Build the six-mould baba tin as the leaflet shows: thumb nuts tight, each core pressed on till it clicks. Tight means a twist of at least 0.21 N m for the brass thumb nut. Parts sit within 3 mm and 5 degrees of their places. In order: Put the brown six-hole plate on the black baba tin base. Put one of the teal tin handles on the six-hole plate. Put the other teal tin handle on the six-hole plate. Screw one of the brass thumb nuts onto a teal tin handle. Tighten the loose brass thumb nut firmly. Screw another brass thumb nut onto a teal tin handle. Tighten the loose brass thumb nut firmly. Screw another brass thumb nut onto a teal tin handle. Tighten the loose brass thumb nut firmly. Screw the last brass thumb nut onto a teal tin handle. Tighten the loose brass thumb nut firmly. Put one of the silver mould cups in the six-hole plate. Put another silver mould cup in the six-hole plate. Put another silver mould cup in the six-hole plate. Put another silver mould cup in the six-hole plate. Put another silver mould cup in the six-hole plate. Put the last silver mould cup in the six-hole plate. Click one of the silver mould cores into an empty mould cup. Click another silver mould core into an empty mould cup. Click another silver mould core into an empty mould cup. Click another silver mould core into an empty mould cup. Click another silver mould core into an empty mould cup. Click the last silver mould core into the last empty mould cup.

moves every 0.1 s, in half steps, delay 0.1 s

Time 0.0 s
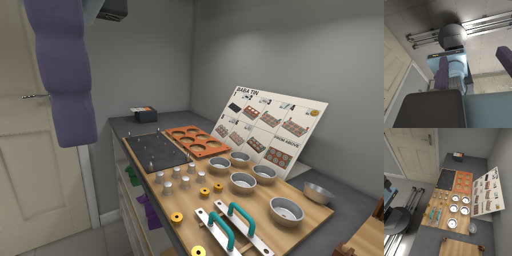C520 R480512293500600501551500414072e406451257

hold
B500502500
B500509500
B500518500
B500528500
B500536500
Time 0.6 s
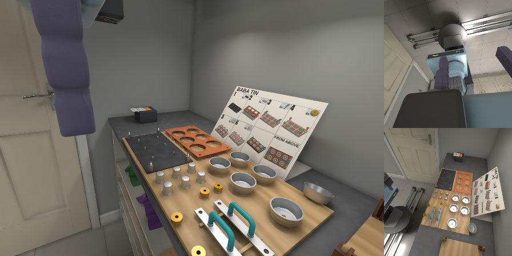C520 R477512297500600501551501414072e404451260

B499544500
B499550500
B500555500
B500560499
B500563499
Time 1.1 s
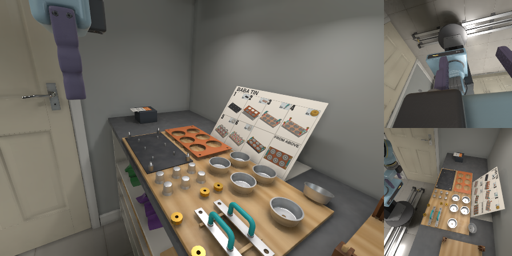C520 R463512320500600501551501414072e391451281

B500565500
B499567500
B499567500
B500565500
B500561500
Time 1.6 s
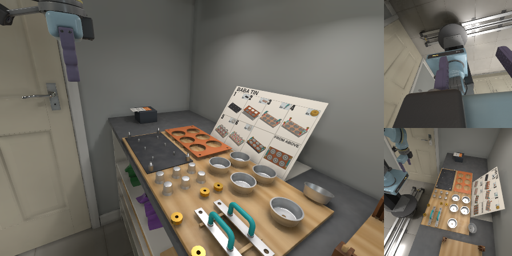C520 R444512351500600500551500414072e372451312

B499557499
B499551499
B500546500
B500540500
B500531500
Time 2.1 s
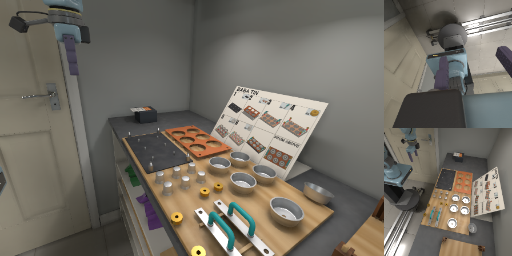C520 R429512376500600500551500414072e357451338

B500522500
B499513500
hold
hold
hold
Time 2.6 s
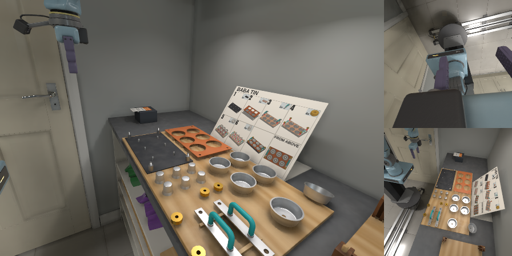C520 R424512383500600500551500414072e351451347

hold
hold
hold
R517510509501516499460
R533524521503534497500
R554540532504554496500
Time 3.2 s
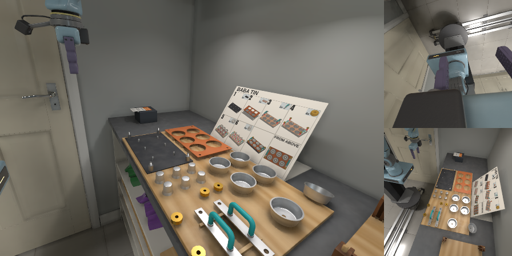C520 R426512383501600501547501412069e352451348

R566548540507568493500
R577554546509578492500
R581558550510584493500
R586560552513588493500
R587562553514588495500
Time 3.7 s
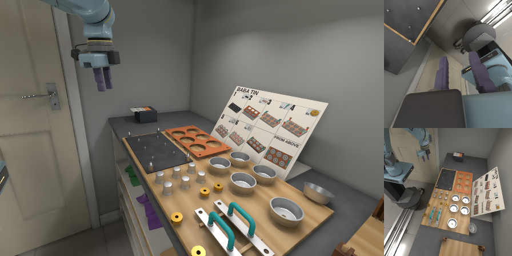C520 R444526395507600505484506402032e367456360

R584560550516586496500
R586560552519588497500
R586560552520588498500
R584560550521586499500
R586560552524586500500
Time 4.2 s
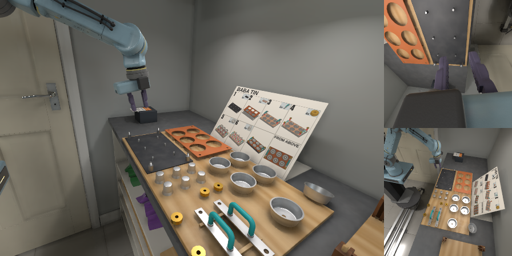C520 R467542409516598510417519447032e384470378

R584558550524584500500
R584558550525584501500
R588560552527584503500
R586560549530582503500
R583558549530580503500
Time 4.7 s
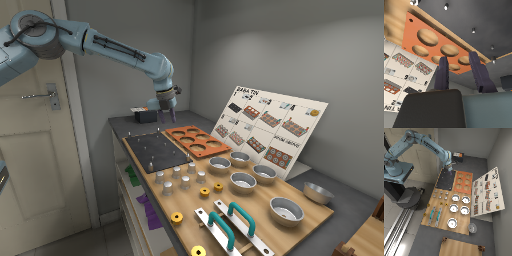C520 R490559423525596515406520528032e401493393

R579556544528574504500
R570554541527566503500
R550544528520548501500
R530532518513528502500
R517516509508512500500
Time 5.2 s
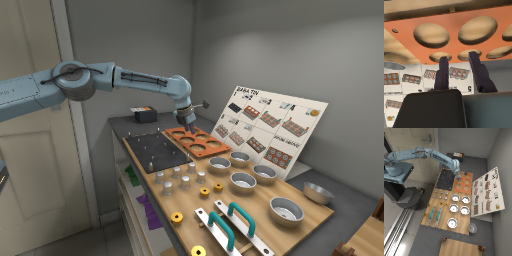C520 R509574434532593519443503582032e416522396

hold
hold
R500500500500500500500
hold
R500502500
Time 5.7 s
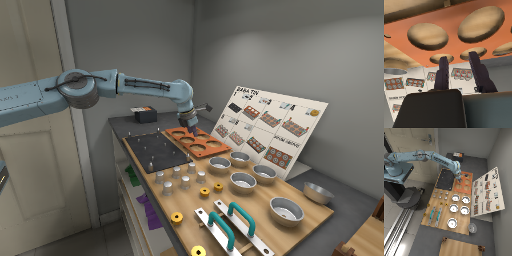C520 R511576435533592521447500585032e418526394

R499512501
R499528501
R499542501
R499550501
R497544506
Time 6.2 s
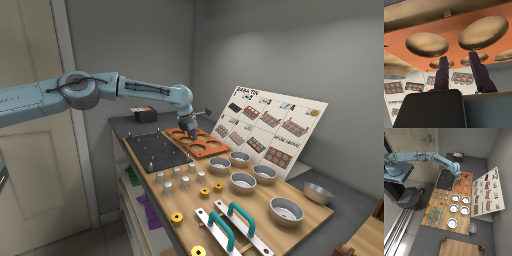C520 R511582435533592521447500585032e418528395

R497530506
R497514503
hold
hold
R500500500499500499468
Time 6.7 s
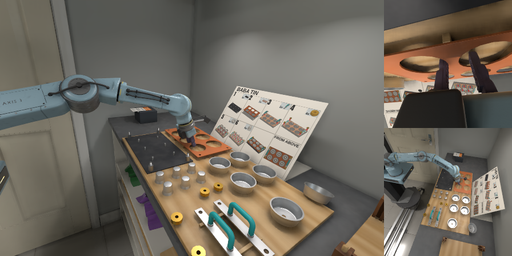C520 R510589436533592521447500585032e418530397

hold
hold
hold
hold
hold
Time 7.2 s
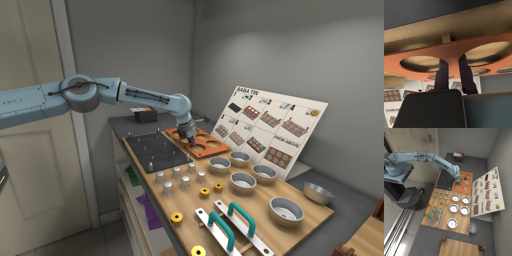C520 R510589436534592520447501585016e417530397

hold
hold
R497478500
R493458495
R477452486
R460458474
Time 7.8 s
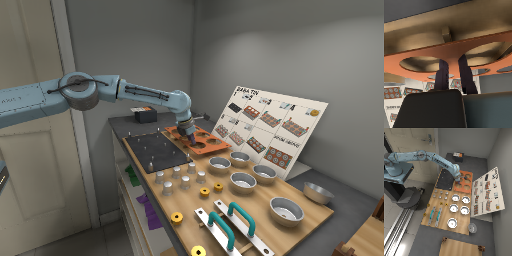C520 R509585436533592520447501585015e416527398

R445468469501500501500
R436482463
R431492460501500501500
R428494457e446426498
R426494454e448430494
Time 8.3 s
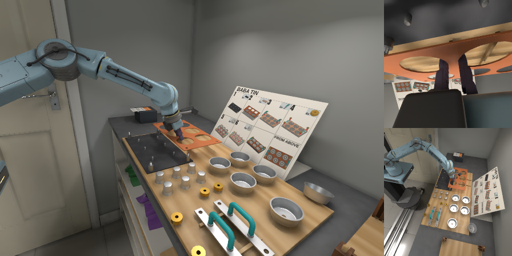C520 R495578427533592520447501585015e402504400

R427494456
R426494454
R427496456
R435502459
R452508471
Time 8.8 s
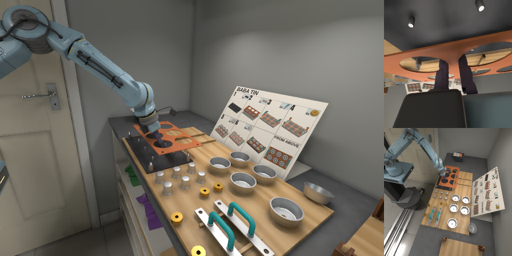C520 R475577414533592520447501585015e389486396

R471510483
R488506492
hold
R501498501503498500500
hold
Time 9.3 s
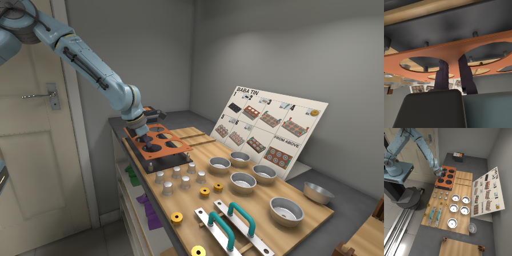C520 R468579409533592519448501585015e386481393

R500498500
R500500500
R501504499503502500500
R501508499
R501508499504502499500
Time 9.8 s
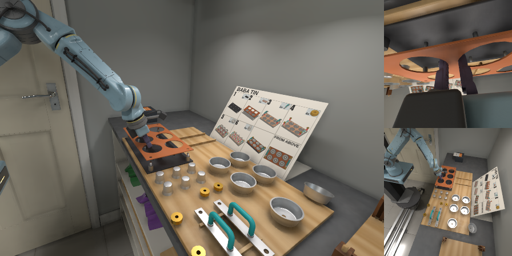C520 R468579409533592521447500585015e387481392

R503508500
R501510499
R500510500
R500508500
R500508500
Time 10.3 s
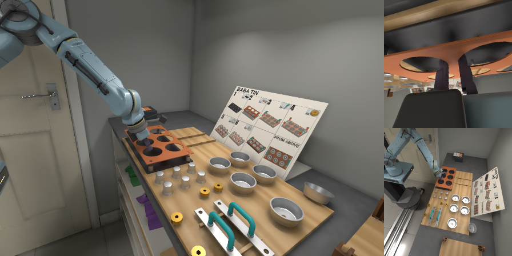C520 R468582409533592521448499585015e389482392

R500510500
R500510500
R499508501
R499506501
R500502500
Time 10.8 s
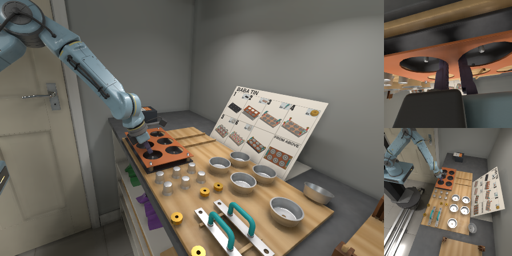C520 R468585409533592521448499586015e391483392

hold
hold
R500500500501500501510
hold
hold
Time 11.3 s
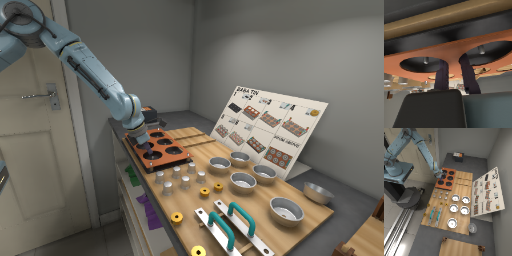C520 R468586409533592522448499586023e391483392

hold
hold
R503500497
hold
hold
R500500497
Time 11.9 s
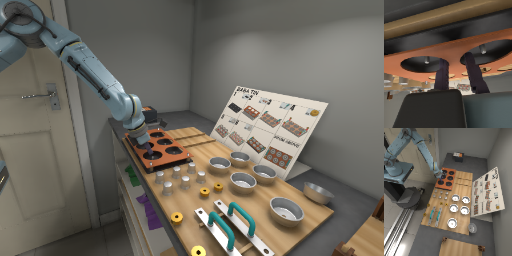C520 R469586409533592522448498586026e391484391

hold
R500500500
R499498501
R500486500e500486500
R500468500e501468499
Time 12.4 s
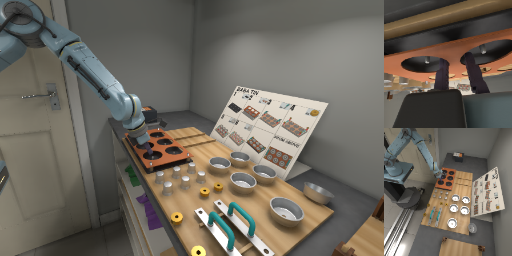C520 R469585409533592522448498586026e391483391

R500454500e499456499
R500452500e497456500
R500452500e496456501
R500460500e500460500
R500476500e507468499
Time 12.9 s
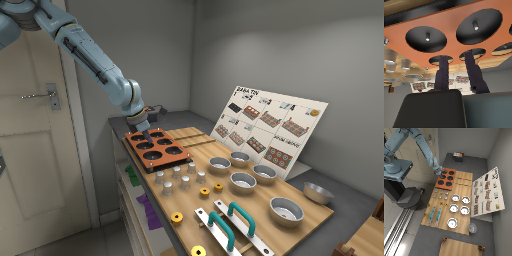C520 R469573408533592522448498586026e391473391

Re506484500
hold
hold
hold
R500498500
B500497500
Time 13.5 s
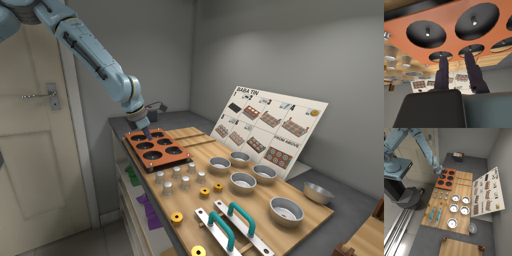C520 R469571408533592522448498586026e392469391

B501489500
B501475500
B500462500
B500451499
B500445499
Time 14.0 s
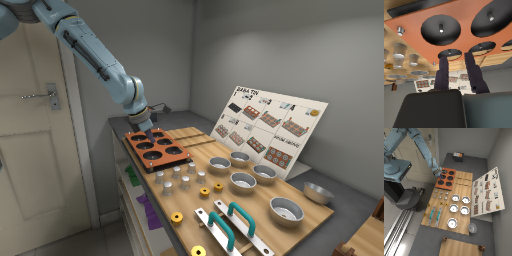C520 R474571400533592522448498586026e397469383

B501443500
B501446500
B500452500
B500462499
B501474499
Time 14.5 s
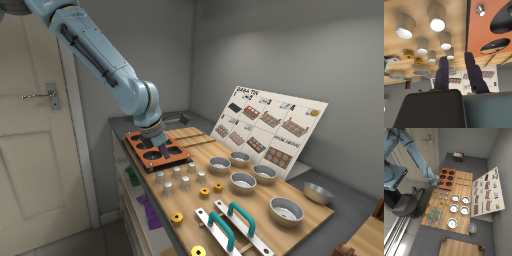C520 R489571375533592522448498586026e412469358

B501488500
hold
hold
hold
hold
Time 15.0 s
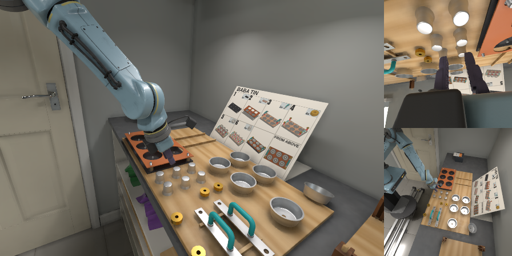C520 R493571369533592522448498586026e416468352

hold
hold
R513500491494488500504
R528498480487472501500
R544498468480458502500
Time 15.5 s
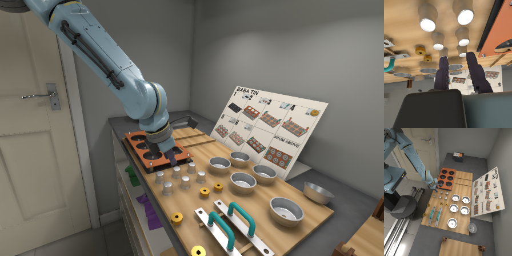C520 R495571368532592521443501582030e417469352

R554498461474444502500
R564496455472434502500
R572496448471428504500
R573496447474426507500
R573496449477426508500
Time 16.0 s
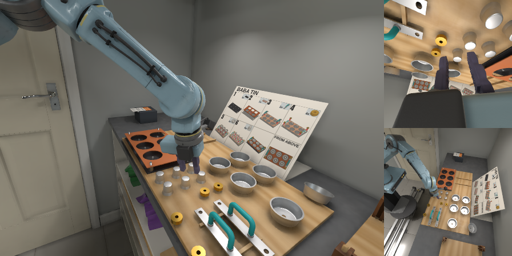C520 R512570356519597513407514534030e430477345

R573496449478424509500
R569498451481426509500
R561500455485434511500
R553502463490444509500
R542506472493456507500
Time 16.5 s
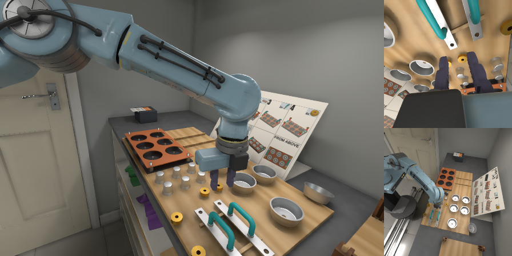C520 R530569342504600503406504466030e448494332

R529510481494470505500
R516510491497484503500
hold
hold
hold
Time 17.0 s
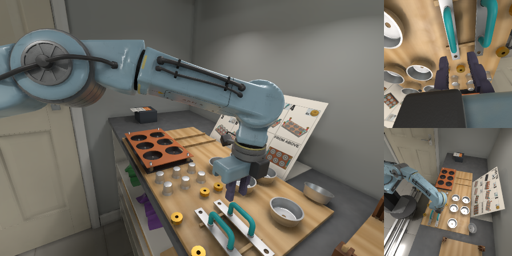C520 R535571339500600500415500448030e455508326

hold
hold
R499514501500498500500
R496532501
R496542501
R497544500
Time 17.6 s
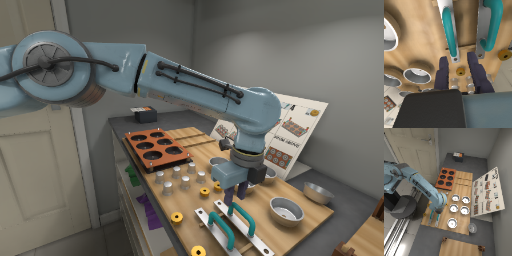C520 R534576339500600500415500447030e455508327

R496540498
R496528498
R496514498
R499504499500498500500
hold
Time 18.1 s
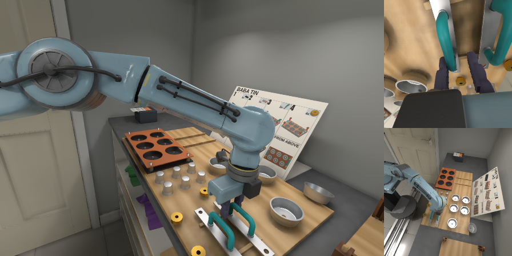C520 R534583339500600500415500447030e455510328

R500500500500500500470
R500500500
hold
hold
hold
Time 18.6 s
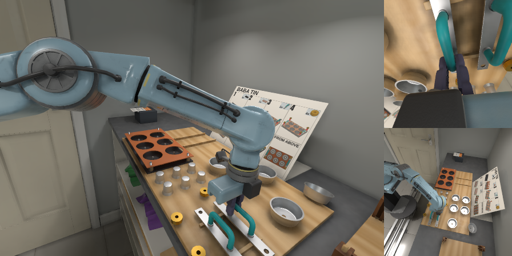C520 R534583339500600500415500447012e455510328

hold
hold
hold
R497478503500498500500
R491458511500496500500
R472452537500486500500
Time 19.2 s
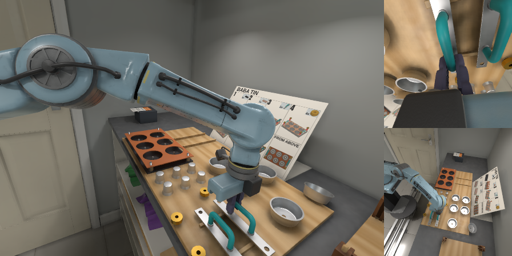C520 R533580339500600500416500446011e455509328

R451460564500474500500
R435472586500468500500
R428486593499466501500
R427496595499462501500
R425496596500462500500
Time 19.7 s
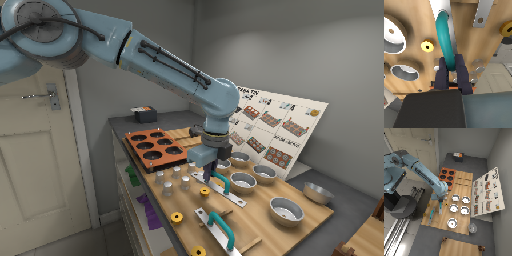C520 R518573359500600500433500426011e445494338

R425496596500462500500
R425496596500462500500
R427498595500464500500
R427496595500464500500
R425498599499462501500
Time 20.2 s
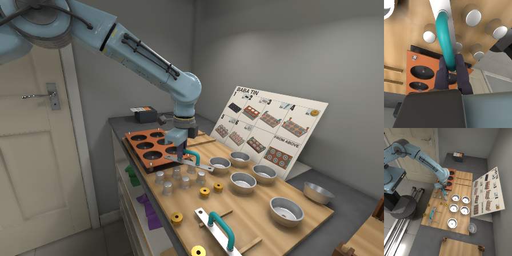C520 R497572386500600500463500407011e433485350

R426496597500462500500
R425496596501464501500
R428496593500464500500
R428498596500462500500
R425498596500462500500
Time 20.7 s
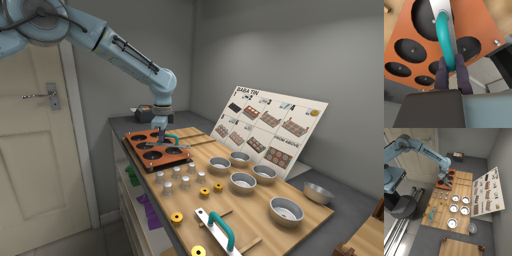C520 R477571412500600500498500400011e423485362

R427498595500464500500
R428498593500464500500
R428498596500464500500
R427498595501464499500
R434500588501466499500
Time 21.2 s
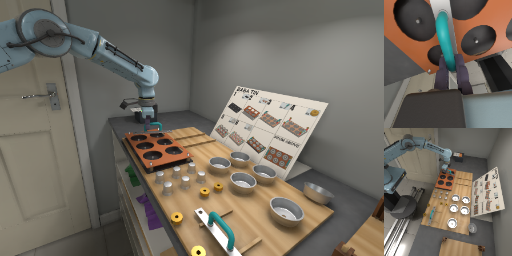C520 R456571439500600500533500406011e413491374

R443502574500470500500
R457510556500478500500
R473512536501488501500
R488508516501494501500
hold
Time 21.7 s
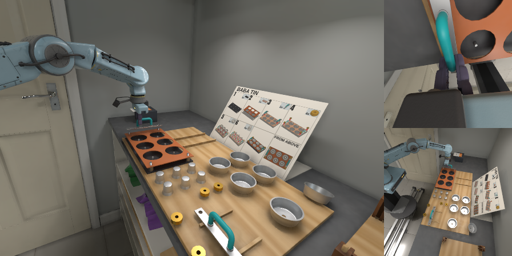C520 R444573454500600500552500415011e407503384

hold
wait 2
R500504500
R500508503
R498510504
R500510503
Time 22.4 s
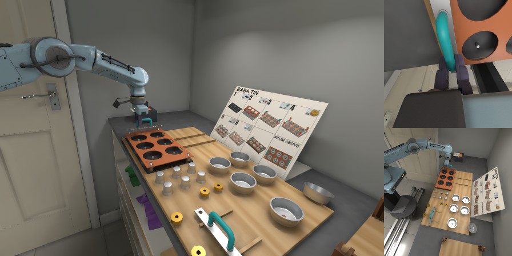C520 R444574455499600500553500415011e407504384

R499510501
R500510500
R500510500500500497500
R500510500
R500510500500500500500
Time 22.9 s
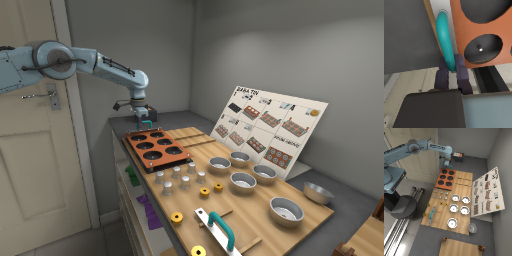C520 R444577455500600500553500415011e407505385

R500510500
hold
hold
hold
R500502500500500500511
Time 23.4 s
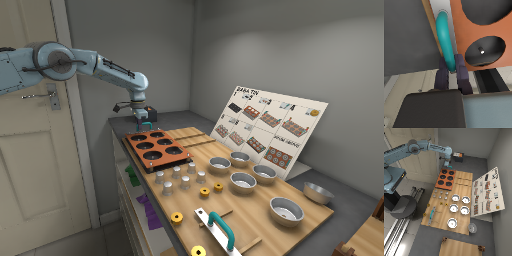C520 R444579455500600500553500415011e407506385

hold
hold
hold
hold
hold
R500492503
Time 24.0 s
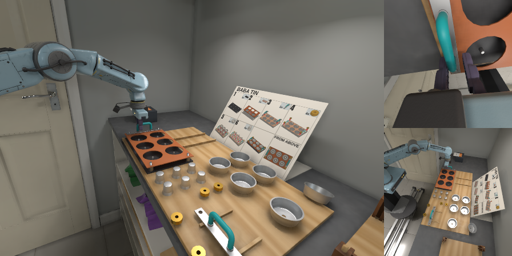C520 R444579455500600500553500415022e407506385

R498480504
R497460503
R500436500
R508414488500506500500
R518410470500512500508
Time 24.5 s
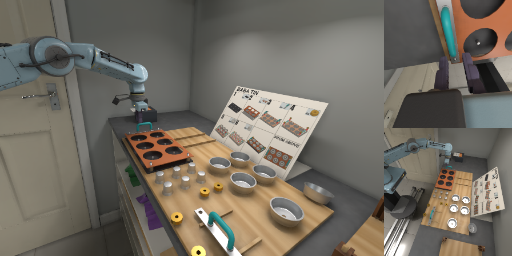C520 R444568455500600500552500415022e406503384

R538438438500522500500
R553478413500530500500
R562500402499534501500
R562506402499536501500
R562510399500536500500
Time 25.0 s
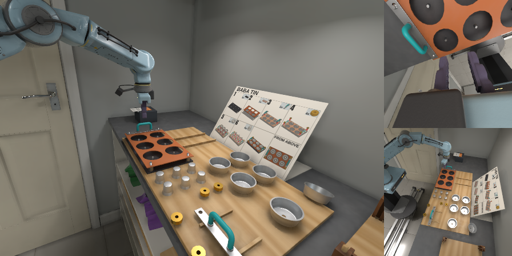C520 R457558435500600500529500404030e409485373

R561510401500536500500
R562510402500536500500
R565512399500536500500
R562510399500536500500
R562508399499536499500
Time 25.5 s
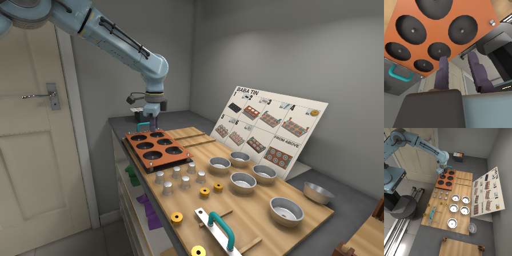C520 R474561408500600501494501400030e416476360

R562510399497536500500
R564512401499538501500
R562512402500536500500
R564510401500536500500
R562510399500536500500
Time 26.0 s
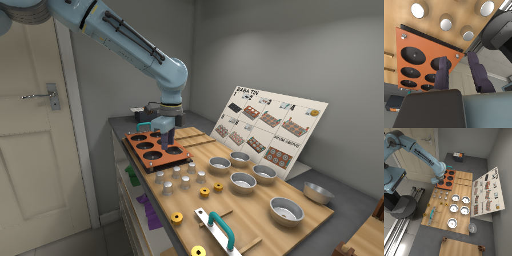C520 R491564380500600500461500408030e425475349

R562510399500536500500
R562510402500536500500
R564510401500538500500
R562512402500536500500
R562510402500534500500
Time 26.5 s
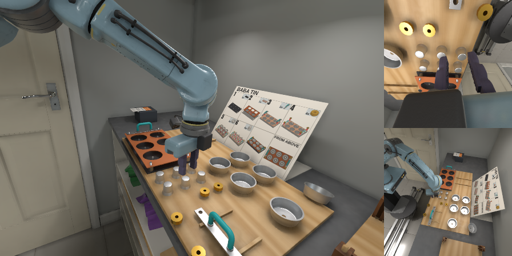C520 R509567353500600500431500428030e435479339

R556510410500532500500
R549512423499528499500
R535516446499520499500
R521518467500512500500
R509512486501506499500
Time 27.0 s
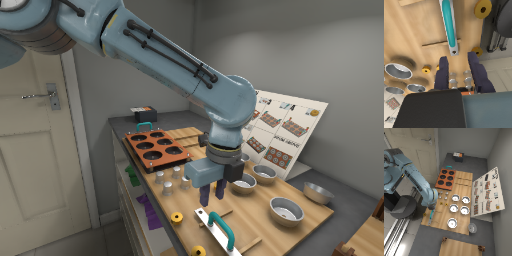C520 R521570332500600500415500447030e445487329

R502504496
hold
hold
R500516500
R499532501499498501500
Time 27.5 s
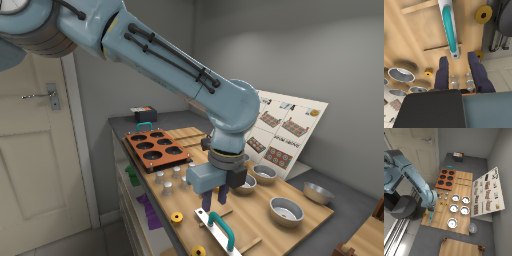C520 R522571331500600500414501448030e446488328

R499544501
R499544501
R497538497
R496526496
R496514498
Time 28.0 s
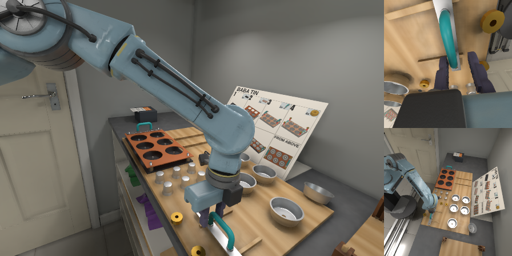C520 R521582331500600500415499447030e449493329

hold
R500500500
R499500499500500500470
hold
R500500500
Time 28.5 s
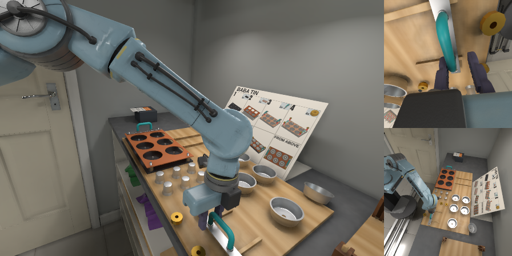C520 R521583331500600500415500448027e449494329

hold
hold
hold
hold
hold
R498482504500496500500
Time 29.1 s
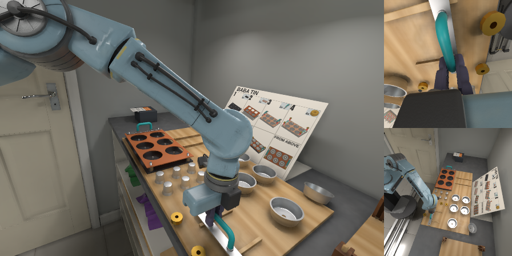C520 R521583331500600500415500448011e449494329

R492466512500490500500
R476460539500472500500
R459466565500454500500
R447476584500440500500
R442484591500432500500
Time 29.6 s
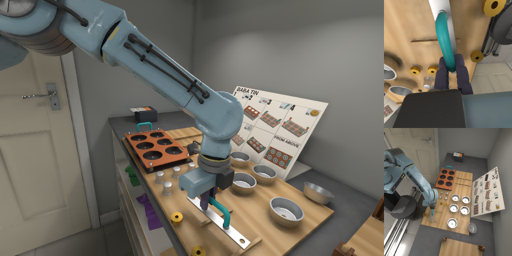C520 R516576339500600500427500431011e444487331

R444490592499432501500
R441492595499432501500
R441492595500432500500
R442492594500432500500
R442492594500430500500
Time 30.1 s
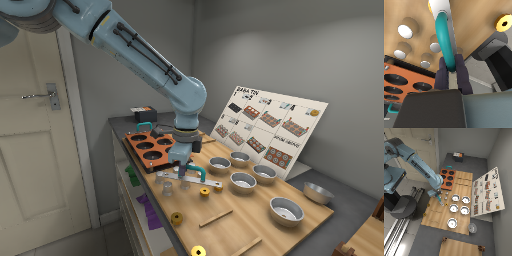C520 R500573364500600499484499401011e435479340

R442494591500434500500
R447498584500440500500
R453500573500446500500
R468506551501462499500
R480510532501478499500
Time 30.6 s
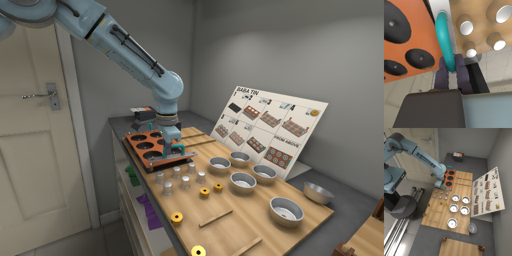C520 R485572388500600499543499410011e428477348

R492508515500490500500
hold
hold
hold
R500502500
R499506499
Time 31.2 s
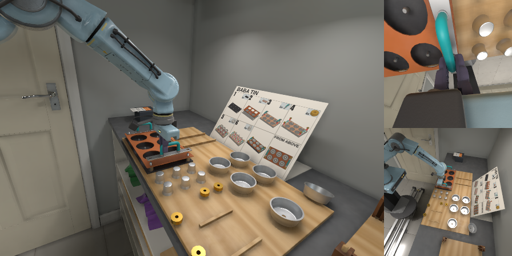C520 R483574393501600500552499415011e428478350

R500510497501502501500
R501510499
R501508499
R500508500
R500508500
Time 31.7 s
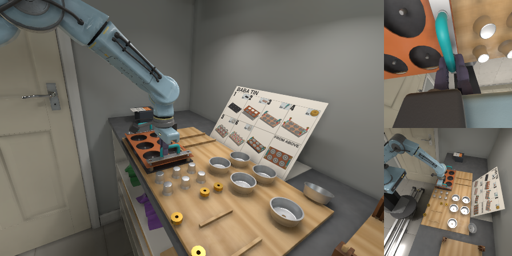C520 R483576392500600500552500414011e429479350

R500510500
R500510500
R500508500
hold
hold
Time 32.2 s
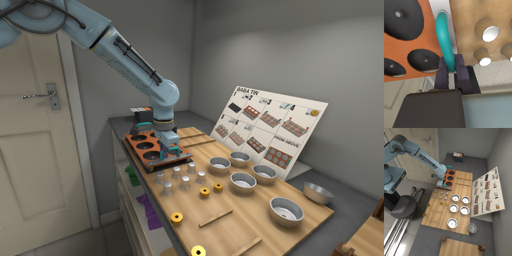C520 R483579392500600500552500414011e430481350

hold
R500500500500500500511
hold
hold
hold
hold
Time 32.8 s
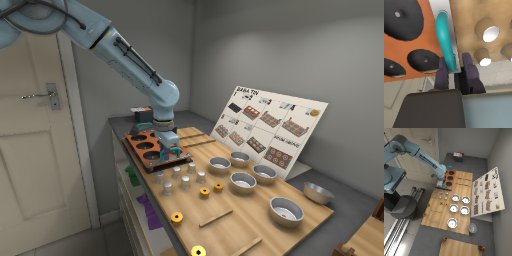C520 R483579392500600500552500414022e430481350

hold
R497494503
R497484506
R497464503
R501442499
R510420493500498500500
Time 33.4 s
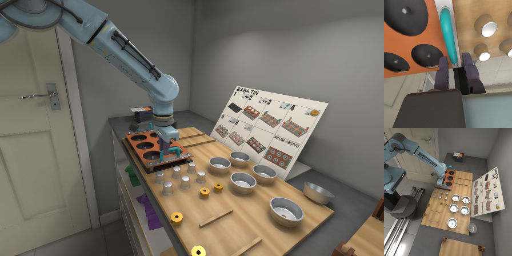C520 R482573393500600500552500414022e428479350

R525418485500494500514
R554456470500490500500
R580504454499484501500
R593536447499482501500
R594544446500482500500
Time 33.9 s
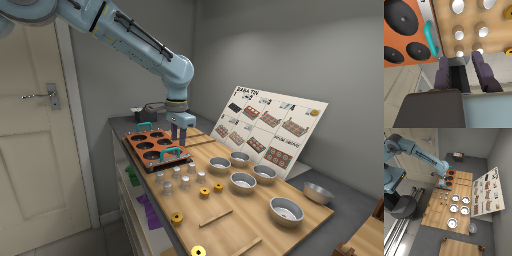C520 R496563385500600500560500420036e431477344

R592546446500482500500
R590546447500482500500
R578544455501484499500
R567540463500486497500
R548534472499490499500
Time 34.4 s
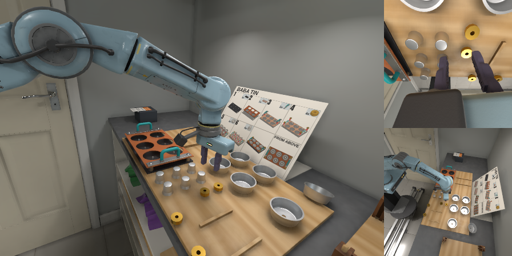C520 R519574371500600500572500431036e447498337

R529528484500494500500
R512516492
hold
hold
hold
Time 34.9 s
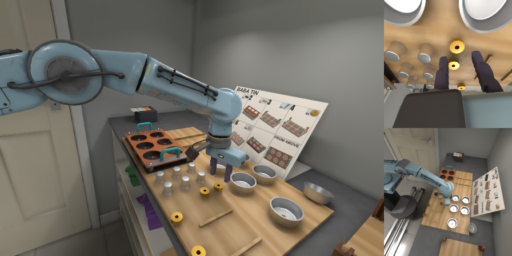C520 R524579368500600500575500434036e452508336

hold
hold
R500498503
hold
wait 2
R501514499
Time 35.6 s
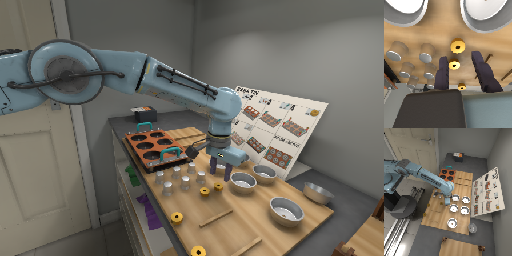C520 R524579369500600500575500434036e452508336

R500526497
R500538497
R501540499
R503534497
R504522496
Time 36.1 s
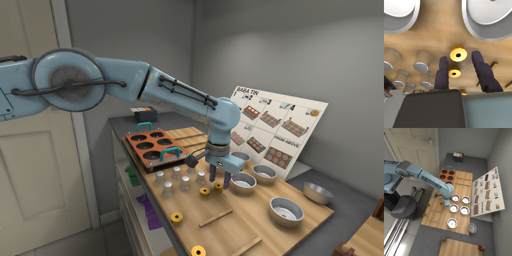C520 R524587368500600500575500434036e453512336

R503512497
hold
hold
R499500499500500500464
R500500500
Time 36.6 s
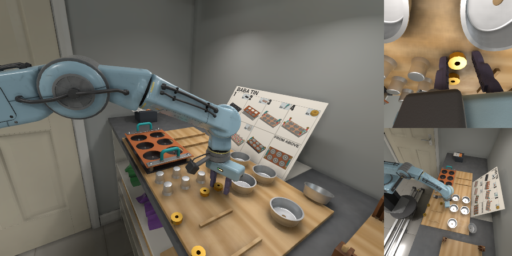C520 R525590368500600500575500434036e454514336

hold
hold
hold
hold
hold
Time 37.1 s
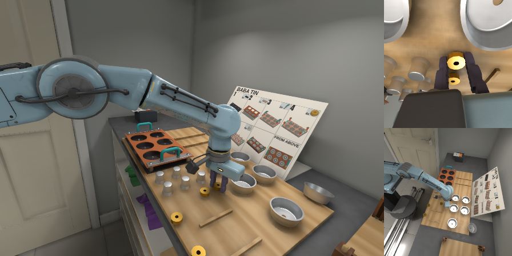C520 R525590368500600500575500434025e454514336

hold
R500484500
R500466500
R499450499
R500446500
R500454500
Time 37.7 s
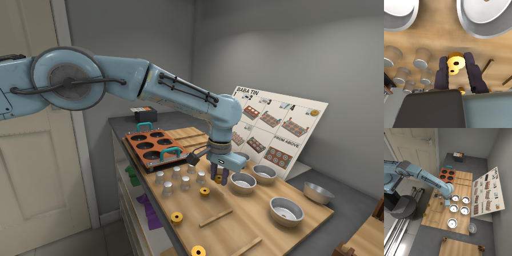C520 R525582368500600500575500434025e453510336

R500468500
R500482500
hold
hold
hold
hold
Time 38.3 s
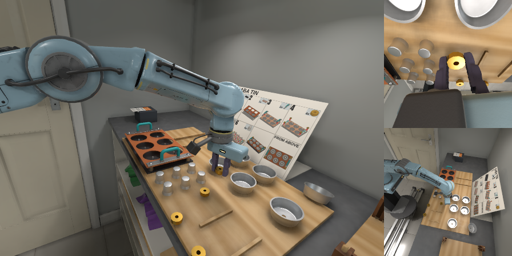C520 R525576368500600500575500434025e452507335

B500501500
B500506500
B499516500
B499527500
B500538500
B500546500
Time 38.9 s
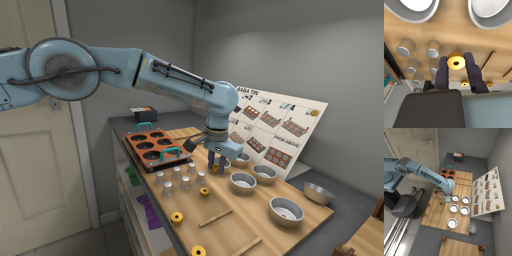C520 R521576373500600500575500434025e448507341

B499553500
B499559500
B500561500
B499562500
B499563500
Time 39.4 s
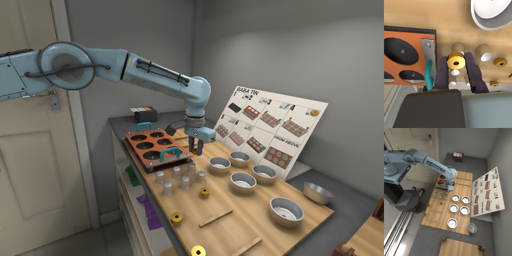C520 R506576398500600500575500434025e433507366

B500561500
B499555501
B499549501
B500541500
B500532500
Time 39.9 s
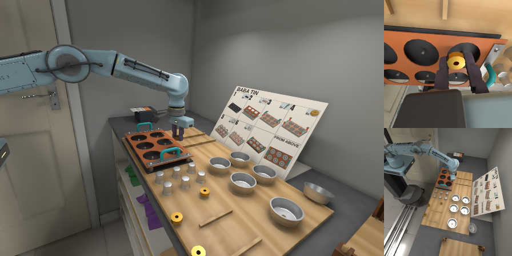C520 R489575426500600500575500434025e416507393

B499522500
B500511500
hold
hold
hold
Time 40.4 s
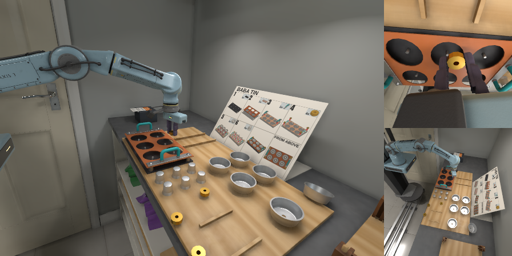C520 R484576435500600500575500434025e411507402

hold
hold
hold
hold
R499500501500498500500
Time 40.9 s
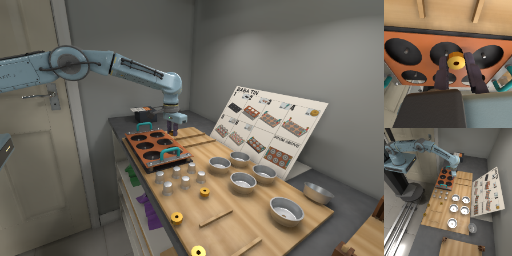C520 R484576434500600500575500434025e411507402

R491500511500484500500
R483498523500466500500
R474498537500446500500
R467496550500430500500
R461496555500420500500
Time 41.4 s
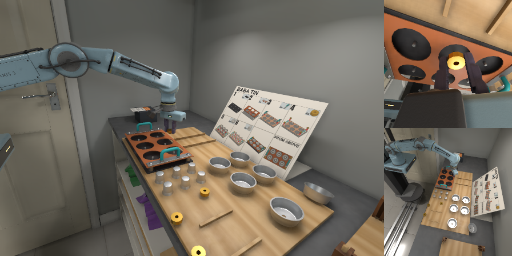C520 R480576441500600500592500461025e409505404

R456498562500412500500
R458498560500412500500
R458496560501414501500
R459498556501418501500
R464504549500428500500
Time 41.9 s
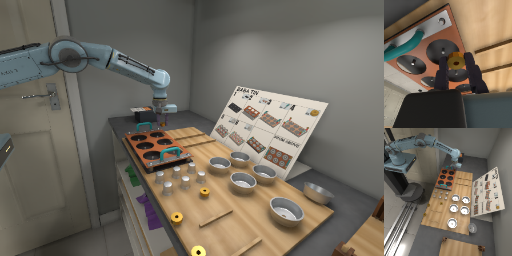C520 R468575457500600500591500540025e405501409

R476510536500448500500
R485512522500466500500
R493508510500482500500
R497502503
hold
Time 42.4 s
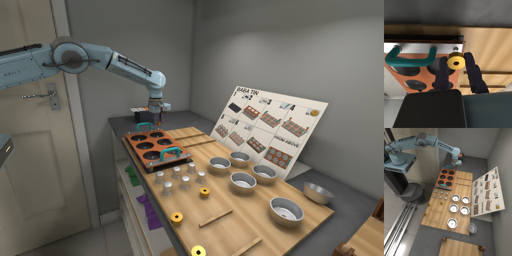C520 R463577464500600500571500571025e404501413

hold
hold
hold
R501500499
R503500497
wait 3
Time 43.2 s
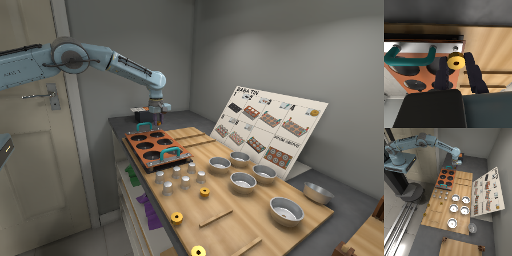C520 R463577464500600500571500571025e404502413

R499502501
R499504501
R500508500
R501508501
R501508501
R501508501
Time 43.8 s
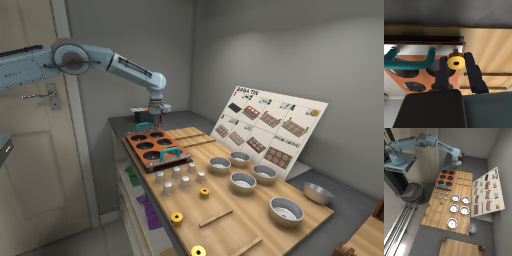C520 R463579464500600500571500571025e404502413

R500510500
R500510500
R500510500
R500508500
R500500500
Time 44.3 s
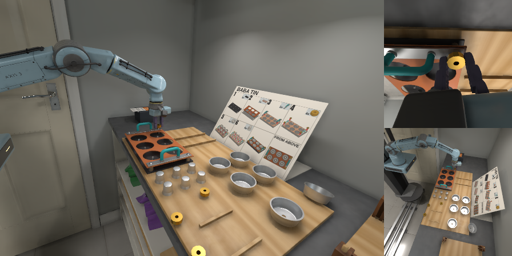C520 R463581464500600500571500571025e404504413

hold
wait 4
R498500504500544500500e488496516
R494500508500588500500
R497500511500602500500
R498500513501604499500
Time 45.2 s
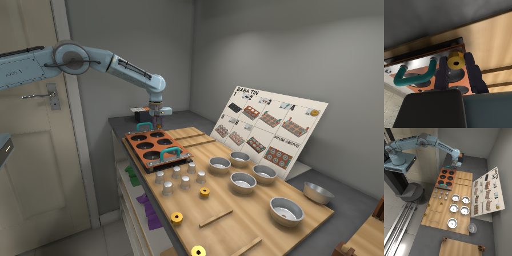C520 R463581465500600500593500536025e403503416

R501500513501606499500
R502500511500604500500
R505500512500606500500
R509500510500608497500
R511500509500608497500
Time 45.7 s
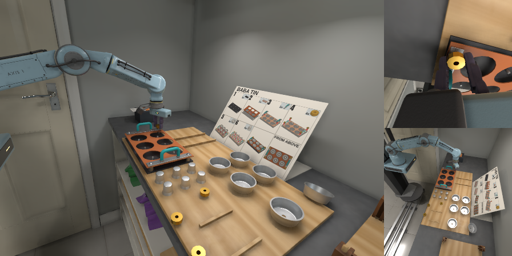C520 R463581468500600500580500440025e400505422

R512500508500610500500
R514500503499608499500
R515500502499610499500
R516500499499610499500
R516500496499610499500
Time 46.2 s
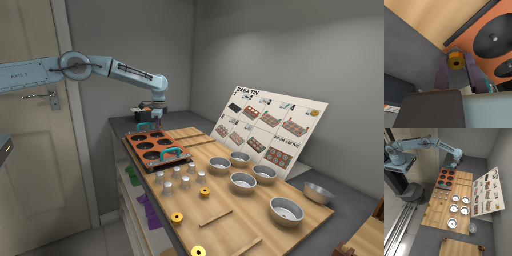C520 R466581470500600500488500401025e399511426

R513498493499606499500
R513498491499604499500
R512498489499606499500
R509498489499604499500
R506498486499604499500
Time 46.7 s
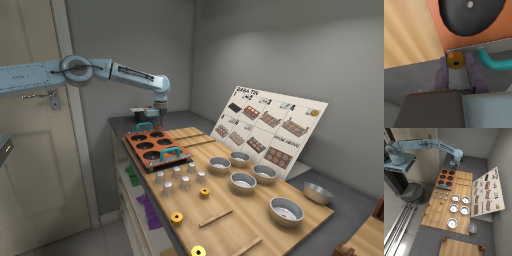C520 R468581468500600500409500458025e399515427

R503498486499604499500
R501498486499604499500
R499498487499606499500
R496498487499606501500
R495498488499606501500
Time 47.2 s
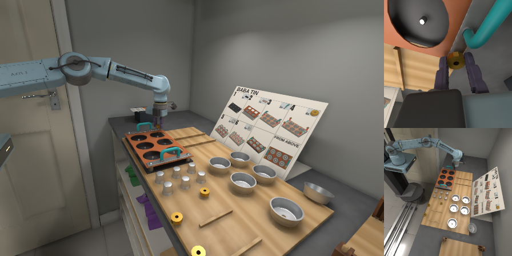C520 R468581465500600500415500553025e397514429

R493498490499592499500
R497498494499550499500
hold
hold
R500498497500500500510
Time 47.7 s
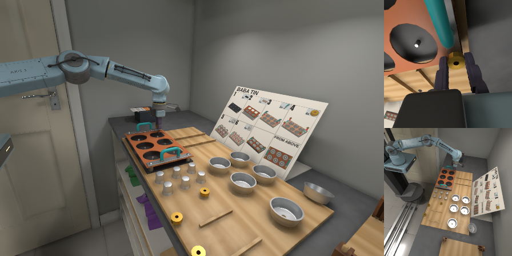C520 R467581464500600500453500588025e394512432

R500498497500500500509
hold
hold
hold
R504502499500486500500
R507502496499468501500
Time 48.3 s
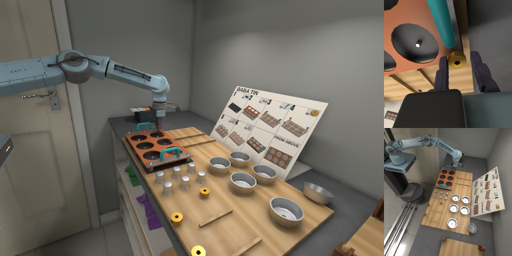C520 R467581464500600500453500588034e394512432

R510502499499438501500
R510500507500410500500
R508500512500396500500
R507502513500396500500
R505502514500398500500
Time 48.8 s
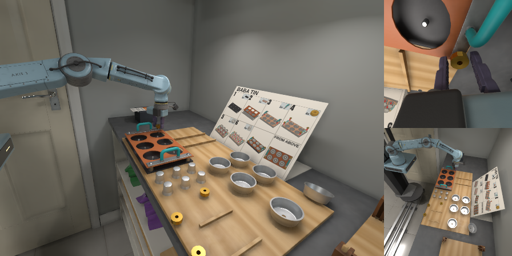C520 R469581465500600499409500541034e398515428

R501500516500398500500
R497500514500398500500
R494500514499398501500
R491500514499396501500
R488500511500396500500
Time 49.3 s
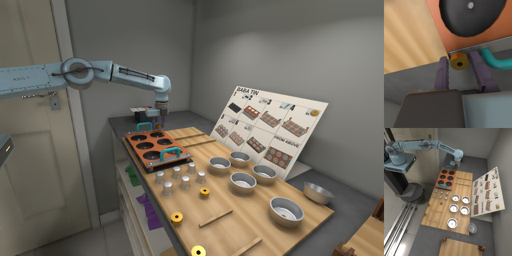C520 R469581469500600499415500447034e400518427

R487500509500392500500
R484498506500392500500
R484500504500394500500
R485498498500392500500
R485500495499390501500
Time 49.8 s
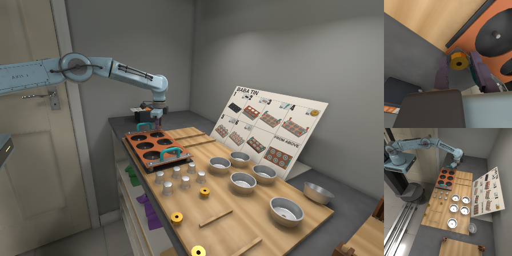C520 R466581471501600500499500400034e399512426

R486500494499392501500
R486500491500392500500
R489500488500392500500
R492498486500392500500
R495500486500392500500
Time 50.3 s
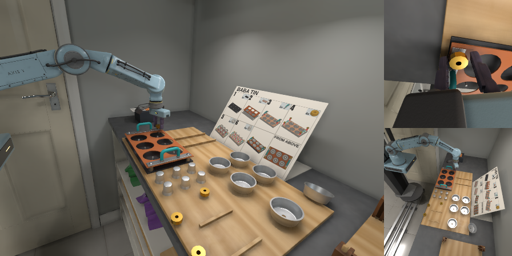C520 R462581468500600500586500449034e399505422

R499500484500392500500
R502500485500394500500
R505500485500394500500
R508498488500398500500
R509500489499400501500
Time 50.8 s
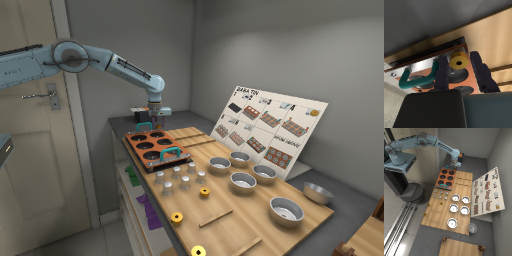C520 R462581464500600500589500546034e402501415

R510500491499406501500
R511500498500426500500
R508500503500452500466
R504502504500476500500
hold
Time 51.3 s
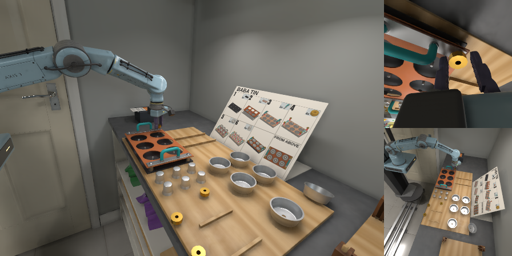C520 R464581463500600500532500595033e405504412

R500500500501500501500
hold
R500500500500500500500
hold
hold
R496500501500544500500
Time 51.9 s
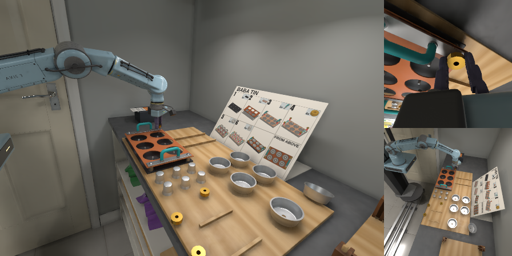C520 R465581463500600500529500596025e406505412

R491500502500586500500
R491500505500598500500
R493500507500600500500
R494500508500602500500
R497500511500604500500
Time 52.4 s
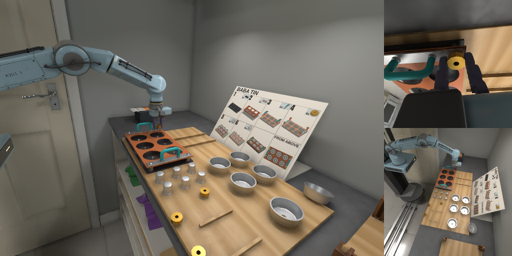C520 R463581465499600500584500554025e403503415

R500500511500604500500
R501500513499604499500
R502500511499606499500
R507500510501606499500
R508500509499606499500
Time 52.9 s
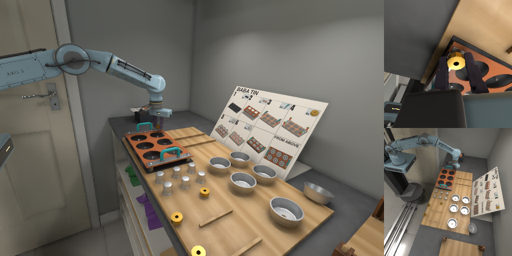C520 R463581468500600500591500458025e400505421

R511500509499610499500
R514500506499612499500
R514500503499610499500
R514500501500610497500
R514500498500608497500
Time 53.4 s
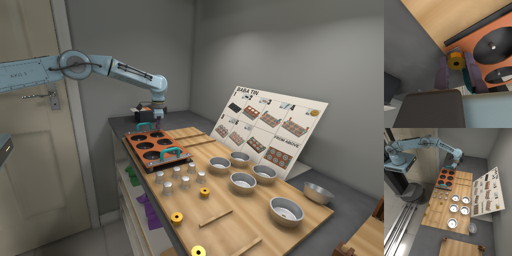C520 R465581470500600500510500401025e399511426

R514500495499606499500
R513500493499606499500
R512500492499604499500
R510500488499606499500
R508500488499606499500
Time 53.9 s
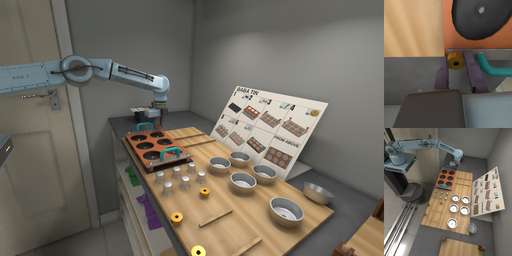C520 R468581469500600500421500439025e399516427

R506500486499606499500
R503500486500606500500
R501500486500606500500
R498500486499606499500
R496500487499604499500
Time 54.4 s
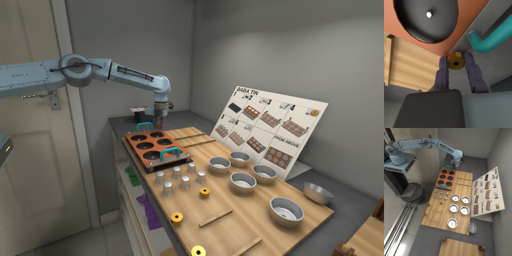C520 R468581466499600500406500535025e398515429

R493500490500602500500
R495500491499574499500
R499500496499532499500
hold
hold
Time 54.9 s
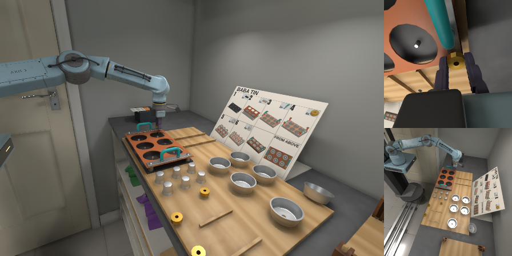C520 R467581464500600500454500589025e394512432

R502500496500498500510
R502500496500498500509
hold
hold
R501500501500494500500
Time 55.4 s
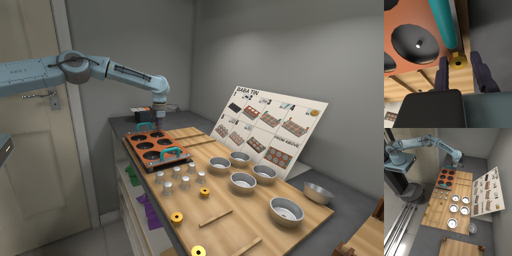C520 R467581463500600500453500588034e394512432

R504500499500480500500
R507500499500458500500
R508500503500426500500
R511502509500404500500
R509502513500396500500
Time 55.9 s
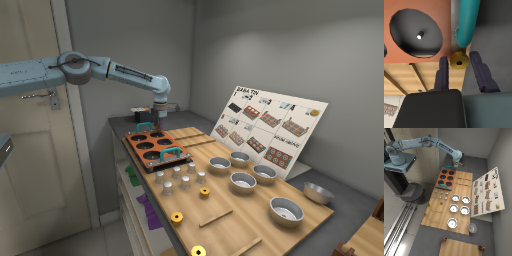C520 R469581464500600500427500568034e396513430

R505500514500398500500
R502498514500398500500
R499500514500398500500
R497502514500398500500
R491500514500398500500
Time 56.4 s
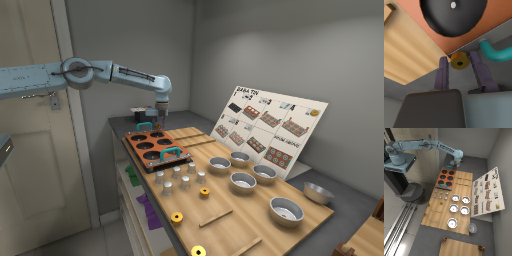C520 R470581467500600500403500476034e400518427

R490500512499394501500
R488500511499392501500
R486502508500392500500
R484498504500394500500
R483498502500392500500
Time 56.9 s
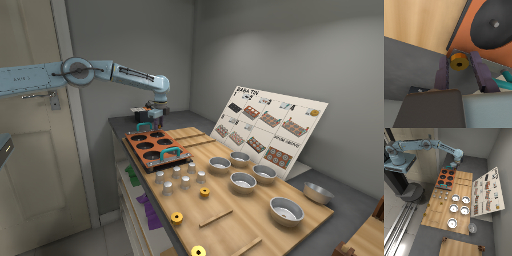C520 R467582470500600500468500405034e399515427

R485500498500390500500
R485500495500392500500
R488500492500392500500
R488500490500392500500
R491498487500392500500
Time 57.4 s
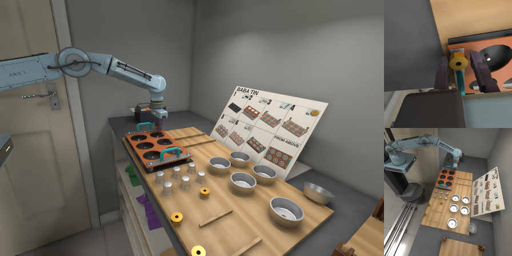C520 R463582470500600500564500423034e399507424

R492498486500390500500
R498500486500392500500
R499500484500394500500
R502500485500396500500
R506500486500396500500
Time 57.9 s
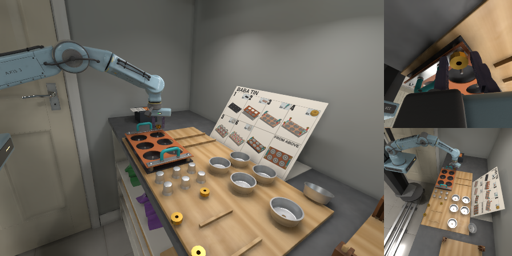C520 R461582466500600500599500516034e401502417

R510500488500396500500
R512500489500400500500
R510500493500412500500
R508500500500436500500
R507500505499462501466
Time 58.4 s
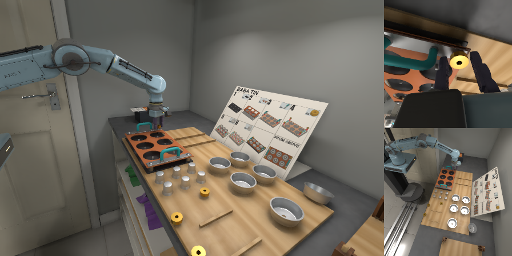C520 R464581463500600500545500589034e405503412

R503500503499484501500
R501500501
hold
hold
hold
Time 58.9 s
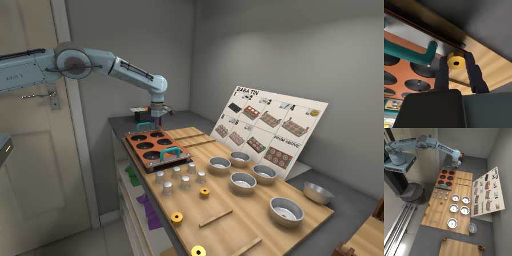C520 R465581463500600500529500596025e406505413

hold
hold
R494500500500542500500
R490502504501586499500
R490502507501600499500
R491500508500602500500
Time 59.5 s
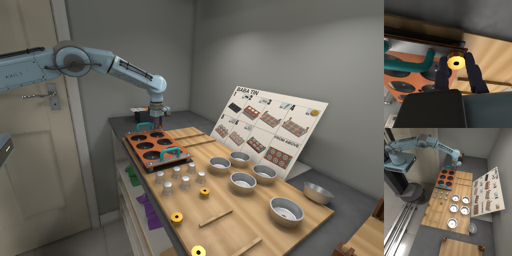C520 R464581464500600500565500576025e405504413

R493500510500602500500
R495500510500604500500
R498500513500606500500
R501500513500606500500
R504500513500606500500
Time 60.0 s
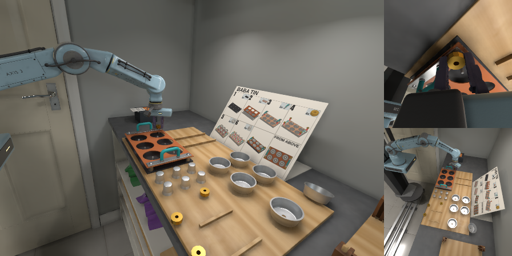C520 R462582467500600500599500488025e401504419

R505502512501606499500
R509502510500606497500
R511502509499608499500
R514500506500610500500
R514500503500612500500
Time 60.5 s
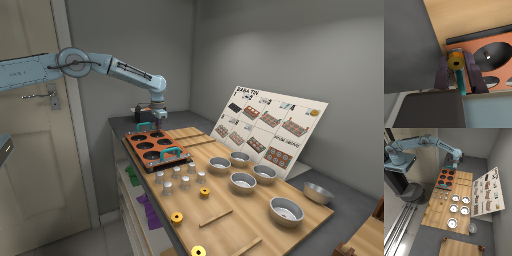C520 R464582469500600500541500409025e399508424

R515502502499612499500
R514502498499606499500
R514500495499606499500
R514500492499606499500
R513500491499606499500
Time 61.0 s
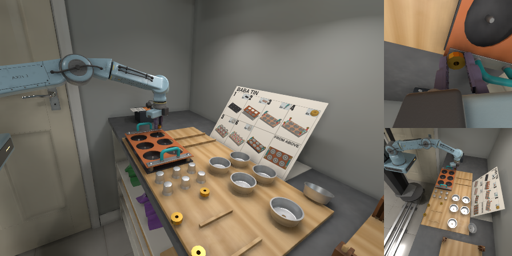C520 R467582469500600500443500418025e399514427

R510500488499606499500
R508500488499604499500
R506500486499606499500
R503502486499606499500
R501502486499606499500
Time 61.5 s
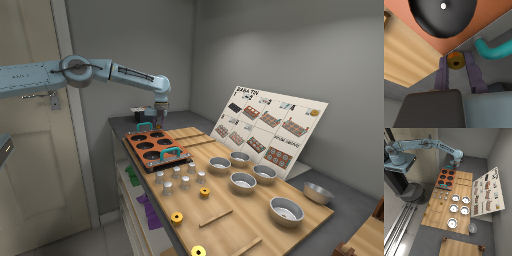C520 R469582467500600500400500504025e399516428

R498502486500606500500
R495502486500606500500
R493502487499604499500
R495502491499574499500
R497502494500530500500
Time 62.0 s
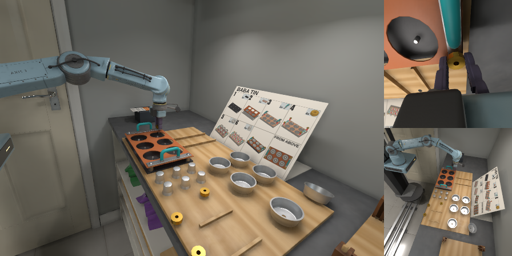C520 R467582464500600500447500585025e395513431

hold
hold
R500500500500500500500
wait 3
R500500500500500500510
hold
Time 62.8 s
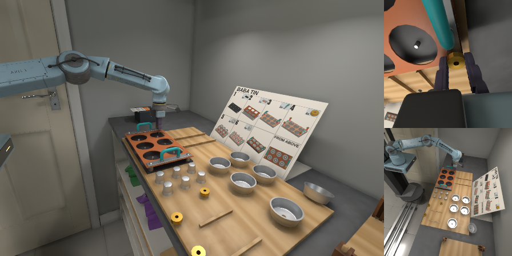C520 R467582464500600500454499589025e394513432

hold
R500500500
R501500499500496500500
R504500496500482500500
R509502495500462500500
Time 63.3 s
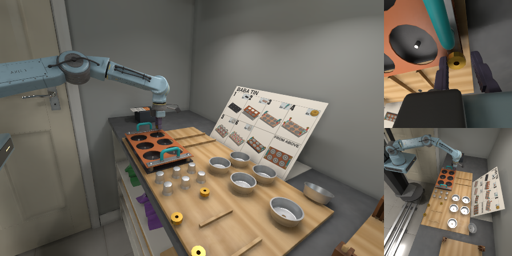C520 R467582464500600500453500588035e394513432

R511500500500432500500
R510500507500406500500
R508500512500394500500
R505502514500396500500
R504502516500396500500
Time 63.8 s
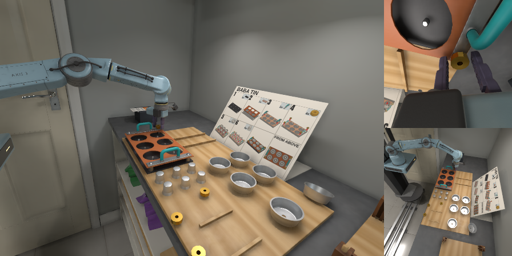C520 R469582465500600500408500538035e398515428

R501500516500398500500
R497500514500396500500
R492500512500398500500
R491498514500398500500
R488500511499396501500
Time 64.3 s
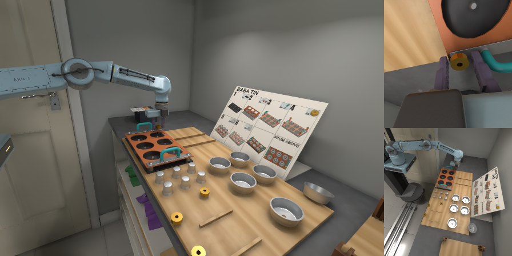C520 R469582469500600500417500444035e400518427

R486502508500394500500
R486500505500392500500
R484498504500390500500
R483500499500392500500
R485498495500394500500
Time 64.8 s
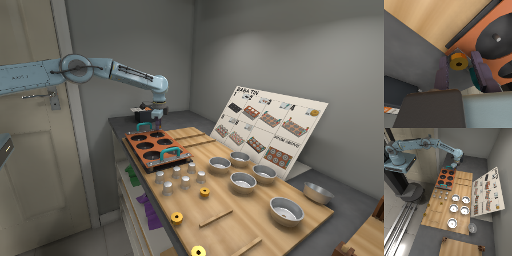C520 R466582471500600500505500400035e399513426

R486498491500392500500
R489500491500390500500
R489500488500392500500
R492500486500394500500
R496500484500392500500
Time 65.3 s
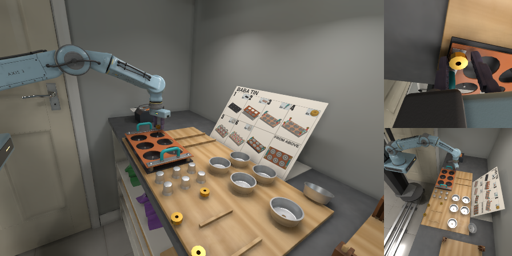C520 R462582468500600501588500452035e400505422

R499500484500390500500
R502500485500394500500
R506500486500396500500
R508500488500400500500
R509500489500400500500
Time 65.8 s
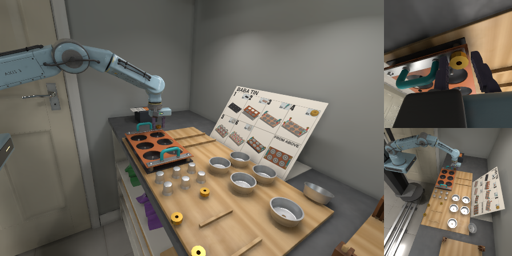C520 R462582464500600500587500550035e403502415

R512500492500410500500
R510500499500432500500
R507500505500456500465
R504500504500480500500
hold
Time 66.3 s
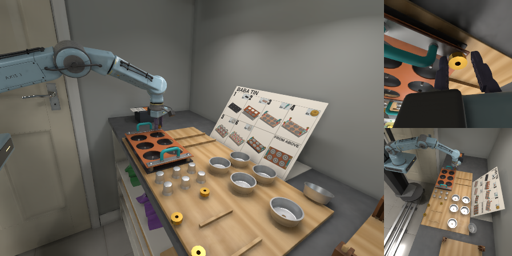C520 R464582463500600500531500595034e405505412

hold
hold
hold
hold
hold
R496500501500540500500
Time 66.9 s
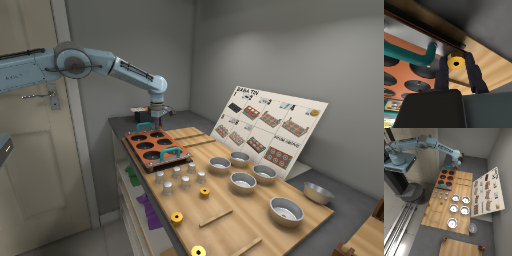C520 R465582463500600500529500596025e406505412

R491500502500582500500
R491500505500598500500
R493500507500600500500
R494500508500602500500
R495500510500604500500
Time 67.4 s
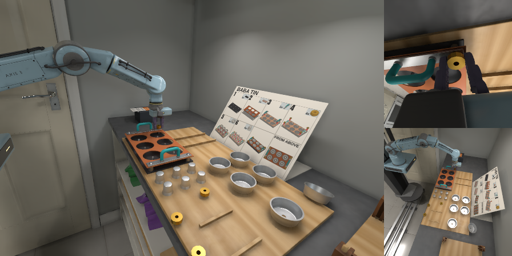C520 R463582465500600500588500547025e403504415

R498500513500606500500
R501500513500604500500
R502502511499606499500
R507502510499604499500
R508502509499606499500
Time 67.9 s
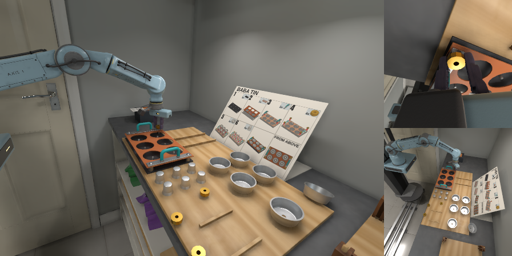C520 R463582468500600500587500451025e400505421

R511502509499610499500
R511502506499608499500
R514500503500610497500
R514502501499610499500
R514502498499610499500
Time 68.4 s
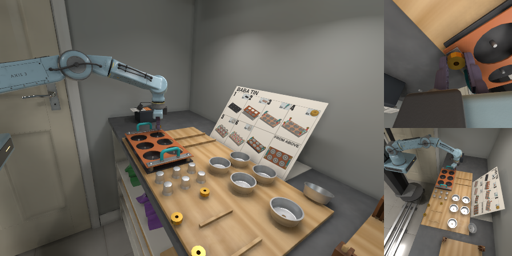C520 R465582470500600500502500400025e399511426

R514500495499606499500
R513500493499606499500
R513500491499606499500
R510500488499606499500
R508500488499606499500
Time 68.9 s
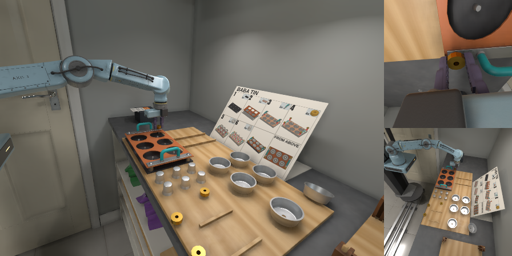C520 R468582468500600500416500445025e399516427

R506500486499606499500
R503502486500604500500
R501502486500604500500
R498502486499606499500
R496502487499606499500
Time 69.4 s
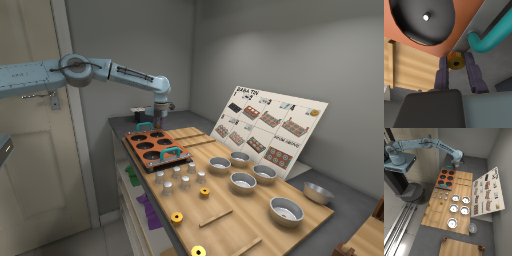C520 R468582465500600500409500542025e398515429

R495502488499604499500
R495502491500578500500
R497502494500534500500
hold
hold
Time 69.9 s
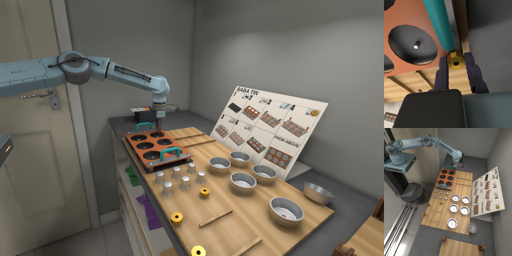C520 R467582464500600500453499588025e394513432

R500500500500500500500
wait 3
R500500500500500500510
hold
hold
R500500500
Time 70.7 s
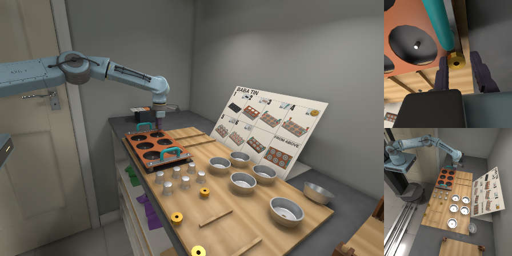C520 R467582464500600500454499589035e394513432

R500500500500496500500
R504500496500484500500
R509500495500466500500
R510502499500436500500
R510502507500408500500
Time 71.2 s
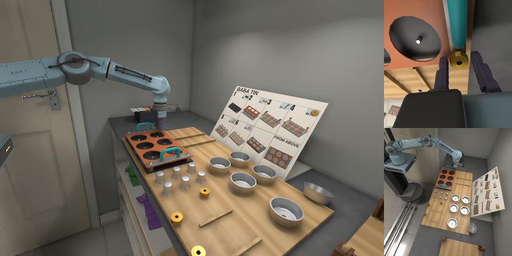C520 R468582463500600500438500578035e395513431

R509500513500396500500
R508500514500394500500
R502500514500396500500
R499500514500398500500
R497500514500398500500
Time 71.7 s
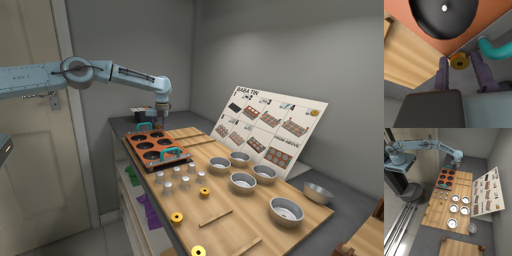C520 R470582467500600500400500492035e399517427

R494500514500396500500
R491500514500396500500
R488500511500394500500
R488500508499392499500
R486500505499392499500
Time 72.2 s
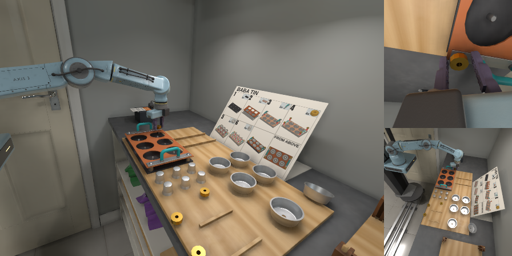C520 R468582470500600500453500412035e400517427

R484500504499392501500
R483500499499390501500
R483498496500390500500
R486500494500394500500
R489500491500392500500
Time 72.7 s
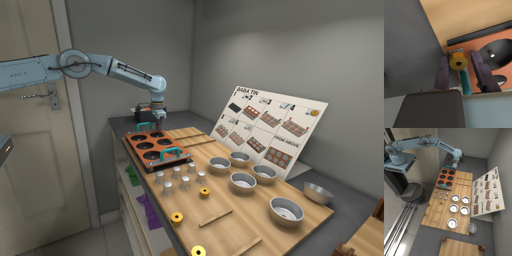C520 R463582470500600500551500414035e399509425

R489500488500392500500
R492498486500392500500
R495500486500394500500
R499500484500394500500
R502500485500392500500
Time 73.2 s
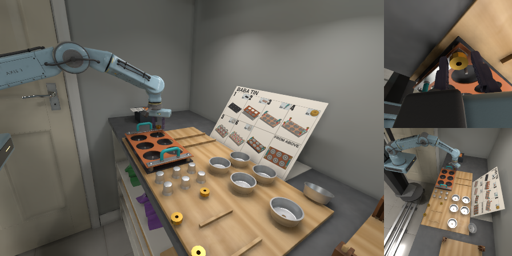C520 R461582467500600501600500500035e400503419

R505500485500394500500
R508500485499396501500
R509500489500400500500
R512500492500408500500
R511500498500430500500
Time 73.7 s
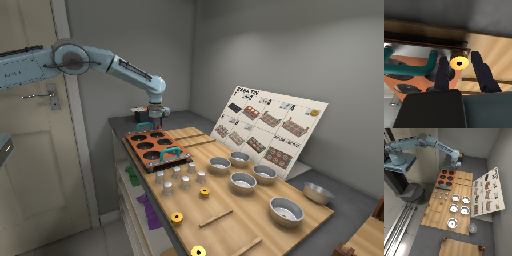C520 R463582463500600500556500583035e404503413

R508500503500454500465
R504500504500478500500
hold
hold
hold
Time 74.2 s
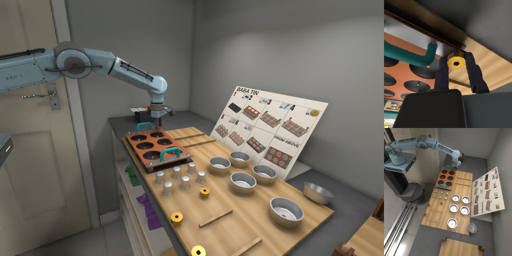C520 R465582463500600500529500596025e406505412

hold
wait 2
R496500501500542500500
R491500502500584500500
R491500505500600500500
R493500507500598500500
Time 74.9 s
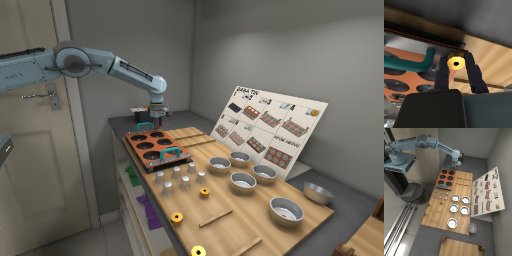C520 R464582464500600500557500582025e405504413

R494502508500600500500
R495502510500602500500
R497502511500604500500
R500502511500604500500
R502502511500602500500
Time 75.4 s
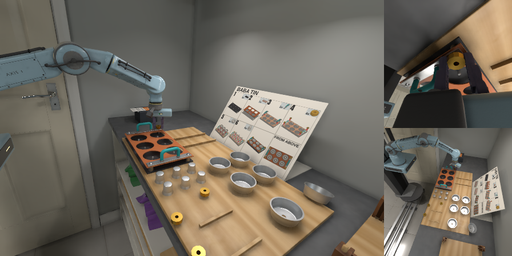C520 R462582466500600501600500500025e401504419

R505502512500604500500
R508502509499604499500
R510502507499602499500
R511502506499604499500
R513502505500604500500
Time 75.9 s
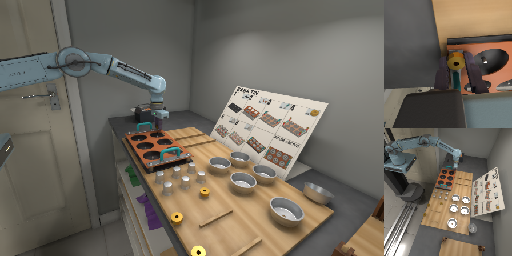C520 R464582469500600500556500417025e399508424

R514502501500604500500
R514502498499602499500
R514502498499602499500
R514502495499602499500
R510502493499580499500
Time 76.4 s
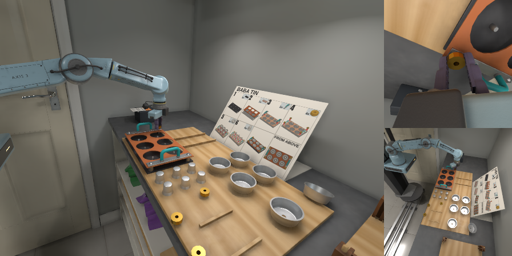C520 R467582470500600500461500408025e399514427

R509502495499558499500
R506502495500546500500
R506502495500544500500
R506500495499544499500
R506500495499542499500
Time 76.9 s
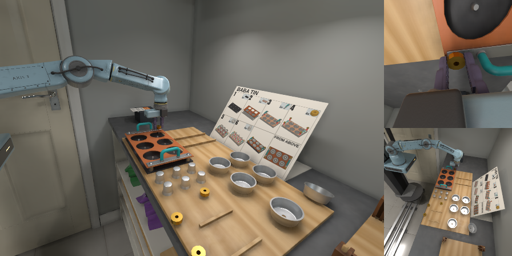C520 R468582468500600500417500445025e399516427

R504500496500530500500
hold
R503500497
hold
hold
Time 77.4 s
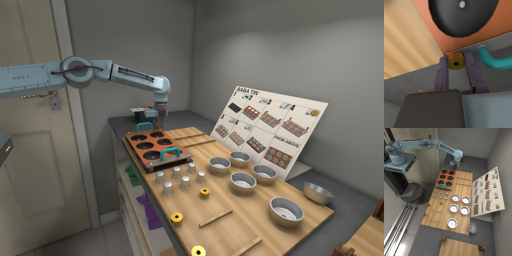C520 R468582468500600500407500463025e399517428

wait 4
R504500496500518500500
R503500494500532500500
R504500496499524499500
R503500497
hold
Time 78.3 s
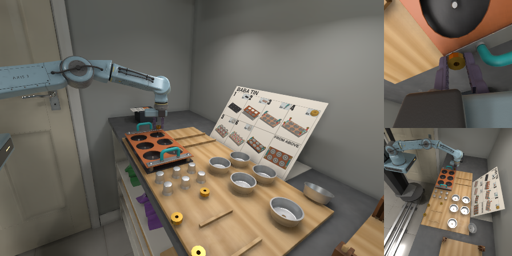C520 R469582467500600499403500477025e399517428

hold
hold
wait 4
R501500499500502500510
R501500499500502500508
hold
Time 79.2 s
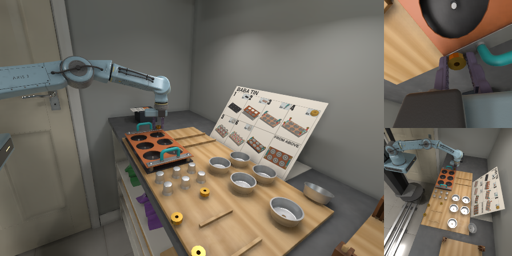C520 R469582467500600499402500478032e399517428

hold
R500502500
hold
hold
R503494500
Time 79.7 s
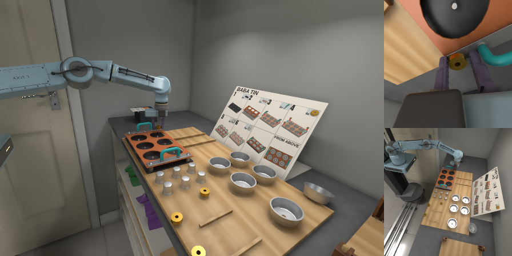C520 R469582467500600499402500478033e399517427

R504486502
R503466500501500499500
R499452499501500499503
R496450498
R497462497
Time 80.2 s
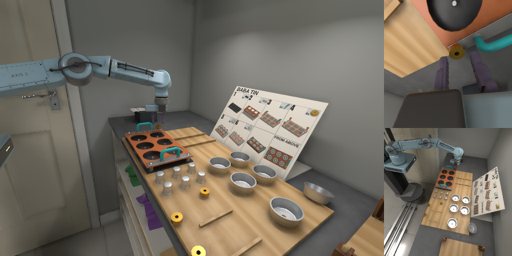C520 R469574467500600500402500478036e399514427

R499480499
hold
hold
hold
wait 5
R500500503
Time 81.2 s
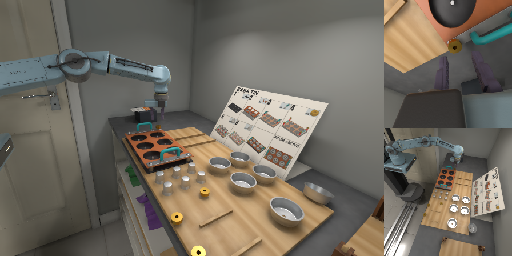C520 R469571467500600500402500478036e398511426

hold
hold
hold
B500497500
B500488500
B500476500
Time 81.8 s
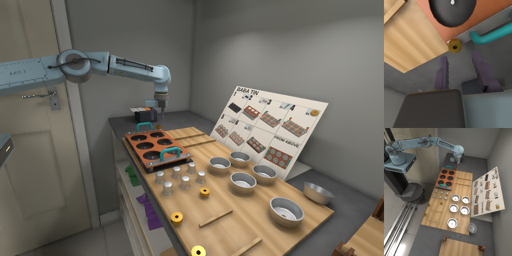C520 R469571467500600500402500478036e398511426

R502500496 B500463500
B500453500
B501445500
R501500499 B501441500
B500440500
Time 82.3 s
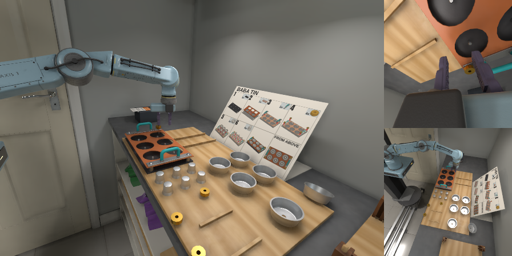C520 R482571446500600500402500478036e409511408

B500441501
B501444501
B501451500
B500461500
B500472500
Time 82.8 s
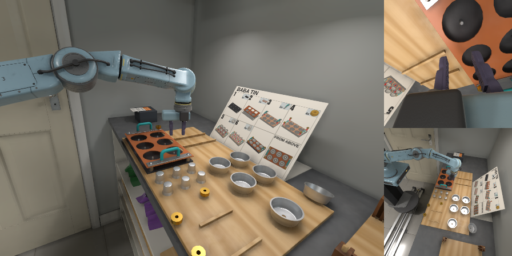C520 R498571420500600500402500478036e426511382

B500484500
hold
hold
hold
hold
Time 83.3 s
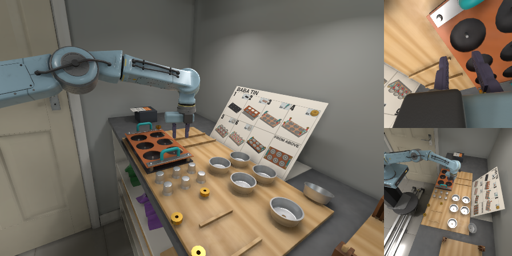C520 R500571416500600500402500478036e430511375

hold
hold
R502492482500490500500
R503484459500478500500
R506486429500464500500
R508498406500450500500
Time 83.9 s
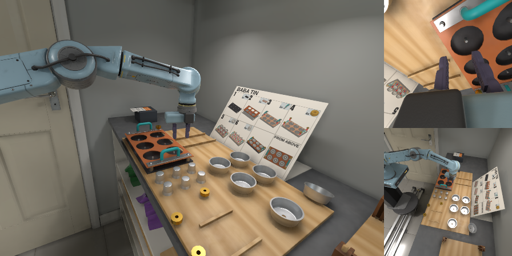C520 R501569411500600500404500470036e429506373

R509506389499440501500
R511508382499436501500
R511512382500436500500
R511512379500436500500
R509510380499436501500
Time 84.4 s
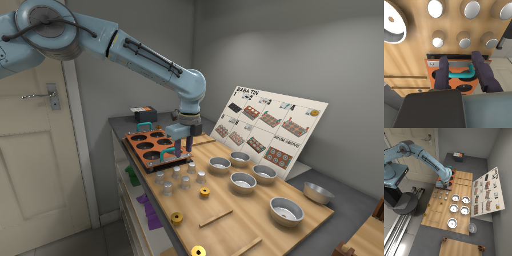C520 R504571381501600500434501425036e431489358

R512512380499436501500
R512512380500436500500
R512512380500436500500
R512512380499436501500
R511514382499438501500
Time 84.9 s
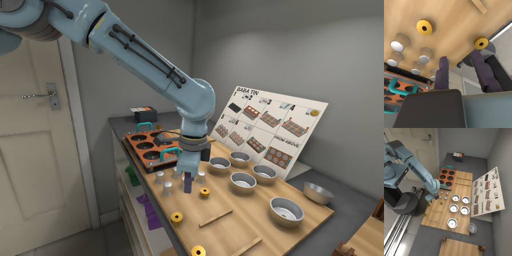C520 R507574348500600500489500401036e436483336

R512514389500440500500
R508514406500448500500
R506518432500464500500
R505518458500478500500
R504510480
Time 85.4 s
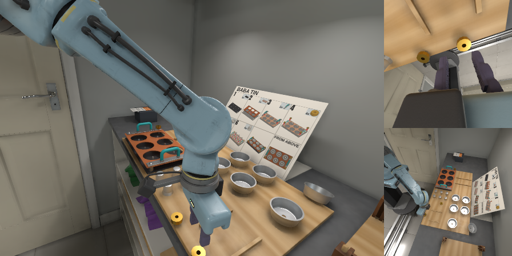C520 R509578321500600500538500408036e439484317

R500502494500498500500
hold
hold
R499522501
R499544501
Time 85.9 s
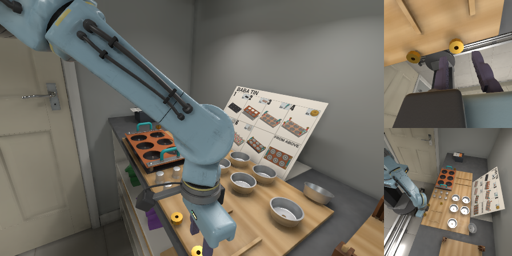C520 R510579318500600500543500410036e440485315

R501550499
R502540496
R502522496
hold
hold
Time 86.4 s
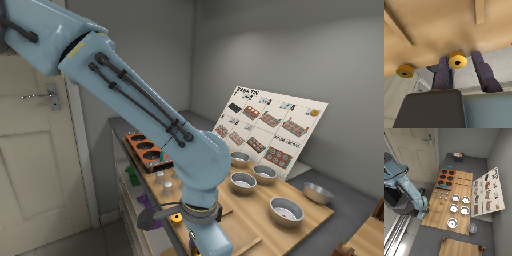C520 R510589318500600500543500410036e443490315

R500498500499500499464
hold
R500500500500500500500
hold
hold
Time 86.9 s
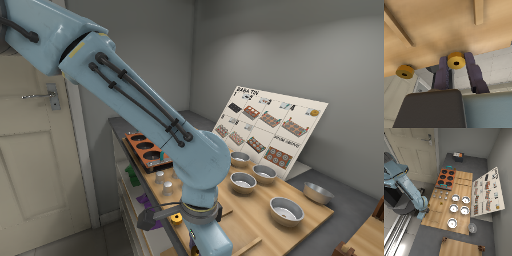C520 R510589318500600500543500410025e443490315

hold
hold
hold
R494484508500492500500
R486470521500480500500
R473468547500458500500
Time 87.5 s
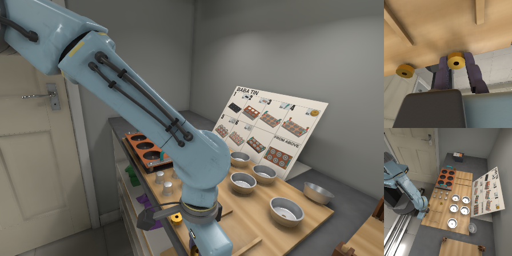C520 R509588318500600500545500411025e442489315

R459476573500438500500
R450480587499424501500
R446482593499418501500
R445484594500418500500
R444486595501416501500
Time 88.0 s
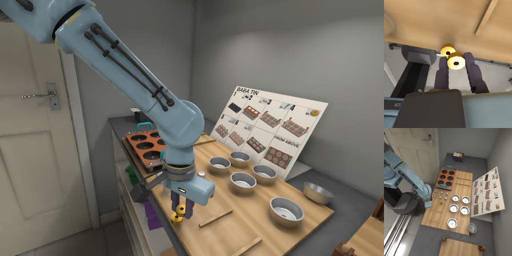C520 R498581338500600499587500451025e436479321

R444486595501416501500
R445486594500416500500
R445484594500418500500
R445486594500418500500
R451490586500426500500
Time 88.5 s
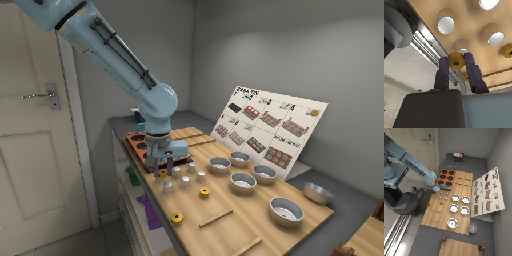C520 R482577364500600500595500530025e431473328

R454496574501434501500
R466502555501450501500
R480508535500470500500
R491506517500486500500
hold
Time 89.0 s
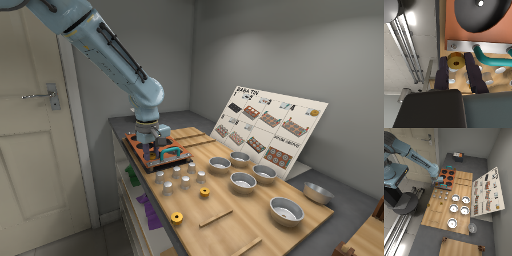C520 R472577382500600500566500575025e429473335

hold
hold
R500504500
R499508499
R497510500
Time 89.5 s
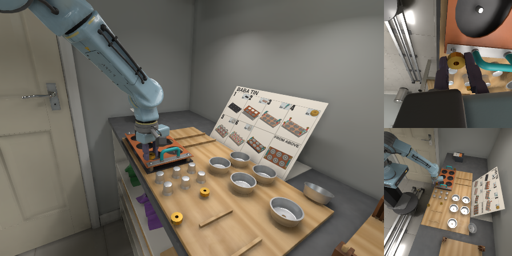C520 R472577383500600500565500576025e429474335

R499510501
R499510501
R500510500
R500510500
R500510500
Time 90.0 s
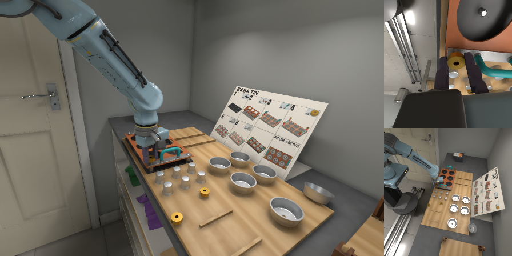C520 R471580383500600500565500576025e430475336

R500500500
hold
hold
hold
hold
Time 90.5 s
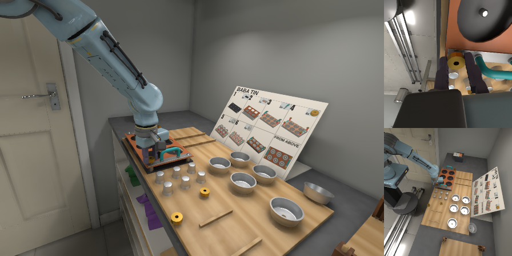C520 R471580383500600500565500576025e430475336

hold
R497500506500546500500
R494500511500594500500
R495500513500612500500
R497500514500612500500
R499500514500612500500
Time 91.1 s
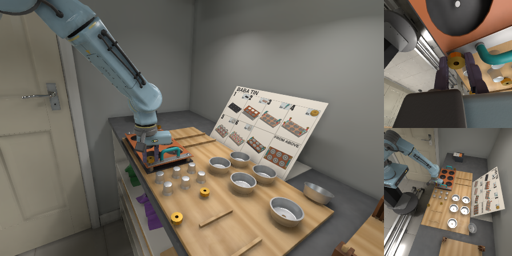C520 R470581384500600500598500519025e427474341

R502500514501614499500
R505500514500614500500
R508500512500612500500
R509500510500612500500
R512500508500614500500
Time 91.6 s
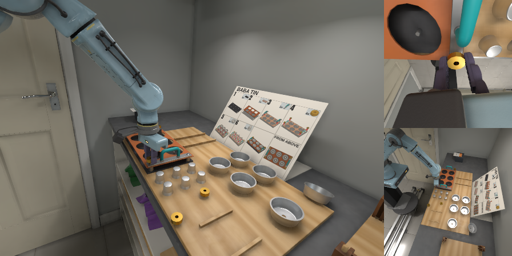C520 R472581387500600500563500423025e422473352

R513500505500614500500
R513500502500612500500
R513500499499610499500
R511500498499612499500
R510500493500614500500
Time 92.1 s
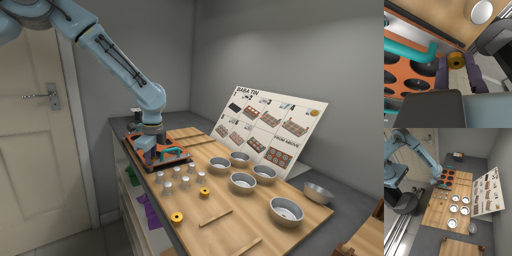C520 R475581388500600500462500408025e418476363

R509500492500612500500
R507500490500612500500
R503500489500612500500
R502500487499614501500
R498500489499610501500
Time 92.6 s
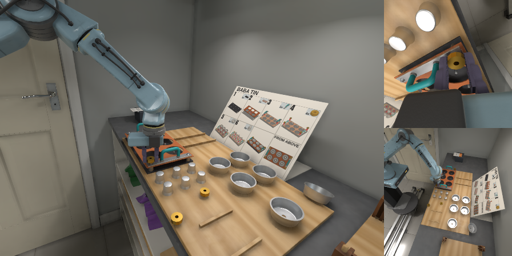C520 R477581385500600500401500490025e413479372

R495500488499612501500
R493500490500604500500
R495500494500566500500
hold
hold
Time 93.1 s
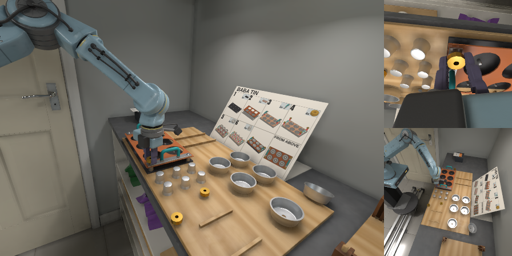C520 R476581383501600500425500566025e408484381

hold
R497498500
R497496500
hold
hold
R500500500
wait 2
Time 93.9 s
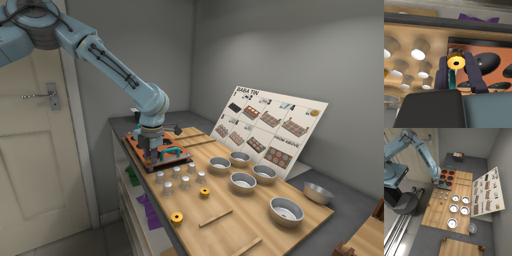C520 R476581383500600500425500566025e408484381

hold
R500500500500500500510
hold
hold
hold
R500500500500494500500
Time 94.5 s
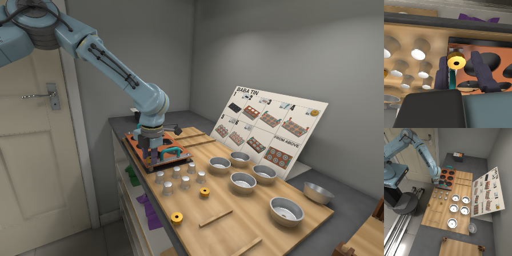C520 R476581383501600500425500566035e408484381

R506500500500480500500
R508502503500456500500
R510502507500420500500
R507500513500396500500
R504498516500388500500
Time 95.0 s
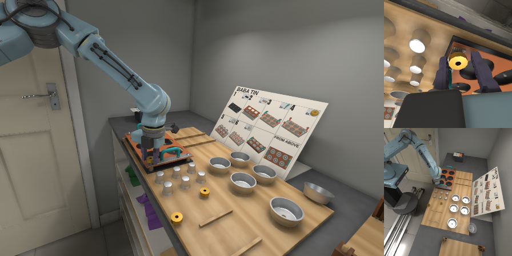C520 R477581384500600500406500535035e411483378

R499498517500388500500
R495498515500388500500
R491498514500386500500
R490500512500388500500
R487500509500386500500
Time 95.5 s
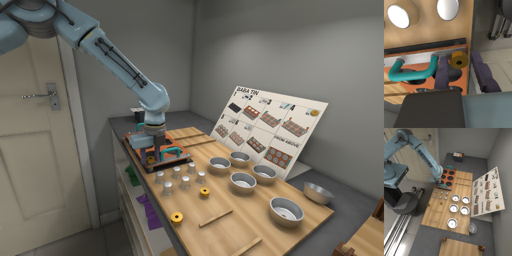C520 R477581388500600500424500435035e415478368

R484500506500386500500
R484500504500386500500
R483500499499388501500
R485500495499388501500
R485500492500386500500
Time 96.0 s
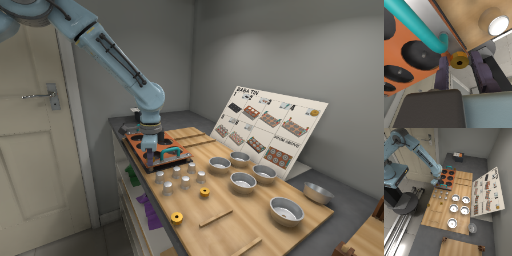C520 R473581389500600500523500403035e419475359

R488500490500388500500
R491500487500386500500
R494500484500388500500
R496500484500388500500
R499500484499386501500
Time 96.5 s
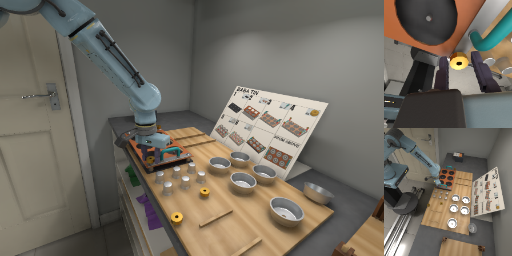C520 R470581386500600500597500474035e424473348

R504500483499388501500
R508500485501388501500
R509500486501390501500
R512500489500394500500
R514500492500394500500
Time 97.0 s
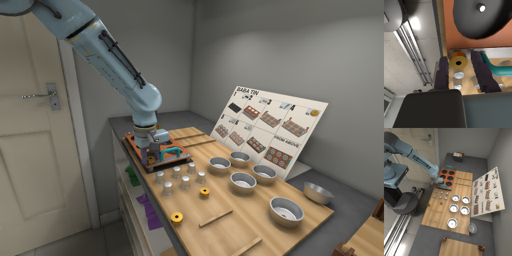C520 R471581382500600500569500572035e430474336

R514500495499402501500
R511500500499426501500
R507500507500450500465
R504500504500476500500
hold
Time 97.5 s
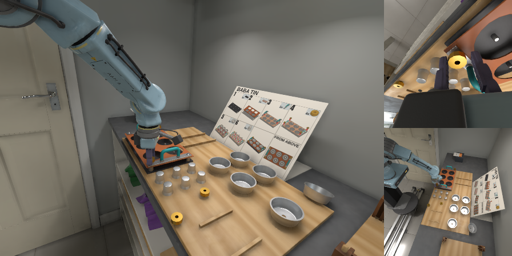C520 R474581382500600500497500600034e434478330

hold
hold
hold
hold
hold
R494502500500544500500
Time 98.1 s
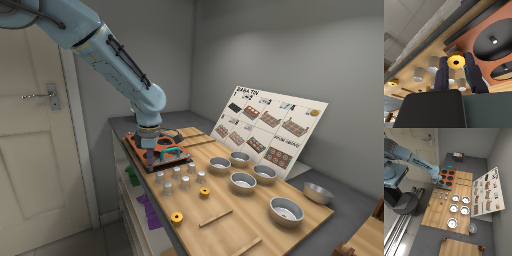C520 R474581382500600499494501600025e434479330

R490502501501590499500
R487502504501606499500
R487502507501606499500
R490502509500606500500
R491502511500608500500
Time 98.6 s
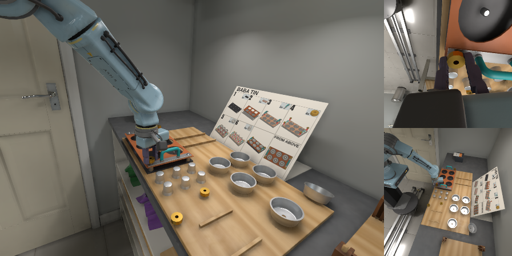C520 R471581382500600499570500571025e431475336

R494502514501610499500
R495502515501612499500
R498502515500610500500
R502502517500610500500
R505502514501612499500
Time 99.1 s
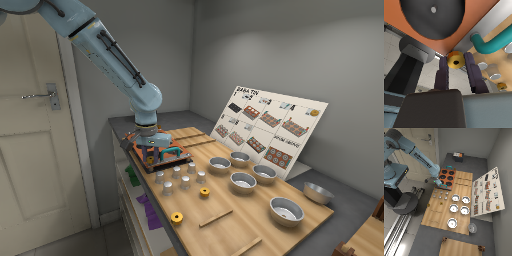C520 R470581385499600500597501474025e425473346

R508502514501610499500
R509502513500610500500
R512502510500610500500
R514502509500612500500
R515502505499612499500
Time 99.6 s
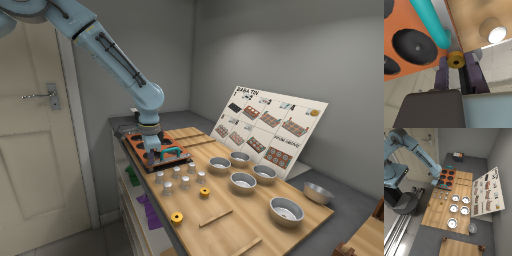C520 R472581388499600500525500403025e420474357

R515502502499612499500
R514502498500608500500
R513502496500610500500
R512502495499610499500
R510502491499612499500
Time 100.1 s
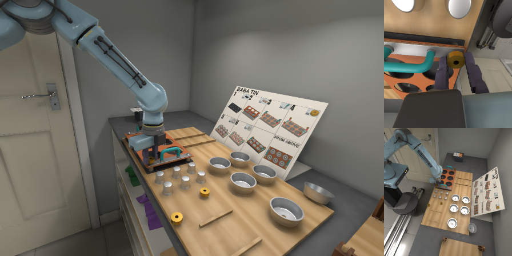C520 R476581387500600501428500431025e416477367

R506502489500610500500
R505502487500610500500
R502502487499610501500
R498502489499610501500
R495504488499608501500
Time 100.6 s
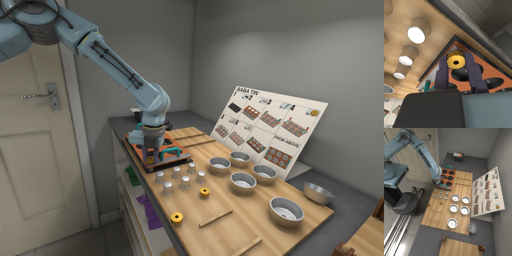C520 R477581384500600500404500529025e411481376

R495502491500572500500
R497502497500528500500
hold
R499502499499500501500
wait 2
R499502499500500500510
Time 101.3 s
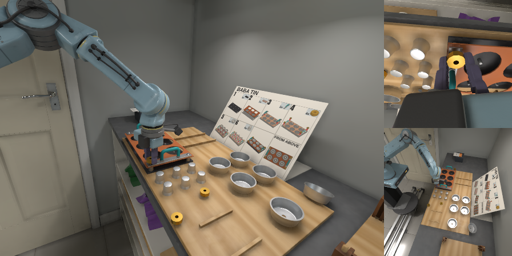C520 R476581383501600500425500566025e408484381

hold
hold
hold
R500500500499498501500
R503500500500486500500
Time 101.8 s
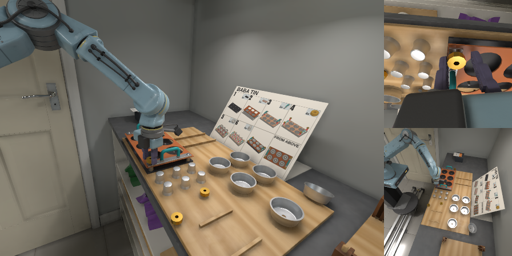C520 R476581383501600500425500566035e408484381

R507500502500468500500
R508500506500438500500
R508500512500406500500
R505500514500390500500
R502498517500386500500
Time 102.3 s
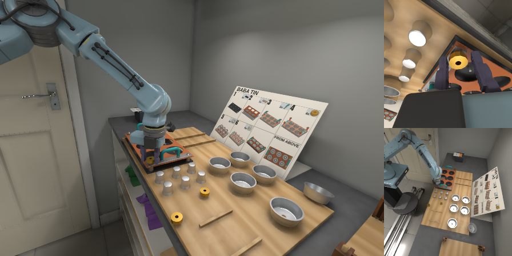C520 R478581384500600500401500516035e411482377

R496500517500386500500
R494500514500388500500
R490500512500386500500
R488500511501388501500
R486498508501386501500
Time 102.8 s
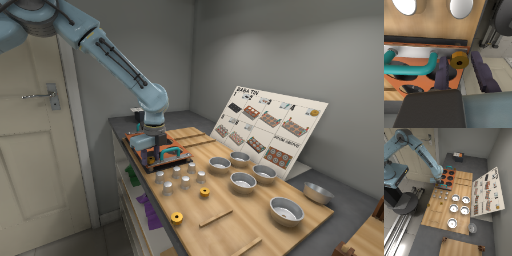C520 R476581389500600500440500420035e416478368

R484500504500386500500
R484500501500388500500
R483500499500386500500
R486500494500388500500
R486500491500388500500
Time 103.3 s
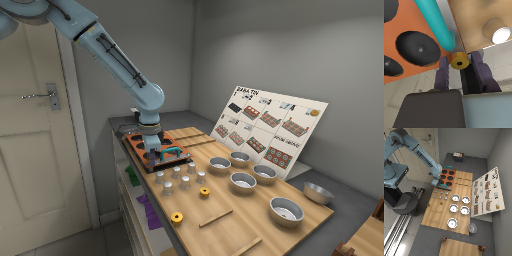C520 R472581389500600500543500410035e420475358

R489500488500386500500
R492498486500388500500
R494500484500388500500
R498500483500388500500
R502500485500386500500
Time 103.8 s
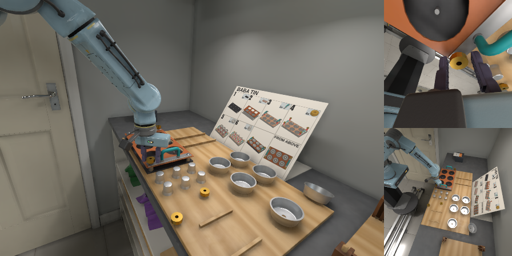C520 R469581385500600500600500496035e425473347

R505500485500388500500
R508500485500388500500
R512500486499394501500
R513502491499394501500
R514502495500396500500
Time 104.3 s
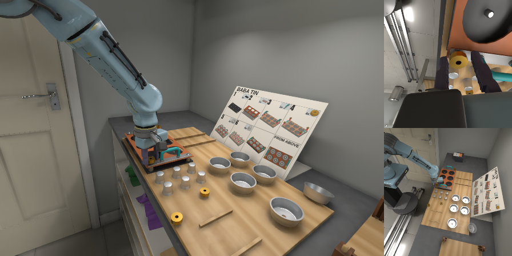C520 R471581382500600499553501585035e431475336

R513500499500412500500
R508500503499438501500
R505500506500464500465
hold
R501500501501498501500
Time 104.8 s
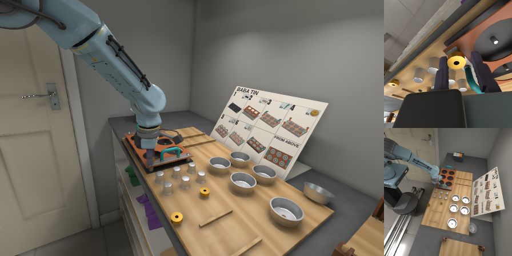C520 R474581382501600500494500600032e434479330

hold
hold
hold
hold
hold
R496500501500546500500
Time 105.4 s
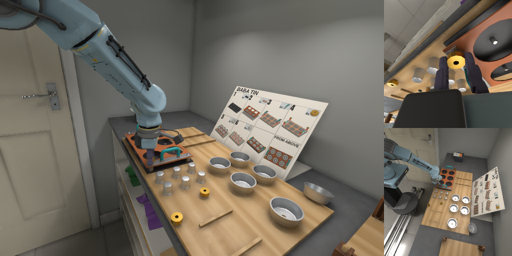C520 R474581382500600500494500600025e435479330

R490500501500590500500
R488500505500606500500
R490500507500604500500
R490500509501606499500
R492500512501608499500
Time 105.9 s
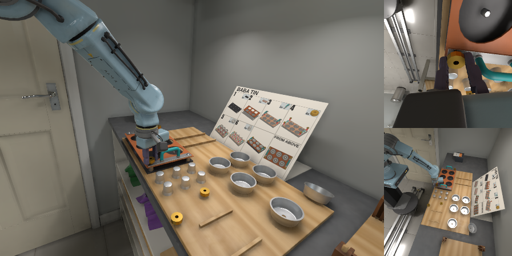C520 R471581382500600500570501571025e431476336

R494500514500610500500
R496500517500612500500
R499500517500612497500
R502500517500608497500
R506500516500610500500
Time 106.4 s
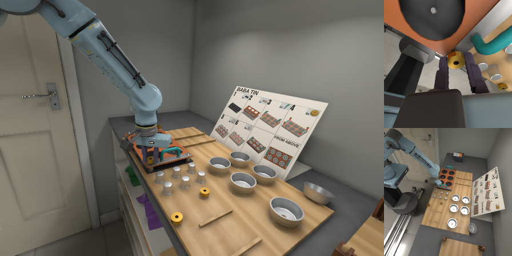C520 R470581385499600500596500474025e425473346

R508500514500610500500
R509500513500612497500
R512500510500610497500
R514500509500610500500
R515500505500610500500
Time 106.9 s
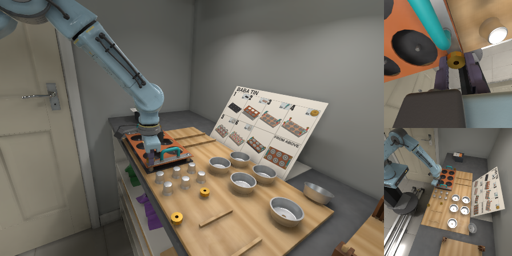C520 R473581388499600500525500403025e420474357

R515502502499610499500
R514502501499610499500
R513502496500610500500
R512502495500612500500
R509502492500610500500
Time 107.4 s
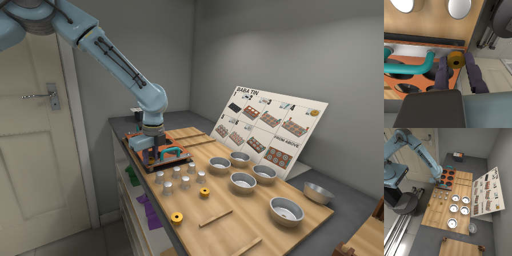C520 R476581387500600500428500431025e416477367

R507502490500610500500
R503502489500612500500
R502502487499612501500
R498502489499610501500e483518532
R495502488499608501500
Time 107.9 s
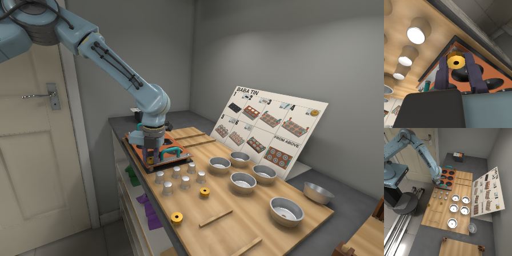C520 R477581384500600500404500528025e411482376

R496502493500574500500
R497502497500530500500
hold
hold
R500502500500500500510
hold
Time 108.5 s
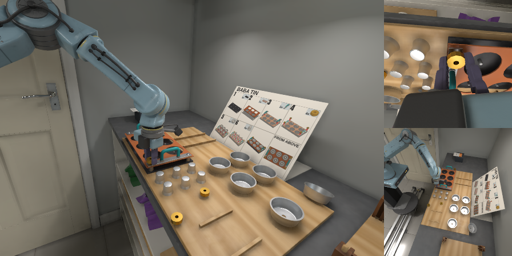C520 R476581383500600500425500566025e408484381

hold
hold
R500500500500492500500
R504500499500478500500
R508500503500454500500
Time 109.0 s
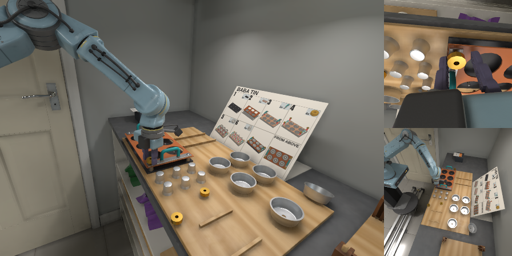C520 R476581383501600500424500565035e409484381

R508500509500420500500
R507500513500396500500
R502498514500388500500
R499498517500386500500
R496498517500386500500
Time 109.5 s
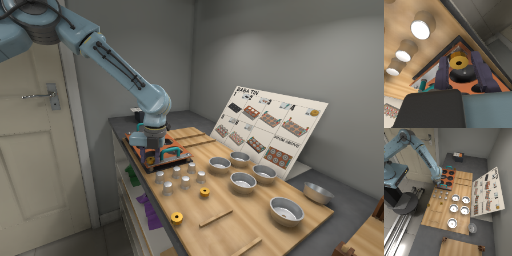C520 R478581385500600500400500494035e413481374

R494500514500386500500
R488500511500386500500
R487500509500386500500
R484500506500388500500
R484500504500388500500
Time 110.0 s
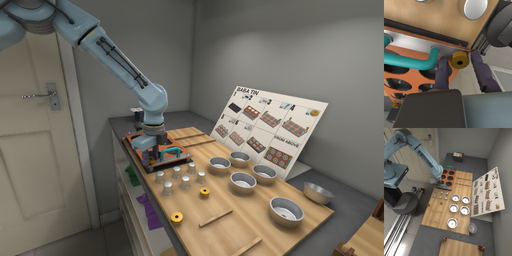C520 R475581389500600500460500408035e418477364

R483498499500388500500
R485500495500388500500
R485500492500388500500
R488500490500386500500
R491500487500388500500
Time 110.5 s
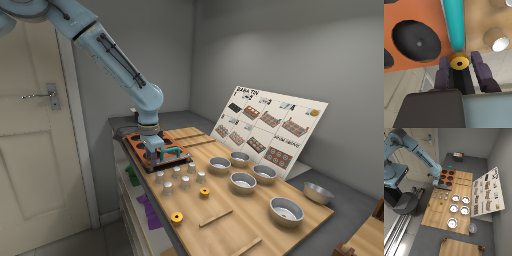C520 R471581388500600500562500421035e422474354

R494500484499388501500
R496500484499388501500
R499500484500386500500
R504500483500386500500
R506500483500388500500
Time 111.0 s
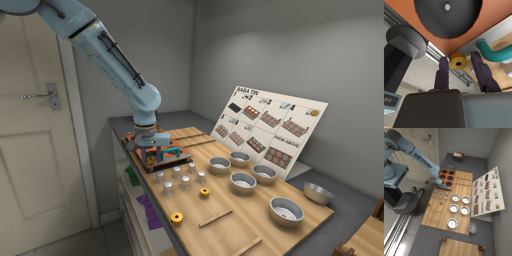C520 R470581385500600499599500517035e427473343

R510500488500392500500
R512500489499392501500
R514500492499394501500
R514502495501400501500
R511502500501424501500
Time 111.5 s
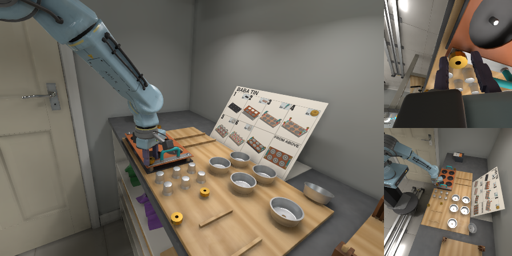C520 R472581381500600499534501594035e432477333

R508500506500452500465
R503500506500476500500
hold
hold
hold
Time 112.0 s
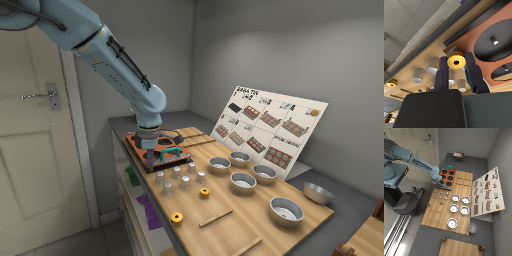C520 R474581382500600500493500600025e435479330

R500500500
hold
hold
R494500500500546500500
R489500502500590500500
R488500505500606500500
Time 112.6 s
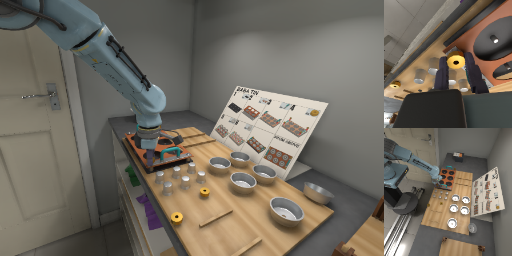C520 R474581382500600500507500600025e434478331

R488500508500604500500
R490500509500606500500
R491500514500610500500
R494502514501610499500
R496500517501610499500
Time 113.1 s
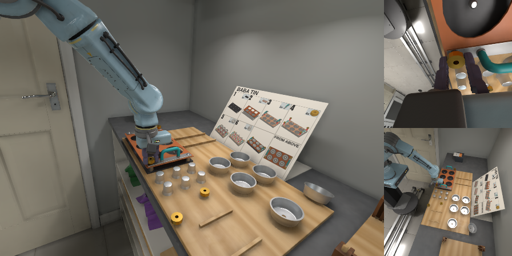C520 R471581383499600500589501546025e429475340

R499500517500612500500
R502500517500610500500
R505502517499612499500
R509502516499610499500
R511500515501610499500
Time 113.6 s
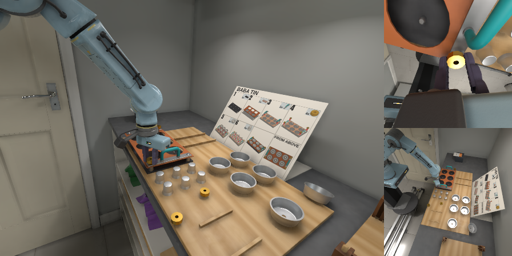C520 R471581386499600500584500446025e424474351

R514500512501610499500
R515502511501612499500
R517502506499610499500
R517502504499610499500
R516502499500610497500
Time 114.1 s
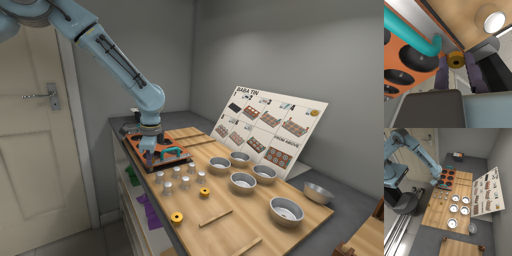C520 R473581388499600500494500400025e419476361

R516502496500610497500
R513502493500612500500
R512502492500612500500
R509502489499612499500
R505502487499612499500
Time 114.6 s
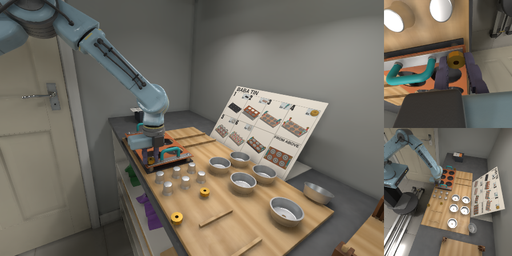C520 R476581387500600501410500456025e415479370

R502502487500612500500
R499502487500612500500
R495502488499606501500e482518530
R496502493499574501500
R497502497499528501500
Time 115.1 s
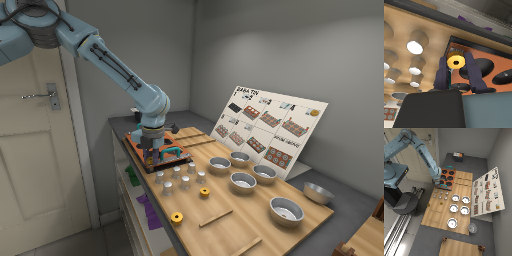C520 R477581383500600501417500556025e409483379

hold
hold
R499502499500500500510
hold
hold
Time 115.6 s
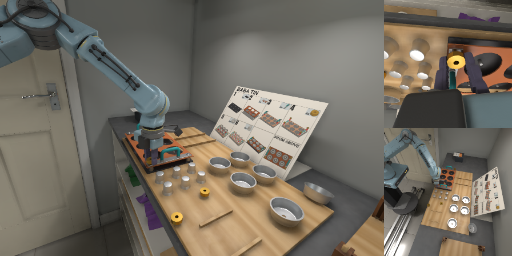C520 R476582383501600501425500566029e409484380

hold
R501500501499494501500
R506500500500478500500
R508500503500454500500
R510500507500420500500
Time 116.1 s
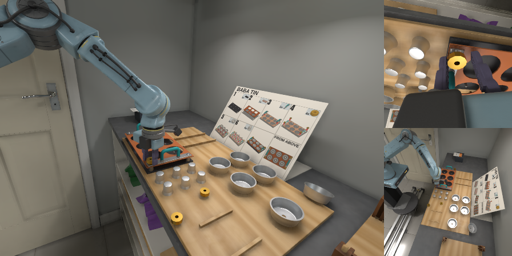C520 R477582383500600500418500557035e409484380

R507500513500396500500
R504498516500386500500
R499498517500386500500
R495500515500386500500
R491500514500386500500
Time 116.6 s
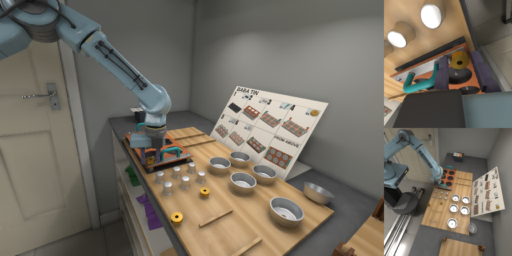C520 R478582387500600500408500462035e415480372

R488500511501388501500
R487500509501386501500
R486498505500388500500
R484500504500390500500
R484500501500386500500
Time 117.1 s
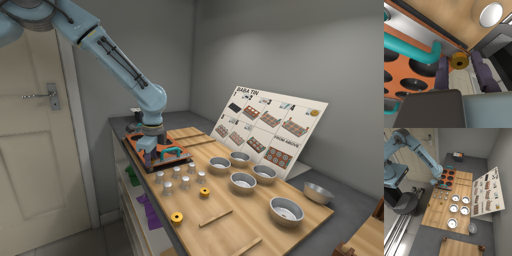C520 R474582389500600500491500400035e419477362

R485500495500388500500
R485500492500386500500
R486500491500386500500
R491500487500388500500
R494498484500388500500
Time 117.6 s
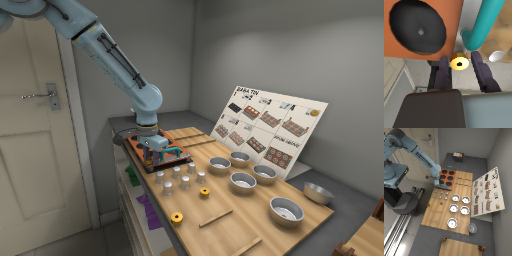C520 R470582388500600500583500445035e423474352

R495500483500386500500
R499500484500386500500
R504500483499388501500
R508500485499386501500
R510500488500392500500
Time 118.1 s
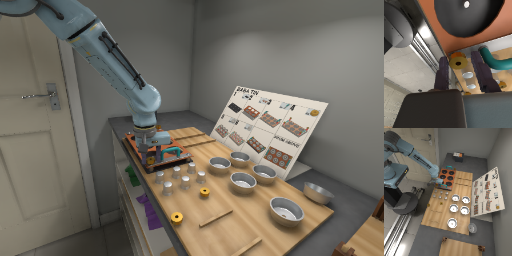C520 R470582383500600499588500548035e428474340

R512500489501394501500
R514500492501396501500
R514502495500400500500
R511502500500422500500
R508500506500452500465
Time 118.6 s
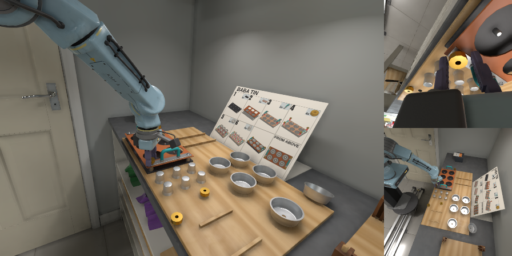C520 R473582381500600500510500600035e434478331

R503500506500476500500
R500500503
hold
hold
hold
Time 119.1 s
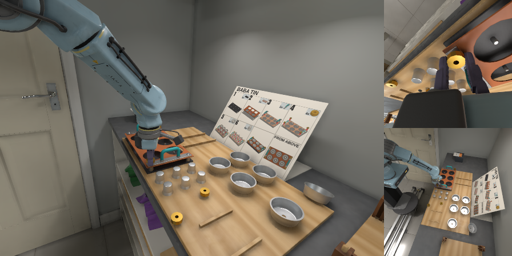C520 R474582382501600500493500600025e435480330

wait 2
R493500501500544500500
R489500502500586500500
R488500505500602500500
R488500508500604500500
R488500511500610500500
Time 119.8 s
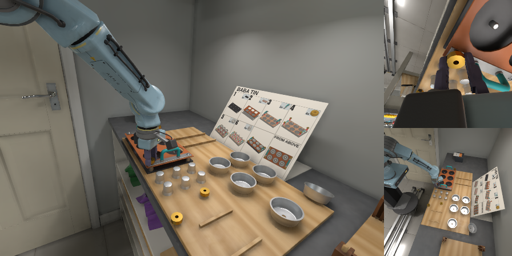C520 R472582382500600500543500590025e433477334

R491500514501612499500
R494500517501612499500
R496500517501610499500
R501500518501610499500
R503500519501612499500
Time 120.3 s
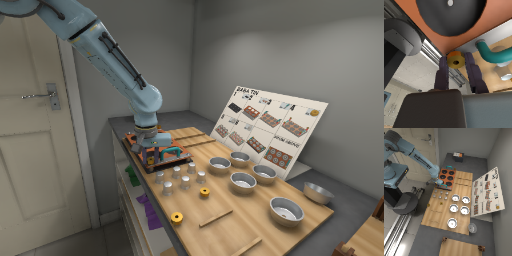C520 R470582384499600500600501507025e427474344

R506500519501612499500
R508500517500610497500
R512500516500610497500
R515500513500612500500
R517500509500612500500
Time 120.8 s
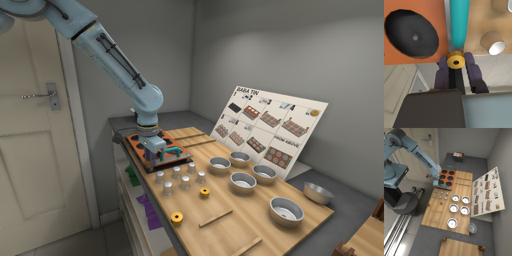C520 R471582387499600500555500416025e422474354

R517500506500610497500
R517502504499612499500
R517502501499612499500
R514502498499592499500
R511500498499564499500
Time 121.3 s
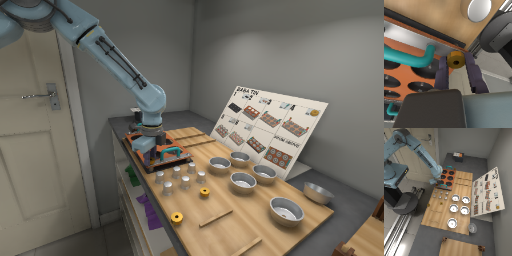C520 R475582388499600500454500411025e417477365

R509500498500548500500
R509500498500546500500
R507500496499546499500
R507500496499544499500
R506500497500532500500
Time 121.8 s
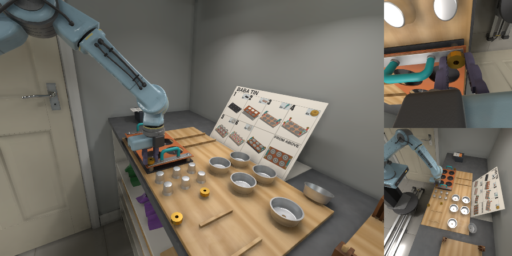C520 R476582387500600500417500444025e415479369

R504500499501516499500
hold
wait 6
R500500500500500500500
hold
hold
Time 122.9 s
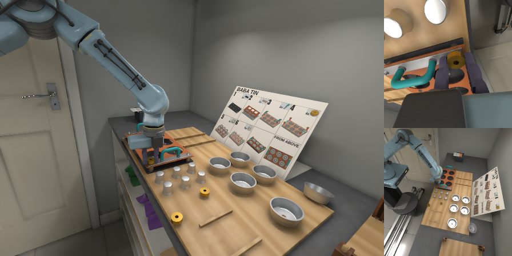C520 R476582387500600500410500456025e415479370

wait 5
R500500500500500500510
R500500500500500500508
hold
hold
hold
hold
R504494502500502500500
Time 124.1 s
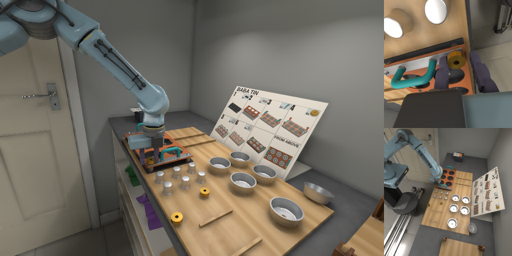C520 R476582387500600501411500455033e415479370

R507484502
R506460500
R507440496500494500500
R520430487500470500500
R539434475500446500503
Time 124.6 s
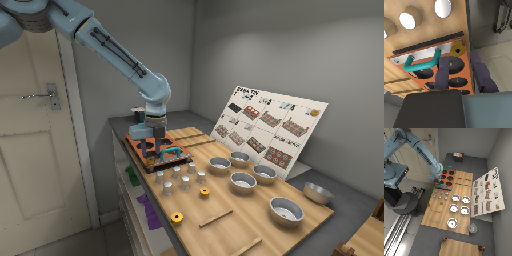C520 R478572386500600501412500452033e413476368

R551464464500430500500
R555494463500420500500
R558512463500416500500
R557516461499418499500
R558518460499416499500
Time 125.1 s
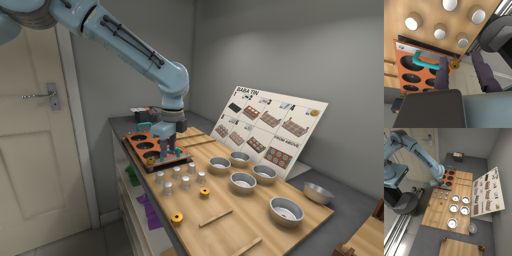C520 R493566377500600500465500406036e422476356

R560520462500416500500
R558520460500416500500
R557522461500418500500
R552526465501426499500
R545532469501434499500
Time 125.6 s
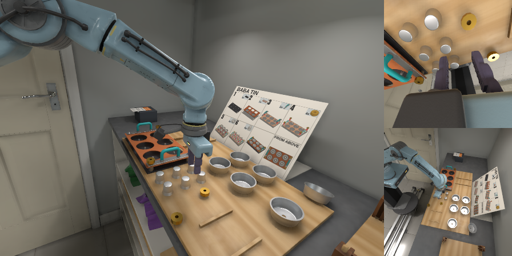C520 R508572366500600500541500409036e436487344

R531532477500454500500
R517530489500476500500
R506518497
R501506499500498500500
hold
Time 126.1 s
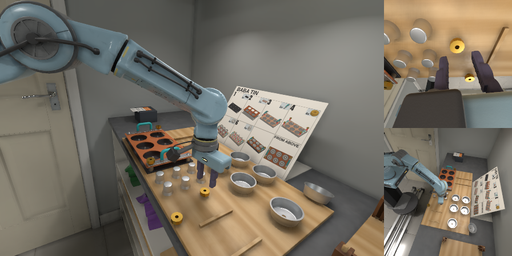C520 R514579362500600500566500425036e442496339

hold
R500514500499500499500
R500526500499498499500
R500538500
R500542497
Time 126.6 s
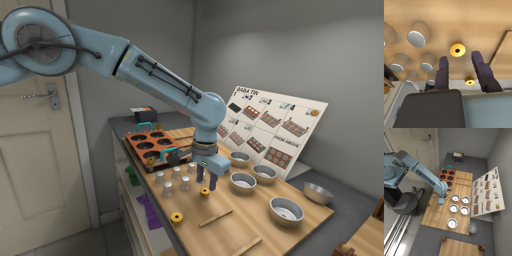C520 R514583362500600500567500426036e443497339

R500534497
R503524497
R503512497
hold
hold
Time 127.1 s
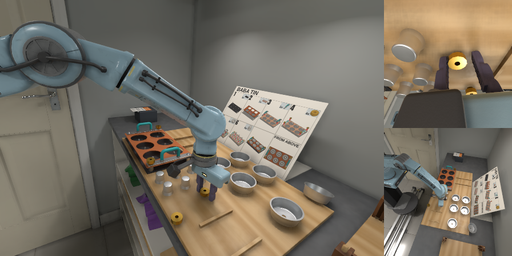C520 R515590361500600500567500426036e445502339

R500500500500498500464
hold
hold
hold
hold
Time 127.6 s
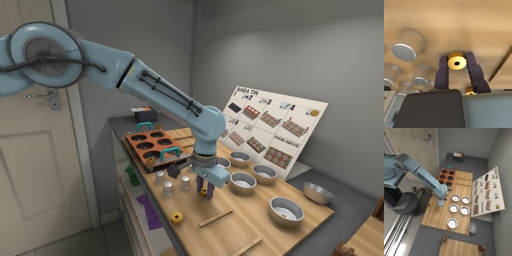C520 R515590361500600500568500427027e445502339

hold
hold
hold
R499478501
R497454503
R490428509500494500500
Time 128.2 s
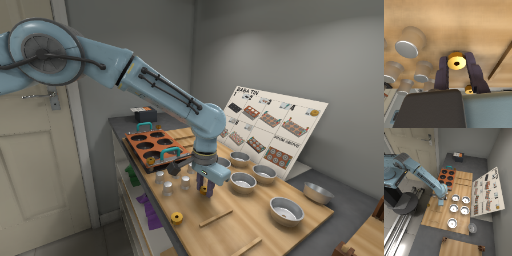C520 R515586361500600500568500427026e444501339

R479418522500484500500
R458422544500468500500
R436442564500454500500
R424466577500444500500
R420488581500440500500
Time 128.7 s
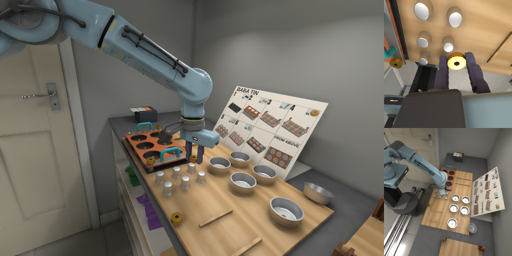C520 R504568373501600500586499448026e436485341

R418500586499438501500
R418500586499438501500
R417500584500438500500
R420500581500438500500
R420500584501440501500
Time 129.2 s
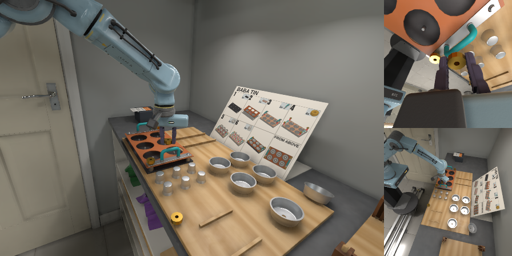C520 R481568396501600500600499506026e426476349

R420502584501440501500
R419502583500438500500
R417502584500438500500
R416500586500440500500
R420500584500440500500
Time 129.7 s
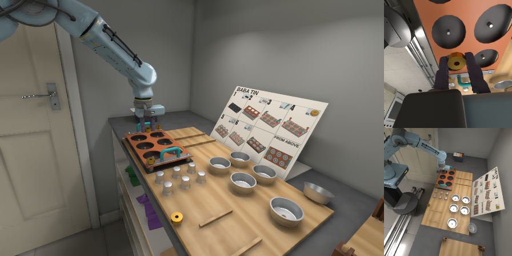C520 R458568419500600500580500560026e419475359

R421504583500440500500
R421510583501440501500
R427520575501446501500
R442532558500456500500
R465536535500474500500
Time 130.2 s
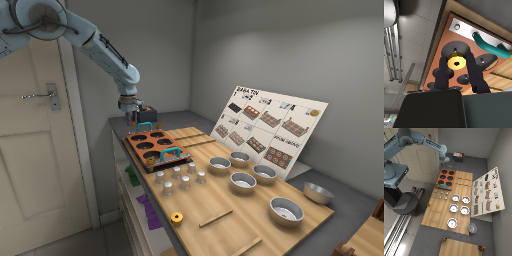C520 R438571441500600500537500593026e414479371

R484532518500488500500
R497520506
hold
hold
hold
R499502499
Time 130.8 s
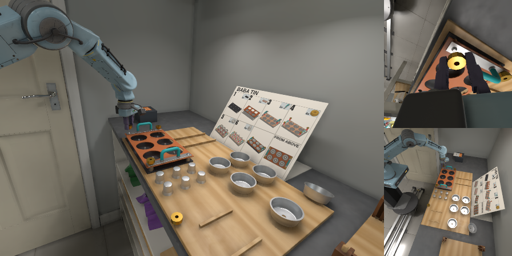C520 R434577444500600500528500596026e413484376

R499506499
R499510499
R499512499
R500510500
R500510500
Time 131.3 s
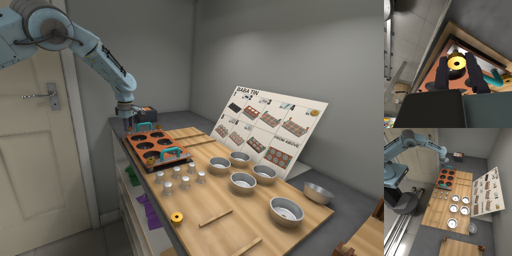C520 R434579444500600500528500596026e414485377

R500512500
R500512500
R500508500
R500500500
hold
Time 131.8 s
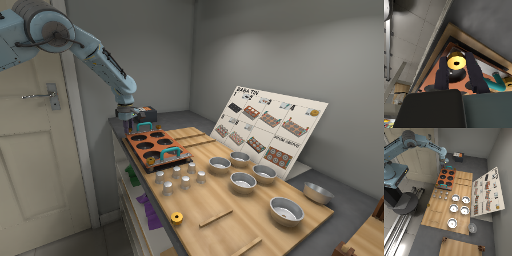C520 R434581444500600501528499596026e414486377

hold
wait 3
R496500501500544500500
R490500504500588500500
R490500507500606500500
R491500508500606500500
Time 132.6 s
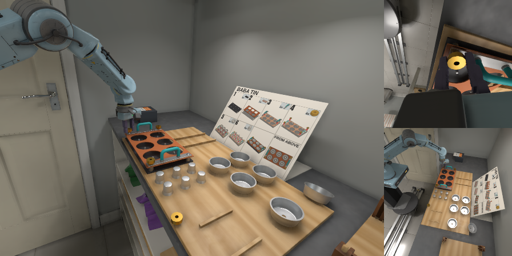C520 R433581445500600500557500582026e411485379

R494500511500604500500
R495500513500604500500
R498500513500606500500
R501500513500604500500
R504500513500606500500
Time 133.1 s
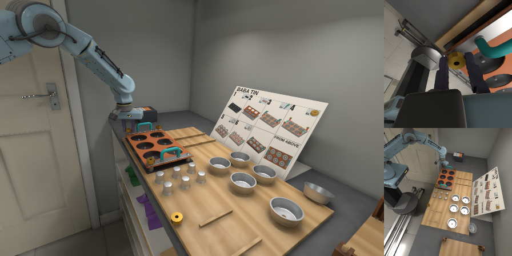C520 R431581447500600500600500496026e403484385

R505500512500606500500
R509500510500604500500
R511500509500604500500
R511500506500604500500
R513500505500604500500
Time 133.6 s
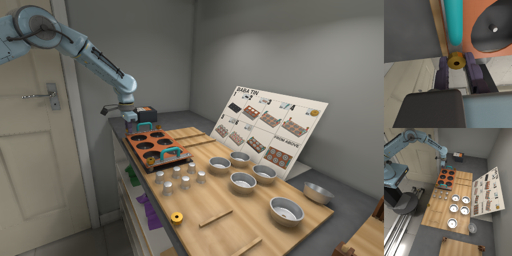C520 R433581450500600500550500413026e396487391

R514500501499604499500
R514500498499604499500
R513500496500606500500
R513500493500604500500
R512500492499606499500
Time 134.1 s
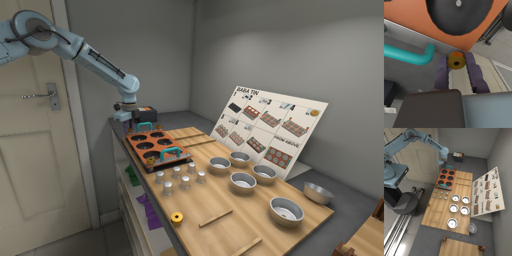C520 R436581451500600500455500411026e390490396

R509500489499604499500
R508500488500604500500
R505500487500604500500
R502500485499604499500
R501500486499596499500
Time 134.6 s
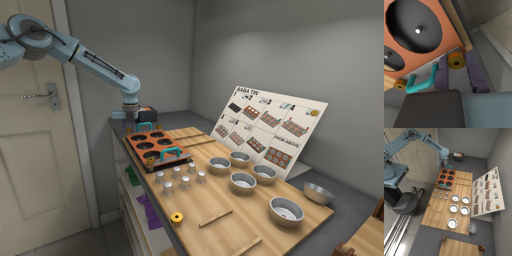C520 R438581448500600500400500491026e384492400

R499500490500560500500
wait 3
R500498497
R500496497
hold
hold
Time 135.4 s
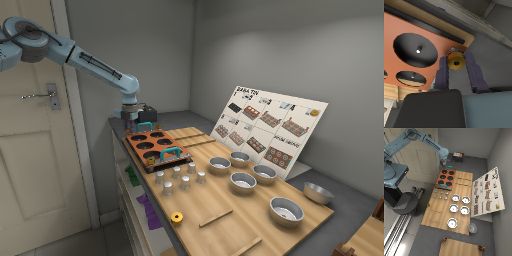C520 R438581446500600501407500537026e379493402

R500498500500500500500
hold
hold
hold
R500500500
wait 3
R500500500500500500510
R500500500500500500509
hold
hold
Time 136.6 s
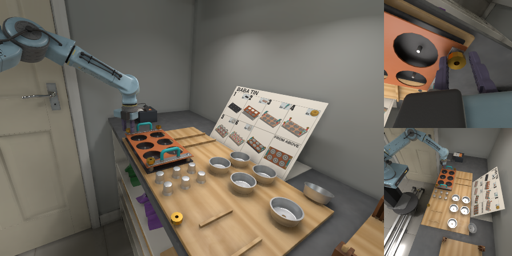C520 R438581446500600500407500537035e379493402

R500500500500496500500
R503500500500480500500
R507502502500460500500
R507502507500428500500
R502500514500398500500
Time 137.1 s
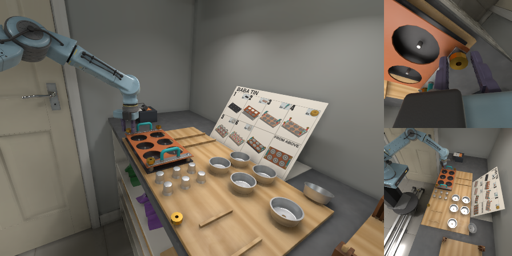C520 R439581447500600500401500515035e381493401

R498498515500388500500
R495498515500386500500
R491500514500388500500
R487500512500388500500
R484500509500386500500
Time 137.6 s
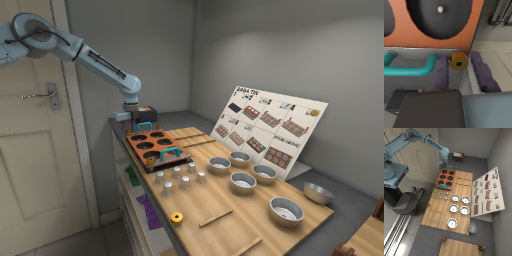C520 R437581451500600500439500421035e389491397

R486500505500388500500
R484500501500388500500
R485498498500386500500
R483500494500386500500
R486500491500386500500
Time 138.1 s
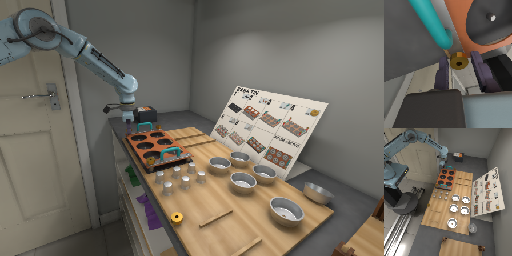C520 R433581451500600500541500409035e395488392

R488500490499386501500
R491500487500386500500
R494500484500388500500
R498498483500388500500
R504500483500386500500
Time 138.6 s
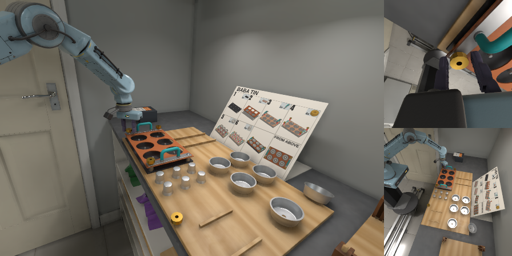C520 R430581448500600500600500493035e402485386

R506500483500388500500
R508500485500390500500
R509500489500392500500
R513500491500394500500
R513500493499396501500
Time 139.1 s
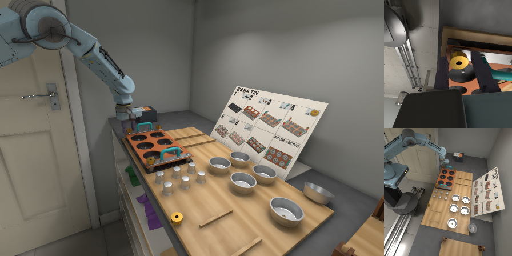C520 R432581444500600500554500584035e411484379

R516500496499398501500
R516502499500398500500
R514500503500414500500
R507500507500440500465
R501500507500466500500
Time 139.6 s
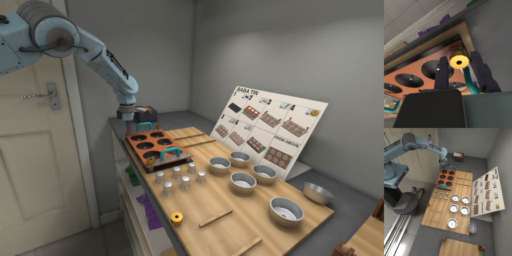C520 R436581444500600500470500595035e418488375

R500500503
hold
hold
hold
R496500498500542500500
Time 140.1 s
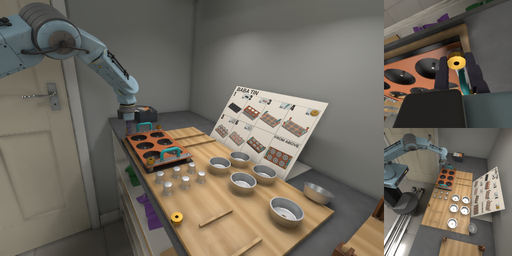C520 R436581445500600500460500592026e418489375

R490500498500586500500
R489500500500604500500
R487500501501604499500
R487500504501604499500
R488500505500604500500
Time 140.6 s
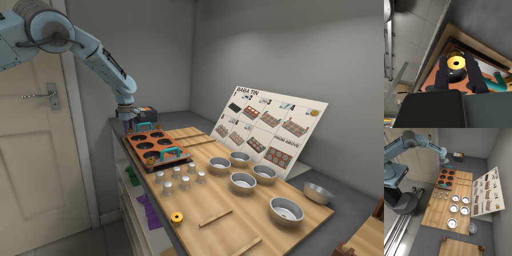C520 R434581444500600500539500592025e414486378

R490500509500608500500
R491500511500608500500
R494500514500610500500
R497500514501610499500
R499500514501610499500
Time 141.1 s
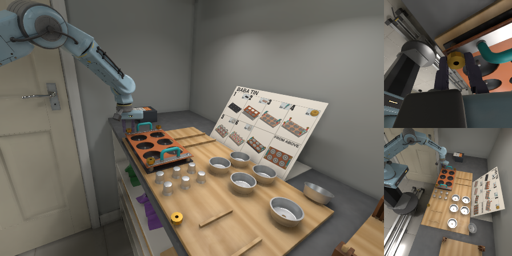C520 R432581447499600500599501513025e406485383

R502500514500610500500
R505500514500612500500
R509500513500610500500
R511500512500610500500
R514500509499612499500
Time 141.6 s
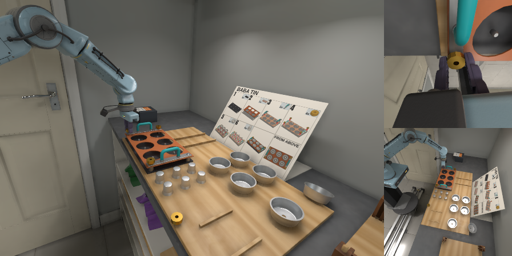C520 R433581450499600500560501420025e398486390

R514500506499610499500
R514500503500610500500
R516500499500612500500
R516502496499612499500
R513502493499612499500
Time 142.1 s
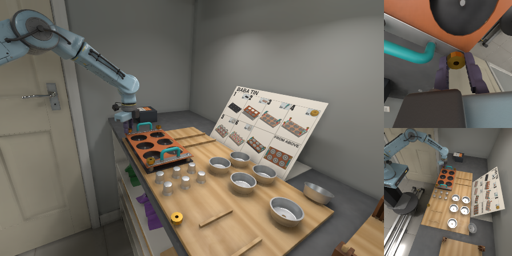C520 R436581451499600501460500408025e391489395

R512502492499610499500
R509502489500610500500
R508502488500612500500
R503502486499610499500
R502502485499612499500
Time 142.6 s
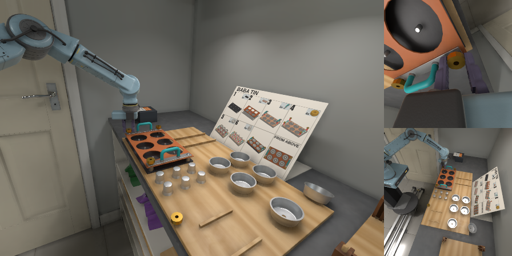C520 R438581448500600501401500489025e384492400

R499502487500582500500
R499502493499536501500
hold
hold
R500502497500498500510
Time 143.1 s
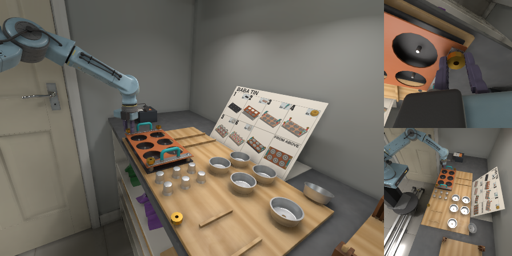C520 R438581447500600501407500537025e379494402

R500502497500498500509
hold
hold
R500500500500496500500
R504500502500482500500
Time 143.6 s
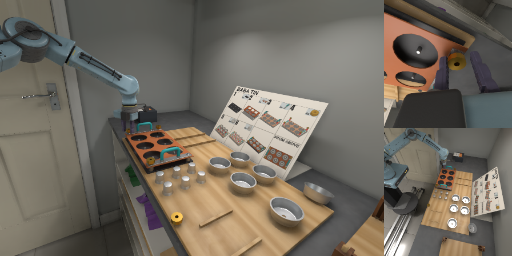C520 R438581446500600501407500536034e379493402

R508500503500460500500
R507500507499426499500
R501500516500400500500
R496500517500390500500
R495500515500386500500
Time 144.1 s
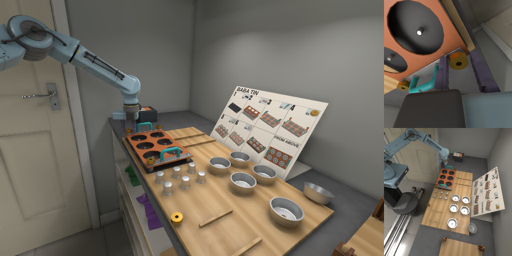C520 R439582449500600501403500475034e384492400

R491498514500386500500
R488498511500386500500
R486500508500386500500
R484500506499386501500
R483500502500386500500
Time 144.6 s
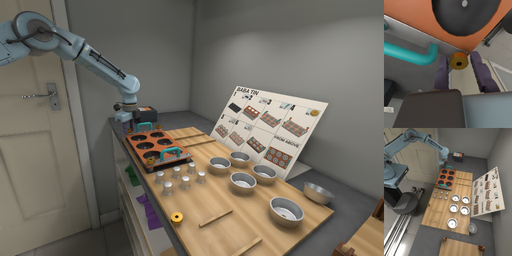C520 R436582452500600501478501402034e392490395

R485500498500388500500
R485500492500388500500
R486500491500388500500
R488498490500386500500
R491500487500386500500
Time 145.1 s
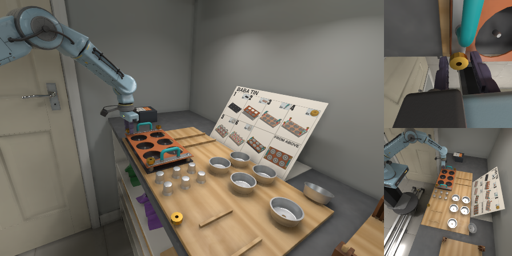C520 R432581450499600500575501434034e398486390

R495502483500386500500
R498500483500388500500
R501498483500386500500
R505500485500388500500
R509500486500388500500
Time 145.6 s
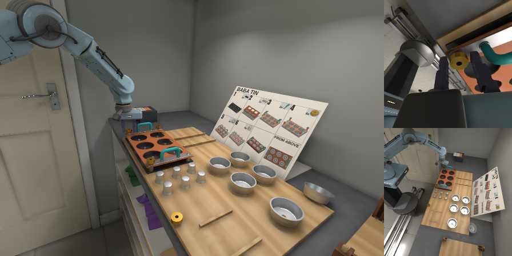C520 R431581446500600500593500536034e405484383

R512500489500392500500
R513500491500394500500
R513500493500398500500
R514500495500398500500
R516500499497398500500
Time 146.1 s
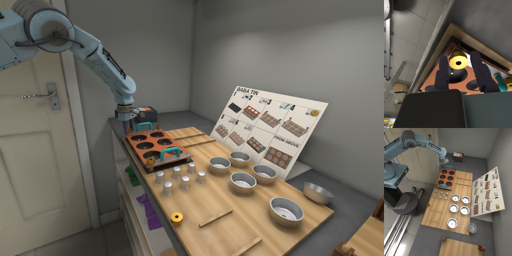C520 R434581444500600500517500598034e414486377

R513500505499416499500
R505502509500442500466
R503500506501466501500
R500500503500488500500
R500500500500498500500
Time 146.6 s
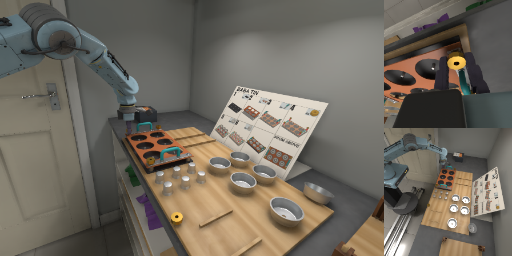C520 R436582445500600500460500592026e418489375

hold
hold
R496500498500542500500
R490500498500586500500
R489500500500602500500
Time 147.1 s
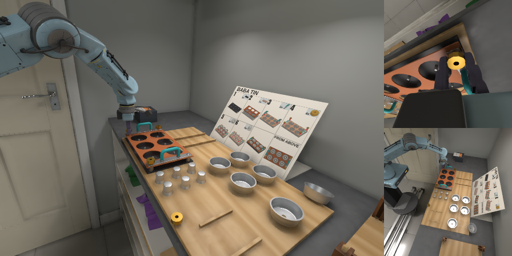C520 R435582444501600500482500598025e418489376

R487500501500602500500
R487500504500604500500
R490500507500606500500
R490500509501608499500
R491500511501608499500
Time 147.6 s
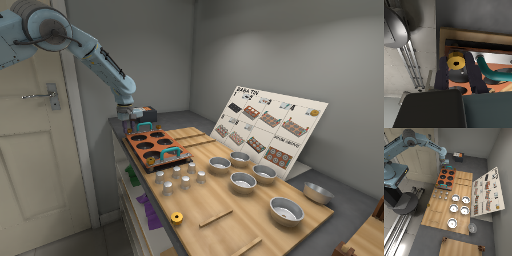C520 R433582445500600499573501569025e410485380

R494500514501610499500
R497500514501612499500
R501500516501612499500
R502500514501608499500
R505500514501610499500
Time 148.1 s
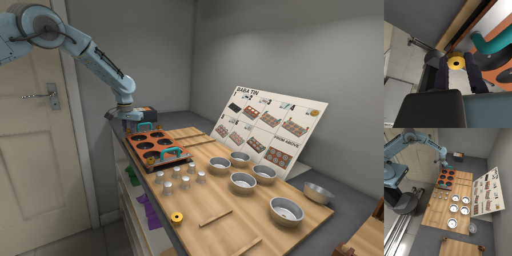C520 R432582448499600500596501471025e402485386

R509500513501610499500
R511500512501608499500
R514500509499610499500
R514500506499612499500
R514500503500610497500
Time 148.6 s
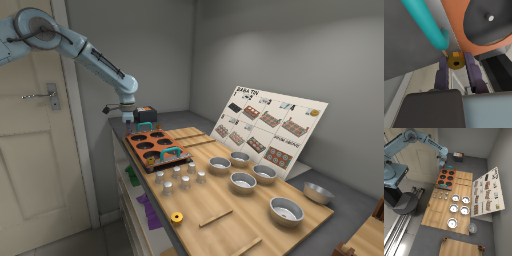C520 R434582451499600500522500402025e395488392

R514500501500610497500
R514500498500610500500
R513500493500610500500
R512500492500612500500
R509500489499612499500
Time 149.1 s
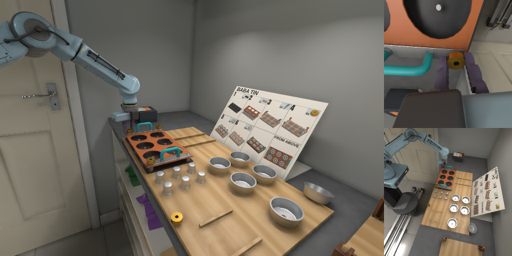C520 R437582450500600501426500433025e389490397

R508502488499610499500
R503502486500610500500
R501502486500612500500
R500502489499582499500
R500500494499534499500
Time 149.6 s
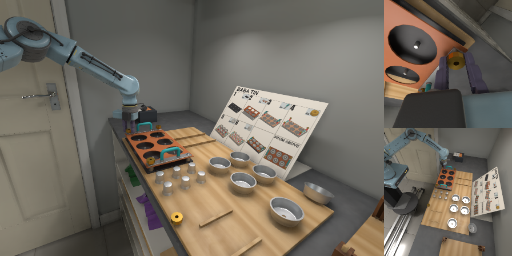C520 R438582447500600501404500529025e381493402

R500502497500508500500
hold
R500500500
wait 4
R500500500500500500510
R500500500500500500509
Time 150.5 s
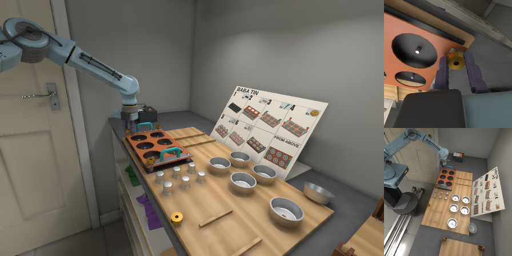C520 R438582447500600501407500537025e379494402

hold
hold
R503500500500492500500
R506500500500476500500
R508500503500450500500
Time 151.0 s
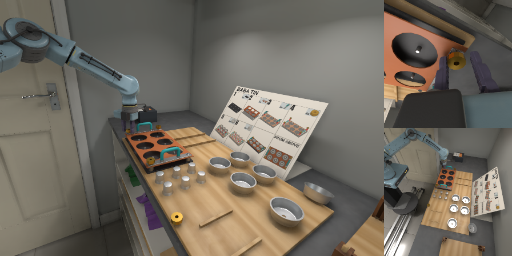C520 R438582447500600501406500534034e380494402

R504500510500418500500
R501500516500396500500
R496500517500386500500
R494500514500384500500
R490500512500388500500
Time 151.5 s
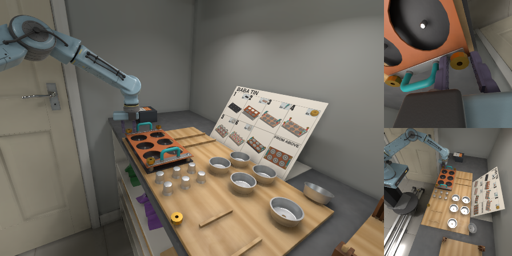C520 R439582450500600501409500457034e387492399

R488500511500386500500
R486500508500388500500
R484500504500388500500
R483498499500386500500
R483498496500386500500
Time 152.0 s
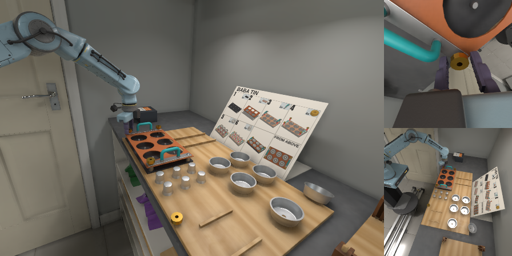C520 R435582452500600500495500400034e393489394

R483500494500386500500
R486502491500386500500
R489500488500386500500
R492498486500386500500
R495500483500386500500
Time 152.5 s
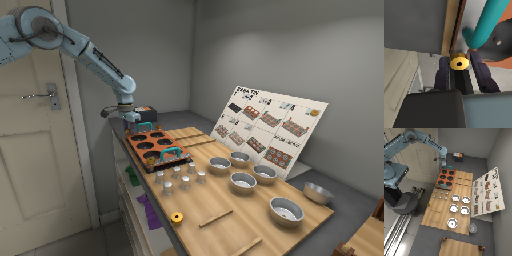C520 R431582450499600500586501449034e400486388

R499500484500386500500
R504500483500388500500
R506500483500388500500
R509500486500388500500
R512500489500392500500
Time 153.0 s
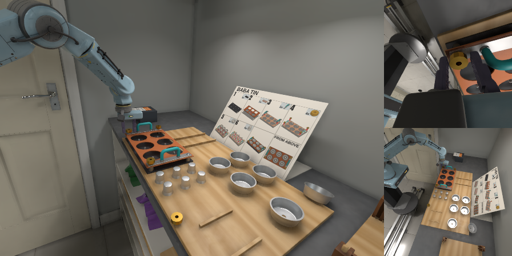C520 R431582445500600500586500552034e408484381

R512500492500396500500
R513500493500398500500
R516502496499398499500
R516502499499400499500
R511500506499420501500
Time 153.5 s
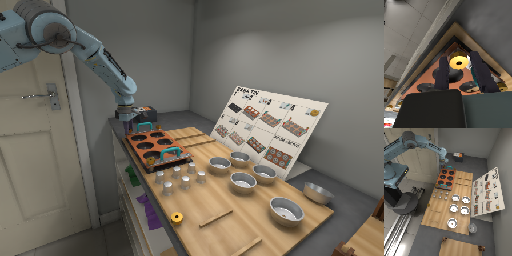C520 R435582443501600500503500600034e416487376

R505500509499450501466
R501500507500474500500
hold
hold
hold
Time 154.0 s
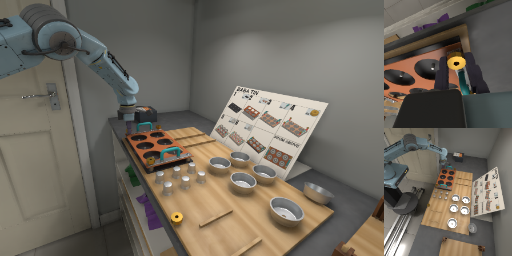C520 R436582445501600500460501591025e418490375

hold
R496500498500544500500
R490500498500586500500
R489500500500602500500
R487500501501604499500
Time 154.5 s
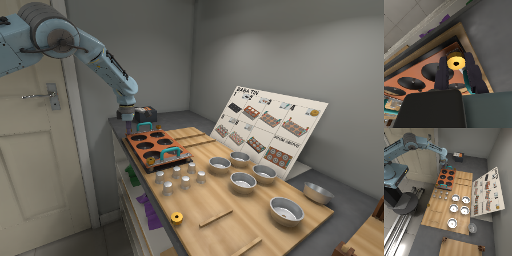C520 R435582444500600499491501600025e416488377

R488500505501604499500
R488500508501606499500
R490500509501606499500
R492500512501608499500
R494500514501610499500
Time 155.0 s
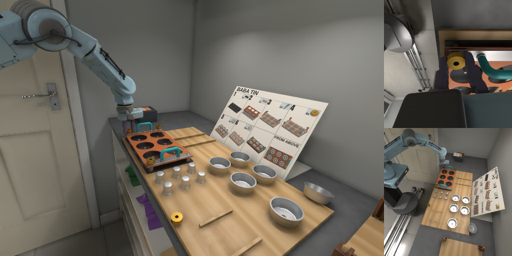C520 R432582445500600499579501561025e409485381

R498500515501612499500
R501500516501610499500
R504500516501610499500
R505500514500608497500
R509500513500610497500
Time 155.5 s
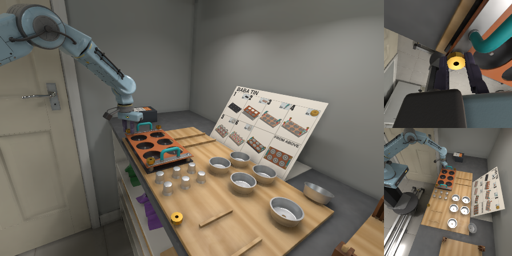C520 R432582448499600500592501461025e401486387

R511500512499612499500
R514500509499610499500
R514500506499612499500
R515500505499610499500
R517500501499610499500
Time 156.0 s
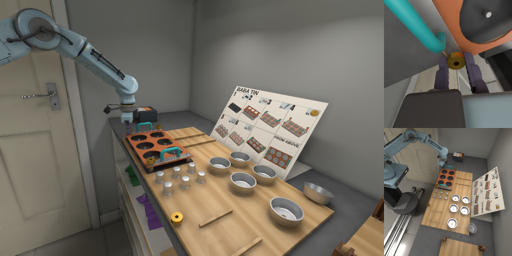C520 R434582451499600500512500401025e394488393

R516500496499610499500
R514500495499612499500
R512500492499612499500
R509500489499612499500
R508500488499610499500
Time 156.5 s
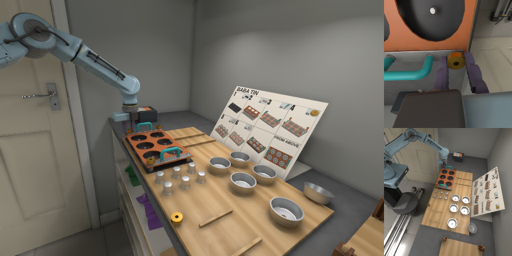C520 R437582450500600501419500441025e387491398

R505500487499610499500
R501500486499610499500
R500500489499582499500
R500500494499536499500
hold
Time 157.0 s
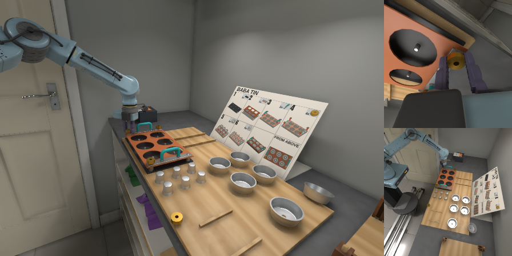C520 R438582447500600501406500533025e380494402

R500500497500500500500
hold
R500500500
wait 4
R500500500500500500510
hold
hold
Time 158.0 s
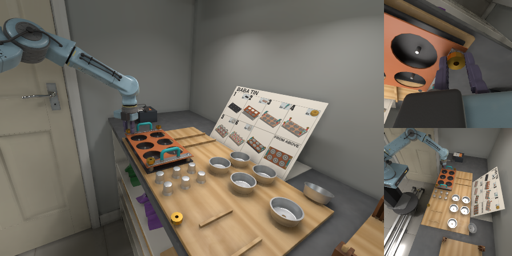C520 R438582447500600501407500536027e379494402

hold
R501500499500492500500
R506500500500476500500
R508500503500452500500
R507500510500418500500
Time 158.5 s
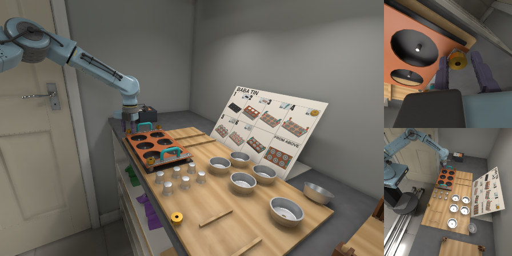C520 R439582447500600501403500524035e381494402

R501500516500394500500
R496500517500388500500
R492500515500388500500
R490500512500388500500
R488498511500386500500
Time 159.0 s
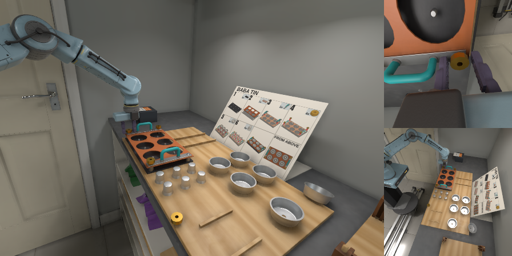C520 R438582451500600501428500431035e388492398

R486498508500386500500
R484500504500388500500
R483500499500388500500
R483500496500388500500
R485500492500388500500
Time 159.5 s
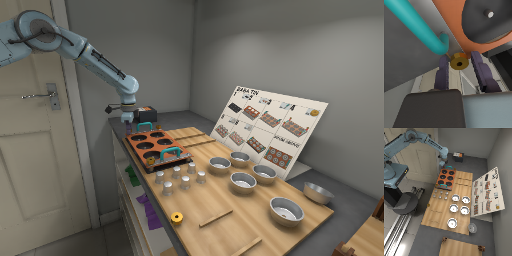C520 R434582452499600500528501404035e395489393

R486500491500388500500
R489500488500388500500
R493500487500388500500
R496500484500388500500
R498500483500388500500
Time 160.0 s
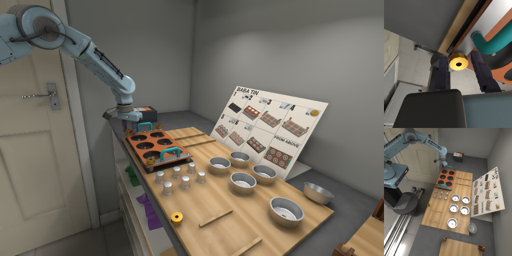C520 R431582449499600500598501479035e401486387

R501500483499386499500
R506500486500390500500
R509500486500390500500
R513500488500394500500
R513500491499396501500
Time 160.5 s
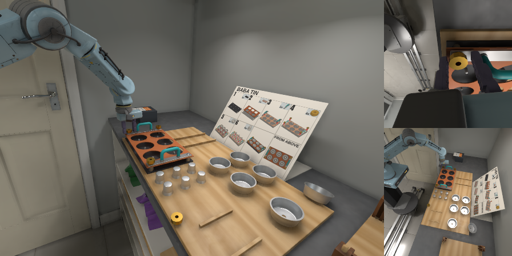C520 R432582444500600500565500576035e410485380

R514502495499396501500
R514500498500396500500
R514500501500400500500
R511500503500420500500
R507500507500450500465
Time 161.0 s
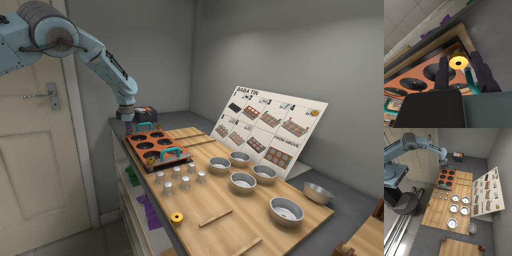C520 R436582444500600500476500597035e417488376

R501500507500474500500
R500500503
hold
hold
hold
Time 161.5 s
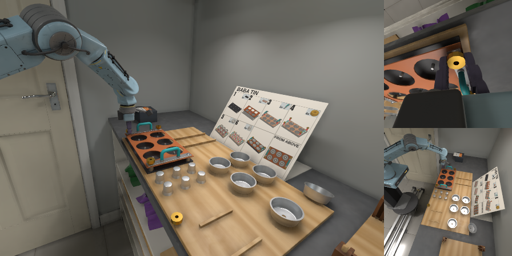C520 R436582445501600500459500591025e419490375

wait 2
R494502497500544500500e471484519
R489502497500588500500e451474529
R487502498500604500500e457478524
R487502501500606500500
R487502504500608500500
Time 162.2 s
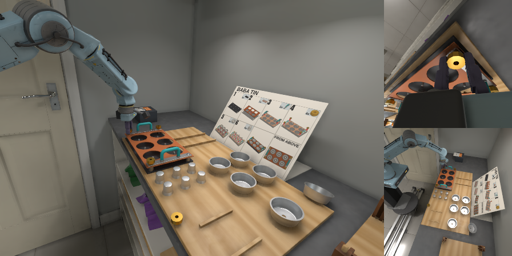C520 R435582444500600500510500600025e411486379

R488502508500608500500
R490502509500608500500
R492502512500608500500
R494502514500608500500
R496502517500610500500
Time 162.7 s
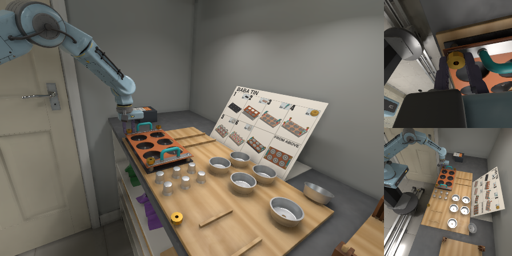C520 R432582446500600500591501542025e403484385

R499502517500610500500
R504502516500608500500
R506502516500610500500
R508502514499608499500
R511502512499606499500
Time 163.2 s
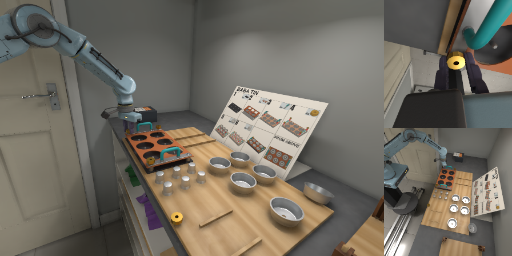C520 R432582449499600500581501442025e395486391

R514502509500606500500
R515502508500610500500
R515502505499608499500
R514502503499588499500
R511502500500560497500
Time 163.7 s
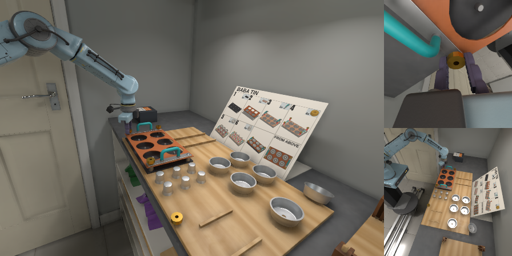C520 R435582451499600500492500400025e388490397

R508502500501546499500
R510502499500544500500
R510502499500546500500
R509502498501544499500
R507502499500530497500
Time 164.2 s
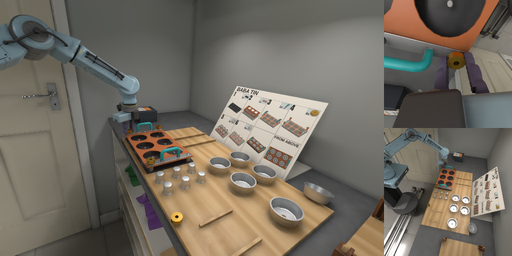C520 R436582450499600500447500415025e386492399

R503502500499514499500
hold
hold
hold
hold
hold
R501502501
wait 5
R501502501500502500510
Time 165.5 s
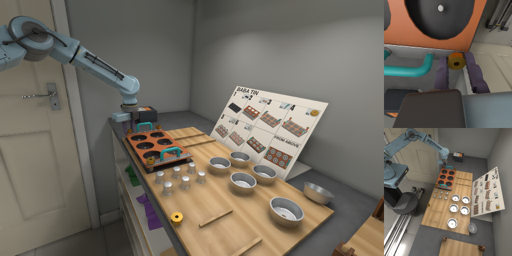C520 R437582450500600500436500423026e385493400

R501502501500502500507
hold
hold
hold
hold
R501492501
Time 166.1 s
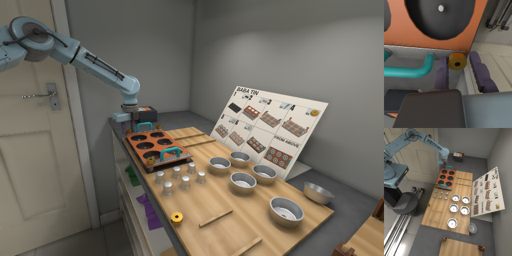C520 R437582450500600500435500424033e385493400

R504480502
R509458492500496500500
R515444475501492501503
R532452441500486500500
R549474409500478500500
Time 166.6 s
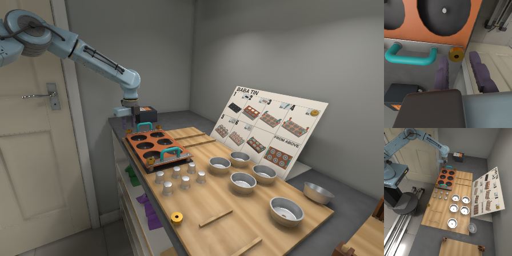C520 R439574448500600500438500422033e385488397

R558492395500474500500
R560500391500474500500
R559506389500474500500
R559506389500474500500
R557506393500474500500
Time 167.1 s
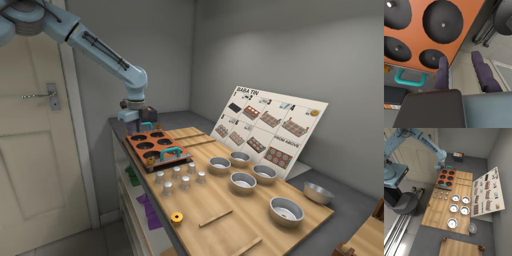C520 R454572420500600501457501410036e396476383

R558506395499474501500
R560506394499474501500
R560508391500474500500
R558508392500474500500
R557506393500474500500
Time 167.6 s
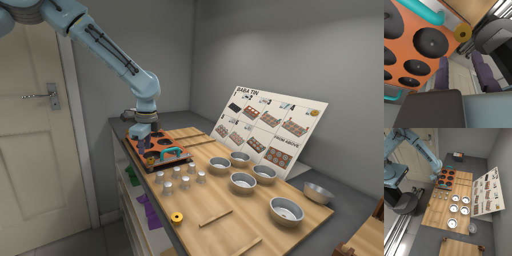C520 R471573390500600500482500402036e410472367

R560506391500474500500
R558506392500474500500
R558506392500474500500
R558508392499474499500
R557510399500476500500
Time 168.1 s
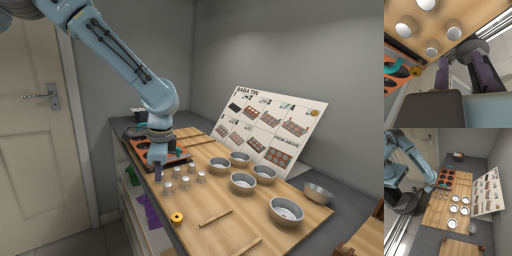C520 R487575361499600500507500400036e424473348

R549510414500480500500
R534514436500486500500
R520516460500490500500
R509510483
hold
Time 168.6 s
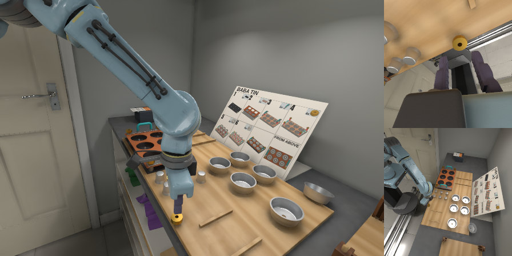C520 R498579340499600500524501403036e433478335

R500500500
hold
R501502499
R500512500500500497500
R501524499
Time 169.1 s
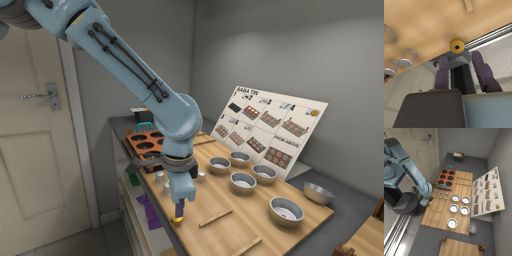C520 R498580339499600500524500403036e433479334

R501536499
R501540499
R500534497
R502522496
R502512496
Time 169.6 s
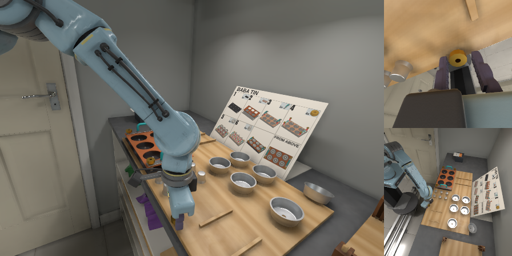C520 R499588339500600500524500403036e436483335

hold
hold
R500500500499502499464
hold
R500500500500500500500
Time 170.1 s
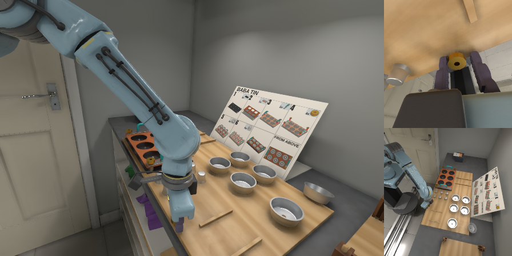C520 R499589338501600500524500403029e437484335

hold
hold
hold
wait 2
R500482508500494500500
R501466518500484500500
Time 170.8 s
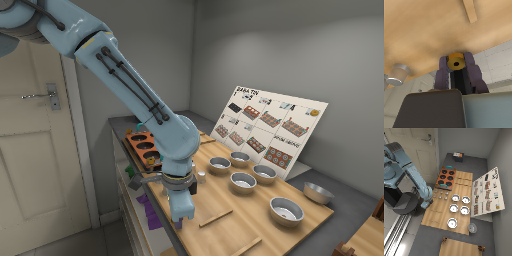C520 R499589338501600500524500403025e437484335

R502460541500462500500
R502462564500442500500
R504462581500428500500
R502464585500422500500
R503468586500420500500
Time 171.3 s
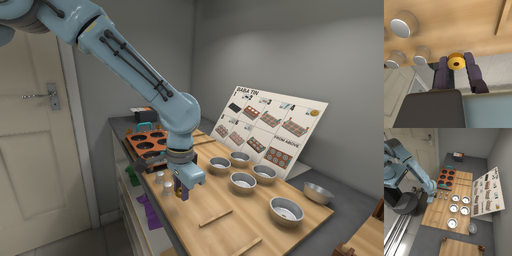C520 R499579352501600500562500421025e434480337

R503468589500420500500
R505468588500420500500
R505468585500420500500
R503466586500420500500
R503470586500422500500
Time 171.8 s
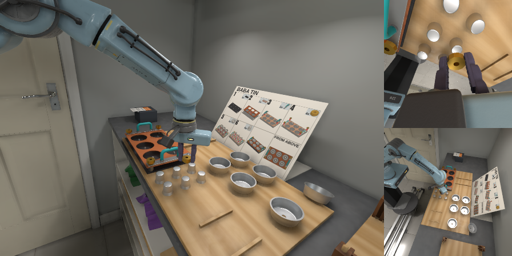C520 R500570376500600500599500487025e434483343

R505480588500422500500
R505496585500424500500
R503526571501436501500
R502552547501456501500
R502554526500476500500
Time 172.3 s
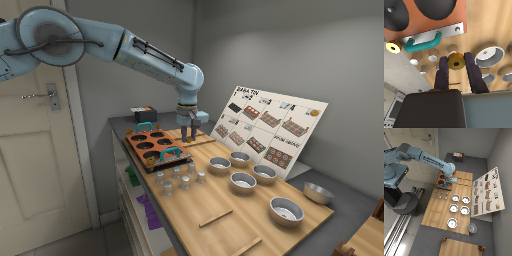C520 R501568398500600500584500554025e436495353

R501538510
R500520500501498499500
hold
hold
hold
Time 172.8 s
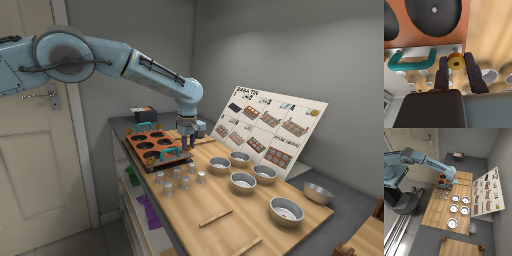C520 R501577402500600501577500563025e438501355

hold
R501504501
R500508503
R500510503
R501510501499500501500
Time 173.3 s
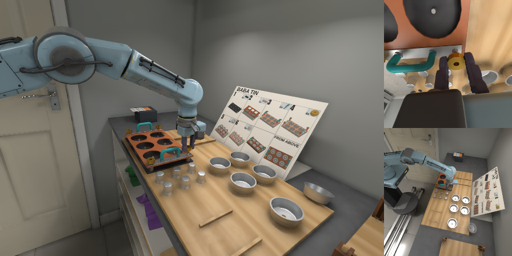C520 R501578402500600501577500563025e438501356

R500510500
R500512500
R500510500
R500510500
R500500500
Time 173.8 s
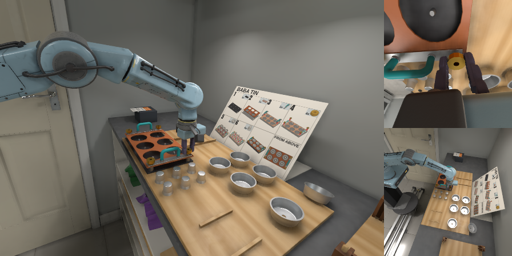C520 R501581402499600500577500563025e439504356

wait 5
R497500506499544499500
R495500510499588499500
R497500511500604500500
R500500511500602500500
R501500513499606499500
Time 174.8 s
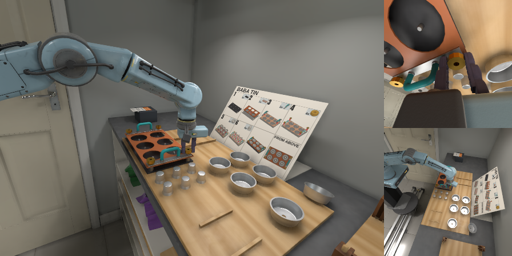C520 R501581404499600500599500516025e437503359

R504500513499608499500
R507500510500608500500
R509500510501610499500
R511500509499610499500
R511500506499610499500
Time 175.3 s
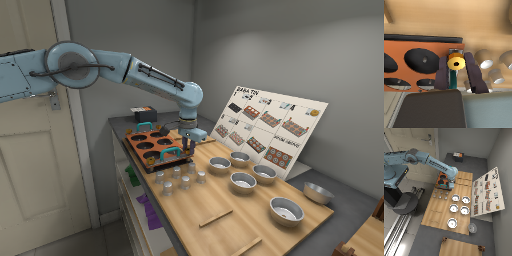C520 R502581406500600500565500424025e435507365

R514500503500610497500
R514500501500608497500
R513500499499608499500
R513500496500608500500
R510498493501606499500
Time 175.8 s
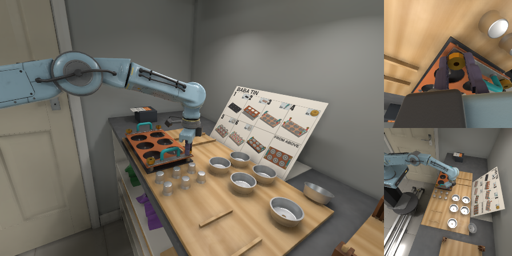C520 R505581407500600500468500405025e435513368

R509498492499604499500
R507498490500604500500
R506498489501604499500
R503498489499604499500
R500498489499604499500
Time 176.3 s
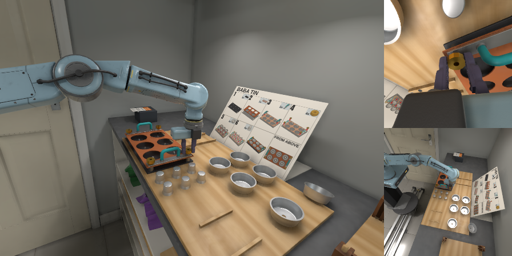C520 R507581405500600500403500476025e435515369

R498498489501604499500
R496498490501604499500
R495498491499604499500
R492498491499608499500
R492498494499592499500
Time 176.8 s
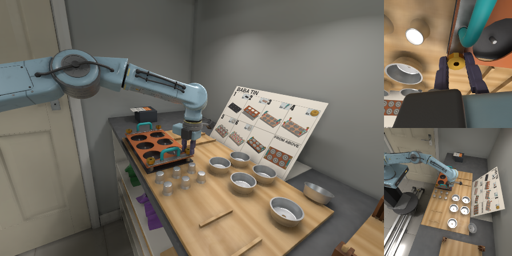C520 R506581402500600500427500568025e432513372

R494498497499552499500
R499498499
hold
hold
R501498499500500500510
hold
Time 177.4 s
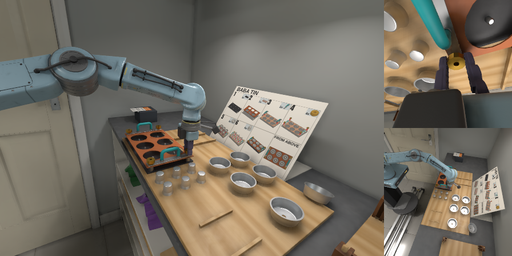C520 R505581401500600500462500593025e430512375

hold
hold
hold
hold
hold
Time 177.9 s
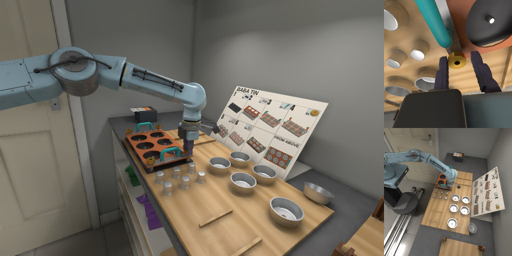C520 R505581401500600500462500593035e430512374

hold
R500502500500494500500
R504502499501478499500
R510502499501454499500
R511500503500424500500
R512502508500400500500
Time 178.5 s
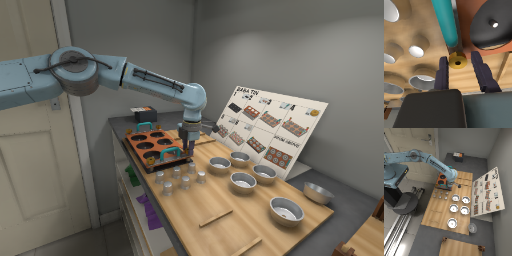C520 R506581401501600501446500584035e431512373

R509500513500396500500
R507500513500396500500
R502500514499396501500
R499500514499396501500
R498500515500396500500
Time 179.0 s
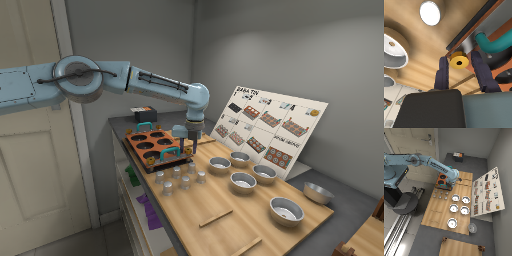C520 R508581404500600500400500504035e435517369

R494502514500396500500
R492500512500396500500
R488500511500396500500
R486500508499394501500
R484498506499390501500
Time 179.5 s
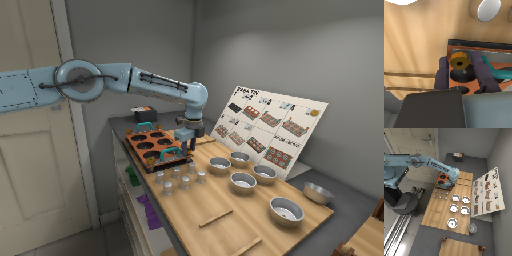C520 R506581407500600500442500418035e436517369

R486500502500392500500
R485500498500394500500
R485498498500392500500
R485500495500392500500
R488500490499392501500
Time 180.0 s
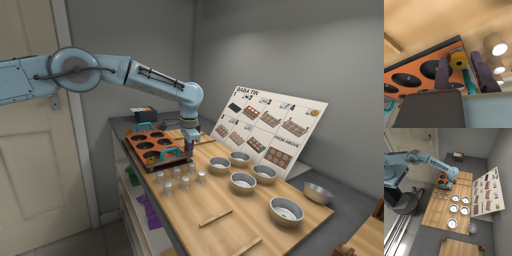C520 R502581408500600500541500409035e434509367

R491500487499392501500
R492500488500392500500
R495498486500392500500
R498498483500392500500
R504502483500394500500
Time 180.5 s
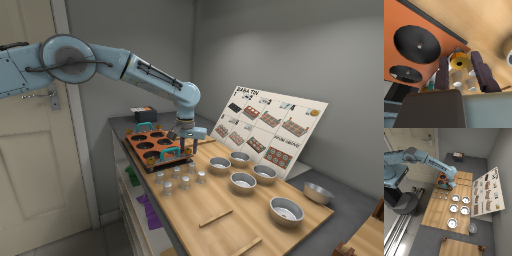C520 R500581405500600499599500488035e435503362

R506500486501398501500
R506500489501400501500
R509500489500400500500
R510500493500414500500
R510500499500440500500
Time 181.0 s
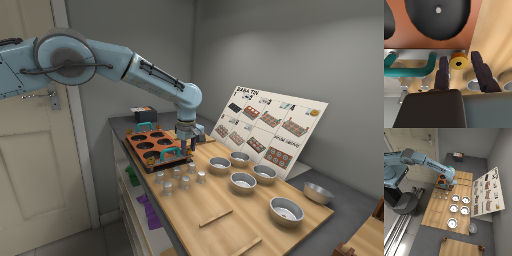C520 R501581401501600500564500577035e439502355

R508500503500464500465
R503500503500486500500
hold
R500500500500500500500
hold
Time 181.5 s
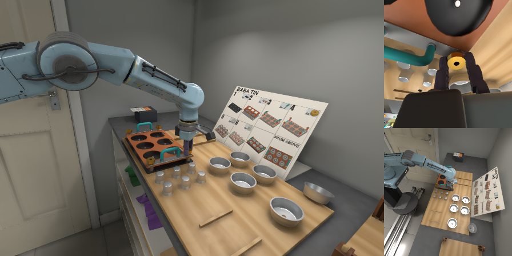C520 R503581401501600500538500592026e440504354

R500500500
hold
hold
R494500503500544500500
R491500505500586500500
R491500508500600500500
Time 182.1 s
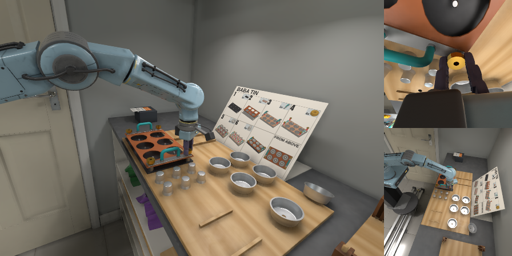C520 R502581401501600500550500587025e440504355

R493500510500600500500
R494500511500602500500
R497500511500604500500
R498500513500604500500
R501500513500606500500
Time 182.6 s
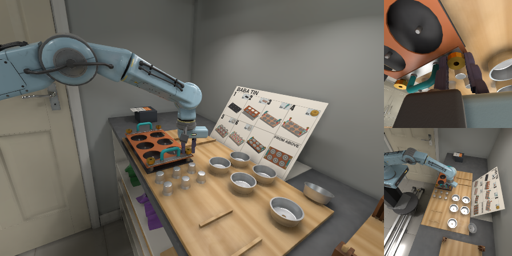C520 R501581404500600500600500509025e437503360

R504500513500606500500
R505500512499608499500
R509500510499610499500
R510500507500610500500
R511500506500610497500
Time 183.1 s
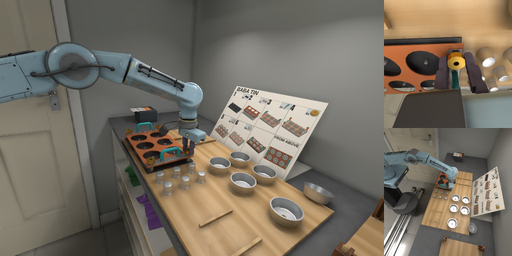C520 R502581406499600499558500419025e435508366

R513500505499608499500
R513500502500608500500
R513500499500606500500
R513500496499606499500
R512500495499606499500
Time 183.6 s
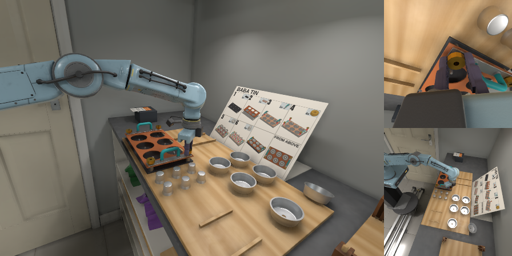C520 R505581407499600500460500408025e435515369

R509500492499604499500
R507500490500604497500
R505500490500604500500
R503500489500606500500
R500500489499608499500
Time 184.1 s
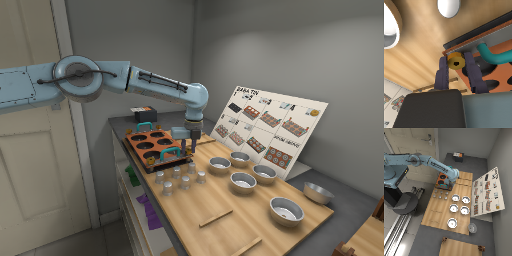C520 R507581405499600500401499483025e435516370

R498500489499606499500
R496500490500604500500
R493502490500606500500
R492500491499606499500
R493500495499574499500
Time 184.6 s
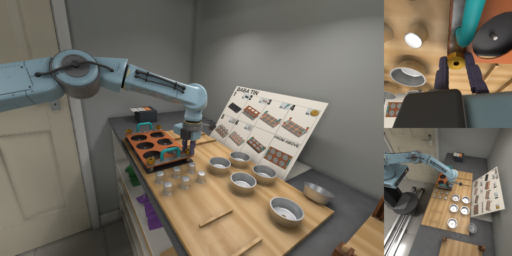C520 R506581402500600501434499575025e432513373

R497500497499530499500
hold
R501500499500500500500
hold
R501500499499500499510
hold
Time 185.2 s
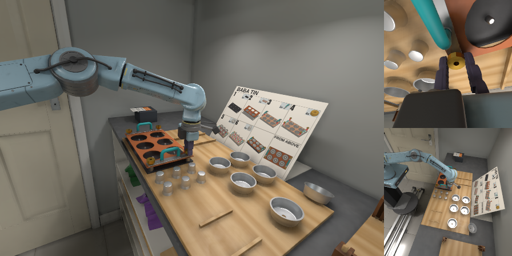C520 R505581401500600501462499592025e430512375

R500500500500500500500
hold
hold
R501502499500488500500
R506500497500470500500
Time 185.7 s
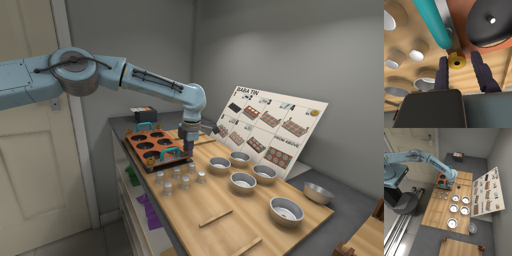C520 R505581401500600500461500592035e430512375

R510500499500442500500
R511500506500412500500
R509500510500400500500
R507500513500396500500
R505500514499396501500
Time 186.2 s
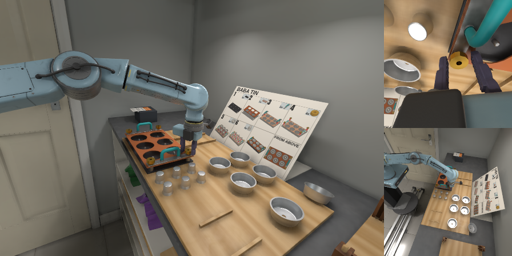C520 R508581402501600501410500544035e433514371

R504500516499396501500
R499502514501396501500
R495500515501396501500
R494500514500396500500
R491500511500394500500
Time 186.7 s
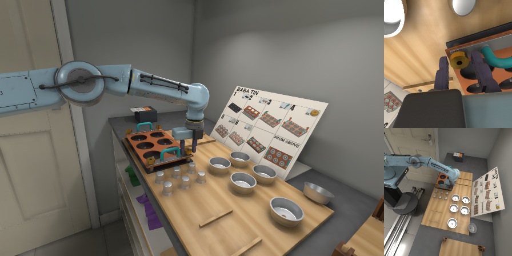C520 R508581406499600501414500449035e436519369

R487500509500394500500
R486500508500394500500
R484500506500392500500
R484498501500390500500
R485500498500390500500
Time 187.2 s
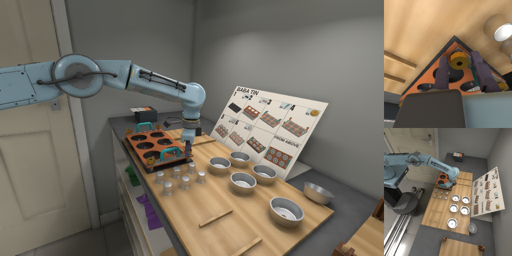C520 R504582408499600500499500400035e435514369

R485500495500392500500
R485500492500392500500
R488498490500392500500
R492498488500394500500
R495500486500392500500
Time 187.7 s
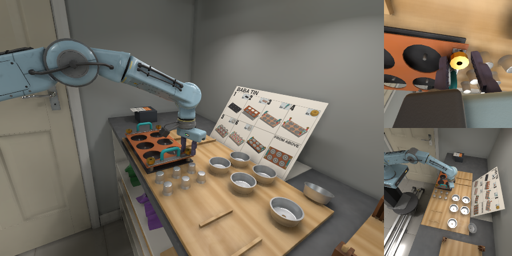C520 R500581406500600500585500448035e435506365

R496500484500392500500
R499500484500392500500
R503500486500396500500
R506500486500398500500
R508500488500398500500
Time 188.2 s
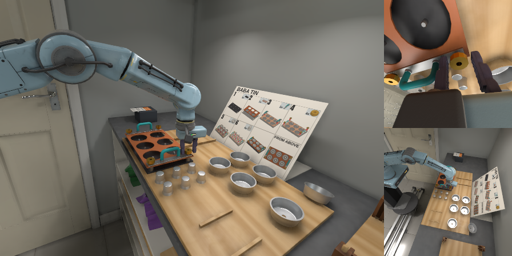C520 R500581402500600500590500544035e437502358

R510500488500402500500
R510500496500426500500
R510500502500450500465
R504500504500474500500
R501500501
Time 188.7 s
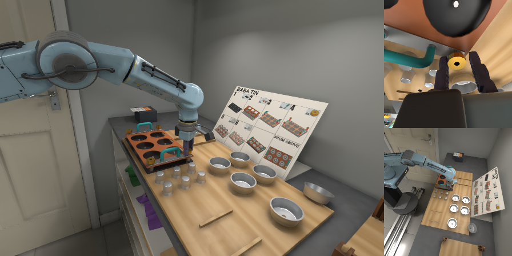C520 R503581401501600500540500592028e440504354

R500500500
hold
hold
R496500501500544500500
R491500505500586500500
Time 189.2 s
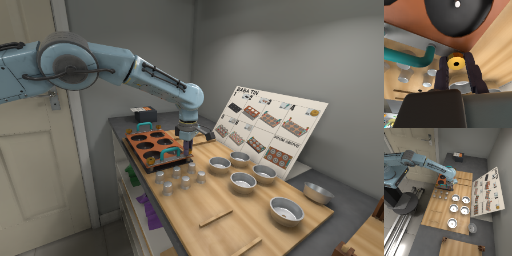C520 R503581401501600500543500590025e440504354

R491500508500598500500
R493500510500602500500
R495500510501600499500
R497500511501604499500
R498500513500606500500
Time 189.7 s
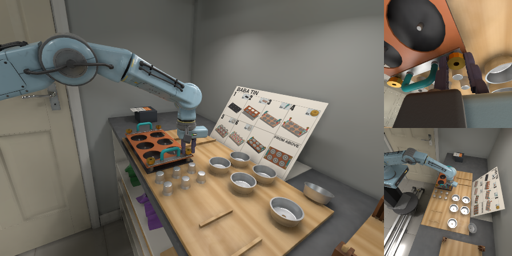C520 R501581403500600500598500519025e437503359

R501500513500608500500
R502500511500608500500
R507500510499608499500
R508500509499612499500
R510500507499610499500
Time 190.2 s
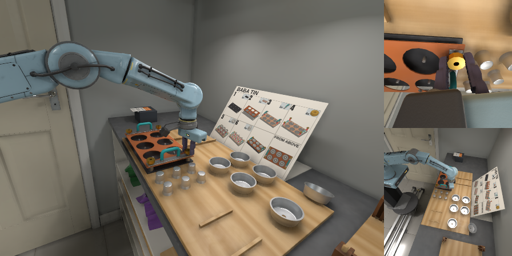C520 R502582406499600500566500425025e435507365

R511500506499610499500
R511500503499608499500
R511500500499606499500
R511500498499606499500
R510500496500604500500
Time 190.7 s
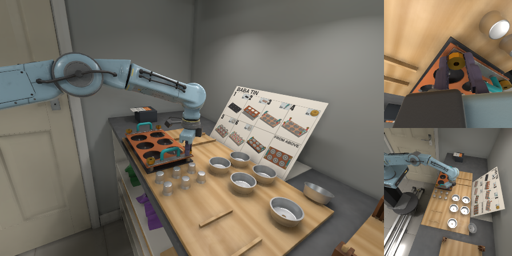C520 R505582407499600500470500405025e435513369

R509500495500604500500
R509500492499606499500
R506500492499604499500
R505500490500604500500
R503500489500606500500
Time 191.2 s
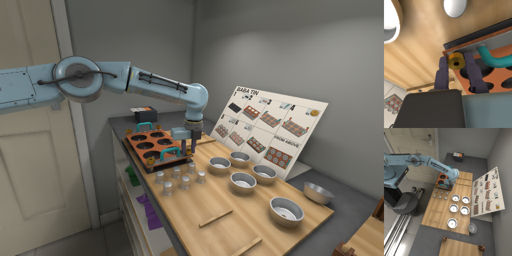C520 R507582405499600500403500474025e435516369

R500502489500606500500
R498500489499606499500
R496502490499608499500
R495502491499608499500
R493502493499604499500
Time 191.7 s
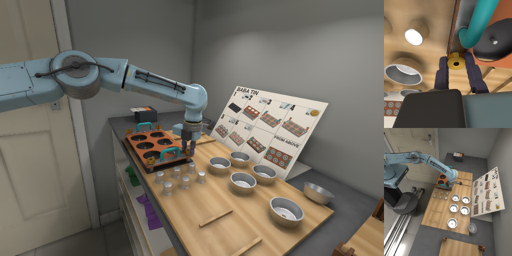C520 R506582402500600501427499568025e432513372

R493502495499572499500
R499502499500530500500
hold
hold
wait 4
R500500500500500500510
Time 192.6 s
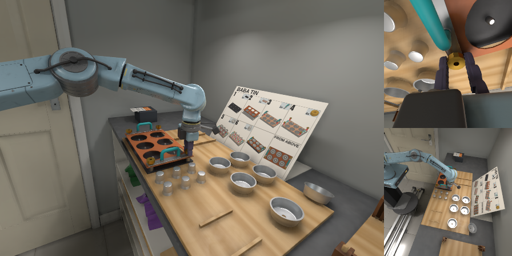C520 R505582401500600501462499592025e430512375

hold
hold
hold
R500500500500496500500
R504500499500482500500
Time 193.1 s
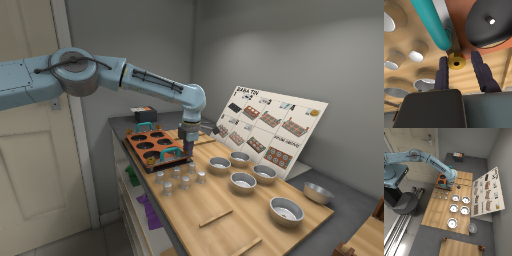C520 R505582401500600501462499593035e430512375

R507502496500464500500
R510502499500434500500
R511500506500406500500
R511500512500396500500
R508500514500396500500
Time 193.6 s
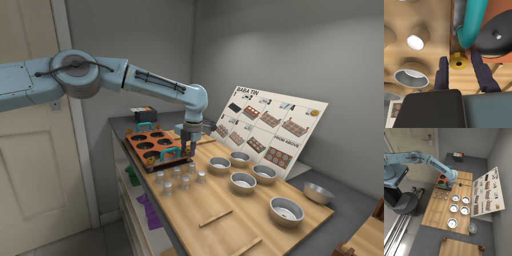C520 R507582401500600501423500563035e433514372

R505500514500396500500
R502500514500398500500
R498500513500398500500
R494500514500398500500
R491500514500396500500
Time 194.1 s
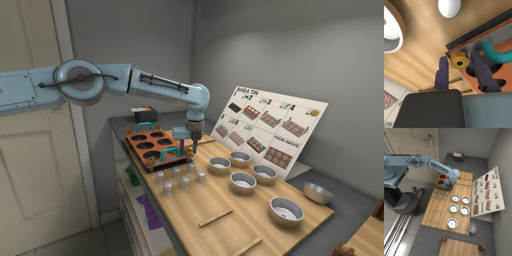C520 R508582405500600501404500471035e436518369

R490500512499394501500
R487500509499392501500
R487500507500392500500
R484500504500392500500
R483500499500394500500
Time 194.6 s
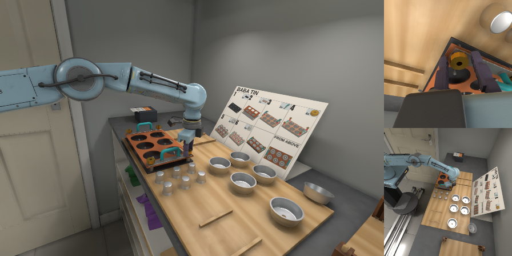C520 R505582408500600500475500403035e435515369

R485500498500392500500
R485498495500392500500
R486500491500390500500
R489500488500392500500
R491500487500392500500
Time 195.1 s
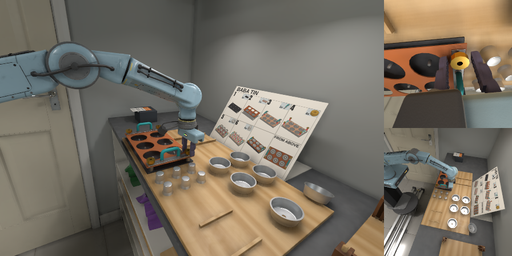C520 R501582407500600500570500428035e434506366

R495500486500392500500
R499498484500392500500
R502500485499392501500
R503500486500396500500
R506500486500398500500
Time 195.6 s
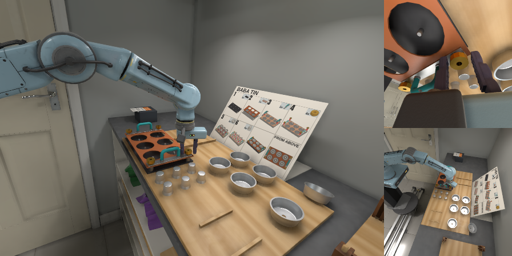C520 R500582403500600499597500523035e437502359

R509498486500400500500
R509500492500408500500
R510500499500432500500
R508500503500458500465
R506502503500480500500
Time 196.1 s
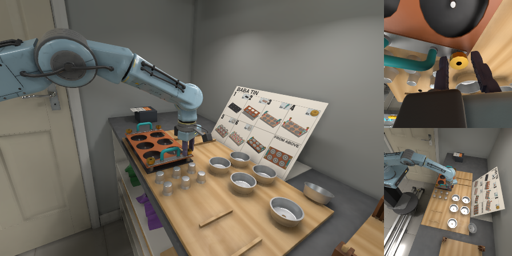C520 R502582401501600500546500589035e440503354

hold
hold
hold
hold
hold
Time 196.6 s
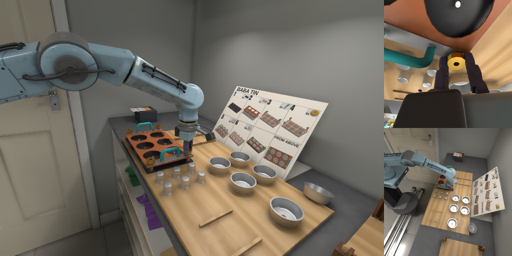C520 R503582401501600500538500593025e440504354

hold
R496500501500544500500
R491500505500586500500
R491500508500598500500
R493500510500600500500
R495500510500602500500
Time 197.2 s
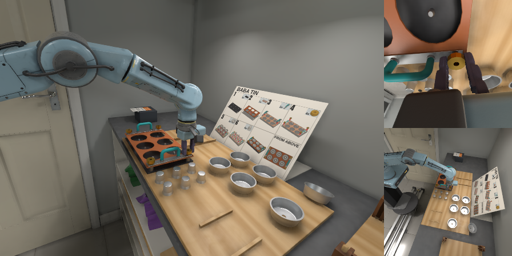C520 R501582402500600500584500554025e438503357

R497500511500604500500
R500500511500606500500
R500500511500608500500
R502502511499606499500
R504502510499608499500
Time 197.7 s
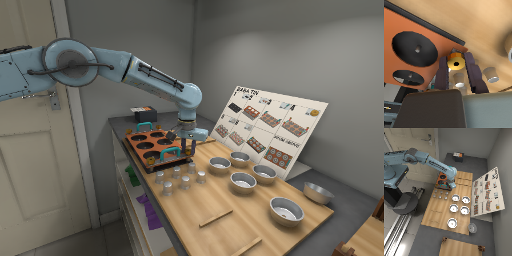C520 R501582405500600500591500458025e436505363

R508500509500608500500
R510500507500610500500
R510502505499612499500
R511500503499608499500
R511500500500608500500
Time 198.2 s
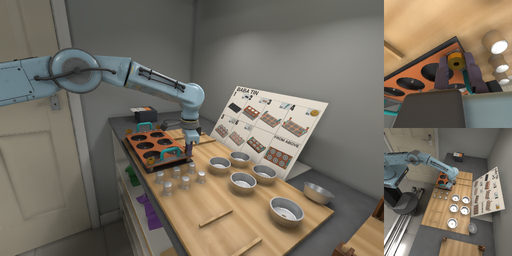C520 R504582407499600500510500400025e435511368

R511500498500606500500
R510500496499606499500
R509500495499604499500
R509500492500606500500
R507502490500606500500
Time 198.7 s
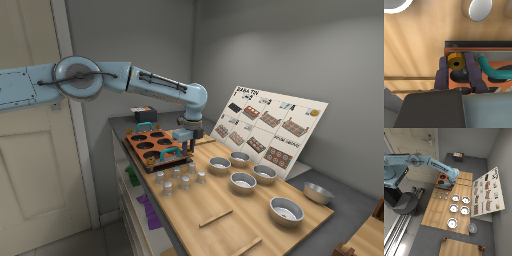C520 R506582406499600500421500439025e435516369

R505502490500604500500
R502502490500604500500
R500502489500606500500
R498502489500606500500
R496502490499606499500
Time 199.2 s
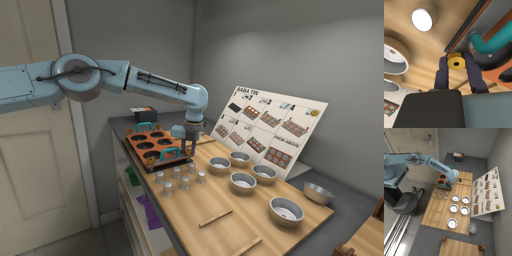C520 R507582403500600501406499533025e434515371

R493502490499606499500
R492502491500604500500
R493502495500574500500
R497502497499530499500
hold
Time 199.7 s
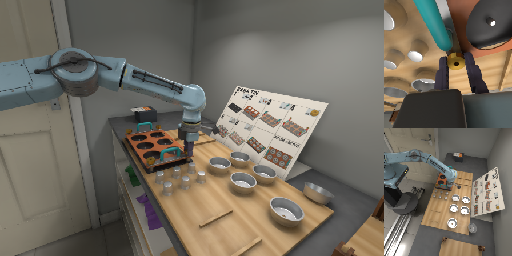C520 R505582401500600501461499592025e430512375

hold
R501502499500500500510
hold
hold
hold
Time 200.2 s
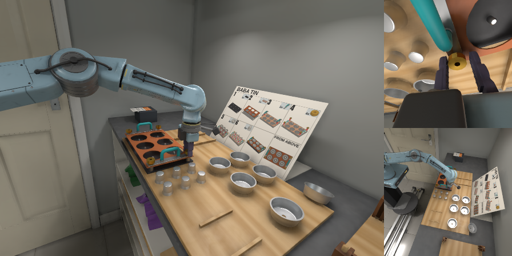C520 R505582401500600501462499593035e430512375

hold
R501498499500488500500
R506498497500470500500
R510500499500442500500
R513502505500412500500
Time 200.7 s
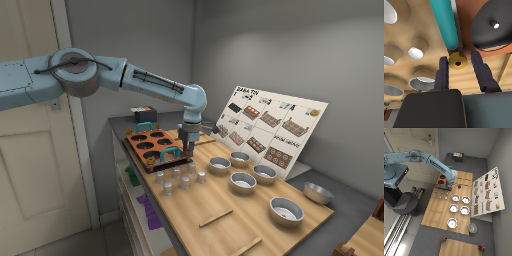C520 R506582401500600501447500585035e431512374

R509500510500398500500
R508500514500396500500
R505500514500396500500
R502500514500396500500
R499500514500396500500
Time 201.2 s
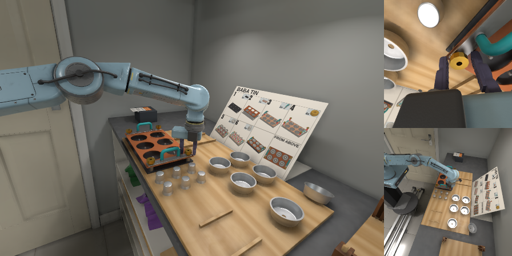C520 R508582404500600501400500505035e435517370

R495500515500396500500
R494500514500398500500
R491500511500396500500
R487502509499394501500
R486500508499392501500
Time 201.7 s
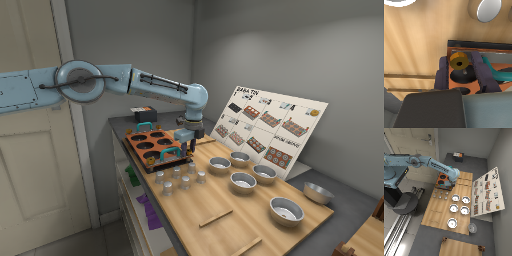C520 R507582407499600500441500419035e436518369

R486498505500392500500
R484498501500390500500
R483500499500392500500
R485500495500390500500
R486500491500392500500
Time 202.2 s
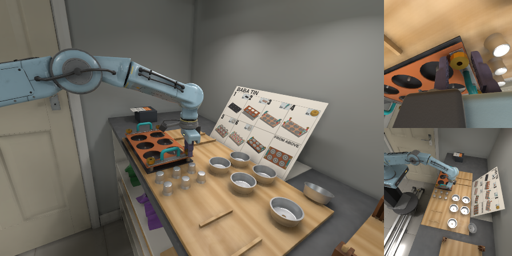C520 R502582408499600500539500408035e435511368

R488500490500392500500
R492500488500394500500
R493500487500392500500
R496498484500392500500
R499498484500392500500
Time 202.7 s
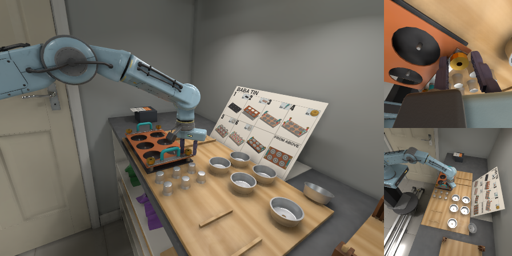C520 R500582405500600499599500486035e435504363

R504500483500394500500
R506500486500398500500
R509500489500400500500
R510500491499404501500
R510500496499426501500
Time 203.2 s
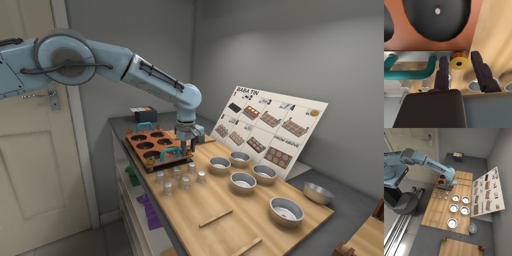C520 R501582401501600500567500575035e438502356

R508502500501448501465
R506502503501472501500
R503500500500492500500
hold
hold
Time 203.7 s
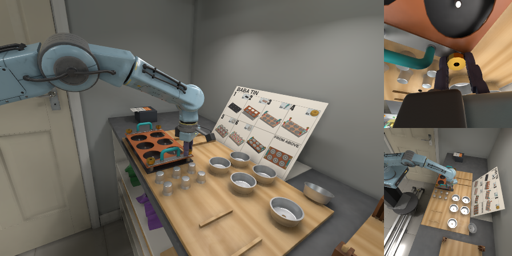C520 R503582401500600500538500593025e440505354

hold
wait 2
R496498501500542500500
R491498505500584500500
R491498508500598500500
R493498510500602500500
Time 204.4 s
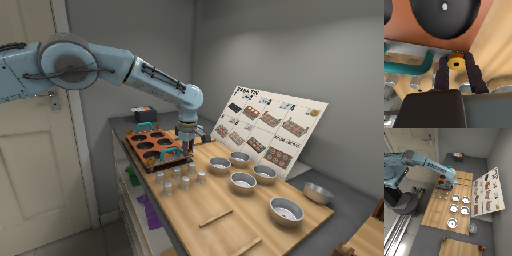C520 R502582402500600500565500576025e439504356

R494500511499604499500
R497500511499604499500
R498498513500602500500
R500500511500602500500
R502500511499604499500
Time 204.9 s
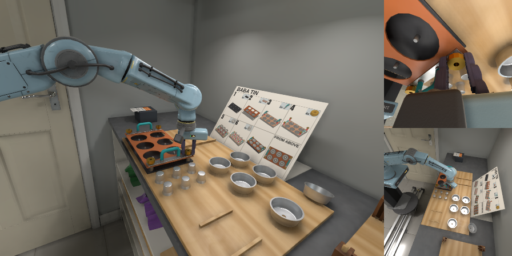C520 R501582404500600500599500489025e436505362

R504500510499604499500
R507500510499604499500
R510500507499604499500
R510500505499604499500
R511500503499602499500
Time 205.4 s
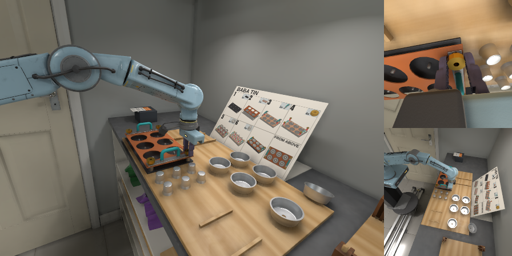C520 R503582407499600500545500411025e435510367

R511500500499602499500
R511500500499604499500
R511500498499604499500
R510500496499602499500
R507500496500580500500
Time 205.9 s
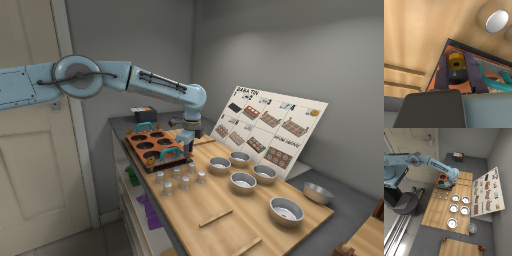C520 R506582407499600500450500413025e435515369

R504500496500556500500
R504500496500544500500
R503500497500542500500
R503498497500544500500
R503498497500542500500
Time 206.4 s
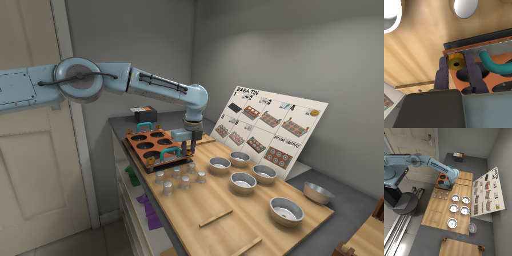C520 R507582405499600500411500454025e435517369

R503498497500528500500
hold
hold
hold
hold
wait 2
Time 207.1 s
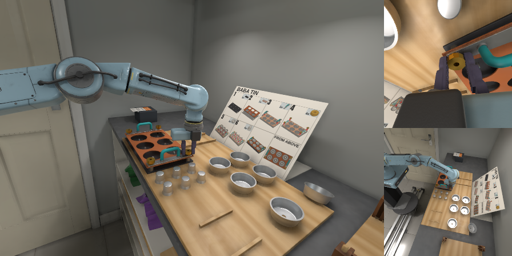C520 R507582405499600501404499473025e435517370

hold
hold
R501498499500516500500
R503498497500528500500
R501498499500522500500
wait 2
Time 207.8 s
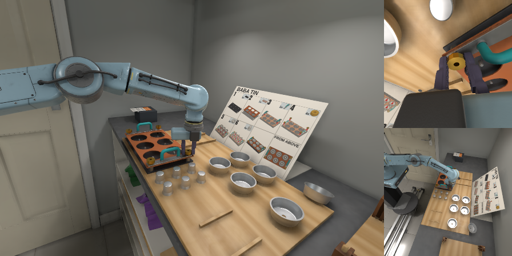C520 R507582405499600501401499485025e435516370

hold
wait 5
R501498499500502500510
R501498499499502499508
R500500500
hold
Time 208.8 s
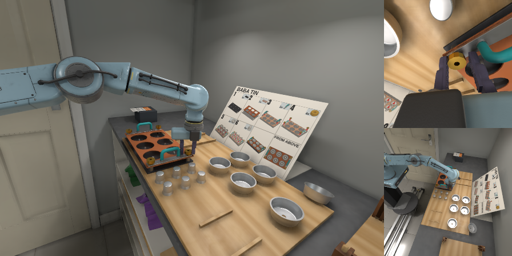C520 R507582404500600500401500487033e435516370

hold
hold
R503492500
R504480499500498500500
R506458497501490499500
R506442497501478499488
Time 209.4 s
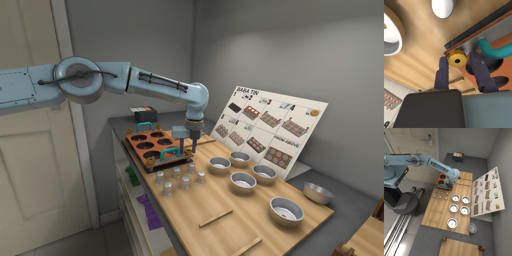C520 R508580405500600500401500486033e435516370

R507452493500450497500
R510474488499426493500
R515490486498416491500
R513500488496414493500
R515506486495412491500
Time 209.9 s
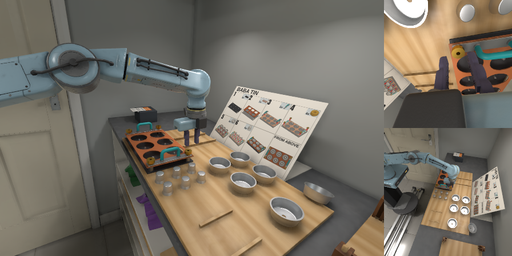C520 R510570402505600501421504439025e435509367

R513504488495412491500
R513502488492412491500
R515504486491414490500
R513504488489414491500
R513504488489414491500
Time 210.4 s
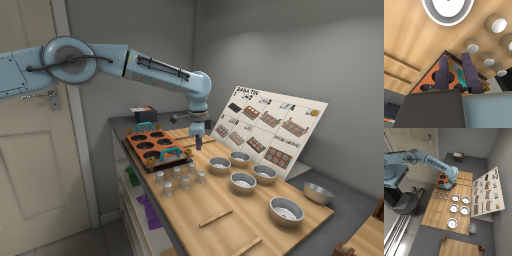C520 R514572399512599501492502400021e436505363

R513506488486414491500
R513504488485414489500
R513504488485414489500
R515504486483416491500
R513504488482416489500
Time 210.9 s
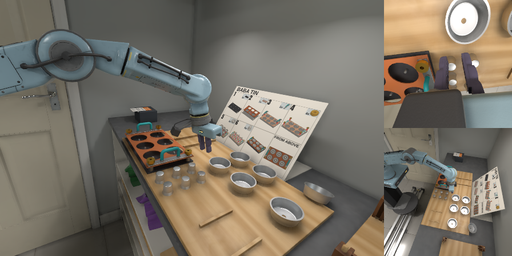C520 R518573395520598502567488427021e437502359

R513504488482418489500
R512506489481422491500
R512510489482432492500
R507514493486448494500
R506514495492468497500
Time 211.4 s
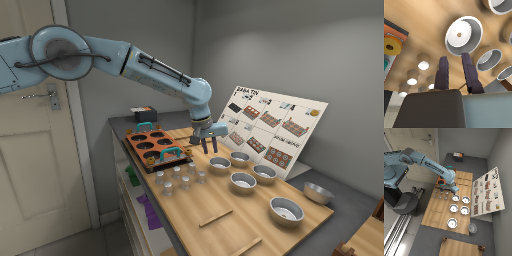C520 R521575392527596502596473496021e439501354

R503510497496484498500
hold
hold
hold
R501518501501502499500
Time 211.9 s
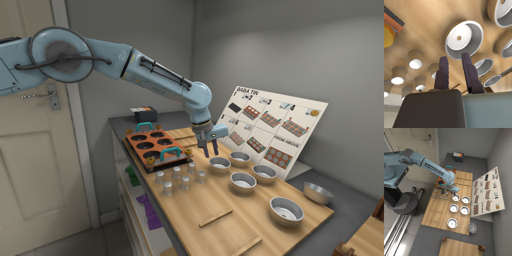C520 R522577391528596503595471512021e439501353

R504534502503502500500
R506536500
R506528500
R504516502
hold
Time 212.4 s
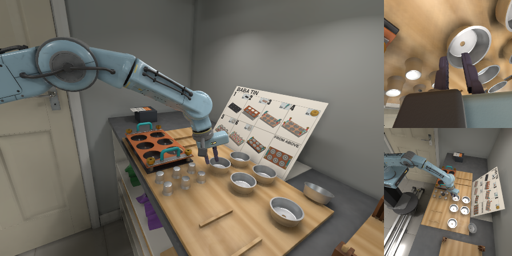C520 R523584391528596503595472510021e441506353

hold
R500500500500500500479
hold
hold
hold
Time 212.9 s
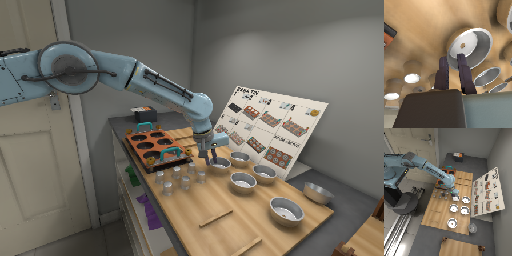C520 R524585392528596503595471510009e441507354

hold
hold
hold
hold
R499480501
R496458504
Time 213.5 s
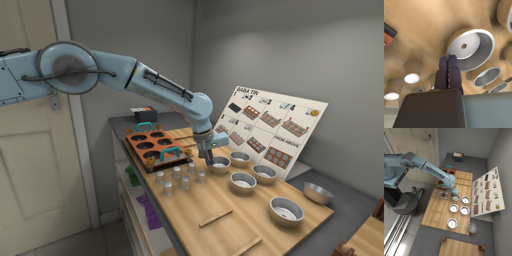C520 R523585392528596503595471510002e441507354

R481438515500496500500
R462432530499490501500
R440444550497484503500
R422470563497480506500
R415492573497478506500
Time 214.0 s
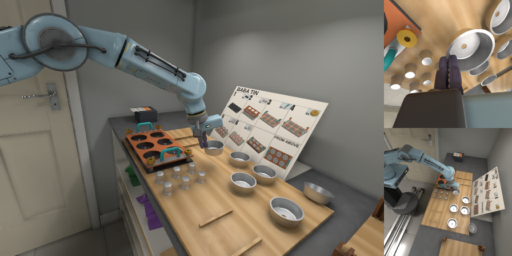C520 R515570398527596505595472517002e435494355

R412502575498476504500
R412508573498476504500
R410510574498476504500
R413508574498478504500
R413508574498478504500
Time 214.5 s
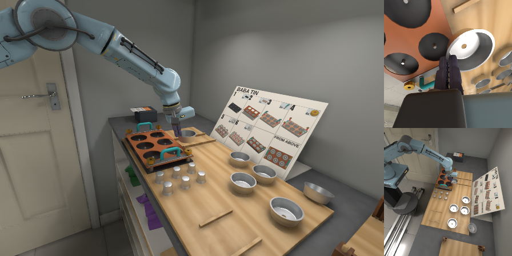C520 R491570418522597508589477538002e425486364

R410510574498476504500
R412510573498476504500
R422510566500478503500
R432514557500482503500
R450516540500488503500
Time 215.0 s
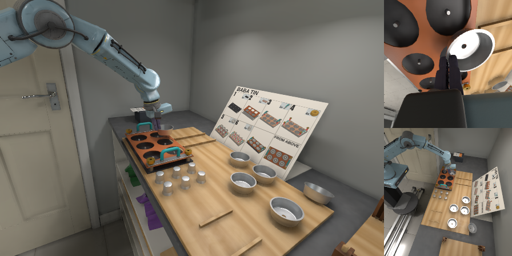C520 R468573438517598511580480557002e417485373

R471514524501492501500
R488508511
R496504504
hold
hold
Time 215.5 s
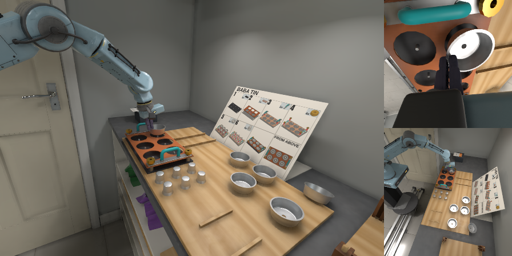C520 R460576445515598512576481562002e414486377

hold
R501502499
R501506499
R501510499
R503510500
R503510500
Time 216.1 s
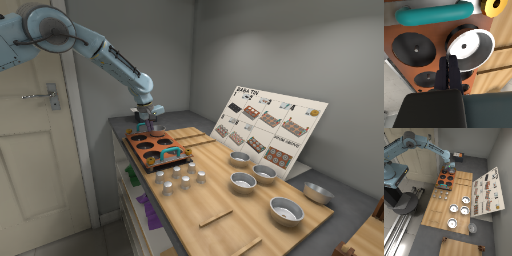C520 R460578444514598512576481562002e415487377

R500510500
R500510500
R500510500
R500510500
R500510500
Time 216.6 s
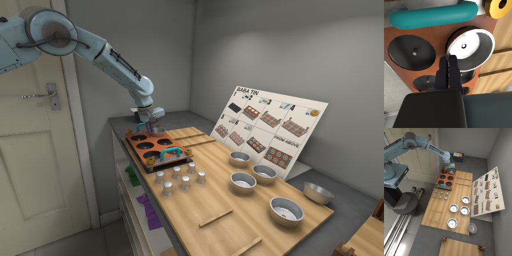C520 R461580444515598512576481562002e416488378

R500508500
R500508500
R500510500
R500510500
hold
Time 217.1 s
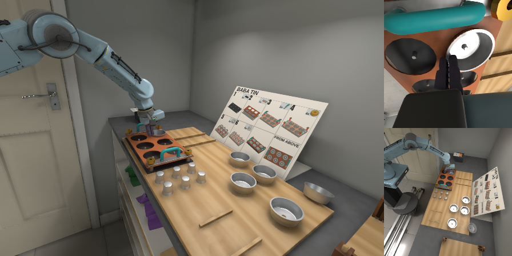C520 R461583444514598512576481562002e416490378

hold
R500500500500500500510
R500500500500500500508
hold
hold
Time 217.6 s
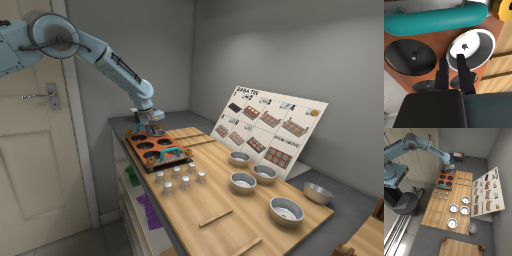C520 R461583444515598512576481562014e416490378

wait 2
R499494499
R496484496
R505466487
R519450477501502499507
R546452452500508497500
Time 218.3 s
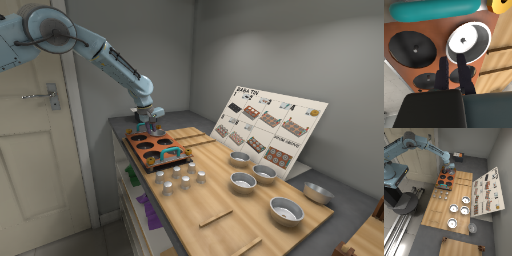C520 R461578442515598513576480562014e416487377

R568466429500512497500
R583482419502512496500
R587490415503512494500
R586494413502514496500
R587496412500514494500
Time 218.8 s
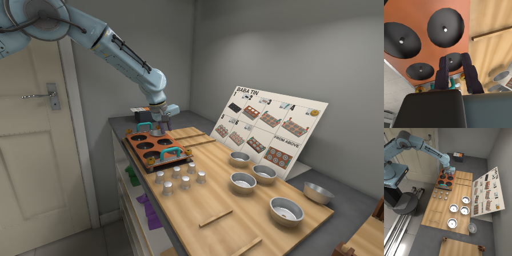C520 R481571422520597512581476553021e421481364

R587496412502514493500
R587496415503514494500
R587496415503514494500
R586496413503512494500
R587494412503512494500
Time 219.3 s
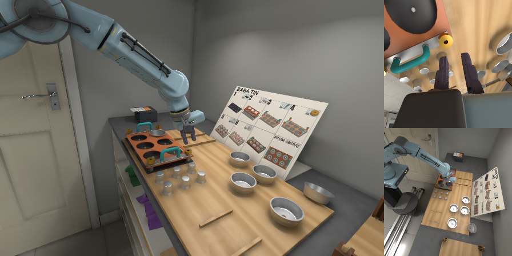C520 R506570398527596511586471541021e431484351

R587494412503514494500
R587500415503514494500
R586502416503512494500
R578514420503512494500
R565526435502510496500
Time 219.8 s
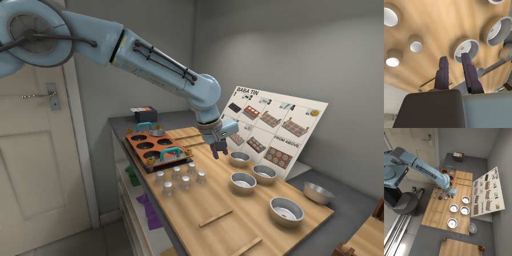C520 R529569374533594511589466530021e441493338

R540534461500506497500
R519536482501502499500
R506522495
hold
R499500501
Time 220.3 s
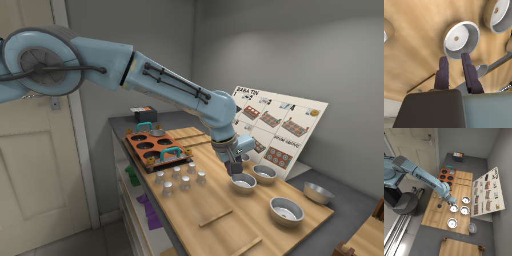C520 R537577366534593510590464526021e446503334

hold
R500504500
R503518500499502499500
R503532500
R504536502
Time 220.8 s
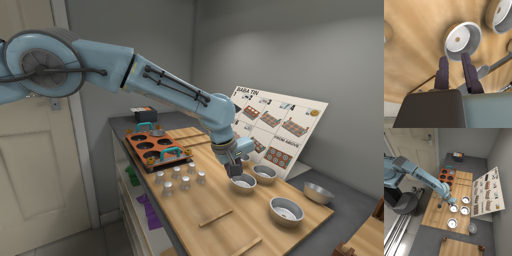C520 R537579367535593510590464525021e447504334

R506530500
R504518502
R501506501
R500500500
R501500499500500500479
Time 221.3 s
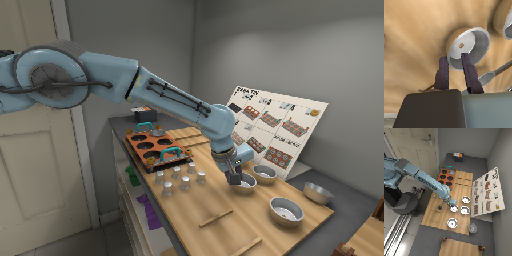C520 R538585367535593509590464525021e448509335

hold
hold
hold
hold
hold
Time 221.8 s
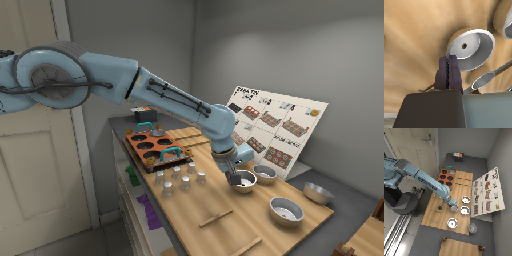C520 R538585367535593509590464526002e448509335

hold
hold
R497478503
R491454508
R468438527500500503500
R444440549498500504500
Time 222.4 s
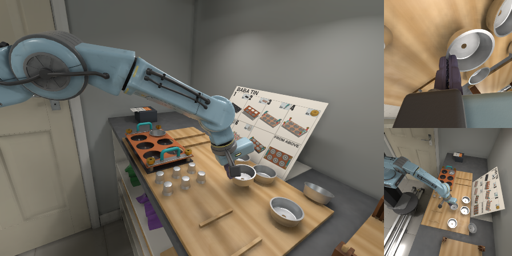C520 R537578368535593510590464525002e447505335

R425454569497500506500
R412476581498500507500
R407490585498498507500
R407494582498498507500
R407494585498500507500
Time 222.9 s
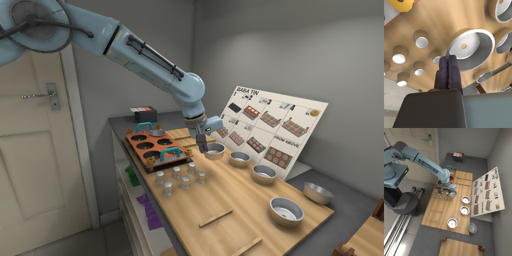C520 R514570388530595508591469526002e436488345

R406496587497500508500
R407494585497500508500
R406496584498500507500
R406496584498498507500
R409500584498498507500
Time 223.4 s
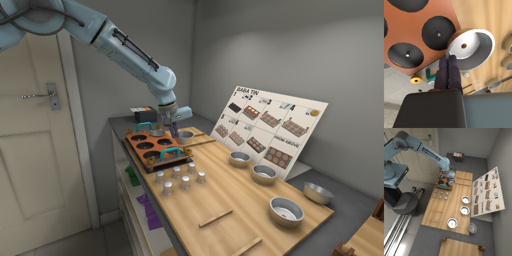C520 R489568412523597507593476527002e424480359

R417512579498500507500
R428526566
R456534541498500504500
R478536520
R494524505
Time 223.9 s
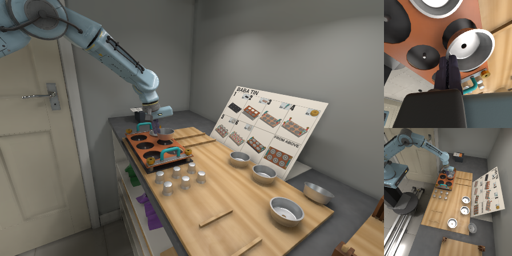C520 R470574428518598505594481528002e415481371

hold
hold
hold
hold
R500504500500498500500
R503508500
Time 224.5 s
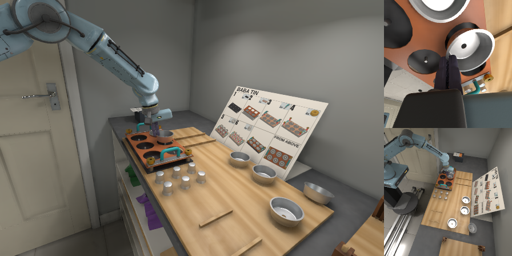C520 R470576429518598505594481528002e416483372

R503512500
R503512500
R503510500
R501510501
R500510500
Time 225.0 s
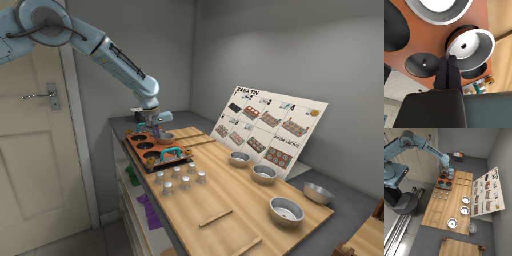C520 R471579429518598505594481529002e417484373

R500510500
R500510500
R500512500
R500512500
R500510500
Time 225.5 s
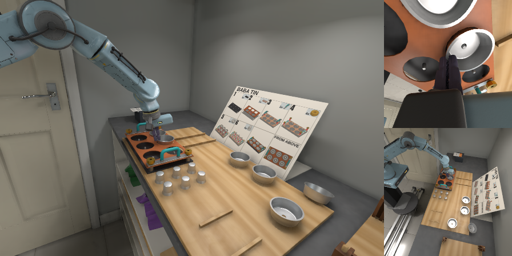C520 R471582429518598505594481529002e417486374

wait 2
R500500500
hold
R500500500500500500510
R500500500500500500508
hold
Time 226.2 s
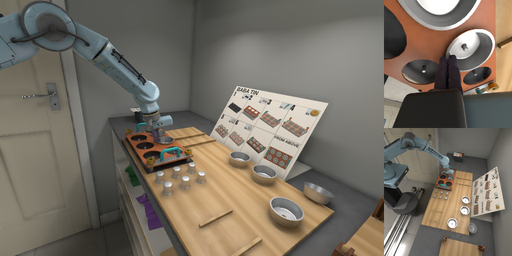C520 R471583429518598505594481529003e418487374

hold
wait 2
R496494498
R494484497
R499460496
R509440489501500499500
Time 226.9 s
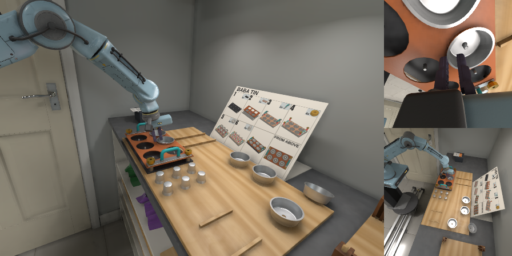C520 R470581429518598505594481529014e417485374

R534430466500502494500
R556438440500504492507
R576464423503504489500
R584492414502504487500
R590506412502504487500
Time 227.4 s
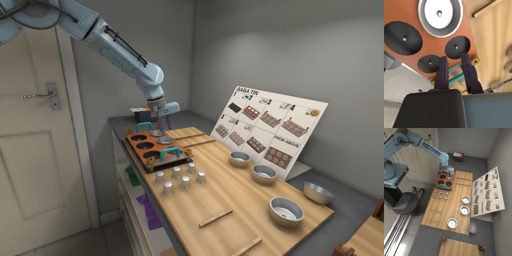C520 R481566417524597506593475526021e417476364

R589510413503504486500
R587510412503506486500
R587512412503506486500
R587512412503504486500
R587510412502504485500
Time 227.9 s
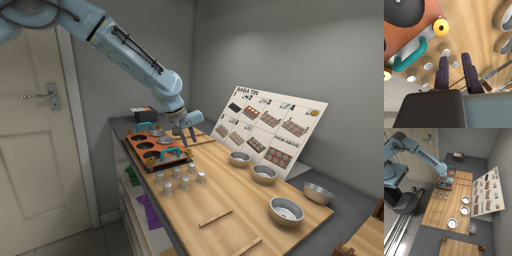C520 R506569393537593507590463521021e427479351

R589508410502504485500
R587510412503504486500
R589510410503504486500
R589510410503504486500
R587510412503506486500
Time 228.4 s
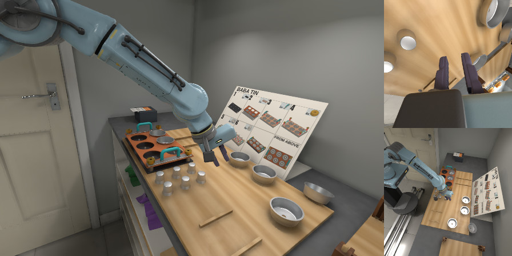C520 R530572368549587508585450517021e438487337

R586510413503506486500
R581512420503504486500
R572516428505502487500
R552516450503502492500
R531516469500502494500
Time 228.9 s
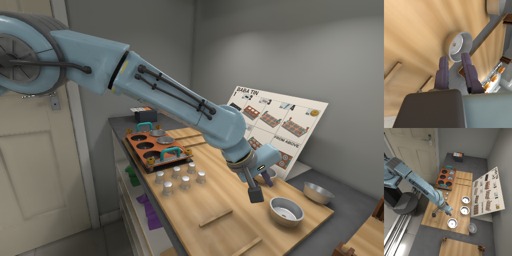C520 R552575345559580508579440512021e448503323

R513510488
R504502496501500499500
hold
hold
hold
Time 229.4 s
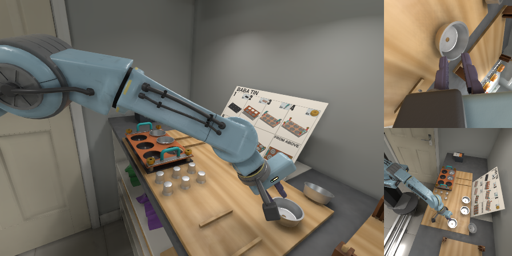C520 R557577341561578508578438510021e450509320

hold
R500518503
R500536503
R504540502
R507528499
R503518500
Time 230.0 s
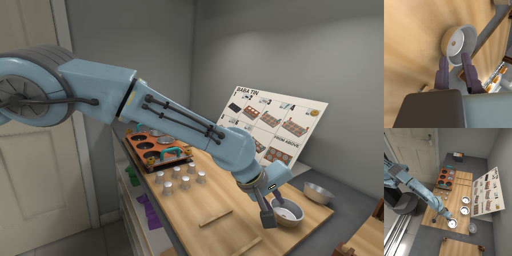C520 R557583341561578508578438510021e451512321

hold
hold
R501500499500500500479
R501500499
hold
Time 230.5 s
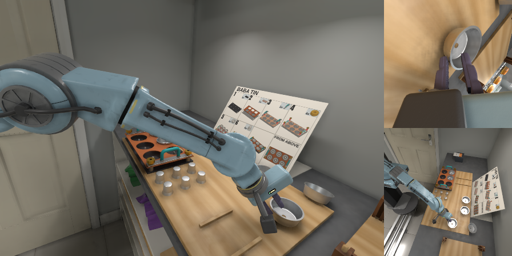C520 R557585341561578509578438510017e451515321

hold
hold
hold
hold
hold
R491482508499500501500
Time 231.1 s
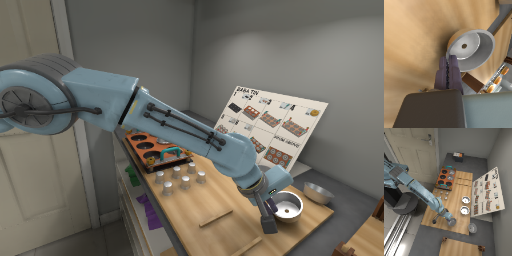C520 R557585341561578509578438510002e451515321

R479466519497498503500
R454458542495494507500
R431464561494490514500
R416464577492488515500
R410468580492488515500
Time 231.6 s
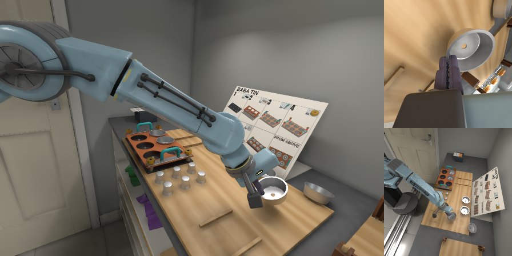C520 R548577350557582509580443516002e447501325

R406468584492486518500
R406468584492486518500
R406468584494486517500
R406470584495486518500
R407470582495486518500
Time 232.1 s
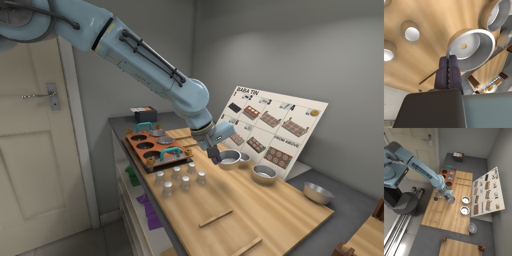C520 R523568372543590509585456530002e436483336

R407468585495486518500e458464544
R407468585495486518500e460468542
R407472585495484518500
R409490581496484517500
R412512581498486515500
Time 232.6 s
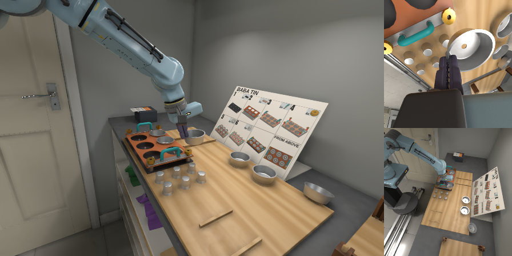C520 R498560394526596509586472543002e425473347

R435548559498490513500
R460576537500494508500
R482570516500496503500
R493548507
R500524500500500500500
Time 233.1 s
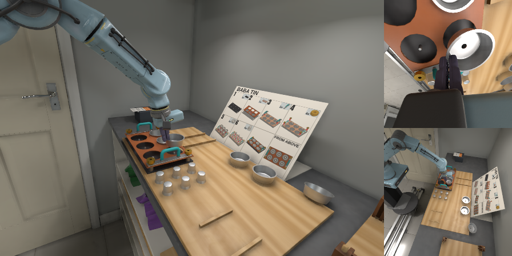C520 R483573408516598509584481551002e425478355

hold
R500500500
hold
hold
R501504499
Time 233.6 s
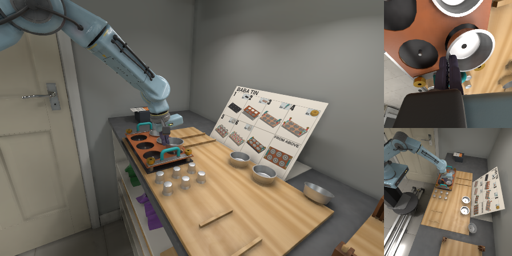C520 R483576408516598509584481551002e426479356

R501508499
R501512501
R501512501501500499500
R500512500
R499510499
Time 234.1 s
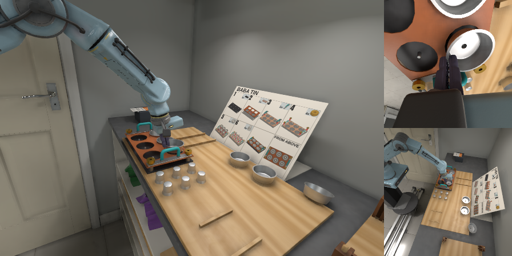C520 R483578408517598510584481551002e426481356

R500510500
R500510500
R500510500
R500510500
R500512500
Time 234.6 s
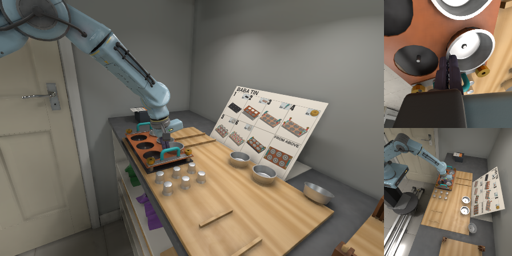C520 R483581408517598510584480551002e427482357

R500512500
hold
hold
hold
R500500500500500500510
R500500500500500500508
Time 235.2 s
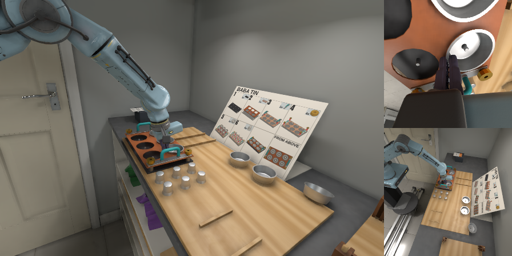C520 R483583408517598510584480551002e427483357

hold
hold
hold
hold
R497496500
R496488498
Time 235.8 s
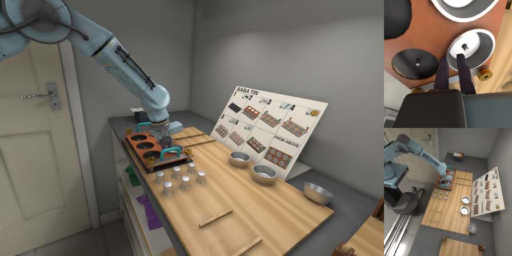C520 R483583408517598510584480551014e427483357

R500468497
R513450496500502497500
R544446495506502489500
R578454493509504481507
R602476490512506475500
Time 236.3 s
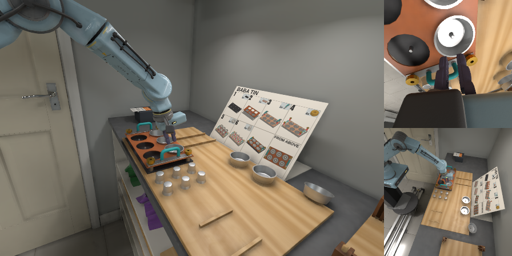C520 R489572407523597513583474549014e426479354

R611498491514506474500
R617510488515506472500
R619514488515506470500
R617514488515506472500
R615514489515506472500
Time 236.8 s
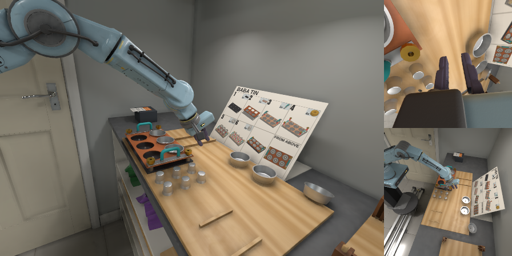C520 R520572404547585522576448539021e434489352

R605516488515504472500
R587516491514502477500
R563518494509502483500
R540518496506502489500
R517510501
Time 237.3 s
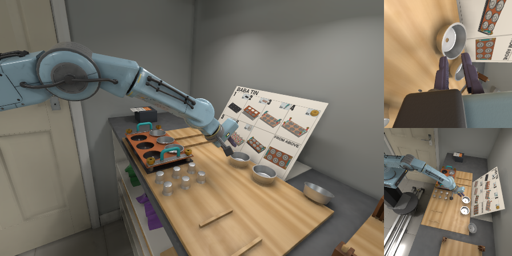C520 R543577402563572529565430530021e444509349

R506504500
hold
hold
R500518500
R501536501
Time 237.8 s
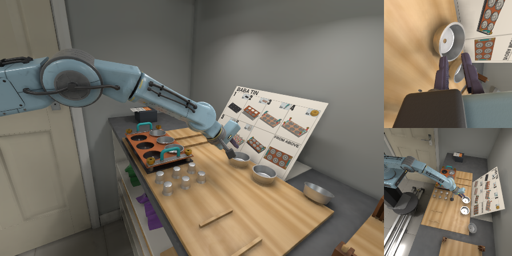C520 R545578402564570530564429529021e444512349

R504542502
R506530503499502499500
R504516502
hold
hold
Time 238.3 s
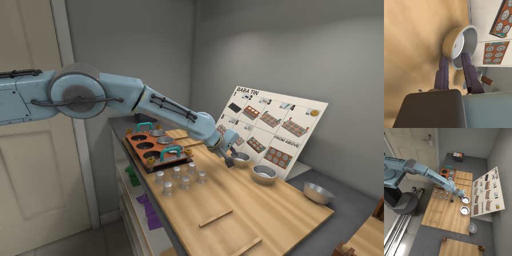C520 R545586402565571529564429529021e445519351

R500500500500500500479
hold
hold
hold
hold
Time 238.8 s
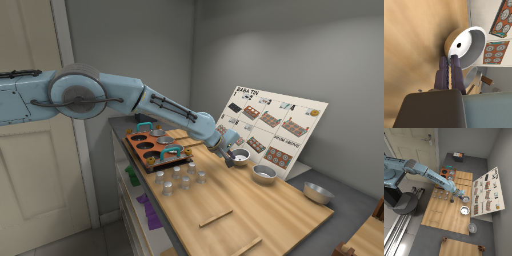C520 R545586402565571529564429529003e445519351

hold
hold
hold
R493480501
R479462506500500503500
R445456517497498508500
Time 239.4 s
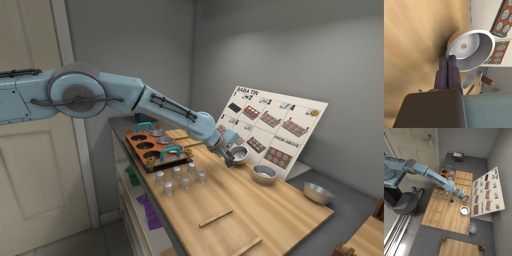C520 R545584402565571529564429529002e445517351

R412466529494500514500
R389474536491500517500
R381484536491500519500
R378488536491500519500
R375488539491500519500
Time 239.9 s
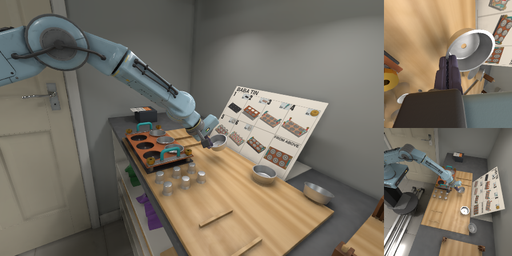C520 R522576410556579525572439533002e434494358

R375488541491498519500
R378488539491498519500
R379488537491500519500
R378488539491500519500
R378488539491500519500
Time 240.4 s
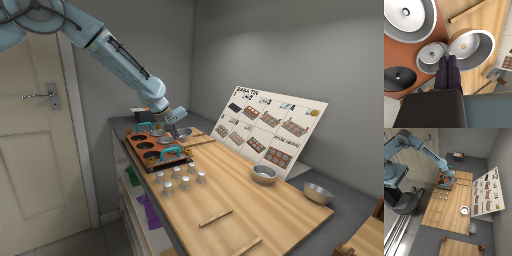C520 R488572420541589519581455538002e418478366

R378488539492500518500
R377488540492498518500
R377492540491498519500
R387506536491500517500
R402520533492500515500
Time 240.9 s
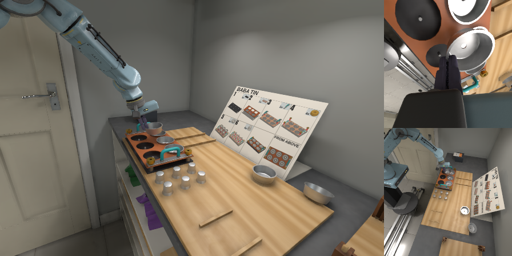C520 R455569430525596512587472541002e404470371

R440530520495500510500
R471534510497500506500
R490522504
hold
R499500499
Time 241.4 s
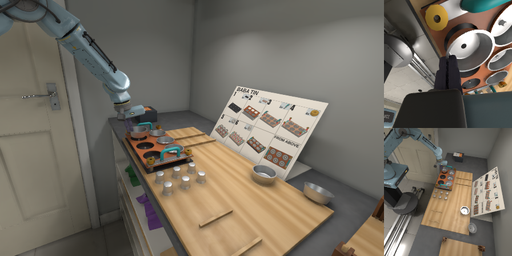C520 R440576435517598507589481542002e400472377

hold
hold
R503504500
R503508500
R503510500499498499500
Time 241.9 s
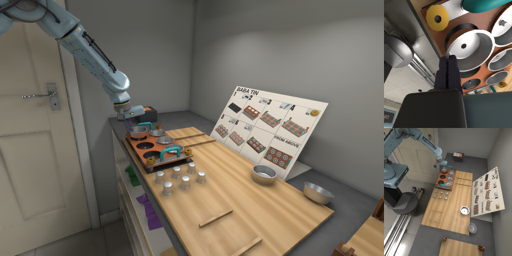C520 R440576435517598508589481542002e400472377

R501510499497498497500
R500510500
R500510500
R500508500
R500508500
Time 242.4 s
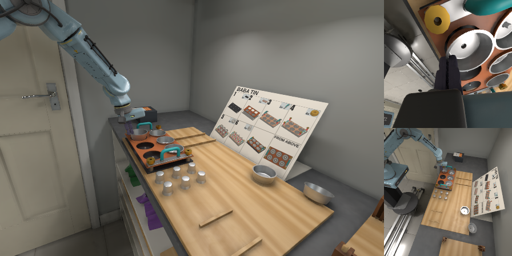C520 R441579435518598507588481543002e400474379

R500510500
R500510500
R500510500
R500510500
R500510500
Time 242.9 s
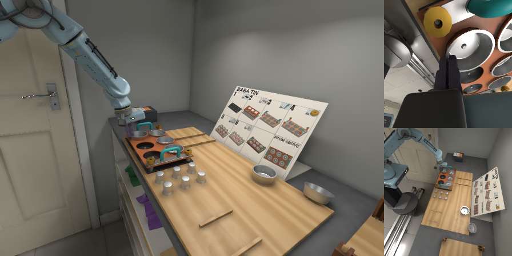C520 R441581435518598507588481543002e401475379

R500510500
hold
hold
R500500500500500500510
R500500500500500500508
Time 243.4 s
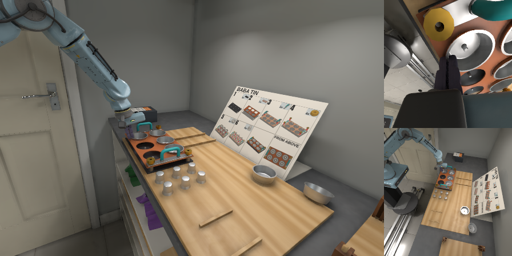C520 R441583435519598507588480543002e401476380

hold
hold
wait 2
R499496499
R496486496
R499466496
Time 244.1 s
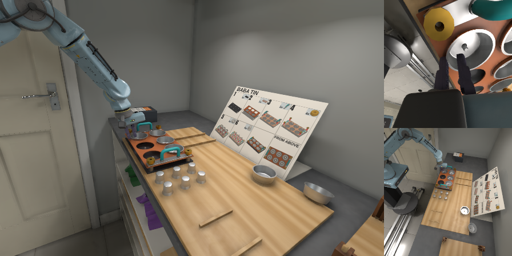C520 R441583435519598507588481543014e401476380

R512448492500502497500
R545444481502502493500
R577452465505502487507
R597474455506504486500
R604494451505504485500
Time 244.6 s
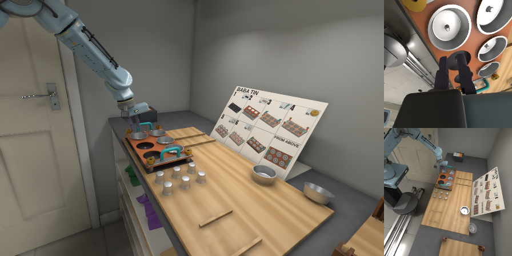C520 R450571430524597508588475541017e401470373

R610504451506504483500
R610506451508504482500
R608506449508504482500
R608506449506502483500
R608506449506502483500
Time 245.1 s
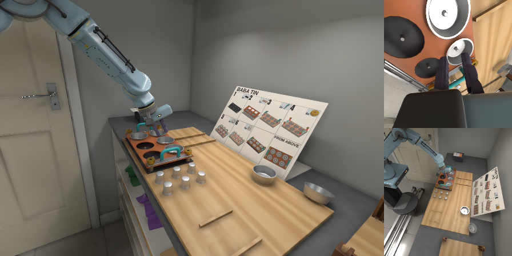C520 R479571417539591513584459536021e412473367

R610506448508504482500
R608506449508504482500
R607506451506504483500
R607506451508502485500
R607506451509502483500
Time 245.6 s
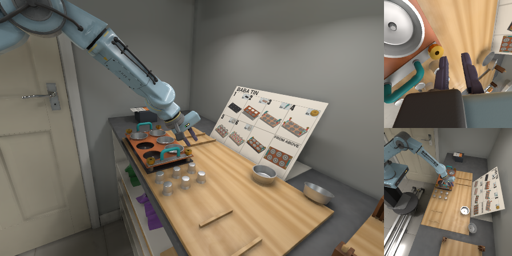C520 R509573403553583517577445531021e425482359

R607506451508504482500
R608506452508504482500
R608506452509502483500
R605506452509502483500
R597508455508502485500
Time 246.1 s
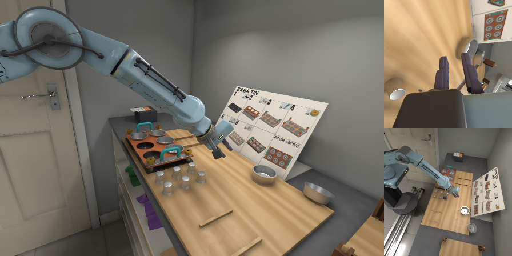C520 R538574389565573521569431524021e440497348

R585510463506502486500
R561512471506502489500
R535514485505502493500
R517508495
hold
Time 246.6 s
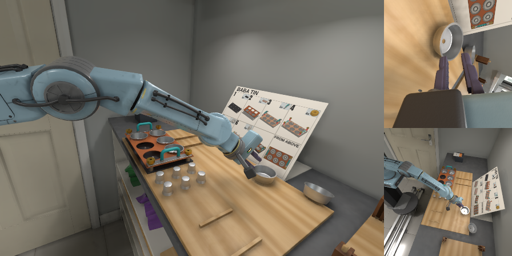C520 R558577379573564523561423519021e449516339

hold
hold
hold
hold
R499518501500498500500
R500534503
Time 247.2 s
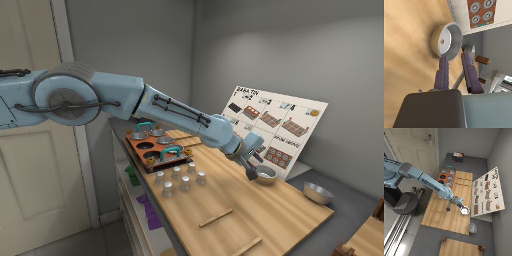C520 R559578379574564523561423519021e449518339

R504538502
R506530503499500499500
R503518500
R501506501500500500500
hold
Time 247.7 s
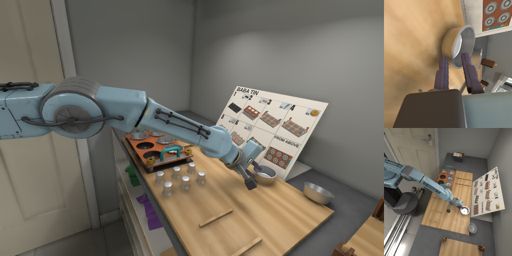C520 R559586380574564523560423520021e450525340

R501500499500500500479
hold
R499500499
hold
hold
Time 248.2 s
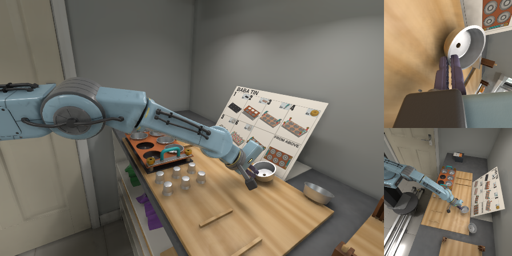C520 R559586380574564523560423520002e450525339

hold
hold
hold
R493480504499500501500
R480460508498500504500
R450452519497500508500
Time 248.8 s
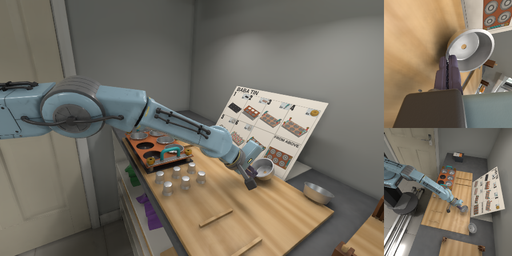C520 R559584380573564523561423520002e450523340

R420458528497500514500
R398464537495500518500
R386470539493500522500
R379474543492502524500
R378474541493502522500
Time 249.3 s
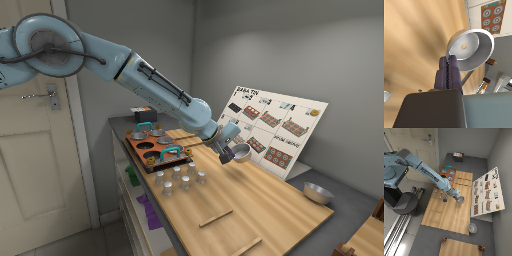C520 R537573388564574521570432522002e440495346

R378476541493500522500e435426535
R381476542493500522500e436436531
R381476544492500521500e441442524
R379474543492500521500e444446519
R379474543493500522500e444452516
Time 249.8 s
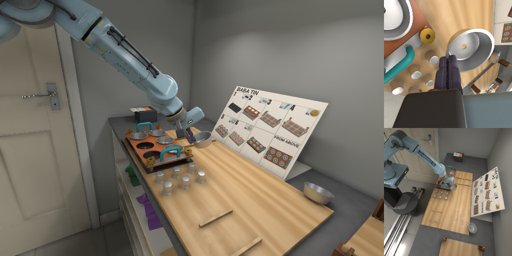C520 R504566399549586515582449525002e422475355

R379474543492500524500
R381476542492500524500
R379476543493500522500
R381492544493500522500
R386516542493500520500
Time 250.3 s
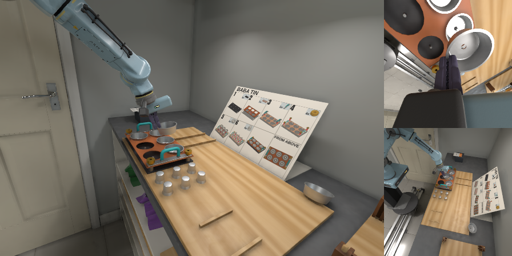C520 R472559410530595510591468528002e407463359

R414550533495500515500
R445574520497500511500
R473574509
R490552504
R497526500
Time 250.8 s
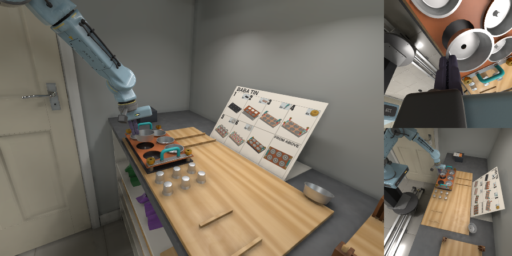C520 R452572417518598506594481529002e405467366

hold
hold
hold
hold
hold
R501502501
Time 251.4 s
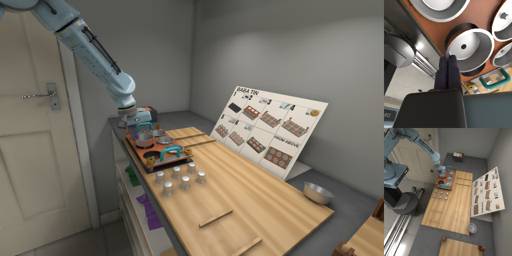C520 R451576417518598506594481529002e405468368

R501504501503500500500
R501506501504500502500
R501506501504500502500
R503508500
R501508501503500500500
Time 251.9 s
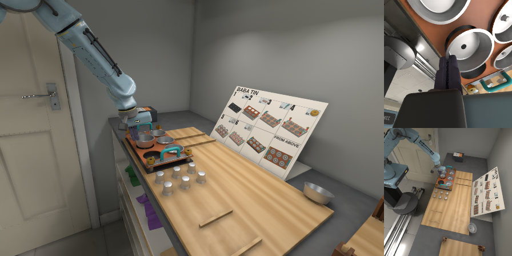C520 R452577418517598508594481528002e407469367

R500510500
R500512500
R500512500
R500510500
R500510500
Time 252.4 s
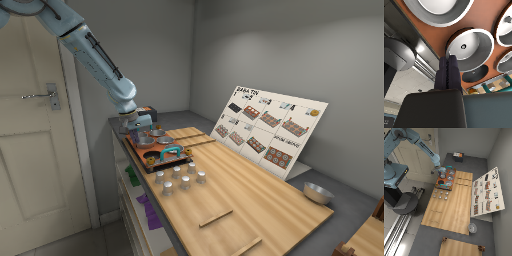C520 R452580418517598509594481528002e408470368

R500512500
R500512500
R500510500
hold
R500502500
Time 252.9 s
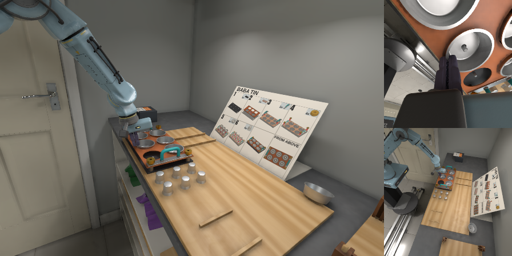C520 R452583418517598509594481528002e409472369

hold
hold
R500502500500500500510
R500502500500500500508
hold
hold
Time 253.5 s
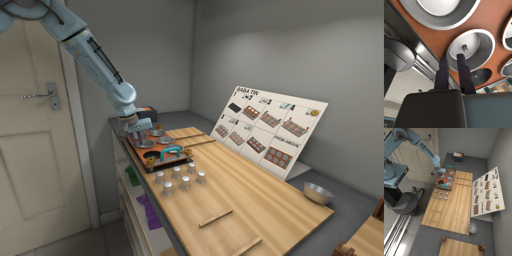C520 R452583418518598509594481528014e409472369

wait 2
R497494500
R494484500500500500515
R496462498
R499444499
R499444499
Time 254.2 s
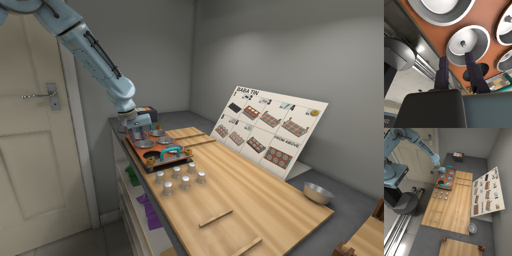C520 R451577417518598509594480528029e407470367

R499456501
R501476501
R501494499
hold
hold
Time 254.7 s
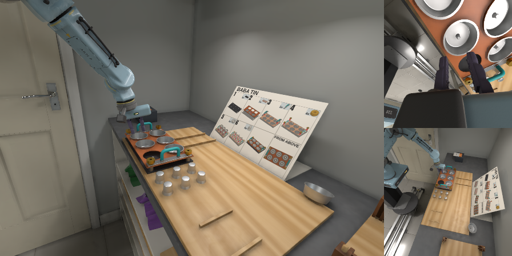C520 R451570417517598509594481528029e405465364

hold
B500495500
B500486500
B500475500
B501465501
B501457501
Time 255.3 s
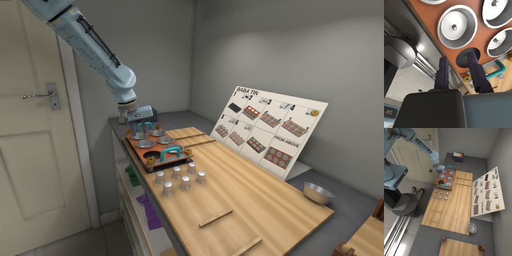C520 R455570411518598509594481528029e407465359

B500451501
B500445500
B500438501
B501436501
B501435501
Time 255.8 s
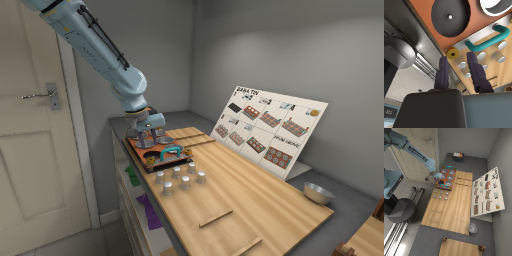C520 R470570386517598509594481528029e422465335

B500436500
B500438501
B500441501
B500446501
B500453500
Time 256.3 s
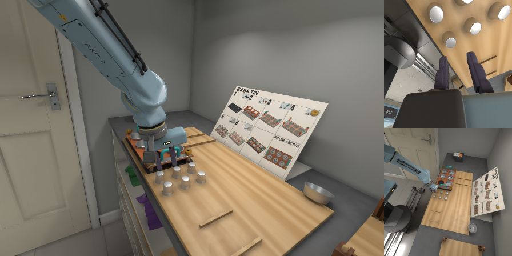C520 R488570357517598510594481528029e440465305

B500461500
B500470500
B500479501
B500489501
hold
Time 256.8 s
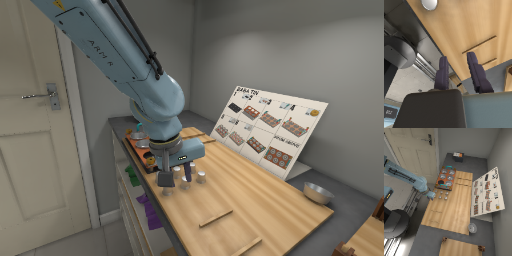C520 R497570342517598510594481529029e450465288

hold
hold
hold
hold
hold
R521494502502498496500
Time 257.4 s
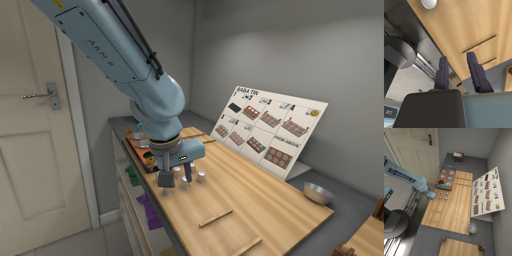C520 R497570342517598509594481529029e451465288

R544488506505496490500
R570484509509496483500
R589478514511494479500
R603474517512492475500
R613472516514492474500
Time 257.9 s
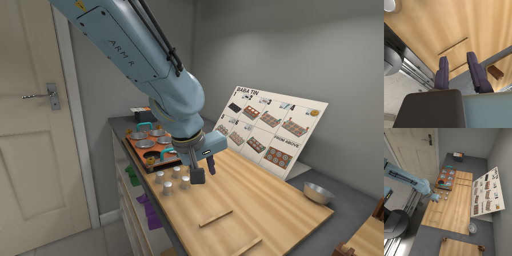C520 R514565345530594517589466531029e454467287

R615470516513492472500
R615468516513492472500
R614468518514492471500
R615468516513492469500
R614468518511494471500
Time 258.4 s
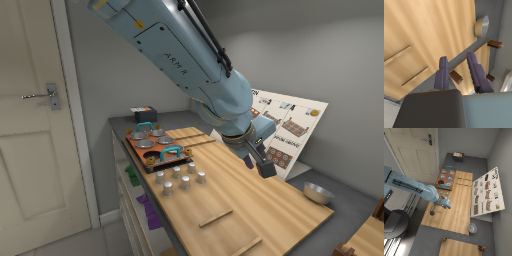C520 R545557349551580531574441532029e464475286

R617468518513494469500
R615470516513494469500
R614468518511494471500
R601474516510494472500
R590480512510494475500
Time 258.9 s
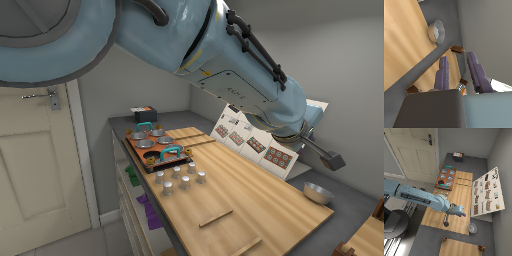C520 R576548353568561541554421529029e477492285

R566490510508496482500
R546500506505500487500
R521502505
hold
hold
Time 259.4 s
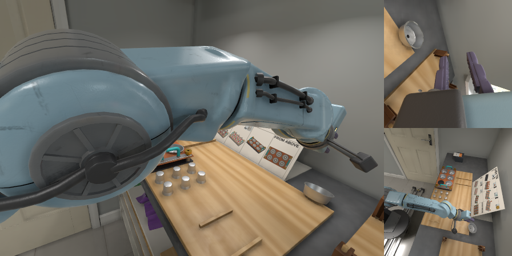C520 R589547355574551544543414526029e485511286

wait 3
R500502500
R500512500e500512500
R500524500e500526500
R501538501e499538499
R500546500e500540500
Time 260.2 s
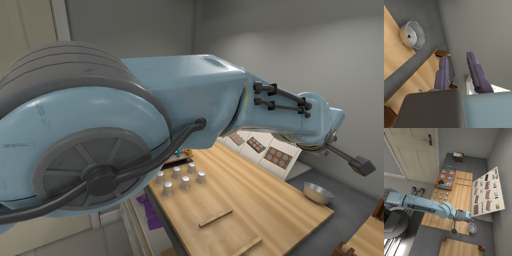C520 R589550355574550544543414526029e485514286

R500550500e500542500
R500544500e500540500
R500540500e500538500
R500538500e500536500
R500532500e500532500
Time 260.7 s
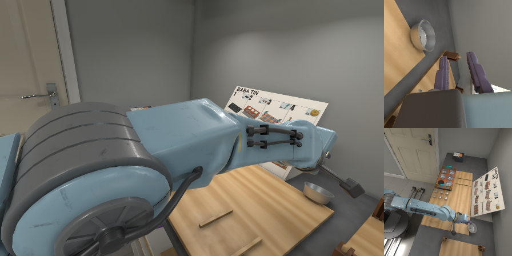C520 R589562355574550545543414526029e485525286

R500530500e500532500
R500532500e500532500
R500530500e500532500
R500534500e499534499
R500534500e500534500
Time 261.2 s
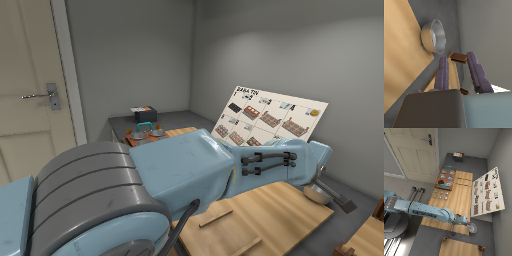C520 R589571355574550544543414526029e485534286

R500534500e500534500
R500534500e500534500
R500532500e500532500
R500532500e500532500
R500524500e499530499
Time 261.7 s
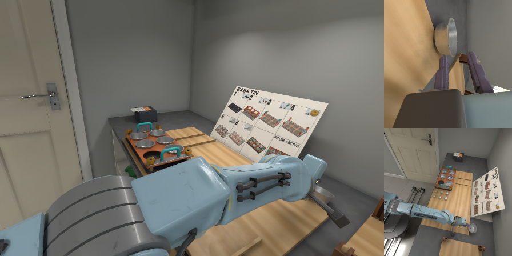C520 R589581355574550545543414526029e485543286

R500512500e499522499
Re499510499
hold
hold
hold
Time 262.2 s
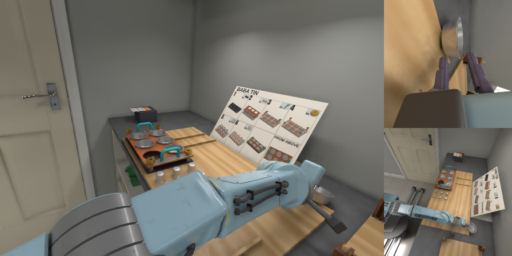C520 R589584355574550545543414526029e485548286

R503506503502498496500
R505512506503498494500
R508514509505500493500
R508512509505500493500
R508512509503500494500
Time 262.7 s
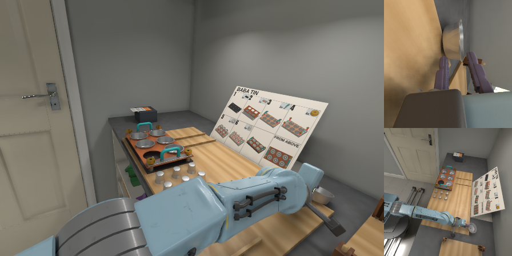C520 R591586357576546546539411524029e485550286

R510510505503500494500
R508508506
R510502505503500497500
hold
hold
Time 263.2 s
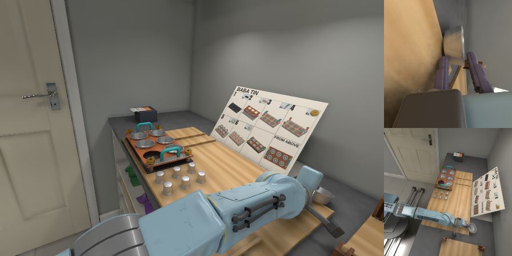C520 R593588358577542547536409522029e486558288

hold
hold
R500502500500500500491
hold
hold
hold
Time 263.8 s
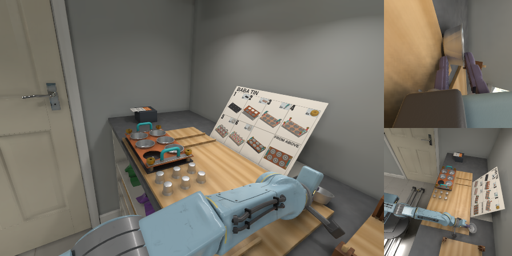C520 R593588358577542548536409522021e486558288

R500500500500500500497
R499500499499500501500
R496500498497500503497
R496500498496500504500
R496502498497500506500
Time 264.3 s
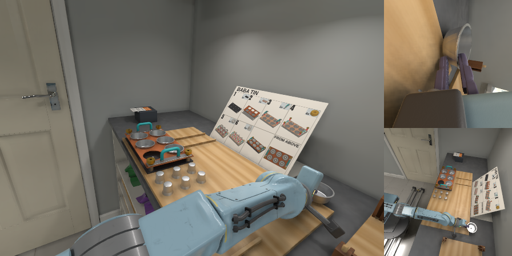C520 R592587358577543547537410522015e486557288

hold
R499500499
hold
hold
hold
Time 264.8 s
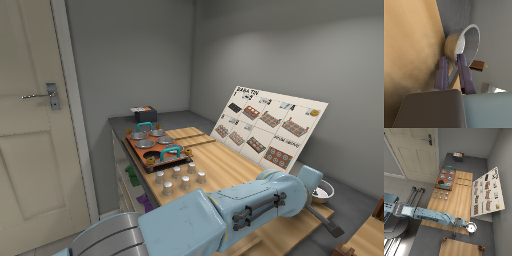C520 R592588358576545547539411524014e486557288

R500500500500500500496
hold
hold
R497498497497500503500
R494494497497500506500
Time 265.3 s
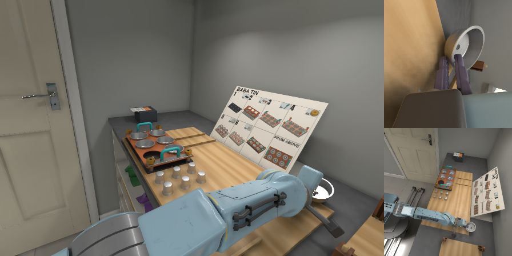C520 R592588357576546546539411524010e486557288

hold
hold
R499502499500500500503
hold
R500500500500500500495
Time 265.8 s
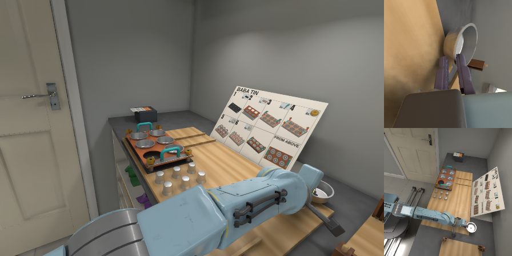C520 R591587357575548546541412525014e486555287

hold
hold
hold
hold
hold
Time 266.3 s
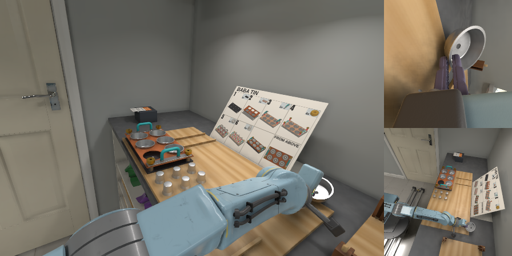C520 R591587357575548546541412525007e486555287

R499500499497500503500
R496498498496500504495
R496498498499500501493
hold
hold
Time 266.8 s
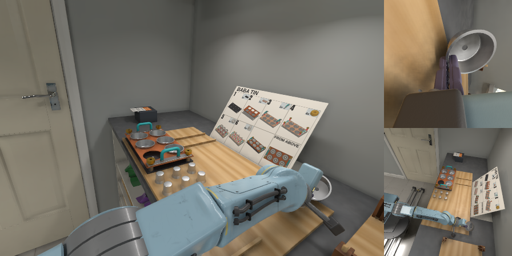C520 R590587357574550545542413526002e486554287

hold
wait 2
R500498500
R500492500e500496503
R500480500e500484503
R500466500e500472500
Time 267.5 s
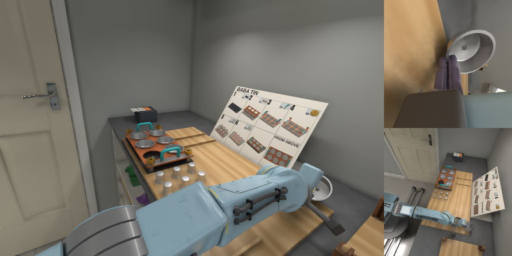C520 R591586357574550545542413526002e486553287

R500456500e500466500
R500460500e500466500
R500468500e501468501
R500470500e501468501
R500468500e500468500
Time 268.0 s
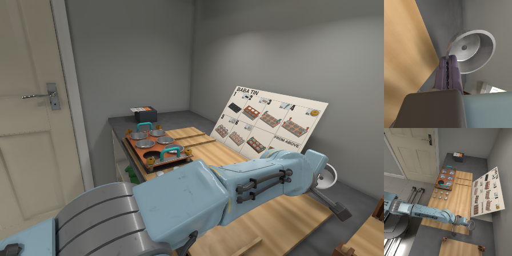C520 R591576357574550545542413526002e485545287

R500468500e500468500
R500468500e500468500
R500470500e500468500
R500468500e500468500
R500466500e500468500
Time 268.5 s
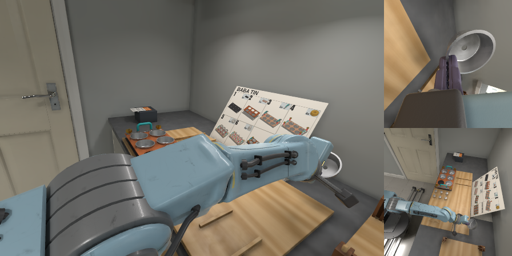C520 R591567357574550545542413526002e485536287

R500472500e500470500
R500468500e500468500
R500468500e500468500
R500468500e500468500
R500470500e501468501
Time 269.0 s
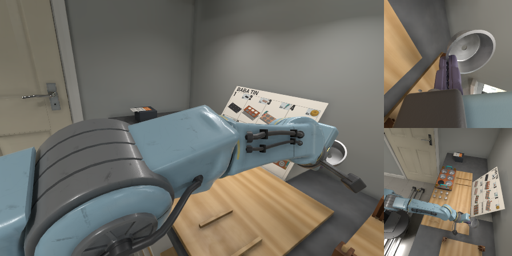C520 R591558357574550545542413526002e485527287

R500468500e500468500
R500470500e500470500
R500476500e501470501
R500488500e501478501
Re503490497
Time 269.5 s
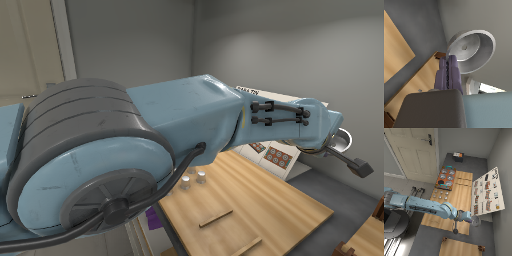C520 R591550357574550545542413526002e485519287

hold
hold
hold
R478500509498500504500
R453502516495500510500
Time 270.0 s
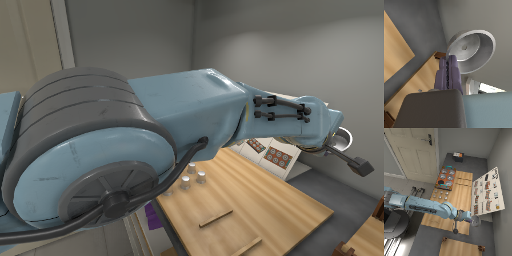C520 R590550357574550545542413526002e486517287

R424504524492500512500
R405510530491500517500
R390510533488500519500
R381508536488500522500
R379510537488500522500
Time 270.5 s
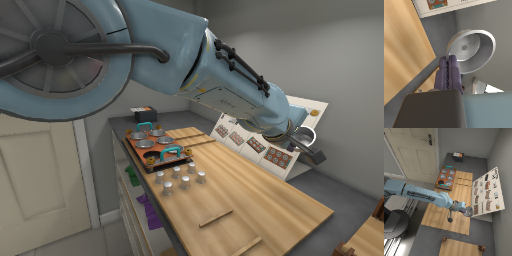C520 R569552364567562542553421532002e475497292

R381510539488500522500
R379510540488500522500e441460533
R377510540488500522500
R377510540488500522500
R379510540489498521500
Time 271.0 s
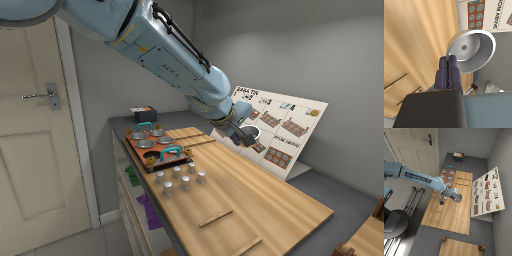C520 R536555374553578534567437540002e459483300

R379510540489498521500
R377510540488500522500
R379508540488500522500
R379508540488498522500
R379508540489498521500
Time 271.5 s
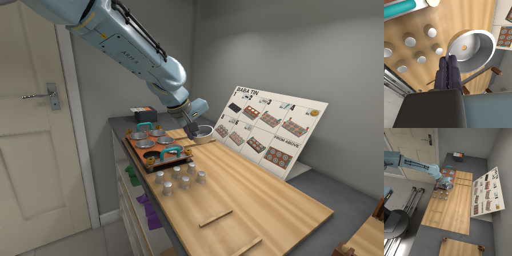C520 R503557384536590525577456545002e447479306

R382510537488500519500
R382516537488500519500
R388526535489500521500
R420552525492500515500
R457574515497500508500
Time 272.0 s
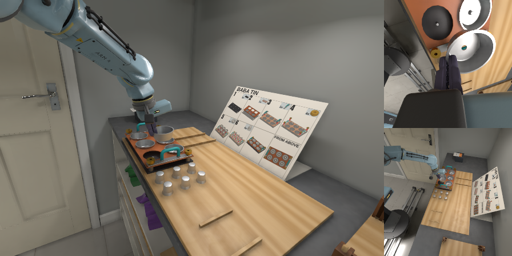C520 R470561395518597515584477550002e436482315

R480570508498500504500
R494548503
R500522500
R501508499
hold
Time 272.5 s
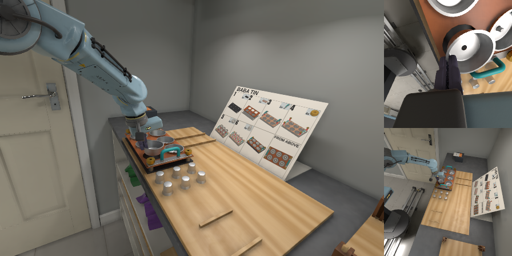C520 R464576397514598513585481550002e436489320

hold
hold
R500504500
R499508499
R497510500500498500500
R497510500
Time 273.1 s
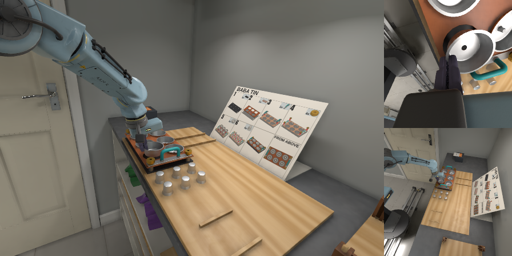C520 R464577397514598513584481550002e436489320

R499510499
R500510500501500499500
R500510500
R499510501
R500510500
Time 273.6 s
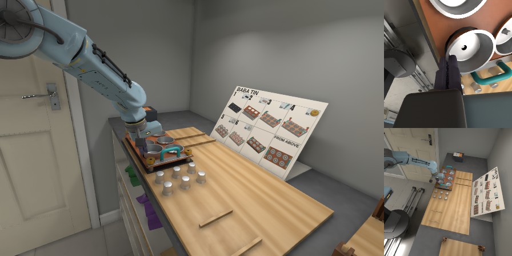C520 R464580397514598514584481551002e436490320

R500510500
R500510500
R500510500
R500510500
R500510500
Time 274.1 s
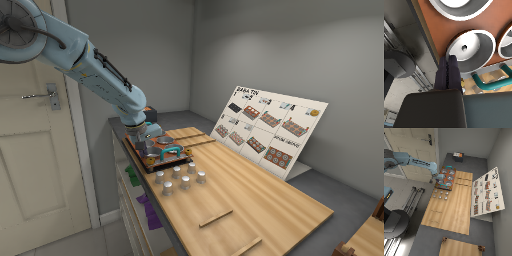C520 R464583397514598514584480551002e436492321

hold
hold
R500500500
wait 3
R500502500500500500510
R500502500500500500508
hold
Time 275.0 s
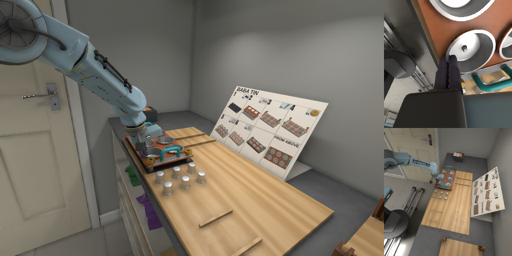C520 R464583397514598514584480551006e436492321

hold
hold
hold
hold
hold
hold
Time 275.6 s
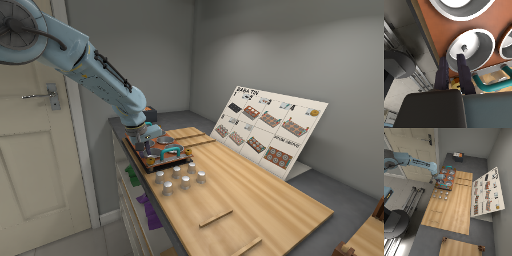C520 R464583397514598514584480551014e436492321

R497496500
R494488497500500500523
R494464497
R497442500
R500440500
R500456500
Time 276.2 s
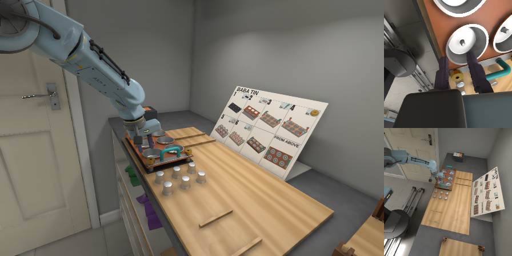C520 R463576396515598514584480551035e435488319

R500476500
hold
hold
hold
B500502500
B500509500
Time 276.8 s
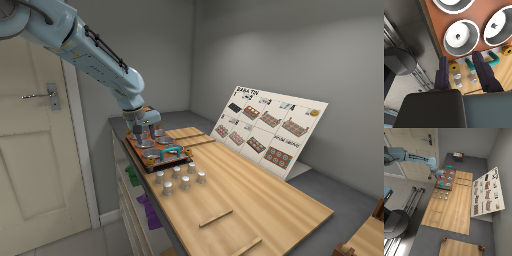C520 R463570396514598514584480551037e435485318

B500520500
B500531500
B500540500
B500548500
B500554500
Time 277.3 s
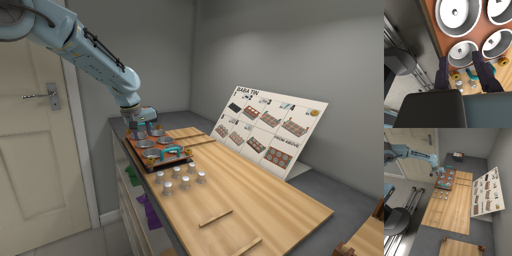C520 R457570407514598514584480551037e428485328

B500558500
B500563499
B500564499
B500564500
B500561500
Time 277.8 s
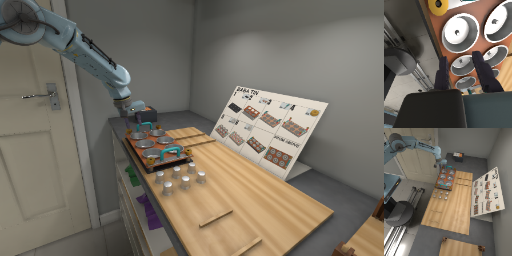C520 R440570435514598514584480550037e411485356

B500558500
B500553500
B500547500
B500540500
B500530500
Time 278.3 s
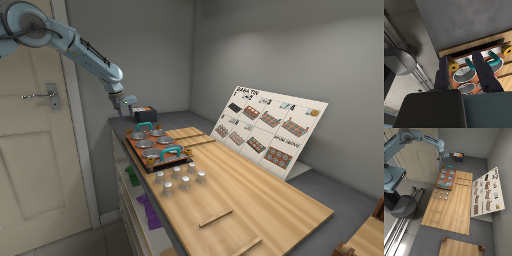C520 R424570461515598514584480551037e395485383

B500519500
B500509500
hold
hold
hold
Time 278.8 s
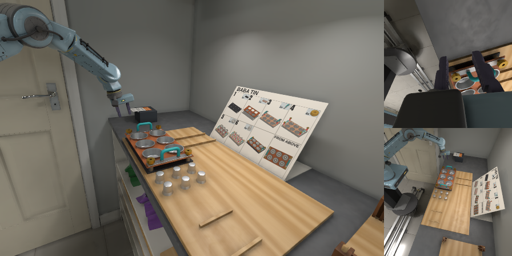C520 R419570469515598514584480551037e390485391

hold
R516500485499496501500
R535500465497492500500
R558498444496488501500
R568498432496484501500
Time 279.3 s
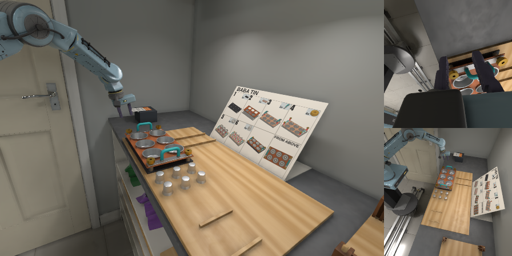C520 R423570465514598513583481553037e393483388

R580500421494480503500
R584498417493480501500
R587498415493480501500
R587498415494480503500
R587500415493480504500
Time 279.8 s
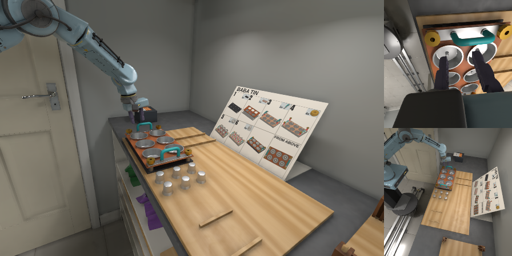C520 R444570444511599510572485568037e407478375

R587500415493480504500
R586498416494480503500
R589498413494478503500
R589500413494478503500
R587500415496480504500
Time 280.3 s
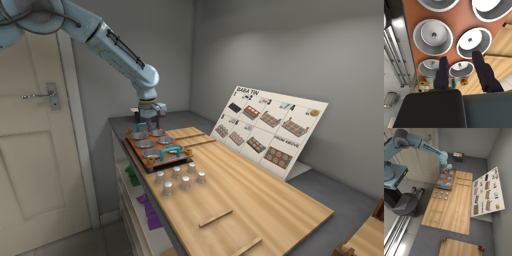C520 R468569420506600506557491582037e422479359

R589498416496480504500
R587498415494480503500
R589498413494480503500
R586502416496480504500
R577516427496482504500
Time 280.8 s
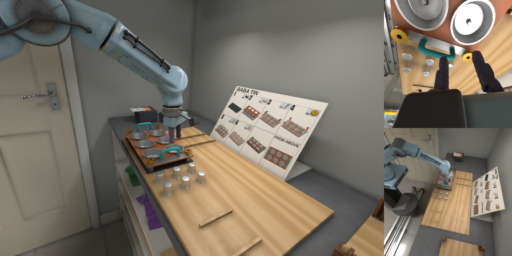C520 R492569397503600502540497591037e434485346

R562532440497484503500
R537538463499490501500
R516536485
R503522500
R500508500
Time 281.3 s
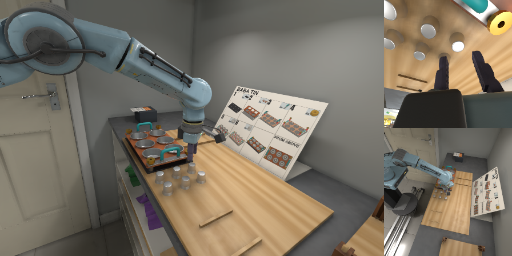C520 R506576383500600500529500596037e443496340

hold
hold
R503520503
R504542504
R504548507
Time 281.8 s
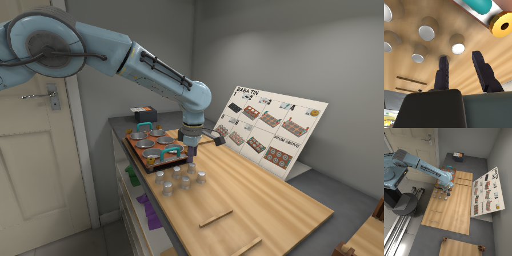C520 R506579383500600500530500596037e443497340

R502538509
R501522504
hold
R500502500500500500463
hold
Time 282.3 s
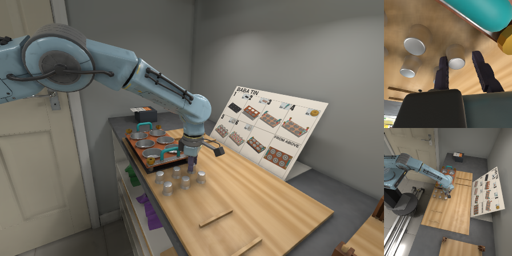C520 R507587385500600500530500596037e445503342

hold
hold
hold
hold
hold
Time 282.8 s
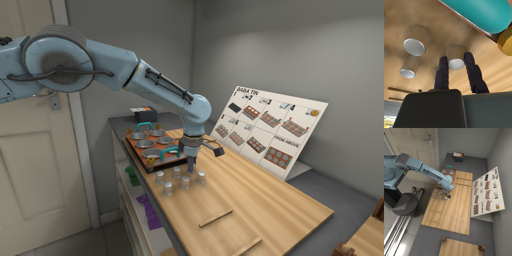C520 R507587385500600500530500596025e445503342

hold
hold
hold
R501500499
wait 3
R499476499
R500450500
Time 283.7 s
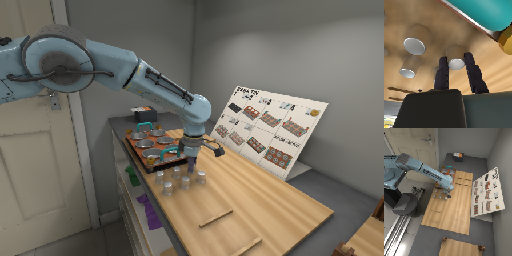C520 R507587384500600500530500596025e445503342

R496420504
R491404514
R474406540
R455424566
R441458589
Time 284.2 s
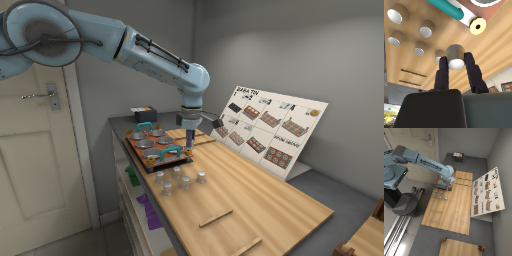C520 R503564390500600500530500596025e440492343

R435490598
R433508602
R430514605
R432516603
R433516602
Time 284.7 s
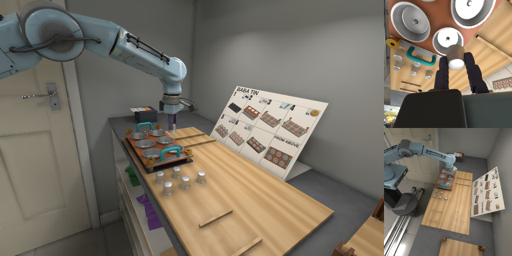C520 R485563418500600500529500596025e431490358

R432520603
R436528596
R445546583
R459558565
R477556537
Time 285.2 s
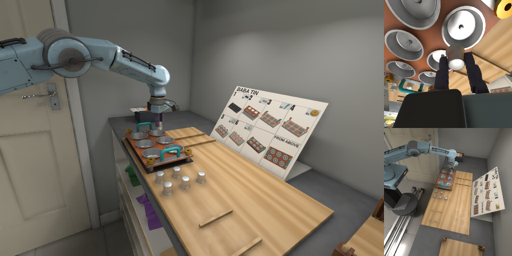C520 R468572443500600500530500596025e423501376

R491544514
R497522503
R499508501
hold
hold
hold
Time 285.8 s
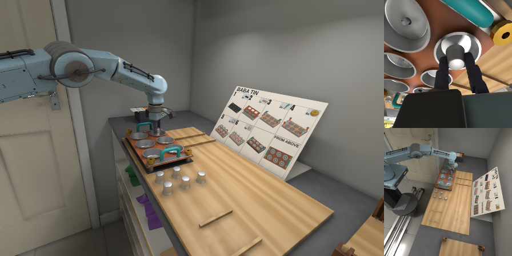C520 R466580446500600500530500596025e422507381

R501504501
R503508503
R501510504
R500508503
R501510501
R501510501
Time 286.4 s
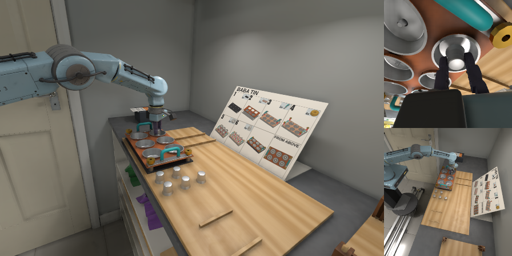C520 R466582447500600500529500596025e422509381

R500510500
R500510500
R500512500
R500510500
R500508500
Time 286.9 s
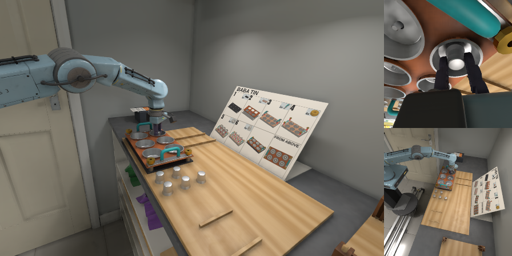C520 R466585447500600500529500596025e422511382

R500510500
R500514500
R500518500
R500522500
R500526500
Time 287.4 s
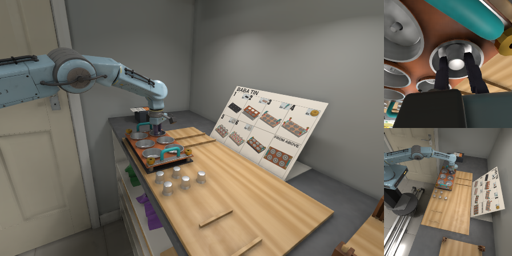C520 R466585447500600501530499596025e423511382

R501502501500500500500
hold
hold
hold
hold
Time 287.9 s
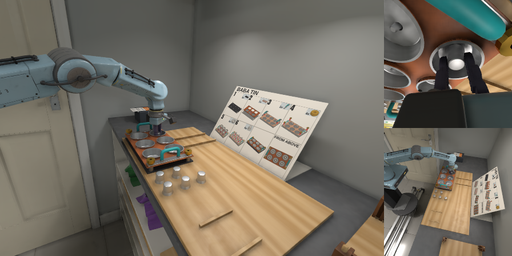C520 R466586447500600500530500596025e423511381

R501502501500500500500
R500500500
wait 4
R500500500500500500510
R500500500500500500507
hold
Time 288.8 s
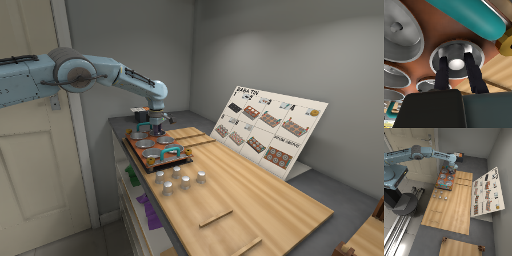C520 R466586447500600500530500596025e423511381

hold
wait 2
R501494499
R500484494
R500460492
R504442483500504500500
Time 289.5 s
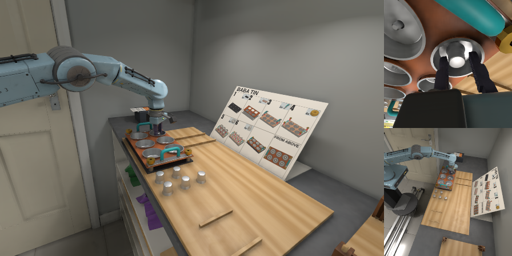C520 R466584447500600500530500596032e423509381

R518440451499514501500
R530450418499524501505
R540466398500530500500
R540480393500532500500
R542488389499532501500
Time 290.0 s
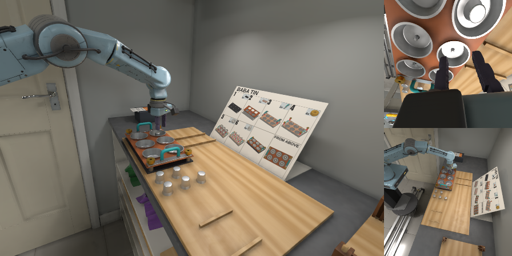C520 R472570431500600500544500590037e425493369

R542490389500532500500
R542490389499532499500
R542490389500532500500
R542496389499532501500
R540506393499530501500
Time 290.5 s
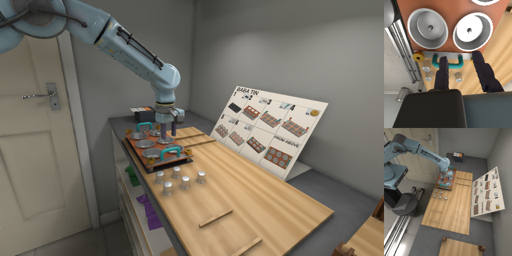C520 R484567400500600500570500572037e429480350

R535526411500526500500
R527544429500520500500
R516548458500512500500
R505538485
R500522497499502499500
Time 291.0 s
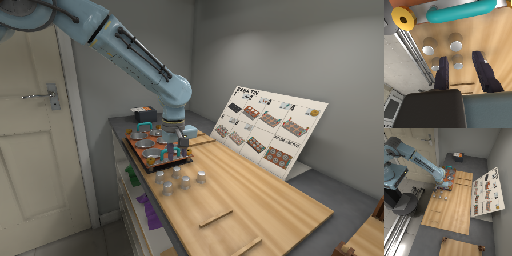C520 R492575378500600500584500555037e434480339

hold
R501498501500500500500
hold
R500500500
R500502500
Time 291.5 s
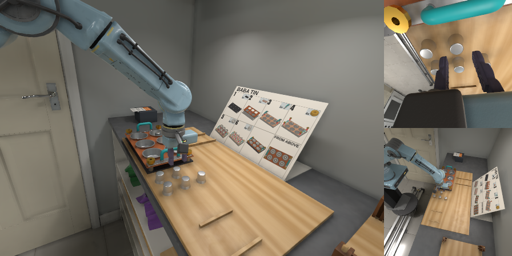C520 R492578378500600500584500554037e435482340

R500512500
R499524501
R499534501
R500538500
R503534500
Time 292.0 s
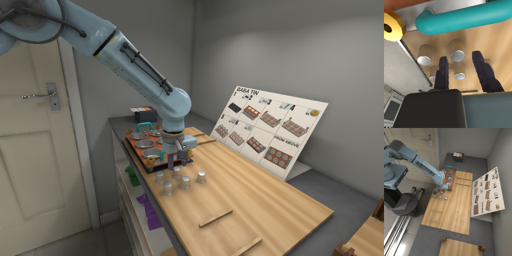C520 R492584378500600500584500554037e436484340

R506524503
hold
R501502501
R500500500500500500463
hold
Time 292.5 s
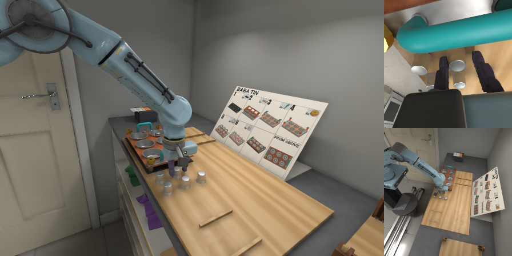C520 R493588378500600500584500554037e438488341

hold
hold
hold
hold
R500500500
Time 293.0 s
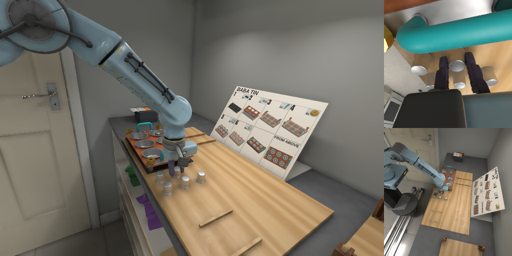C520 R493588378500600500584500554026e438488341

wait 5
R499500501
hold
hold
hold
R500480500
R500456500
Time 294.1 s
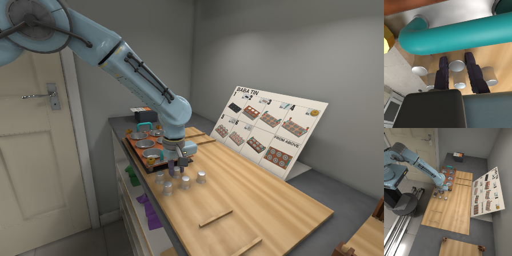C520 R492587378500600500584501554026e438488341

R500428503
R497410511
R487406536
R479422563
R472456588
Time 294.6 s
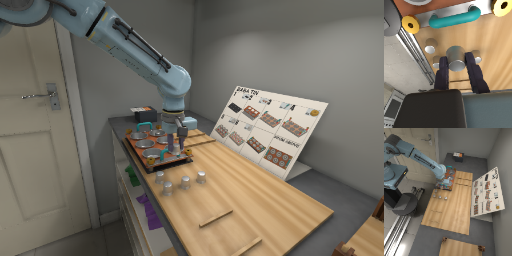C520 R491566384500600500584500554026e432478341

R466486605
R463508610
R464518612
R466526608
R467536601
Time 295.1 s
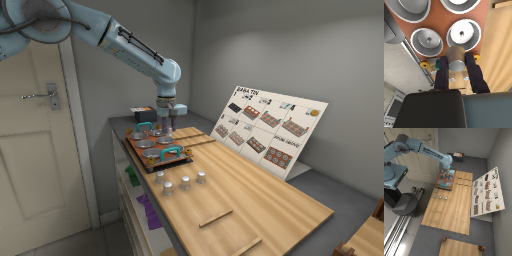C520 R481565413500600499584501554026e427483357

R472550585
R482560563501500499500
R490554534
R495540513
R500520503
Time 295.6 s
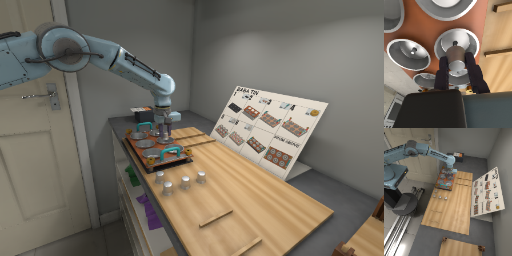C520 R476578430500600500584500554026e426497371

R500508500
hold
hold
hold
R501504499
R501508499
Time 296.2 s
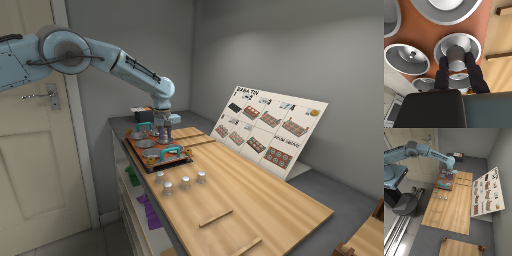C520 R476580430500600500584500554026e426499372

R503510500
R501508501
R500510500
R500510500
R500510500
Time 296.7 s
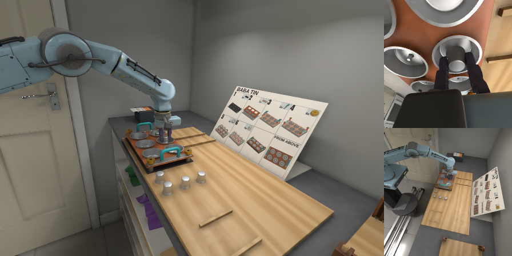C520 R476582430500600500584500554026e427500372

R500510500
R500510500
R500510500
R500510500
R500510500
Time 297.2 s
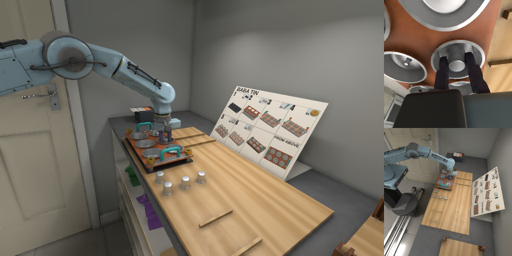C520 R476585430500600500584500554026e427502372

R500512500
R500516500
R500520500
R500524500
R501502501500500500500
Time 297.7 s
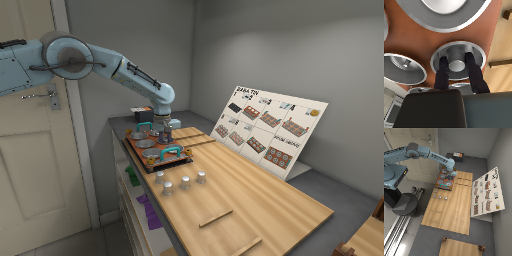C520 R476586430501600501584499554026e427502372

hold
R501502501500500500500
hold
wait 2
R500500500
hold
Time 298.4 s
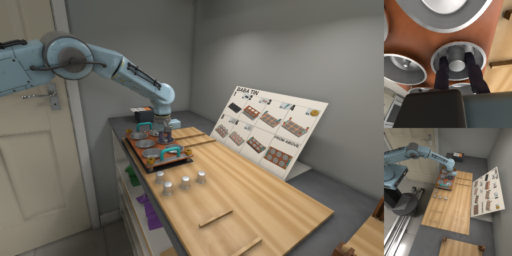C520 R476586430500600500584500554026e427502372

hold
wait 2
R500500500500500500510
R500500500500500500506
hold
hold
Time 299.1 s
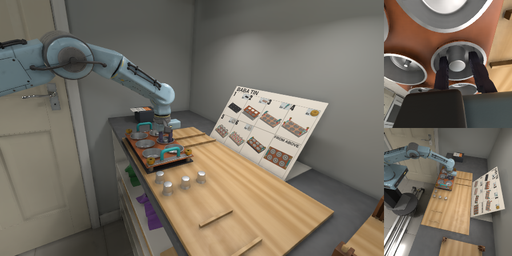C520 R476586430500600500584500554032e427501372

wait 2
R499494499
R497482497
R497458497
R499436490
R502424463
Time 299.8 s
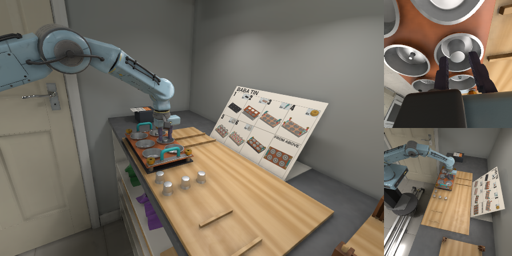C520 R475579429501600500584499554032e426498371

R504424434499500501505
R507450404
R508480387
R508500381
R509506380
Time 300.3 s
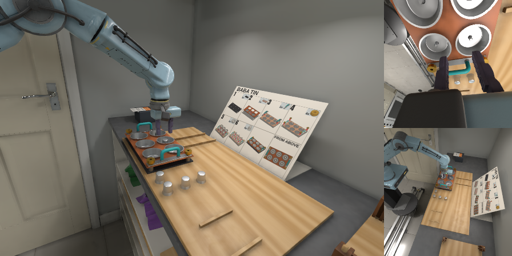C520 R477566406500600500584500554037e425479357

R508512381
R509516383
R509526397
R506536415
R504542448
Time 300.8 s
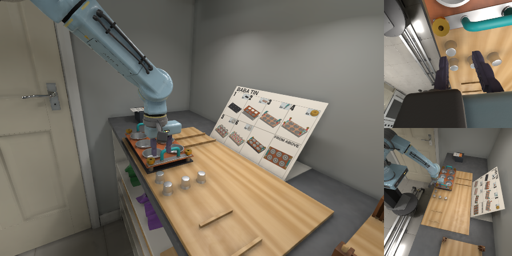C520 R479571375500600500584500554037e426470338

R502536476
R502520493
R500506497
hold
hold
R499522501
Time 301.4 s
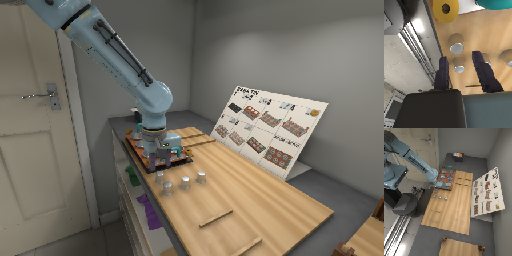C520 R480578370500600500584500554037e429472335

R499542501501498501500
R503548503
R506538503500500500500
R503522503
hold
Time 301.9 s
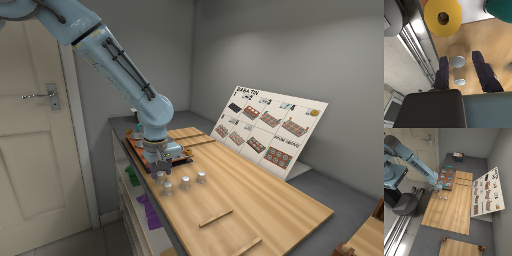C520 R480587370499600500584501555037e433478336

hold
R500500500500500500463
hold
hold
hold
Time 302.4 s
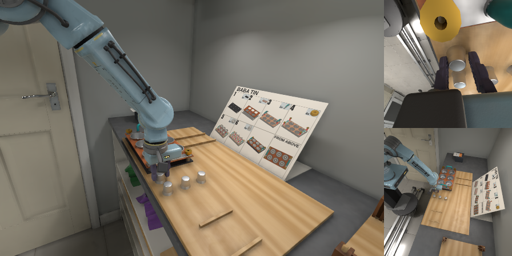C520 R480587371499600500584501554027e433478337

hold
hold
hold
hold
R501480501
R500456503
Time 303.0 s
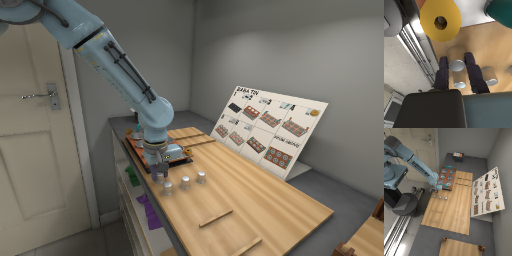C520 R480587371499600500584501554026e433478337

R501430513
R506414527
R509414554
R514426580
R517452598
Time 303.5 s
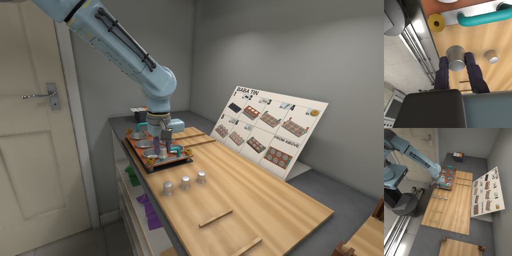C520 R482567380500600500584500555026e427471337

R521476608
R521508608
R518536600
R511564571
R507576540
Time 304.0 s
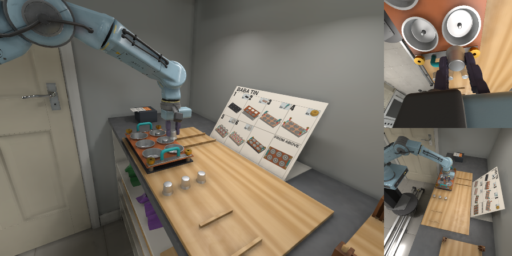C520 R487567408499600500584501555026e430485355

R505566517
R501546504
R500522500
hold
hold
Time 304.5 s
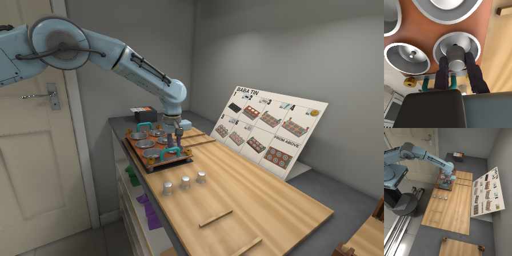C520 R487580411499600500584501555025e433495360

hold
R500502500
R500506500501500499500
R500510500500502497500
R501510499
R501510501
R501510501
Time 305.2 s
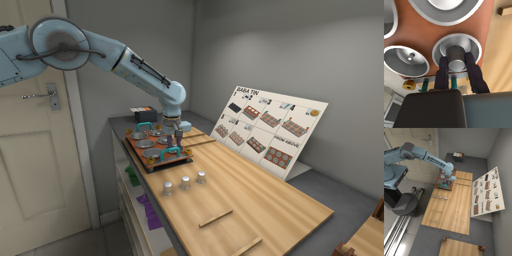C520 R487582411500600500584500554025e433495360

R500510500
R500510500
R500510500
R500510500
R500510500
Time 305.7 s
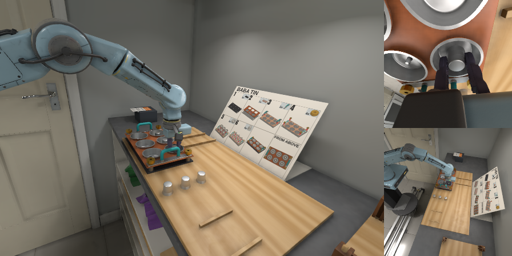C520 R488585411500600500584500554025e434497361

R500510500
R500512500
R500516500
R500520500
R500524500
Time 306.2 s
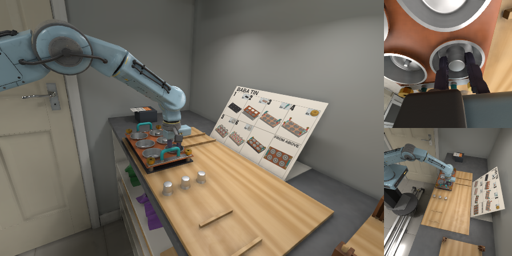C520 R488586411501600500584499554025e434498361

R500526500
R501502501500500500500
hold
hold
R500502500500500500500
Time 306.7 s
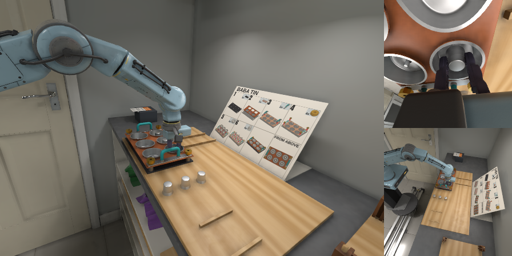C520 R488586411501600500584499554025e434498361

hold
hold
R500502500500500500510
R500502500500500500506
hold
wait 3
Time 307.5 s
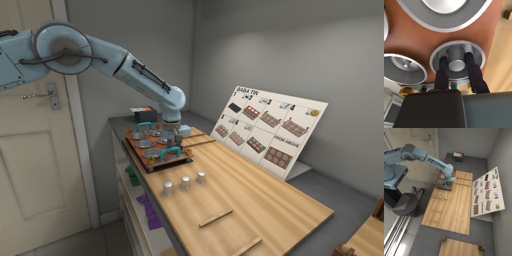C520 R488586411501600500584499554026e434497361

hold
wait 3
R499494499
R497482497
R497458497
R502438493500506500500
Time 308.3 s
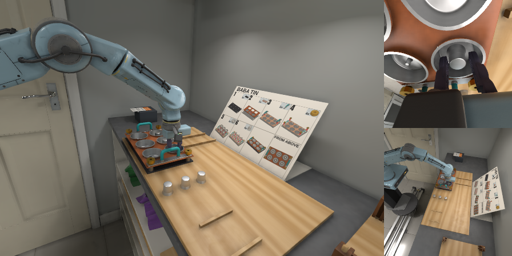C520 R487584411501600500584499554032e433496360

R520428474500526500500
R537430452501550501505
R552456433501570501500
R558490425499580501500
R561512422499582501500
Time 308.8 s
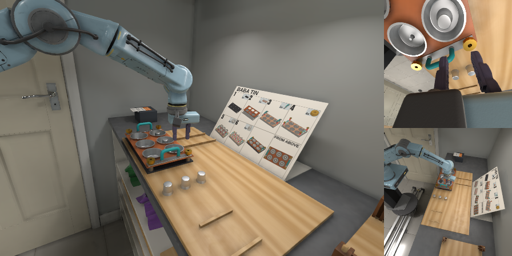C520 R494568401501600501598499522037e432488354

R563520421500584500500
R557526426500578500500
R548534440500566500500
R533534459500544500500
R518530475500524500500
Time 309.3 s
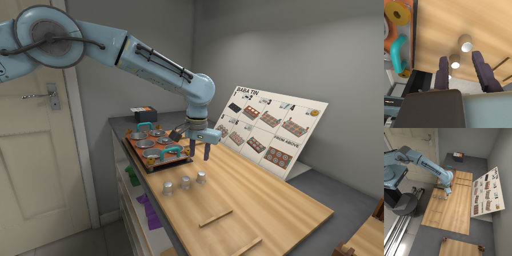C520 R510574381500600500587500451037e439496348

R506518492
R503506497500502500500
R500500500
hold
R500504500
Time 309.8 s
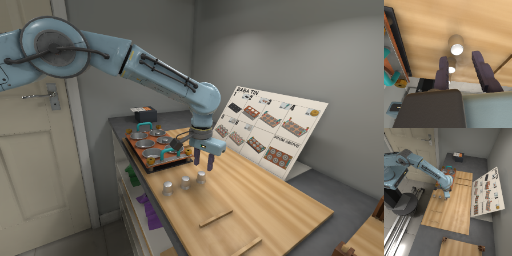C520 R512578378500600500581501441037e441499347

R499520499
R499540499499500499500
R500546497
R503540497
R503522497
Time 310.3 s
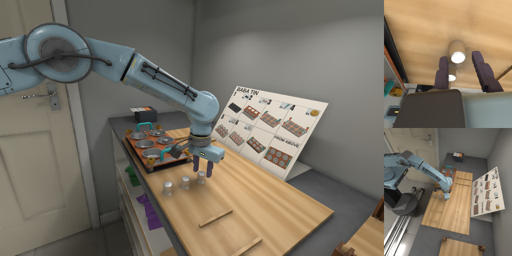C520 R512585378500600500581500441037e442502348

hold
R500500500
R500500500500500500463
hold
R500500500
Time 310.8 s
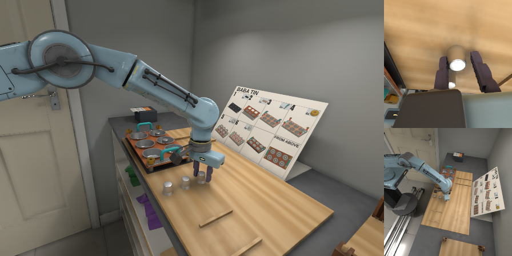C520 R512588377500600500581500441030e443504348

hold
hold
hold
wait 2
R500478500
R497454503
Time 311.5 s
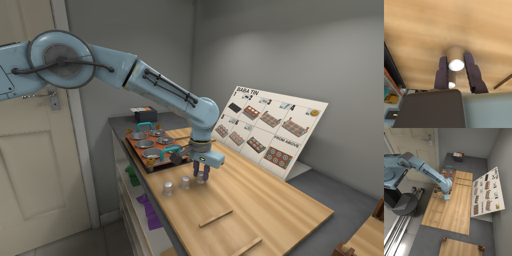C520 R513588377500600500581500441024e443504348

R488426511500498500500
R473412524500496500500
R450422546500492500500
R429446565499490501500
R416472577499490501500
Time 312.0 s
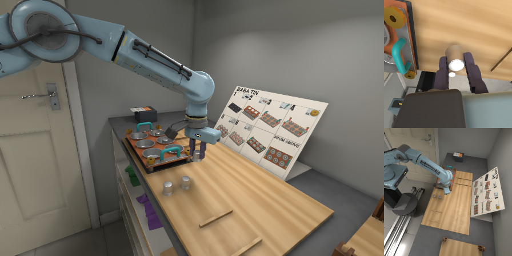C520 R507569383501600500583500444024e436491349

R412492581500488500500
R410502582500488500500
R411502584500488500500
R411502584500488500500
R410502582500488500500
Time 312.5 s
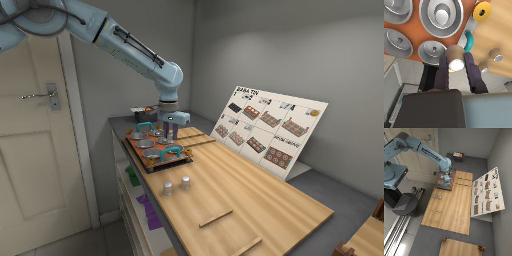C520 R483566405500600500588499453024e423480360

R412502581501490501500
R412504581501490501500
R413510583500488500500
R412518581500488500500
R428536566500490500500
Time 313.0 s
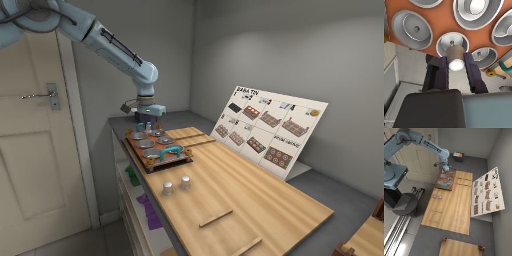C520 R458568428500600500593500463024e411479372

R445552550500492500500
R469552531
R487540515
R497522503
hold
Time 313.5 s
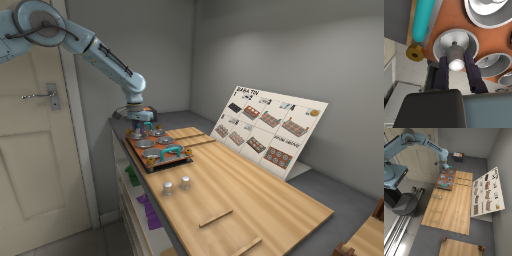C520 R445579440500600500595500468024e407485381

hold
hold
hold
R501504499
R501508499
R501510499
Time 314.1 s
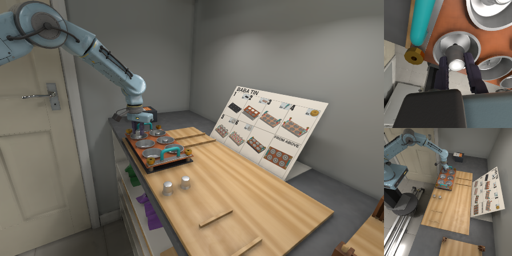C520 R445580440500600500595500468024e407486381

R501510499
R501510499
R500510500
R500510500
R500510500
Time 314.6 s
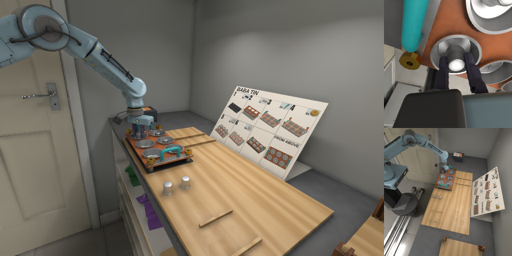C520 R446583439500600500595500468024e408487382

R500510500
R500510500
R500510500
R500510500
R500512500
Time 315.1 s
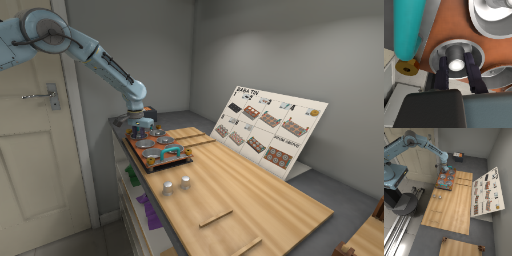C520 R446586439500600500595500468024e408489382

R500516500
R500520500
R500526500
R501500501500500500500
hold
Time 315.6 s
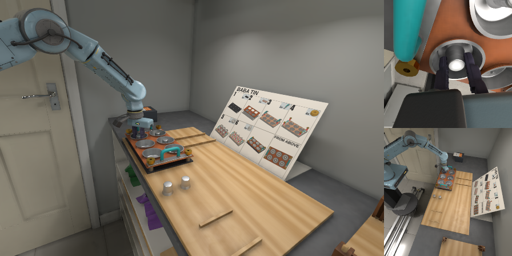C520 R445586439501600500595499468024e408489383

hold
hold
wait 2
R500502500500500500510
R500502500501500501507
hold
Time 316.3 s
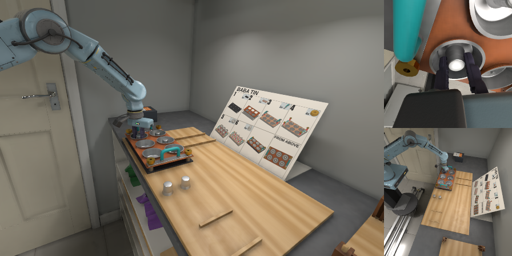C520 R445586439501600500595499468024e408489382

R501500499
hold
hold
R499492499
R497480500
R499456499
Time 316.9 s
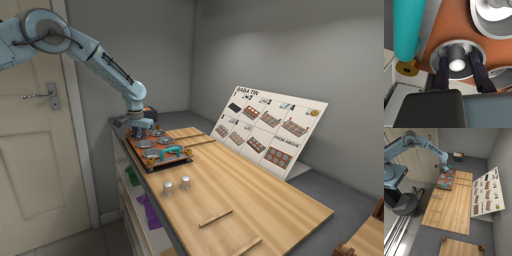C520 R445586439500600500595500468031e408488382

R506438492
R526434466499504501500
R549438438499508501506
R566462418500510500500
R572484407500512500500
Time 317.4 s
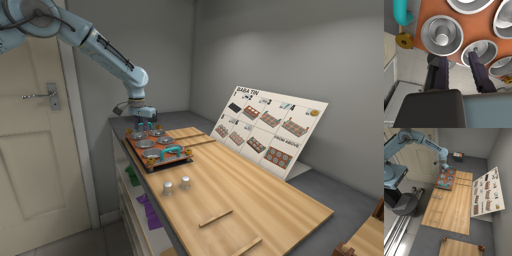C520 R451571432500600500594500465032e408479375

R572498407500512500500
R575500407500512500500
R575500407499510501500
R575500407497510500500
R576500403499512499500
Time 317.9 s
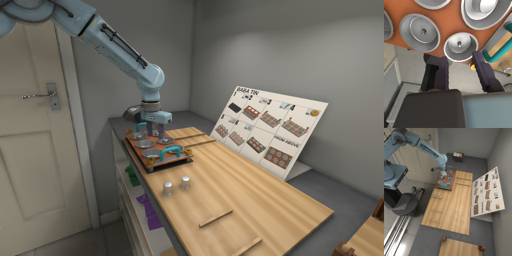C520 R471568407499600500589500455037e418475361

R575502404500512500500
R575504407500512500500
R573508408500512500500
R566518418500510500500
R554532432500508500500
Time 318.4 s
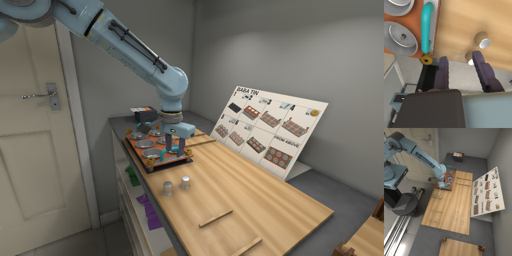C520 R492569381500600500584500445037e429478347

R533538459500506500500
R515534481
R504520496
hold
hold
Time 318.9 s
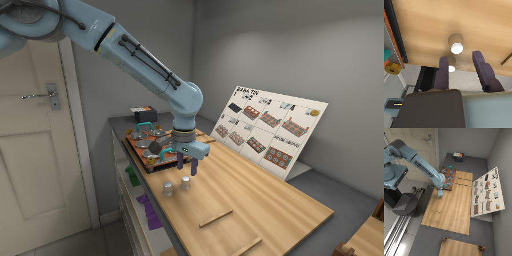C520 R500577370499600500581500442037e435484343

hold
R500512500
R499526501
R500536500
R500538500
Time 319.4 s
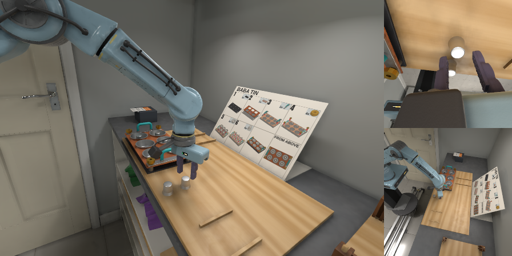C520 R500581370500600500581500442037e436485343

R503534497
R503522497
R503510497
R501504499
hold
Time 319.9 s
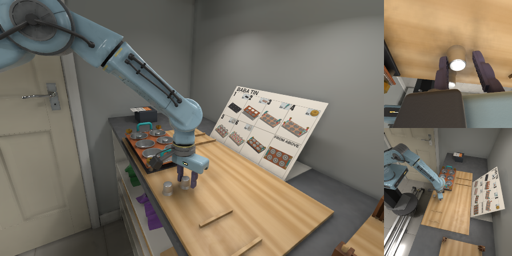C520 R500588370500600500581500442037e438490344

R500500500501500499463
hold
hold
hold
hold
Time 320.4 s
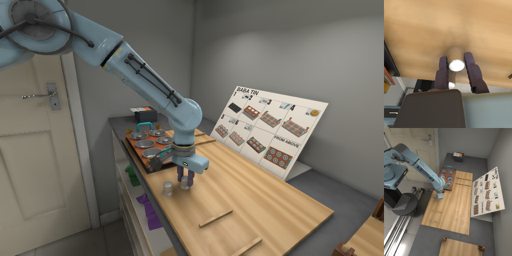C520 R500588370500600500581500442025e438489343

hold
hold
hold
R500480500
R497458503
R491432508
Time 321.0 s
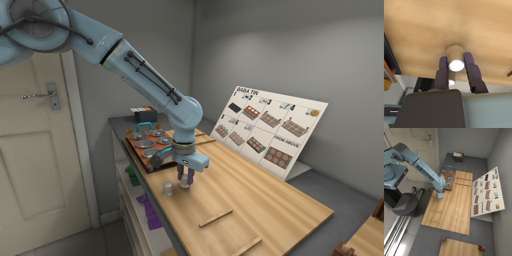C520 R500585370500600500581500442024e438488343

R484418521
R466420542
R446436563
R436462578
R430482586
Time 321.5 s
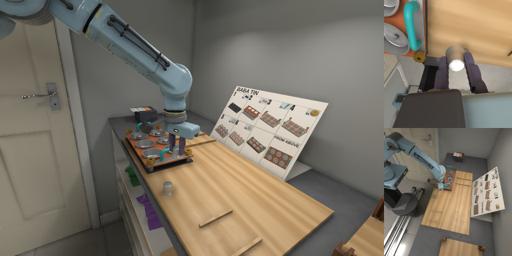C520 R491566381501600500581500442024e428476346

R427494589
R428496588
R427498586
R427500589
R430512583
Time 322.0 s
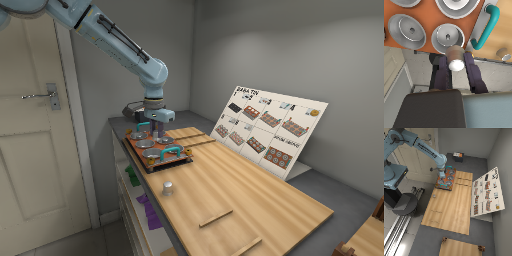C520 R471564405500600500581500442024e417472358

R433530581
R451550562
R469562540
R485558519
R495540507
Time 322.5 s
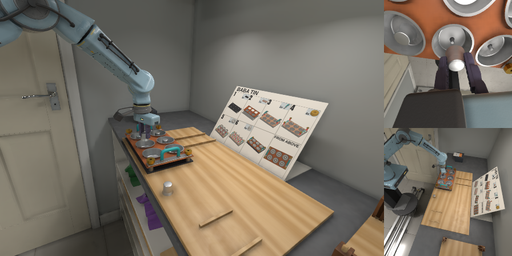C520 R457576422500600500581500442024e411478371

R499520501
hold
R499500499
hold
hold
R501504499
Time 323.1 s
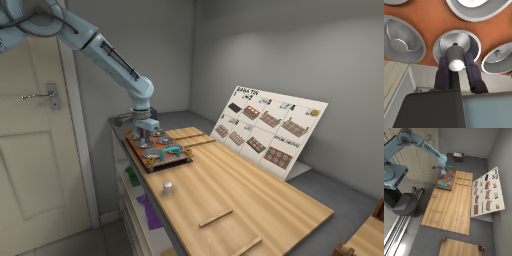C520 R457580422500600500581500442024e412480372

R501508499499502499500
R504510499
R503510500
R501510499
R500510500
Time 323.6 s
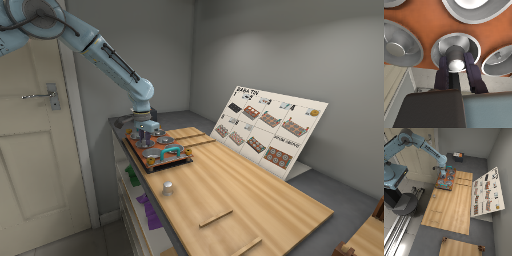C520 R458582422501600500581499441024e413482373

R500510500
R500510500
R501510499
R501510499
R500510500
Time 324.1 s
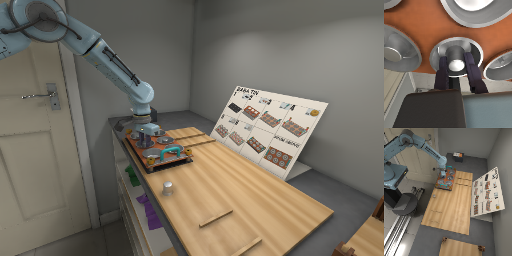C520 R458585422501600500581499441024e413483374

R500510500
R500512500
R500516500
R500520500
R500524500
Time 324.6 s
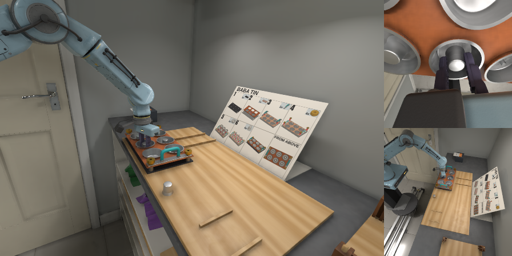C520 R458586422501600500581499441024e414484374

R501500501
R500500500
hold
hold
hold
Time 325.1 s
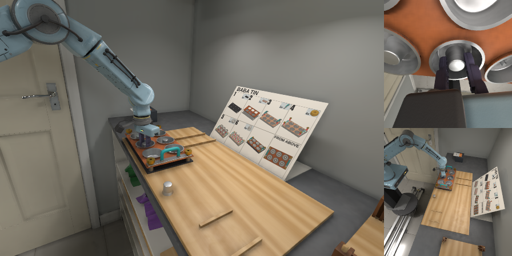C520 R458586422501600500581499441024e414484374

hold
R501500499500500500510
R500500497500500500507
hold
R501500499
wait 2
R500494500
R497484503
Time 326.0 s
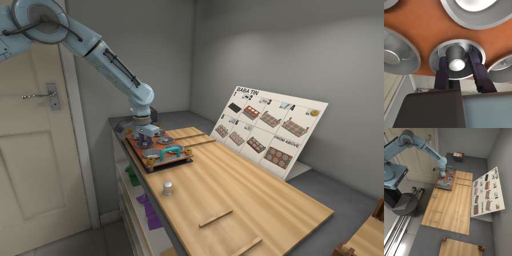C520 R457586422501600500581499441031e414484374

R497464500
R502444496
R511426476
R523424454499500501505
R537448428
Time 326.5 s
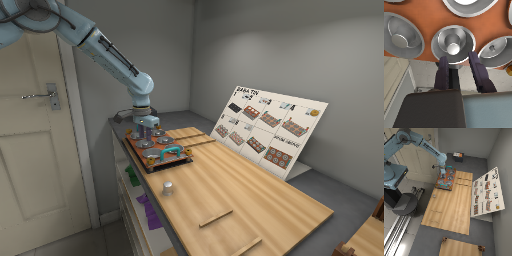C520 R458574420501600500581499441031e411477370

R546478409
R550500400
R551508399
R551514402501498501500
R551514402
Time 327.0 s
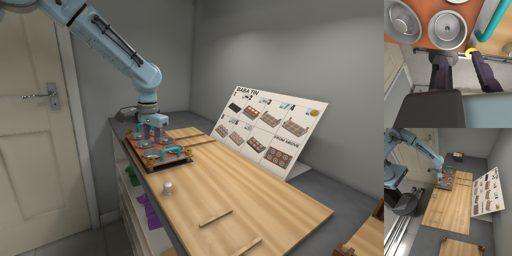C520 R470568396500600499581499441036e416470356

R551514402
R551516402
R545522413
R536528427
R523530454
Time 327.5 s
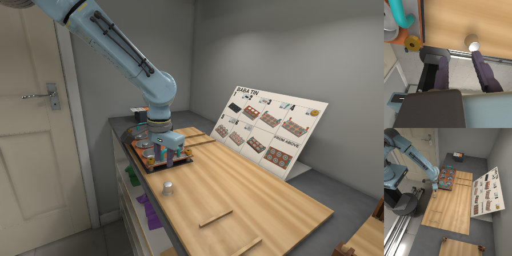C520 R484572369500600500581500441036e425471341

R514526474
R505514490
R500506497
hold
hold
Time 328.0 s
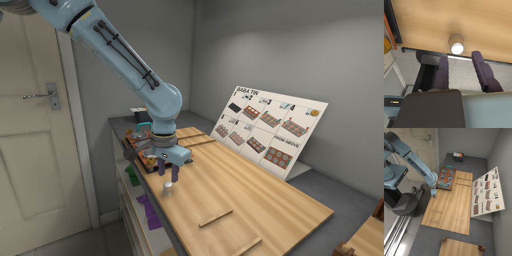C520 R487578362500600500581500441036e429474338

R501520501500502500500
R503542503
R504546502
R504538499
R503522497
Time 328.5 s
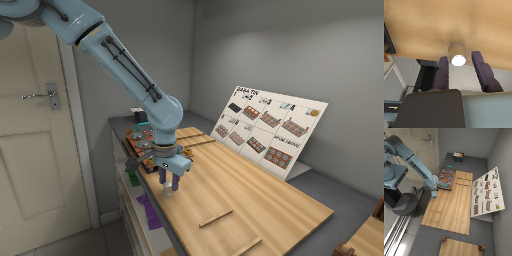C520 R488586363500600500581500441036e432478339

hold
hold
R500498500500500500463
hold
hold
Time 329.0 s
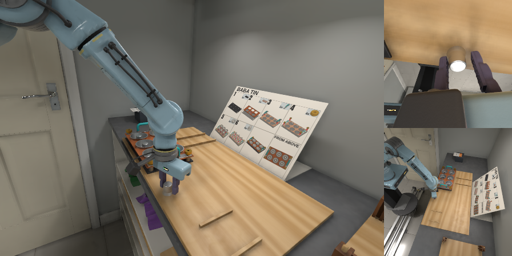C520 R488588362500600500581500441031e433480339

hold
hold
hold
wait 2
R499480501
R497458506500496500500
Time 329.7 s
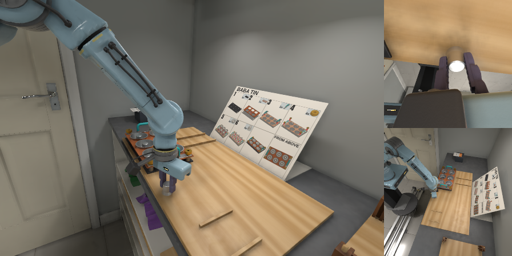C520 R488588362500600500581500441024e433480339

R488436522500480500500
R478426542500460500500
R466432564500440500500
R458444579500426500500
R455456587500420500500
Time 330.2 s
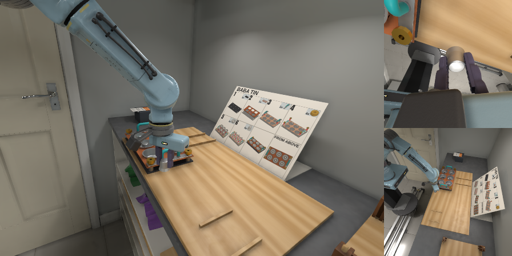C520 R484571371500600500594500466024e426471339

R454466589500418500500
R452490587500418500500
R455518582500424500500
R471550560500444500500
R483570535500468500500
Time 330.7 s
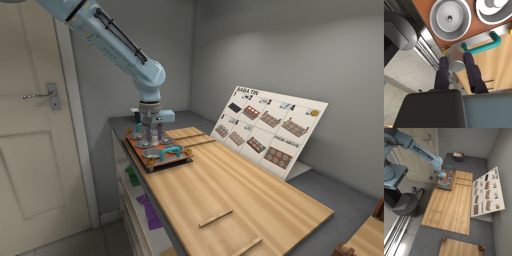C520 R471566395500600500591500540024e422470346

R494562514501488501500
R498544504
R500522500
R499508499500500500500
hold
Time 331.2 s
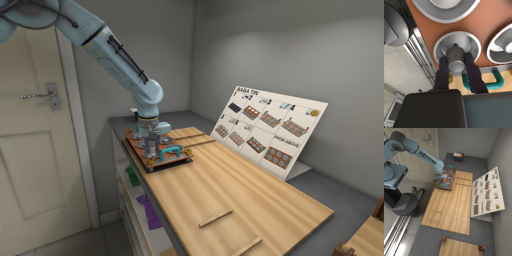C520 R469580400500600500584500554024e427477350

hold
hold
R501502501
R503508503
R501512501
R501510501
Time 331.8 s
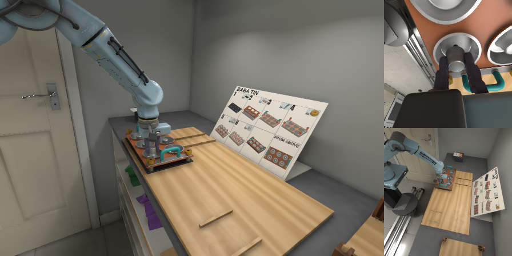C520 R469581400500600500584500554024e427478351

R501508501
R501510501
R500510500
R500510500
R500510500
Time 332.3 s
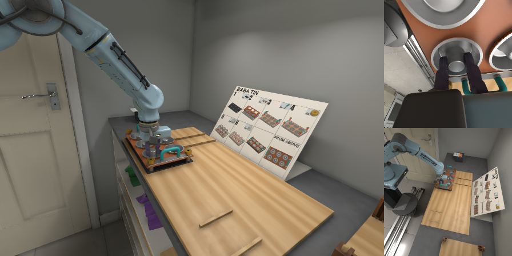C520 R469584400500600500584500554024e428480352

R500510500
R500510500500498497500
R500512500
R500512500500500500500
R500516500
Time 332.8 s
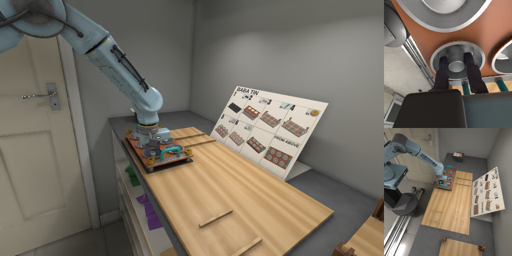C520 R469586400501600500584499554024e428481352

R500522500
R500526500
R501500501500500500500
hold
R501500501500500500500
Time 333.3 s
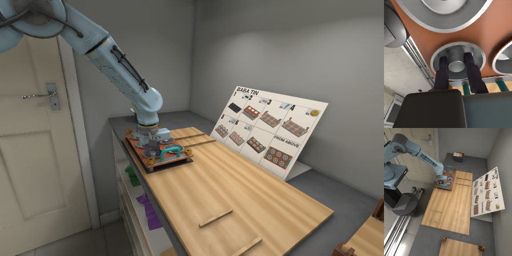C520 R469586400501600500584499554024e428481352

hold
hold
hold
R503500500500500500510
R501500499500500500507
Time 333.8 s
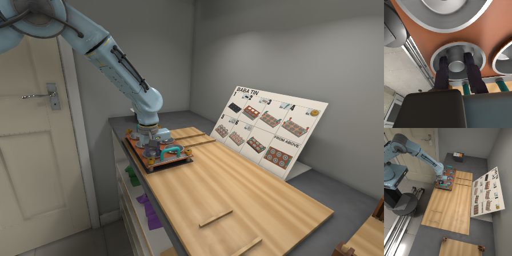C520 R469586400501600500584499554024e428481352

hold
R501500501
hold
hold
hold
R501500501500500500500
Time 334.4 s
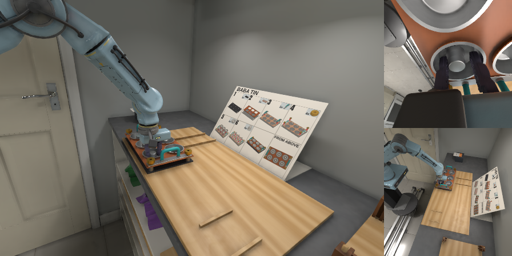C520 R469586400501600500584499554031e428481352

hold
hold
R500494500
R497484497
R494462497500504500500
R490442498500512500500
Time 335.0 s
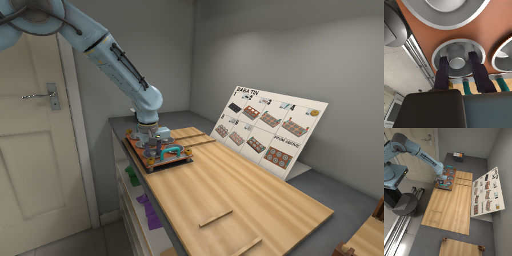C520 R468583399500600500584500554031e428480352

R479434501500538500500
R463436498500564500518
R456446497500576500500
R456454497500580500500
R455458498500582500500
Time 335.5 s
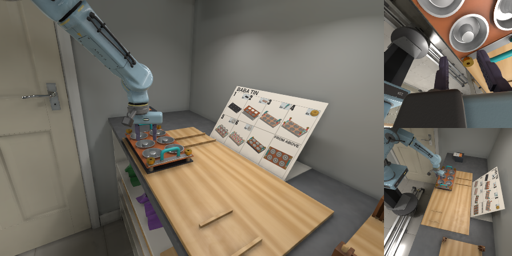C520 R460567399501600500600499506049e417467351

R453460497500582500500
R453460497500582500500
R456462497501580501500
R459468497501572501500
R465476497499562501500
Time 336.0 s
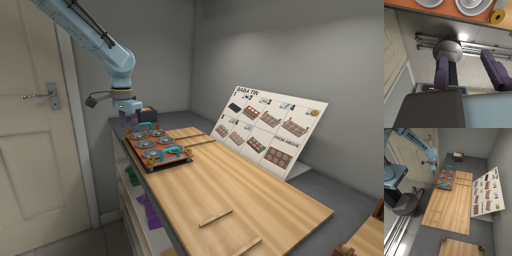C520 R448556398500600501576500435049e401456352

R473488500499546501500
R484498501500528500500
R494502500500514500500
hold
R500500500
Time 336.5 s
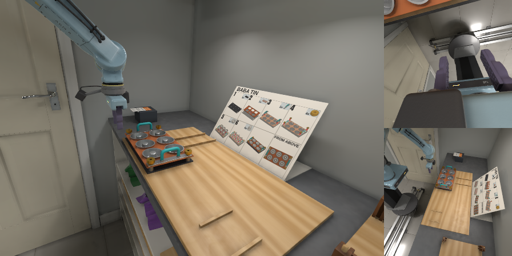C520 R443554398500600500551500414049e395453353

hold
hold
hold
hold
hold
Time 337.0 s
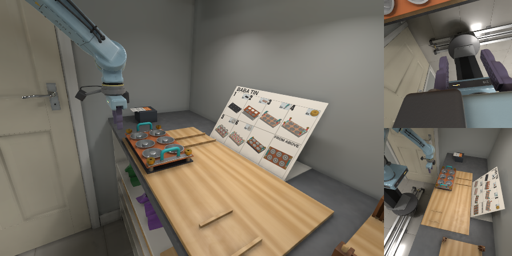C520 R443554398500600500552500414049e395453353

hold
hold
hold
hold
hold
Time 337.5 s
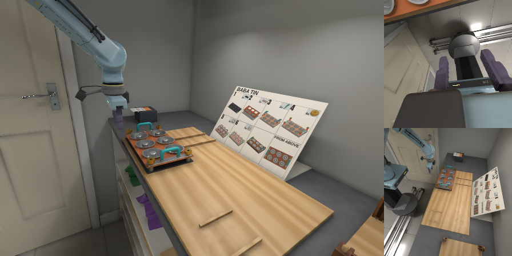C520 R443554398500600500552500414049e395453353

done
